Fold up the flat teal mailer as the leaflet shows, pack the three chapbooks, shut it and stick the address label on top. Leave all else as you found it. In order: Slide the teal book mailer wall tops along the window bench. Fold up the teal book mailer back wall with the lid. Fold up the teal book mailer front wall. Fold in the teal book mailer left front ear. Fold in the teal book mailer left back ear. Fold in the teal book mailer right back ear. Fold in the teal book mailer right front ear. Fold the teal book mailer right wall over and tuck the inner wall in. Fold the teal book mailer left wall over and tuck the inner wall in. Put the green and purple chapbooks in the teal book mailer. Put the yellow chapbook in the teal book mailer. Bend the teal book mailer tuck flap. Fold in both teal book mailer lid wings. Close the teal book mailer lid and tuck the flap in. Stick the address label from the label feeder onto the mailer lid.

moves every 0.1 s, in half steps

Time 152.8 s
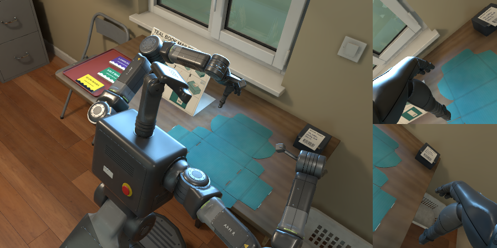C545 R611720405500600500568500573096t515488623i521606624m504606625r487607622l472604602e562701322 L556706493500600500432500427096t515512623i521394624m504394625r487393622l472396602e476673523

R497496500 L497498500
B497498501
B488493503
B477487506
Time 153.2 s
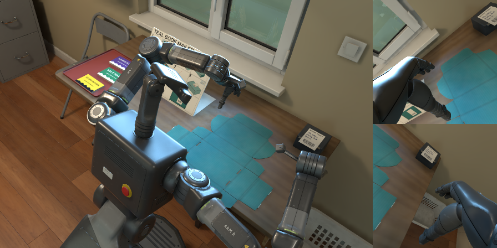C545 R610720403499600499568501574096t515488623i521606624m504606625r487607622l472604602e562701320 L555707491500600499433499426096t515512623i521394624m504394625r487393622l472396602e476673520

B465480509
B456475511
B449471513
B445468514
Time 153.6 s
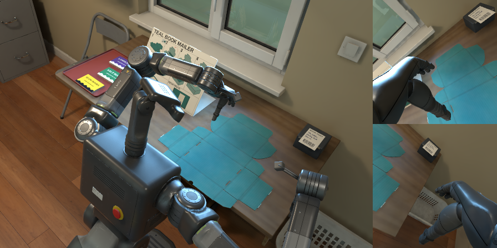C545 R605720385500600500565500576096t515488623i521606624m504606625r487607622l472604602e559701303 L546706471500600500435500424096t515512623i521394624m504394625r487393622l472396602e468673501

B445468514
B446468514
B451471513
B458476511
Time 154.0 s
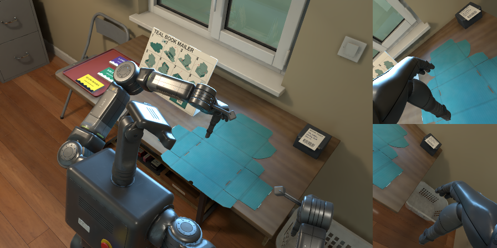C545 R601720366500600500562500578096t515488623i521606624m504606625r487607622l472604602e559701282 L539706449500600500438500422096t515512623i521394624m504394625r487393622l472396602e459673476

B467482508
B478487505
B489494503
hold
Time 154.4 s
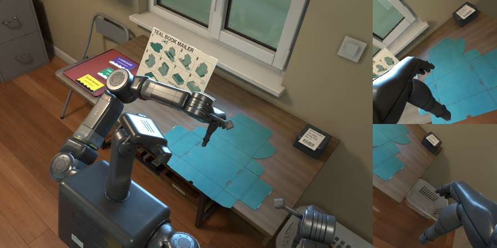C545 R599720359500600500561500579096t515488623i521606624m504606625r487607622l472604602e559701273 L536706441500600500439500421096t515512623i521394624m504394625r487393622l472396602e454673465

hold
hold
hold
hold
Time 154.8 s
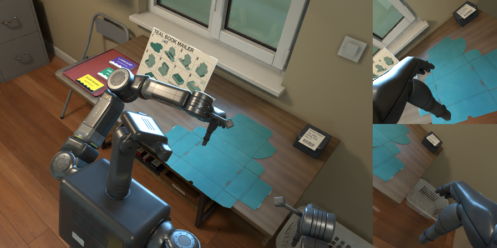C545 R599720360500600500561500579096t515488623i521606624m504606625r487607622l472604602e559701273 L536706443500600500439500421096t515512623i521394624m504394625r487393622l472396602e455673465

hold
hold
R497498503
hold
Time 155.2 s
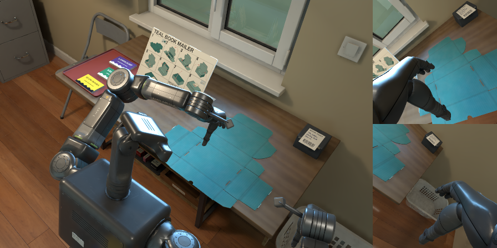C545 R599720360500600500561500579096t515488623i521606624m504606625r487607622l472604602e558701273 L536706443500600500439500421096t515512623i521394624m504394625r487393622l472396602e455673465

hold
R496492498e495488497 L496492498e508510501
R495478497502500499500e484456490 L495476497502500499500e524532504
R496462498e479428486 L495462497e534544501
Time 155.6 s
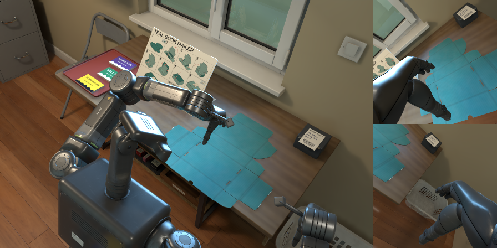C545 R599718359500600500561500579096t515488623i521606624m504606625r487607622l472604602e557698272 L536703442500600500439501421096t515512623i521394624m504394625r487393622l472396602e456676465

R496458498e483420488 L496460498e536544494
R498474501e491436495 L498478501e537552488
R500492503498500501500e494460499 L501496504498500501500e532556489
Re497484503 Le521538494
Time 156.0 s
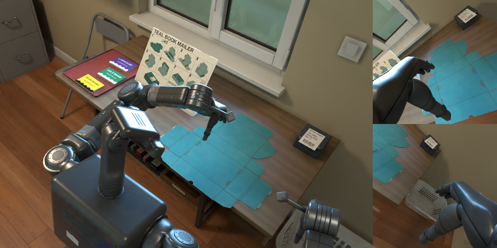C545 R599714359499600499561501579096t515488623i521606624m504606625r487607622l472604602e555684271 L536699442500600499439500421096t515512623i521394624m504394625r487393622l472396602e463686464

hold
L497496500
R496494498
L490500503
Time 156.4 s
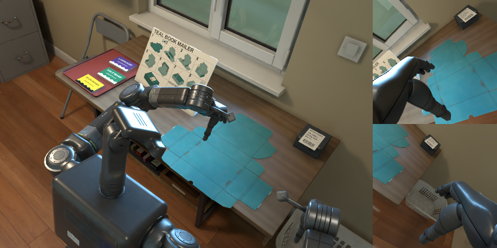C545 R599713360499600500561501579096t515488623i521606624m504606625r487607622l472604602e554684271 L536699443500600500439500421096t515512623i521394624m504394625r487393622l472396602e464688464

L463510530503504497500e448490535
R498498501 L435520556505508496500e403482558
L419526568505510493500e376478563
L418528567503510495500e374484551
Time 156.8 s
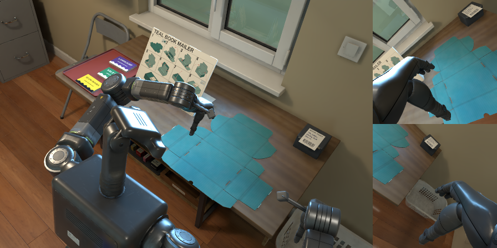C545 R599713360499600500561501579096t515488623i521606624m504606625r487607622l472604602e555684271 L523704454503600503435505424096t515512623i521394624m504394625r487393622l472396602e447686473

L421526564505510496500e381502540
L422526566505510496500
L421528567503510495500
L421528567503510495500
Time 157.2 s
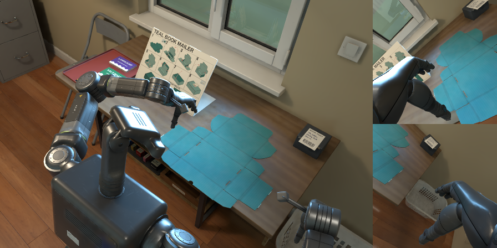C545 R599714360499600500561501579096t515488623i521606624m504606625r487607622l472604602e554684271 L507710468507600506430509430096t515512623i521394624m504394625r487393622l472396602e422690481

L421526567505510496500
L421526567505510496500
L422528566506510495500
L422528566506510495500
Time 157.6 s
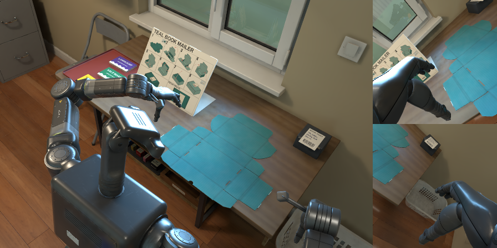C545 R599714360499600500561501579096t515488623i521606624m504606625r487607622l472604602e555684271 L491716482511599509425514436096t515512623i521394624m504394625r487393622l472396602e398699480

L421528567503510495500
L427524562503508495500
L455514537
L483502511502502499500
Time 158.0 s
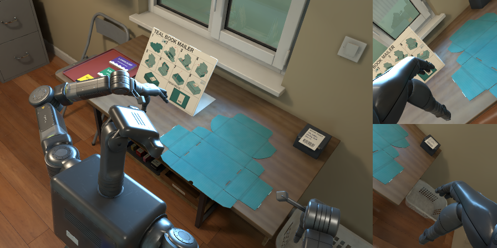C545 R599713360500600500561500579096t515488623i521606624m504606625r487607622l472604602e555684271 L479721492514598511422518440096t515512623i521394624m504394625r487393622l472396602e379704474

hold
L502498499
hold
hold
L497498500
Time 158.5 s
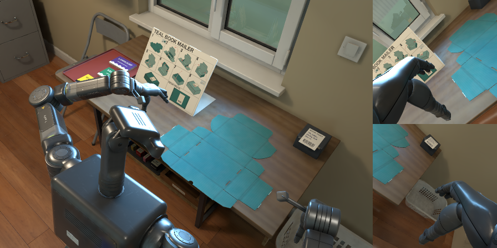C545 R599713360499600500561501579096t515488623i521606624m504606625r487607622l472604602e555684271 L479721492514598511422518440096t515512623i521394624m504394625r487393622l472396602e379704474

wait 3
R498498501
R494498508504502502500
R488498517511502507500
R482496528516504513500
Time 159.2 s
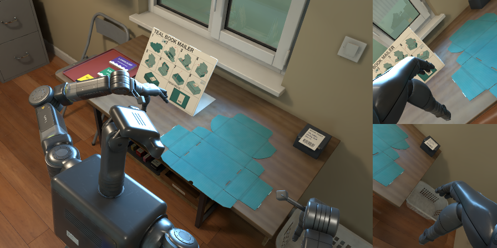C545 R598714362497600503562499579096t515488623i521606624m504606625r487607622l472604602e555684271 L479721492514598511422518440096t515512623i521394624m504394625r487393622l472396602e379704474

R475494539524506519500e504506502
R466492551529510526500e505502503
R461488560535512533500e508504506
R456480567538514541500e511508507
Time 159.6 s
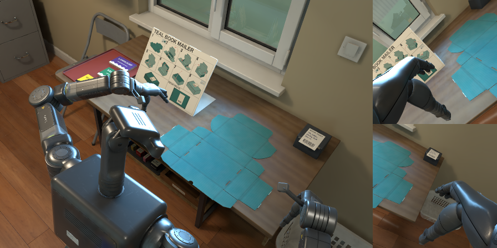C545 R591712372480595523567496574096t515488623i521606624m504606625r487607622l472604602e556685272 L479720492514598511422518440096t515512623i521394624m504394625r487393622l472396602e379704474

R452474570543516550500e512510508
R448464573545518559500e513510510
R448454573548522569500
R452444570548524577500
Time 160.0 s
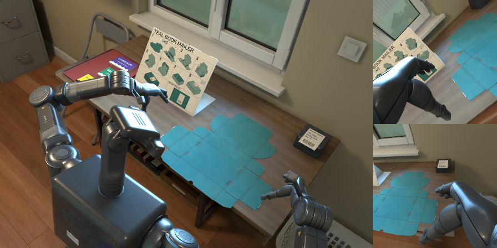C545 R580704389450568554576505564096t515488623i521606624m504606625r487607622l472604602e559688274 L479721492514598511422518440096t515512623i521394624m504394625r487393622l472396602e379704474

R459434567548524587500
R471430560547524596500
R485428551546526607500
R501430543542526615500
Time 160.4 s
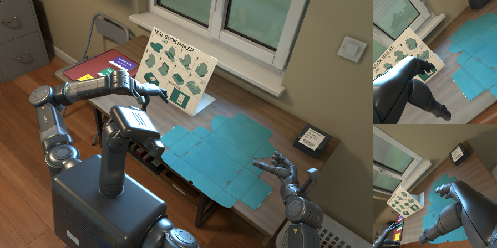C545 R573688403437503578572539557096t515488623i521606624m504606625r487607622l472604602e563692277 L479721492514598511422518440096t515512623i521394624m504394625r487393622l472396602e379704474

R519438533539524621500
R536452525537522627500
R551470518535522632500
R561492512533522636500
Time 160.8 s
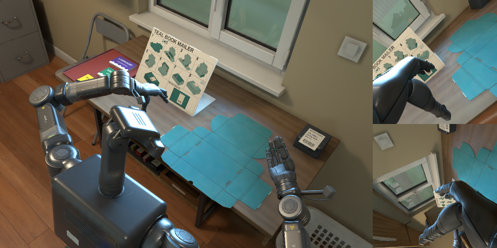C545 R582675409480440578529572563096t515488623i521606624m504606625r487607622l472604602e567696280 L479721492514598511422518440096t515512623i521394624m504394625r487393622l472396602e379704474

R565518507531522637500
R567542503530522638500
R560566500527524638500
R549590496525526635500
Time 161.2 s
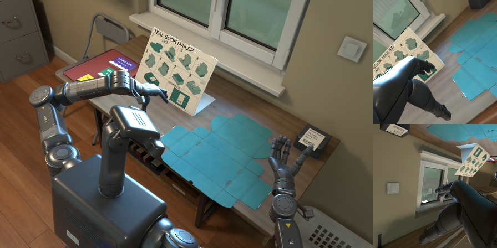C545 R599683409556444561471556578096t515488623i521606624m504606625r487607622l472604602e570701285 L479721492514598511422518440096t515512623i521394624m504394625r487393622l472396602e379704474

R533606493524528630500
R522604492524532625500
R513588497527534622500
R505566509532536618500
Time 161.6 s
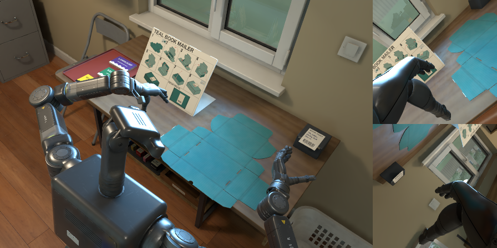C545 R606707408592508539460506592096t515488623i521606624m504606625r487607622l472604602e573707290 L479721492514598511422518440096t515512623i521394624m504394625r487393622l472396602e379704474

R492544522533538613500e531544563
R473532530528534604500e530538571
R457524533521530596500e527530571
R446518531515526588500e523524569
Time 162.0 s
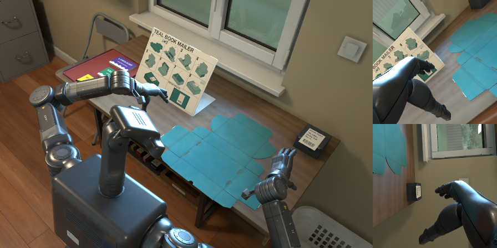C545 R601718413569568525496468595096t515488623i521606624m504606625r487607622l472604602e579715303 L479721492514598511422518440096t515512623i521394624m504394625r487393622l472396602e379704474

R440512528509522578500e519518564
R436506523503518567500e516512561
R437502518501514558500
R442498514498512548500
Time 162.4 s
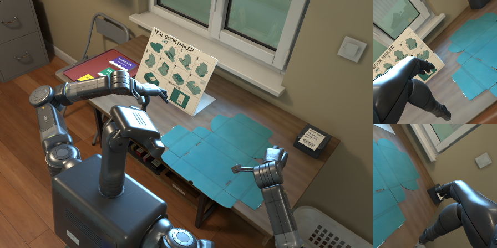C545 R586722418530593521525471592096t515488623i521606624m504606625r487607622l472604602e582717316 L479721492514598511422518440096t515512623i521394624m504394625r487393622l472396602e379704474

R451496509496510539500
R459494507496506529500
R470494504496504521500
R480496501497504513500
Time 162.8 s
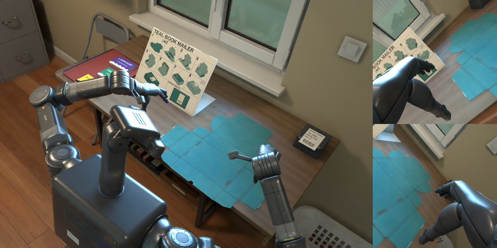C545 R577721420509598517536481591096t515488623i521606624m504606625r487607622l472604602e583718324 L479721492514598511422518440096t515512623i521394624m504394625r487393622l472396602e379704474

R489498499498502507500
R496498498
hold
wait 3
R497496497
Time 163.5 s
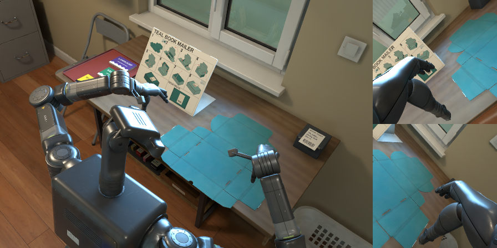C545 R575721420506599516537483591096t515488623i521606624m504606625r487607622l472604602e584718325 L479721492514598511422518440096t515512623i521394624m504394625r487393622l472396602e379704474

hold
hold
hold
Lt505497501i500497499m500499500
Lt534476501i501487494m500492499r500497499
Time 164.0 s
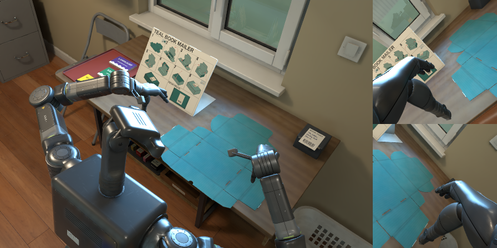C545 R575721419506599516537483591096t515488623i521606624m504606625r487607622l472604602e584718325 L479721492514598511422518440096t519510624i521393624m504393625r487393622l472396602e379704474

Lt557446489i503478488m500478495r499488496l498496497
Lt552420469i505469477m500465486r497476488l494493495
Lt515413454i504475479m500469484r496473484l491487489
Lt484434462m500481487r497481487l490485486
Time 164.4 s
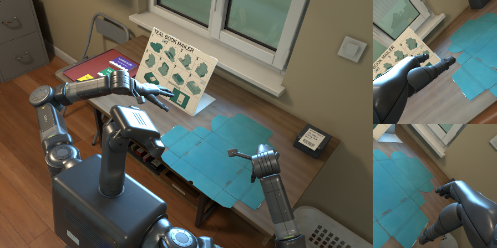C545 R575721419506599516537483591096t515488623i521606624m504606625r487607622l472604602e584718325 L479721492514598511422518440045t576419588i526363604m504356611r484366608l465388597e379704474

Li501494493m501490491r498490492l494489489
Lt489490496i500501500m500496496
Lt496506506i494521516m500518511r500507505l499498498
Lt494520512i491553525m499567518r502543517l501519511
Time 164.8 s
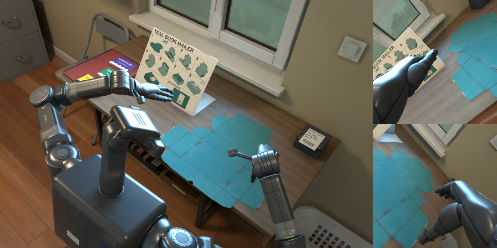C545 R575721419506599516537483591096t515488623i521606624m504606625r487607622l472604602e584718325 L479721492514598511422518440019t558402581i522375614m504362614r483366607l461382591e379704474

Lt484534511i492575518m501598487r505586499l509560508
Lt472542501i498565505m502580459r506585462l515576480
Lt472537494i501537496m502538457r505551447l513555459
Lt481524493l509519462
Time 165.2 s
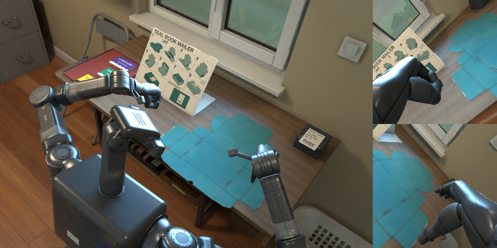C545 R575721419506599516537483591096t515488623i521606624m504606625r487607622l472604602e584718325 L479721492514598511422518440000t529448585i517450625m506456581r490459573l476462570e379704474

Lt491510496m501502493
Lt497503498i500502500m500500495r500500497l501499494
Rt505503501i500503499 Lt497503499m500500496
Rt534524502i501513494m500508499r500503499 Lr500500499l500500499
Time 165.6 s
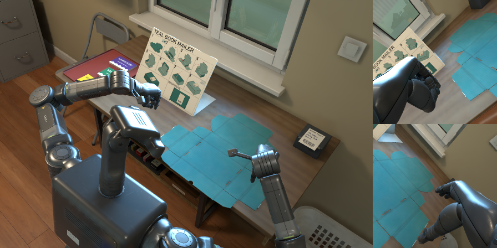C545 R575721419506599516537483591096t519490624i521607624m504607625r487607622l472604602e584718325 L479721492514598511422518440000t522455581i517452625m506457575r490459567l478461560e379704474

Rt557554489i503522488m500522495r499512496l498504497
Rt552580469i505531477m500535486r497525488l494507495
Rt515588454i504525479m500531484r496527484l491513489
Rt485566462m501520487r497519486l491515486
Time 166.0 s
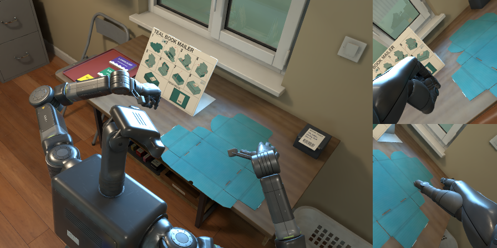C545 R575721419506599516537483591044t577582587i526637604m504644611r484634608l466612597e584718325 L479721492514598511422518440000t521456581i517452625m506457575r490460566l478461560e379704474

Ri501506493m501510491r498510492l494511489
Rt487510496i499500500m500503496
Rt496495505i494479516m499479513r500493506l498502498
Rt495480511i491447526m499432517r502453519l501481511
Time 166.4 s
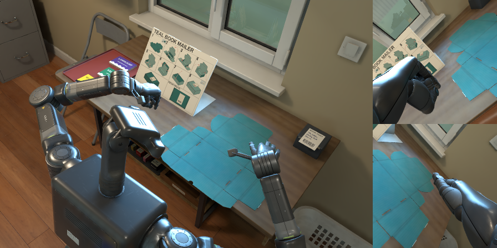C545 R575721419506599516537483591017t557599580i522626614m504636615r483635608l461618591e584718325 L479721492514598511422518440000t521456581i517452625m506457575r490460566l478461560e379704474

Rt485466511i493423519m501403485r505412499l509440508
Rt473457502i498433505m502422458r506415461l515424480
Rt472463494m502464457r505450450l513446458
Rt479475494i501486497m501492480r502487467l508481464
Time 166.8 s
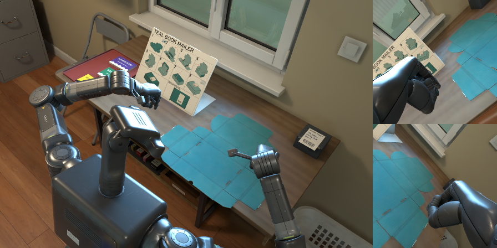C545 R575721419506599516537483591000t530552584i517550625m506544581r490540575l476539570e584718325 L479721492514598511422518440000t521456581i517452625m506457575r490460566l478461560e379704474

Rt490491495m501498493l503498485
Rt496497498i500497499m500500495r500500494l501500495
R512512508502500499500t498498499m500500496r500500495l501500497 L516512507502500499500
R531538526506502498500t498498499 L549536522505502493500
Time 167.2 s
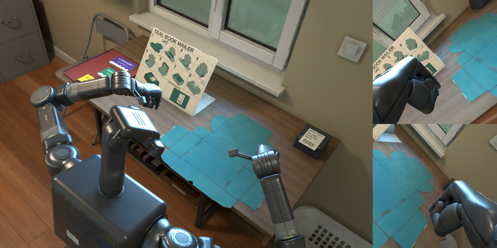C545 R577723421507598517537482591000t523545582i517548625m506544575r490540567l478539561e584718325 L482722493515598512422519440000t521456581i517452625m506457575r490460566l478461560e380704474

R548560540509504495500r500500499l500500499 L576556533506502492500
R552568545509506495500 L584562537507502489500
R552566545512506496500 L582562537508502488500e554532515
R551564544512506496500e492530506 L579562536508502488500
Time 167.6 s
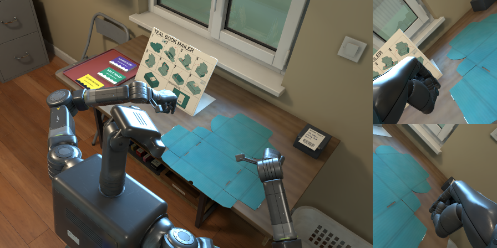C545 R588737431510597523540475588000t521544581i517548625m506544574r490540566l478539560e582725325 L499736502522596516423527443000t521456581i517452625m506457575r490460566l478461560e391711478

R550566542511504494500 L580560535508502488500
R547568542511504494500 L582564537508502488500
R537570537509504495500 L572566532510502490500
R526562525 L557566523508502491500
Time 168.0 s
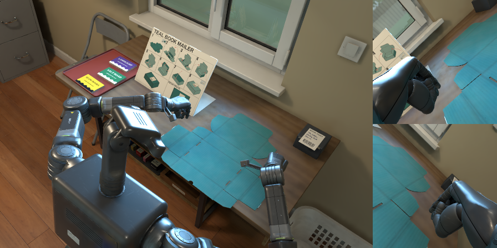C545 R597752439514595528542469585000t521544581i517548625m506544574r490540566l478539560e580732328 L516750509528594520424535446000t521456581i517452625m506457575r490460566l478461560e403719479

R509558514503500497500 L536564509505502493500
R495554504502498499500 L516564497502504496500
R492544499 L502550493
R496520498 L499524496
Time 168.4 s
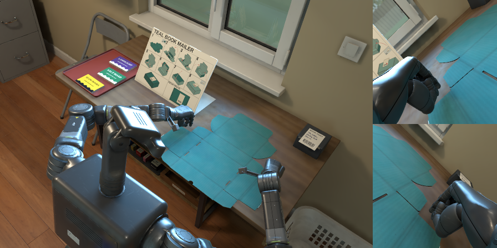C545 R597762441514595529541468585000t521544581i517548625m506544574r490540566l478539560e578737328 L519762509531593521423537448000t521456581i517452625m506457575r490460566l478461560e407727478

L499504498500500500500
hold
hold
R497500500
R496504498500498500500 L499502498
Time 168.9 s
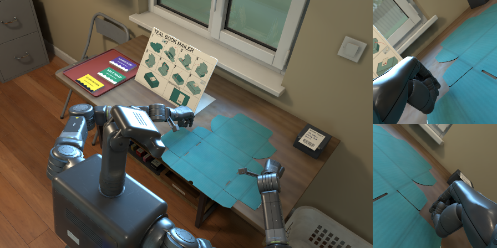C545 R597762441514595529541468585000t521544581i517548625m506544574r490540566l478539560e578737328 L519762509531593520423537448000t521456581i517452625m506457575r490460566l478461560e407727478

R496506498 L499508498
R497506500 L499510496
R497508500 L499508498
R497508500 L499508498
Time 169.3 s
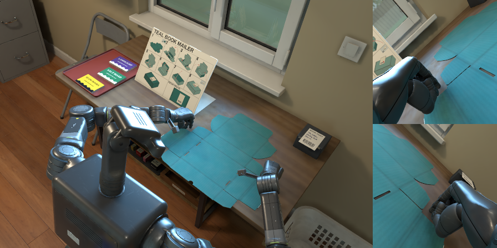C545 R597764441513595529540468586000t521544581i517548625m506544574r490540566l478539560e577738327 L519764509531593520423537448000t521456581i517452625m506457575r490460566l478461560e407729478

R497508500 L499508498
R499498498 L499496498
Li500501500
hold
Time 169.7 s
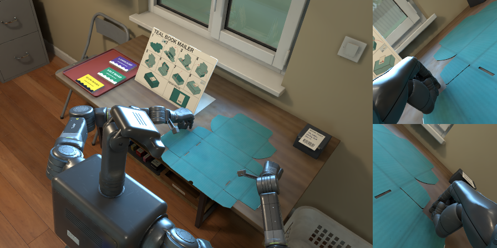C545 R597765441514595529540468586000t521544581i517548625m506544574r490540566l478539560e577738327 L519765509531593520423537448000t521456581i517452625m506457575r490460566l478461560e407729477

hold
hold
Li500499500
R497498500
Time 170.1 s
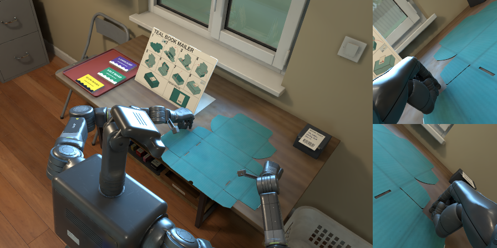C545 R597765441514595529540468586000t521544581i517548624m506544574r490540566l478539560e577738327 L519764509531593521423537448000t521456581i518454624m506457575r490460566l478461560e407729477

R492500499500498500500 L499500493501502502500
R486500499497496500500 L500502487500504503500
R482500497497494500500 L499500483500506503500i500498501
R478500495497494503500 L496500480498506501500
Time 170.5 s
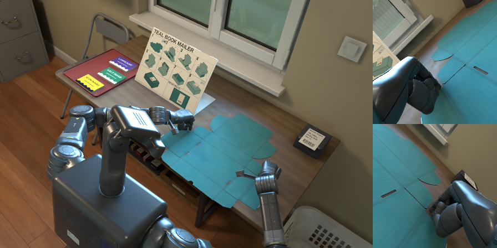C545 R594765440513595529538469587000t521544581i517549625m506544574r490540566l478539560e577738327 L519765506530593520421536450000t521456581i518454624m506457575r490460566l478461560e407729477

R478500489497494503500 L491500479497506503500i499498501
R479500484496494501500 L485500479498506504500i499498501
R473500473494492502500i500498499 L474498472498510507500
R465500464493488504500 L466498461496512508500
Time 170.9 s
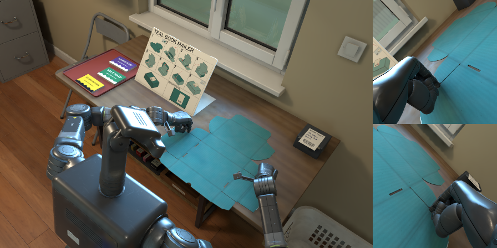C545 R589765436510596526534472590000t521544581i517550625m506544574r490540566l478539560e578737324 L516765501528595516417532454000t521456581i517449626m506457575r490460566l478461560e404727478

R462500456493488504500 L460498458495514509500
R462502456494492502500i501496499 L460500458494514508500
R468502467496496501500 L471500467495512507500
R477502478i501495498 L480500478497508505500
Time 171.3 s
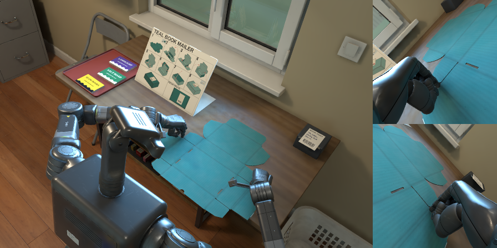C545 R582765428508597523529475592000t521544581i517550625m506543574r490540566l478539560e578734317 L509765493524596511412527461000t521456581i517449626m506457575r490460566l478461560e397724477

R488502489i501494498 L490500488
R495502494 Li500503499
Ri501495498
Li500504499
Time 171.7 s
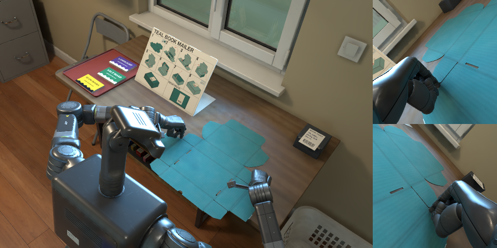C545 R582765428508597523529475592000t521544581i517548625m506543574r490540566l478539560e578734316 L508765492523597510411526461000t521456581i517449626m506457575r490460566l478461560e396724477

R502498499 L499498498
R508480501500494500500i501495498 L498478494500502500500i501505498
R518462503501488502500i500496499 L497458484502506499500i501506498e495476504
R528460503503478500500i500499500 L493456457502518499500i500501500
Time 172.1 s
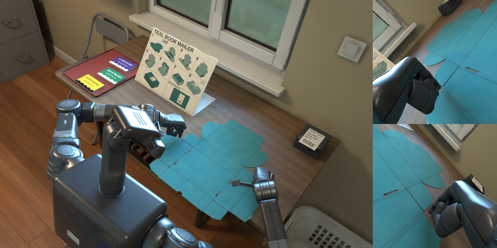C545 R584760428505597524524475594000t521544581i518544623m506543574r490540566l478539560e578732316 L508760490524597510410526464000t521456581i518455623m506457575r490460566l478461560e395722477

R534476501506470501500i499503501 L486470426500530500500
R537490501506464501500i499504501 L485482409500538503500i500498501
R538494502506464501500i500502501 L486486403500538503500i500498501
R538496502506464501500 L486494398498532501500
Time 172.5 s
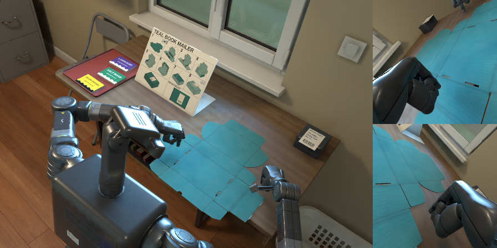C545 R592759429498596528500472596000t521544580i518546624m506543574r490540566l478539560e580728316 L505756471524597504404525489000t521456581i518453624m506457575r490460566l478461560e392719477

R535498502506464501500 L488502394498526501500
R534498501506462501500i500501500 L492512393498518501500
R534500501506462501500 L494518391498510501500e525524503
R534500501506462501500 L495524393e535532502
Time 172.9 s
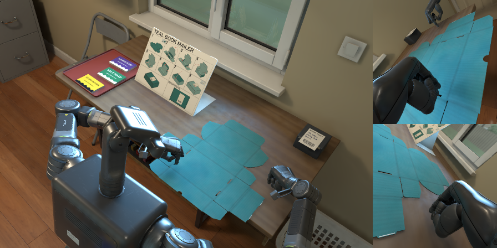C545 R599759429490595530475468591000t521544581i518547624m506543574r490540566l478539560e580731324 L504759448524597501403524499000t521456581i518452625m506457575r490460566l478461560e394722477

R534500501506464501500i500499500 L497524402
R535500502506464501500 L498514437
R535500502506464501500i499500500 L498504476
R533500502506464501500
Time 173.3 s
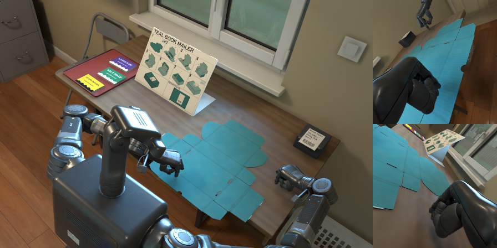C545 R607759430480593530452464580000t521544581i517547624m506543574r490540566l478539560e580731338 L504762437524597501403524499000t521456581i518452625m506457575r490460566l478461560e400728477

R530500502504466499500i500501500
R518498500502478499500
hold
R499498498499498498500
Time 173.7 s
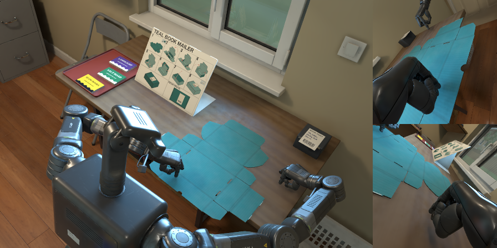C545 R610759430476593529442462572000t521544580i518545624m506543574r490540566l478539560e580725352 L504762437524597501403524499000t521456581i518452625m506457575r490460566l478461560e400728477

Ri500502501
hold
hold
Ri499501500
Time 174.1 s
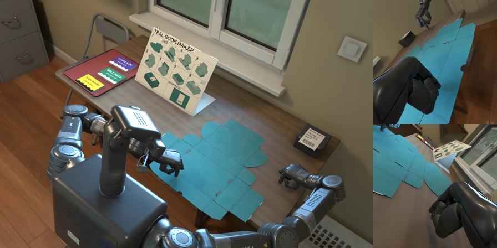C545 R610759430477593529442463572000t521544581i518547624m506543574r490540566l478539560e580725352 L504762437524597500403524499000t521456581i518452625m506457575r490460566l478461560e400728477

hold
hold
hold
Rt501501500i499505502
Rt509509505i497526505m500500511r500500504
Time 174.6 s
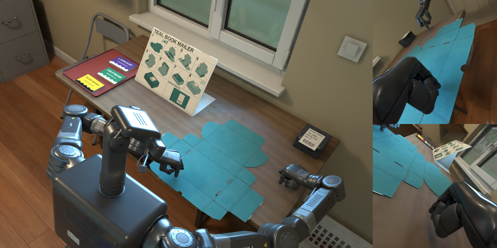C545 R610759430477593529442463572000t522544581i517548625m506543575r490540566l478539560e580725352 L504762437524597501403524499000t521456581i518452625m506457575r490460566l478461560e400728477

Rt523524508i498558500m498521541r499504526l500500511
Rt530537505i506582481m497570548r496539552l494515536
Rt527543494i510573468m496602517r493592535l483556540
Rt514538484i509541474m501583490r494598502l482580514
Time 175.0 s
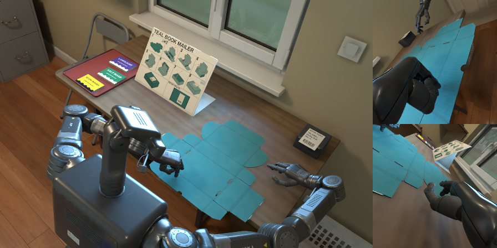C545 R610759430477593529442463572029t558586587i522635607m502627621r484604621l466572604e580725352 L504762437524597501403524499000t521456581i518452625m506457575r490460566l478461560e400728477

Rt503525483i506514487m502540481r496565478l487566490
Rt498510491i503504495m502511491l497532482
Rt496504497m500507493r500506494l501510491
R496504501t497501501 L497502500
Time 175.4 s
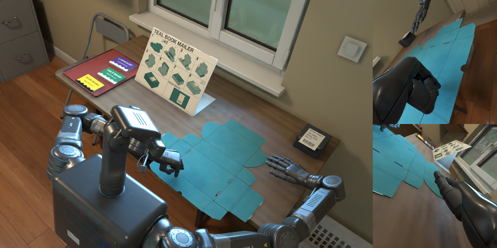C545 R610759430477593529442463572027t557604573i526639602m504652604r482644598l460623586e580725352 L504762437524597501403524499000t521456581i518452625m506457575r490460566l478461560e400728477

R494524499r500501499 L497512497
R492542499l500501499 L496522495
R490550500l499501498 L495524494
R485548507t501499500 L495522494
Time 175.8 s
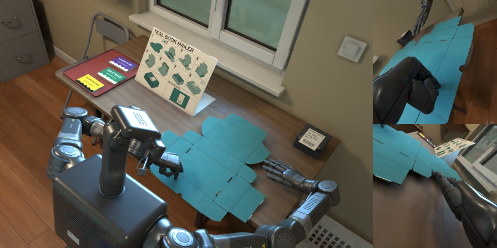C545 R609769431476593529442463572027t556604574i526639602m504653602r482645597l460623585e578729353 L503767436524597501403524499000t521456581i518452625m506457575r490460566l478461560e400730476

R477544516503500500500
R466536525t499500500l500501499
R455524537504500502500t499500500e490522503 Li499500500
R447514543e490520503
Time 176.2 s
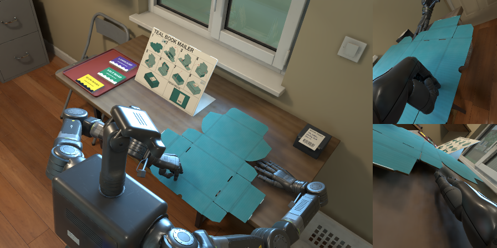C545 R601776437475592531442461572028t555604574i526639602m504653602r482645597l460623585e576734353 L503767436524597501403524499000t521456581i517452625m506457575r490460566l478461560e399731476

R444506545503500503500l500501498e489520506
R446504544503500503500e489520509
R449500544e490516510
R450500543503500500500i500504496l500501499
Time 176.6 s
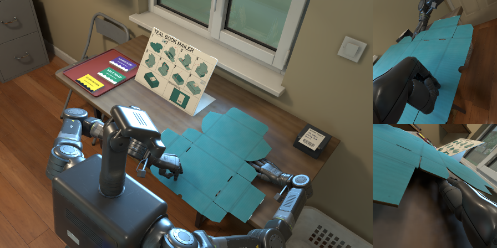C545 R590777446474591532443459571028t555604574i526639602m504653602r482645597l460622587e574738355 L503768436524597500403524499000t521456581i517452625m506457575r490460566l478461560e399731476

R450500543503500500500
R457500535l500502498 L498494501
R474498519501500502500i501503496l500502498 L498478504
L499462511498500501500
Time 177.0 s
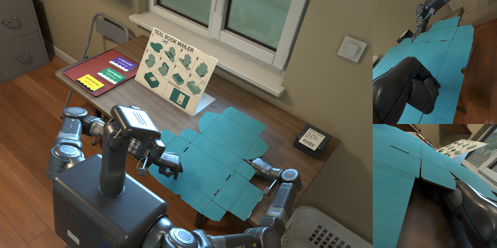C545 R583777453473591532443458571029t555604574i527642599m504653602r482645597l460624584e572740357 L503765437524597500403524499000t521456581i517452625m506457575r490460566l478461560e399730476

L500452526498498507500
L503448544496496511500
Ri500503496m501500499l500499501 L502444566495494517500
Ri500503497 L502448566493494516500
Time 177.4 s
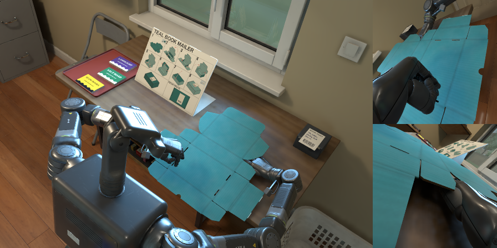C545 R583777452473591533443458571029t555604574i527642599m505653602r482645597l460624584e572741357 L503754448515599498401515495000t521456581i517452625m506457575r490460566l478461560e400721479

Ri500502497l500499501 L499466537495496509500
Ri500502497 L499488508
Ri500500499m500499501
Ri500499501
Ri500499501m499499501
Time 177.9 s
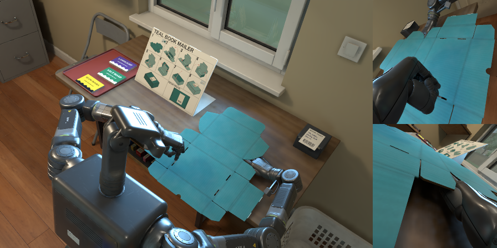C545 R583777452473591533443458571029t555604574i527643597m505653602r482645597l460623585e572741357 L503752451512599496401512494000t521456581i517452625m506457575r490460566l478461560e400717479

Rm499501500
Rm499499501 Lt504495503i499489503m500500503
Rm500501500 Lt518481507i498462504m499494524r500501513l500501504
Lt529467506i502431492m498457549r497483543l498498521
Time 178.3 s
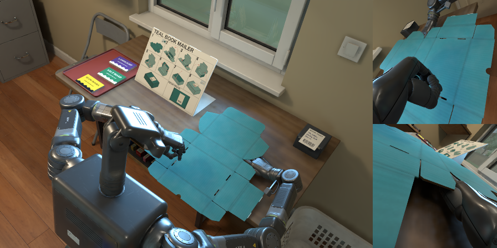C545 R583777452473591533443458571030t555604574i527643597m504654602r482645597l460623585e572741357 L503752450512599496401512494000t532445587i515427629m505455591r490461574l478462562e400717479

Lt530459498i509424475m498404532r494434551l489467543
Rm500501499 Lt519459486i509442468m499399500r493401520l484429531
Rm500501498 Lt506470483i508474480r496419491l484420501
Lt497484488r499461481l490448481
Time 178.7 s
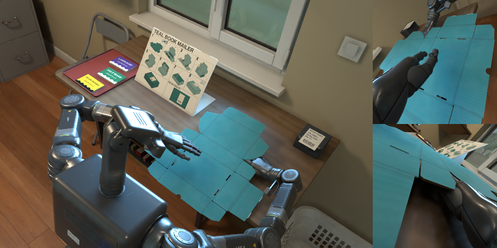C545 R583777452473591533443458571030t555604574i527643597m504654602r482645597l460623585e572741357 L503752450512599496401512494029t559399575i525359600m504350605r483365606l461387595e400717479

Lt497495495i502497496m501494494r500490492l498481485
Rm500501498 L499500498t498499501r499494494l500495495
Rm500501498 L496530498t499500502r499495495
Rm500502497 L495568497501498502500e494528492
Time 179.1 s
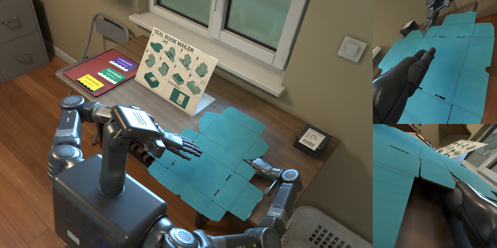C545 R583777452473591533443458571028t555604574i527643597m504651605r482645597l460623585e572740357 L503756450512599496401512494030t556396575i527357596m505347602r482356598l460377585e400718479

Ri500501500 L495578497t499500500e492534491
Rm500503496 L497564497t501500499e494530492
L499550498t500500499e495526494
Rm500503497 L499542498e496522495
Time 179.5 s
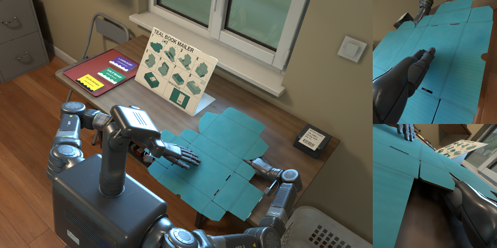C545 R583777452473591533443458571029t555604574i527644597m504651606r482645597l460623585e572740357 L503770450512599497401512493030t556396574i527357596m505346601r482355597l460377585e399725477

Ri500501499m500503496 L497538500500498500500e498520494
Ri500501499m500503496 L496542498e498520494
Rt499501500 L497546500m499503504r501502502
Rt500501500i500500499m500500499 L497550500i500501502
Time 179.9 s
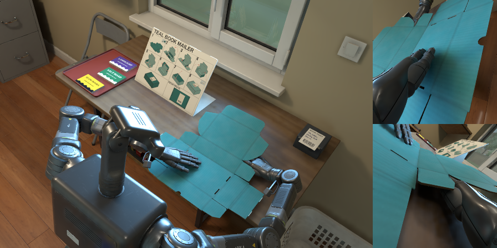C545 R583778452474591532443458571030t554603575i527644597m504654601r482645597l460623585e572741357 L503775450517599498402517492034t555396574i527353593m505341594r482351593l460377585e397729476

Rt500501499m500499500 L496542498498500510500i500502502r501504505
Rt501501498 L496532498i500503504r501504505
Rt502501497i500500499 L495526497i501504505m500507510r501505507l500503503
Lm500508511r501506508
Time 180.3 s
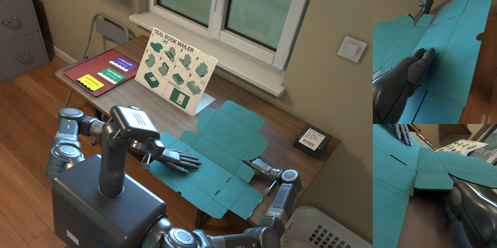C545 R583778452474591533443458571030t555603576i527643596m504653602r482645597l460623585e572741357 L503777450520598499402520493036t555396574i526352591m504340593r482350590l460377585e395731475

Rt503501497i500499501 Li501505507m500510513r501507509l500502502
R499488498502500499500t501501497i500501499 Li501506508m500512514r501508510l500500499
R492460496505496493500 Li501507509m500513515r502509510
R483434488507492487500t499503496i500501500 Li501509510r502509511
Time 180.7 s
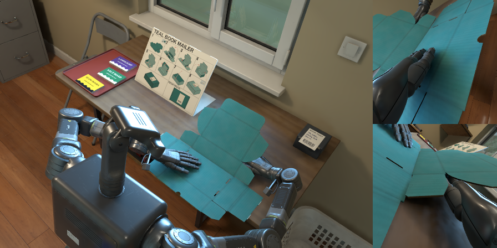C545 R582773452477591535440459569030t555603576i527644596m504653602r482645597l460623585e572740356 L503777450520598498402520493034t555396574i527354594m505342596r483352593l460377584e395731475

R470428470506490479500i500500501 Li500509510m499515516r501510511l500500501
R461446452504492476500t500502495m500500501e523488424 Lm498516516r501510511l500500501
R454476440501494479500t502501496e518492418 Li499509509m498517517r501511512
R452502438496494483500t505499497 Li499508509r501511512
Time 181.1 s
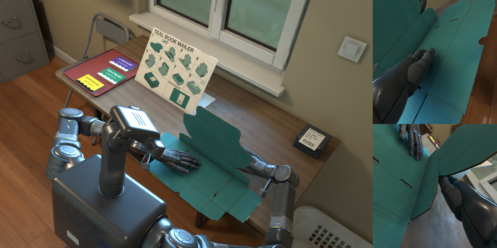C545 R575765442490593536431468565027t549607572i527644597m504653602r482645597l460623585e577738341 L504776450521598498402521494031t555396574i527356596m505344598r483354596l460377585e395730475

R461518449494496489500t506499498 Li499508508m498517516r501511512
R471524464496498495500t507498499 Li500508508m498517517r501511511
R484518480t508498500 Lm498518517r501512511
Rt509498500 Lm498518517
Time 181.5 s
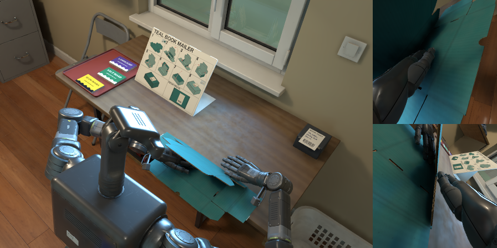C545 R570768436493594533430472565026t551607571i527644597m504653602r482645597l460623585e577739333 L504776450521598499402521494030t555396574i527357597m505345599r482355597l460377585e396730475

R500502497499498498500t508497500 Li500507508m498516516r501511511
Rt510496501 Lm498516516r501512512
Rt511494502 Lm498517516
Rt514493502 Li500507507m498518517r501511511
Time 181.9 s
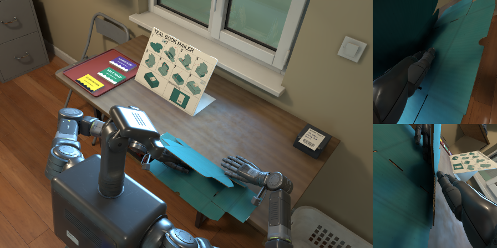C545 R570768436493594533429472565027t553606572i527644597m504653602r482645597l460623585e577739333 L504776450521598499403521494030t555396574i527357598m505345600r482355597l460377585e395730475

R500502500t509495503 Li500506506
R515496516503498500500t509494503 Lm498518517
R537486539507498505500t509494503 Lm498519517r502511511
R560490549506502513500t506496503 Lm498519518
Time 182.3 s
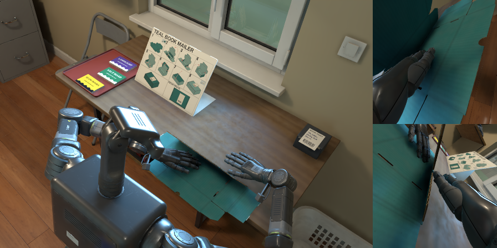C545 R575766441489593535430468564032t560601575i527644597m504653602r482645597l460623585e577739337 L504776450521598499402521494030t555396574i527357598m504345600r482355597l460377585e396730475

R573504542502506519500t501499502 Li500506506m498520518
R578516514500506518500t500500501 Lm498520518
R578520488498504517500
R578520470497504513500t496503498 L487512500i500505505m498520519
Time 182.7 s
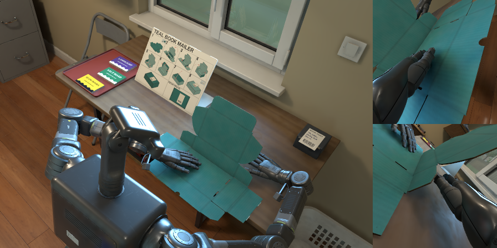C545 R591770443477591535438459567033t561601576i527644597m504653602r482645597l460623585e575738349 L504776450521598499402521494030t555396574i527358598m504346601r482355598l460377585e395730475

R575520462496504508500t495503498 L489486499m498521519r502511511
R568502447495504504500 L494462499499492514500
R555478432494506502500e517474470 L502450496503486503500i500499499m498519515r501508507
R542462419494506499500m500500499e522476441 L512446493505480491500i500496495m499510507r499498498
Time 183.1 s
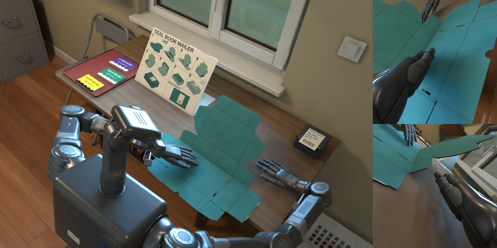C545 R605769431475591533442459570030t556604574i527644597m504653602r482645597l460623585e577733350 L504768450520598501403520487018t555396574i527361601m503366619r484367609l460377585e397728476

R530456414494506499500 L520448489508476481500i500495495m500495496r499491491
R507452414494506499500 L521458488509474477500m502485487r498490490
R481448420496506501500m500501500 L522464489511474476500m502484487r499493493
R458446426497506500500 L524468488511474473500
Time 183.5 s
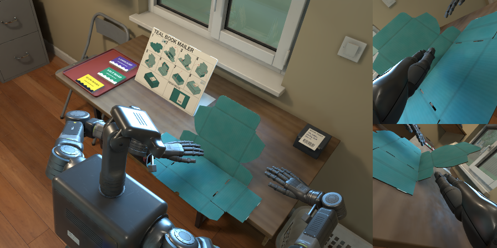C545 R605759413477592531445462574030t556604574i527644597m504654601r482645597l460623585e580731330 L510759448535593513412537472028t555396574i527357597m504350606r482356598l460377585e402734475

R443446433497506500500 L522472489511476473500m500494494
R432446442 L524472491510474474500e543544483
R424448451500504500500 L524470491510474474500e549542481
R417452464500506500500 L516478492508482481500e537534485
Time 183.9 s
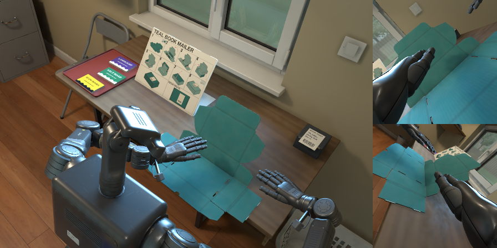C545 R591748402480593531447463577030t556604574i527644597m504654602r482645597l460623585e578726308 L516752447548583527427555460030t555396574i527357597m504347602r482355598l460377585e411743471

R410456475498506501500e485448427 L505492496505492491500e515518493
R403458486500506503500
R404462493501506502500
R429474496
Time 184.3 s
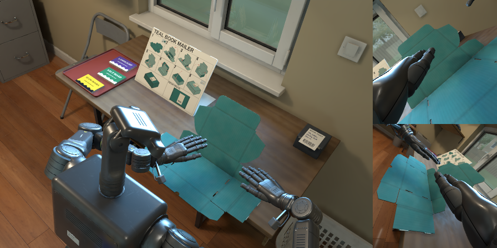C545 R572740399481593531451463579030t556604574i527644597m504654602r482645597l460623585e575715294 L516752447550582529429558460030t555396574i527357597m504347602r482355598l460377585e413745470

R467486498
R493496501
hold
hold
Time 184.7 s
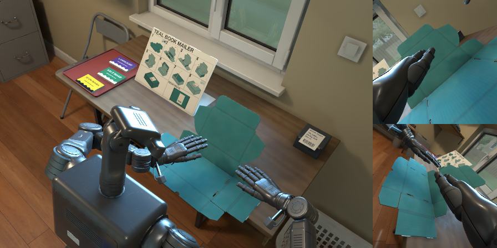C545 R570740399480593532451463579030t556604574i527644597m504654602r482645597l460623585e574713292 L516752447550582529429557460030t555396574i527357597m504347602r482355598l460377585e413745470

hold
hold
L494500499
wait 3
Lt500500501i500501501
Lt500505505i495515515m500513511r500504503
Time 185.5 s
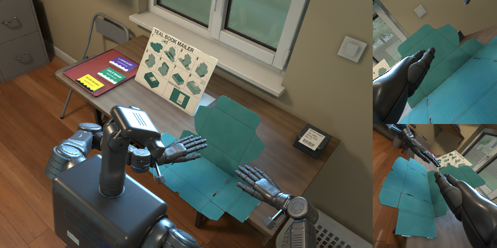C545 R570740399480593532451463579030t556604574i527644597m504654602r482645597l460623585e574713292 L516752447550582529429557460030t556396574i527357597m504347602r482355598l460377585e412745470

Lt499518511i490545529m499554524r501530519l501513511
Lt491531513i491577527m500595502r505580514l507548519
Lt479541506i496576513m502591461r507596475l515577496
Lt470542495i500547500r506568448l515566466
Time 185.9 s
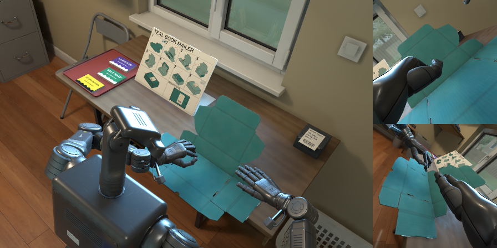C545 R570740399480593532451463579030t556604574i527644597m504654602r482645597l460623585e574713292 L516752447550582529429557460000t545425588i516429629m504443607r487436611l460430603e412745470

Lt478529495i500518497m502514471l518531460
Lt489515496i500504499m501503492l507505477
Lt493503497i500504499m500500495l501501492
Ri500498502 Lt497501499l501500496
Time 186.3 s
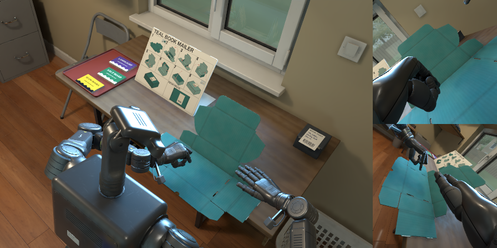C545 R570740399480593532451463579030t556604574i527644597m504654602r482645597l460623585e574713292 L516752447550582529429557460000t524454582i517449626m506457577r490460566l478461562e412745470

Rt502495505i495484515m500487511r500496504 Lt498502499l500500497
Rt499482511i490455529m499447524r501472519l501488510
Rt490469513i492424527m500405503r504421515l507450519
Rt477459506i496424512m502409462r507403477l515422495 Li500501500
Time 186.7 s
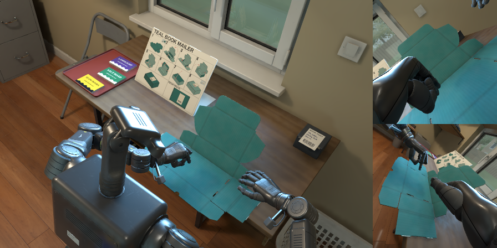C545 R570740399480593532451463579000t552587586i517600626m503597625r484610618l463605598e574713292 L516752447550582529429557460000t522456581i517451625m506456574r490460566l478461560e412745470

Rt471459495i499453500r506431450l514433466 Lt499500500
Rt479472494r503474455l517469458
Rt487484496i500495499r501497481l506495478
Rt495494498i500496499m500499495r501500494l501499493
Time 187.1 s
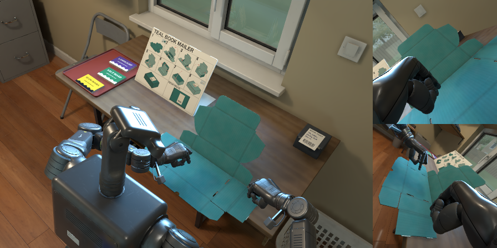C545 R570740399480593532451463579000t524548582i516553626m506544579r490540568l478539563e574713292 L516752447550582529429557460000t521456581i517453624m506456574r490460566l478461560e412745470

Rt497497498i501496499m500500495r500500498l500500497 B498500499
Rt498498499i501496499r500500499 B488501496
B473502491
B458503487
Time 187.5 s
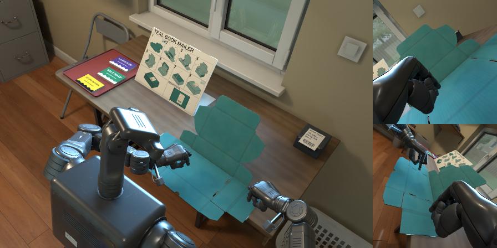C545 R568740395480593532452463580000t521544580i517549625m506544574r490540566l478539560e570713287 L514753443550582528428557460000t521456581i517453624m506456574r490460566l478461560e411745467

B449503484
B448504483
B453504484
B466502489
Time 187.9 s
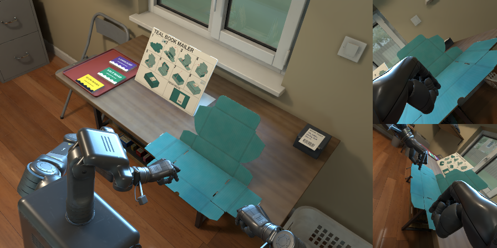C545 R554739371483593533456462582000t521544581i518548625m506544574r490540566l478539560e553713265 L503752422552582526427558464000t521456581i517453624m506456574r490460566l478461560e402745453

B482501494
hold
L505502506
hold
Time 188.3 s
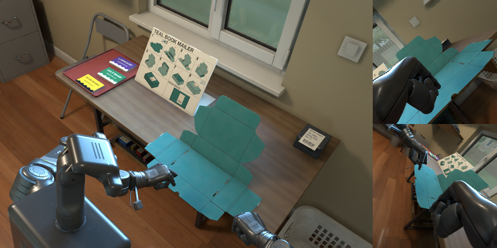C545 R553740368483593533457463582000t521544581i518548625m506544574r490540566l478539560e549713261 L502753420551582525426557465000t521456581i517453624m506456574r490460566l478461560e400745450

hold
hold
hold
hold
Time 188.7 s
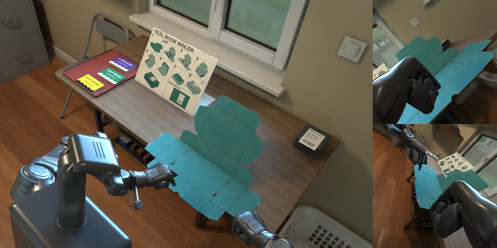C545 R552740367483593533457463582000t521544581i518548625m506544574r490540566l478539560e549713261 L501752419552582525426558465000t521456581i517453624m506456574r490460566l478461560e400745450

hold
hold
hold
R490496542
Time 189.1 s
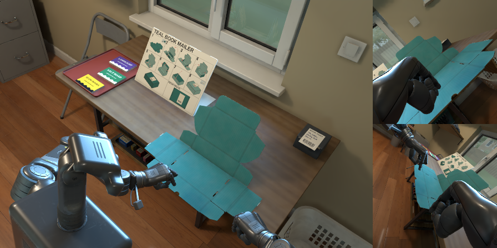C545 R553740368483593533457463582000t521544581i518548625m506544574r490540566l478539560e549713261 L501752419552582525426557465000t521456581i517453624m506456574r490460566l478461560e400745450

R481496585500498500500
R477498611
R479496607 L497500503500500497500
R478494603502498499500 L487504500507496487500
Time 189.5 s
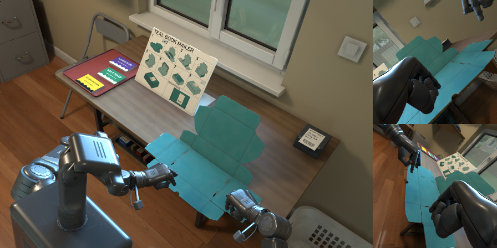C545 R548740390482593533456463582000t521544581i518548625m506544574r490540566l478539560e555727282 L501752420553581526427559465000t521456581i517453624m506456574r490460566l478461560e400745450

R477494601502498499500e518520604 L479510499515492475500
R477496604 L473514499520490468500
R479496605 L474514500522490467500
R479498605500498500500 L476516499520490468500e460534470
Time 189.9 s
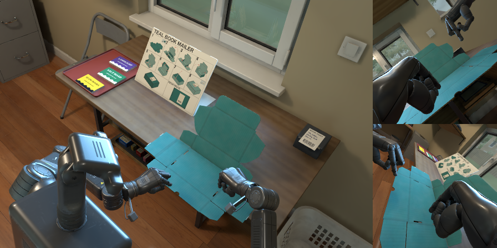C545 R544739412481593532455463581000t521544581i518548625m506544574r490540566l478539560e558731304 L497755420566563540444577470000t521456581i517453624m506456574r490460566l478461560e391754444

R479498605 L476518499520490468500e466528474
R479502605502498499500 L477518501520490468500
R481512600 L477518501520492468500
R483540584 L479518499522492467500
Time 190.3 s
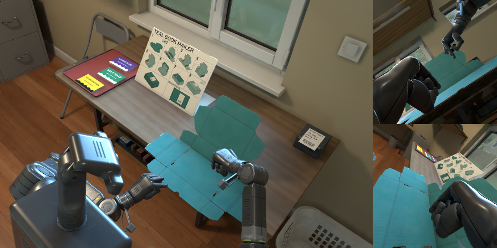C545 R540741434481593532453463580000t521544581i518548625m506544574r490540566l478539560e555731326 L493758421575540553465592480000t521456581i517453624m506456574r490460566l478461560e385759438

R488568561502500499500 L480520498522490467500
R493586536 L483522495520490468500
R498584517 L486528496522490470500e515524477
R499568506 L495542491518492472500e528528474
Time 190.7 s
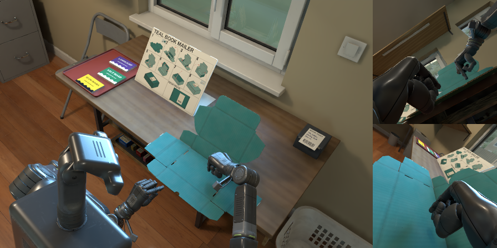C545 R538758441481593532453463580000t521544581i518548625m506544574r490540566l478539560e550737333 L490763421577514562488599493000t521456581i517453624m506456574r490460566l478461560e384764433

R498552501 L507554489515492475500e540532467
R500542500 L529556497510496484500
R499538498 L548546508
R499526498 L546500519
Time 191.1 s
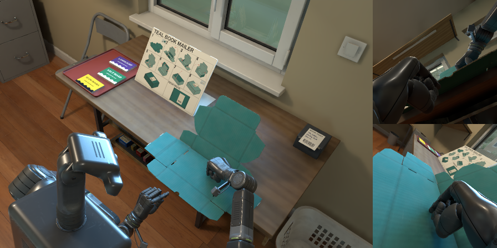C545 R538764441481592534453461579000t521544581i518547624m506544574r490540566l478539560e548741333 L496773421577502564498600499000t521456581i517453624m506456574r490460566l478461560e394770427

L537456527497500505500
R499526498 L527428530490500513500
Ri499500500 L520422528484504521500e489470540
R499526498e502502499 L522428531480506526500i500498501
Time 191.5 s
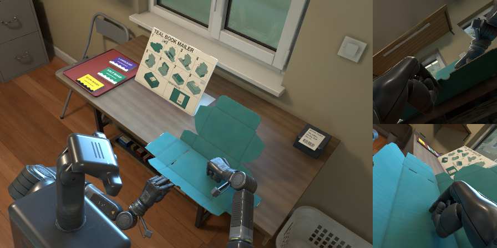C545 R538764441481592534453461579000t521544581i517548625m506544574r490540566l478539560e548742333 L502760426576516562487599491000t521456580i518457623m506456574r490460566l478461560e394766432

L528444534479506528500i499494502
L533460538477506529500i499492503
L537472542477508529500i499493503
R499526498 L541486547478508530500i498492503e518460537
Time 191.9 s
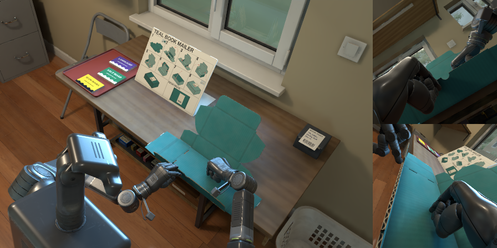C545 R538764441481592534453461579000t521544581i517549625m506544574r490540566l478539560e548741332 L508753433573541554466591476000t521456580i518458622m506456574r490460566l478461560e395760439

L542498548478506530500i498491503e523456538
L539512545478506530500i498490503
L536520541479506528500i498490503
L523516528485502520500i498491503
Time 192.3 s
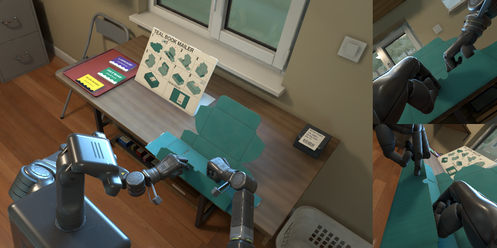C545 R538764441481592534453461579000t521544581i517549625m506544574r490540566l478539560e548741332 L515756441566562543448578466000t521456581i517453624m506456574r490460566l478461560e399751446

Ri500499499 Li498491503
Ri500498499
Li499495502
Ri499501500 L499504506500502503500i499497501
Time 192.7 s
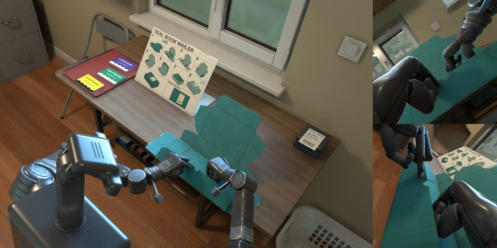C545 R538764441480592534453461579000t521544581i517549625m506544574r490540566l478539560e548741332 L516756441564564542446577465000t521456581i517450625m506456574r490460566l478461560e400750447

L497500503496510511500i499495501
L494494499492520519500i499496501
Ri499502501 L491490495489524524500
Ri500496499 L486490489487526526500
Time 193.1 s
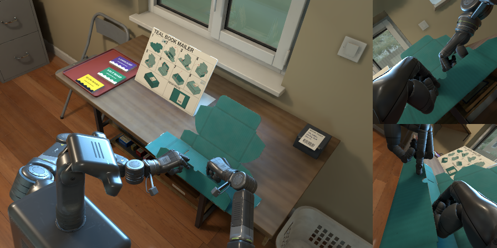C545 R538764441480592534453461579000t521544581i517549625m506544574r490540566l478539560e548741332 L514754440560574529432567469000t521456581i517448626m506456574r490460566l478461560e397743451

Ri499500500 L474490477489524522500i500498500e478440530
Ri501496499 L461488468491518518500i500499500e472450523
Ri501495498 L442496467494510512500i500500499e455472508
L424502477e435484499
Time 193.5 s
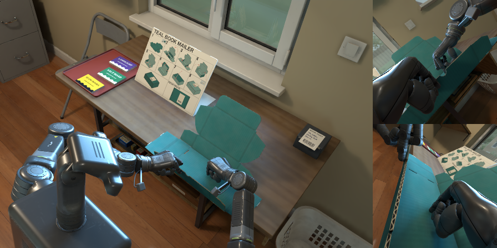C545 R538764441480592534453461579000t521544581i517548625m506544574r490540566l478539560e548741333 L504753433555582519422558474000t521456581i517452625m506456574r490460566l478461560e391733456

L409498502i500498500
Ri500497499 L411490526i500499500
L443488525
Ri500497499
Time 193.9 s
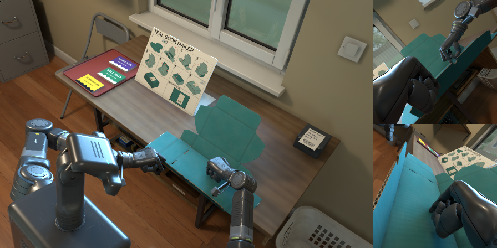C545 R538764441481592534453461579000t521544581i517547624m506544574r490540566l478539560e548741333 L489751436555582518423558474000t521456580i518454624m506456574r490460566l478461560e372727454

L500500500i500498501
L503500500
L497502505500502503500
L478510530499510511500
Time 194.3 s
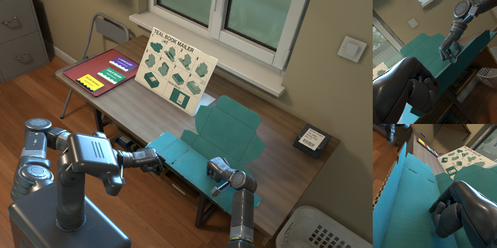C545 R538764441480592534453461579000t521544581i517548624m506544574r490540566l478539560e548741333 L489752436554583517421556475000t521456581i518452625m506456574r490460566l478461560e372727454

L460518556496520521500
L455518568493524523500
L459514564494522521500
L478504565495518517500
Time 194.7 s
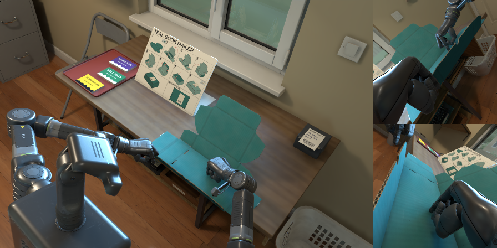C545 R538764441481592534453461579000t521544581i517547624m506544574r490540566l478539560e548741333 L479756449542591507410542487000t521456581i518452625m506456574r490460566l478461560e361714452

L509492565497512513500
L542480558498508510500e549466525
L568476540e568478530
L582476516e580490528
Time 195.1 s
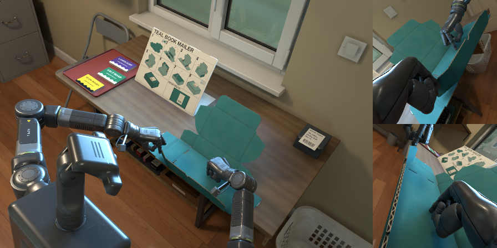C545 R538764442481592534453461579000t521544581i517547624m506544574r490540566l478539560e548741333 L489752460537593504408538491000t521456581i518453624m506456574r490460566l478461560e369707457

L584482486i499499500
L575486462
Ri500498499 L560490441i499498501
L535478448
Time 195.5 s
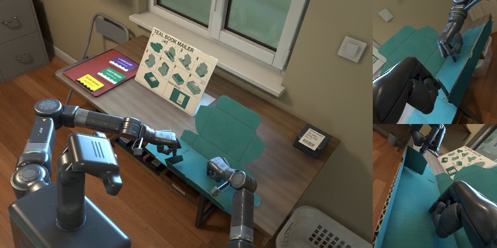C545 R538764442480592534453461579000t521544581i517547624m506544574r490540566l478539560e548741333 L503750452537593503408537491000t521456580i517454624m506456574r490460566l478461560e384708460

L507448477i499497501
Ri501496499 L485436523i499497501
L472454567i499499500
L470482596i500501500e467478494
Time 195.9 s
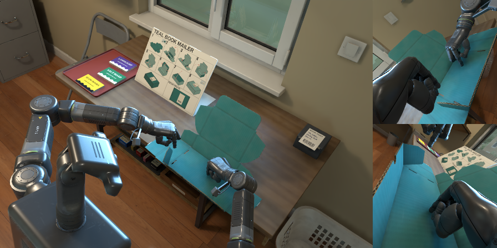C545 R538764441481592534453461579000t521544581i517548625m506544574r490540566l478539560e548741333 L500740459537593504408537491000t521456581i517451625m506456574r490460566l478461560e382704460

Ri500497499 L472496608e472488494
L482506610
L498516608
L518528601
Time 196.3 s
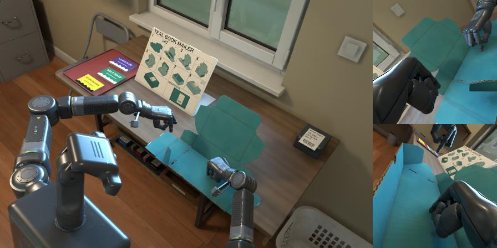C545 R538764441481592534453461579000t521544581i517547624m506544574r490540566l478539560e548741332 L497742482537593503408537490000t521456581i517452625m506456574r490460566l478461560e381704460

L540538594
L556546581
L566552568
L563554536e581532496
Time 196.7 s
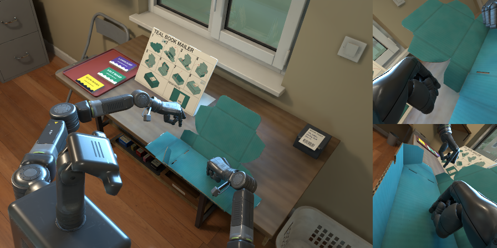C545 R538764442480592534453461579000t521544581i517547624m506544574r490540566l478539560e548741332 L508752499537593503408537490000t521456581i517452625m506456574r490460566l478461560e397713461

Ri500499499 L553552493e553520495
L528526459
Ri499500500 L495488440i500501500
Ri500498500 L478464435502494499500e449448508
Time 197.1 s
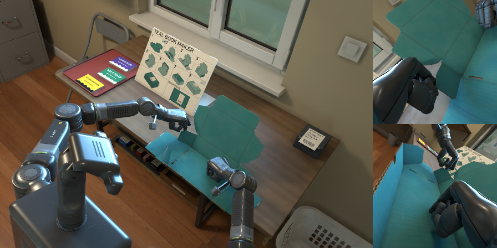C545 R538764442480592534453461579000t521544580i517547624m506544574r490540566l478539560e548741333 L511755491537593504408538490000t521456581i517452625m506456574r490460566l478461560e400713461

L488466440502488499500e464434506
Ri500499500 L500474446500486497500
L507482448500484497500
L513486453501480494500e497500500
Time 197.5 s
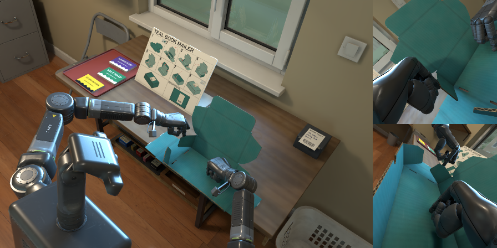C545 R538764441480592534453461579000t521544580i517547624m506544574r490540566l478539560e549741332 L512750480539592509410540481000t521456580i517453624m506456574r490460566l478461560e395701462

Ri500499500 L520490461501478494500i500499500e504538499
Ri499500500 L523494465501476494500i500498501
L535492467502472493500
Ri500499500 L547490469502468493500
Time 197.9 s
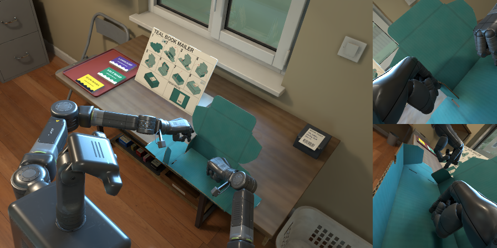C545 R538764441481592534453461579000t521544580i517548625m506544574r490540566l478539560e548741332 L518748473540590517417544465000t521456580i518453624m506456574r490460566l478461560e398710461

L543468486
L528446500502500499500i499498501
L510448502501520502500
L500470487500534503500i500499500e488454504
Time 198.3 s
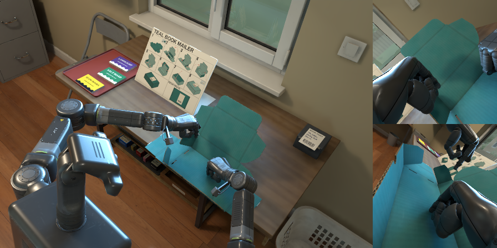C545 R538764441480592534453461579000t521544580i517548625m506544574r490540566l478539560e548741332 L523740471541590516416544468000t521456581i517451625m506456574r490460566l478461560e404708461

L494486477500540503500i500501500e484454503
L493492472500538503500
L494496471500538503500
L493500469499540506500
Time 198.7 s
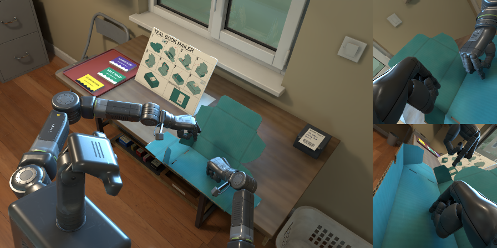C545 R538764441480592534453461579000t521544580i517548625m506544574r490540566l478539560e548741332 L521739465542591505410542493000t521456581i517452625m506456574r490460566l478461560e402700462

L494500471499540506500
L495502468500540503500
L495510465500540503500
L495516465500540503500
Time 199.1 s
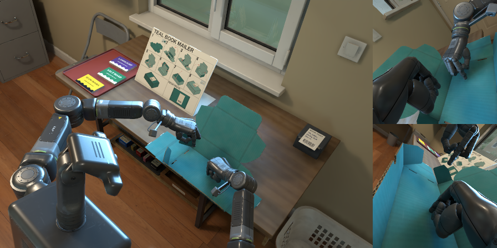C545 R538764441480592534453461579000t521544580i517548625m506544574r490540566l478539560e548741332 L520740458539592493410539519000t521456581i517452625m506456574r490460566l478461560e403704462

L499530467498538504500
L502550470498536504500
L508576478500524503500
L512592490501510502500
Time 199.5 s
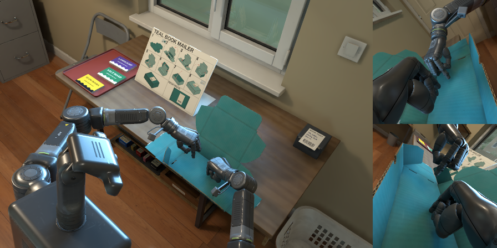C545 R538764441480592534453461579000t521544580i517548625m506544574r490540566l478539560e548741332 L521752452534593485415538537000t521456581i517452625m506456574r490460566l478461560e408715460

L510582497e515540490
L506558501e509528492
L501544502e505524493
L500544500e505524493
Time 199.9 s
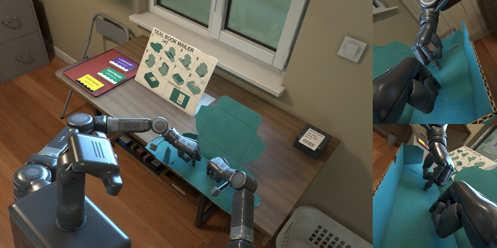C545 R538764441480592534453461579000t521544580i517548625m506544574r490540566l478539560e548741332 L522764452535593485415538537000t521456581i517453624m506456574r490460566l478461560e411722458

Ri500498499 L500530500e503516497
Le502512499
L500528500500502503500
Ri500496499 Li500499500
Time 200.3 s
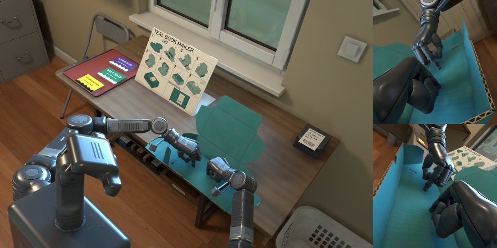C545 R538764441481592534453461579000t521544580i517549625m506544574r490540566l478539560e548741333 L522764452536592484416539538000t521456581i517453624m506456574r490460566l478461560e411724458

Ri501495498
R497522497i500496499 Li500499500
R495486494 Li499497501
R490440488494500499500 Li499496502
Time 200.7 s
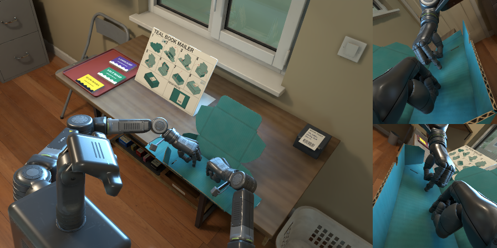C545 R537762440481593532453463580000t521544580i517546624m506544574r490540566l478539560e549741332 L523764452536592484416540538000t521456581i517454624m506456574r490460566l478461560e411724458

R487398477499502498500 L497528500
R490392462500502500500i500501501 Li500497501
R515412449503506503500i500502501e527464454
R544432441505510503500i500502501 Li499497501
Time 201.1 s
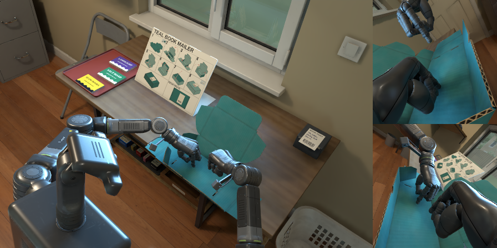C545 R539742432482592534456461581000t521544580i518547624m506544574r490540566l478539560e554733327 L522764452536592484416539538000t521456580i518453624m506456574r490460566l478461560e411724458

R576456438508512504500
R590482442509514505500
R602496448509516505500
R604502454509516505500
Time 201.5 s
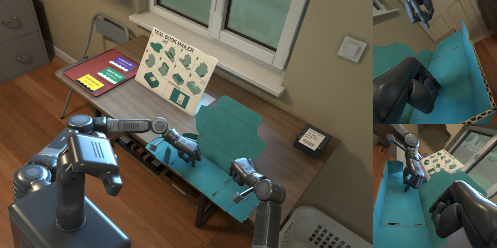C545 R558738421483589542466454582000t521544580i518547624m506544574r490540566l478539560e557732313 L522764452536592484416539538000t521456581i517453624m506456574r490460566l478461560e411724458

R602514476508514504500 Li499496501
R604530501507512502500
R591544532504508502500e496500552
R578552555e492492582 Li499495502
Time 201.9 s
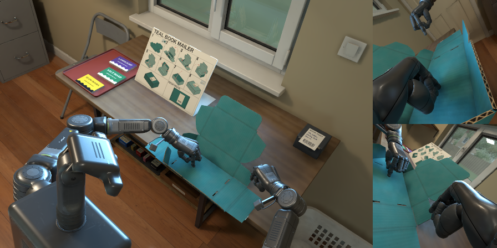C545 R578745423484587548474450582000t521544580i518547624m506544574r490540566l478539560e556733315 L523764452536592484416539538000t521456580i518454624m506456574r490460566l478461560e411724458

R560560567e484488601
R540562568e477484601
R502554553e480502560 Li499494502
R464538532e488524510
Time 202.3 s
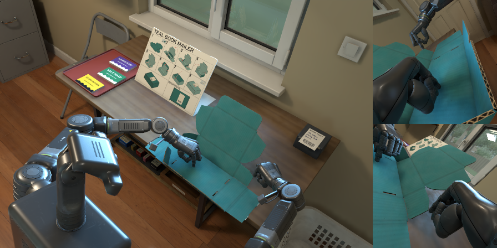C545 R583756435484587547474450583000t521544580i518547624m506544574r490540566l478539560e552731334 L523764452536592484416539538000t521456581i517453624m506456574r490460566l478461560e411724458

R444502501e502534458
R437468479502504499500e512526429
R428460481503514500500
R422464496506526501500i499502501
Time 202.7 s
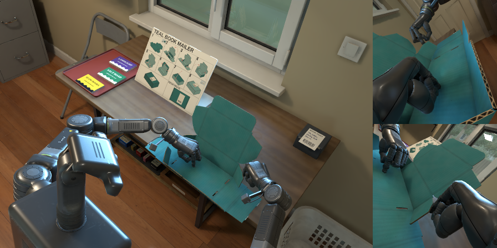C545 R570751432489586549480449584000t521544580i518547624m506544574r490540566l478539560e554737321 L522764452536592484416539538000t521456581i517453624m506456574r490460566l478461560e411724458

R425476515507532502500
R435484527510534502500 Li498494502
R448488540510534502500
R465482546508530501500
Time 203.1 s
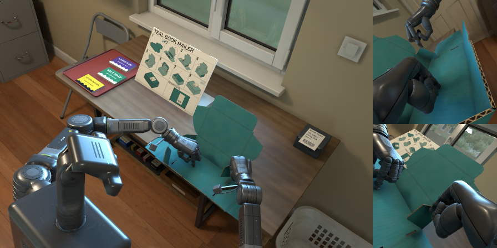C545 R558748439501583556500444583000t521544580i517548624m506544574r490540566l478539560e554739316 L522764452536592484416539538000t521456581i517453624m506456574r490460566l478461560e411724458

R489462527
R508444494500500500500 Li498494502
R507452448497486500500
R489478411494476499500
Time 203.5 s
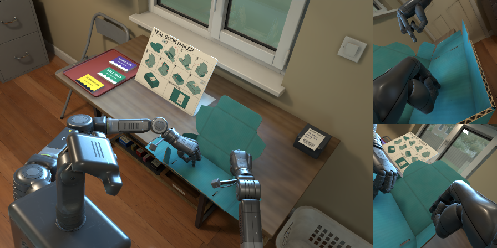C545 R557739434500583556498444583000t521544580i517549625m506544574r490540566l478539560e555736315 L522764452536592484416539538000t521456581i517452624m506456574r490460566l478461560e411724458

R477494392493470501500i500499500
R473500391493470501500
R473506393493470501500
R473514393493472501500
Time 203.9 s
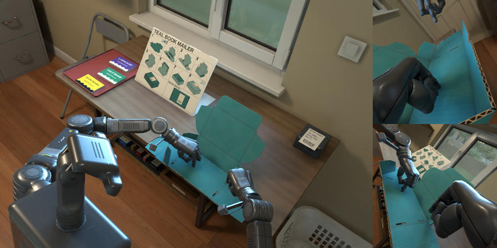C545 R551739411490586551481448583000t521544580i517547624m506544574r490540566l478539560e557732296 L522764452536592484416539538000t521456581i517452624m506456574r490460566l478461560e411724458

R478528397496478501500
R482546401496486501500
R478564422
R473572447498496501500e478492438
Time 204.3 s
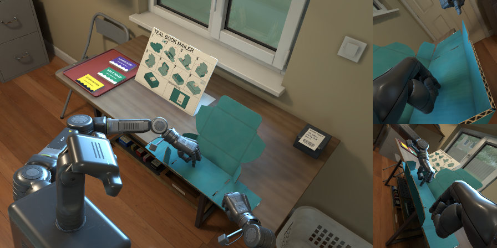C545 R546749393486586548474450582000t521544580i517547624m506544574r490540566l478539560e553730277 L522764452536592484416539538000t521456581i517452624m506456574r490460566l478461560e411724458

R479560494 Li499494501
R493536539
R510502569 Li498493502
R521478576 Li499496502
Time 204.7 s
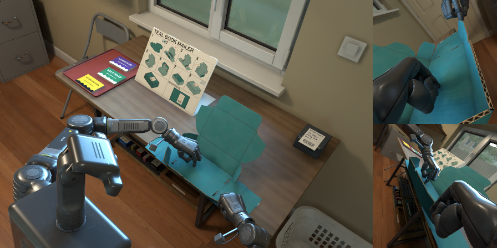C545 R546754401485586548473450582000t521544580i517546624m506544574r490540566l478539560e553734281 L522764452536592484416539538000t521456581i517452624m506456574r490460566l478461560e411724458

R512468581 Li499497501
R490474583i500503501 Li499496501
R462484577 Li499497501
R444490564 Li499499500
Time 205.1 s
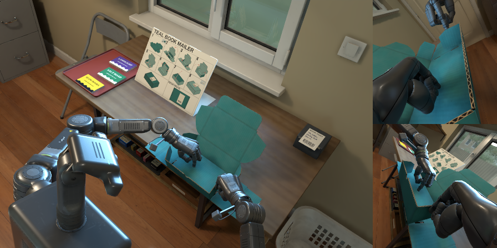C545 R542750417484587547473450582000t521544580i518546624m506544574r490540566l478539560e555737298 L523764452536592484416539538000t521456581i517453624m506456574r490460566l478461560e411724458

R444478535i499504501 Li499496501
R460456504e509480508 Li499498501
R493444469506504501500i499504501e509470467 Li499496501
R526448443511508501500 Li500502499
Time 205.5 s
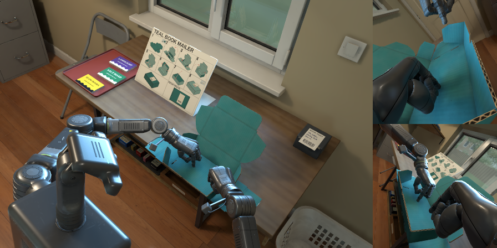C545 R536741416486585550475448582000t521544580i517547624m506544574r490540566l478539560e556734300 L522764452536592484416539538000t521456580i517453624m506456574r490460566l478461560e411724458

R552464424517510505500i500502501
R565478416519512505500 Li500503498
R573486412522512505500i500501500 Li500503498
R570490418521512504500 L494520499i500500499
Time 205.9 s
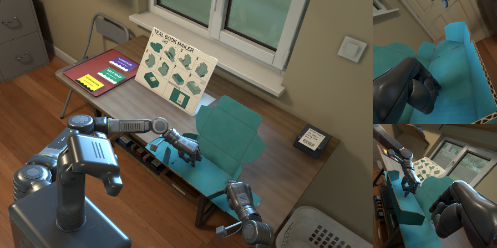C545 R550736398488577563484436575000t521544580i517548624m506544574r490540566l478539560e553730278 L523764452536592484416539538000t521456580i518455623m506456574r490460566l478461560e411724458

R548494448514508501500 L489486496i500499500
R518498480 L484442493
L473402489i500498500e470440517
L459392487502498499500i499497501e456436515
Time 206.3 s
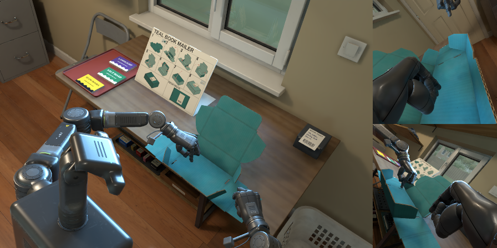C545 R555735394489574567486433572000t521544580i517548624m506544574r490540566l478539560e550729270 L519752451535593485415538538000t521456580i518455623m506456574r490460566l478461560e407717460

R496498498 L438408494499494496500e432452512
L426426504497490490500i500498501e414470505
L445460509496492493500e436488501
L478484505497496497500i500498501
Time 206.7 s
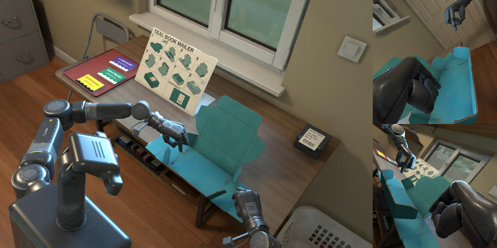C545 R554735394489574567485433572000t521544580i517548624m506544574r490540566l478539560e550729271 L507739451540591486416542533000t521456581i518453624m506456574r490460566l478461560e392709461

hold
hold
hold
hold
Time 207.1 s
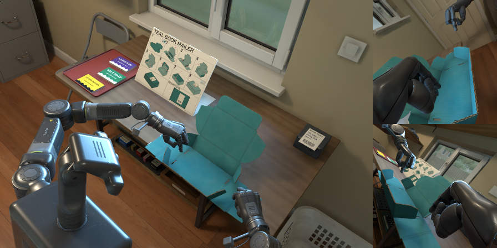C545 R555735394489574567486433572000t521544580i517548624m506544574r490540566l478539560e550729271 L508739451540591486415542532000t521456581i518453624m506456574r490460566l478461560e392710461

L456492515498488491500
L416488533495476481500
L392488544495470475500
L396490543495472475500
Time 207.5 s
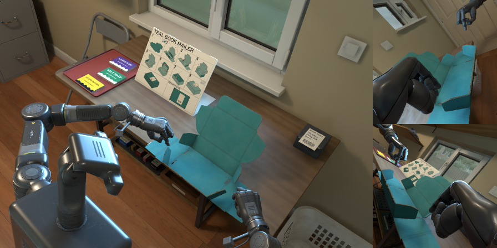C545 R554735394489574567485433572000t521544580i517548624m506544574r490540566l478539560e550729271 L492736458553584491418554517000t521456581i518453624m506456574r490460566l478461560e374711458

L400492542494472477500
L409494540492474478500
L441496525496482485500
hold
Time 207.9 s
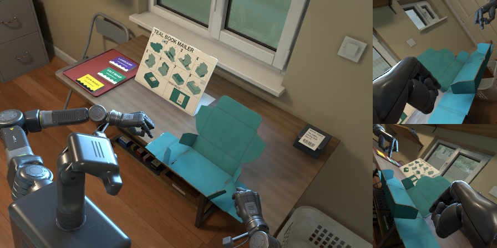C545 R554735394489574566485433572000t521544580i517548624m506544574r490540566l478539560e550729271 L477735465565576498424565503000t521456581i518453624m506456574r490460566l478461560e353712448

L500500500
hold
L499498498
hold
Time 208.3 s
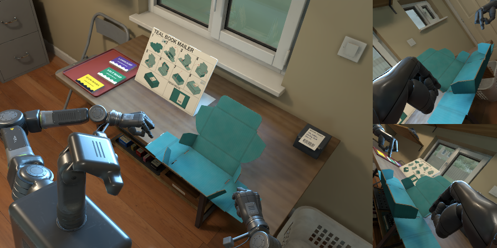C545 R555735394489574566486433573000t521544580i517548624m506544574r490540566l478539560e550729271 L477735465565576498424565503000t521456581i518453624m506456574r490460566l478461560e353713448

hold
hold
R500500497 L500498497
hold
hold
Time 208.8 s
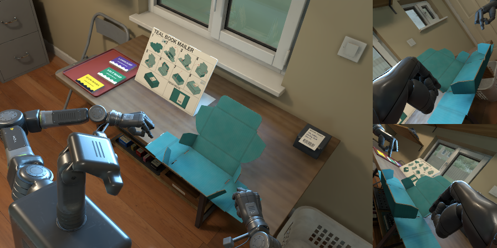C545 R555735394489574566486433573000t521544580i517548624m506544574r490540566l478539560e550729271 L477735465565576498424565503000t521456581i518453624m506456574r490460566l478461560e353712448

hold
Lt500500502i499496501m500500501
Lt499501516i498482504m500499511r500501505l500501501
Lt497518537i499463504m499490532r499498526l501503514
Lt495546540i503450500m498461546r498471551l499490538
Lt496551526i503464498m498441537r498443549l494458546
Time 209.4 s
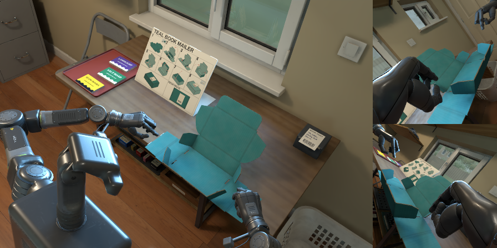C545 R555735394489574566486433573000t521544580i517548624m506544574r490540566l478539560e550729271 L477735465564576498424565503025t518472617i517419629m505445608r489457596l478464577e353712448

Lt498538506i504476495m499449517r499443527l493437528
Lt499518498i502489497r499460504l497451506
Lm500491499r500482498l499475494
Ll500489495
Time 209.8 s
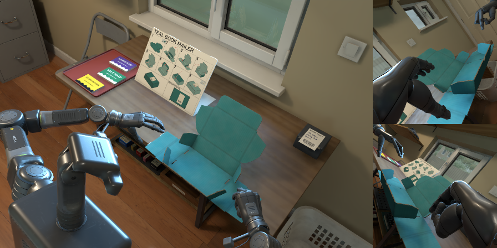C545 R555735394489574566486433573000t521544580i517548624m506544574r490540566l478539560e550729271 L477735465564576498424565503096t515512623i520394624m504395625r488396622l473402605e353712448

Ri500499500
Rt500500511i499510503m500500507r500500502
Rt498488533i499531505m499506526r500499518l501498508
Rt495462543i501546502m498531545r498515543l500504532
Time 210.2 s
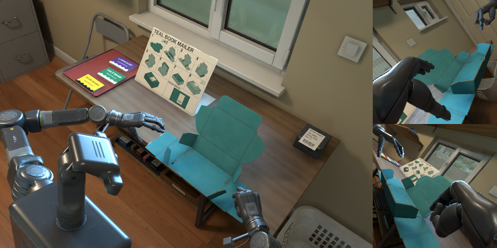C545 R555735394489574566486433573000t520543594i516560628m506543584r490539571l478538561e550729271 L477735465564576498424565503096t515512623i521394624m504394625r488394622l472396602e353712448

Rt495450531i503542498m498556542r497546552l495532547
Rt497457510i505530495m499550523r497560535l496566532
Rt499477498m501533505r500546512l496557511
Rt500491497i502507498m500514499r501525500
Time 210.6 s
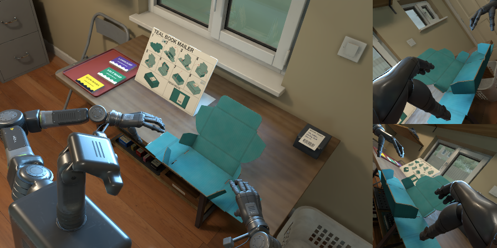C545 R555735394489574566486433573095t516492624i521604625m504600626r487595623l473594607e550729271 L477735465564576498424565503096t515512623i521394624m504394625r488394622l472396602e353712448

Rm500507499r500512498l499510496
Rl499505497
R497500497503500500500t499507501i500497501m500497500r500499499l499497501 L497500497t500492501i500503501m500504500r500503500l500502501
R497506490508502501500t499513502i500491501m500490500r500491500l500492504e491502486 L492506496501500492500t500487501i500509501m500510500r500508500l500506503e491504495
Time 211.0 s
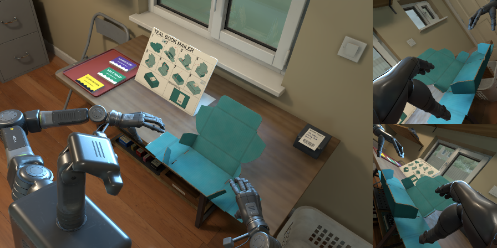C545 R555736394489574567486432572096t515490623i521605624m504606625r487605622l473600605e550729270 L477735465564576498424565503096t515510623i521395624m504395625r488394622l472396603e353712448

R497514484511504501500t500517501i500489501m500488500r500488500l500488505e485508476 L483514498500498484500t500485501i500511501m500513500r500511500l500508504e481512487
R499518483514504501500t500514500i500488500m500488500r500488500l500488502e478518476 L480520501500496484500t500487500i501512500m500513500r500511500e479526484
R499518483516504500500t500511500i500489500m500488500r500488500l500488501e475530479 L482520500500496484500t500487500i501511500m500512500r500511500l501505502e481538480
R500520484516504500500t500508500i500489500m500488500r500488500l500490500e469542484 L485518497502496483500t500486500i500512500m500512500r500511500l501507503e484552477
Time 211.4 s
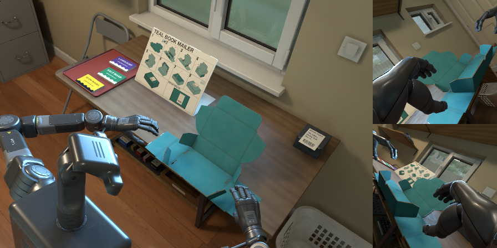C545 R555739391491566574488425565066t515508624i521590626m504590625r488590622l473583609e546733266 L474739465572569499431572502067t515492624i521410625m504411625r488408622l472405607e349717445

R500520484516504500500t500509500i500489500m500488500r500488500l500496500 L485518497502496483500t500492500i500512500m500512500r500511500l500512503e487564472
R500516484514506501500t500506500i500489500m500489500r500490500l500498500 L482518500500496484500t500495500i500511500m500506500r500511500l500515502e485568466
R500518484514506501500i500495500m500495500r500495500l500499500 L480520501501496486500t500497500i500505500m500505500r500505500l500512500e488566463
R500518484516504500500t500498500i500499500m501500500r500497500 L478520502503496485500t500499500m500501500r500505500l500503499
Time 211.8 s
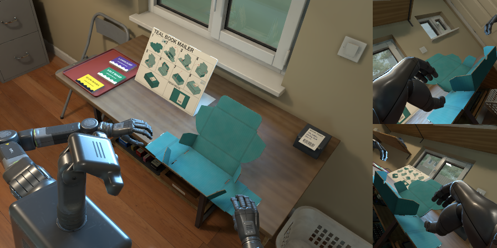C545 R555743388493558581491419557045t515516624i521577626m504577625r488577622l473578609e538744263 L471743465580560502440580501046t515483624i521423625m504421625r488421622l473421610e346731438

R502528477523506502500t501509499i500495499m500498499 L474528503501494476500t501484497i500508499m500505499l500501500
R504540473530508502500t500501500i500498500m500498500 L471540506500492469500t500501500i500501500m501500500e510626414
R507550474533510502500t500507500i500496500 L471550508502490465500t501486497i500509498m500505499e532640399
R511552478534510503500t500498500i500501500 L476554512502490465500t499507501i500497500m500500501e553630400
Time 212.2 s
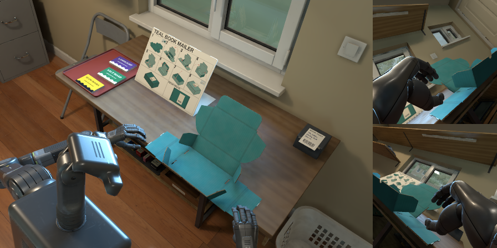C545 R556750383497541591495409541040t515520624i521574625m504575625r488576622l473578609e520764267 L465750466590542508458591499035t515476624i521428625m504424625r488424622l472422609e348754422

R517556489535510502500 L485558517501490463500e579618407
R522558498535512502500t500497500e418570590 L495560522501492463500e604604418
R525562505535512502500e429560607 L503562523502492465500e619586434
R523562509533510502500e449544606 L507560525502492465500e621564453
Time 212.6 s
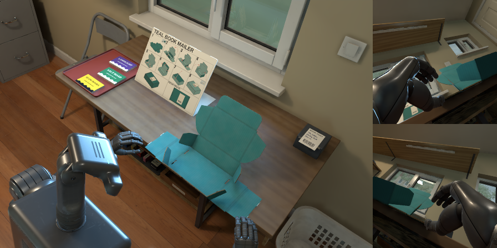C545 R561761382505516599499401516042t515519624i521575625m504575625r488576622l473578609e502780285 L463761471597517515483599498042t514481624i521425625m504425626r488424622l473422609e368776404

R515540509521506501500e476522569 L508540516501494476500e584534476
R505514503e495504525 Le533510493
Re500498503 L500498497
L497498497
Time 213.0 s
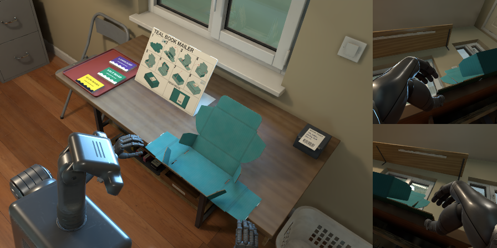C545 R563766384508507599500400507042t515518624i521575625m504575625r488576622l473578609e499782294 L464766473598506517494600499042t514482624i521425625m504425626r488424622l473422609e379780401

R498498501t500502500i500498500m500498500r500498500l500499500 L502500499t501498500i500501500m500503499r500503500l500501500
R501500517t500505500i500496500m500495500r500495500l500496500 L518500503t501495500i500504500m500506499r500506500l500504500e520506502
R503500536i500496500m500495500r500495500 L535500505m500505500e542510502
R504502546t500504500i500496500m500495500r500495500l500496500 L545500507t500496500i500504500m500504500r500506500l500504500e555510501
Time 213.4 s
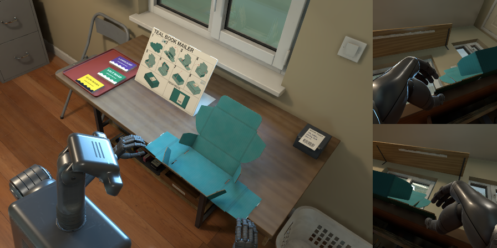C545 R563767387507507599500400507034t515522624i521572625m504571625r488572622l473575609e499783296 L468767473598507517494600499034t515478624i521428625m504430625r488429622l472425609e383781401

R503500544t500504500i500496500m500495500r500495500l500496500 L545500507t500496500i500504500m500504500r500506500l500504500e555506501
R500500528i500496500m500495500r500495500l500495500 L529500504i500504500m500505500r500506500l500504500e537502501
R500498510t500504500i500496500m500495500r500495500l500495500 Lt500496500i500504500m500504500r500506500l500504500
Rt500504500i500496500m500495500r500495500l500495500 Lt500496500i500504500m500504500r500506500l500505500
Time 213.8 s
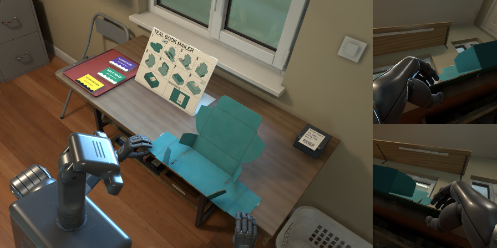C545 R564767394507507599500400507025t515526624i521567625m504565625r488566622l472569609e501782301 L474767475598507517493600499025t515474624i521433625m504435625r488436622l472430610e391782402

R499498498t500504500i500496500m500495500r500495500l500495500 Lt500496500i500504500m500504500r500506500l500505500
Rt500504500i500496500m500495500r500495500l500495500 Lt500496500i500504500m500504500r500506499l500506500
Rt499504500i500496500m500495500r500495500l500494500 Lt500496500i500504500m500504500r500506499l500506500
Rt499504500i500496500m500495500r500495500l500494500 Lt500496500i500504500m500505500r500506500l500506500
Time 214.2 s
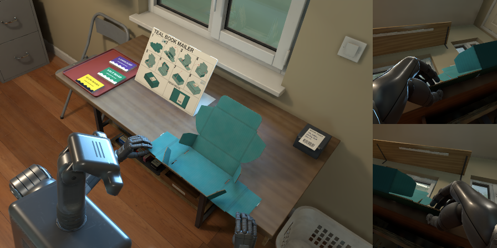C545 R564767394507507599500400507014t515531624i521562625m504559625r488560622l472563609e501782301 L474767475598507517493600499016t516469624i521438625m504439625r488444621l472437610e391782402

Rt500504500i500496500m500495500r500495500l500494500 Lt499496500i500504500m500505500l500506500
Rt500504500i500496500m500495500r500495500l500494500 Lt499496500i500504500m500505500r500499500l500506500
Rt500504500i500495500m500495500r500495500l500494500 Lt500496500i500504500m500505500l501506500
Rt500504500i500495500m500500499r500496500 Lt500495500i500504500m500505500
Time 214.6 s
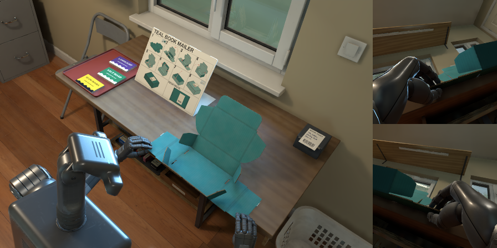C545 R563767394507507599500400507005t515536624i521557625m504554626r487554622l472555610e501782301 L474767475598507517493600499006t515464624i521443625m504445625r488445622l472444610e391782402

Rt500505500i500495500r500500499 Lt500495500i500504500m500500499
Rt500505500i500495500r500500499 L502498499501500502500t500495500i500505500m500499499
R498492501490500490500t500501500i500499500m500499500r500498499l501499500 L503490497510500510500t500500499i500505500
R497484503480500478500t502515494i499491496m500495498r501497499l501498500 L503482495520500522500t502485494i499507497m501507498r500502499l500503500
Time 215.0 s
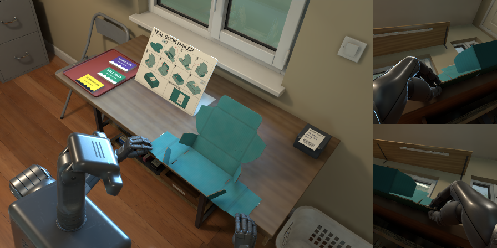C545 R564767394508510599498401510001t515539625i521554626m504555625r487554622l472553610e502782300 L474767475598509518491600501001t515461625i521446626m504445625r488444622l473447610e390782402

R493476504474500472500t504531484i498482491m501491496r501496498 L503478495526500528500t505468484i499516492m501511496r500504498
R493476504474500472500t507543472i498476486m501488493r501495498 L502478493526500528500t508456473i498522487m501513494r500506498
R491476505474498472500t507541473m501489494 L504478492526500528500t507458473
R491478505473498470500t506542473i494477487l500499500e543476457 L507478489527502530500m500513493
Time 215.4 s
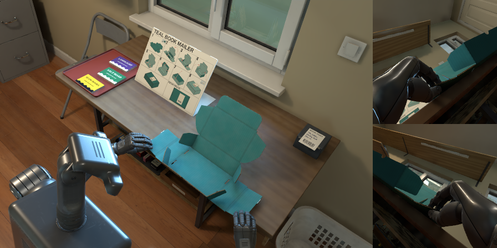C545 R563763394511526596478407528000t516541624i522553625m505552624r488552621l473551609e508779292 L475763474594525521471594519000t515459624i522447625m505447625r487447621l473450610e382779407

R489478506473498470500t506541474i496475487m500489495e546472455 L508478491527502530500i497523487r501504499
R489480506474500472500e547470459 L508478491526500528500e456472541
R488480507474500472500 L508480491526500528500e456468541
R489478509473500473500 L508480488526502528500e460464543
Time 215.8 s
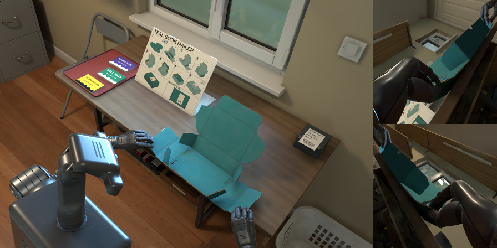C545 R562760395519540590459420544000t516541624i522553625m507552624r488551621l473550610e518773283 L476760473587540528452580536000t514459624i521447625m501448624r488449621l473450610e373773415

R488480510473498473500 L510480487526502528500e464460545
R486480509474498472500 L511482488527500530500e464454547
R485482510474500472500 L513482487527500530500e468450549
R485482510473500473500 L511482486526500528500e474446550
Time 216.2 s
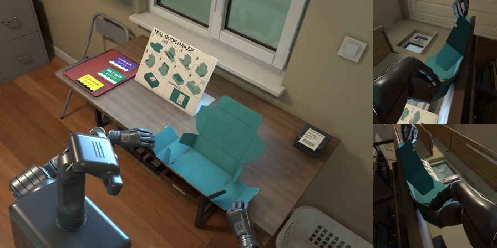C545 R560756396528551581445440558000t516541624i522553625m507552624r488551621l473550610e530762277 L477756472578552536437560549000t514459624i521447625m501448624r488449621l473450610e366764425

R484482513472500472500 L511482486526500528500
R484482513472498472500 L513484484526502528500
R483484511474498472500 L513484484527502530500
R483484511474500472500e532476523 L513484484526500528500
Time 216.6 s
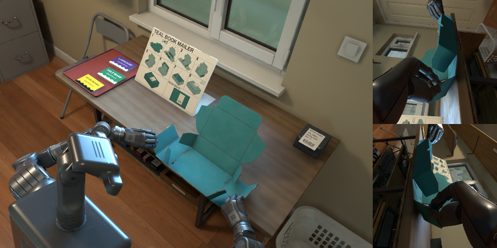C545 R558753399539559570434465566000t516541624i522553625m507552624r488551621l473550610e541750277 L479753470566559546427535559000t514459624i521447625m501448624r488449621l473450610e363753435

R482484512474500472500 L515484483526500528500
R483482514473500473500 L515484483524500529500
R483482514472500472500 L516482485527500530500
R480484514473502470500 L516484485526498528500
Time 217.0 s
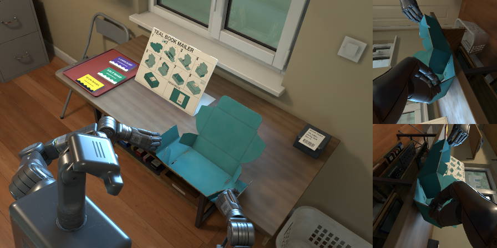C545 R556750401552562559429493571000t516541624i522553625m507552624r488550621l473550610e547747285 L482750467553562558423508563000t514459624i521447625m502448624r488449621l473450610e369748442

R480484514474502472500 L516484482526498528500
R481484515474500472500 L516484482526500528500
R480482516474500472500t507541474i497475486m498489494r500496498 L518482480527500530500t508459474m504513493r500503499
R478484518474500472500 L519484479527500530500
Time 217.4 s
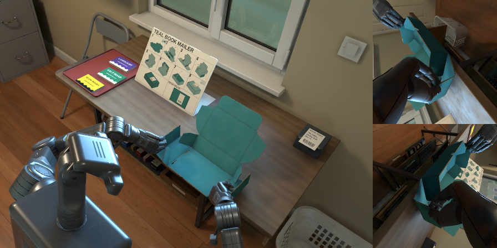C545 R552748404565559547431521570000t516541624i522553625m506552624r488550621l473550610e551745298 L485748465540559570424480562000t515459624i521447625m501448624r488449621l473450610e380745448

R475486520474500472500 L522486477526500528500
R472486523472500472500m502491495r501496498 L524486475527500527500
R471486524472500472500 L527486473527500527500
R469488525474500472500 L528488472526498528500
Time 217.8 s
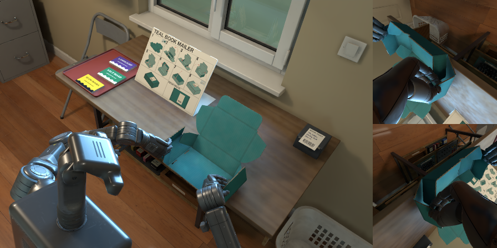C545 R548745408577552536438548563000t516541624i521552625m505552624r488550621l473550610e553741316 L490745461529552581431453555000t515459624i521447625m501449624r488450621l473450610e396741452

R480494516485500481500 L519492479515498519500
R489498506m500490494 L507496489506500508500
hold
L500500497
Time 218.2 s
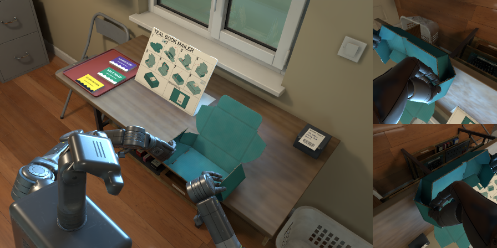C545 R546744410582548533443557559000t516540624i521552625m506552624r488550621l473550610e553739322 L492743458524548585435443551000t515459624i521447625m501449624r488450621l473450610e404739453

Lt506460475i498522488m504514492r501503499
L497502503492500494500t503479491i499511495m502507496r500502499
L492504509483502483500t501500500i500499500m499500500r499500500
L486506514477502478500t500501500m499499500r500499500l500499500
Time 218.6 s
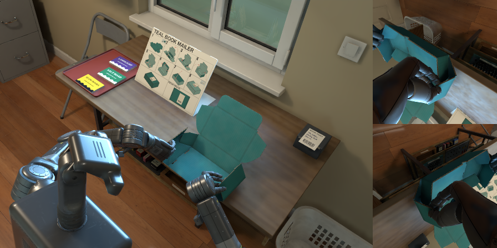C545 R546744410581548533443557559000t516540624i521552625m506552624r488550621l473550610e553739322 L492744459527551582433449554000t515461624i521447625m502449624r487450621l473450610e400741453

L484506515474504475500t500500499i500498500m500498500r500497500l500498500
L484504515474504475500t500500499i500497500m500497500r500497500l500497500
L484504515477504475500t501501499i500496500m499496500r500496500l500496500
L484504515477504475500t501507500i500490501m500490501r500492500l499488500e442520480
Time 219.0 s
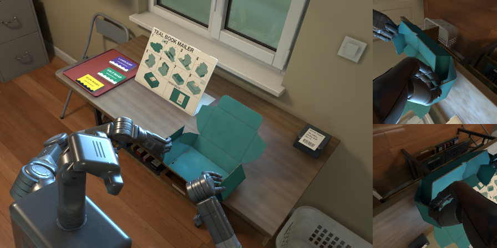C545 R545744410581548533443557559000t516540624i521552625m506552624r488550621l473550610e553739322 L489745462539558571427472563006t514465624i521444624m501445624r487446621l473447610e387744450

L484506518477502475500t501514500i500485501m501486501r500484501l499483500
L479510522477502475500t501520500i500482501m501485501r499483501l500483500
L475514526480504478500t501522498i500484500m502484500r500483501l500483500
L472518526485502484500t501517498i500491500m502488500r501488500l501487500
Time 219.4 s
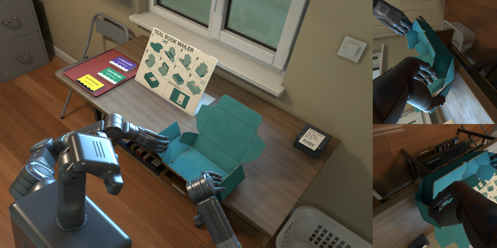C545 R545744410581548533443557559000t516541624i521553625m506552624r488550620l473550610e552739322 L485748466551561560426495567045t516486624i521425626m502428625r487428622l472426610e375746446

L472522526t500505500
L463514502499500498500t499496501
L454500465t499493501r500499500
L465470444494502505500t500494501
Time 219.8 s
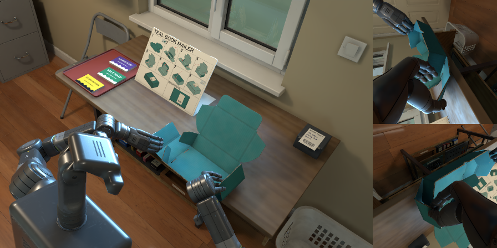C545 R545744410581548533442556559000t516541624i521553625m506552624r488550620l473550610e552739322 L477751466553562558426500567053t515489624i521421626m504421625r488421621l473418610e364744442

L491436448486504511500t500497500
R502498499m498489494 L522426470479510512500
L545444492476520509500
Rm500490495 L556468509474528503500
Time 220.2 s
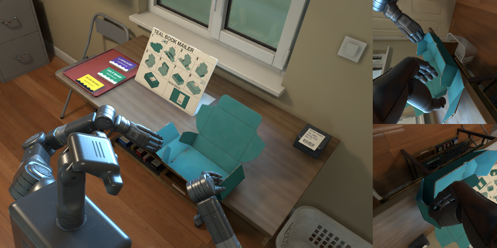C545 R545744410581548533442556559000t516541624i521553625m502551624r488549620l473550610e552739322 L480739459552572546431504572050t515486624i521421626m504421625r488420621l473418610e373741449

Ri498474486m503495498r501498499 L558478517476532499500
L556490527479530496500
Rm501492496 L560498539479530496500
L559510550479528496500
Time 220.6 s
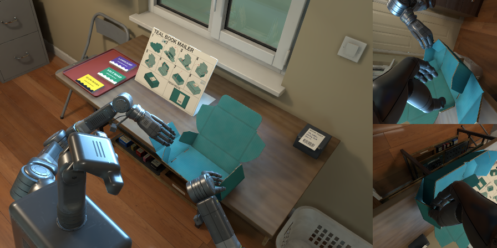C545 R545744410581548533442556559000t516541624i521553626m504552624r489549620l473550610e552739322 L493737464561577520449519584050t515486624i521421626m504421625r488420621l473418610e392741452

L555518561482524497500
L549524566487520497500
L543524566490516498500
L533522553493510501500
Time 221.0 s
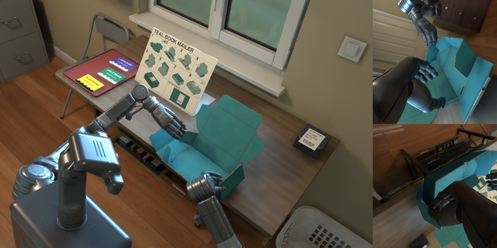C545 R545744410581548533442556559000t516541624i521553626m504552624r489549620l473550610e552739322 L504742477565576500464530589050t515486624i521421626m504421625r488420621l473418610e412735454

Rt506541474i498473485m501491495r500499500 L517512527496504501500
L504502507500500500500
hold
hold
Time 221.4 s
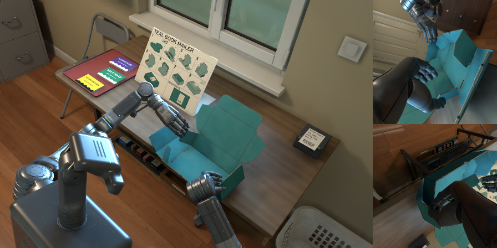C545 R545744410581548533442556559000t516541624i521553625m505552624r488550621l473550610e552739322 L506744480565576497467532589050t515486624i521421626m504421625r488420621l473418610e417732454

hold
hold
L500500500
hold
L499498498
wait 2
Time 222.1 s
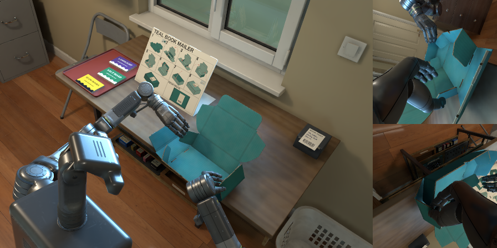C545 R545744410581548533442556559000t516541624i521553625m505552624r488550621l473550610e552739322 L506744481565576498466531589050t515486624i521421626m504421625r488420621l473418610e417732454

L512512498t500498500i500502500m500502500r500502500
L523528497t500495500i500505500m500505500r500505500l500503499
L530536496i500505500
L527530496t500496500i500506500m500505500r500505500l500503500
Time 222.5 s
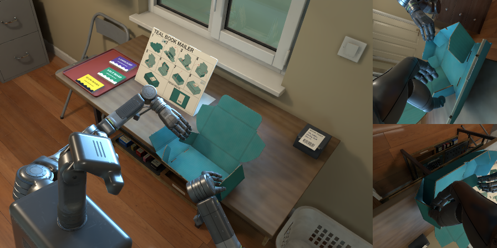C545 R545744410581548533442556559000t516541624i521553625m505552624r488550621l473550610e552739322 L510749481565576497466532589043t515482624i521425626m504425625r488424622l473421609e421733453

L517516496t500496500i500506500m500505500r500505500l500505500
Li500506500m500505500r500505500l500506500
L499498498t500496500i500506500m500505500r500505500
Lt500496500i500506500m500505500r500505500l500505500
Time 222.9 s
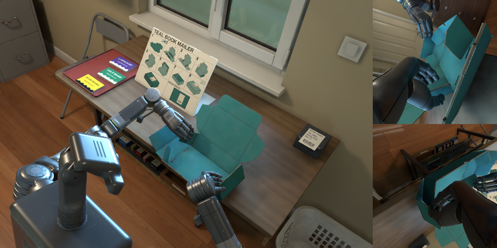C545 R545744410581548533442556559000t516541624i521553625m505552624r488550621l473550610e552739322 L513752481565576498466531589032t515478624i521432626m504431625r488430622l473427609e423732452

Lt500496500i500506500m500505500r500505500l500505500
Lt500496500i500506500m500505500r500505500l500505500
L499498498t500496500i500506500m500505500r500505500l500505500
Lt500496500i500506500m500505500r500505500l500505500
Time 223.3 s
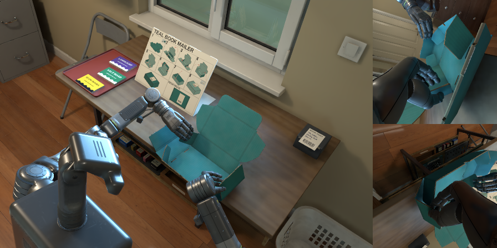C545 R545744410581548533442556559000t516541624i521553625m505552624r488550621l473550610e552739322 L513752481565576498466531589020t515473624i521440626m504437625r488437622l473433609e423733452

Lt500496500i500506500m500505500r500505500l500505500
Lt499495500i500507500m500505500r500505500l500505500
Lt499495500i500506499m500505500r500505500l500505500
Lt500495500m500505500r500505500l500505500
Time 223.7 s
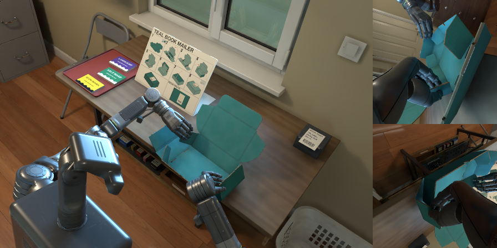C545 R545744410581548533442556559000t516541624i521553625m505552624r488550621l473550610e552739322 L513752481565576498466531589008t515468624i521448626m504443625r488443622l473439609e423732452

Lt500495500m500505500r500505500l500505500
Lt500495500m500505500r500505500l500505500
Lt501492498i499503499m500502499r500506500l500507500
Lt503476490i499513495m501505497r500505500l500507500
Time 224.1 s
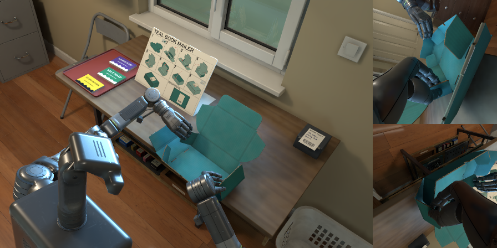C545 R545744410581548533442556559000t516541624i521553625m505552624r488550621l473550610e552739322 L513752481565576498466531589001t515464625i521449625m504448625r488449622l472446609e423732452

Lt505462479i498522489m501509494r501506497
L499496498t506460475i497524486m501510493r501508496
Lt506459475i496526485m501512493
Lt506460476i497527485m500512494
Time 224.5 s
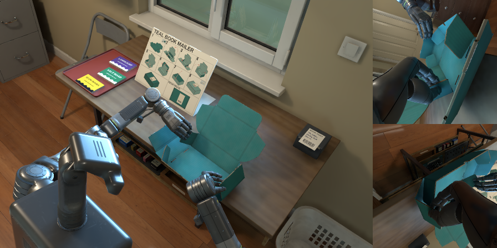C545 R545744410581548533442556559000t516541624i521553625m505552624r488550621l473550610e552739322 L513752481565576498466531589000t516461623i521449625m504449624r487450622l472451609e423732452

Lm501511494r502508496
Lr503508496
Rt502523490i499485494m500495498 L498498494505494503500
Rt500499500i500499500m500499500r500499500 L499498486512484508500
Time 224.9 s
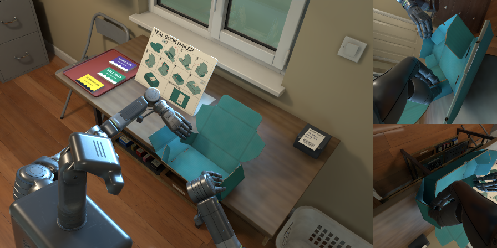C545 R545744410581548533442556559000t516540624i521553626m505552624r488549621l473550610e552739322 L513752480564577499465530589000t515461623i521450625m502450624r488450622l472451609e422733452

Ri500501500m500501500r500501500l500501500 L498500478516476510500
Rt500499500i499502500m500502500r500503500l500502500 L497502474517472512500
Rt500500499i499503500m500503500r500504500l500503500 L499506473517472512500
Rt500500499i500503500m500504500r500504500l500504500 L499508473517472512500
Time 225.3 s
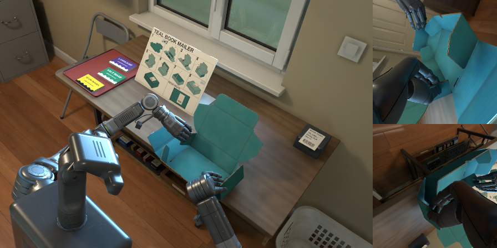C545 R545744410581548533443556559003t516536625i521556626m505553624r488552621l473552609e552739322 L512752477555581521447515584000t515461624i521450625m502450624r488451622l472451609e413739452

Rt499493499i500509499m500509500r500510500l500511500 L496512473516472513500t506460475m503509495r500506497
Rt499486500i500515500m500514501r500515501l499518500 L493518472512474511500
R502498496505500506500t499479499i500521499m499516501r499519501l500517500 L493524472508476509500e476510499
R508502491515498519500t499475499i500526499m499517501r499519501l499516501 L490526472505480506500
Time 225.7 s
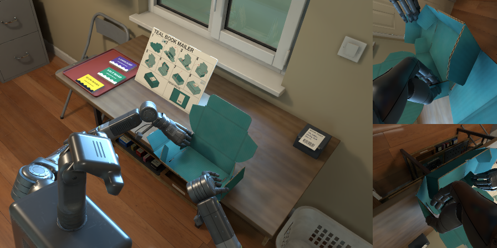C545 R546744410581549533442555560030t516522624i521567625m505567625r488567621l472569610e553739321 L512754472544581538432503573000t515461623i521449625m504450624r487451621l472451609e407741452

R514506486523498528500t499473497i500530497m499521500r499520500l499520500 L489524478501486504500
R517506483527498530500t499473496i500530496m500527499r500519500l501517499 L494516487498492504500t506461476i497528484m500509496r502506497
R519504485527498530500t501474495i500523496m500529497r500518500l502515496
R519504485527498530500t501491501i500519497m500517499r500514500l501511495
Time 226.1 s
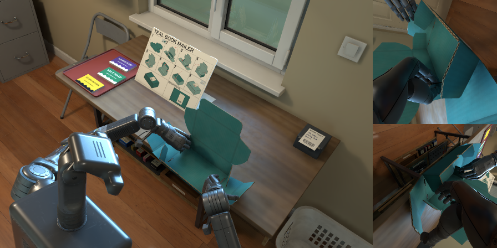C545 R549746407568558544432530567096t515488621i521604621m504597624r488592622l473591609e552744307 L511757469540581543427500568000t515461623i521449626m503450624r488451621l472451609e405742451

R522508482527498530500t500503503i500502502r500510500 L497506500
R525512477528498528500t499509504i500494504m500499501l499507497e480518421
R528516472523498522500i500490504m500497501l499507497e481512426 Li497529483r501505497
R533524468513498513500e485502437
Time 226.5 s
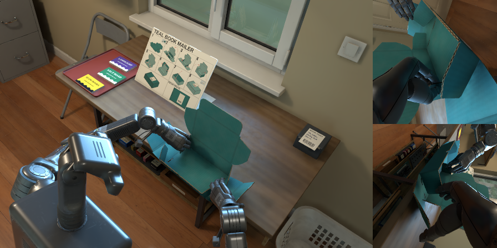C545 R553748403555561556427503569096t515491624i521604624m504603625r487602622l472598605e549747291 L511757469540581543427500568000t515461623i521449626m502450624r488451621l472451609e405742451

R517522458i500497501
R483510441
R480500428 Lt506461477i497530483r501504498
R512500420
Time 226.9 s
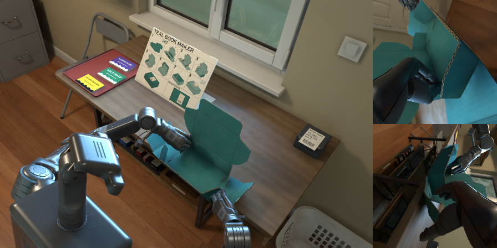C545 R554751392554561558427500568094t515492624i521601625m504601625r487602622l472601604e546742276 L511757469540581543427500568000t515461623i521449626m502450624r488451621l472451609e405742452

R552502427
R576502441
R585504472
R589506508
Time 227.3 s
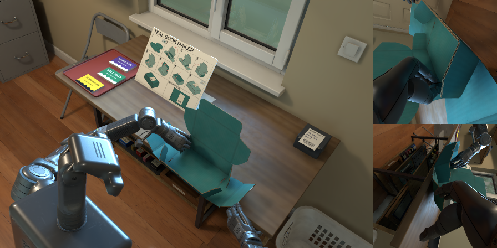C545 R568752380554561558427500568094t515492624i521601625m504601625r487602622l472601604e545730263 L510757469540581543427500568000t515461623i521449626m502450624r488451621l472451609e405742451

R581508542
R573508562500502500500
R552504571 Lt505462477i497531482r500503498
R527496571
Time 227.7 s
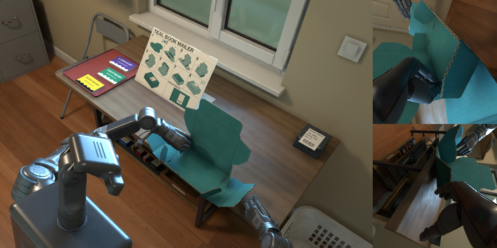C545 R583754391554562557427500569094t515492624i521601625m504601625r487602622l472601604e549740279 L511757469540581543427500568000t515461623i521449626m502450624r488451620l472451609e405742452

R502488566
R479480556
R465470546
R463462540
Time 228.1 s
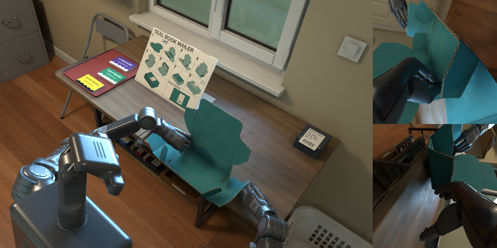C545 R581751404554562557427500569094t515492624i521601625m504601625r487602622l472601604e551742292 L511757469540581543427500568000t515461623i521449626m502450624r488451620l472451609e405742452

R463456537
R461456534
R459460536m500501500 Li497532481r501502499
R456468538m500502500
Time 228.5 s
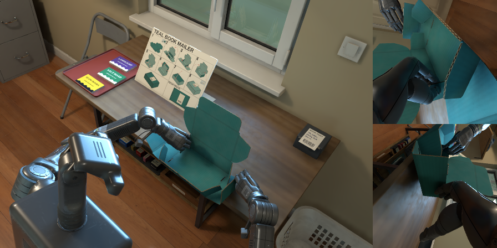C545 R573743411554562557428500569093t515492624i521601625m504600625r487602622l472601604e553741300 L511756469540581543427501568000t515461623i521449626m502450624r488451620l472451609e405742452

R454476542
R453484544
R451494545i500504499
R452502542i500502500
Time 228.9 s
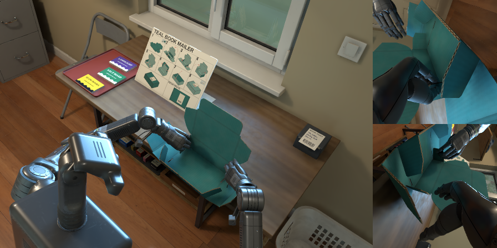C545 R564740420554562557427500569094t515492624i521601625m504602625r487602622l472601604e553742309 L510757469540581543427500568000t515461623i521449626m502450624r488451620l472451609e405742452

R462502533
R480500516i500499500
hold
R499498498
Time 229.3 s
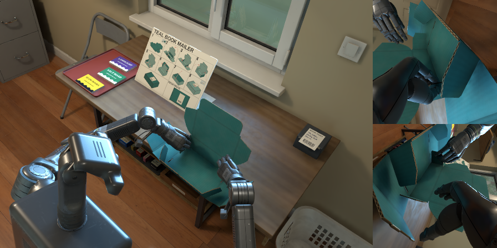C545 R559740425554562557428500569094t515492624i521601625m504602625r487602622l472601604e552743314 L510757469540581543427500568000t515461623i521449626m502450624r488451620l472451609e405742452

Lt505462478i497532480m503510495r500501500
R511496486 L500504503494500508500
R533494465 L505498509483500517500
R552492450 L510492512475502523500m501508497r500502499
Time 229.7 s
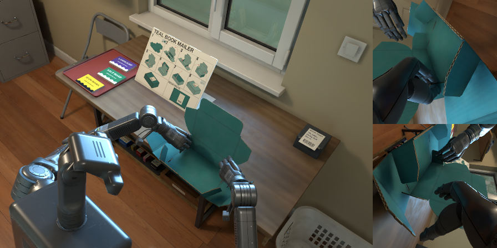C545 R562740422554561557427500569094t515492624i521601625m504602625r487602622l472601604e553742311 L511756470537584539427500568000t515461623i521449626m505450624r488450621l472451609e408740452

R560494444 L513490513475502526500
R560494444 L513492513475500526500
R558496445 L511492514475500526500
R560500446 L509496511479500522500
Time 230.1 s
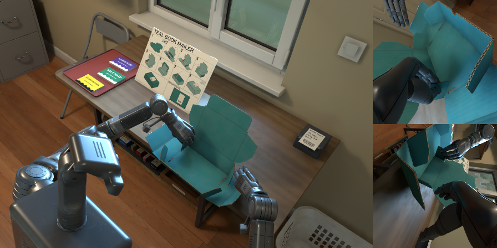C545 R575739410554562557427500569094t515492624i521601625m504602625r487602622l472601604e554739299 L513753472522595523427500568000t515461623i521449626m505450625r488450621l472451609e420732453

R559504449 L504500505487502513500
R553520457
R544540469 Li497533479
R530558486 L496506498498500501500
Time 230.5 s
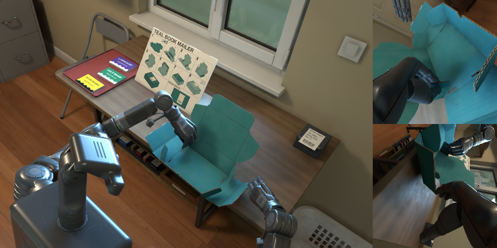C545 R586744401554561557427500569094t515492624i521601625m504602625r487602622l472601604e553739292 L514753473517597518427500568000t515461623i521449626m505450625r488450621l472451609e423729453

R513570503
R502560509
R497528505
hold
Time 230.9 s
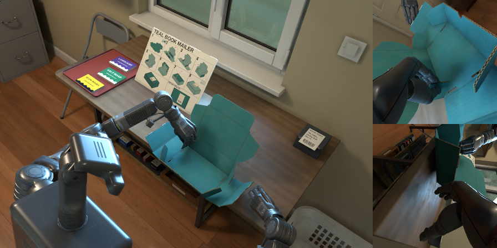C545 R588755402554562557427500569094t515492624i521601625m504602625r487602622l472601604e551743292 L514753473517597519427500568000t515461623i521449626m505450625r488450621l472451609e423730453

R497496500
hold
R488496510
R466496528
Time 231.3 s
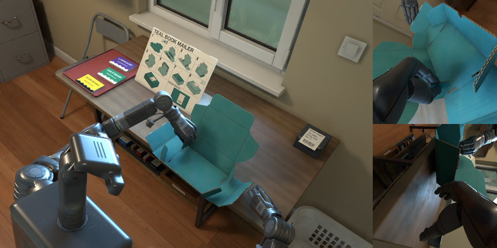C545 R587755403554562557427500569094t515492624i521601625m504602625r487602622l472601604e551743292 L514753473517597519427500568000t515461623i521449626m505450625r488450621l472451609e423730453

R452492539
R452490539
R458488534
R463484530 Lr500501500
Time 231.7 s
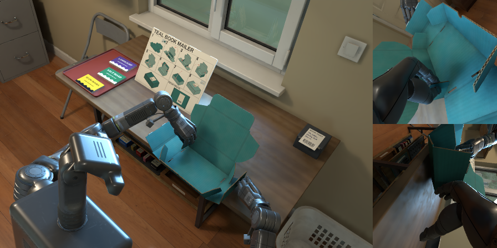C545 R578753411554561557428500569094t515492624i521601625m504602625r487602622l472601604e551745297 L513753473517597519427500568000t515461623i521449626m505450625r488450621l472451609e423730453

R467480527m500499500
R469474525
R469472522
R469472522m500502500
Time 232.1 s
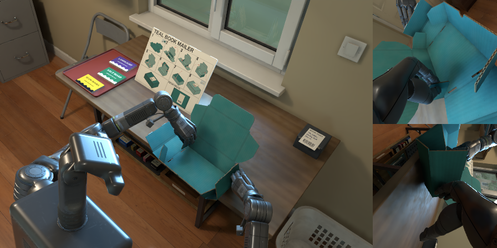C545 R572749416554562557428500569092t515492624i521599626m504599625r487602622l472601604e552745302 L513753473517597519427500568000t515461623i521449626m505450625r487450621l472451609e423730453

R468472524i500501500 Lt505463479
R466474525m500502500
R472480520i500505499
R485490510
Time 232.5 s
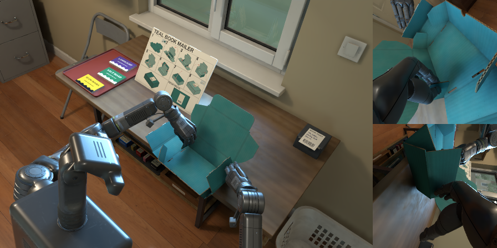C545 R566744420554562557428500569093t515492624i521599626m504602626r487602622l472601604e552744308 L513753473517597519427500568000t515461623i521449626m505450625r487450621l472451609e423730453

Ri500506499
hold
Ri501505499
hold
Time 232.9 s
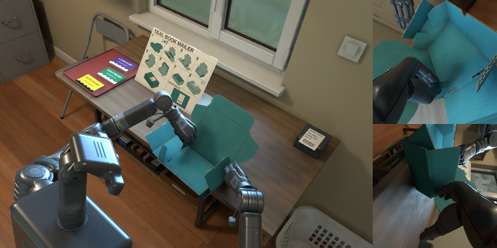C545 R566744420554561557427500569094t515492624i521601626m504602626r487602622l472601604e552744308 L513753473517597519427500568000t515461623i521449626m505450625r487450621l472451609e423730453

L496506498500502500500
L489512493509504492500
L484516487517504483500
L480520485520504481500
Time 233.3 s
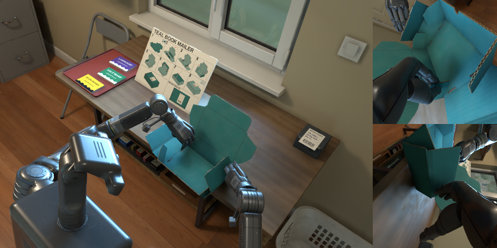C545 R566744420554561557427500569094t515492624i521602626m504602626r487602622l472601604e552744308 L512754471526593527428500569000t515461623i521449626m505450625r487450621l472451609e418733453

L481520487521502478500
L484522487521502478500
R494498499 L486524486521502478500
R483494504500502500500 L487524487522502480500
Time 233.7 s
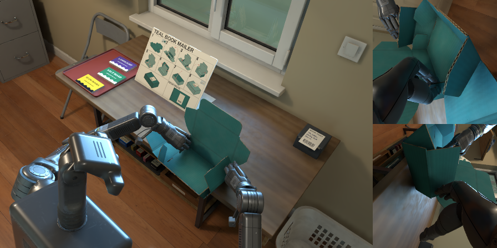C545 R566744420554562557428500569094t515492624i521601626m504602626r487602622l472601604e552744308 L510757469541581542428501570000t515461623i521449626m505450625r487450621l472451609e406742452

R469488507i502503499 L488524489519500482500
R465484511500502500500 L492516494510500490500
R466484512 L496510498
R467486514500502500500
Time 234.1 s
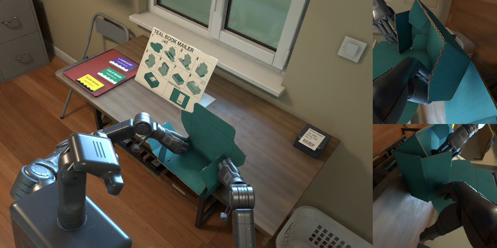C545 R559741422555562556429500570094t515492624i522602625m504602626r487602622l472601604e552745311 L509758468547575547428501570000t515461623i521449626m505450625r487450621l472451609e400746450

R470488514
R482492510i500503499
hold
hold
R496500501t500501500i500502499
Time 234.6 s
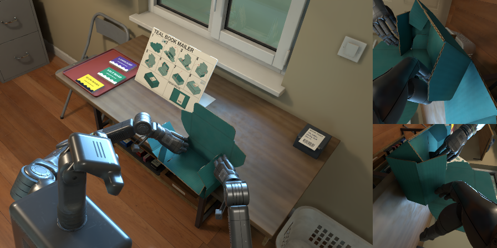C545 R556740424555562556429500570095t515492624i521602625m504602626r487602622l472601604e551745314 L509758469547575547428501570000t515461623i521449626m505450625r487450621l472451609e400746450

R482504510t500505500i500495500m500496500r500496500l500496502
R470512517t500505500i500494500
R471522518t500505500i500495500m500496500r500496500
R479530512t500501500i501501500m500501500r500496500l500498501
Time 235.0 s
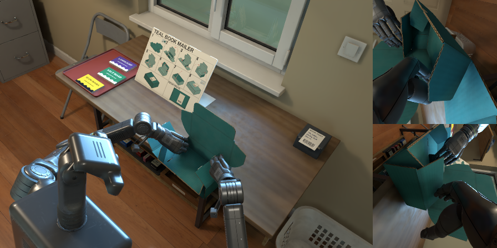C545 R552742427555561556429499570083t515498624i519593625m504598625r488598622l472597606e550747316 L509758469547575547428501570000t515461623i521449626m505450625r487450621l472451609e400746450

R489532506t500510501i501496501m500497500 Lt506463479m500508495
R494534505497500500500t501520501i502492501m500494500
R495536504t501526500i503489501m500491500
R498540504t500492499i502506499m500499500
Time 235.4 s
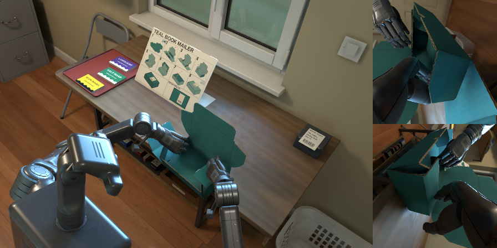C545 R549746428555560558429498570059t516516626i516587626m504592625r488595622l472596607e548749316 L509758469547575547428501570000t515461623i521449626m505450625r487450621l472451609e400746450

Ri504509499
Rt499482499i506512499
Ri508511499
Ri509511499
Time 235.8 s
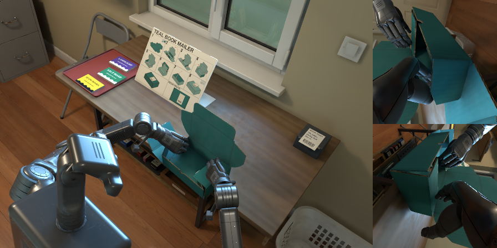C545 R550748428555560558429497570078t515500625i515590625m503595625r488595622l472596607e547750315 L509758468547575547428501570000t515461623i521449626m505450625r487450621l472451609e400746450

Ri510511499
R498514501i510511499
R498504501i511511499
R498496501i512509500
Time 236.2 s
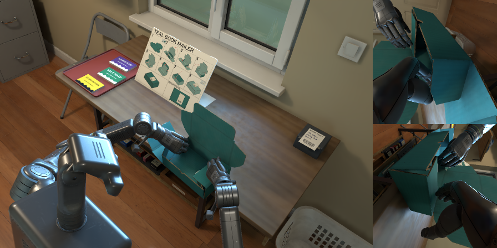C545 R550747428555561557429497571082t515499625i519599624m504595625r488595622l472596607e548750316 L509758469547575547428501570000t515461623i521449626m505450625r487450621l472451609e400746450

R499488498i511504500
R497484497i510501500
R497480497i507498500
R500486497i504497501
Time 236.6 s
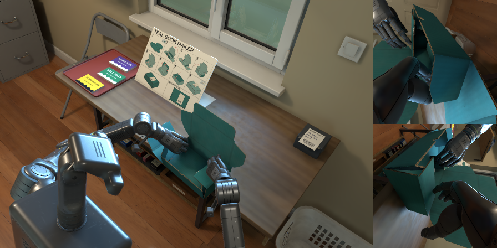C545 R550744428555561556429499571083t515499625i528600625m504594625r488595622l472596607e549748318 L509758469547575547428501570000t515461623i521449626m505450625r487450621l472451609e400746450

R500494497i502496501
Ri500497501
Ri499496500
Ri498496500 Lt506463479i497532480r501502500
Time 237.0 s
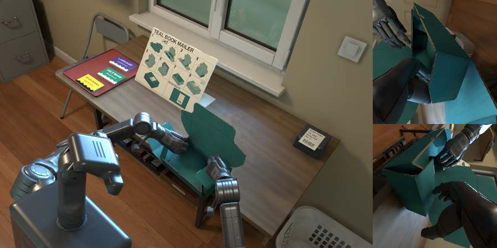C545 R550743428555562556429499570081t515499625i527596625m504594625r488595622l472596607e549747318 L509758469547575547428501570000t515461623i521449626m505450625r487450621l472451609e400746450

R502504499i498496500
R502512499i498497500
R501520502i498498500
R503528500i498498500
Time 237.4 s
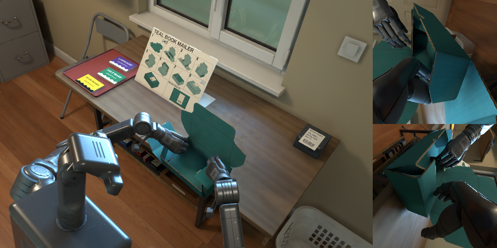C545 R549745428555561557429499570081t515499625i522596625m504594625r488595622l472596607e549748317 L509758469547575547428501570000t515461623i521449626m505450625r488450622l472451609e400746450

R503532500i498497501
R504534499 Lt507463479r500503499
R506538501
R506534501i504495502
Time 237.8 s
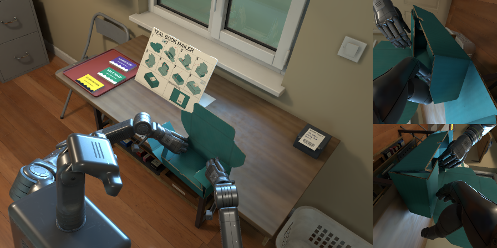C545 R549748428554560559428496570081t515499625i515597624m503594625r488595622l472596607e548750316 L509758469547575548428501570000t515461623i521449626m505450625r488451622l472451609e400746450

Ri506494502
Ri508493502
Ri509493502
R507524502i510492502
R507516502
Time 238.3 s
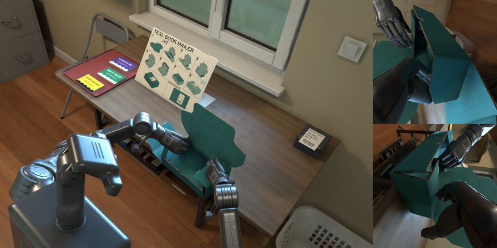C545 R549748428554560559428496570081t515499625i515597625m503594625r488595622l472596607e547750315 L509758469547574548428501570000t515461623i521449626m505450625r488451622l472451609e400746450

R507506499i511491501 Lr501504498
R507496499
R506490498i508490501
R503484495i507489501 L499506498500500503500
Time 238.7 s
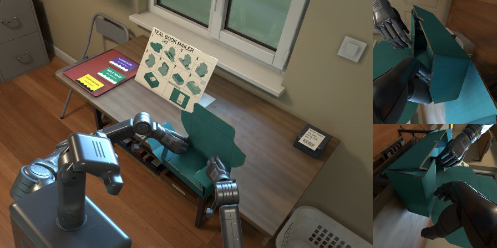C545 R549746429554561557429497570080t515499625i522595625m504594625r488595622l472596607e548749317 L509758469547575547428501570000t516461623i521449626m505450625r488451622l472451609e400746450

R503480495
R502486496i503494501
Ri502499501
Ri501501501
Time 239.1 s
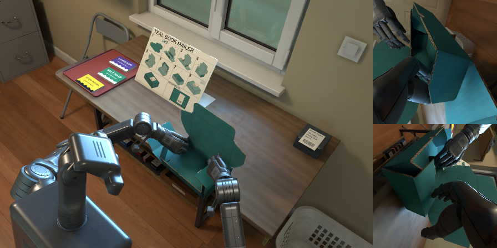C545 R550743428555562556429499570076t515499625i526586626m504594625r488595622l472596607e549747318 L509758468547574548428500570000t516461623i521449626m505450625r488451621l472451609e400746450

R502500499i501503500
Ri500505500
R500502500i499506499
R500510500i498506499
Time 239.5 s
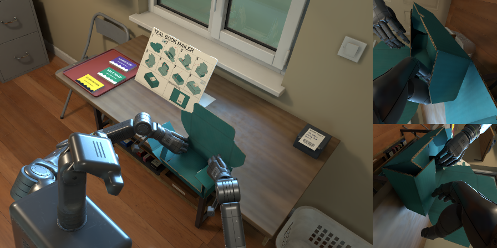C545 R550743428555562556429500570078t515499625i525590626m504594625r488595622l472596607e549747318 L509758468547574548428500570000t516461623i521449626m505450625r488451621l472451609e400746450

R498520501i498506499
R498528501i498505499
R498532501i498503499
R500536500
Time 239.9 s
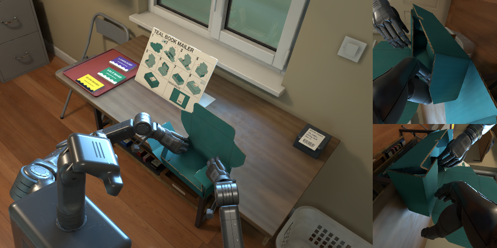C545 R549746428555561557429498570080t515499625i517594625m504594625r488595622l472596607e548748316 L509758469547574548428500570000t516461623i521449626m505450625r488451622l472451609e400746450

R501540502i502502500
R503536503i505502501
Ri507502501
Ri509501501
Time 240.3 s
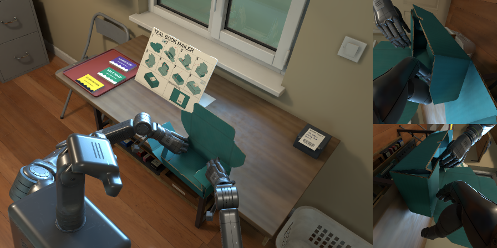C545 R549748428554560559428496570080t515499625i514595624m503595625r488595622l472596607e548750315 L509758468547574548428500570000t516461623i521449626m505450625r488451621l472451609e400746450

Ri510501501
R504526505i511501501
R503516503i512501501
R504506502i512500501
R503496503i512499501
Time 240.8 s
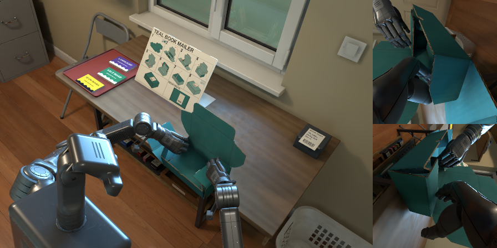C545 R550747428554560558429496570081t515499625i517596625m504595625r488595622l472596607e548749315 L509759468547574548428500570000t516461623i521449626m505450625r488451621l472451609e400746450

R501490502e501492517
R499484498i509498501
R499480496
R499482496
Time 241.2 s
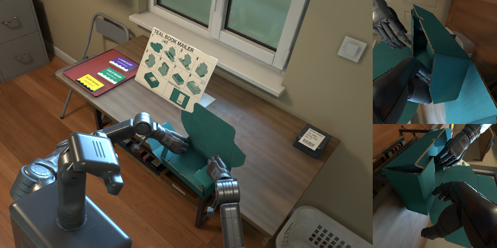C545 R550744428555562556429499570080t515499625i527595626m504594625r488595622l472596607e549748318 L509758469547574548428500570000t516461623i521449626m505450625r488451622l472451609e400746450

Ri500499500
Ri499499500
Ri498499500
Ri498500500
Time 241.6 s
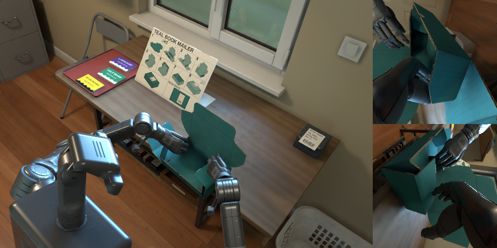C545 R550742428555562556429500570080t515499625i526594626m504594625r488595622l472596607e549747318 L509758469547574548428500570000t516461623i521449626m505450625r488451621l472451609e400746450

R500502500i497500500
R500512500
R498522501 Li496531481m499508496
R498530501i499500500
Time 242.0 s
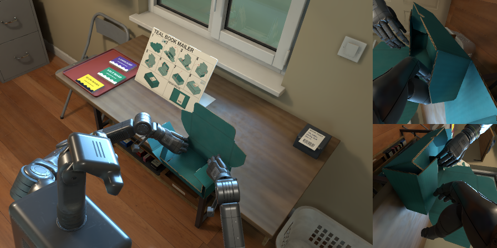C545 R550744428555561557429499570080t515499625i522594626m504594625r488595622l472596607e548748318 L509758469547574548428500570000t516461623i521449626m505450625r488451622l472451609e400746450

R500536500 Lm500507497
R501542502i502500500 Li496531481m501505498
R503546503i503500500
R504542505i507500500 Lm500506497
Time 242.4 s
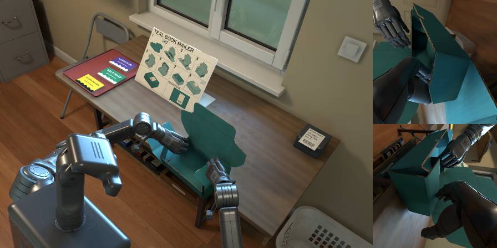C545 R549747428554560559429497570080t515499625i514595625m503595625r488595622l472596607e547750315 L509758468547574548428500570000t516461623i521449626m504450625r488451622l472451609e400746450

R503532503i509499501
Ri510499501
Ri510499501
Ri511498501
R501518502
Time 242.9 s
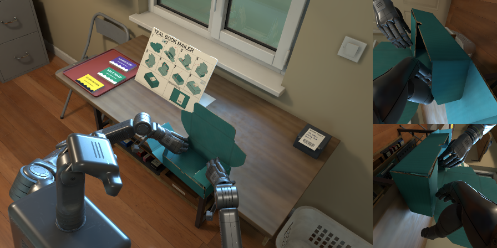C545 R549748428554560559429496570081t515499625i516595624m504595625r488595622l472596607e547751315 L509758468547574548428500570000t516461623i521449626m504450625r488451622l472451609e400746450

R503510500i511497501
R502502499i511497501
R500496500
R499490498i509496502
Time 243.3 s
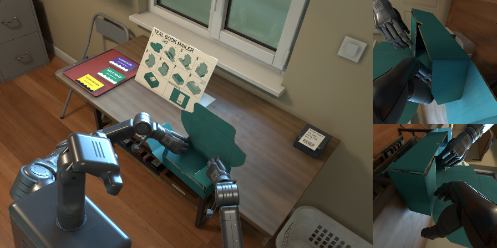C545 R550746429555561557429497571081t515499625i522596625m504594625r488595622l472596607e548749317 L509758468547574548428501570000t516461623i521449626m504450625r488451622l472451609e400746450

R499486496i507496501
R498482494i505496501
R499480496i502497500
R499484498i500499500
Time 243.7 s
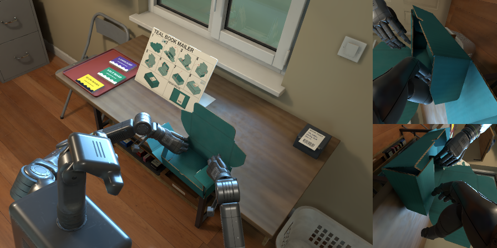C545 R550743428555562556429499571078t515499625i528591626m504594625r488595622l472596607e549747318 L509758468547574548428500570000t516461623i521449626m504450625r488451621l472451609e400746450

R499490498i499500500
R499496498i498501500
Ri498502500
Ri498503500
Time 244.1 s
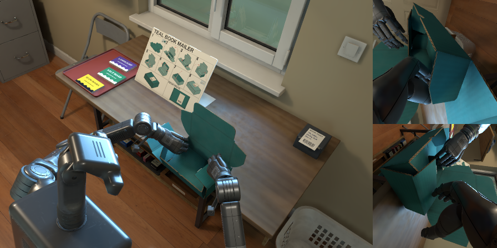C545 R550742428555562556429500570078t515499625i525591626m504594625r488595622l472596607e549746318 L509758468547574548428500570000t516461623i521449626m504450625r488451621l472451609e400746450

Ri498503500
R500506500i499503499
R498514501i498503499
R498520501
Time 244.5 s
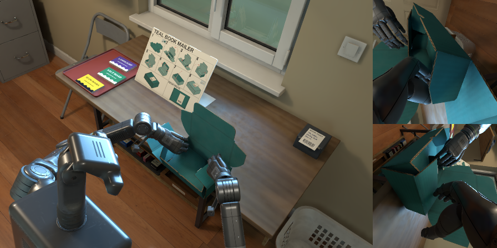C545 R550743428555562556429500570080t515499625i522595625m504594625r488595622l472596607e549747318 L509758468547574548428500570000t516461623i521449626m504450625r488451622l472451609e400746450

R500524500i499501500
R500528500
R500532500i502499500
R501536502i503498500 L500506500
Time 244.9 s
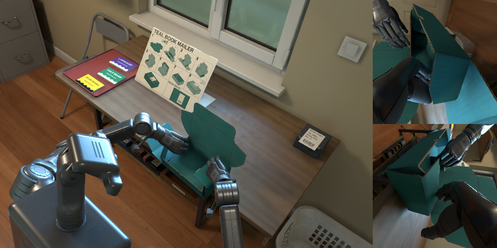C545 R549745428555561558429498570081t515499625i516596625m504594625r488595622l472596607e548749316 L509758468547574548428500570000t516461623i521449626m504450625r488451622l472451609e400746450

R501540502
R503540503i506497501
Ri508497502
Ri510496502
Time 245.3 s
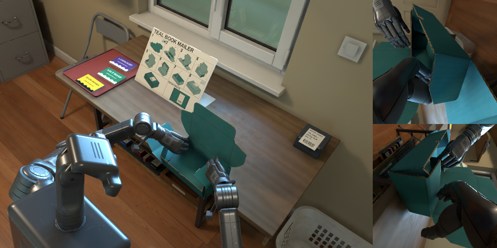C545 R549747428554559560428495570081t515499625i513596624m502594625r488595622l472596607e547750315 L509758468547574548428500570000t516461623i521449626m504450625r488451622l472451609e400746450

Ri511496503
Ri512495503
Ri513495502
R505530503i513494502
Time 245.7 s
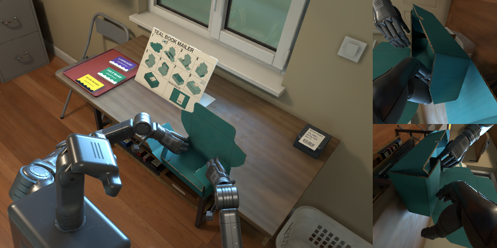C545 R549747428554559560428495570081t515499625i514596625m503594625r488595622l472596607e547750315 L509758468547574548428500570000t516461623i521449626m504450625r488451622l472451609e400746450

R508522501i514494502
R509514498i514493502
R509506495
R509502492i513490501 Lt506463480m501505498
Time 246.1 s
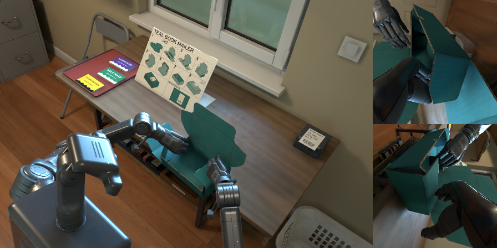C545 R550745428554560559429495570082t515499625i519598625m504594625r488595622l472596607e548749315 L509758469547574548428500570000t516461623i521449626m504450625r488451622l472451609e400746450

R508498491i512489501
R508496491i510488501
hold
R503506495i504492501 Lt506463479m500506497
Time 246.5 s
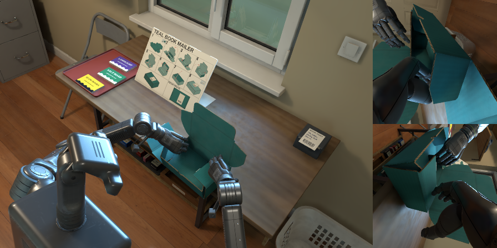C545 R551743427555561557429497570079t515499625i528593626m504594625r488595622l472596607e549747316 L509758469547574548428500570000t516461624i521449626m505450625r488451622l472451609e400746450

Ri502493500
Ri501494500
Ri500496500
Ri500498501
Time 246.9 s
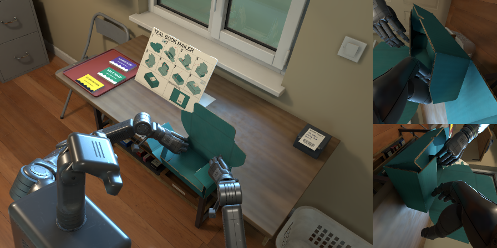C545 R551743427555561557429498570078t515499625i526590626m504594625r488595622l472596607e549747316 L509758468547574548428500570000t516461623i521449626m504450625r488451622l472451609e400746450

R503508497i500498501
R505502496i499499500
R506498495i499499500
R507496496i499500500
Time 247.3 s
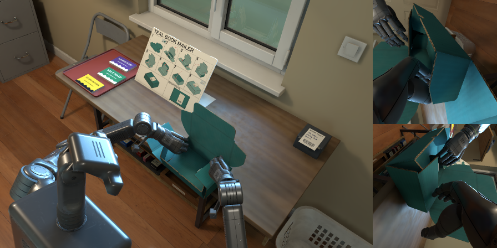C545 R552743426555562556429499570078t515499625i525590626m504594625r488595622l472596607e550747315 L509758468547574548428500570000t516461623i521449626m504450625r488451621l472451609e400746450

R503498497499500498500i500501500
Ri500502500
Ri499503500
Ri499504499
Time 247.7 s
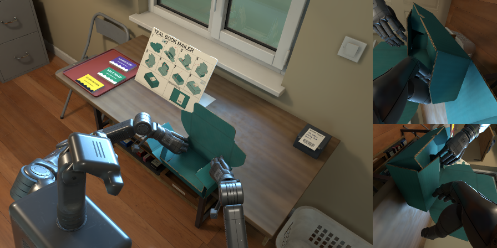C545 R552743426555562556429500570078t515499625i523591626m504594625r488595622l472596607e550746315 L509758468547574548428500570000t516461623i521449626m504450625r488451621l472451609e400746450

Ri498504499
Ri498504499
hold
Ri499503500
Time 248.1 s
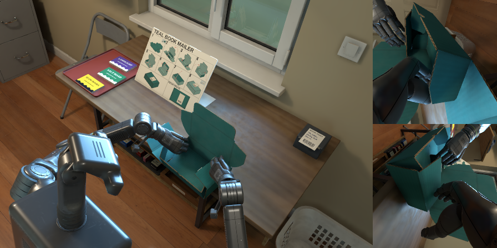C545 R552743426555562556429500570080t515499625i520594625m504594625r488595622l472596607e550746315 L509758468547574548428500570000t516461623i521449626m504450625r488451621l472451609e400746450

hold
R498502501
R497510503
R497516503
R498520501i502501500
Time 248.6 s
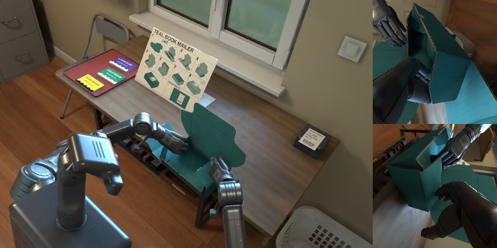C545 R552744426555561557429499570081t515499625i519597625m504594625r488595622l472596607e549747315 L509758468547574548428500570000t516461623i521449626m504450625r488451622l472451609e400746450

R500518500i503499500
Ri503499500
R503514500496500498500i503498500
Ri504498501
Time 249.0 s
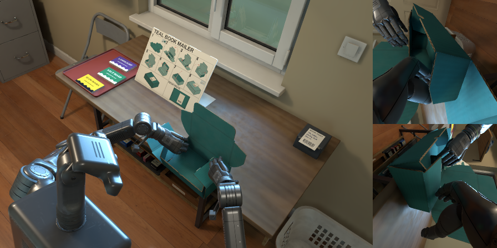C545 R551745426555561558428498570081t515499625i517597624m504594625r488595622l472596607e549748315 L509758468547574548428500570000t516461623i521449626m504450625r488451622l472451609e400746450

Ri504497501
Ri505497501 L500504500t502480492i498517492m500503499r500502499
Ri506496501 L500502500t501500500i500501500m500501500r500501500
L500500500t500501500i500499500m500499500r500499500l500499500
Ri507495501 L500498500t500501500i500499500m500498500r500498500l500498500
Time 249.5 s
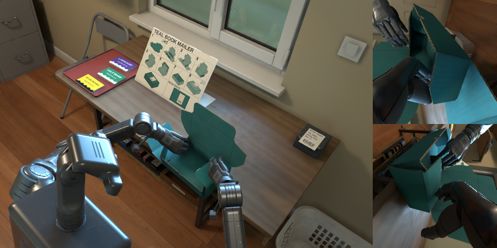C545 R551745427554561558428498570081t515499625i517596625m504594625r488595622l472596607e549748315 L509758468546575548428500570000t515464624i521448626m504449625r488451622l472451609e400746450

L496480498t500501500i500495501m500497500r500497500l500497500
Ri507495502 L491448492t500501499i500495500m500497500r500496500l500496500
Ri508494502 L481430487497494500500t500506499i500486500m500490500r500488500l500490500
L472438482492484499500t500513500i500482500m500486500r500484500l500482500
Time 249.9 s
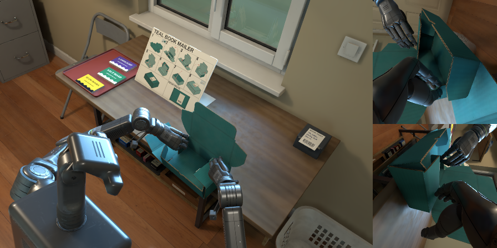C545 R552745427554561558428498570081t515499625i520596625m504594625r488595622l472596607e549748315 L507750467545575547427501569007t515467624i521445627m504445625r488445622l472445609e400742452

Ri507493501 L464456478487476497500t500517500i500486498m500482500r500482500l500484501
L461470478486470499500i500486499m500486500r500489500l500488501
L461482480486468499500t500505500m500491500r500491500l500490500
Ri505493501 L463488483486468499500
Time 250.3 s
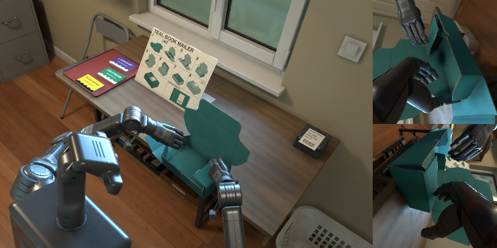C545 R552745427555561557429498570080t515499625i522595625m504594625r488595622l472596607e549748315 L499743463537579548415508552042t515483624i521426625m504426625r488427622l472427610e394742452

L464492481486470499500
L464494481486470499500
L466500484486470499500
Ri504492501 L469512484486474499500
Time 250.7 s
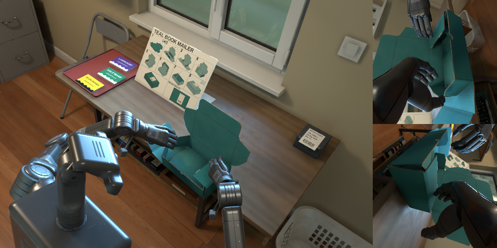C545 R552745427555561557429498570080t515499625i522595625m504594625r488595622l472596607e549748315 L491743459528584547406514531043t515482624i521425625m504424625r488424622l472423610e390744451

L477514488492480499500
hold
hold
Ri504492500
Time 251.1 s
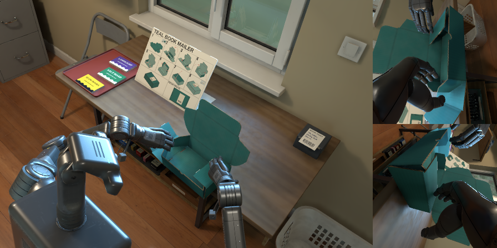C545 R552745427555561557429498570080t515499625i522595625m504594625r488595622l472596607e549748315 L488745458524585546404515522043t515482624i521425625m504424625r488424622l472423610e387745449

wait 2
Ri503492501 L500498497
hold
L503500497
Ri503493501
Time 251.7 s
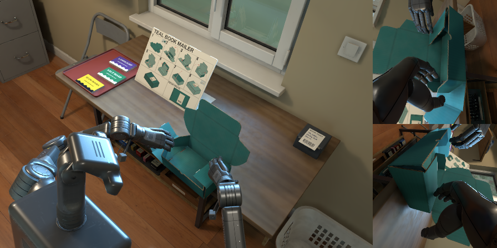C545 R551745427555561557429498570080t515499625i522594625m504594625r488595622l472596607e549748315 L488745458524585546404515523043t515482624i521425625m504424625r488424622l472423610e388745449

hold
L499498498
Lt500499500i500501500m500501500r500501500
L504508505500500503500t500495500i500505500m500505500r500505500l500504500
Ri503494502 L511524514501498504500
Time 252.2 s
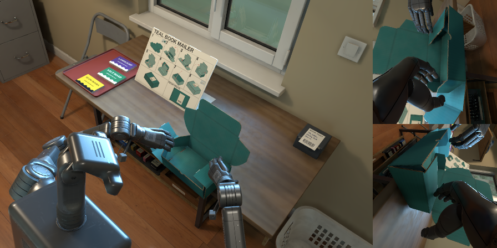C545 R551745427555561557429498570079t515499625i521593625m504594625r488595622l472596607e549748315 L489746458524586546404514523040t516481624i521426625m504426625r488426622l472424610e388745449

L515536519501498507500i500505500m500505500r500505500l500504500
L515538519501498507500t499497500i500505500m500505500r500505500l500505500
L511526514501498504500t499497500i500505500m500505500r500505500
Ri503495500 L505510506t500497500i500505500m500505500r500505500l501505500
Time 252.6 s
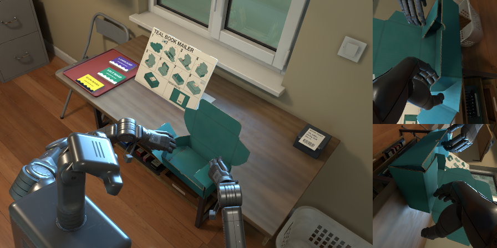C545 R551745427555561558428498570079t515499625i521593626m504594625r488595622l472596607e549748315 L491753462519586547403510521028t515476624i521433625m504433625r488432622l472430610e390747449

Lt500496500i500505500m500505500r500505500l501506500
Li500505500m500505500r500505500l500506500
Lt500496500i500505500m500505500r500505500l500506500
Lt500496500i500505500m500505500r500505500l500506500
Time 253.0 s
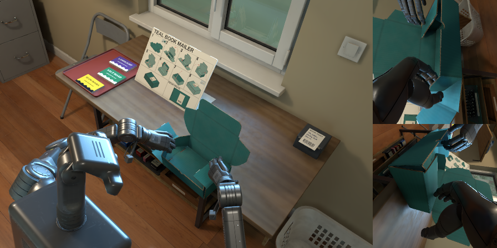C545 R551745427555561557428498570079t515499625i521594626m504594625r488595622l472596607e549748315 L491753462519586547403510521018t515472624i521439625m504439625r488439622l472437610e390747448

Lt500496500i500505500m500505500r500505500l500506500
Ri503495501 Lt500496500i500505500m500505500r500505500l500506500
Lt500496500i500506500m500505500r500505500l500506500
Lt500496500i500506500m500505500r500505500
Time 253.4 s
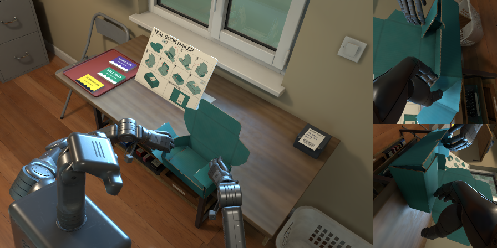C545 R551745427555561557428498570079t515499625i521594626m504594625r488595622l472596607e549748315 L491753462519586547403510521007t515467624i521445626m504445626r488445622l472444610e390747448

Ri504496500 Lt500496500m500505500r500504500
Lt500495500
Lt500497500
L504500499501510504500t501488496i499509497m500503498r500505500l500505500
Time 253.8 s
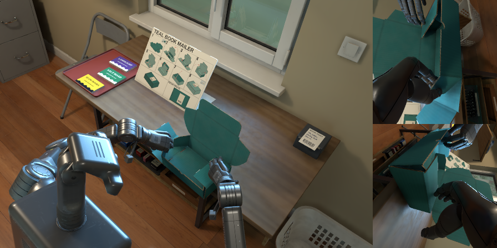C545 R552745427555561557429498570080t515499625i521594625m504594625r488595622l472596607e549748315 L491753462519586547403510521001t515464625i521448626m504449626r488449622l472447610e390747448

L510500500499526508500t503472487i498518492m501508495
L516500500498536510500t506459475i497526486m501512492
L516500497495538509500t506459475i497526486m501512493r501507496
R502510496i503496501 L516500497495536509500t506459475i496527486m500513493
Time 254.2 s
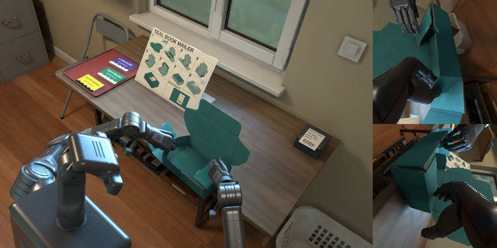C545 R552746427555561557429499570080t515499625i522594625m504594625r488595622l472596607e549748315 L494754462523588541409504542000t516461624i521450626m505450625r487452622l472451610e393744451

R502514496 L516502497493536511500
R502520493 L517502496493536511500i497528485r501503499
R503522495i503497501 L516504497492534512500t506459474
R503522495 L512504498494524508500
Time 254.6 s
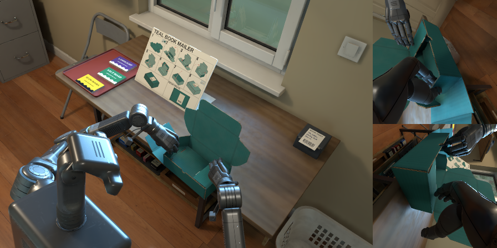C545 R552747426555561558429498570080t515499625i520595625m504594625r488595622l472596607e548749314 L498755462525592530423501564000t516462624i521450625m505450625r488455621l472452610e400740453

L506502498
hold
hold
R503506497i506494501
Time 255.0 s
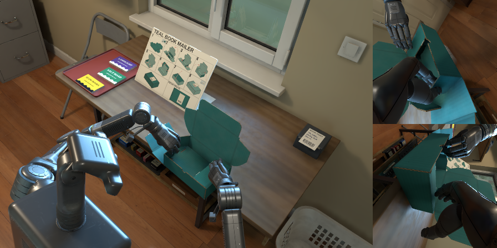C545 R552748426555561558429498570080t515499625i519595625m504594625r488595622l472596607e548749313 L498755461525593527426501567000t516462624i521450625m505450625r488455621l472452610e402740453

R505500496
R505492496
R503490495i505494501
R501492494
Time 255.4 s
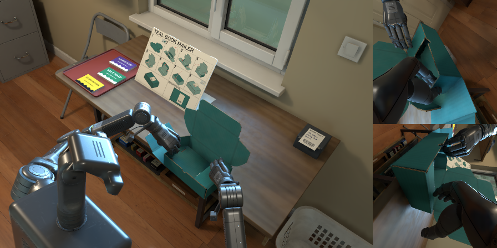C545 R552746426555561557429499570079t515499625i524593626m504594625r488595622l472596607e549748314 L498755461525593527426501567000t516462624i521450625m505450625r488455621l472452610e402740453

hold
R500498497i501498500
hold
R500506500i500499500
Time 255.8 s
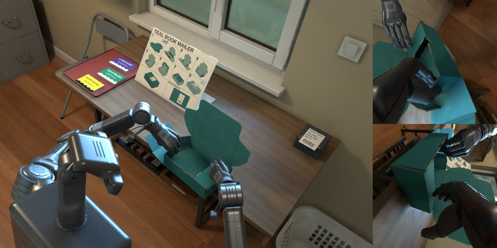C545 R552746426555561556429500570078t515499625i525592626m504594625r488595622l472596607e549747314 L498755461525593527426501567000t516462624i521450625m505450625r488455621l472452610e402740453

R497514503i500499500
R497520503i499500500
R497522503i499501500
R498522501i499502500
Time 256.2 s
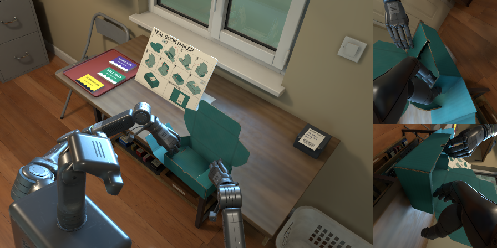C545 R552748426555561557429499570079t515499625i522592626m504594625r488595622l472596607e548749314 L498755461525593527426501567000t516462624i521450625m505450625r488455621l472452610e402740453

R497522500
R499516498i501502500
hold
R500506500i502501500
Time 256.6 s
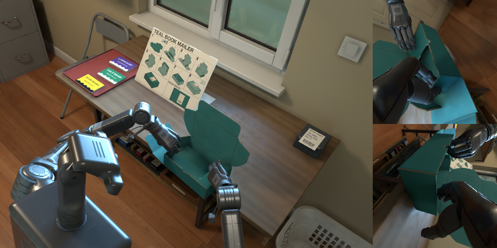C545 R552751427555561557429499570080t515499625i520595625m504594625r488595622l472596607e548750313 L498755461525593527426501567000t516462624i521450625m505450625r488455621l472452610e402740453

hold
R498508501497500500500t500502500m500498500r500498500l500498501
R494518505494500502500t500504500i501500500m500495500r500493500l500496502
R488532510489500509500t500504500r500496500
R487540513483500514500t500504500m500495500r500496500l500496502
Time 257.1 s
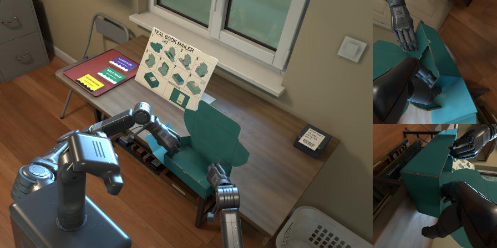C545 R550754428553565555429499570076t515503625i520597625m504590625r488590622l472593608e547750315 L498755461525593527426501567000t516462624i521450625m505450625r488455621l472452610e402740453

R490536510478500518500t500504500m500495500r500496500l500496501
R495522507484500513500t500504500l501496501
Ri501496501m500499500l500499500
Rt500505500i500495501m500499500
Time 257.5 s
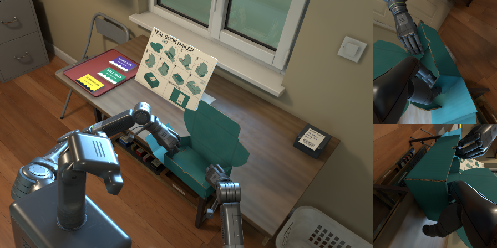C545 R549760429547574548429500570069t515507625i521596625m504587625r488586622l473585610e547750320 L498755461525593527426501567000t516462624i521450625m505450625r488455621l472452610e402740453

R500498497500500500500t500506500i500494501m500498500r500498500l499502499 Lt505459474i497527485m500513492
Ri500494500m500497500l499502499
Rt500504500i500494500m501496500r500497500l499501499
Rt500504500i500494500m501496500r500497500l499500498
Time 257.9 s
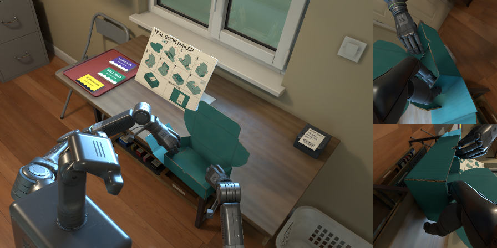C545 R549760429547574548429500570061t515513625i520592625m504585625r488584622l473583611e547750319 L499755461525593527426501567000t516461623i521450626m505450625r488455621l472452610e402740453

Rt500496500i501493500m500501500r500502500l499504499
Ri501492500l500505498
Ri501492500l500504499
Ri500492500
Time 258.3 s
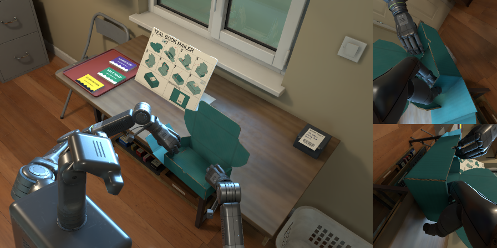C545 R549760429547574548429500570062t515509625i522588625m504585625r488586622l473587609e547750319 L499755461526593527426501567000t516461623i521450626m505450625r488454621l472452610e402740453

hold
Ri499494500
Ri499494500
R500498497t500504500i500498500m500495500r500495500l500495500
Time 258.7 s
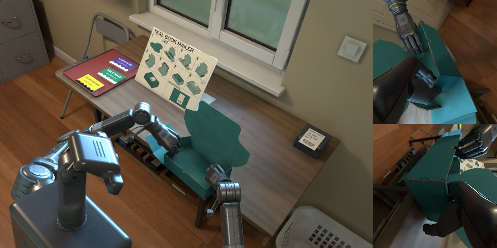C545 R549760429547574548429500570061t515509625i521585625m504585625r488586622l473587609e547750319 L499755461526593527426501567000t516461623i521450626m505450625r488454621l472452610e402740453

R502502496i500499500
R505504493t500504500i500501500m500495500r500495500l500495500
R505506493t500504500i500499500m500495500r500495500l500495500
R503506495t500504500i500499500m500499500r500495500l500495500
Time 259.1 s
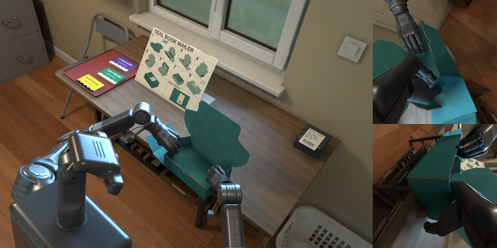C545 R549761429547574548429500570055t515514625i521587625m504580626r488579622l473580609e547750318 L499755461526593527426501567000t516461623i521450626m505450625r488455621l472452610e402740453

Rt500504500i500499500r500495500l500495500
Rt500504500r500495500l500495500
Rt500504500r500494500l500495500
Rt500504500r500494500l500495500
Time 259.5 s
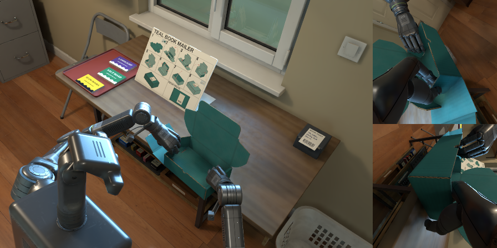C545 R550761428547574548429500570050t515519625i521587625m504581626r488574622l472573609e547750318 L499755461526593527426501567000t516461623i521450626m505450625r488455621l472452610e402740453

Rt500504500r500500499l500495500
Rt500504500l500495500
Rt500504500l500495500
Rt500504500l500495500
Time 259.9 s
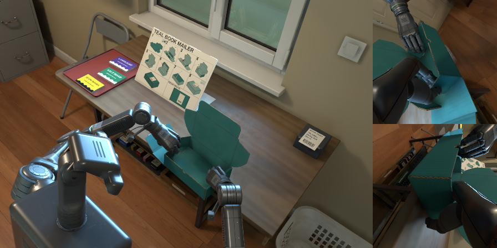C545 R550761428547574548429500570045t515523625i521587625m504581626r487575621l472567609e547750318 L499755461526593527426501567000t516461623i521450626m505450625r488455621l472452610e402740453

Rt500504500l500495500 Lt505459475m500514491r500502499
Rt500504500l500495500
Rt499504500l501500500
Rt499504500l501500500 Lm501513493r501502499
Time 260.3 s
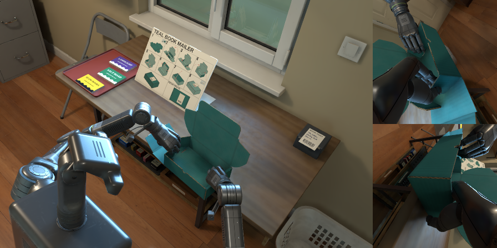C545 R550761428547574548428500570041t515528625i521587625m504581626r488575621l472565609e547750318 L499755461525593527426501567000t516461623i521450626m504450625r487455621l472452610e402740453

Rt500504500 L500500500501500502500
Rt500504500
Rt500504500 Lm500514491
Rt500504500
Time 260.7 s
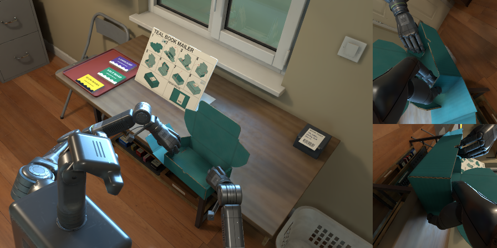C545 R550761428547574548429500570036t515533625i521587625m504581626r488575621l473565610e547750318 L499755461525593527426500567000t516461623i521450626m505450625r488455621l472452610e402740453

Rt500504500
Rt500504500
Rt500504500
Rt500504500
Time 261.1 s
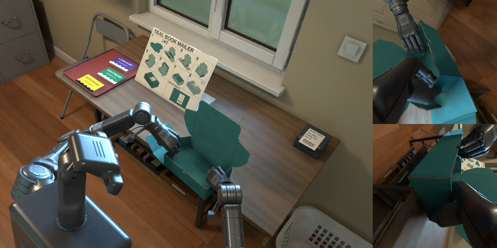C545 R550761428547574548429500570031t515538625i521587625m504581626r488575621l473565610e547750318 L499755461525593527426500567000t516461623i521450626m505450625r488455621l472452610e402740453

Rt500504500
Rt500504500
Rt500506497i500495500m500497499r500502500l500514500
R499496498t502523489i500485499m501492498
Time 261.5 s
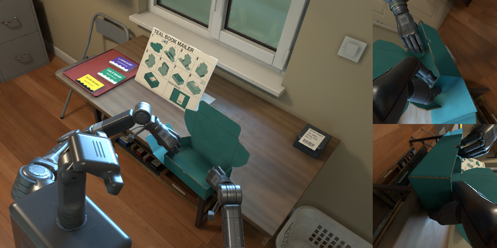C545 R550761428547574548429500570027t515541624i521585625m504580625r488576621l472572610e547750318 L499755461525593527426500567000t516461623i521450626m505450625r488455621l472452610e402740453

R497492500t505537478i500476497m501487497r500499500
R494486499t506536478i499479497m501488497r500496500l500502499
R490484500500502500500t506538475i499478496m500488497l500499500
Rt506537476m500488497r500502500l500498500 L499500498
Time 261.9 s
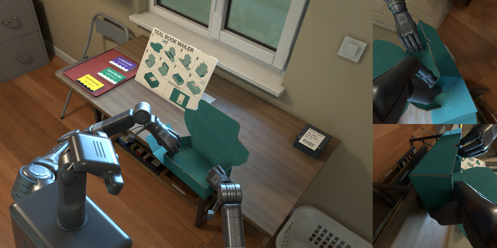C545 R550760428548575546430501571016t515545622i521578625m504576624r487573621l472577609e547750318 L498755462525593527426500567000t516462624i521450625m505451625r488454621l472452610e402740453

Rt507537476i500479496m500488497
R494494502503498500500r500502500l500498500
Rt507538475m500489497r500494499
Rr500494499l500498500
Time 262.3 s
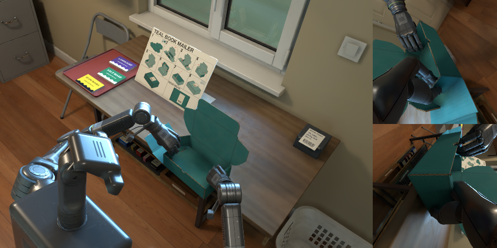C545 R550760428548575546430501571010t515548622i522573625m504572624r487573621l472575609e547749319 L498755462525593528426500567000t516462624i521450625m505451625r488454621l472452610e402740453

Rt506538475i499483496m500489498r500494499l500498500
Rr500496500
Rm500491498l500498500
R491498502i499488496r500499500l500499500
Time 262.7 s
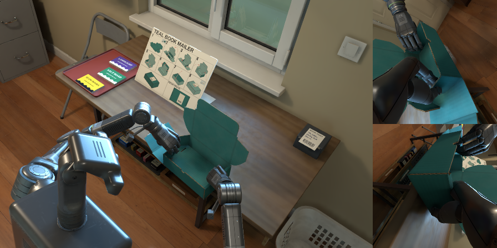C545 R550760428548575545430502572005t515550622i521569624m504569624r487570621l472573609e547749319 L498755462525593528426500567000t516462624i521451625m505451625r488454621l472452610e401740453

R490506500r500503501
R490512500t507537476i499487496m501491497r501495499l500498500
R491514502t506538477r501495499
R491516502t507538477l501497500
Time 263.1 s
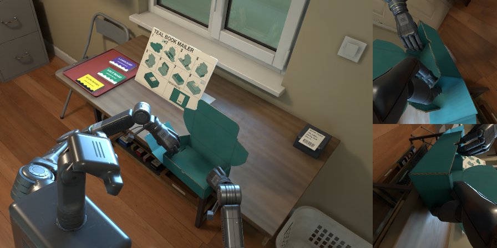C545 R550761428548575546430501572003t515551623i520569624m504569624r488570621l472571609e547750318 L498755461525593528426500567000t516462624i521451625m505450625r488454621l472452610e401740453

Rt507539475r500496499l501500500
Rm500490497r500495499l500502500
Rt507539473i500484495
Rl500499500 Lt503463479i497522488m500512493r501502499
R490518503r500495499 L503498500t501483494i499510496m500505498r500501500
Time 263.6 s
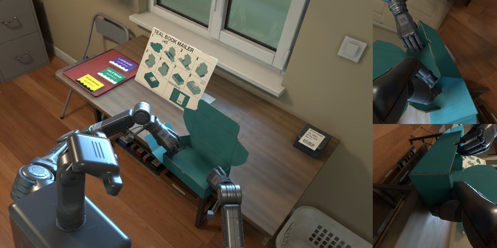C545 R550761428547575546430500572003t515551623i521569624m504570625r488570621l472572609e547750318 L498755461525593528426500567000t516462624i521451625m505450625r488454621l472452610e402740453

R487522503r500496499 L503496500t500501500i500499500m501500500r500499500
R485528504 L503492500m501499500l500499500
R484532505l500501500 L500490500t500501499i500498500m500498499r500497500l500497500
R485532504 L492464494t499501499i500498500m500498499r500497500l500496500
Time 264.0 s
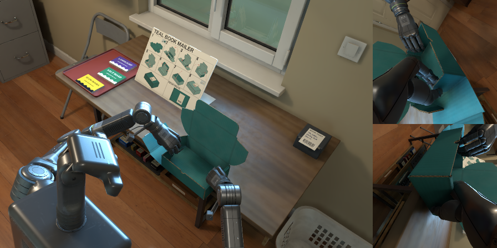C545 R549762428547575546430499572003t513551623i521569624m504570625r487571622l472572610e546751319 L499754461525593528426500567001t516465624i522449626m505449625r488452621l472451610e402739453

Rm501490496r501493498 L479434484t499503500i500495500m500495500r500495500l500495500
L457426486508502491500t499509500i499486500m500489501r500486501l500485500
L438440494517502483500t499513500i499482500m499485500r500482501l499485500
R493522498r501493498l500498500 L424464505524504475500t500515500i500482500m499482500r500481500l500481500
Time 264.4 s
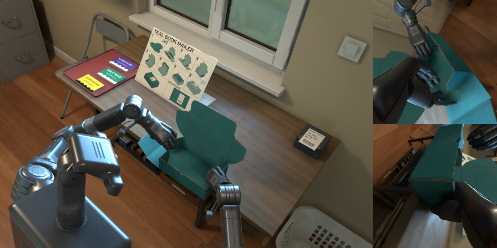C545 R549762429546575547429499571003t512551623i521569624m504571624r487572622l472573610e546751319 L491741459530589533426500568021t515473624i521436626m505438625r488439622l472437610e395736455

R493518498 L422480512527504473500t500516500i500483500m499481500r500482500l500484500
R493512498 L418496520527504473500t500517501i500483500m499481501r500481500l500480500
R493508498 L415504528528504474500t500518501i500483500m500482501r500484500l500481498e358484461
R493506498 L414516539524504478500t500518500i500483500m500483500r500481500l501483496e361470453
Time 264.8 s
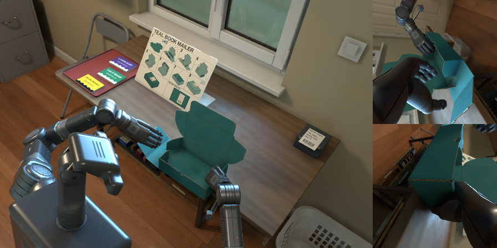C545 R549762429547575547429500571003t513551623i521569624m504571624r488572622l472573610e546751319 L474739464548573548428501570065t515494625i521414626m504414626r488416622l471412610e368736449

Re492510499 L418526549519502482500t500516499i500487500m500484499r500482499l501487495e380464451
L429536558511500488500t500508499i500490499l500491496
L439544565508500494500i500495500m500495500
L464546573505500496500r500499500
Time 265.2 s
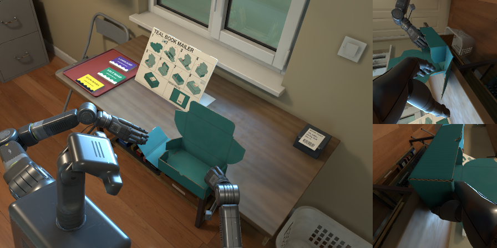C545 R548762429547575547429500571003t513552623i521569624m504571624r488572622l472573610e546751319 L459746476555563555429501571094t515508624i521399625m504399625r488398621l472399604e348729440

L493542578503500497500
L525532575
L549524566503500500500
L564518559
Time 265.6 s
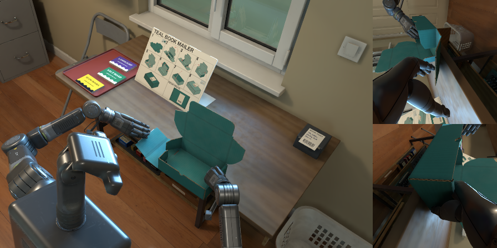C545 R548762429547575547429500571003t513552623i521569624m504571624r488572622l472573610e546751319 L462753492556562555429501571094t515508624i521398626m504399626r488398621l472399604e358739442

L565514555
L546508537
L520502515
hold
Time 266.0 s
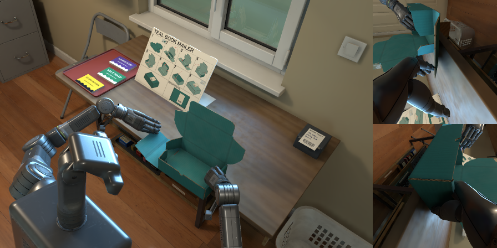C545 R548762429547575547429500571003t513552623i521569624m504571624r488572622l472573610e546751319 L472756500556562555430500571094t515508624i521398626m504399626r488398621l472399604e371742447

hold
hold
hold
L482464497500484500500
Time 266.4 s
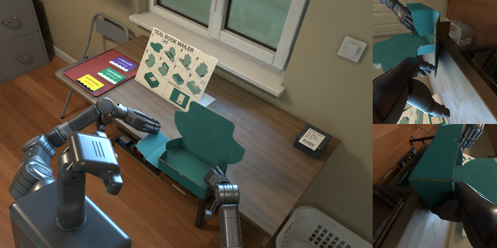C545 R548762429547575547429500571003t513552623i521569624m504571624r488572622l472573610e546751319 L471756500555562556429500570094t515508624i521398626m504399626r488398621l472399604e371742447

R499506498 L466436502500474500500
R503504500 L466450531500486500500
R505502503502504499500 L479496556500504500500
R512500508502506499500 L488534549500510500500
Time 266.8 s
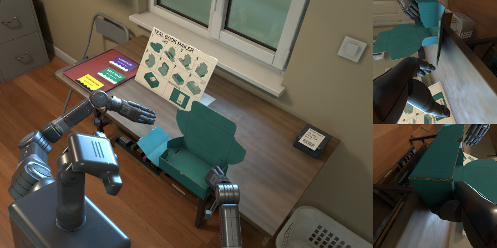C545 R549762429548575546430501572003t514552623i521570624m504571624r488572622l473572610e546751319 L465749508551561560424500565094t515508624i521399626m504399626r488398621l472399604e368738448

R517500512502506499500 L492552522
R519500510502506499500t507538474r500494499 L495538504
R515502509503506500500 L499512498
R509506505503504500500
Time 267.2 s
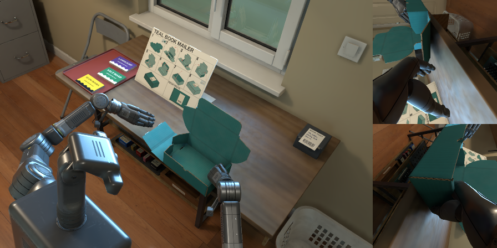C545 R552762431550575544433500574003t514552623i521570624m504571624r488572622l473572610e546751321 L464756510552561559425500566094t515508624i521399626m504399626r488398621l472399604e369741447

R507510502502504499500
R506512501
hold
R504512499500500500500
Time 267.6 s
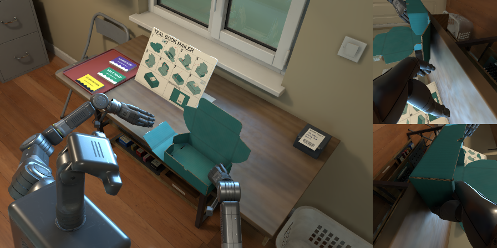C545 R552762432550574544434500575003t514552623i521570624m504571624r488572622l473572610e545751322 L464756509552561559425500566094t515508624i521399626m504399626r488398621l472399604e369741447

hold
hold
Rt506538474r500493498 L519518495500502500500
L536534491500504500500
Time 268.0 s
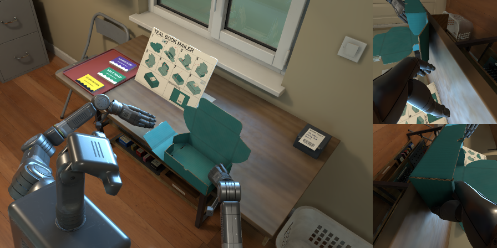C545 R552762432550575544434500575003t513552623i521570624m504571624r487572622l472572610e545751322 L467759509553562558426500567094t515508624i521399626m504399626r488398621l472399604e370742447

L545522482500504500500
R504510499 L541494472
L539482463e508496504
L542484460e508498504
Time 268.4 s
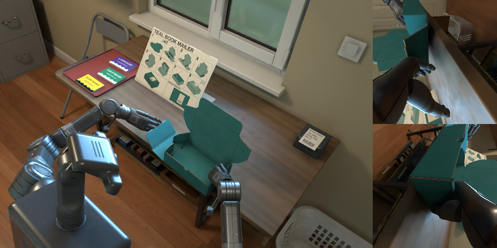C545 R552762432550575544434500575003t513552623i521570624m504571624r487572622l472572610e545751322 L475758503553561558426500567094t515508624i521399626m504399626r487399622l472399604e375744447

L544500459
L543520457r500499500
L535514464
L529502469
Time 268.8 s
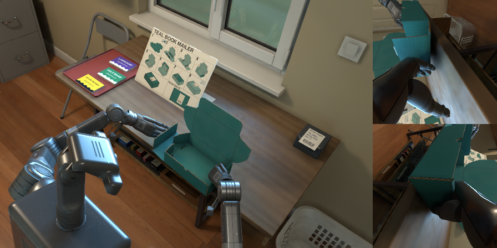C545 R552762432550575544434500575003t513552623i521570624m504571624r487572621l472572610e545751322 L483761497553561558426501567092t515508624i521399626m504404626r487398622l472399604e378746447

L524488475
L521480478m500492499
L518478480i500498499m500489498
L519476479i500495498m500487497
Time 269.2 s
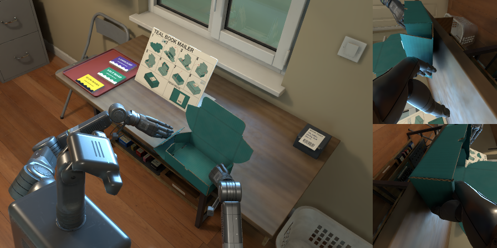C545 R553762432550575544434500575003t513552623i521570624m504571624r487571621l472572610e545751322 L486757494553561559426500567087t515508624i521406628m503405626r487398622l472399604e379745448

Rt505538474r501494499 L519474479i500492497m501486497
L519476476i500488496m501486497
L524478473i500485495m502486498
L527478470500504500500i500482494m502485498
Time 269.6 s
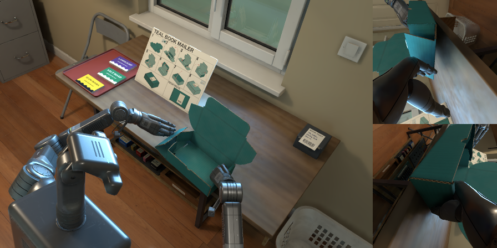C545 R554762431551574544435500576004t513550623i521569624m504569624r488570621l472571610e546751321 L488752492553561559425500567086t515508624i521411628m503404625r487398622l472399604e381744449

Rt509540473r500495499 L529480466i500479493
Ri500485496r500497499 L531486465i499476491m503484497
Rr499500500 L528492467i499474490m503482497
Rr500502500 Lm504481497
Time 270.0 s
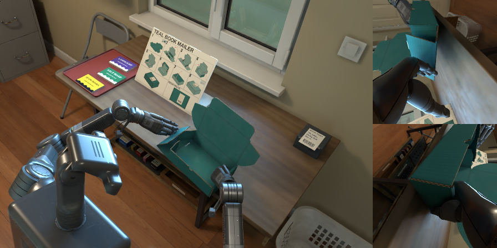C545 R555762430552574544435501576004t513549624i520567624m504568624r487568621l472571610e546751320 L491749490553561560425500566083t515508624i521415628m502405626r487398622l472399604e383744450

Rr500501500 Lm504479497
Rr500499500 Li500469491m505478496
Rr500496499 Li500466492m505477496
Rr500498500 Li500464491m505477495
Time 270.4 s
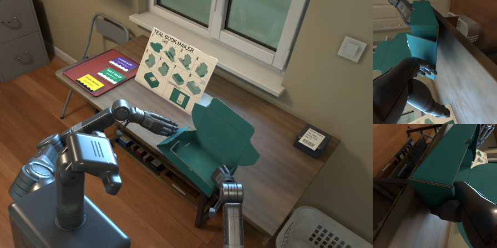C545 R555762430552574544435500576004t513548624i520567624m504567623r487567621l472571610e546751320 L490749490553560560425500566085t515508624i521414626m503403626r487398622l472399604e383744450

Rr500501500 Li500462490m505476495
Rm500493498r500502501 Li500461488m505477495
Li500460486m505477494
Rr501500500 Li500460485m506478495
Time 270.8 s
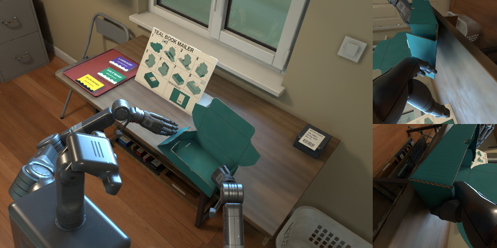C545 R556762430552574544435501576004t513548624i520566624m504567624r487569622l472571610e546751320 L490749491552561560425500566089t515508624i521410627m503398625r487398622l472399604e383743450

L515508475i500460483
L507512484i500460482
Rr500499500 L500518490i499460482
L496518495i499464485
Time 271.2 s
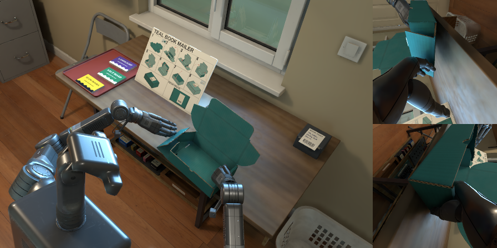C545 R556762430551574544435500576004t513548624i520566624m504567624r488568621l472571610e546751320 L488751492553561559425500567096t515508624i522401624m504390624r487398622l472399604e382744449

L494518499i498469488m506487497
Rr499501500 L491520502i498473489m506492498
L487520506m505497499
L482516512i497481490m504502500
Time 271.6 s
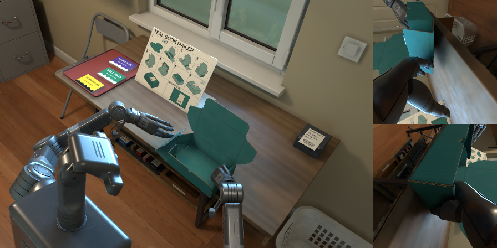C545 R555762431551574544435500576003t512549624i520567624m504568624r487570621l472571610e546751321 L485755495553561558426500568096t515508624i521390622m507384622r487398622l472399604e380744448

Rr500497499 L477498516498502501500i497485492m502505501
Rr501495499 L476472515495502504500i498490495m501507502
Rm500491497 L481442508491500508500i499495498m501508502
Rt509540473i500484495m500490496 L487420497483500511500i499501501m498509502
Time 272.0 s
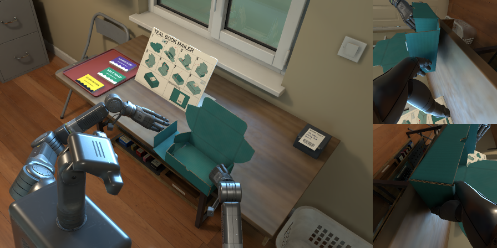C545 R553762432551574545434500575003t512550623i521568624m504570624r488570622l472571610e545751321 L480748498551566555427500568096t515508624i520382618m508392624r487398622l472399604e378741450

L495424484477500513500i499507503m498508501
L501446476471502516500i500510505m498505501
L507474471464504516500i500510504m498502500
L512494467463504515500i501509503m498501500
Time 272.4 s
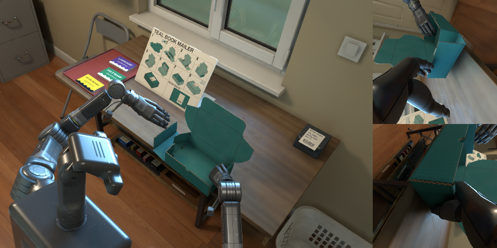C545 R553762432551574544434500575003t512551623i521568624m504570624r488571622l472571610e545751322 L481740492544581537428508569096t515508624i520394624m505398625r487398622l472399604e385734455

L513504466463502515500i501506502
L512508464465504513500i501504501
L509506472472502510500i501502501
L504504486
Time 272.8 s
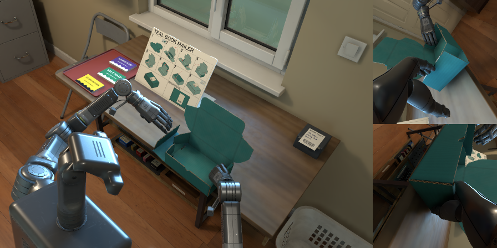C545 R553762432551574544434500575003t512551623i521568624m504570624r488571622l472571610e545751322 L483742485538591517428517567093t515508624i521401626m504399625r487398622l472399604e392733456

L502500496496500501500
Rt509539474r500493498 Li500499500
Li500498499
R497508500496500498500 L501492494496500508500t500492500i500503499m500506500r500505500l501504502
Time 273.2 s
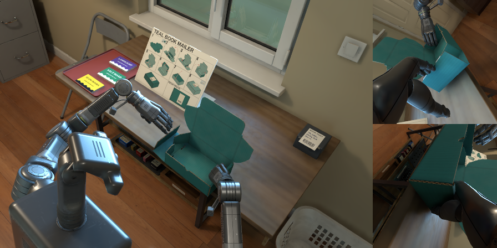C545 R553762432551574544434500575003t512551623i521568624m504570624r488571621l472571610e545751322 L483742485537591516428518567093t515508624i521401626m504399625r487398622l472399604e392733456

R496508501491500492500 L504480489489498522500t500487500i500509499m500512500r500511500l501509504
R496508501491500492500 L510480487483498530500t500487500i500510499m500512500r500512500l501510504
L514498486478502530500t500494500i500504500m500506500r500511500l500509503
R497508500499500498500 L514508489482502525500t500496500i500505500m500505500r500505500l500503501
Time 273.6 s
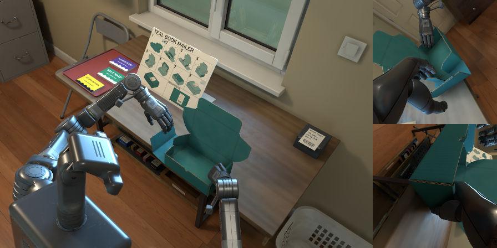C545 R553762432554573541434506575003t512551623i521568624m504570624r488570621l472571610e546750324 L484741482518598503425512565069t515494624i521410625m504411625r487412622l473410609e401727458

Lt500494500m500501500r500503500l500503501
L502498496498500504500t501483499i500509500m500503500
Lt500497500i500502500m500501500
Lt500504500m500502500
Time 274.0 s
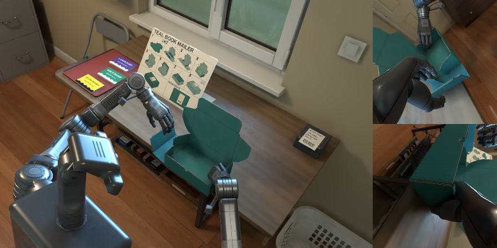C545 R553762432554573541434507575003t512551623i521568624m504570624r488570621l472571610e546750324 L485741482515599501425511565055t515485624i521417625m504414625r488414622l473412609e405725458

L500518497i500497500
L503548495
L506570492e491530492
L511570491
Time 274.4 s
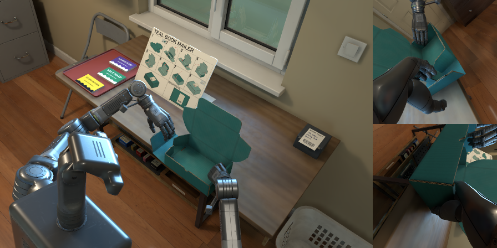C545 R553762432554573541434507575003t512551623i521568624m504570624r488570621l472571610e546750324 L486752481515599501425511565062t515491624i521415625m504414625r488414622l473412609e404729457

L516556487
L520538481
L524522475
L527506473
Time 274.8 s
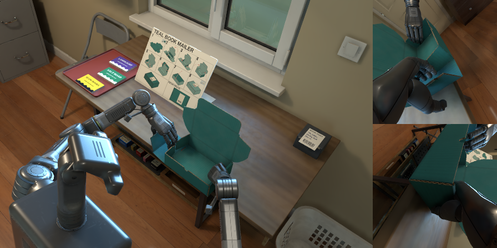C545 R553762432554573541435507575003t512551623i521568624m504570624r488570621l472571610e546750324 L490759477515599501425511565062t515491624i521415625m504415625r488414622l473412609e405734455

L525494477
L522486480
L519480482
L517478483
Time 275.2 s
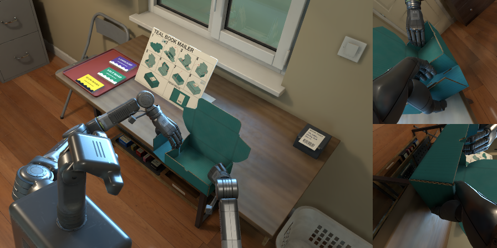C545 R553762432554573541435507575003t512551623i521568624m504570624r488570621l472571610e546750324 L495756473515599501424511565062t515491624i521415625m504415625r488414622l473412609e408734455

L514476486
Rt509538475m501489497r500494499 L514478486
L513482487t500499501
L506490492
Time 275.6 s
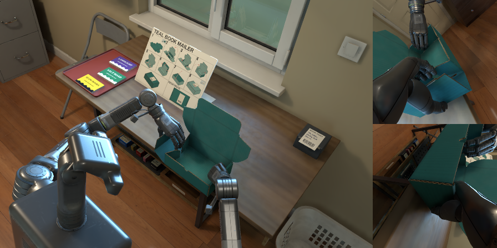C545 R553762432554573541435507575003t512551623i521568624m504570624r487570622l472571610e546750324 L497753471515599501424510565066t515495624i521415625m504415625r488414622l473412609e410732455

Lt500496501
Lt500496500i500501500r500501500l500501500
Lt500486500i500507500m500503500r500506500l500506500
Lt501475497i500512499m500506499
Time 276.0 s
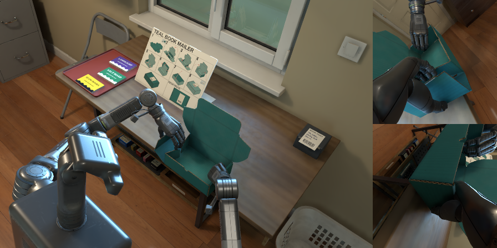C545 R553762432555573541435507575003t512551623i521568624m504570624r487570622l472571610e546750324 L497752471515599501424510565059t515492625i521419625m504416625r488418622l473417610e410732455

Lt502469496i500514499m500508499
Lt501481498i500506500m500504500
Lt501486498i500506500m500508500r500505500l500505500
Lt501494499i500501500m500505500r500509500l500499500
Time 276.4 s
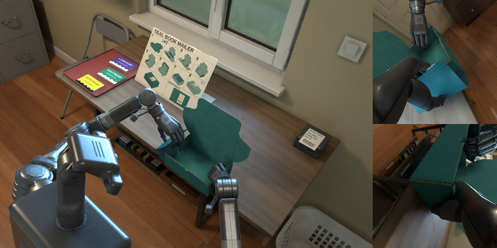C545 R553762432555573541435507575003t512551623i521568624m504570624r487570622l472571610e546750324 L497752471515599502424510565038t515481624i521431625m504425625r488423622l473420609e410732456

Lt500498500i500498500m500502500l500499500
Lr500504500l500499500
Lt500498500i500496501l500499500
Lt500498500
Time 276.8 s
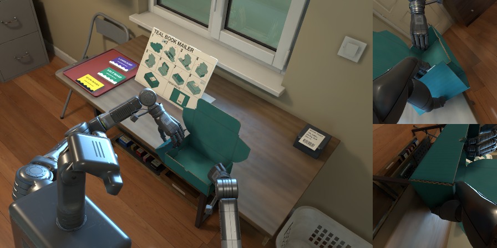C545 R553762432555573541435507575003t512551623i521568624m504570624r487570622l472571610e546750324 L497752471515599501424510565043t515484624i521428625m504425625r488430621l473418609e410732456

Lt500498500i500497501
Lt500498500i500498500m500499501l500499500
Lt500498500
Li500498500
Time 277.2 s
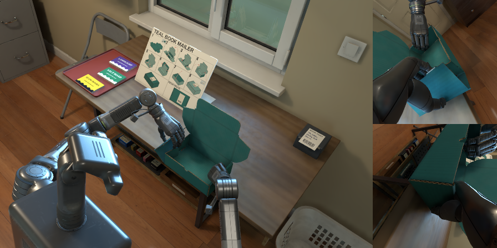C545 R553762432555573541435507575003t512551623i521568624m504570624r487570622l472571610e546750324 L497752471515599501425511565047t515487625i521426625m504424625r488430621l473416609e410732455

Lt500497500l500499500
hold
Lt500497500
Ll500499500
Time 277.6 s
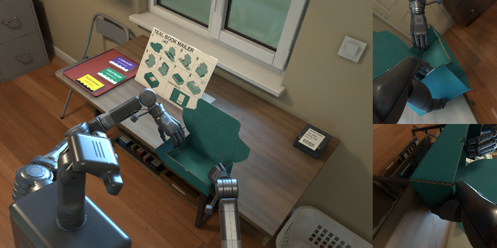C545 R553762432555573541435507575003t512551623i521568624m504570624r487570622l472571610e546750324 L497752471515599501425511565048t515488625i521426626m504424626r488430621l473415609e410732455

L508502494
L518500490500502500500
L524496488l500499500
L524492485
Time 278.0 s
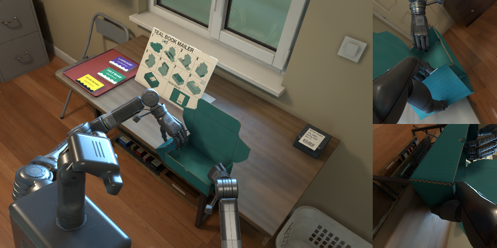C545 R553762432555573541435507575003t512550623i521568624m504570624r487570622l472571610e546750324 L500751470515599501425510565054t516493625i521426626m504424626r488430621l473414609e412731455

L525490483
Rt508538476i500483494m500489496r500495499 L523488481
L523486481t498496500i500490500m500491500r500484500l500499500
L524484478t499495500r500486500
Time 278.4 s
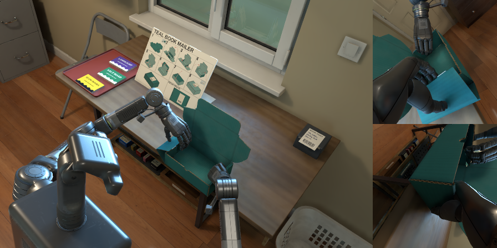C545 R553762432555573541435507575003t512550623i521568624m504570624r487570622l472571610e546750324 L505748466515599501425510565059t515494625i521420626m504420626r488421622l473413609e416730455

L524484478t500497500i500492500m500492500r500488500l500499500
L521482478t500496500
L521484478
L522486477t500496500
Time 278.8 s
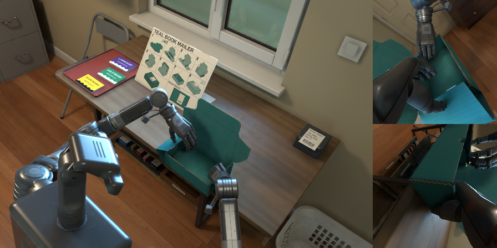C545 R553762432555573541435507575003t512550623i521568624m504570624r487570622l472571610e546750324 L509745462515599501425510565063t515492624i521415626m504415626r488414622l473412609e420729454

L517492483
hold
hold
hold
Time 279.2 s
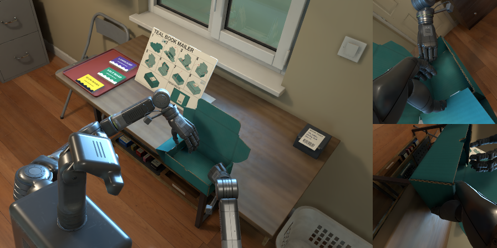C545 R553762432555573541435507575003t512550623i521568624m504570624r487570622l472571610e546750324 L511744461515599501425510565062t515492624i521415626m504415626r488414622l473412609e422728454

Lt501497500
hold
L497498500
Lt501498500
hold
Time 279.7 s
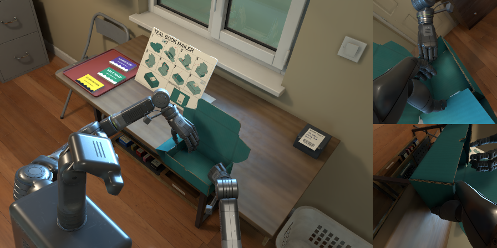C545 R553762432555573541435507575003t512550623i521568624m504570624r487570622l472571610e546750324 L511744461515599501425511565061t515491624i521415626m504415626r488414622l473412609e422728454

L500500500t501499500
hold
L496492501
L485472510500502500500
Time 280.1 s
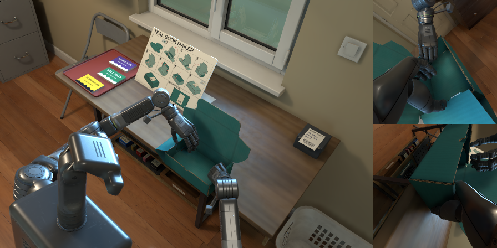C545 R553762432555573541435507575003t512550623i521568624m504570624r487570622l472571610e546750324 L510743461515599501425511566061t515491624i521415626m504415626r488414622l473412609e422728454

L469458525499502498500t500499500e484474513
L452460542497502497500
Rt508537476 L439476552496500495500t500501500
L433488557496500495500
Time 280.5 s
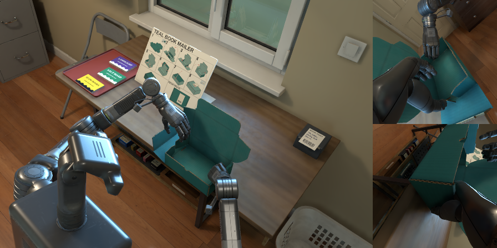C545 R553762432555573541435507575003t512550623i521568624m504570624r487570622l472571610e546750324 L500737470518598499426514566061t516490624i521415626m504415626r488414622l473412609e416725457

L431500561495500497500
L437516556495500497500
L450526543497500497500
L472518523499500498500
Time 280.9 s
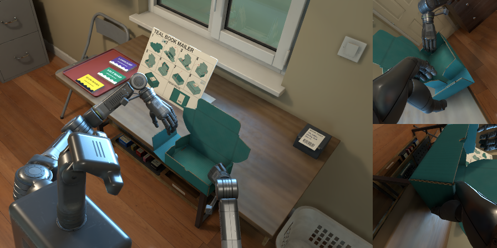C545 R553762432555573541435507575003t512550623i521568624m504569624r487570622l472571610e546750324 L488740481520598497427518566061t515491624i521415626m504415626r488414622l473412609e408726458

hold
hold
hold
hold
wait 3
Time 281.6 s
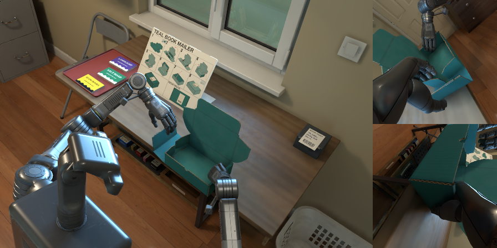C545 R553762432555573541435507575003t512550623i521568624m504569624r487570622l472571610e546750324 L488740481520598496427518566061t515491624i521415626m504415626r488414622l473412609e407726458

L503532497
L505566496
Rt508536477r501494498 L506580495
L506570495
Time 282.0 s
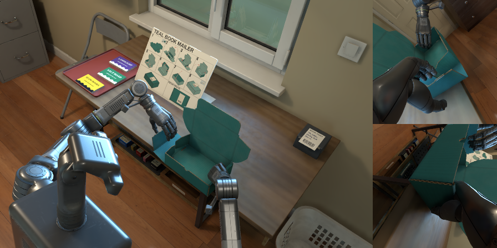C545 R553762432555573541435507575003t512550623i521568624m504569624r487570621l472571610e546750324 L489751480520598496427518566061t515491624i521415626m504415626r488414622l473412609e406731456

L508556491e496522493
L513544487
L520524481
L527512473
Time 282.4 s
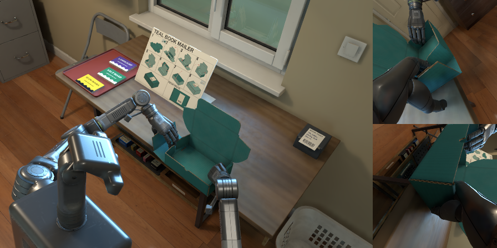C545 R553762432555573541435507575003t512550623i521568624m504569624r488570621l472571610e546750324 L492761478520598496427518566061t515491624i521415626m504415626r488414622l473412609e407735455

L527502473
L522498480
L519496482t499501500
L517494483
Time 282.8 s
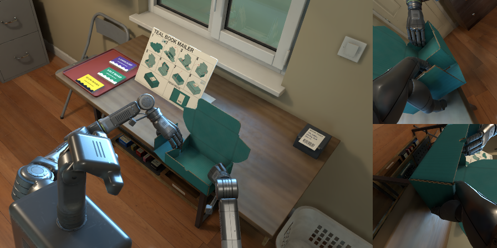C545 R553762432555573541435507575003t512550623i521568624m504569624r488570621l472571610e546750324 L496762474520598496426518565061t515491624i521415626m504415626r488415622l473412609e409736454

L514486486m500500499
L511478488
L510474490
L510476490
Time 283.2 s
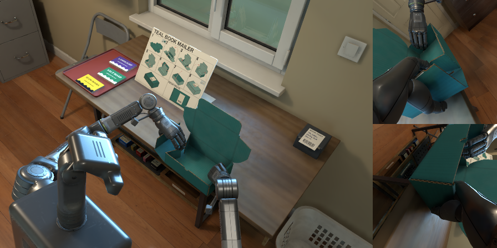C545 R553762432555573541435507575003t512550623i521568624m504569624r488570621l472571610e546750324 L499758472520598496426517565064t515494624i521415626m504415625r488415622l473412609e411735454

L511476488t500497500i501499499r499499499
L511476488t500496500
L508484491t500495500r500499500
L503492495
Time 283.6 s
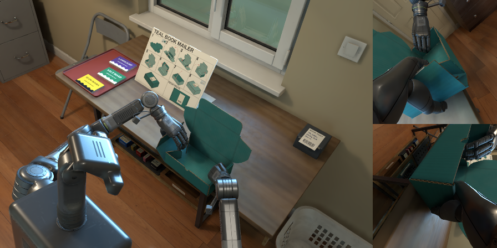C545 R553762432554573541435506575003t512550623i521568624m504569624r488570621l472571610e546750324 L501754470520598496426518565064t515494624i521415625m504415625r487414621l473413610e412734454

Lt500495501m500500501r500500501
Lt500495501i500499501r500501500l500498499
hold
Lt500494500l499498499
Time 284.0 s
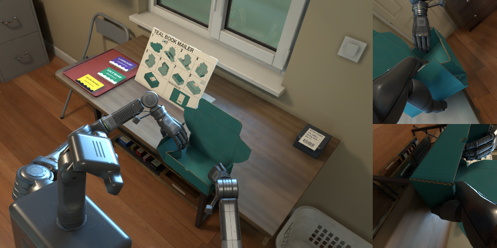C545 R553762432554573541435506575003t512550623i521568624m504569624r488570621l472571610e546750324 L501754470520598496426518565064t515493625i521414626m504415626r487414622l473413609e412734454

hold
hold
Ll500501501
Lr500499500
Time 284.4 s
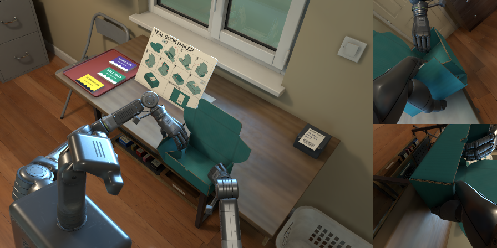C545 R553762432555573541435506575003t512550623i521568624m504569624r488570621l472571610e546750324 L501754470520598496426518565062t515491625i521415626m504415626r487415621l472411609e412734454

L505494493
L511488488
L516484485
L517484483i499499499
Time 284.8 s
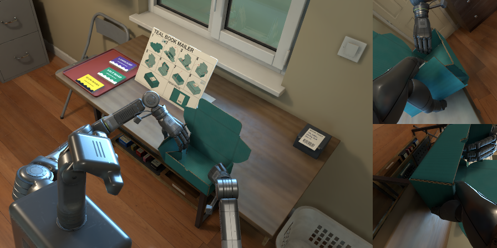C545 R553762432555573541435506575003t512550623i521568624m504569624r488570621l472571610e546750324 L502753469520598496426518565061t515491625i521415626m504415626r488415621l472412610e414733454

L519484482t500497499r500498500
L519486482r500499500
L518488480
L519490479i501501501r500501500
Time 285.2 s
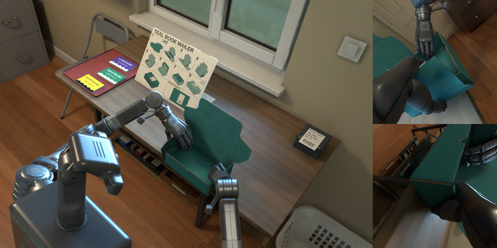C545 R553762432554573541435506575003t512550623i521568624m504569624r488570621l472571610e546750324 L506750465520598496426517565065t515494624i520414625m504415626r487413621l472412610e417733454

L516492482
Lt500493501
Rt507536478m501489496 L502498496t500492501
hold
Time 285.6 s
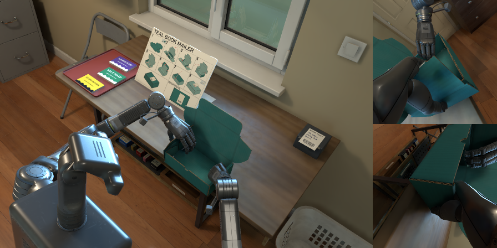C545 R553762432554573541435506575003t512550623i521568624m504569624r488570621l472571610e546750324 L508749463520598496426517566065t515494624i521415626m504415626r488414621l472412610e418733453

Lt500491501
Lt500491500
hold
hold
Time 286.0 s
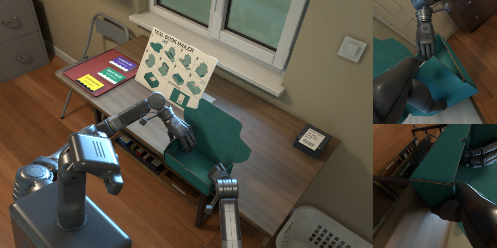C545 R553762432554573541435506575003t512550623i521568624m505569624r488570621l472571610e546750324 L508749463520598496426517565063t515493625i521415626m504415626r488414621l472412610e418733453

Lt500492500
L502496499t500496500m500502500r500502500l500501500
L498476501502500493500t500499500i500503500m500505500r500505500l500504500
L497450505503500487500t500501500m500505500r500505500
L489432514504498479500i500504500r500504500l500503500e476486512
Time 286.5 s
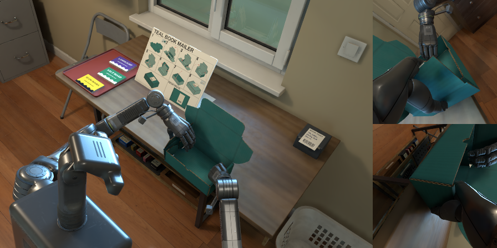C545 R553762432554573541435506575004t513550623i521569624m505569624r488569621l472571610e546750323 L508745464524597498427519566062t516495625i521417626m504419626r488418621l473416610e417732454

L481430521504496473500i500500499m500501500r500503500l500503500
Ri499481494r500498500 L464446535506492469500t500488500i500504499m500502499r500504500l500505500
Rt506536478i499482494r500495499 L453466546506490467500t500480499i499508499m500505499
L443486557505490465500t501480498i499509499m500506499r500499500l500499500
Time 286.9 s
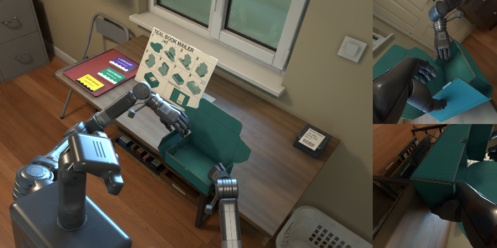C545 R553762432554573541435506575003t512550623i520569624m505569624r488570621l472571610e546750324 L502733471544590503429532563049t516485625i521422625m504422625r488423621l473421610e407733456

L441496561503490466500t499500500i500499501m500499501
L443506560503490466500
L449512557503488466500t499509501
L461526547502486467500m500499500
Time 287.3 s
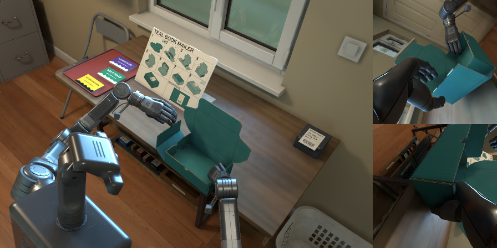C545 R553762432555573541435507575003t512550623i520568623m505569624r488570621l472571610e546750324 L491734484564576510435547559048t515484625i521421626m504421626r488420621l473418610e393741453

L476538537502486467500
L491552523502486470500
L503556510503488475500
L507540499501492486500
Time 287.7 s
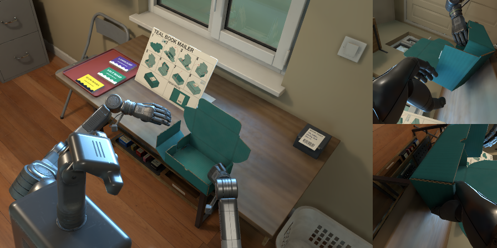C545 R553762432555573541435507575003t512550623i520568623m505569624r488570621l472571610e546750324 L489743490578560518441560554049t515485625i521421626m504421626r488420621l473418610e389753445

L505516496501496494500
hold
hold
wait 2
L502496499
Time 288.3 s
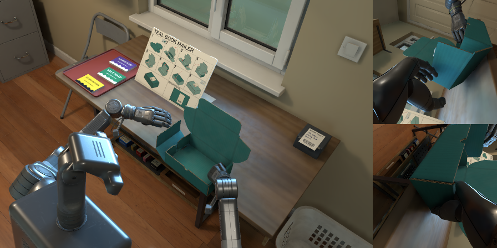C545 R553762432555573541435507575003t512550623i520568623m505569624r488570621l472571610e546750324 L489745490579558519442562553050t515485625i521421626m504421626r488420621l473418610e389755443

hold
hold
hold
L519512479496502495500e506510492
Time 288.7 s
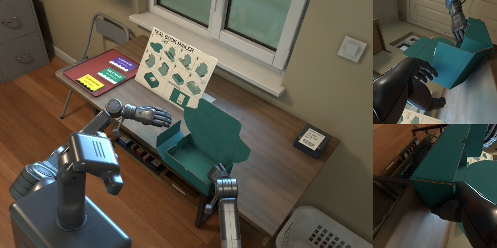C545 R553762432555573541435507575003t512550623i520568623m505569624r488570621l472571610e546750324 L490745490579558519442562553050t515485625i521421626m504421626r488420621l473418610e389755443

L539524463492502491500
L546528455490502490500
L542520460492500491500
L538514464495500494500
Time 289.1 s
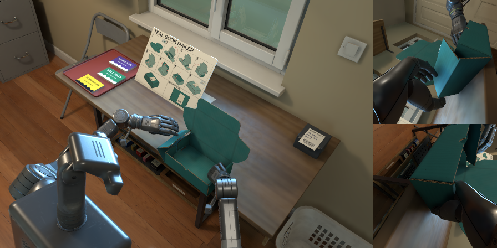C545 R553762432555573541435507575003t512550623i520568623m505569624r488570621l472571610e546750324 L499750482583554515447569549050t515485625i521421626m504421626r488420621l473418610e394760439

L535504467i500500499
L530494470
L527488473
L525482474501500502500
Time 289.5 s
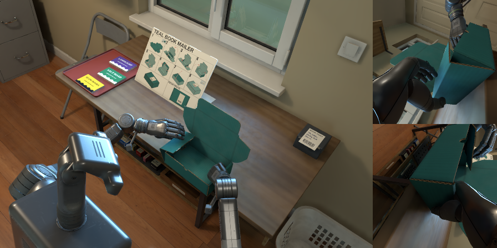C545 R553762432555573541435507575003t512550623i520568623m505569624r488570621l472571610e546750324 L505749476583553514447569549050t515486625i521421625m504421626r488420621l473418610e397762437

L524482475504500505500i501499500
L524484475509500508500
L524490475514500514500
L519498479520500522500
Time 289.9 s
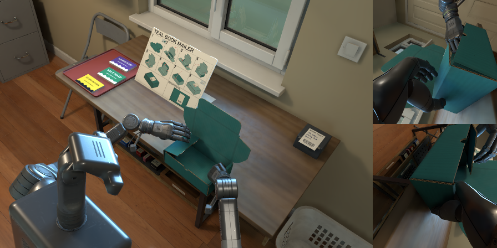C545 R553762432555573541435507575003t512550623i520568623m505569624r488570621l472571610e546750324 L510747471579559519441561554052t514487625i522420625m504421626r488420621l473418610e398760439

L513504487526500525500
L508510491528500528500t501498500i500501501e498462533
L506512492527500530500i499501501
L505512493527500530500t501498500
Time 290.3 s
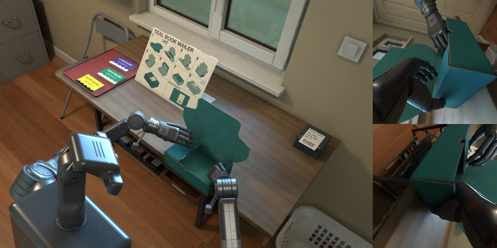C545 R553762432555573541435507575003t512550623i520568623m505569624r488570621l472571610e546750324 L511750470565569531431536563051t515486625i521420626m504421626r488420621l473418610e398752445

L505514493527500530500t501498499
L503514495530500530500i500501500
L503514495526500528500
L502508496517500517500
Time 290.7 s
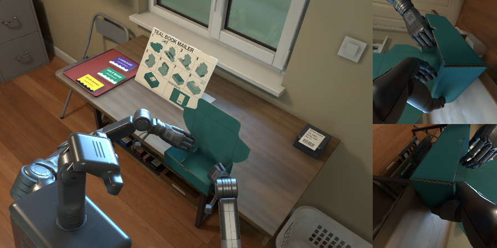C545 R553762432555573541435507575003t512550623i520568623m505569624r488570621l472571610e546750324 L512753470550574545427509567049t515484624i520421626m504421626r488420621l473418610e401746449

Lt500501501i501500500
hold
hold
L495512504504500505500t500495500m500506500r500505500l500503500
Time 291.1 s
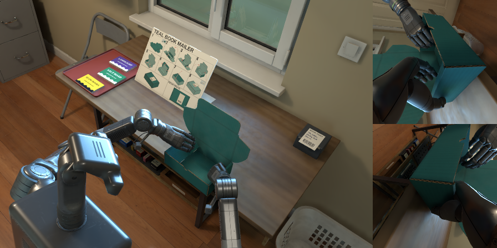C545 R553762432555573541435507575003t512550623i520568623m505569624r488570621l472571610e546750324 L512753470550574546426507567050t515485625i520421626m504421626r488420621l473418610e402746450

L491522508508500509500
L489524512508500509500t500495500m500506500r500505500l500503500
L489520512505500506500t500496500m500506500r500505500l500503500
L488516510t499496500m500506500r500505500l500503500
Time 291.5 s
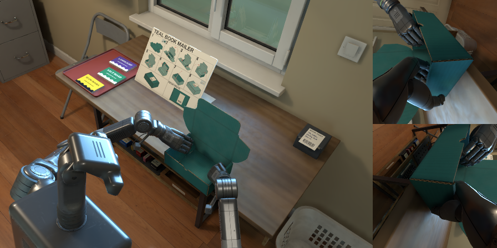C545 R553762432555573541435507575003t512550623i520568623m505569624r488570621l472571610e546750324 L509758472546574550426500568040t516479625i521420626m504428626r488427621l473423610e401746450

L489514509t499496500m500501500r500505500l500503500
L492508506t500496500m500500499r500505500l500503500
Lt500495500r500505500l500503500
Lt500495500r500505500l500504500
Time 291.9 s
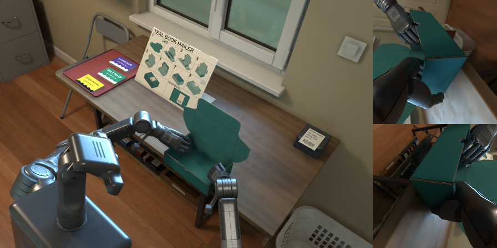C545 R553762432555573541435507575003t512550623i520568623m505569624r488570621l472571610e546750324 L508759473546574549426500568035t515474625i521421626m503427625r488433622l473426610e400746450

Lt500495500m501501500r499500500l500504500
Lt500495500r500499500l500504500
Lt500496500l500505500
Lt500496500l500505500
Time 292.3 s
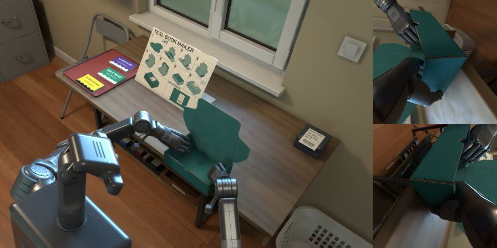C545 R553762432555573541435507575003t512550623i520568623m505569624r488570621l472571610e546750324 L508759473546574549426500568030t515468625i521421626m504427626r487432622l473432610e400746450

L498500501t500496500l500506500
Lt500496500l500506500
Lt500496500l500506500
Lt500496500l500506500
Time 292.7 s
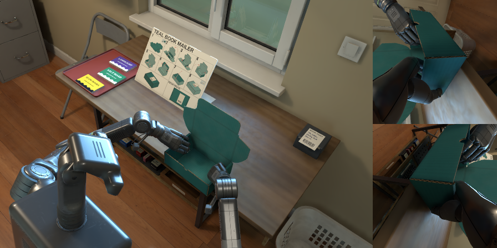C545 R553762432555573541435507575003t512550623i520568623m505569624r488570621l472571610e546750324 L508759473546574549426500568026t515464625i521421626m504426626r487432622l473439610e400746450

Lt500495500l500506500
Lt501485494i500509499m500506499r500498500l500487499
Lt504469484i499519497m500511497
Lt506458473i499525494m500515495
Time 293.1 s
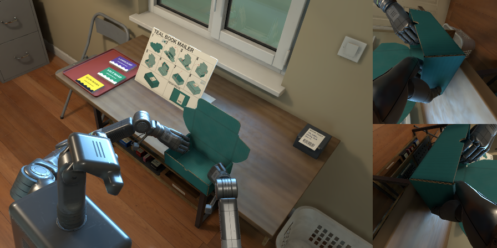C545 R553762432555573541435507575003t512550623i520568623m505569624r488570621l472571610e546750324 L508759474545574550426500567019t515460623i521424625m504428625r487430622l473429609e399746450

Lt505464478i499521495m500514495r500501499l500496500
Lt506463477i500522494m501515495r501506498l500503500
Lt506462476i500523494l500503500
hold
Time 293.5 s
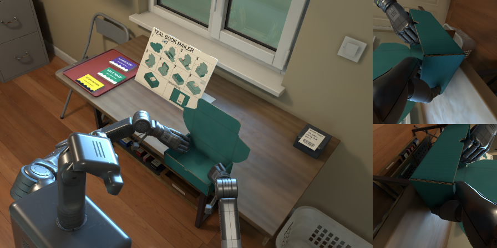C545 R553762432555573541435507575003t512550623i520568623m505569624r488570621l472571610e546750324 L508759474545574549426500568017t516459623i521426625m504429625r488433621l473430609e399746450

hold
hold
hold
hold
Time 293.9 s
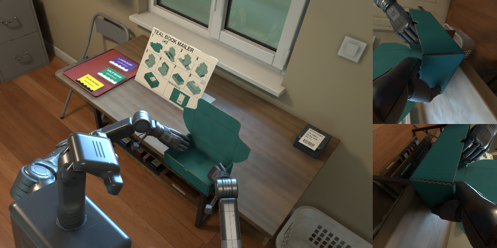C545 R553762432555573541435507575003t512550623i520568623m505569624r488570621l472571610e546750324 L508760474545574550426500567013t516458623i521429625m504431624r488434621l473430609e399746450

hold
Li499516495r500504500
Lt505465478i499514496m500511497r500504499l500502500
Lr500505499
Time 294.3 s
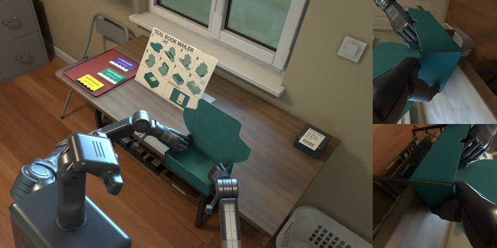C545 R553762432555573541435507575003t512550623i520568623m505569624r488570621l472571610e546750324 L507760474545574550426500567004t515453621i521435624m504435624r488434621l473431609e399746450

Lr500506498l500502500
Ll500502500
L505500493
L503508495
L502516496l500499500
L500522497
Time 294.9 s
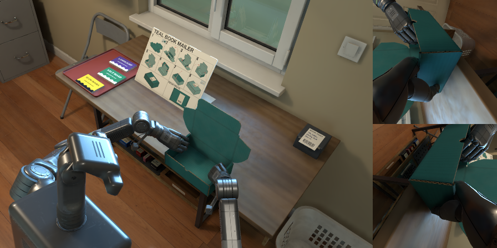C545 R553762432555573541435507575003t512550623i520568623m505569624r488570621l472571610e546750324 L507760474546573550426500568003t515453621i520435624m504435624r488435621l473433609e399746450

L499530498
L498536501t507467479l500501500
L497538503t507465477i500515494m501510496r501504499
L498538501
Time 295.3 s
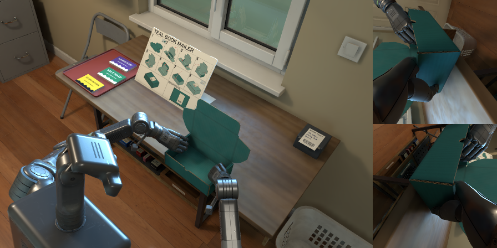C545 R553762432555573541435507576003t512550623i520568623m505569624r488570621l472571610e546750324 L507761474547573550426502568003t513452621i520435624m504434624r487434621l473433609e398747449

L498532501
L500520500
L502516499
L502516499
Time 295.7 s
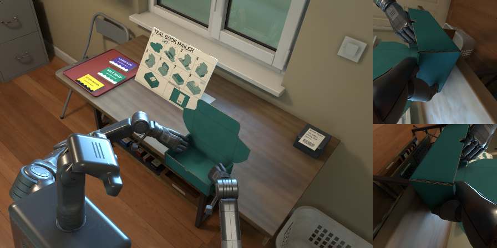C545 R553762432555573541435507576003t512550623i520568623m505569624r488570621l472571610e546750324 L507761474546573550426501567003t513452621i520434623m504434624r488433621l473433609e398747449

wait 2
R496508498t508536478m500489496 L502512499498500501500
R496504498500500500500 L502506499500500500500
R498498501 L504498499
R503490503 L507490502
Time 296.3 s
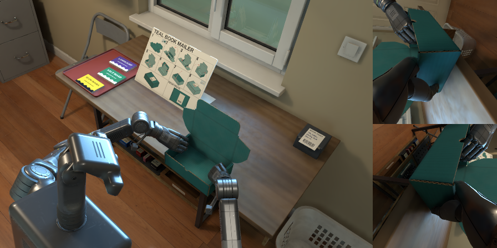C545 R553762432554573540435507576003t512550623i520568623m504569624r488570621l472571610e546750324 L507760475546573550426501568003t514452621i520434624m505433624r488433621l473433609e398747449

R513484513 L516486510
R523482522 L526484520
R535488533 L537486529500498497500
R544494541502498499500 L546492537
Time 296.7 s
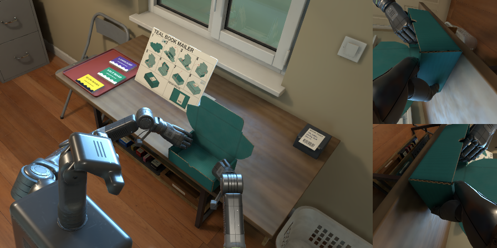C545 R558760436555573540435507575003t512550623i520568623m504569624r488570621l472571610e546747328 L512758479546573550426501567003t514452621i521434624m505433624r488433621l473433609e404745450

R549498548 L551496544500496500500
R549500548 L550500542
R540502540 L541502534
R530504527 L531506526
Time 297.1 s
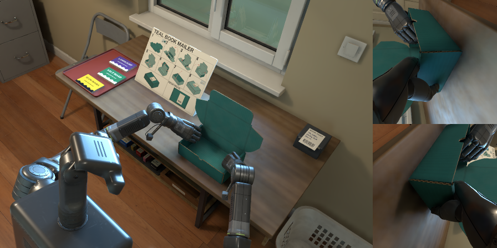C545 R568760446554573541434507575003t512550623i520568623m504569624r488570621l472571610e546742337 L522759488545574550425501567003t514452621i521434624m505433624r488433621l473433609e416740451

R518508516 L520508515
R508510509 L509510505
R500506503500498500500 L503506500
R497502500
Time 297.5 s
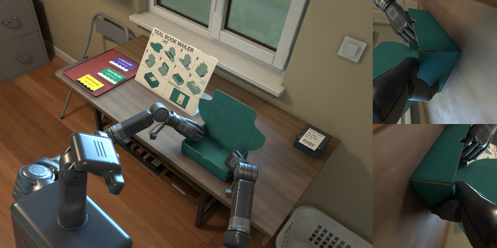C545 R571762449554573541434507574003t512550623i520568623m504569624r488570621l472571610e545741340 L524760491546573551425501566003t514452621i521434624m505433624r488433621l473433609e419740450

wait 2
Rt503519491i501491498m500495498r500498499 Lt502482491i500508498m500506498r500502499l500501500
R497500500t501500500i500499500m500499500r500499500 L500500497t501500500i500501500m500501500r500501500l500499500
Rt500499500i500501500m500501500r500501500l500501500 Lt500501500i500499500m500499500r500499500
R499500498t500499500i499502500m500502500r500502500l500502500 Lt500501500i500498500m500498500r500498500l500498500
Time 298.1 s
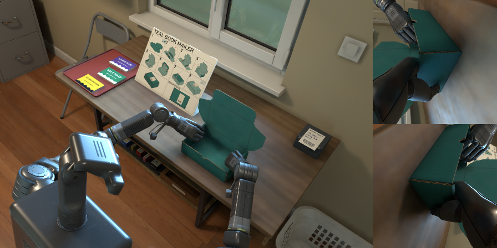C545 R571762449554573541433507574007t512547624i520569624m504570624r488570621l472571610e545741340 L525760491546573551425501566007t514454622i521433624m505433625r488432621l473432609e420740450

Rt500499499i500502500m500503500r500503500l500503500 Lt500501499i500498500m500498500r500497500l500497500
Rt500499499i500503500m500503500r500503500l500504500 Lt500501499i500497500m500497500r500497500l500497500
Rt501487499i500510501m500508501r500508500l500508500 Lt500516501i500490501m500492500r500492500l499492500
Rt503478499i500510501r500506500l500505500 Lt501532502i500484501m500486500r500487500l499488500
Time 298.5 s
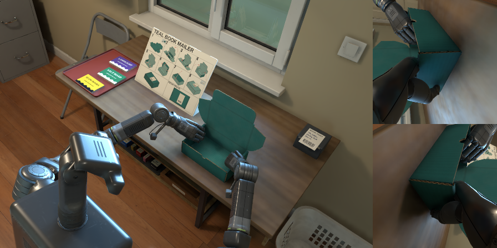C545 R571762449554573541433507574015t512544623i520574624m504574624r488574621l472577610e545741340 L525761491546573551425501566016t514459622i521428624m505428625r488428621l473427609e420740450

Rt502480500i501506501m500504501r500503500l500501500 Lt501532502i500480501m500482500r500484501l499484500
Rt501488501m500499501r500498500l500497500 Lt501526501i500480500m499482500r500482500l500487499
Ri501498500m500497500r500496500l500496500 Lt500519501i500481500m499482501r500484500l500488497
Rt501499501i500497500m500496500r500496500l500496500 Lt500518501i500486499m500483501r500485500l500488496
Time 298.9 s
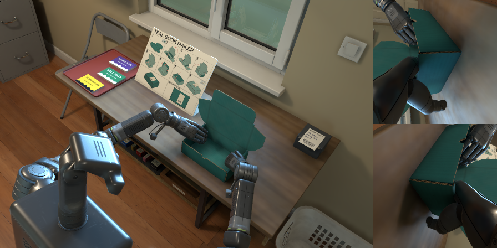C545 R571762449554573541433507574039t514524624i521580625m504577625r488576621l473577610e545741340 L525761491546573551425501566077t515495624i521401625m504405625r488406622l473409608e420740450

Rm500496500r500496500l500496500 Lt500514500m500488500l500490496
Rm500496500r500496500l500496500 Lm500495499r499493500l500495498
Ri500498500m500496500r500496500 Lm500500499r500498500l500498499
Ri500497500m500496500 Lm500503500r500501500
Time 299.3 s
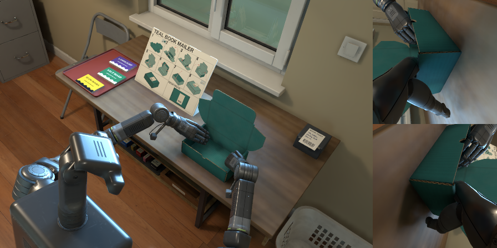C545 R571762449554573541433507574035t515524624i521577625m504572625r488571621l473572610e545741340 L525761491545573551425501566096t515508624i521395624m504395625r488396622l473400605e420740450

Ri500496500 Li500501500
Ri500496500 Li500502501
Ri500496501 Li500503501
Ri500496501
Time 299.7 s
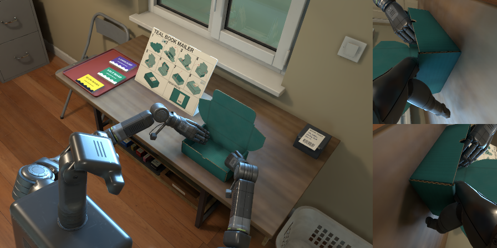C545 R571762449554573541433507574032t515524624i521572625m504570626r488570621l473572610e545741340 L525761491545573551425501566096t515509624i521396625m504397625r488397622l472399604e420740450

Ri500497500m499498500 L499496498
R500496497r500500501
R496478495504498499500 L495476494505500496500
R487444490512492496500m500499499 L490442485509500492500
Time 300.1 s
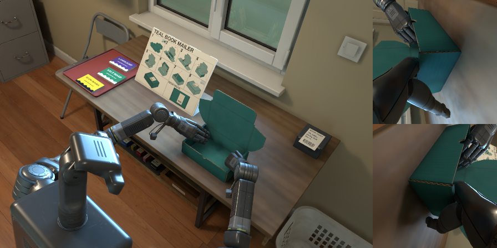C545 R571761449554573542433507574030t515524624i521569625m503569626r488570622l473572610e545741339 L524759491546572551425501566096t515509624i521398625m504397625r488397622l472399604e419740450

R479420484516490495500 L478418476511496488500
R474414477517490496500m500501500r500500499 L469414471507492489500
R474424465513498503500 L457430473496484493500
R471440446504510515500 L450446474486476496500
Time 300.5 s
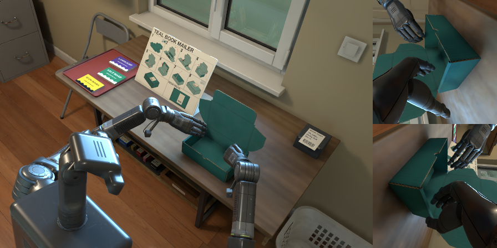C545 R566744444553567553429500571030t515524624i521569625m504569625r488570621l473572610e549740333 L519743486547567557421503561096t515509624i521398625m504397625r488397622l472399604e411739452

R474456433498520523500 L443464474479470499500
R477474434495524525500 L444476476474470500500
R480486434492526525500 L445484480473470501500
R481490436490528526500 L448488483471472503500
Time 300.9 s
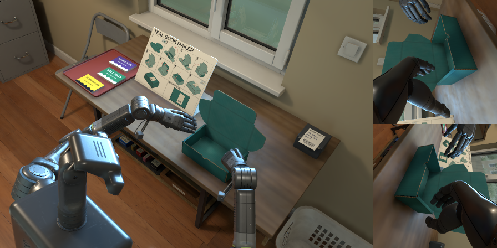C545 R561739430548577542442491581030t515524624i521569625m504569625r488570621l473572610e551741325 L506738481536576554410513542096t515509624i521398625m504397625r488397622l472399604e403740453

R482488437489528527500 L448490483471472503500
R482492437489526527500 L446488482471472503500
R482492437490526526500 L446488482473472501500
R482492437490526526500 L448488483473470501500
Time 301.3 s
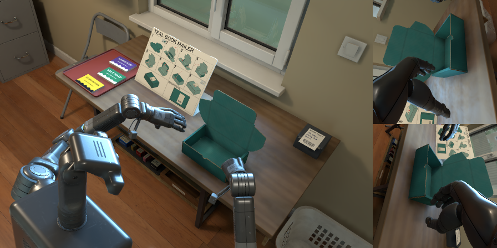C545 R557737416539588528461488592030t515524624i521569625m504569625r488570621l473572610e552741319 L495736477525587543404518519096t515509624i521398625m504397625r488397622l472399604e397740453

R482490437490526526500 L448490483473470504500
R484490436490526526500 L446488482473472504500
R484492436490526526500 L446490482473472501500
R484492436489526527500 L445490483473472501500
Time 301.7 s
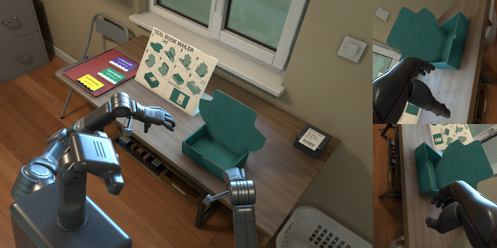C545 R554736403526595515482489598030t515524624i521569625m504569625r488570621l473572610e553741313 L484734473516594529402518495096t515509624i521398625m504397625r488397622l472399604e391739453

R484492436489526527500 L445490483471472503500
R482492437489526524500 L448490483473472504500
R484492436489526524500 L446490485473470504500
R484492436490526526500e506484457 L445490483471472503500
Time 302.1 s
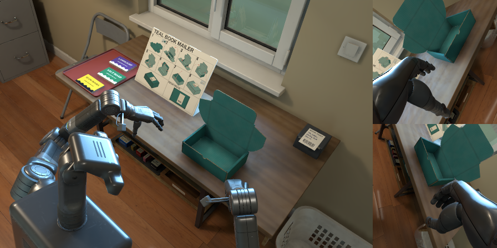C545 R550735389510599504502495600030t515524624i521569625m504569625r488570621l473572610e554740306 L472733469510599512405513471096t515509624i521398625m504397625r488397622l472399604e385738453

R488494448492520522500e509478457 L456492487478478502500
R493496472e505484475 L478494492
R498498494497502503500
L500498500500500500500
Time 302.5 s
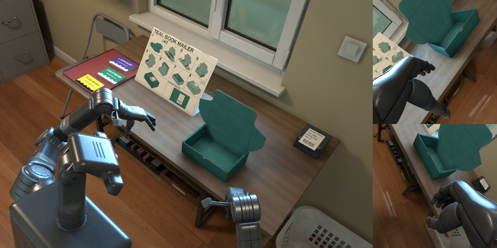C545 R548735382500600500512500599030t515524624i521569625m504569625r488570621l473572610e555737300 L466732466508600504408509461096t515509624i521398625m504397625r488397622l472399604e382738453

hold
hold
L499496498
hold
L498498501
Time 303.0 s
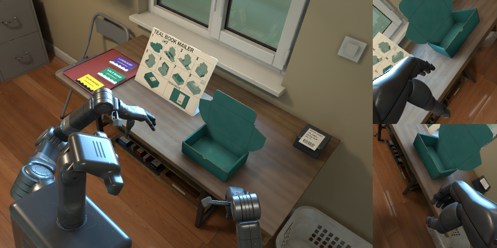C545 R548734382500600500511500599030t515524624i521569625m504569625r488570621l473572610e555737301 L466732467508600504409509461096t515509624i521398625m504397625r488397622l472399604e382738453

L497498500
hold
hold
hold
B501502500
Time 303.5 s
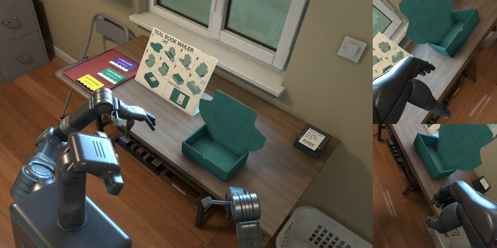C545 R548735382500600500511500599030t515524624i521569625m504569625r488570621l473572610e555737301 L466732467508600504408509461096t515509624i521398625m504397625r488397622l472399604e382738452

B502507500
L498498501 B505515500
B507524500
B510532500
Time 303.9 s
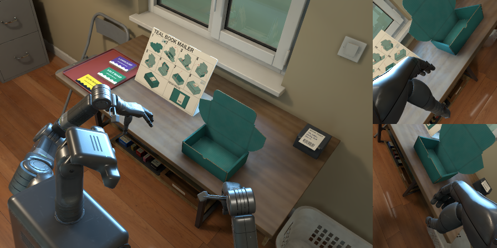C545 R544735388500600500511500599030t515524624i521569625m504569625r488570621l473572610e552737306 L463732473508600504408509461096t515509624i521398625m504397625r488397622l472399604e378738458

B512539501
B515546501
B516552500
B518556500
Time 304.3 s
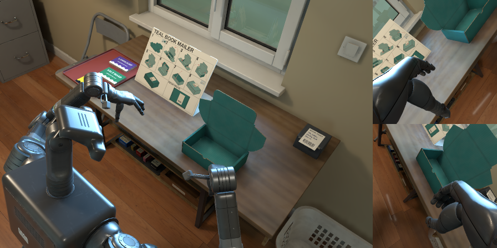C545 R533735407500600500511500599030t515524624i521569625m504569625r488570621l473572610e542737323 L451732492508600504409509461096t515509624i521398625m504397625r488397622l472399604e368738474

B519561500
B520564501
B521567501
B522568501
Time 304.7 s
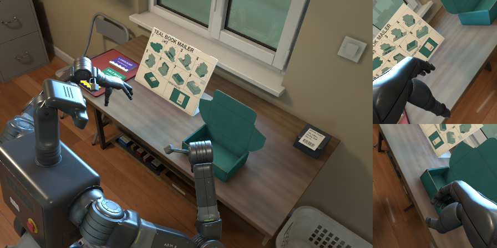C545 R518735432500600500511500599030t515524624i521569625m504569625r488570621l473572610e528737347 L436732517508600504409509460096t515509624i521398625m504397625r488397622l472399604e353738499

B522569500
B522569500
B521568500
B520564501
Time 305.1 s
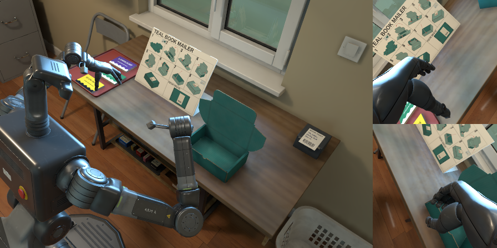C545 R502735458500600499511501599030t515524624i521569625m504569625r488570621l473572610e512737374 L420732543508600504409509460096t515509624i521398625m504397625r488397622l472399604e338738525

B519561501
B518556501
B517552500
B514545500
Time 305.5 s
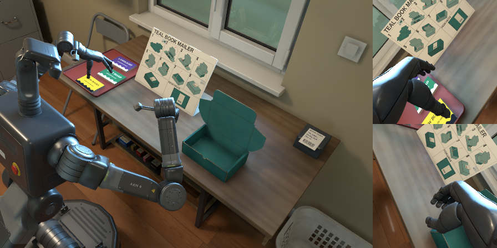C545 R489734480501600499511501599030t515524624i521569625m504569625r488570621l473572610e499737396 L407732564509600503409509460096t515509624i521398625m504397625r488397622l472399604e324738547

B512538500
B510531500
B507523500
B505516500
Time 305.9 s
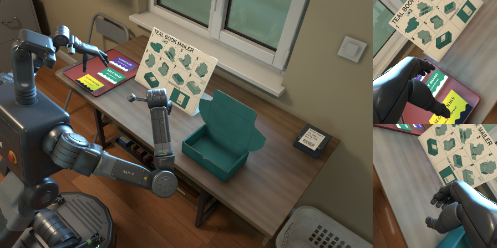C545 R483735491500600499511501599030t515524624i521569625m504569625r488570621l473572610e491737408 L401732575508600503409509460096t515509624i521398625m504397625r488397622l472399604e317738559

hold
hold
hold
hold
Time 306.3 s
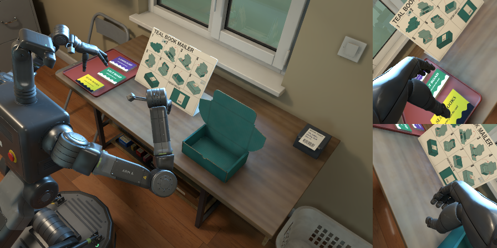C545 R483735491500600500511500599030t515524624i521569625m504569625r488570621l473572610e490737410 L401732575508600504409509460096t515509624i521398625m504397625r488397622l472399604e316738561

hold
L511508527500486503500t500501500i500499500m500499500r500499500l500499499
L526516551499472506500
L533520563498466507500
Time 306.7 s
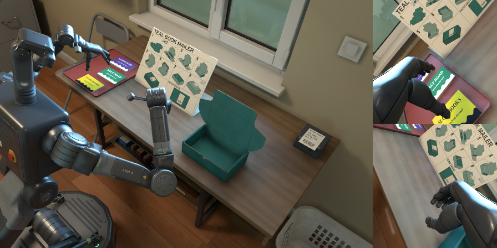C545 R482735491500600500511500599030t515524624i521569625m504569625r488570621l473572610e490737410 L404734582505600504414506449096t515510624i521398625m504397625r488397622l473401605e319737561

L533520563498464507500
L532520564499464506500
L531524563499466506500
L528538557499468506500
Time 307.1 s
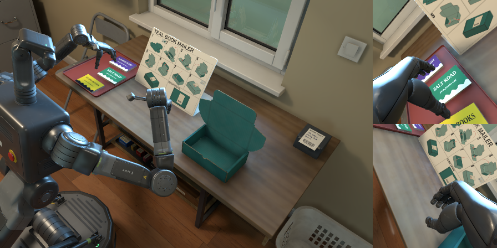C545 R482734491500600500511500599030t515524624i521569625m504569625r488570621l473572610e490737410 L410740596500600502429501429096t515510624i521398626m504396625r488397622l473401605e329736563

L526554548499472506500
L517568530500482503500
L504570512
L498548501
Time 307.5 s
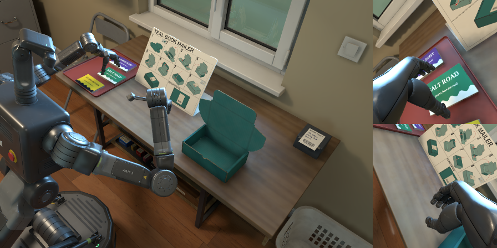C545 R482735491500600500511500599030t515524624i521569625m504569625r488570621l473572610e490737410 L413754602497600501438499422096t515509624i521398626m504396625r488397622l473401605e332740561

hold
hold
hold
L502518499
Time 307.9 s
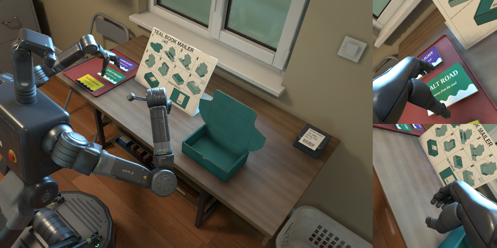C545 R482735491500600500511500599030t515524624i521569625m504569625r488570621l473572610e490737410 L413755602498600502437500422096t515509624i521398626m504396625r488397622l473401605e332741561

R499498498 L502538499
L500542497
L499532498
L499518498
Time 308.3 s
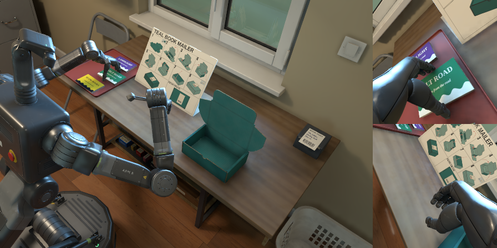C545 R482735491500600500511500599030t515524624i521569625m504569625r488570621l473572610e490737410 L413763602497600502437500422096t515509624i521398626m504396625r488397622l473401605e330745559

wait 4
L499500498
L499502498
Lm500501500
hold
hold
Lt500494501i500503500m500506501r500504500l499506503
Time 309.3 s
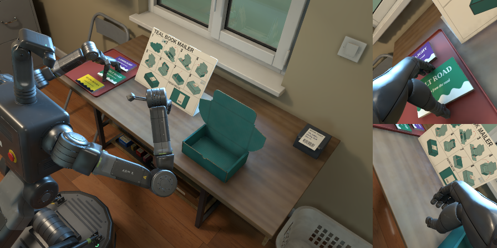C545 R482735491500600500511500599030t515524624i521569625m504569625r488570621l473572610e490737410 L413763602498600502437500422096t515509624i521398626m504397625r488397622l473401605e330745558

Li500503500
Lm500506500r500504500
Li500494498m500505500r500504500l500505502
Lt500501500m500505500r500504500
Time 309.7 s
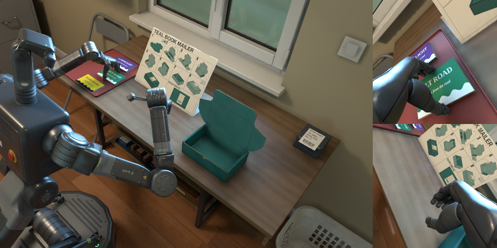C545 R482735491500600500511500599030t515524624i521569625m504569625r488570621l473572610e490737410 L414763602498600502437501422088t515505625i521402627m504401625r488402622l472408608e330745558

Lm500506500r500504500l500505501
Lr500504500l500504500
Lt500501500m500506501r500504500l500504500
Lm500506501r500504500l500504500
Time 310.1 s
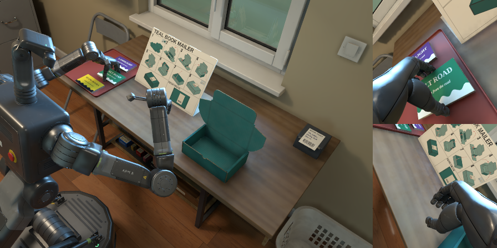C545 R482735491500600500511500599030t515524624i521569625m504569625r488570621l473572610e490737410 L413763602498600502437500422088t515506625i520401626m504405625r488406622l473414609e330745558

Lr500499500l500505500
Lt500501500l500505500
Lm500505500l500504500
Lt500491502i501500500m500502500r500501500l500489499
Lt501471503i500510502m500508500r500503500l500485498
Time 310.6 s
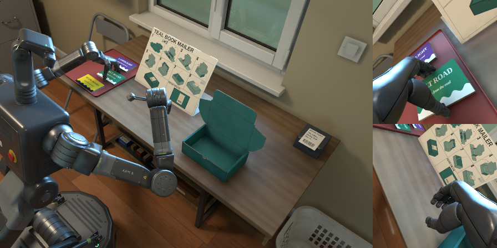C545 R482735491500600500511500599030t515524624i521569625m504569625r488570621l473572610e490737410 L414763602498600502437501422088t515507625i521401626m504407625r488405622l473417610e330745558

Lt502452499i500520503m501513499r500505500
Lt502449496i499521502m501517498r500507500
L498488501
L500460503t501452496m500518498r500508500
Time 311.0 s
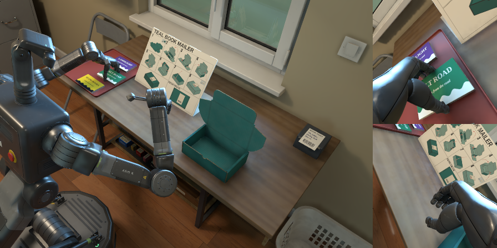C545 R482735491500600500511500599030t515524624i521569625m504569625r488570621l473572610e490737410 L413763602498600502437500422081t516502626i520405627m504407625r488407622l473405607e330745559

L507442518
L514444543
L524464571500498500500
L533482592m501517498r501506500
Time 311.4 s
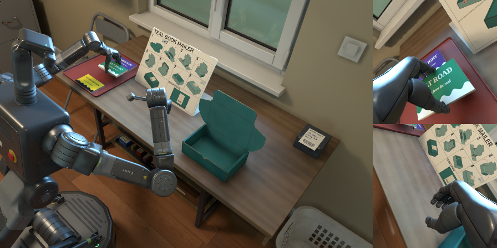C545 R482734491500600500511500599030t515524624i521569625m504569625r488570621l473572610e490737410 L416753610497600501438499422081t516502626i520405627m503407625r487407622l473405607e337739562

L537494602503496500500
L536498605503496500500
L529498583t499452496
L513496541
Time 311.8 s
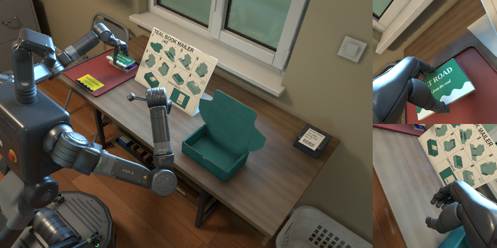C545 R483735491500600500511500599030t515524624i521569625m504569625r488570621l473572610e490737410 L424753631497600501439499421081t516502626i520405627m503407625r488407621l473405607e352728564

hold
L497496500
hold
hold
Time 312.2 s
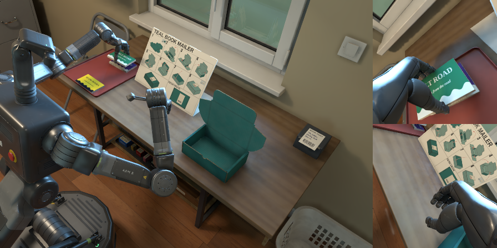C545 R482734491500600500511500599030t515524624i521569625m504569625r488570621l473572610e490737410 L424753632497600502439500420081t515502626i520405627m503407625r488407621l473405607e353727564

L500512497
L500526497
L499534498
L498530501
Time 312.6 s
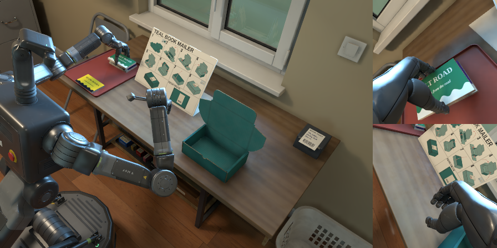C545 R482735491500600500511500599030t515524624i521569625m504569625r488570621l473572610e490737410 L424758632497600502439500420081t515502626i520405627m503407625r488407621l473405607e353730563

L499518498
hold
hold
Lt498452496i501519502r500506501
Lt498464499i500514502m501513499r500505501
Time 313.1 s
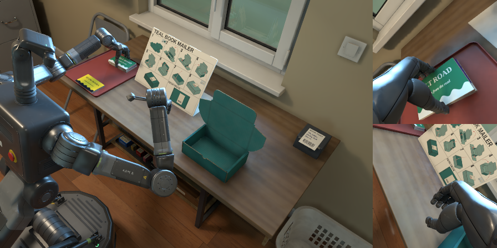C545 R482735491500600500511500599030t515524624i521569625m504569625r488570621l473572610e490737410 L424760632498600502440500420081t515502626i520405627m503407625r488407622l473405607e352731562

Lt499488502i500505501m500504500r500502500
Lt501500500i500499500m500499500r500500499
Lt501501500i500498500r500498500l500499499
Lm500498500r500498500l500498499
L497500497
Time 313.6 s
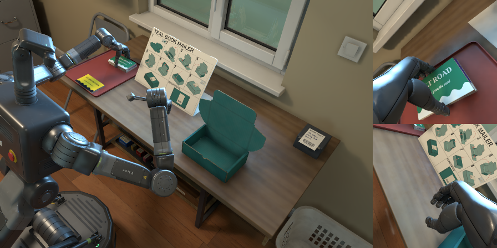C545 R482735491500600500511500599030t515524624i521569625m504569625r488570621l473572610e490737410 L424760632497600502439500420086t515506625i520404627m503405625r487405622l473406607e352731562

L496502495
L495504497i500499500
L495504497t500498501
L491504492m500501500
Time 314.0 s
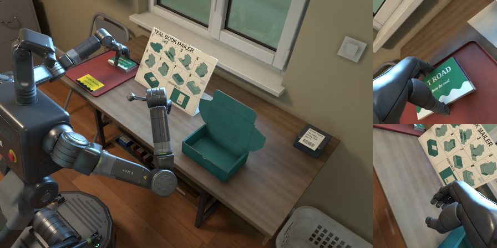C545 R482735491500600500511500599030t515524624i521569625m504569625r488570621l473572610e490737410 L424761631497600502439500420088t515505625i520402626m503404625r487405621l473405607e352732562

L487504484t500497501
Li500502500
Li500503500
L498504501m500503500
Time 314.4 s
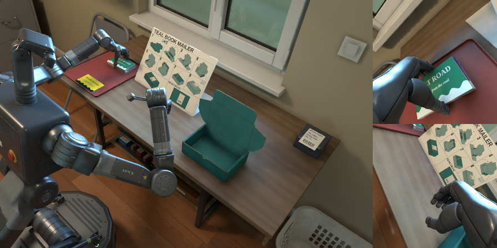C545 R482734491500600500511500599030t515524624i521569625m504569625r488570621l473572610e490737410 L423761630497600503439501420087t516504625i520401626m503404625r487404621l473405607e349733562

L502506506i500504501r501501500
L501512504m500503501
L500516503i500504500r500501500
L497514500t500496501i500506501
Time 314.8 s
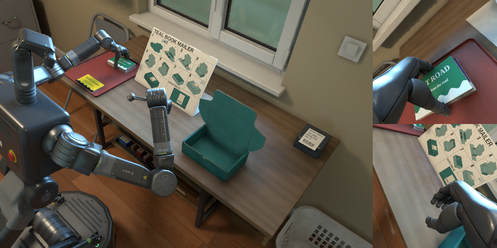C545 R482735491500600500511500599030t515524624i521569625m504569625r488570621l473572610e490737410 L423763631497600502439500420088t515506625i520403626m503405625r488405621l473405607e351733562

L499508498i500509501
Li500511502
Lt500493502i500513502
L497504500t500492502i500515502
L498494501t500491502
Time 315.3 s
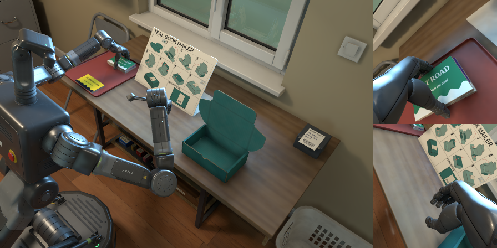C545 R482735491500600500511500599030t515524624i521569625m504569625r488570621l473572610e490737410 L423763631497600502440500420088t515509624i520407627m503406626r488405621l473405607e351733562

L501484502t500489503
Lt500488503i499512501
L499490498t501486503m500499499
L491498492t501484503
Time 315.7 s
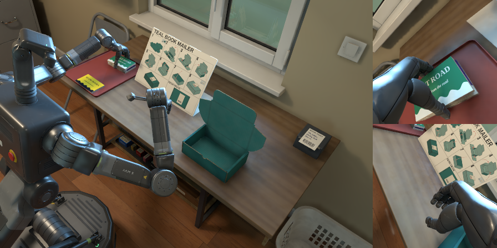C545 R482734491500600500511500599030t515524624i521569625m504569625r488570621l473572610e490737410 L424761631497600502439500420087t515509624i520408627m503407626r488405621l473405607e352732562

L487498487t501484503i499512501
L491500489t501485503m500499500
Lt501485503
L501498502
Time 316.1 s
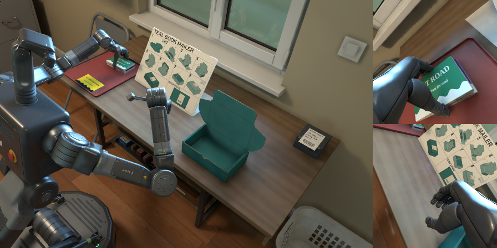C545 R482734491500600500511500599030t515524624i521569625m504569625r488570621l473572610e490737410 L422762630497600502439500420086t515507625i519408627m503405625r488405621l473405607e349734562

L504500505t501484503i500513501
L504506505t501483503
L501512502t502482503
L500508500
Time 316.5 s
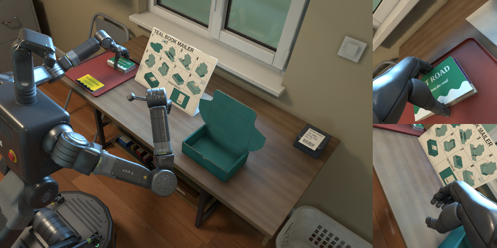C545 R482734491500600500511500599030t515524624i521569625m504569625r488570621l473572610e490737410 L423763631497600502439500420086t515507625i520407627m503405625r488405621l473405607e351733562

Lt502482503
Lt502482503
Lt502481503
Lt500493502i501500501m501503500r500504500l499503501
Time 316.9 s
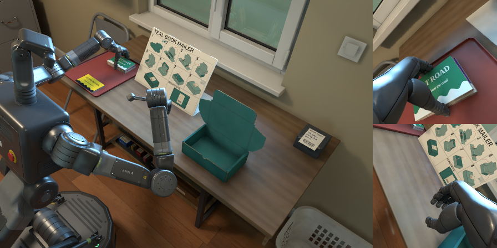C545 R482735491500600500511500599030t515524624i521569625m504569625r488570621l473572610e490737410 L423763631497600502439500420085t515506625i520407627m503405625r488405621l473405607e351733562

Lt500499500i501495499m501505500r500506500l499505502
Lt500501500i501495499m501505500r500506500l499506502
Lt500491502i500502500m500501500r500501500l500497499
Lt501468504i500512502m500504500r500497500l500494498
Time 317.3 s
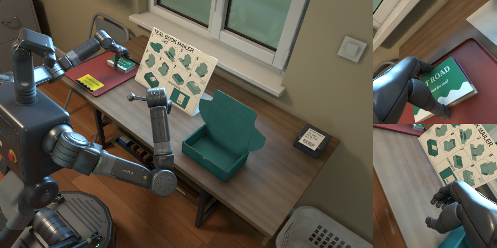C545 R482735491500600500511500599030t515524624i521569625m504569625r488570621l473572610e490737410 L423763631497600502439500420090t515510624i520402627m504409625r488409621l473409609e351733562

Lt502448500i500521502m500508499
Lt503444497i500526502m500511499r500504501l499499500
Lt503447497r500508501l500503501
L499502498i499527502m500512499
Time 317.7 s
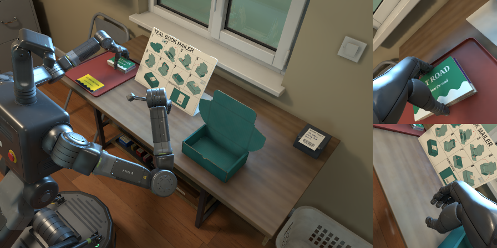C545 R482734491500600500511500599030t515524624i521569625m504569625r488570621l473572610e490737410 L423763631498600503439501420085t515505625i521402627m504409625r487408622l473408608e351733562

L497480497i499527502r500506500l500499500e499486506
L496454493e498476510
L495436475
L494440448i500527502r501504500l500501500
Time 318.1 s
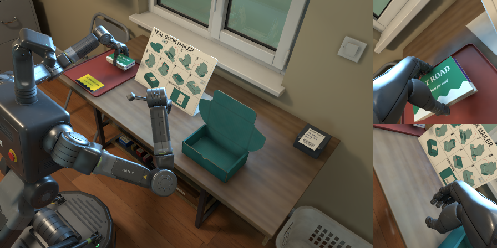C545 R482735491500600500511500599030t515524624i521569625m504569625r488570621l473572610e490737410 L423755627497600502439500420084t516505625i520402627m503409625r487409622l473407608e349731563

L492452424500502500500
L491464404l500498499
L489474395
L490476392498502501500
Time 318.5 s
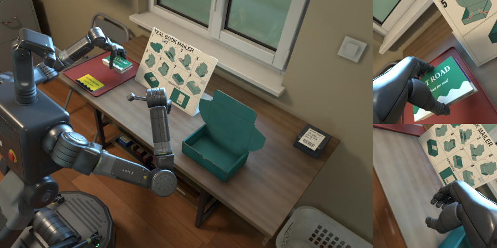C545 R482734491500600500511500599030t515524624i521569625m504569625r488570621l473572610e490737410 L421748608497600503439501421084t516505625i521402627m504409625r488408622l473409608e343735563

L490474392497504500500
L490474392
L490474392498502501500
L491476394498502501500
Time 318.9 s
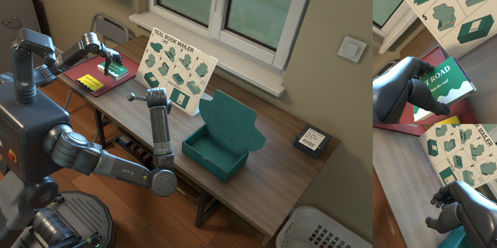C545 R482734491500600500511500599030t515524624i521569625m504569625r488570621l473572610e490737410 L420743586497600503437501422084t516505625i521402627m504409625r488408622l473409608e340739561

L491474391498504501500e505494503
L491474391e499472514
L489474395498502501500e499454521
L490474392497504500500e505446522
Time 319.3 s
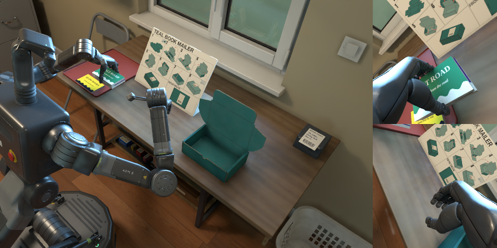C545 R482735491500600500511500599030t515524624i521569625m504569625r488570621l473572610e490737410 L418738563498600503436501423084t516505625i521402627m504409625r488408622l473408608e341735563

L491476394e514442520
L490476400498502501500e524438517
L494484435t501449497i499527502m501512499e520458509
L497492474
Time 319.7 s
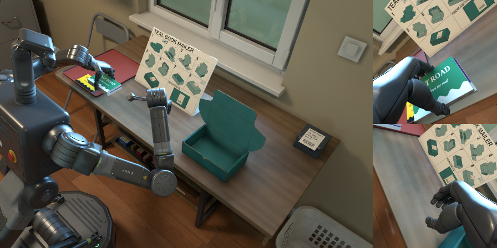C545 R483735491500600500511500599030t515524624i521569625m504569625r488570621l473572610e490737410 L417735547497600503435500424084t516505625i521402627m504409625r488408622l473408608e344724566

hold
hold
hold
hold
B500497500
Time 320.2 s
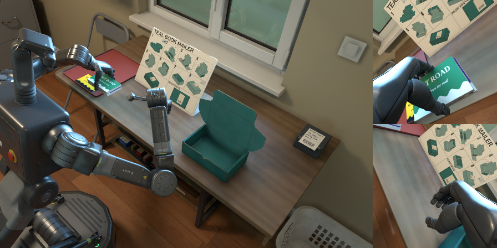C545 R482735491500600500511500599030t515524624i521569625m504569625r488570621l473572610e490737410 L417735547497600502435500424084t516505625i521402627m504409625r488408622l473408608e344724566

B499491500
B498482500
B498472500
B498464500
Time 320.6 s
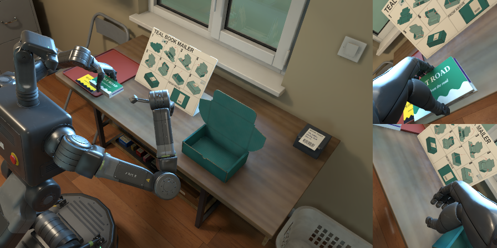C545 R487734487501600499511501599030t515524624i521569625m504569625r488570621l473572610e495737405 L421735543497600502435500424084t516505625i521402627m504409625r488408622l473408608e349724561

B497457500
L500496497 B496450500
B495443501
B495439500
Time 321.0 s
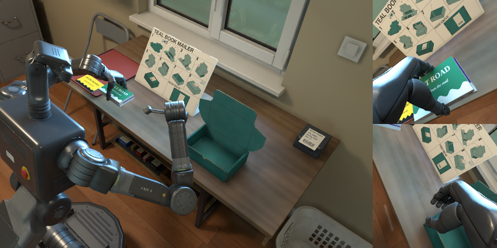C545 R501734472500600499511501599030t515524624i521569625m504569625r488570621l473572610e509737390 L436735528497600502435500424084t516505625i521402627m504409625r488408622l473408608e364724547

B495435500
B495433500
B495430501
B495428501
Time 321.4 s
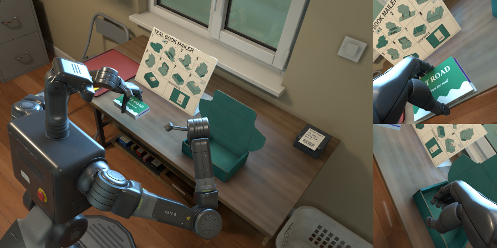C545 R521735451500600499511500599030t515524624i521569625m504569625r488570621l473572610e529737370 L456735507497600502435500424084t516505625i521402627m504409625r488408622l473408608e383724526

Li498528502 B495429500
B494431500
B494435500
B495439500
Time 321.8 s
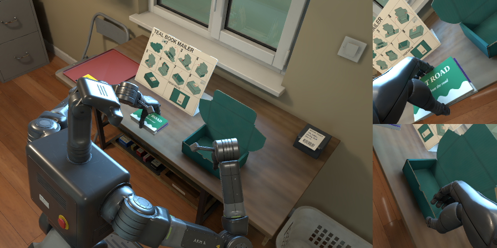C545 R542735430500600500511500599030t515524624i521569625m504569625r488570621l473572610e550737349 L477735486497600502435500424084t516505625i520402627m504409625r488408622l473408608e404724505

B496443500
B496449501
B497456501
B497463500
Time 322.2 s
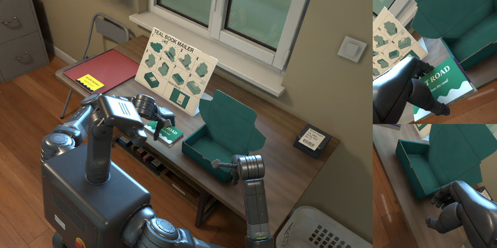C545 R558735414500600500510500599030t515524624i521569625m504569625r488570621l473572610e566737333 L492735470497600502435500424084t516505625i520402627m504409625r488408622l473407608e419724489

B498472500
B499480500
B499489500
hold
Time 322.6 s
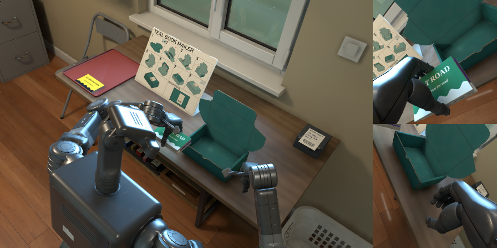C545 R564735408500600500510500599030t515524624i521569625m504569625r488570621l473572610e572737327 L499735463497600502435500424084t516505625i520402627m504409625r488408622l473407608e425724483

hold
hold
hold
hold
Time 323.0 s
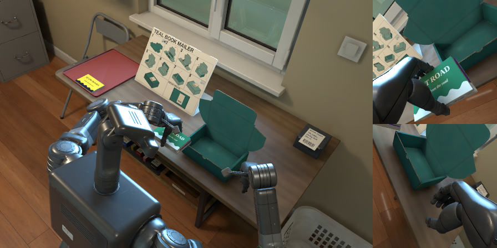C545 R564735408500600500510500599030t515524624i521569625m504569625r488570621l473572610e572737327 L498735464497600502435500424084t516505625i520402627m504409625r488408622l473407608e426724483

hold
hold
Rt500503500i500497500m500496500r500497500l500497500 L536496497e523472502
Rt500505500i500495500m500495500r500496500l500495500 L576496492500502500500e548444502
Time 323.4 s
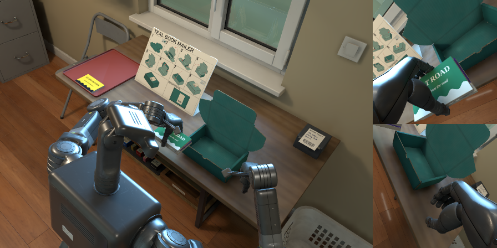C545 R564734408500600500510500599029t515525624i521568625m504569625r488570621l473571610e572737327 L501735463497600502435500424084t516505625i520402627m504409625r488408622l473407608e427722483

Rt500505500m500495500r500496500 L596496489e561428499
Rt500505500i500495500m500495500r500496500l500494500 L596498489e562432494
R497496500t500504500i500495500m500495500r500496500l500494500 L596496491e567452484
Rt500504500i500495500m500495500r500496500l500494500 L595496493500502497500e572476475
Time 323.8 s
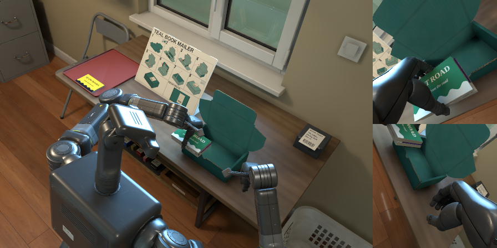C545 R564735408500600500511500599016t515531624i521562625m504562625r488564621l473564610e572737327 L521735462496600502434499425084t516505625i520402627m504409625r488408622l473407608e441709481

Rt500504500i500495500m500495500r500496500l500494500 L595500493e573492469
Rt500504500i500495500m500495500r500496500l500494500 L588506498t500449497i500528502l499499500e566498467
Rt500505500i500495500m500494500r500496500l500494500 L574520509e550506472
Rt499505500i500495500m500494500r500496500l500495499 L556530521e530512480
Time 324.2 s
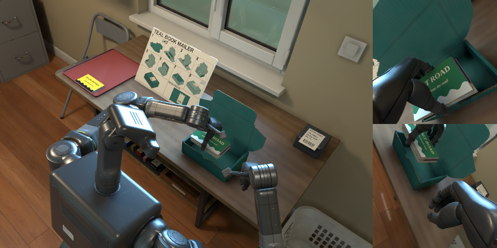C545 R564734408500600500510500599005t516536624i521556626m504555626r488559621l473556610e572737327 L540737462497600502434499425084t515505625i521402627m504409625r488408622l473407608e455708475

Rt499505500i500494500m500495500r500496500 L528524518i499528502l500502501
Rt500505500i500496500r500496500 L508508509
Rt501504499i500496499m501498499r500494500
Rt502517494i499490496m501495498 Lt502449497i499528501r501505500l500499500
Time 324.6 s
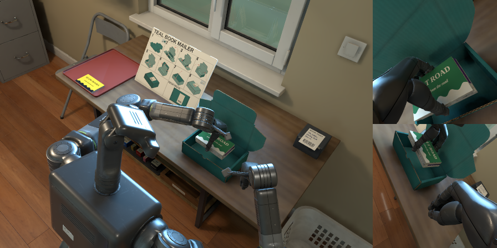C545 R564734408500600500510500599000t515540625i521551626m504550625r488554621l473553609e572737327 L544741464497600502434500425084t514505625i521402627m504409625r488408622l473408608e456709474

Rt502518493i499490496m501495498 L499496498
Rt502513496i499495498m500498499
Rt501503499i500501500m500501500
Rt501502499
R496496501i501501500
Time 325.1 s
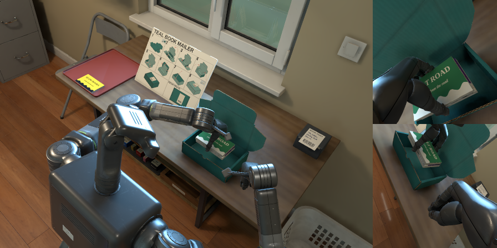C545 R564735408500600500510500599000t514540625i521549625m504550625r488551621l473553609e572737327 L544741464497600502434500425084t514505625i521403627m504409625r488408622l473408608e456709474

hold
Rt501504499 Lt503449497i499528501r500505500l500498499
hold
hold
hold
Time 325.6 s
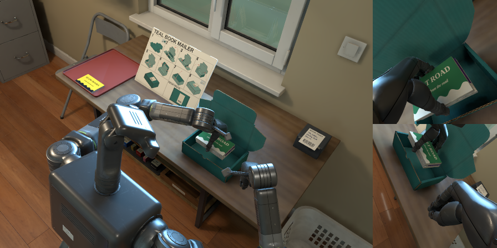C545 R564734408500600500510500599000t514540624i521549625m504550625r488551621l473553609e572737327 L544741464497600502434500425084t515505625i521403627m504409625r488408622l473409608e456709474

hold
hold
Rt500503499
Ri500502500
Lt504449497i498529501r500504500
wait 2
Rt501504498 L501496504t502449497i499529501r500502500
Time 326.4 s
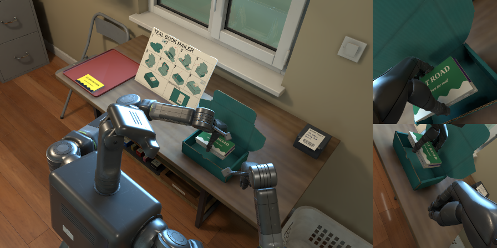C545 R564734408500600500510500599000t514540624i521549625m504550625r488551621l473553609e572737327 L544741464497600502434500425084t517505625i520403627m504409625r488409621l473409608e456709474

L505500506
Ri501501500 L506526508
L504556505
L501574504
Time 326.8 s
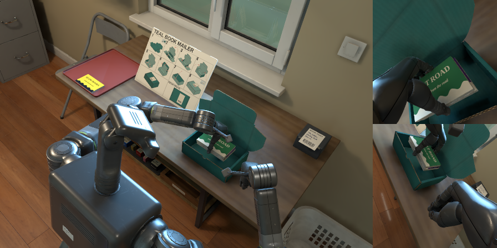C545 R564734408500600500510500599000t514540624i522549625m504550625r488551621l473553609e572737327 L546747466497600502433500425084t517505625i520402627m504409625r488408621l473409608e456712473

L498572501
L497556500
L497540500t500449497i500529501
L497530500e497510500
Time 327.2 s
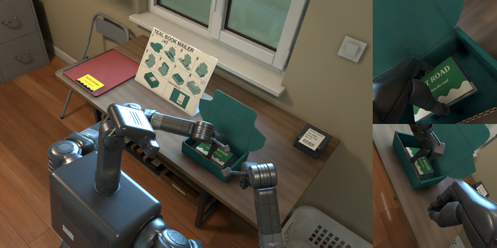C545 R564734408500600500510500599000t514540624i522549625m504550625r488551621l473553609e572737327 L546760466497600502434500425084t516505625i520403627m504409625r488408621l473408608e455720473

L497524500
L497512500
Rt500504499
L497502500
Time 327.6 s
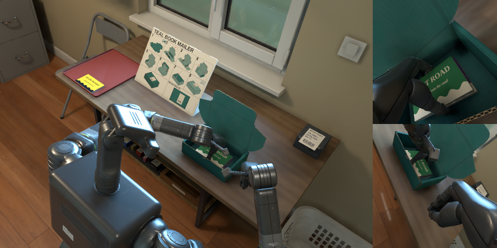C545 R564734408500600500510500599000t514540624i522549625m504550625r488551621l473553609e572737327 L546763466498600503434500425084t515505625i521402627m504409625r488408621l473408608e455720473

hold
R498498501 L497496500500500500500
hold
hold
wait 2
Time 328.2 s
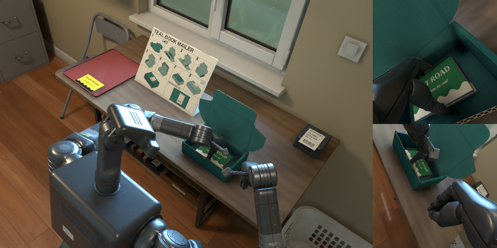C545 R564734408500600500510500599000t514540624i522549625m504550625r488551621l473553609e572737327 L546763466498600503434501425084t515505625i521403627m504409625r488408621l473408608e455721473

Lt502449497i499529501r501504500
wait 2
Lt502452498i499526502m500511499r500503500
Lt501477502i499513502m500506499r500501500l500499500
Lt500501500i500499500m500500501r500499500l500499500
Lm500499500
Lt500500501i500498499m500498500r500498500l500499499
Lt500499500m500498500r500497500l500497499
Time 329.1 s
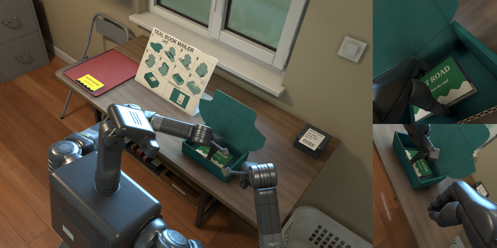C545 R564734408500600500510500599000t514540624i522549625m504550625r488551621l473553609e572737327 L546763466498600503434500425090t515509624i520401626m504407626r488407621l473408608e455720473

Lt500501500m500497500r500496500l500496498
Ri500502500 Lt500499500m500497500l499495498
hold
Lt500497501i500498499
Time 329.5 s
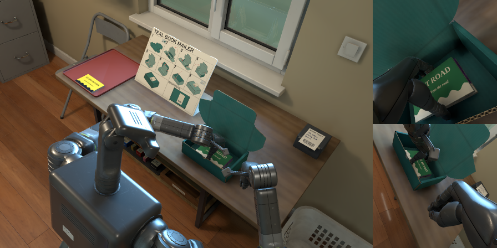C545 R564734408500600500510500599000t514540624i522549625m504550625r488551621l473553609e572737327 L546763466498600503434500425094t515512623i520403627m504404626r488403621l473405607e455720473

Lt500496501i500497499
hold
Li500496499
L497498500t501497501
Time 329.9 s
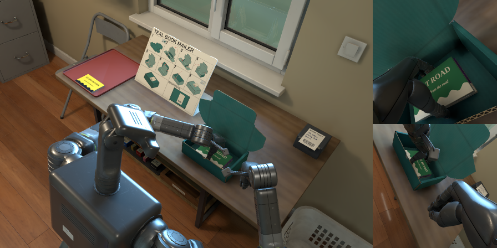C545 R564734408500600500510500599000t514540624i522549625m504550625r488551621l473553609e572737327 L546763466498600503434500425092t515509624i520401626m504404626r488403621l473404606e455720473

hold
Lt500499500i501500500
Li500501500
hold
Lt500501500i500502501
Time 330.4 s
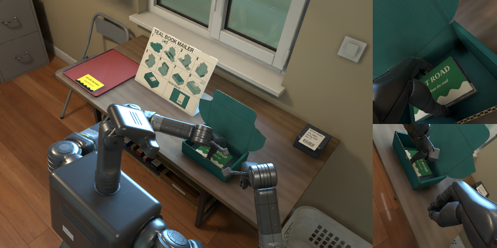C545 R564734408500600500510500599000t514540624i522549625m504550625r488551621l473553609e572737327 L546763466498600503434500425091t515508624i521400626m504404626r488403621l473404606e455720473

hold
Lt500501500
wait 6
Li499501500
hold
hold
hold
Li501500500
hold
hold
hold
hold
hold
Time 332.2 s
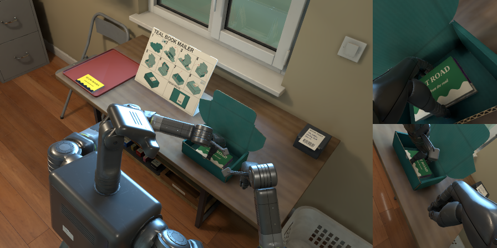C545 R564734408500600500510500599000t514540624i522549625m504550625r488551621l473553609e572737327 L546763466498600503434500425091t515510624i521403627m504404626r488403621l473404606e455720473

L497478500
L497446500
Rt500503499 L497422500i500498500m500497500r500497500l500498499
L496416495i500496499m500492500r500492500l500494497
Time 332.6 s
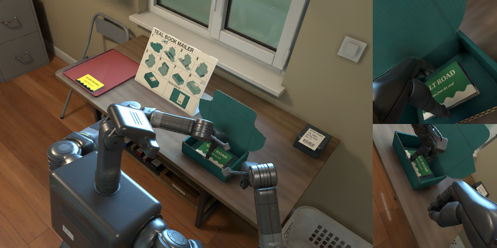C545 R564734408500600500510500599000t514540624i522549625m504550625r488551621l473553609e572737327 L546754466498600503434501425092t515510624i521402626m504403626r488402621l473403606e455716473

L484414490500502500500t500501500i500495499l499493497e502454506
L468414482i500496499e492454512
L442432493500506500500
L419456514500512497500
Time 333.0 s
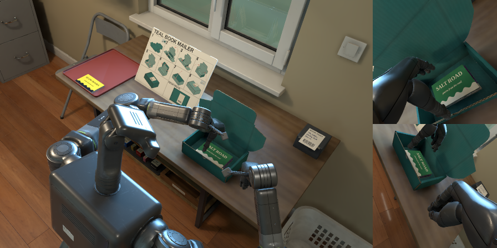C545 R564734408500600500510500599000t514540624i522549625m504550625r488551621l473553609e572737327 L539738463498600503432501427096t515511624i521397625m504396626r488395621l472399604e453708476

L405478536500518497500i500499500
L400488545500520497500
L401492547500518497500e382508532
L403494546500518497500e380504523
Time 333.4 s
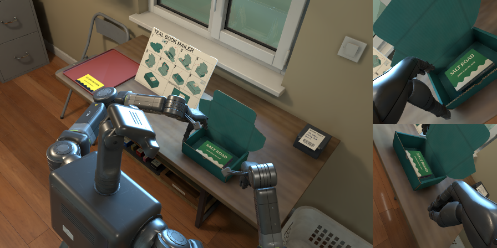C545 R564734408500600500510500599000t514540624i522549625m504550625r488551621l473553609e572737327 L520734472501600504423504436096t515511624i521397625m504396626r488395621l472398604e430710484

L403492546500520497500e375504514
L406494546500520497500e374506504
L404492547499518496500
L404494547499518496500
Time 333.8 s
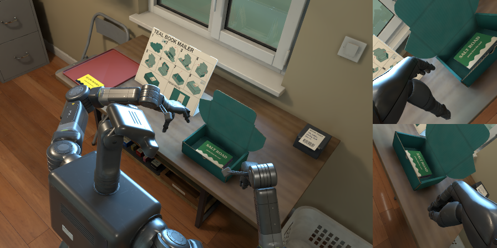C545 R564734408500600500510500599000t514540624i522549625m504550625r488551621l473553609e572737327 L500733481505600504415506448096t515511624i521397625m504396626r488395621l472398604e404710485

L404494547500518497500
R499498498 L404492547502520496500
L428492532502514496500
Rt500504499 L466496515
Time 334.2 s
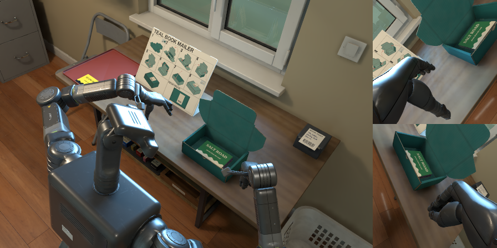C545 R564734408500600500510500599000t514540624i522549625m504550625r488551621l473553609e572737327 L482732490509600504409509459096t515511624i521397625m504396626r488395621l472398604e380709479

hold
hold
hold
hold
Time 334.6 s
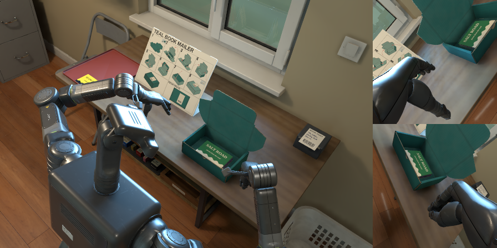C545 R564734408500600499510500599000t514540624i522549625m504550625r488551621l473553609e572737327 L481732491508600504409509459096t515511624i521397625m504396626r488395621l472398604e380709479

hold
L497496497
hold
hold
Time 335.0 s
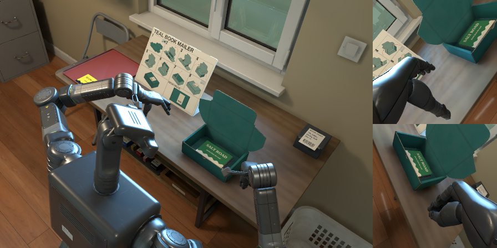C545 R564734408500600500510500599000t514540624i522549625m504550625r488551621l473553609e572737327 L481732491508600504409509459096t515511624i521397625m504396626r488395621l472398604e379709479

hold
B500502500
B501509500
B502518500
B502527500
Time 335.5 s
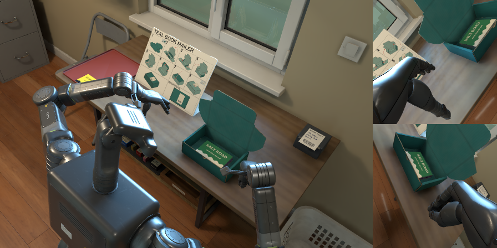C545 R562735410500600500511500599000t514540624i522549625m504550625r488551621l473553609e570737329 L479732492508600504409509459096t515511624i521397625m504396626r488395621l472398604e377709481

B503536499
B504544499
L497498500500502500500 B505550499
B505556500
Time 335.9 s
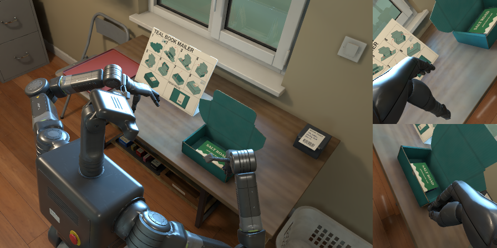C545 R549734423500600500511500599000t514540624i522549625m504550625r488551621l473553609e557737342 L467732506508600504409509460096t515511624i521397625m504396626r488395621l472398604e365709494

B505561500
B506566499
L497498500 B507570499
B507572499
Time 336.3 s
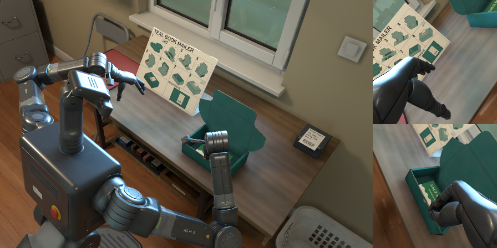C545 R531734443500600500511500599000t514540624i522549625m504550625r488551621l473553609e538737362 L448732525508600504409509460096t515511624i521397625m504396626r488395621l472398604e346709514

B506572499
B506571499
B506568499
B506566500
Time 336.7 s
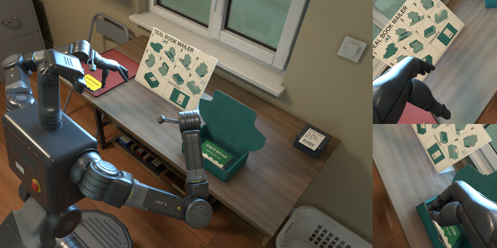C545 R509734465500600499511500599000t514540624i522549625m504550625r488551621l473553609e517737383 L427732548508600504409509460096t515511624i521397625m504396626r488395621l472398604e326709536

B506563499
B505557499
B504551499
B504544500
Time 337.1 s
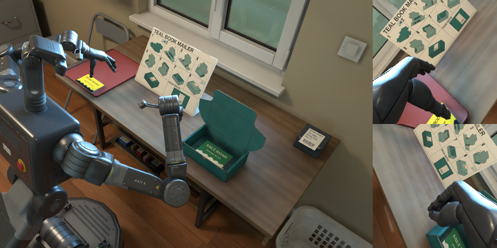C545 R492734483500600499511501599000t514540624i522549625m504550625r488551621l473553609e500737401 L410732566508600504409509460096t515511624i521397625m504396626r488395621l472398604e309709554

B504537500
B503528500
B501520500
B501511500
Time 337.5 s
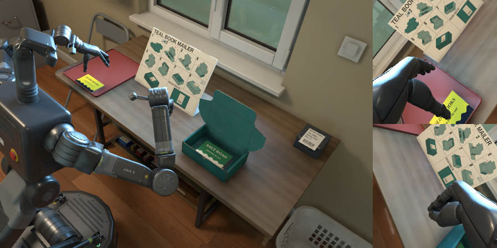C545 R484734492500600499511501599000t514540624i522549625m504550625r488551621l473553609e491737410 L401732575508600504409509461096t515511624i521397625m504396626r488395621l472398604e300709564

hold
hold
hold
hold
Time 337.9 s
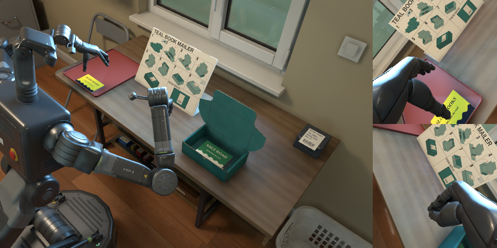C545 R484735492500600500511500599000t514540624i522549625m504550625r488551621l473553609e491737411 L401732575508600504409509461096t515511624i521397625m504396626r488395621l472398604e300709564

hold
R499498498 L485506504500486503500t500497501i500499500r499503500l500501500
L473514511499472506500t500488503i500503501m500502500
L467520514498466507500t500497501i500501500
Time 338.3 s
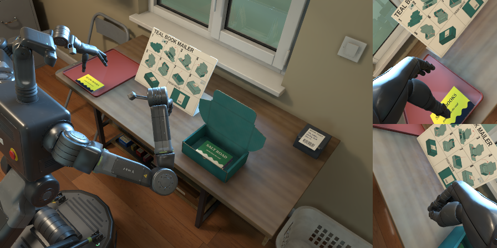C545 R483734493500600500511500599000t514540624i522549625m504550625r488551621l473553609e491737411 L398734577506600504413507452095t515507625i521398625m504396626r487398621l473401605e298709564

L467520514498468507500t500494501i500503501m500501500r500501500
L467522517499468506500t500484502i500508502m500504500
L467528517499466506500t501470501i500513502m500508500
L469540512498468507500t500506499i500496499m500499500
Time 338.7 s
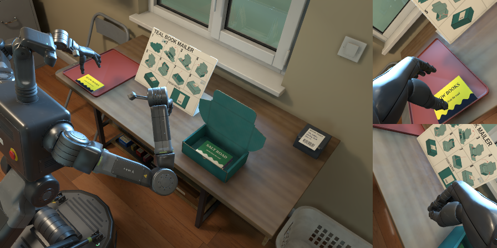C545 R483734492500600500511500599000t514540624i522549625m504550625r488551621l473553609e491737411 L391739580501600504427503432070t516489627i521408628m504401626r487398621l473403606e296710562

L473554511498472507500t499518497m500498500
L482566507498482504500t499522497
L491568502
L499546498
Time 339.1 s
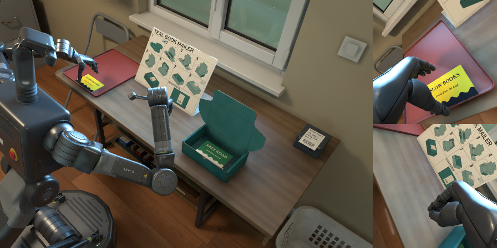C545 R483734492500600500511500599000t514540624i522549625m504550625r488551621l473553609e491737411 L387752582497600502437500423092t515506625i521399626m504399626r487398621l473403606e294713561

hold
L500498497
hold
hold
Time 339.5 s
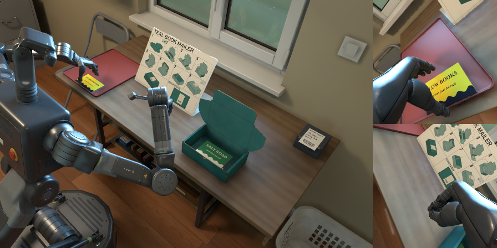C545 R483734492500600500511500599000t514540624i522549625m504550625r488551621l473553609e491737411 L387755582497600502437500423093t515507624i521399626m504399626r487398621l473403606e294713561

hold
L500498500
hold
L502496499
hold
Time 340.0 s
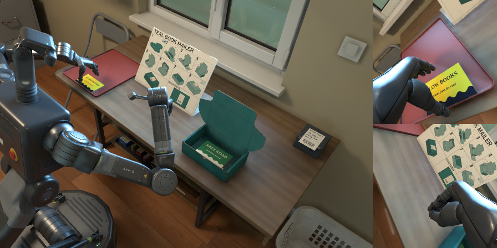C545 R483734492500600500511500599000t514540624i522549625m504550625r488551621l473553609e491737411 L388755582497600502437500423093t515507624i521399626m504399626r487398621l473403606e294713561

hold
hold
L508510509502502499500
L514522517502504499500
L512526518500506500500
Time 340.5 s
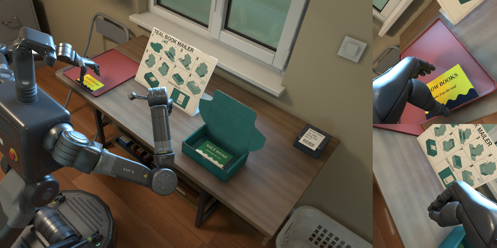C545 R483734492500600500511500599000t514540624i522549625m504550625r488551621l473553609e491737411 L389757584498600502435500424093t515507624i521399626m504399626r487398621l473403606e295714562

L509518514
L505514506
L504512502
L509506508
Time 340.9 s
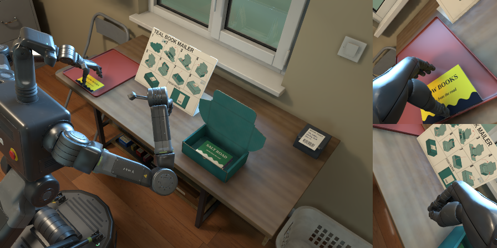C545 R483734492500600500511500599000t514540624i522549625m504550625r488551621l473553609e491737411 L391761586498600502434500425094t515507624i521399626m504399626r487398621l473403606e296716562

L517502517
L522500524e524500511
L519498523t501497501
L509492511t501496501
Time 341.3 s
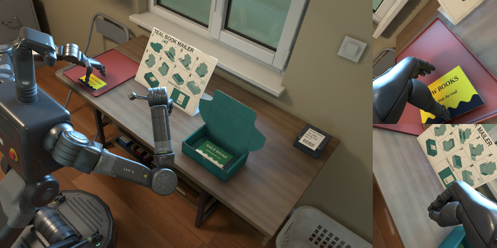C545 R484735492500600500511500599000t514540624i522549625m504550625r488551621l473553609e491737411 L395761591497600502434499425096t514510624i521399626m504399626r487398621l473403606e300716564

L497488497t501495501
L486488483
L478490476t501500500
L483494483t500502500
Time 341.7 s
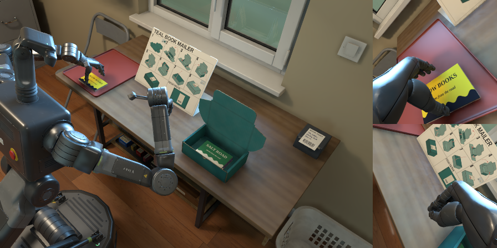C545 R483734492500600500511500599000t514540624i522549625m504550625r488551621l473553609e491737411 L393759588498600502434500425091t515505625i521399626m504399626r487398621l473402606e298715563

L494496492
hold
hold
L497506497
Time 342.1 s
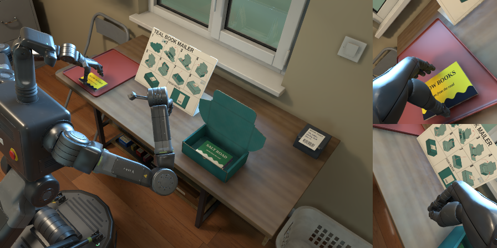C545 R484734492500600499511500599000t514540624i522549625m504550625r488551621l473553609e491737411 L392759588498600502434500425093t515507624i521399626m504399626r487398621l473402606e297715563

L495514494500502500500
L495518494
L497516497
L499510498
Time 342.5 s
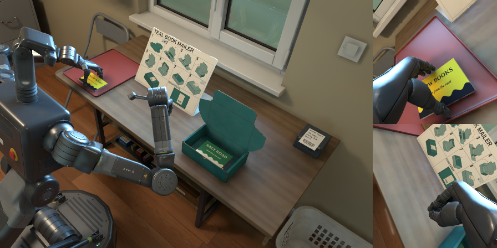C545 R483734492500600500511500599000t514540624i522549625m504550625r488551621l473553609e491737411 L391763587498600502433500425093t515507625i521399626m504399626r487398621l473402606e297716562

hold
Lm500499500
hold
Lt500498500m500502500r500503500l499504502
Lt500496500i500502500m500505500r500506500l499505502
Ll500505502
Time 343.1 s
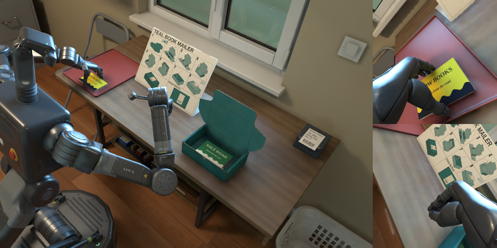C545 R483734492500600500511500599000t514540624i522549625m504550625r488551621l473553609e491737411 L391763587498600502433500425091t515505625i521400626m504400625r487401621l472405607e297716562

Lt500496500i500503500m500505500r500506500l500503501
Lt500496500i500503499m500505500r500506500l500506501
Lt500501500i500503500m500505500r500501500l500509501
Li500503500m500505500
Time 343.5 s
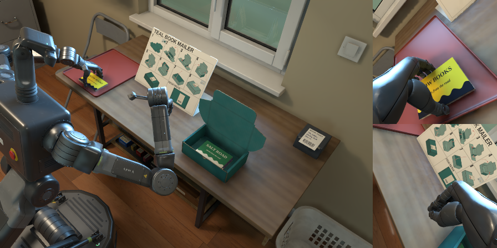C545 R483734492500600500511500599000t514540624i522549625m504550625r488551621l473553609e491737411 L391763587498600502433500425085t516504624i521404625m504405625r487406621l473413609e297716562

Lt499500500i500505500m500506500l500506500
Li500504500m500500501l500506500
Lt499499500i500504500l500506500
Lt500489502m500503501r500502500l500490500
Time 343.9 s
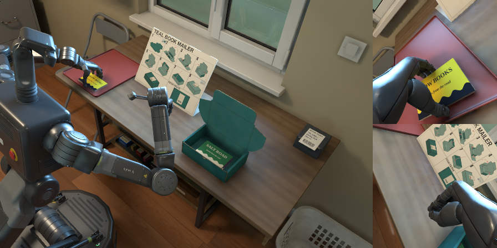C545 R483734492500600500511500599000t514540624i522549625m504550625r488551621l473553609e491737411 L391763587498600502433500425084t515506624i521407625m504406625r487405621l473422609e296716562

Lt501469501i500513501m500509500r500504501
Lt503451496i499523500m500514499r501507501
Lt503448493i499527499m500516498r501508500
L500494500i499528499m501517498r501507500
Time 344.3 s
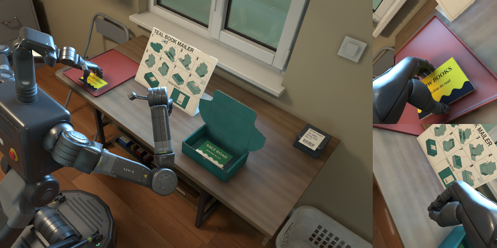C545 R483734492500600500511500599000t514540624i522549625m504550625r488551621l473553609e491737411 L391763587498600503433500425080t516501625i520407625m504406625r487407622l473409609e297716562

L500472500i500528499r500507500
L502448496t501450493r500507500
L512436480
L522436461
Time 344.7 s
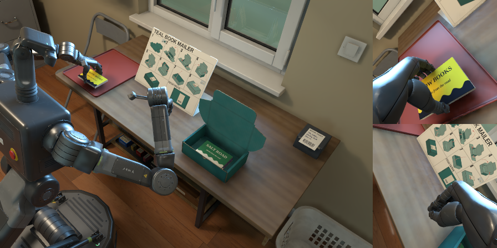C545 R483734493500600500511500599000t514540624i522549625m504550625r488551621l473553609e491737411 L392755586498600502434500425080t517501625i521407625m504407625r487407621l473410609e298714563

L539446440
L549452424
L555458416e586498526
L556458413t499450493r501508500e593494525
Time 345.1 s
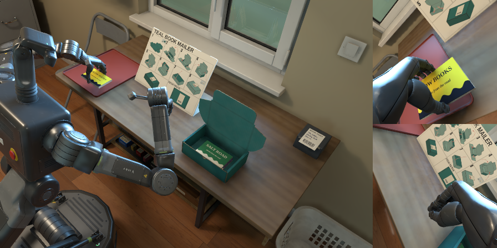C545 R483734492500600499511500599000t514540624i522549625m504550625r488551621l473553609e491737411 L402745571498600502434500425080t517501625i521407625m504407625r487407621l473410609e311714568

L556460413e602492520
L554462415e607490514
L554460415e612482507
L552464419e602462502
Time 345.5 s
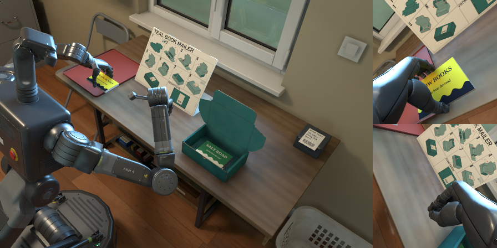C545 R483734492500600500511500599000t514540624i522549625m504550625r488551621l473553609e491737411 L414737554498600502434500425080t516501625i521407625m504407625r488407621l473410609e332712571

L531476449e561464499
L509488482
L497498500
hold
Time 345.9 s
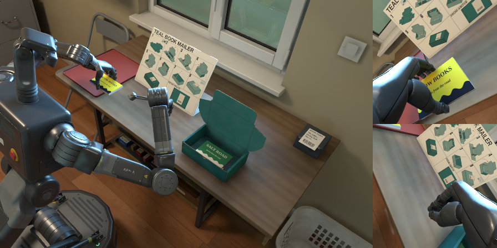C545 R484735492500600500511500599000t514540624i522549625m504550625r488551621l473553609e491737411 L418734547497600502434500425080t516501625i521407625m504407625r488407621l473410609e340707571

hold
hold
B500498500
B499492500
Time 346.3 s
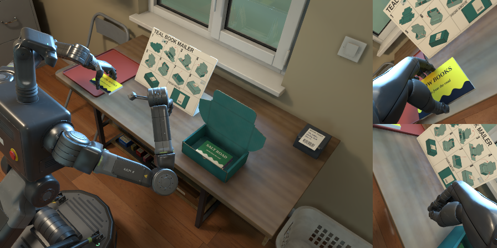C545 R484734492500600499511500599000t514540624i522549625m504550625r488551621l473553609e491737411 L418735547498600502433500425080t516501625i521407625m504407625r488407621l473410609e340707571

B499484500
B498475500
B497466500
B497458500
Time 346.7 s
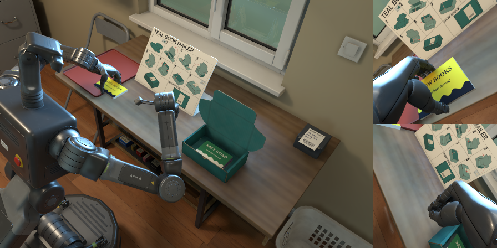C545 R492734484500600499511501599000t514540624i522549625m504550625r488551621l473553609e498737404 L426735539498600502433500425080t516501625i521407625m504407625r488407621l473410609e347707564

B496451501
B496446501
B495439501
B495436500
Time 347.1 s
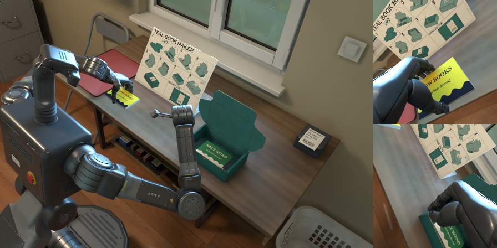C545 R508734467500600499511501599000t514540624i522549625m504550625r488551621l473553609e514737388 L443735522498600502434500425080t516501625i521407625m504407625r488407621l473410609e362707548

B495433500
B495430500
B494429501
B494430501
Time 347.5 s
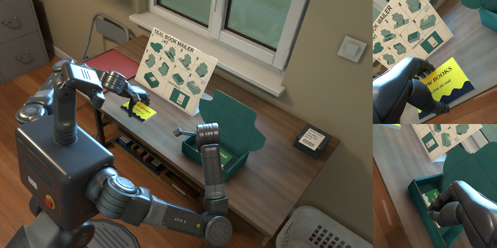C545 R529735446500600500511500599000t514540624i522549625m504550625r488551621l473553609e534737367 L464735500498600502434500425080t516501625i521407625m504407625r488407621l473410609e382708527

B494430501
B495434500
B495437500
B495441500
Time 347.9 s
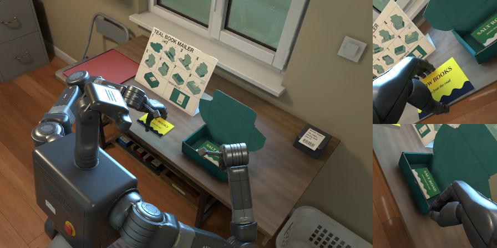C545 R549735425500600500511500599000t514540624i522549625m504550625r488551621l473553609e554737346 L483735480497600502434500425080t516501625i521407625m504407625r488407621l473410609e402707506

L496498501 B496446501
Lt499451493i500529499 B497454501
B497461500
B497468500
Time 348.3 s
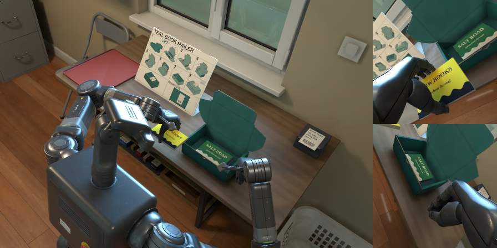C545 R562735412500600500511500599000t514540624i522549625m504550625r488551621l473553609e568737332 L496735466497600502434500425080t515501625i522407626m504407625r488407621l473410609e416708491

B498477500
B499485500
hold
hold
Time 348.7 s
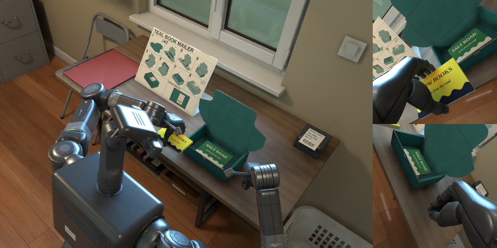C545 R566735408500600500511500599000t514540624i522549625m504550625r488551621l473553609e573737327 L500735463497600502434500425080t515501625i522407626m504407625r488407621l473410609e421708486

hold
hold
hold
L546498493
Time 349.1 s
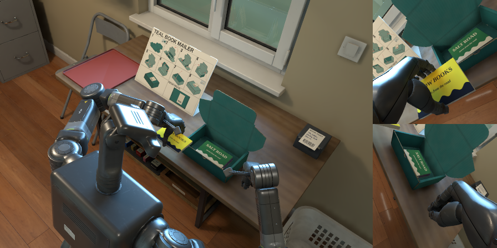C545 R565734408500600500511500599000t514540624i522549625m504550625r488551621l473553609e573737327 L500735463498600502434500425080t515501625i522407626m504407625r488407621l473410609e421707486

L593498491t502450493m500517498
L618498489
L618498489
L613498490502502499500
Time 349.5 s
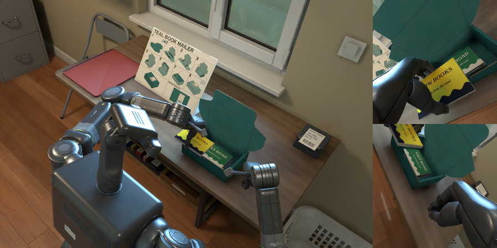C545 R566735408500600499511500599000t514540624i522549625m504550625r488551621l473553609e573737327 L525735461497600502434499425080t515501625i522407626m504407625r488407621l473410609e441707482

L609504494e586490463
L594520508e566498467
L575532522e544510475
L539526520
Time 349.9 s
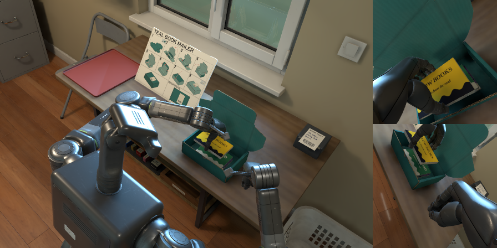C545 R566735408500600500511500599000t514540624i522549625m504550625r488551621l473553609e573737327 L543740463497600502433499425080t515501625i522407626m504407625r488407621l473410609e456707476

R496498501
Lt503450493r500508501
hold
hold
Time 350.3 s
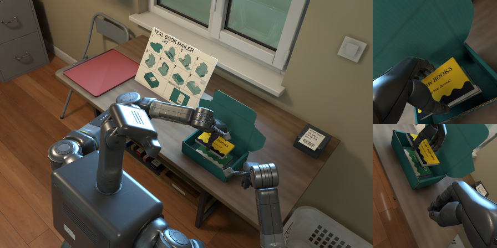C545 R565734408500600500511500599000t514540624i522549625m504550625r488551621l473553609e573737327 L543740464497600503433500425080t516501625i522407626m504407625r488407622l473410609e456708475

hold
hold
L496498501
hold
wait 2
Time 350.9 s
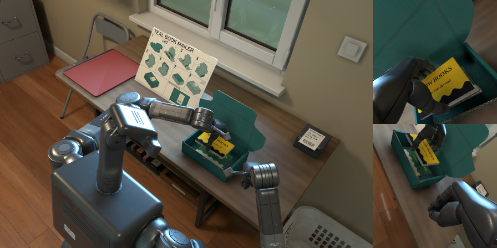C545 R565735408500600500511500599000t514540624i522549625m504550625r488551621l473553609e573737327 L543741464498600503433500425080t516501625i522407626m504407625r488407622l473410609e456708475

L503530503500502500500
L505560506
L502568506500502500500
L500552503
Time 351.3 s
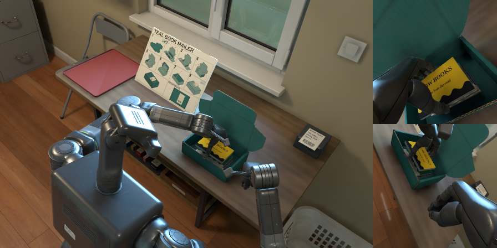C545 R565735408500600500511500599000t514540624i522549625m504550625r488551621l473553609e573737327 L544750465497600503432500426080t516501625i522407626m504407625r488407622l473410609e455713475

L497540500
L497528500
L497516500e500504500
hold
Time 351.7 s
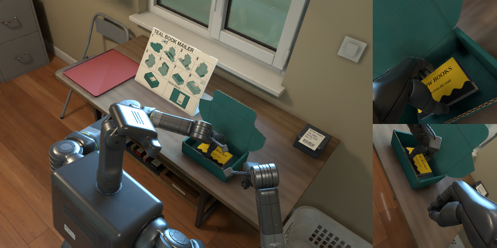C545 R565735408500600500511500599000t514540624i522549625m504550625r488551621l473553609e573737327 L544757465498600503432501426080t516501625i522407626m504407625r488407622l473410609e455717475

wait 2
Lt500475500i499515500m500509499r500503500
Lt500499500i500500501m500501500r500500501
Lt500501500i500499500m500499500r500499500l500499500
Lt500501500i500498500m500498500r500498500l500498499
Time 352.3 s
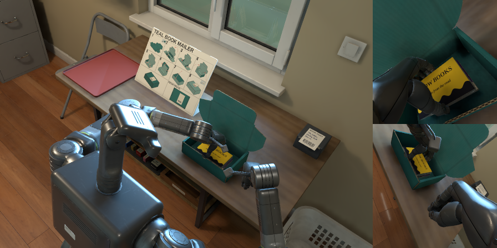C545 R565735408500600500511500599000t514540624i522549625m504550625r488551621l473553609e573737327 L544757465498600503432500426084t517504624i521405626m504405625r488406622l473409609e455716475

Lt500501501i500498500m500498500r500498500l500497499
Lt500501500i500498500m500497500r500497500l500496499
Lt500506499i500494500m500491500r500491500l500492497
Lt499506498i500494499l500492496
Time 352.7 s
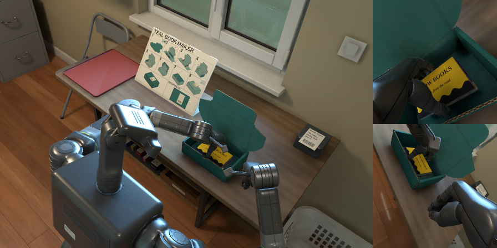C545 R565735408500600500511500599000t514540624i522549625m504550625r488551621l473553609e573737327 L544758465497600503432500426095t516508624i521399626m504399625r488399622l473405607e455717475

Li500495499l499492496
Lt499501500l499493496
L497478500
L497442500
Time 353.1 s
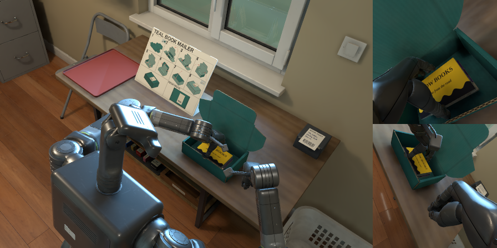C545 R565735408500600500511500599000t514540624i522549625m504550625r488551621l473553609e573737327 L544755465498600503432500426096t515511623i521398626m504396625r488396622l473401605e455716475

L492414494l499496498
L482406484
L460418489502506496500e475460517
L434436510506516488500
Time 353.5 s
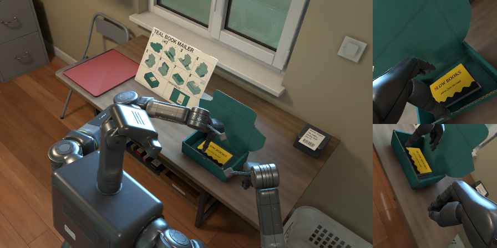C545 R566735408500600500511500599000t514540624i522549625m504550625r488551621l473553609e573737327 L539737463500600504430503429096t515510624i521398626m504396625r488396622l472397603e454708477

L415456535509524482500
L411472549509528480500
L413482555511530478500
L416484558511530478500e347514521
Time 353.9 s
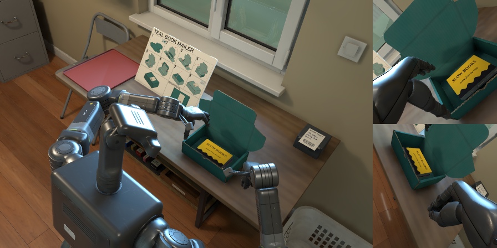C545 R565734408500600500511500599000t514540624i522549625m504550625r488551621l473553609e573737327 L522732474517598510419520445096t515510624i521398625m504396625r488396622l472397603e427710486

L416484558511528478500
L416482558511528478500
L417484557511530478500
L419484559511530478500
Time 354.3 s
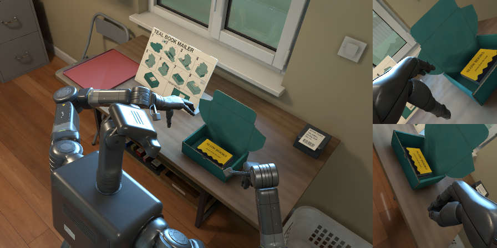C545 R565734408500600500511500599000t514540624i522549625m504550625r488551621l473553609e573737327 L505729486534593513414537466096t515510624i521398625m504396625r488396622l472397603e395711484

L436488545507522484500
L468492524504510492500
hold
hold
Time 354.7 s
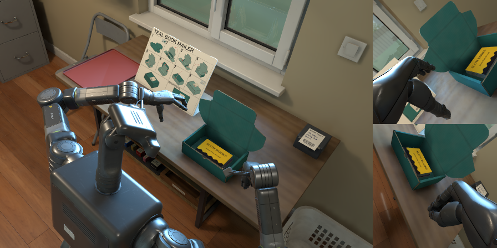C545 R565734408500600500511500599000t514540624i522549625m504550625r488551621l473553609e573737327 L499727491540591513413542473096t515510624i521398625m504396625r488396622l472397603e382711479

hold
hold
L497496497
L499496496
hold
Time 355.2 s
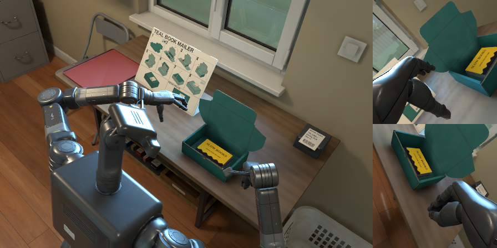C545 R565734408500600500511500599000t514540624i522549625m504550625r488551621l473553609e573737327 L499727490540591513413542473096t515510624i521398625m504396625r488396622l472397603e382711479

hold
hold
R497474525513508494500 L509490511486496496500t500492501i500503500m500506500r500504499l500504502
R493450552527516489500 L519482523472492494500t500486501i500509500m500511500r500510499l500509504
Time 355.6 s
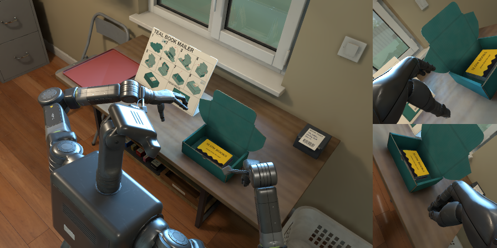C545 R565731412503600506514494599000t514540624i522549625m504550625r488551621l473553609e573737328 L501726492542591508415542468091t515506624i521401626m504399625r488399622l472400605e382711480

R492438566531520485500 L522478531465492495500t500487500i500508499m500512500r500511500l500510505
R493442565531520485500 L521482529465492495500t500490500i500506499m500512500r500512500l500511503
R493440565533520486500 L521480529467490494500t499489500i500507499m500512500r500513500l500512501e526496510
R493442565533520486500 L523480528467490494500t499486500i500511500m500512500r500512500l500512500
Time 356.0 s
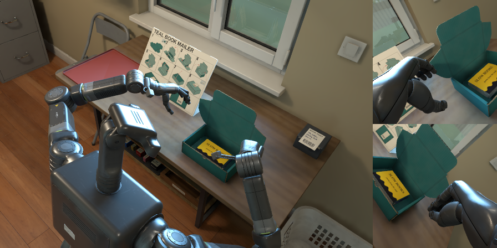C545 R564719427515595527527470592000t514540624i522549625m504550625r488551621l473553609e573736340 L506722498545588488419535453062t515490625i521412626m504415625r488415621l473417609e388711482

R492442563531520485500 L523478528467490494500t500488500i500511500m500512500r500512500l500511500
R491442564531520485500 L521482529467490494500t500490500i500512500m500512500r500512500l500511500
R492442566534522485500 L521480529467490494500t500491500i500512500m500512500r500512500l500505500
R492444566534522485500 L523482528465490495500t500493500i500512500m500505500r500505500l500504500
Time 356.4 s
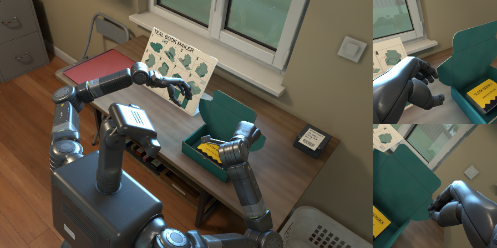C545 R563707442530585544536447577000t514540624i522549625m504550625r488551621l473553609e571734353 L510718503550581469424525440034t515477625i521427626m504430625r488430622l473428609e395711484

R493444565531520485500 L523482528467490494500t500497500i500506500m500504500r500504500
R493442565531520485500 L523480528467490494500t501496499
R495444566531520485500 L523482528467490494500t501485496i500507498m500506499
R496448571531520485500 L524482527467490494500t500495499i500504499m500501499
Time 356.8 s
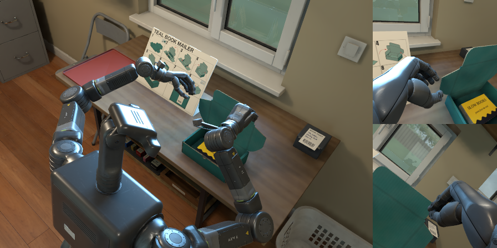C545 R562695457545569556539428558000t514540624i522549625m504550625r488551621l473553609e566733367 L516715509557569454429512430018t516467623i521435625m504434625r488432622l473430609e402712485

R499456578530518486500 L523482525467490494500t500503501i500499500m500499500
R501468584525514490500 L520482522468492495500m500498501
R507490582516510492500 L513488513479494496500t500505501i500497501
R511512571e477496532
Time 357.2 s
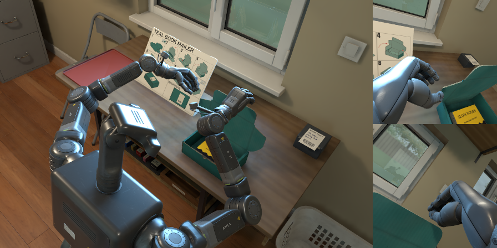C545 R563690475555558560539418543000t514540624i522549625m504550625r488551621l473553609e559731380 L519712513561557445433500426026t515473624i521432625m504432626r488432622l473430609e408712486

R507526543
R500526513
R492524494503498500500 L500498497
R486518483504500499500
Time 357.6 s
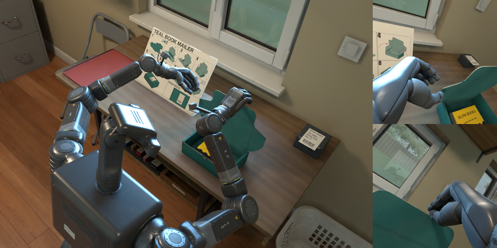C545 R563694478555556562538417541000t513543623i522550625m504551625r488551621l473553609e557733381 L519712513561557445433501426026t515474624i521432626m504432626r488432622l473430609e408712486

R482520478503500497500t502517492i500493496m500494497
R481522477502500496500t505530482i499484491m501489494
R483526475503500495500t507535474i498479487m501486492
R483528475508500494500t507532476
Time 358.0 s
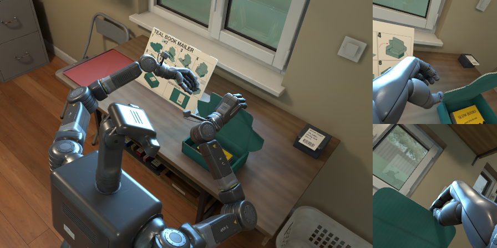C545 R558697474557551564534414538000t509551619i518548624m505555627r488551621l473553609e556738378 L519712513561557445433501426026t515474624i521432626m504432626r488432622l473430609e408712486

R489532478509502492500t507524484i504485492m499486493
R492538481511502491500t509527480i502481490m500479490r500496500l500496500e500532469
R493542485508500491500t510524483e500532469
R497550487506500492500t510523485i502480490e498534468
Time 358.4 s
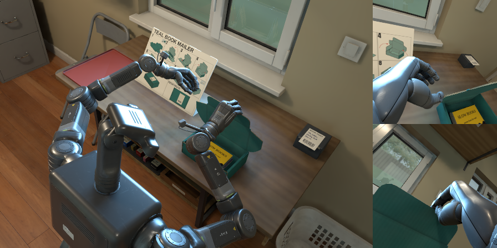C545 R554700470561540568527408530000t509559614i519549624m505558629r487549622l472550609e556743373 L519712513561557446433501426026t515474624i521432626m504432626r488432622l473430609e408712486

R500558490502500496500i501478489r501493497
R501564494500502500500t510520487
R502560496495500507500t509521486l500499500
R501548494490500510500m499476488r501496498
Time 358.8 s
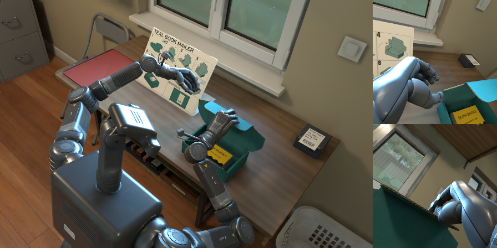C545 R554710469561541568528409530000t510558616i520543622m506558629r488543620l473549609e555750368 L520712514561557445433500426026t515474624i521432626m504432626r488432622l473430609e409713486

R504544499484500515500t510523485r501498499
R511540507481500515500t510522486i499483491m500477488
R511530507486500511500t509518490i499486493m500478489r500499500e503494503
Rt509514493i499487494m501479490r500501501
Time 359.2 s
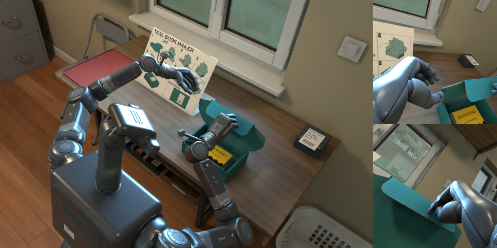C545 R554716469557552564534414538000t509559616i520541622m502559630r488542619l473548609e554750369 L519712513561557445433501426026t515474624i521432626m504432626r488432622l473430609e408712486

Rt507497503i500501500m503487493r499507502l499504500
Rt507494504i500502500m503488493r499507501
Rt506489506i501504501m501490494r499506501
Rt505493505i501502500m500489495
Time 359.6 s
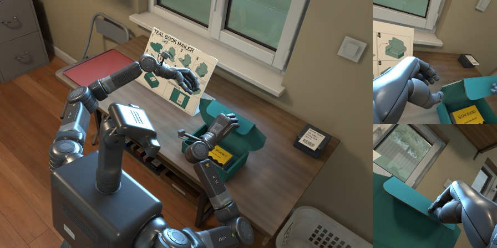C545 R554717469557552564535415539000t509555619i521545624m503559629r487549621l472552609e555750369 L519712513561557445433501426026t515474624i521432626m504432626r488432622l473430609e408712486

Rt505492505i501503499m500490495
Rt505489506i501505500m501491496r500501501l500501500
Rt504489505i501505500m501492496 L503498497
Rt503493503i501504501
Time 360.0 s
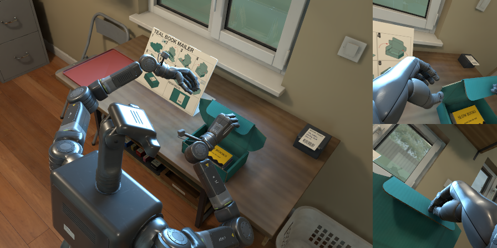C545 R554717469557552564535415539000t510552622i521546622m503557629r487551622l473553609e555750369 L519712513561557445433501426026t515474624i521432626m504432626r488432622l473430609e408712486

Ri501503501
Rt502490503i502505502m501493497l500501501
Rt503494502i502501500r500500499
R499486493t502491503i502505502m501495497r500502500l500503500
R493460485t502484503i501511502m500504499r500509500l500506500
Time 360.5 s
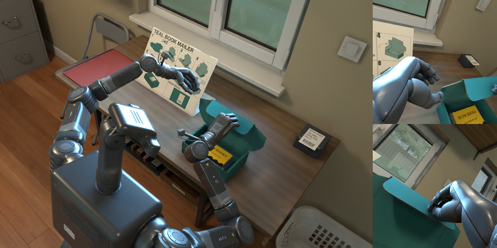C545 R554715469557552563535415539000t512551622i523548623m503556628r487552622l473555609e555750369 L520712513561557445433501426026t515474624i521432626m504432626r488432622l473430609e409712486

R490436485t501476503i502519502m500508498r500514500l500512500
R494424487500500503500t501476503i502518501m500510499r500510499l500509500e510460531
R507430474498496510500t501482501i501511501m501508499r500509500l500508500
R522446454494490521500t502490499i499505500l500505500
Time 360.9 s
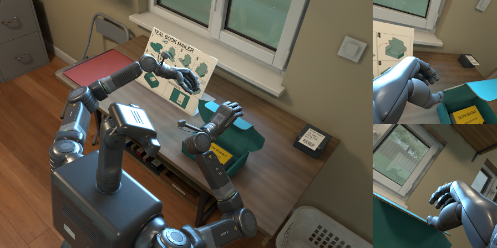C545 R554701465553556564538417541026t513526625i525567625m504567626r487565621l473567609e557743373 L519712513561557445433501426026t515474624i521432626m504432626r488432622l473430609e408712486

R532468438493484529500t501497499i498501500l500504500
R534484431492482532500t501501500i497500500
R533498429492482532500r500501500
R531502431492482532500t500502500e529500440
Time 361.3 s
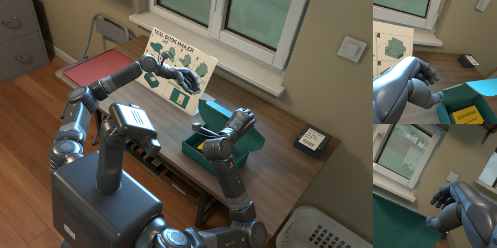C545 R560699451530569565550430551028t514525625i522568625m504568626r487568621l473570609e563742365 L520712513561557445433501426026t515474624i521432626m504432626r488432622l473430609e408712486

R534504434492482532500 L499498498
R536504440492484535500t501501500i499500501
R539508450492484535500
R541510462495486535500m500499499
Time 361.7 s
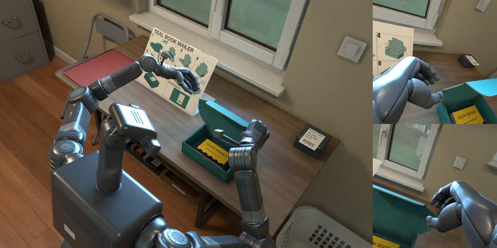C545 R567701440505577563558446561027t515526625i521568626m504568626r487568621l473570609e568742353 L520712513561557445433501426026t515474624i521432626m504432626r488432622l473430609e408712486

R544512475495488535500i500499500
R545512486496488537500
R550514498499490537500
R549518506499492537500
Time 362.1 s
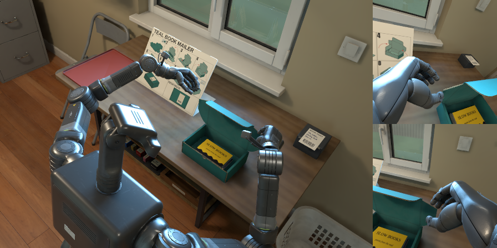C545 R576704438479576561565464567026t515526625i521567626m504567625r487568621l473570609e568743349 L520712513561557445433501426026t515474624i521432626m504432626r488432622l473430609e408712486

R551518512499492537500
R552518517499492537500
R554520518499494537500
R554520518498494535500
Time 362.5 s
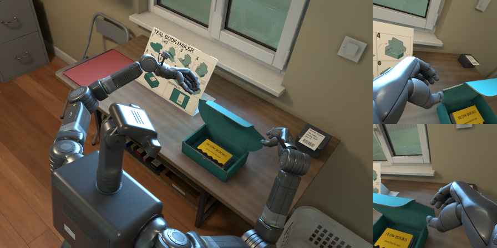C545 R586709442455568558568484571026t515526625i521567626m504567625r487568621l473570609e568742352 L520712513561557445433501426026t515474624i521432626m504432626r488432622l473430609e408712486

R552520520498494535500
R551520518499494537500
R536514512500496526500
R515504503500498510500
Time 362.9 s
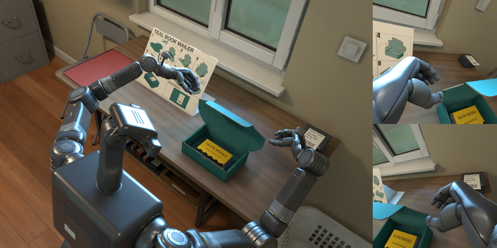C545 R595712446439557555567499574026t515526625i521567626m504567625r487568621l473570609e568738357 L520712513561557445433501426026t515474624i521432626m504432626r488432622l473430609e408712486

hold
hold
hold
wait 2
R500500497
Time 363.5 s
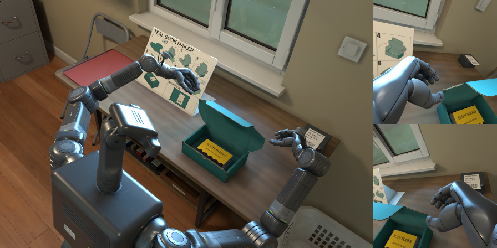C545 R595712445439557555567499574026t515526625i521567626m504567625r487568621l473570609e568738357 L520712513561557445433501426026t515474624i521432626m504432626r488432622l473430609e408712486

hold
hold
hold
R480514511503500497500 L512514477505500496500
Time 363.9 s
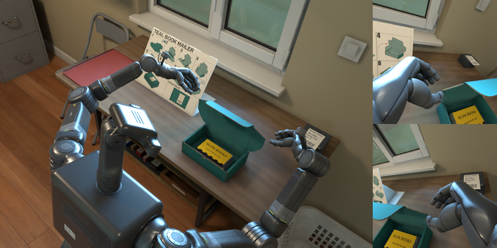C545 R595712445440557555567499574026t515526625i521567626m504567625r487568621l473570609e568738357 L520712513561557446433501426026t515474624i521432626m504432626r488432622l473430609e408712486

R463530525508500494500 L527530460508500494500e496514498
R455536534 L534536457
R461530532 L533530465
R466528531 L535530467
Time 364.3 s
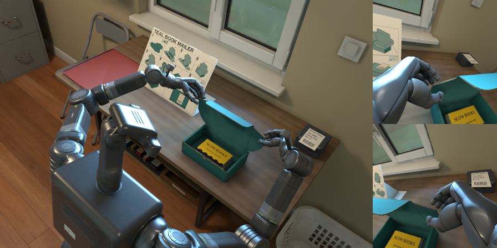C545 R587720452441557557567495574026t515526625i521567626m504567625r487568621l473570609e564745358 L527720505563557447433505426026t515474624i521432626m504432626r488432622l473430609e409715486

R470526527 L530526470
R481514515 L518514480
R493504504 L506504492
hold
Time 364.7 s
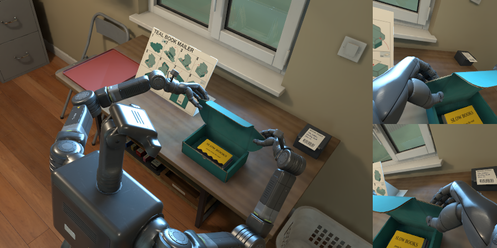C545 R583723455441557557567495574026t515526625i521567626m504567625r487568621l473570609e562748359 L531723502563557447433505426026t515474624i521432626m504432626r488432622l473430609e411717486

L499498498
R499498498
hold
hold
L497496500
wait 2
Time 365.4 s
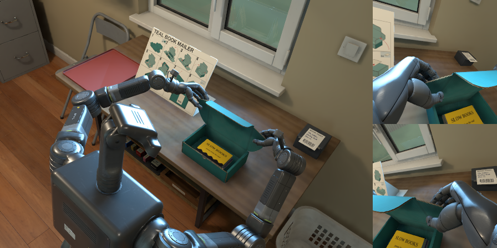C545 R583723455441557557567495574026t515526625i521567626m504567625r487568621l473570609e562748359 L530723502563557447433505426026t515474624i521432626m504432626r488432622l473430609e411717486

L499498498
hold
Rt500506500i500494500m500496501r500495500l500495500 Lt500495500i500506500m500506500r500505500l500505500
hold
Rt500506500i500493500m500495500r500495500l500495500 Lt500495500i500506500m500506500r500505500l500505500
Rt500506500i500493500m500494500r500495500l500495500 Lt500496500i500506500m500506500r500505500l500505500
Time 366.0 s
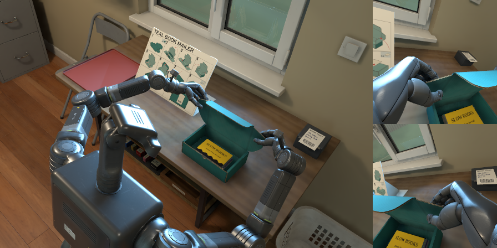C545 R583723455441557557567495574015t515532625i521561626m504563626r487563621l473565609e562748359 L530723502563557447433505426016t515469624i521438626m504438626r488437622l473434609e411717486

Rt500505500i500493500m500494500r500495500l500495500 Lt500496500i500506500m500506500r500505500l500505500
Rt500506500i500493500m500494500r500495500l500495500 Lt500496500i500507499m500506499r500505500l500505500
Rt500506499i500493499m500494499r500495500l500494500 Lt500496500i500507499m500506499r500505500l500505500
Rt500506499m500494499r500495500l500495500 Lt500496500i500506500m500506500r500505500l500505500
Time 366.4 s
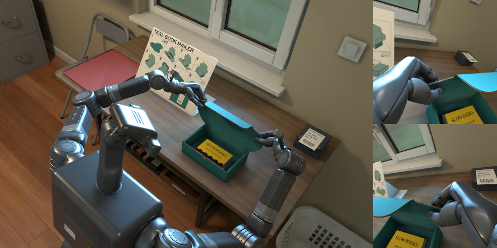C545 R583723455441557557567495574002t515538625i521554626m504555626r487557622l473559609e562748359 L530723502563557447433505426004t516464624i521445625m504445625r488443622l473441609e411717486

Rt500503499m500499500r500493500l500493500 Lt499496500i499500500r500505500l500505500
Rt500508497i499495498m500500499r500492500l500493500 Lt499495500i500499500m500500499r500504500l500505500
Rt501513495i499493497m500499498r500494500 Lt500496498i500504498m500501498r500507500l500507500
Rt501515495i499492497m500498499r501497499 Lt501491497i500507498m500503498r500505499
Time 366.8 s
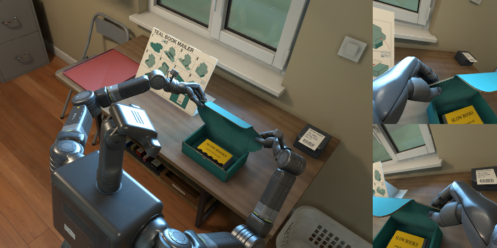C545 R583723455441557557567495574000t515538624i521552626m504553624r487551623l473551610e562748359 L530723502563557447433505426001t515462625i521446626m504446625r487448622l472447610e411717486

Rr501496498 Lt501488495i499510497m500506498r500503499
Lt501487495i499508497m500504498r501503499
R496498495500508500500t501513495m500499499r501497498 L496498495500490500500m500503499
R492498491501524502500 L492500491499474498500
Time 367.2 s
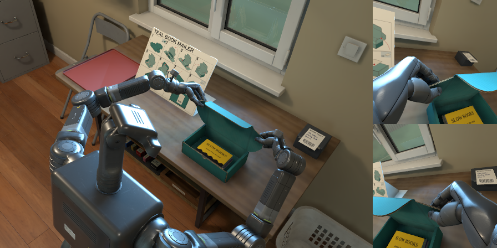C545 R583723455442557558568495573000t515539625i521552626m504553624r487551622l473550610e561748359 L530723502564557449435505424000t515462624i521448625m504449625r488450622l473451609e410717486

R487498487501534502500 L490500485499464498500
R486500489501540502500 L490500482499462498500r500503498
R487500490501540502500 L493500482499462498500
R485500491501540502500 L493500482499460498500
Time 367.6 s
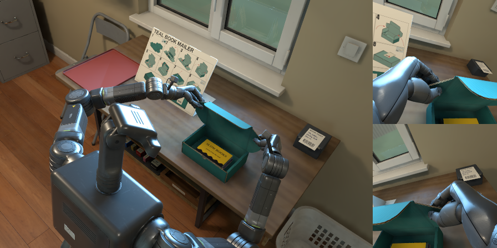C545 R582723454460556572585494552000t515539624i521552626m504554624r487553623l473550609e557755356 L529723500576556467457505410000t515462624i521449625m504448625r487449623l473451609e405715485

R484500493501538502500 L495500481499460498500
R482500494503538503500i500494498 L496500480497460497500
R481500495501538504500 L499500480496460498500
R480500498500540503500 L499500480496460498500e543512499
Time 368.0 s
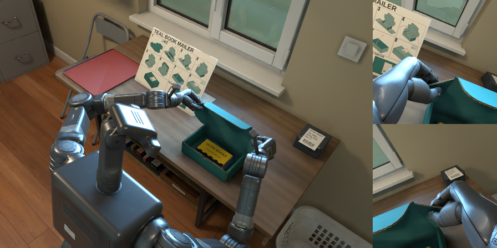C545 R580723452481555582596495526000t515539624i521552626m504554624r487554623l473550609e552760358 L528723498583555490485505401000t515462624i521449625m503448625r487448623l473451609e409720485

R480500501501540502500 L502500480499460498500e551508500
R480500501501540502500e482502525 L504498479499460498500
R480500501503538503500e495492522 L504498479497460500500
R480500504501540504500e503484523 L505498478496460498500
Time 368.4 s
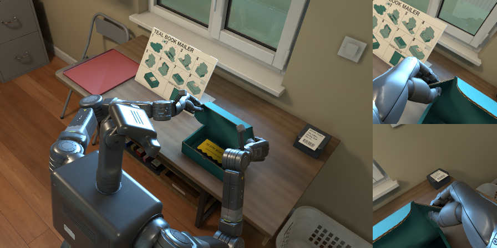C545 R577723452504553584600496497000t515539624i521552626m504554624r487554623l473550609e548760362 L528723496583554514514504401000t515462624i521449625m503448625r487448622l473451609e419721485

R480500504500538503500t503512496m500497499r501494497e511476527 L505500478499460498500
R479498506501540502500e512470531 L506500479499460498500t502487496i500506498r501505498
R481500508501534502500e501476536 L509500480497466500500
R481500508500520503500 L511498478497478500500
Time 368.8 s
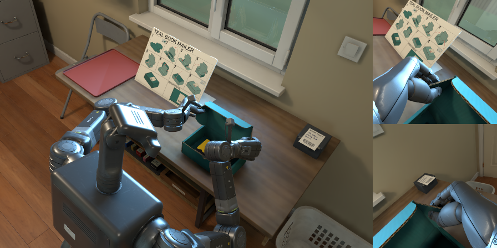C545 R575723453527552581595497470000t515539624i521552626m504553624r488553622l473550609e550756368 L529723494577553535540502408000t515462624i522448626m503448625r487449622l473451609e434722482

R479500509498512501500r500496498 L512500477500488500500
R479500512502510499500 L512500477502492499500i499509497
R477506503508506494500 L505506475506494492500
R474514490517502486500t501511496i499490496r500499500 L493514472516498485500
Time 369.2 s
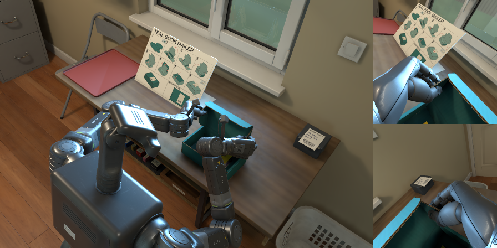C545 R571723454534550580593497462000t516540624i522555627m504553624r487550621l473550609e547756371 L530723491575550543548503412000t517461624i522445627m503448625r487452621l473451609e440723480

R472522479522500480500 L483522467523500481500
R471526477525498477500 L482526465525502480500e481550490
R474528477524498478500e481546438 L483528467524502478500e479562484
R475530479521498478500 L483530470522504480500e478564479
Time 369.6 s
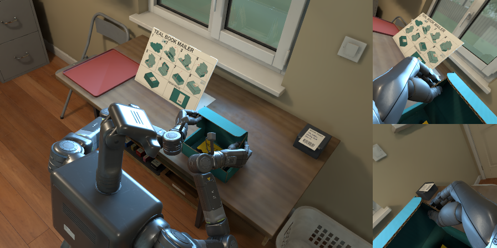C545 R567727449541529587591490460000t517540624i522555627m504553624r487550621l473550609e544765359 L526727485581529551550511414000t517461624i522445627m503448625r487452621l473451609e436733478

R476530481518498480500t499510496i499490496 L484532471522504482500e477562478
R478534482519496482500 L486534473519502485500t499489496i498512496e477560475
R482534484516498485500 L489534478517502486500e480554475
R484532487514498486500 L492532481516502487500e481544477
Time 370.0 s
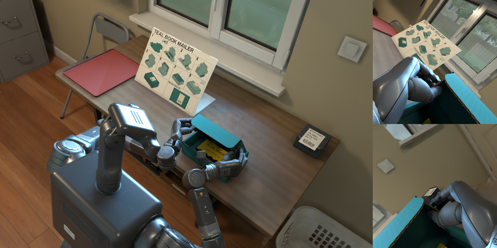C545 R563732444543511589590484459000t516540624i522555626m504553624r487550621l473550609e541771348 L522732481584511553551517416000t517461624i522445627m503448625r487452621l473451609e431744474

R488524492510498490500 L494526487511502491500e487530484
R493514498 Le494514492
hold
hold
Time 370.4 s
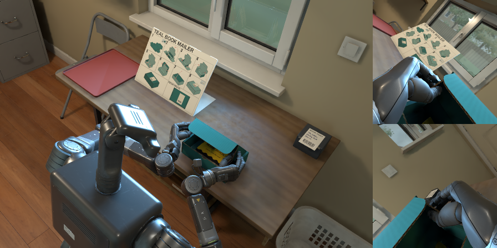C545 R562735443543504590589482458000t516540624i522555626m504553624r487550621l473550609e541772344 L521735480584504553552518417000t516461624i522445627m503448625r487452621l473451609e429748472

hold
Lt499493498i499508497m501503499r500501500
L503504495t500498500i500502500m500501500r500501500e498514491
Lt500501500i500499500m500499500r500499500l500499500e496520488
L502502496t500501500i500499500m500498500r500498500l500498500
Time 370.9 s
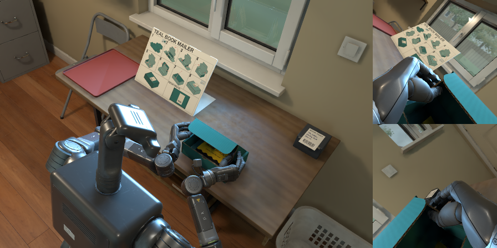C545 R562735443543504590589482458000t516540624i522555626m504553624r487550621l473550609e541772344 L521735479585504553552518416002t517462625i522443627m504446626r487451621l473450609e428750471

L500502497t500502499i500499499m500498499r500497500l500497500e494514489
Rt499510497m501497498 L495500497500502503500t500503500i500499500m500498500r500497500l500497500e491516489
L475494485500506510500t500507500i499492499m500493499r500492500l500493500
L454486478498510517500t499512500i500485499m500487499r499481501l500484500
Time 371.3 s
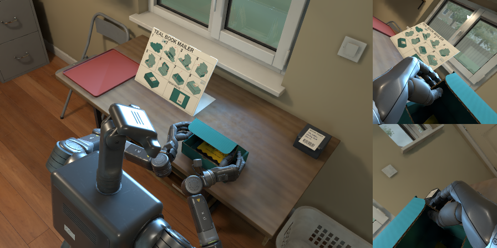C545 R562735443543504590589482458000t516539624i522554626m505552624r487550621l473550609e541772344 L518735477586508551548521415012t516467624i521438627m504441625r487445621l473445609e425752470

Ri498489496m500498499 L440482490499514524500t499516500i499484498m500484499r501481500l499481500
L440480505498518530500t499518500i499486499m500483500r501483500l500483500
L450476518498520530500t499517500i499489499m500485500r501485499l499483500e418440536
L461472519497522531500t500510500i500493500r500489500l500487500
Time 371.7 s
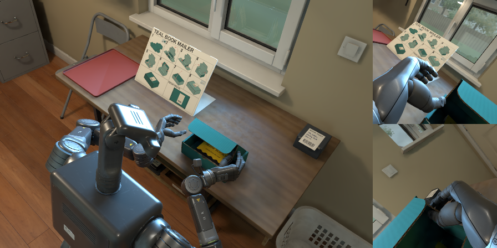C545 R561735443543504590589482458000t516539624i521554626m504552624r487550621l473550609e541772344 L507731478588527539532527409052t515487624i521420625m504420625r488421622l472421610e410745475

L476470515498522533500t500504500
L488468510498520533500
L499464508498520533500
L505462506498522533500
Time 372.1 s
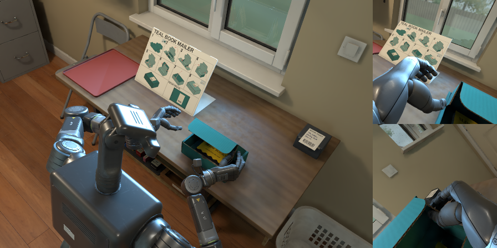C545 R561735443543504590589482458000t516539624i521554626m504552624r487550621l473550609e541772344 L504725480584548525511530405057t515489624i521418625m503418625r488417622l472416609e401732480

L510462502498522533500
L514462501498520533500
L519464498500520531500e517446517
L522464495498522533500
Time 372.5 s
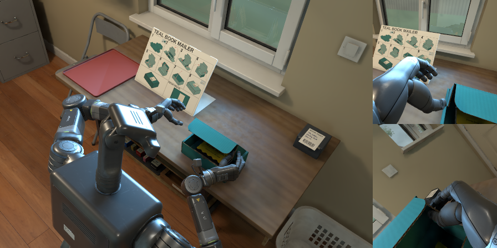C545 R561735443543504590589482458000t516539624i521554626m504552624r487550621l473550609e541772344 L507719480574567512489529405057t515489624i521418625m503418625r488417622l472416609e402721484

L525470493498522533500
L528474493497520531500
L529478492497520531500
L530480489498520533500
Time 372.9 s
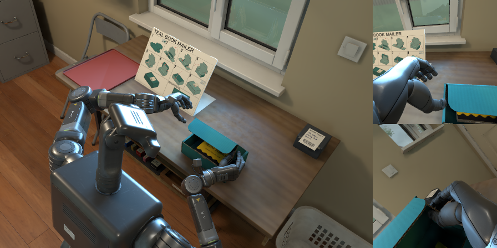C545 R561735443543504590589482458000t516539624i521554626m504552624r487550621l473550609e541772344 L513715478557582500469522408057t515489624i521418625m503418625r488417622l472416609e410712486

L533484486500522531500
L537490482500522531500
L539494481497520531500
L540498480497520531500
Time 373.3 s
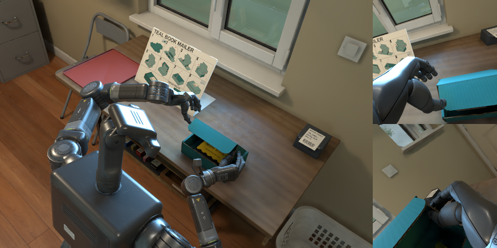C545 R561735443543504590589482458000t516539624i521554626m504552624r487550621l473550609e541772344 L520714474536593491451511413057t515489624i521418625m503418625r488417622l472416609e422705486

L542500479500520531500
L542504479500520531500e568468486
L539508478500522531500e564470484
L538512480497522531500e562476481
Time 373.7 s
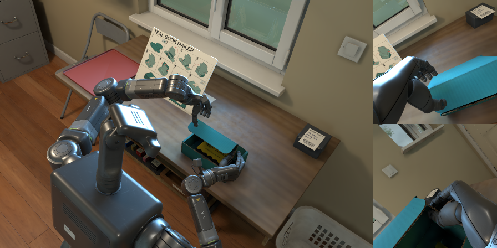C545 R561735443543504590589482458000t516539624i521554626m504552624r487550621l473550609e541772344 L528716470512598486437497422057t515489624i521418625m503418625r488417622l472416609e436699484

L535520482498520530500
L531524485500518528500
L522534489499516524500
L515536493498514520500
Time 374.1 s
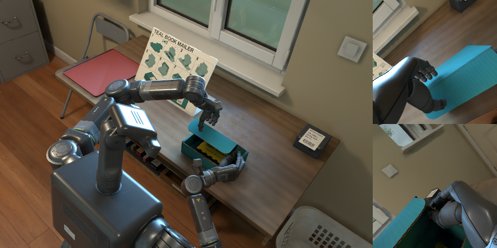C545 R561735443543504590589482458000t516539624i521554626m504552624r487550621l473550609e541772344 L533722468491598484430482431057t515489624i521418625m503418625r488417622l472416609e448697480

L506524495500508513500
hold
L499500498500500500500
Lt500499500
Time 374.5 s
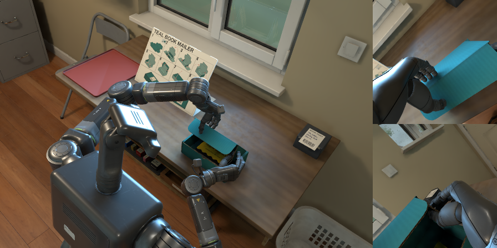C545 R561735443543504590589482458000t516539624i521554626m504552624r487550621l473550609e541772344 L534724467486598485429479433057t515489624i521418625m503418625r488417622l472416609e450697478

Rt499508497i500492497
R498502501t500503499i500497499m500499500
Rt500499500i500501500m500501500r500501500l500501500
R499502498t500499500i499501500m500502500r500502500l500502500 Lt501499500
Rt500498500i499502500m500502500r500503500l500503500
Rt500498500i500502500m500503500r500503500l500503500
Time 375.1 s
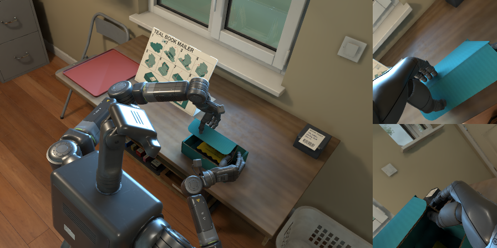C545 R561736443543505590589481459003t516537625i520557626m504554624r487552621l473552609e541772344 L534724467486598484429479433057t515489624i521418625m503418625r488417622l472416609e450697478

R496496493t500495500i500507499m500506500r500507500l500505500 Lt501498500i500501500
R489490470494494499500t499495500m500506501r500510500l500511500
R484486449489486499500t499496500m500505501r500508501l500510500
R496482438483478498500i500501500 L499498498
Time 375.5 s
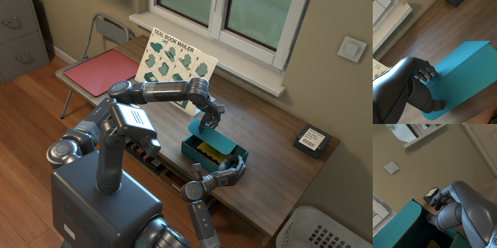C545 R559734436537510593592479466017t515530625i521563625m504561625r487562621l473563609e542772338 L533724467486598484429479433057t515489624i521418625m503418625r488417622l472416609e450697478

R515480439479474499500l499503500e562456408
R529480450476470499500m500501500e575436405
R536484465476468499500e574422411 Lt500498500
R541490487476468499500e566416426
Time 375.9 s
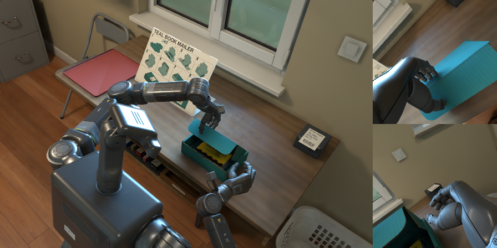C545 R565732427516526595596474490016t515531625i521562625m504562625r487562622l472565609e556760319 L534724467486598484429479433056t515489624i521418625m503418625r488417622l472416609e450697479

R547492503476470499500e557414443
R551498518476470499500e548418461
R553502527476470499500e542424479
R555504535476470499500e539432494 L495504494503500497500
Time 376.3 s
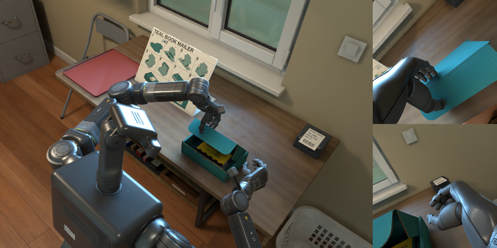C545 R575733432496542591595474516016t515531625i521562625m504562625r487562622l472565609e567743310 L534724467487598485429480433056t515489624i521418625m503418625r488417622l472416609e450697478

R557504541476470499500e536436509 L493510488508500494500
R557506544476470499500 L490514485508500491500
R554504544476470499500 L490512485508500491500
R552506545475470497500 L492514484508500494500
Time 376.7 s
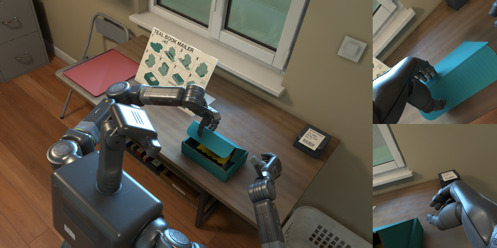C545 R586735440477557579589479541016t515531625i521562625m504562625r487562622l472565609e574731314 L533726465492599491428488432056t515488624i521418625m503417625r488417622l472416609e448699480

R546508547475470497500 L493514485508502494500t501499500m501501501
R536512553476470499500 L493516485509502492500i501501500
R523514556476470499500 L491516486508500491500t501500500
R511516561475470497500 L491516486506500492500
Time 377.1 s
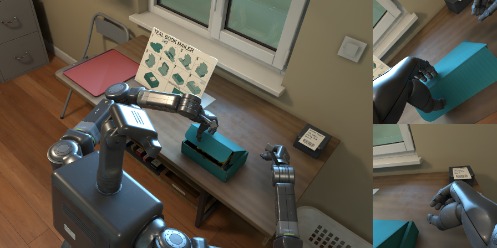C545 R593738451462569561577487562016t515531625i521562625m504562625r487562622l472565609e578722327 L532730462498600498427497431056t515488624i521418625m504417626r488417622l472416609e446701481

R501518564475470497500 L491514486508500494500
R490522567475470497500 L494508489
R484524569476470499500 Lm500502499
R477524570477470498500 L497500497
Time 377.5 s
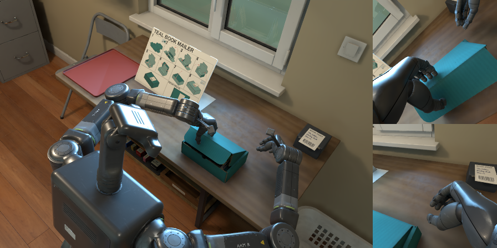C545 R591744464451578538561499579016t515531625i521562625m504562625r487562622l472565609e577720348 L532731461500600501427501431056t515488624i521418625m504417625r488417622l472416609e446702481

R470526571477470498500 Lt500501500
R459526570477472498500 Lm500503500
R449528567477474498500 Lt499501500i500501500
R438528561482478497500
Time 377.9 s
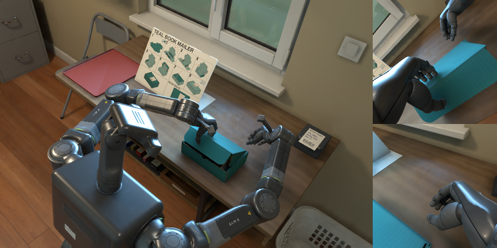C545 R582750478446583515544512589016t515531625i521562625m504562625r487562622l472565609e567715374 L532731461500600501427500431057t515489624i521418625m504417625r488417622l472416609e446702481

R431528551485482497500
R432524540487486497500
R434518530490488498500
R446514519493492498500
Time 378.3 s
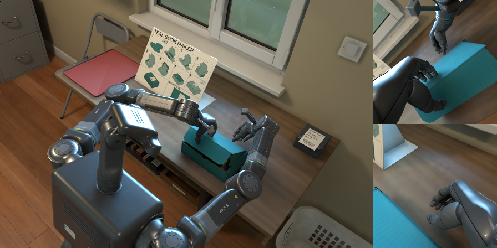C545 R568755486447585502534519592016t515531625i521562625m504562625r487562622l472565609e556713389 L531731461500600501427500431057t515489624i521418625m504417625r488417622l472416609e446702481

R458510508496496498500 Li499501500m500504500
R463506499 Lm500504499
R465504492e519510482
R478502492
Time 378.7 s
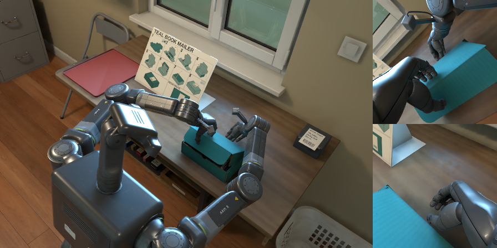C545 R561757486447585500533520592016t515531625i521562625m504562625r487562622l472565609e557715388 L531731461500600501427500431057t515489624i520418625m504418625r488417622l472416609e446702481

R491498495501500502500
hold
Li501501500
Lt500499500
Lm501502501
R497496497
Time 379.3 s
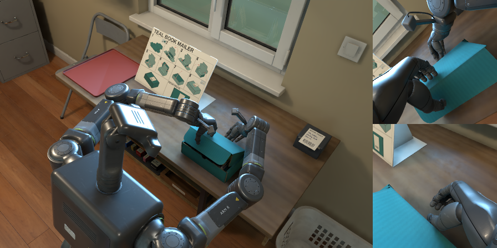C545 R560757486447585501533520592015t515532625i521562625m504562625r487562622l472565609e558715387 L531731461500600501427500431056t515489624i521418625m504419625r488417622l472416609e446702481

R496496495t500499500 Lm500501501
hold
Li500499500
hold
Rt500497500 Lm500499500
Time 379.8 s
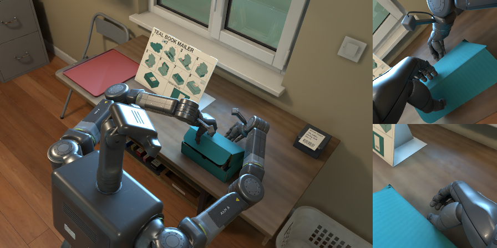C545 R560757486447585500533520592014t515533624i521562625m504562625r487562622l472565609e558715387 L531731461500600501427500431056t515489624i521418625m504419626r488417622l472416609e446702481

L499500493505500493500
L503502482517500483500
Rt501497501 L505506481525500477500t501500500
Rt501496501 L510512490527498476500e498510501
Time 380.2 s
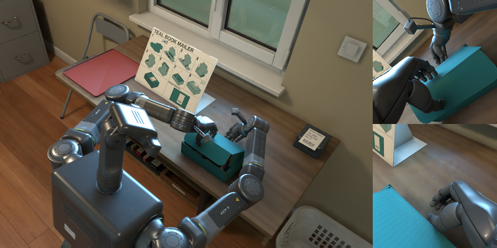C545 R560757486447585500533520592015t515532624i521562625m504562625r487562622l472565609e558715387 L533732459511598513428517432056t514489624i521418625m504418625r488417622l472416609e446704481

L510518502522498480500e496512501
L513520510514500486500e496514501
L513524513509500492500t502499500
L509528511509500492500
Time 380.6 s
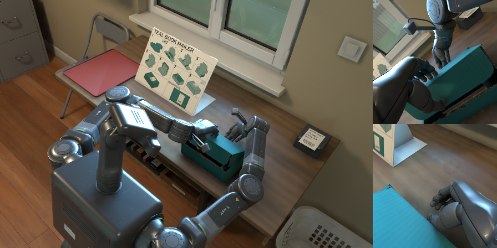C545 R560757485447585500533520592015t515532624i521562625m504562625r487562622l472565609e558715387 L536737461520595523431530434058t515490624i521417625m504418625r488417622l472416609e445706481

L501528504511500488500t501498500
Rt500496501 L491528495516500485500
L482522494t501496501i499501500
L477514501497500505500
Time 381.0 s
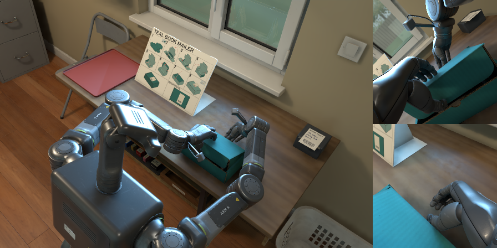C545 R560757485447585500533521592017t515531625i521562625m504562625r487562622l472565609e558715387 L534741461527591530433540437060t517491625i521416625m504416626r488417622l472416609e443711481

Rt500496500 L478506505481500518500t499496500i499501500r500501500l500501500
L484504503473498524500t498491499i500504500m500504499r500505500l500504500
Rt500498500 L492508499470498527500e503488500
L495514497470500527500r500503500e509490498
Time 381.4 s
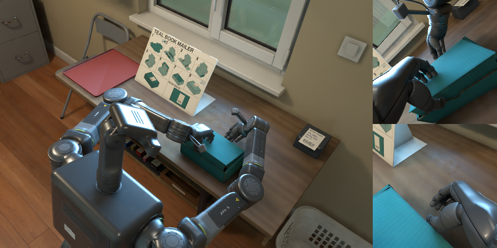C545 R560757485447585500533520592018t515529624i521562625m504562625r487562622l472565609e558715387 L531743461511599512429517432054t515486624i521417625m505416625r488422622l472420609e442709482

Rt501500500 L493518495475500523500t500494500i500505500m499505500r500502500l500502500
L494526492481500518500t500493500i500506500m500506500r500502500l500502500
Rt500501500 L495522494488500510500t500492499i500507500m500505500r500503500l500503500
L496512495494500505500t500507500i500499500m500499500r500495500l500495500
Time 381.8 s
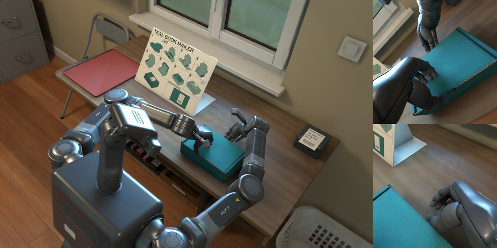C545 R560757485447585500533520592018t515530624i521562625m504562625r487562622l472565609e558715387 L530747460502600501428502431043t515478624i521420625m504421625r488424622l472422609e443710481

Rt500501500 Lt500511500i500497500m500496500r500493500
Rt500501500 Ll500494500
Rt500501500 Lt500504500i500498500
R510488497t500495500i500506500m500506501r500507500l500507500 L500492503500502503500t500494500i500505500m500504500r500505500l500504500
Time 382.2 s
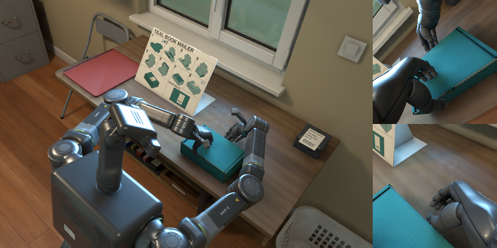C545 R560757485447585500533520592017t515531624i521562625m504562625r487563622l472565609e558715387 L530747459501600501428501431056t515489624i521418625m504418625r488417622l472415610e443710481

R529468494t500494500i500507500m500507501 L498470507500504503500r500505500l500504500
R546450483503502495500r500506500 L495450519500512500500m500504500r500505500
R550444467507504489500 L489444534500522500500t500496500i500505500m500504500r500505500l500503500
R555444447512508483500 L485452545500530500500t500497500i500505500m500504500r500505500l500504500
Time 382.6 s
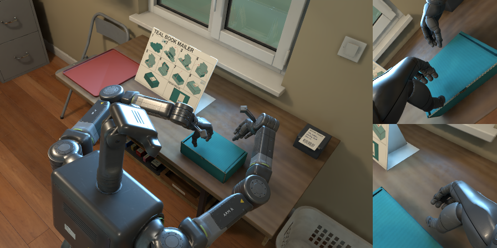C545 R570748481451587504536516592029t515525624i521569625m504569626r487570622l472571609e561711383 L528738465500600500420500440043t515482624i521425625m504424625r488424622l472421610e439706483

R557442433517510476500 L488460551500534500500t500497500i500505500m500504500r500506500
R559440424520512471500 L487464554500536500500t500496500i500505500m500504500r500506500l500503500
R559440421522512470500e553488387 L486466555500536500500i500504500m500504500r500506500l500503500
R546448427520510471500e539486399 L486466555500536500500t500496500i500504500m500504500r500506500l500504500
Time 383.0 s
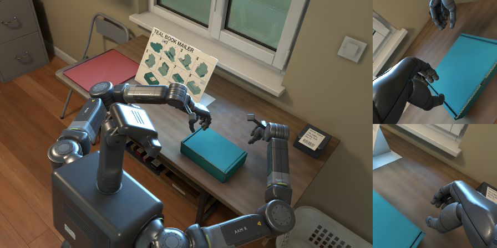C545 R584736467472593521545493589029t515525624i521569625m504569626r487570622l472571609e575710361 L526731476500600500407500462033t515478624i521431625m504429625r488432622l472425610e430704485

R528460433517510473500 L484466557500536497500t500496500i500504500m500504500r500506500l500504500
R510472440513510474500 L489474543500528497500t500496500i500504500m500504500r500506500l500504500
R507476442510510474500 L492488522500514500500t500496500i500505500m500504500r500506500l500505500
R509476444510510474500 Lt500496500i500505500m500504500r500506500l500505500
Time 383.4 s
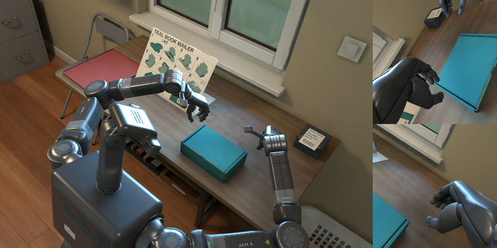C545 R588730455492594532549476584029t515525624i521569625m504569626r487570622l472571609e580708343 L524727484500600500403500478023t515473624i521436625m504434625r488439622l472430610e426704486

R510476443513510474500 Lt500496500i500505500m500504500r500506500l500506500
R509476444513510474500 Lt500496500i500505500m500504500r500506500l500506500
R507476445510510474500 Lt500496500i500505500m500504500r500506499l500506500
R506480457508508478500 Lt500496500i500505500m500504500r500505499l501506500
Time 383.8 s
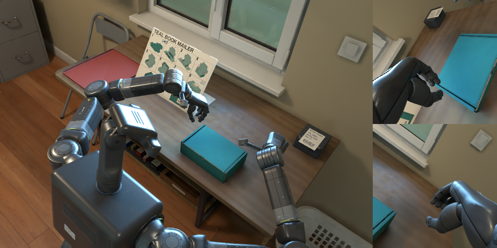C545 R591725443512591540549459577029t515525624i521569625m504569626r487570622l472571609e580709329 L524727483500600500403500477013t516469624i521442625m504439625r488447622l472438610e426704486

R501490479 Lt499496500i500505500m500504500l501506500
Lt499495500i500505500m500504500l500506500
Lt500495500i500505500m500504500l500506499
Lt500495500m500504500
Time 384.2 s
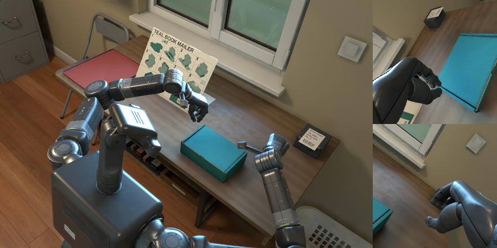C545 R591725442515590541548457577029t515525624i521569625m504569626r487570622l472571609e580709326 L524727483500600500403500477002t515463624i521448626m504444625r488449621l472445609e426704486

R499496498 Lt500495500m500504500
Lt500495500m500504500l500501500 B500499500
Lt500495499i500503499m500501500 B502491500
Lt502481492i499511495m500504498 B506478499
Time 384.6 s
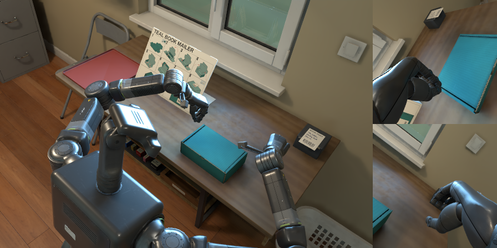C545 R592724441515590540548457577029t515525624i521569625m504569626r487570622l472571609e581709326 L525727483501600500403501477000t515459624i521449626m504448625r488449621l472447609e427704485

Lt503475489i499514494m500506497 B511463498
Lt502486494i499509496m500503498 B513452496
Lt501497498i500504498m500500501 B515446496
R499498496 Lt501501500i499502499m500499501 B514447496
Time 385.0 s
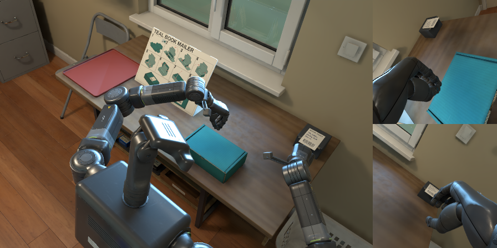C545 R614725430515590540549458576029t515525624i521569625m504569626r487570622l472571609e598709316 L547727472500600500402500478000t514457623i521449625m504448625r488449621l473447609e446704477

B512455497
B509468498
Li500503499 B505484499
hold
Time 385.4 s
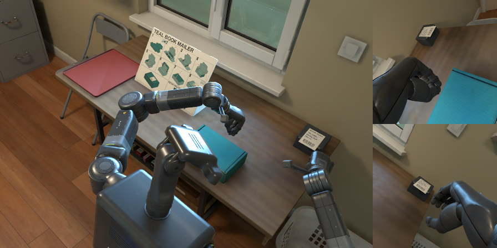C545 R625725424515590540550458576029t515525624i521569625m504569626r487570622l472571609e612709309 L558727466500600500402500479000t514458624i521448625m504448625r488449621l473447609e459704471

hold
hold
hold
hold
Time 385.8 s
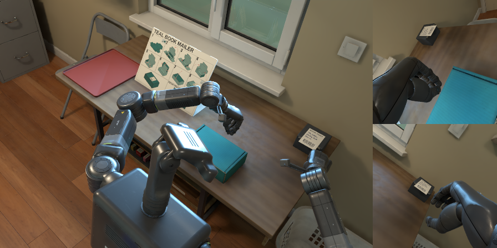C545 R624725424516590540549458576029t515525624i521569625m504569626r487570622l472571609e611709309 L557727467500600500402500479000t514458624i522449625m504448625r488449621l473447609e459704471

hold
hold
hold
R506506523515498496500
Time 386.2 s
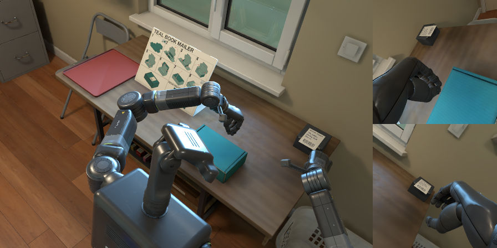C545 R624725425516590541549457576029t515525624i521569625m504569626r487570622l472571609e611709309 L557727466500600500402500479000t514458624i522449625m504448625r488449621l473447609e460704471

R515518547531496490500
R520526559538494490500 Lt501497499
R518522557538492490500
R518522557538494490500
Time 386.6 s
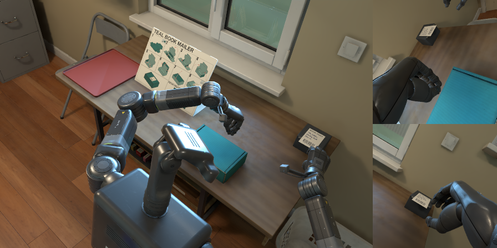C545 R629729438519575564542435564029t515525624i521569625m504569626r487570622l472571609e610719312 L558727467500600500402500479000t514458623i522449625m504448625r488449621l473447609e460704471

R517522559540494488500
R516526561540494488500 Li499504499
R519530562538494490500
R523538564535494489500
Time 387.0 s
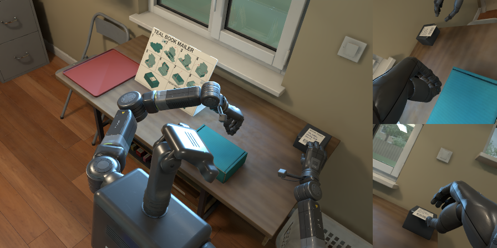C545 R633734451520553582534418545029t515525624i521569625m504569626r487570622l472571609e603739323 L558727467500600500402500479000t514458624i521449626m504448625r488449621l472447609e460704471

R526548567531496490500 Li500503499
R526562564519500495500
R523564554509500498500
R512540531
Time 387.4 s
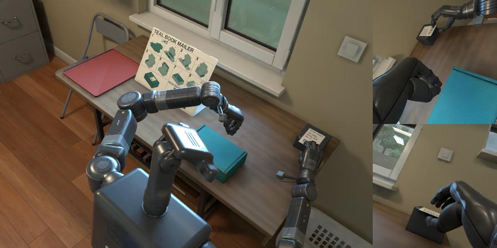C545 R638746464520543588530412536029t515525624i521569625m504569626r487570622l472571609e589753342 L557727467500600500402500479000t514458624i522449626m504448625r488449621l473447609e460704471

hold
hold
R499496496500502500500
hold
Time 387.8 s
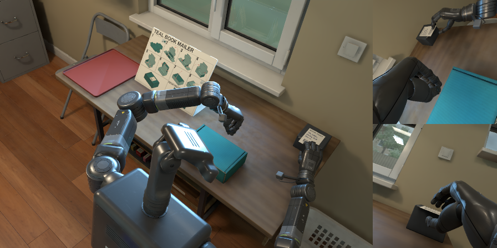C545 R638747464521543588531412536029t515525624i521569625m504569626r487570622l472571609e587754344 L557727467500600500402500479000t514458624i522449626m504448625r488449621l473447609e459704471

hold
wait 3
R500494500
hold
hold
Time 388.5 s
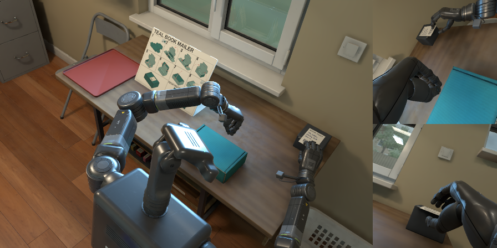C545 R639746465521543588531412536029t515525624i521569625m504569626r487570622l472571609e587753344 L557727467500600500402500479000t514458624i522449626m504448625r488449621l473447609e459704471

hold
R506500508
R514502517
R519502523
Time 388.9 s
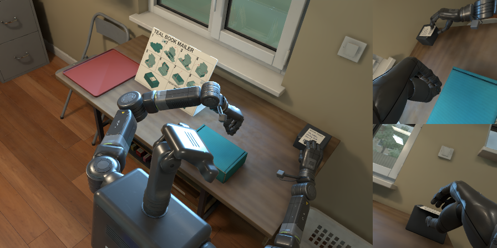C545 R640747467521543588531412536029t515525624i521569625m504569626r487570622l472571609e587752347 L557727467500600500402500479000t514458624i522449626m504448625r488449621l473447609e460704471

R520502522
R519500520
R518500519
R512498511
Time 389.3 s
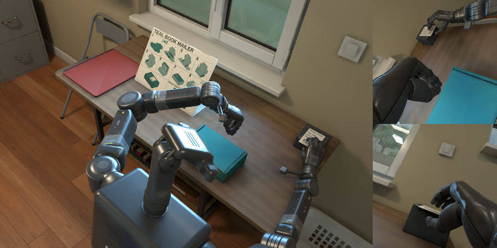C545 R645748472520543588531412536029t515525624i521569625m504569626r487570622l472571609e586746356 L557727467500600500402500479000t514458624i522449626m504448625r488449621l472447609e460704471

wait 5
Lt501498499
R497498497 Li500502499
hold
hold
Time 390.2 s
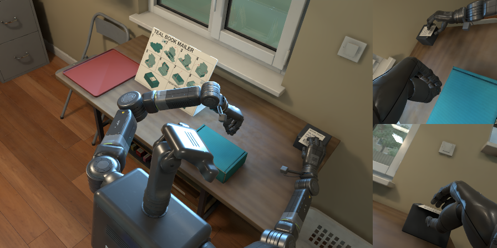C545 R645748472521543588531412536029t515525624i521569625m504569626r487570622l472571609e586745357 L557727467500600500402500479000t514458623i522449625m504448625r488449621l473447609e459704471

hold
Rt500505500i500495500m500494499r500494500l500495500
hold
Rt500505500i500495500m500494500r500494500l500495500
Rt500504500i500495500m500495500r500494500l500494500 Li499503499
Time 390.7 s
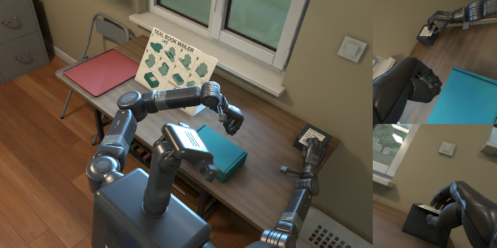C545 R645748472521543588531412536018t515530624i521564625m504563625r487563622l472566610e586745357 L557727467500600500402500479000t514458623i522449625m504448625r488449621l472447609e459704471

Rt500504500i500495500m500495500r500494500l500494500 Lt501497500
Rt500504500i500494500m500495500r500494500l500494500
Rt500504500i500494500m500495500r500494500l500494500
Rt500504500i500494500m500495500r500499499l500494500
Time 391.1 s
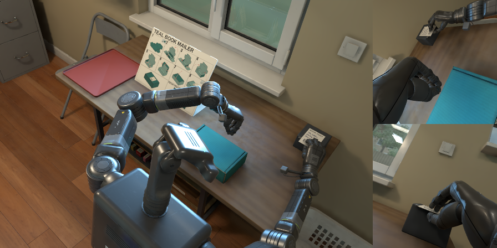C545 R645748472521543588531412536007t516535624i521557626m504556625r487558623l472558610e586745357 L557727467500600500402500479000t514458624i521449626m504448625r488449621l473447609e459704471

Rt499505500i500494500m500495500l500494500
Rt499505500i500494500m500497500
Rt500502499i500497499m500499499l500497500
Rt502517494i500491496m500494497r500499500l500496500
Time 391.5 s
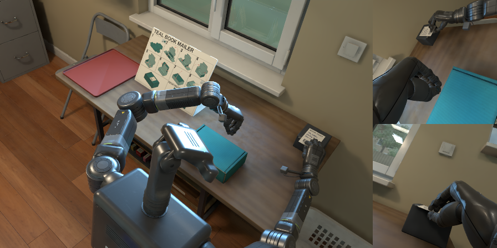C545 R645748472521543588530412536002t515537625i521552626m504556626r487558621l472553610e586745357 L557727467500600500402500479000t514458624i521449626m504448625r488449621l473447609e460704471

Rt505532483i499483491m500489494r501497499
Rt507542474i498477487m501484492r501495498
R496494493t506538476r501495498l502497499 Li500503499
R488484482i498475486m500484491l503497498
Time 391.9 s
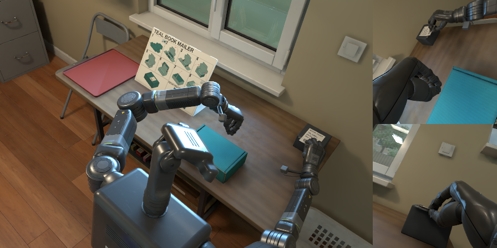C545 R645747472521542588530412535000t515542623i521551625m509554625r488556621l471550610e586745356 L557727467500600500402500479000t514458624i522449626m504448625r488449621l473447609e459704471

R477468472
R467452462t507538475i498476487m498487493l502499499
R467440460t506537476l501500500
R472436469
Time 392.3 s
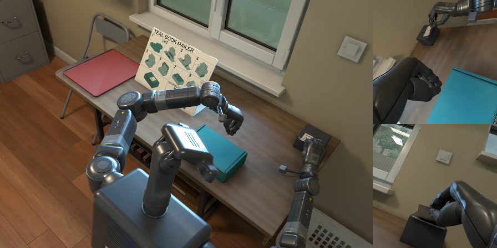C545 R639737465521543588531412535000t516544622i521552625m505553625r488552619l473548608e591749345 L557727466500600500402500479000t514458624i522449626m504448625r488449621l473447609e459704471

R470428476
R461412478t504532481i498477488m499490495
R440418480500498503500t505535477i498474486m499489494r500499500
R411444485499498506500e515486475
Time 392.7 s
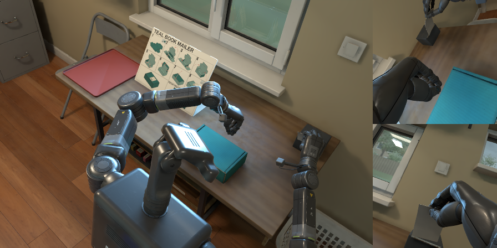C545 R629722460520543588532412536000t515544622i521552625m504553625r488552619l473548608e598743336 L557727467500600500402500479000t514458624i522449626m504448625r488449621l473447609e460704471

R393476492499498506500m501488493e498510488 Lt501497499
R385488495499498506500
R387494497499498506500
R387492497499498506500
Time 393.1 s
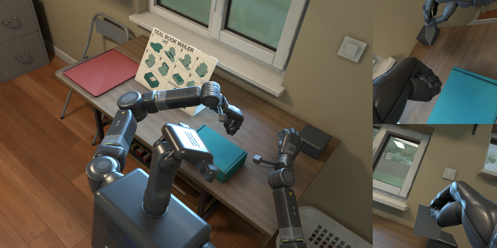C545 R605720459517544588535414537000t515544622i521552626m504553625r488551619l473548608e596747334 L557727467500600500402500479000t514458624i522449626m504448625r488449621l473447609e460704471

R387492497498498507500
R387494497498498507500 Lt501498499
R388494496499498506500t505534478i498474485r500499500e470522530
R388496496499498506500
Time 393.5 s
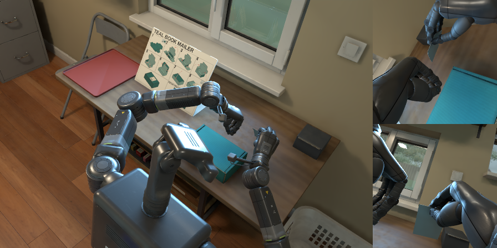C545 R582719459514546588539416538000t515544622i521552625m504553625r488551619l473548608e590753340 L557727467500600500402500479000t514458624i522449626m504448625r488449621l473447609e460704471

R387492494499498506500 L486504511500506500500t501497500i499503499
R385494495498498507500 L460514533500514500500
R387494497498498507500e450520549 L441520551500520500500t501497499
R384496497e445518550 L435520556500524500500
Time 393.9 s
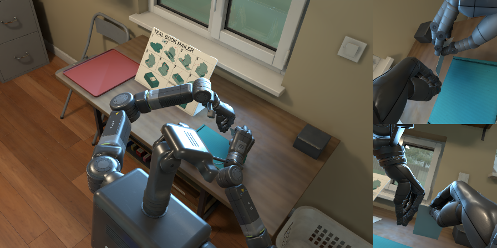C545 R558718458511548587542418539000t515544622i521552625m504553625r488551619l473548608e580759349 L549730474500600500401500490000t514458624i521448626m504448625r488449621l472447609e452706471

R398504498498498504500t504534478r500499500e444520543 L435520556500524500500
R421520505499498506500e447522530 L435522556500522500500i500503499
R451536509e461522509 L452516542500518500500
R482548507e479522486 L477506519
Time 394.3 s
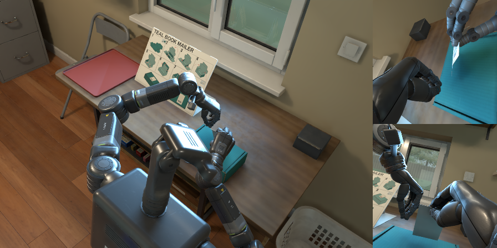C545 R543724459509548587544420540000t515544622i521552625m504553625r488550619l473548608e569763354 L537735484500600500400500504000t514458624i521449626m504448625r488449621l472447609e442710471

R496550498e489522473
R498552488498500501500e490522469
R490546482t504534479i498473485m501486493r500499500e488522469
R487538477m501486492e488522469
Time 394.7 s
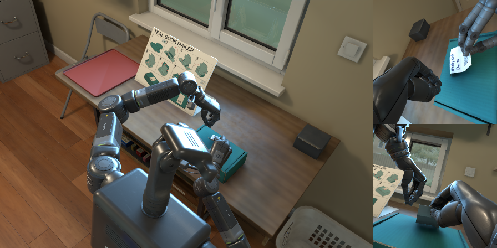C545 R542734457509549587544420540000t513545621i521552625m503554625r488549619l473548608e566768348 L537735484500600500400500504000t514458624i521449626m504448625r488449621l473447609e441709471

R489528480m501485492e491516476
Rr500499500
Rm501485492
Rm495488494r500499500
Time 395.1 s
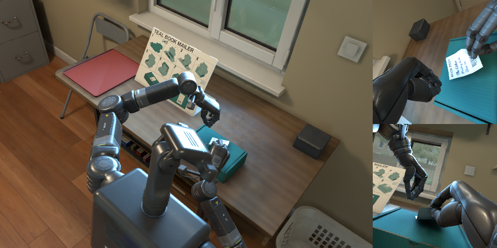C545 R541737455509549587545420541000t512545621i521551625m507555626r488548619l473548608e565770345 L537735485500600500400500504000t514458624i521449626m504448625r488449621l472447609e441710471

R500498497t506533480m496487493r500499500 L500498497
Rt507527486i498479489m500486492
Rt507521490i499482491
R502498499 L502498496
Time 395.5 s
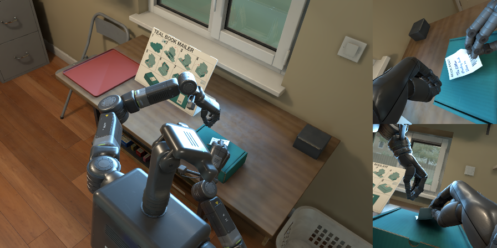C545 R541737455509549587544420541000t510545621i520551625m505555626r488548619l473548608e565770345 L537735484500600500400500504000t514458624i521449626m504448625r488449621l472447609e441710471

Rm500486492
L502498496
R500498497
Rt509522489i500483491
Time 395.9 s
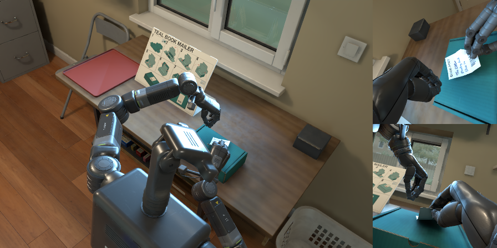C545 R541737455509549587544420541000t510544621i519551625m503555626r488548619l473548608e565770345 L537735484500600500400500504000t514458624i521449626m504448625r488449621l472447609e441710471

R500498497501502502500m502485491
R496498498503512503500
R493498501505524506500
R491500502506530508500t510525487i498481490m505484490e437514528
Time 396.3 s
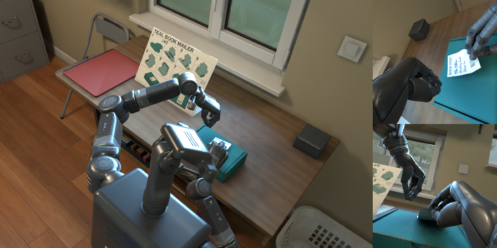C545 R540737456517547586551421533000t511544622i522551625m501554625r488547619l473548608e560772347 L537735484500600500400500504000t514458624i521449626m504448625r488449621l472447609e441710471

R493500501506532508500t510523489i498482491m505485491r500501501e450504533
R493500501505532509500m504485491e465492539
R493502501505530509500e473486540
R492508499505522506500t510525487i500480490m504485491e483488530
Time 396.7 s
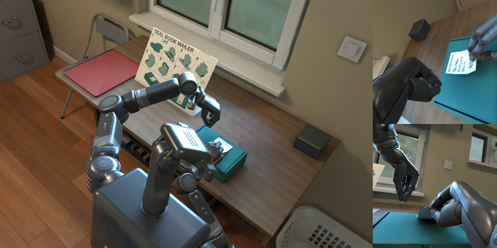C545 R540738456533546583562423518000t512544622i520551625m506554625r488548620l473548608e551772354 L537735484500600500400500504000t514458624i521449626m504448625r488449621l473447609e441709471

R493514495503514503500t508523489i500482491m499489494r500499500e493494516
R496510495501508502500
Rt509523489m502487492
hold
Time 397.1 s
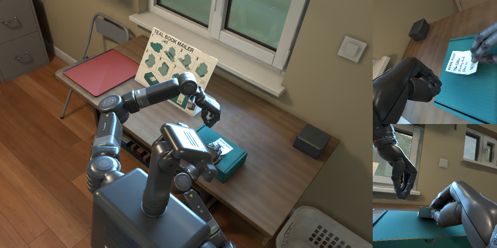C545 R539740456536545581563424514000t511544622i519551625m503554625r488547620l473548608e550771356 L537735484500600500400500504000t514458624i521449626m504448625r488449621l472447609e442710471

hold
R503498495500494500500e522496495 L530508468
R509498492500488500500e541492490 L562518437
R514498491500484500500t510523489m503486492e548490486 L581524419i499503499
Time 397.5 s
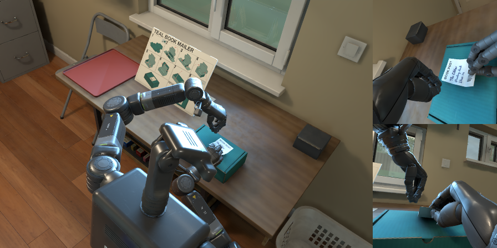C545 R540740455532545583562424518000t511544622i519552625m502554625r488547620l473548608e554770355 L546738476500600500400500504000t514458624i521449626m504448625r488449621l473447609e446710471

R511498491500486500500e544490487 L574522427
R503498495500492500500 L545522453
R500498497500496500500 L515524480
L497526497
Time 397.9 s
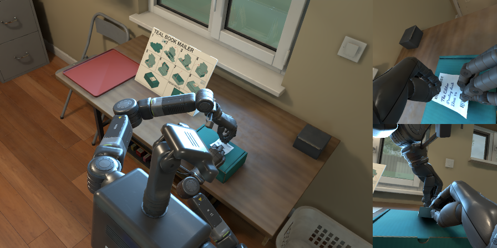C545 R541740455527546585561424521000t511544622i519551625m503554625r488547620l473548608e560769353 L554743469500600500400500504000t514458624i521449626m504448625r488449621l473447609e454713471

L497526497
L499526496
L499524496
Rt511525487i500481490m502485491 L497518497i500503499
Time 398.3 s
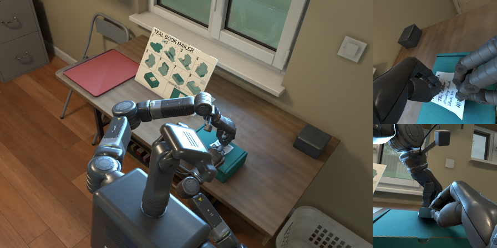C545 R540740455527545585561424521000t512543622i519551625m503554625r488547620l473548608e560769353 L554746468501600500400501504000t514458624i521449626m504449625r488449621l473447609e453715471

R500498497t512529484i500479489m502484490 Lt503481492i499511495m500504498
Rt511533481i499477487r500498499 Lt506466481i498520490m501508495
Rt509527486i499479489m499488493r500499499 Lt508459473i498524486m501511493
Rt509523489i498481490m498489494 Lt509461475i498524487m501510494
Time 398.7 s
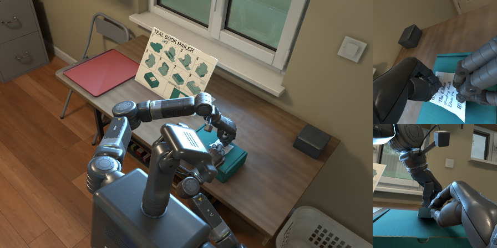C545 R541740455527546585561424521000t513544622i521551625m507554625r488546619l473548608e560769353 L554746468502600500400502504000t513452621i521451625m504448624r488449621l473447609e454715470

Lt509464476i497523487
Rr500501501
R500496500m501486492
hold
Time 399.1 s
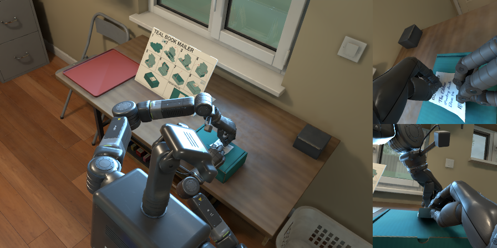C545 R541740455527546585561424521000t512544622i522551625m502554625r488547620l473548608e560769353 L554746469502600500400502504000t513451621i522451625m505448624r488449621l473447609e454715471

Rt510523489m502485491
Rt511527486i498478489m503483490r500499499 Lt507471482i497519490m500510495
Rt511531482i497476486r500498499 Lt505479487i499514493m499507497
Rt505517493i498487494m499491495r500499500 Lt503486492i499510496m499504498
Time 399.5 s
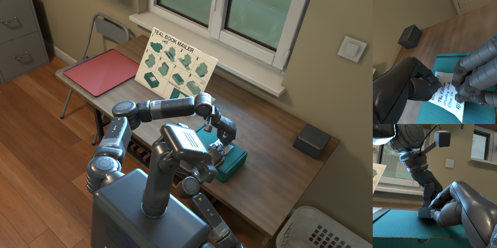C545 R541740455527546585561424521000t513544622i521551625m504554625r488546619l473548608e560769353 L554746468502600500400502504000t510453621i517451624m503448624r488449621l473447609e453715471

Rt499500500i501500500m500501500r500501501 Lt503494496i502505499m500501500
Rt500499500i502501500r500502501l500501500 Lt504501500i505500501m500499502
Rt501498500i501501500m499502500r500503500l500502500 Lt501505501i501497501m500498502
Rt501497500i501501500m500502500r500504500l500503500 Lt501503500
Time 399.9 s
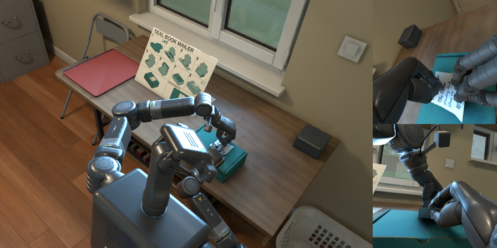C545 R540740455527546585561424521000t512542622i521553625m504556626r488548620l473550608e560769353 L554746468502600500400502504000t512457622i522452625m503448624r488449621l473447609e453715470

Rt501497500i500502499m500503499r500504500l500504500 Li501497501
Rt502489502i501510500m500508500r500512501l499513501 L496516498
Rt503484502i500511500m500508500
Rt504483502r500510501l500511500
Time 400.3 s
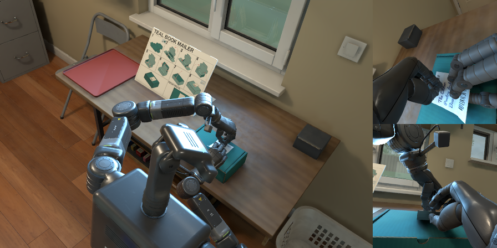C545 R541740455527545585561424521018t512531623i522562625m504564625r488559621l472562609e560769353 L554746468502600500400502504000t512458621i522453625m503449624r488449621l473447609e454715471

Rt505486501i499504500r499508501l501507500
Rt505491501
Rt504495501 Lm500498502
R494500492t503499501l500501500
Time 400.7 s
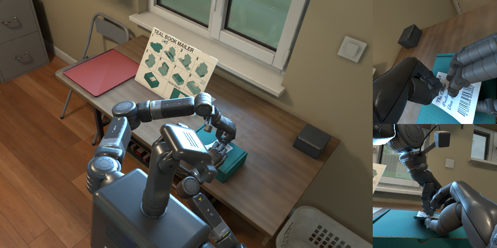C545 R541740455527546585561424521030t516520624i521565625m504566626r487566622l473567609e560769353 L554746468501600500400501504000t512458621i522453625m503449624r488449621l473447609e453715470

R483500483t502501500
R477502475t501504500
R478500469t498507500 Lm500498501
R482500468496498501500e501506489
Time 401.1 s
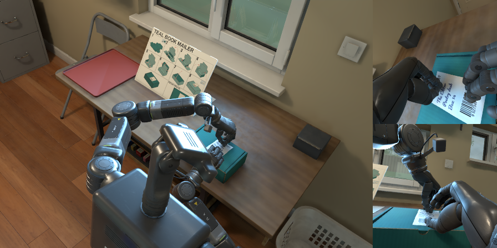C545 R536741449527546585561424522025t516525625i521565625m504566626r487566622l473568609e558771351 L554747468502600500400502504000t512458621i522453625m504449624r488449621l473447609e454715471

R491498466490494500500t498504500 Lm500499501
R505494465483490498500
R518492462475486497500
R531488462469484497500 L492514494
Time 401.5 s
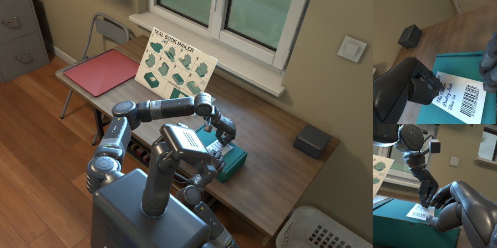C545 R537740442521557579558427537023t515528625i521565625m504566626r487566622l473568609e562771348 L554747468502600500400502504000t512458621i522453625m504449624r488449621l473447609e454715471

R536488465466482499500t500501500e555476489 L483514483
R540486467466480499500 L474514472m500500501
R543484470465480498500 L469512466
R550484470465482498500 L468512467
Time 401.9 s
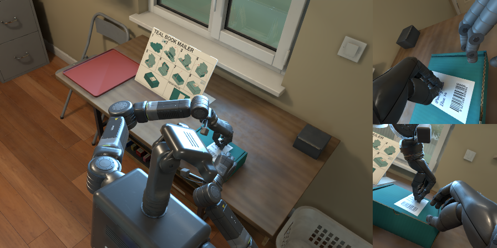C545 R546738436512575565550439562022t515528625i521565625m504566626r487566622l473568609e574765346 L550747464501600501400501504000t512458621i523451625m504449625r488449621l473447609e450715471

R559484468465484498500e565452488 L468512467
R572484465466486499500e567448481 L467512465t501499500
R587482465467492501500e565448473 L467512465i500499500e472498500
R599484466471500503500 L468512464
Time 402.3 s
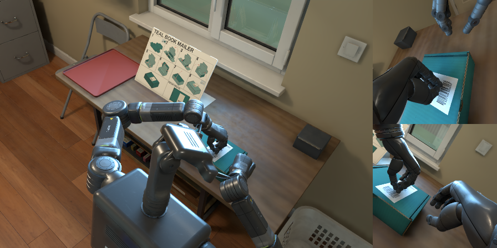C545 R562736428508589545544456578022t515528625i521565625m504566626r487566622l473568609e587755342 L544747457501600500400501504000t513458622i523452625m504449624r488449621l473447609e444715471

R606484468477506503500 L469510466
R607486470481510502500 L482508481
R608486471483512501500 L506508508
R585488477487508500500 L526508528
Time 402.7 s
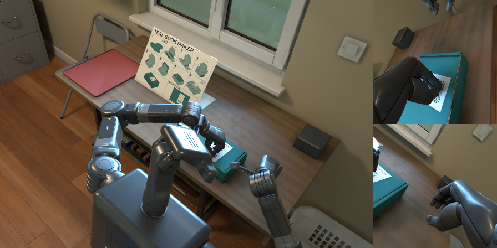C545 R585733422509594532550468580022t515528625i521565625m504566626r487566622l473568609e596747334 L542747456501600500400501504000t512459622i522453624m504451624r488449621l473447609e442715471

R545494489493504501500 L533508540t502490498i500501500m500500501
L534508542t504474488i499510495m501504498
L533508540t507461477i497519489m501508496
L534508539t507462475m501508495
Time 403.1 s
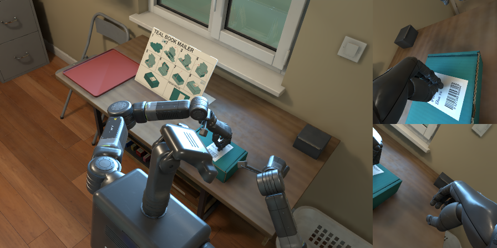C545 R588733421509595530551470581022t515528625i521565625m504566626r487566622l473568609e598745332 L550747464500600500400500504000t515449619i523456623m504451623r488449621l473447609e449715471

L536508541t506468479i495514492
L523488535i497517490
L503448526502498499500i498518489e508472504
L472424526501494494500e477466506
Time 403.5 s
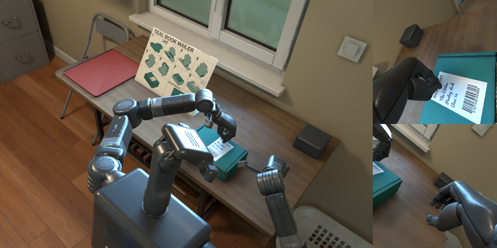C545 R588734421509595530551470581022t515528625i521565625m504566626r487566622l473568609e598746332 L553741471501600500400501503000t514448620i521455623m505449623r488449621l473447609e454713471

L436430532502488493500e437472505
L411454539501484492500
L404470544501482492500t505475484i499515492m499508497
L404478547501482492500t504482489i499511495m499506498
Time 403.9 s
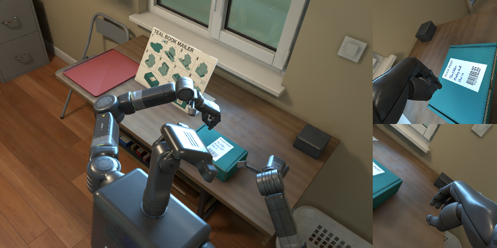C545 R588733421509595530551469580022t515528625i521565625m504566626r487566622l473568609e598745332 L535732479507600502401507491000t513448619i520454623m503449623r488449621l473447609e437709471

L404478547501482492500t502490494i501506498m499503500
L403478546501482492500t502498498i503502500m501501501
L403476546501480492500t501506501i504497501m501499502
L403476546501480492500t499508501i501496501m500498502
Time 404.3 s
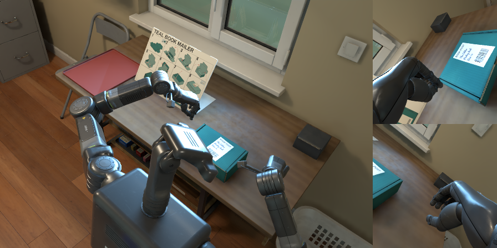C545 R588733421509595530551469580022t515528625i521565625m504566626r487566622l473568609e598745332 L515727489513599504403514478000t513451619i523453624m503449624r488449621l473447609e416708465

L406478543501482492500
L427484534499486493500t498506501m499497502
L464490516i502495502
Lt498505501
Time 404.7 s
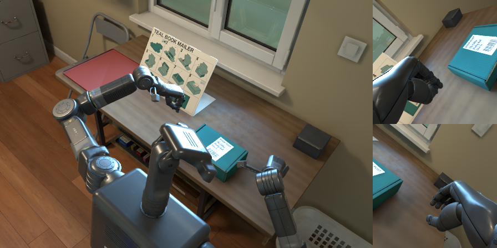C545 R588733421509595530551469580022t515528625i521565625m504566626r487566622l473568609e598745332 L503725495517598505406518470000t513452619i523454624m503450624r488449621l473447609e404706459

Lm500496502
hold
Lt498505501
Lt500495498i499503499m500502499
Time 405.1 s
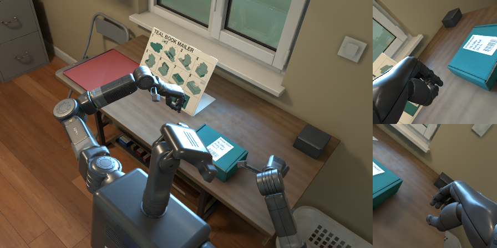C545 R588733421509595530551469580022t515528625i521565625m504566626r487566622l473568609e598745332 L503725495517598505406518470000t511457620i525450626m503446626r488449621l473447609e404706459

L497496497t503477490i498513495m501507496
Lt507464479i496521489m501512493
Lt506470482i496515492
Lt503485492i497508496m503508496
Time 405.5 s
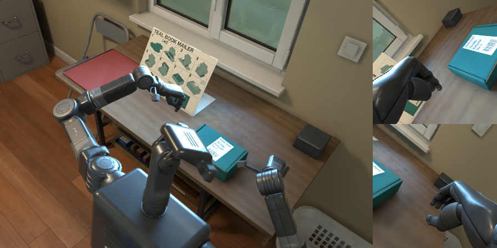C545 R588733421509595530551469580022t515528625i521565625m504566626r487566622l473568609e598745332 L503725495517598505406517470000t511439613i519459622m502450624r488449621l473447609e404706459

Lt503498501i503504498m502503499
L506500495501498502500t502505505i505500500m502502499
L542504479499492506500t500513508i505496501m502500500e531500519
L578510460496484508500t497519509i502492502m501498500
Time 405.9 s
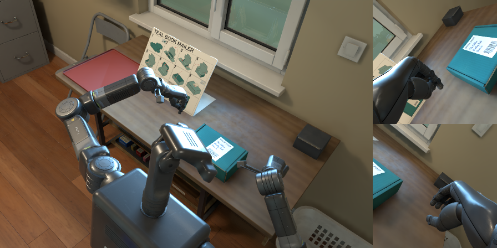C545 R587733421509595530551469580022t515528625i521565625m504566626r487566622l473568609e598745332 L508726493514599505407515467000t514440615i524456623m503448625r488449621l473447609e406706461

L600512449496480511500
L602514448494480512500t496517508m500499500
L600512449496480511500
L597514452496480511500
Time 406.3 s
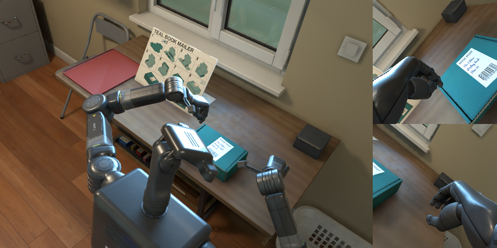C545 R588733421509595530551469580022t515528625i521565625m504566626r487566622l473568609e598745332 L529729483505600502412506453000t514443618i525452624m503449625r488449621l473447609e427708469

L595518451496482508500e614498516
L590524452496484508500i501498501e604498508
L580532456498490504500
L568540460500494503500t495514505
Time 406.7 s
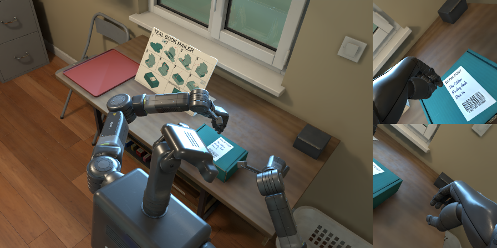C545 R588733421509595530551470580022t515528625i521565625m504566626r487566622l473568609e598745332 L547735474500600500417500444000t515444619i525451624m503449625r488449621l473447609e449708471

L552544468
L535540477
L519536485
L508530491i501498501
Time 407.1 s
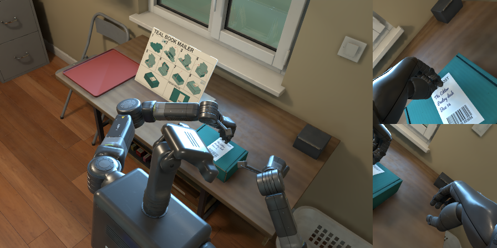C545 R588733421509595530551469580022t515528625i521565625m504566626r487566622l473568609e598745332 L554744470500600500417500444000t515444619i525451624m503449625r488449621l473447609e457712471

L502528496
L499528498m500498501
L498516501i501499500
L497516500
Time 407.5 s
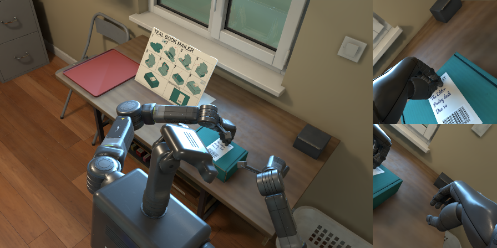C545 R588733421509595530551469580022t515528625i521565625m504566626r487566622l473568609e598745332 L555747469501600500417501444000t515445619i525452624m503450624r488449621l473447609e457714470

hold
Lt494512504
hold
hold
R493486488t500495500i500505500m500505500r500505500l500505500 L494488499t494516505i502493503m499493503r499497501l499497501
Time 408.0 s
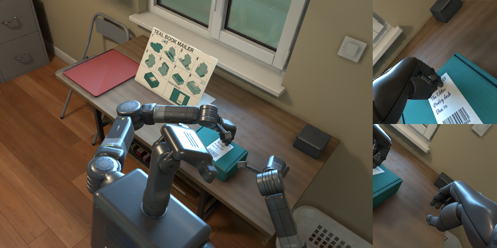C545 R588733421509595530551470580022t515528625i521565625m504566626r487566622l473568609e598745332 L555747470501600500417501444000t515446619i525452624m503450624r488449621l472447609e457714470

R485474479t500489500i500511500m500510500r500511500l500511500 L490462500t493530506i504481505m498482504r499488502l497483503e498476504
R483466473t500484500i500516500m500515500r500513500l500514500 L475442505502502499500t494541506i504466503m498470503r500470502l498470502e481468505
R482464471t500482500i500517500m500517500r500514500l500517500 L455438508502504496500t498541501i499467500m500469500r500467500l501473500
R480466470t500486500i500514500m500514500r500514500l500513499 L430448518502508493500t502526499i498477498m502480499r501477499l502482498
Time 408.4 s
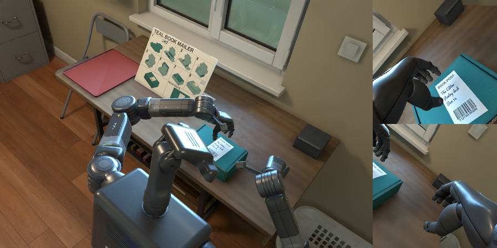C545 R585727415509595531551469580058t515510625i521584625m504584626r487582622l472588610e599743333 L548736471502600501416502445056t509489625i528417627m502418627r487418623l471417611e453709471

R482468471 L411458526504510492500i497488498m502488498r501488498l502489497
R483470475e512478506 L403466530505510491500t502504500i497496499
R484470477l500502499e517470499 L400468530505508491500t502501500i496499499
R490482482e513478497 L402468528504508492500
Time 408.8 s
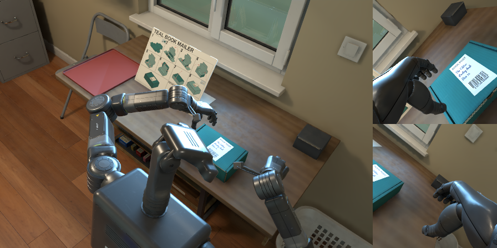C545 R581721410509595531551469580069t515505625i521589625m504589626r487590622l473588609e601738333 L528729477509599505413510451071t512497624i524410626m504410626r488410622l472409609e431708470

L402466528504510492500t502499500i498500500
R500498497 L402468528504510492500
L402468528504510492500i499500500
L402468528505510491500t501500500
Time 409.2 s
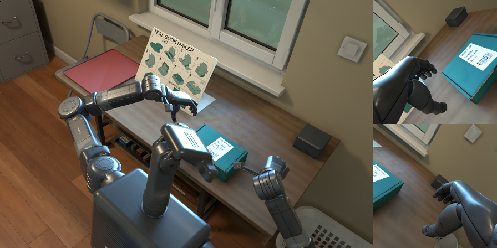C545 R581721410509595530551469580070t515505625i521589625m504589626r487590622l473588610e602737333 L508723484516598507411518458071t514496624i522410626m504410626r488410622l472408608e408706462

L408470526505508491500i499500500
L443480515t501500500i499500500
L480492504500502500500
hold
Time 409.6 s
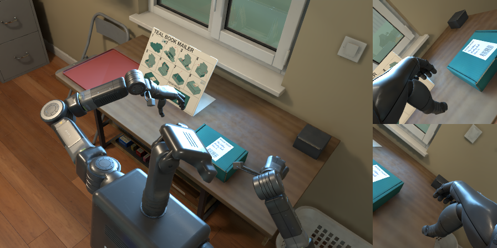C545 R581721410509595530551469580070t515505625i521589625m504589626r487590622l473588610e602737333 L498720487519598508410521462071t514496624i521410625m504410626r488410622l472408608e396703454

hold
hold
hold
hold
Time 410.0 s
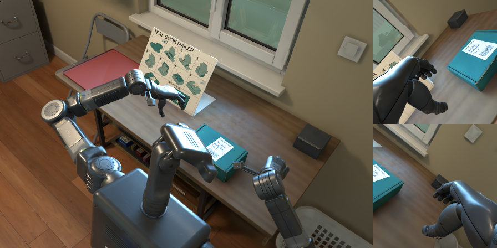C545 R581721410509595530551469580070t515505625i521589625m504589626r487590622l473588610e602737333 L498720487519598508410521461071t514496624i521410625m504410626r488410622l472408608e396703454

R499498496
hold
hold
hold
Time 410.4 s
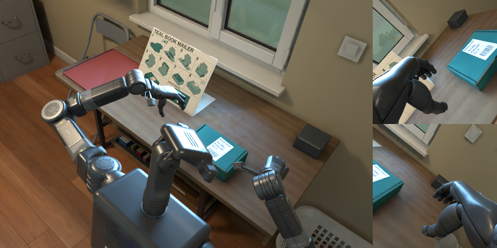C545 R581721410509595530551469580070t515505625i521589625m504589626r487590622l473588610e602737333 L498720487519598508410521461071t514496624i521410625m504410626r488410622l472408608e396703454

hold
hold
hold
hold
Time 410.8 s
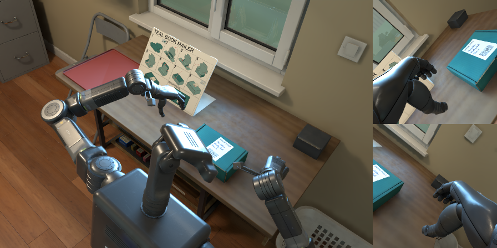C545 R581721410509595530551469580070t515505625i521589625m504589626r487590622l473588610e602737333 L498720487519598508410521461071t514496624i521410625m504410626r488410622l472408608e396703454

done
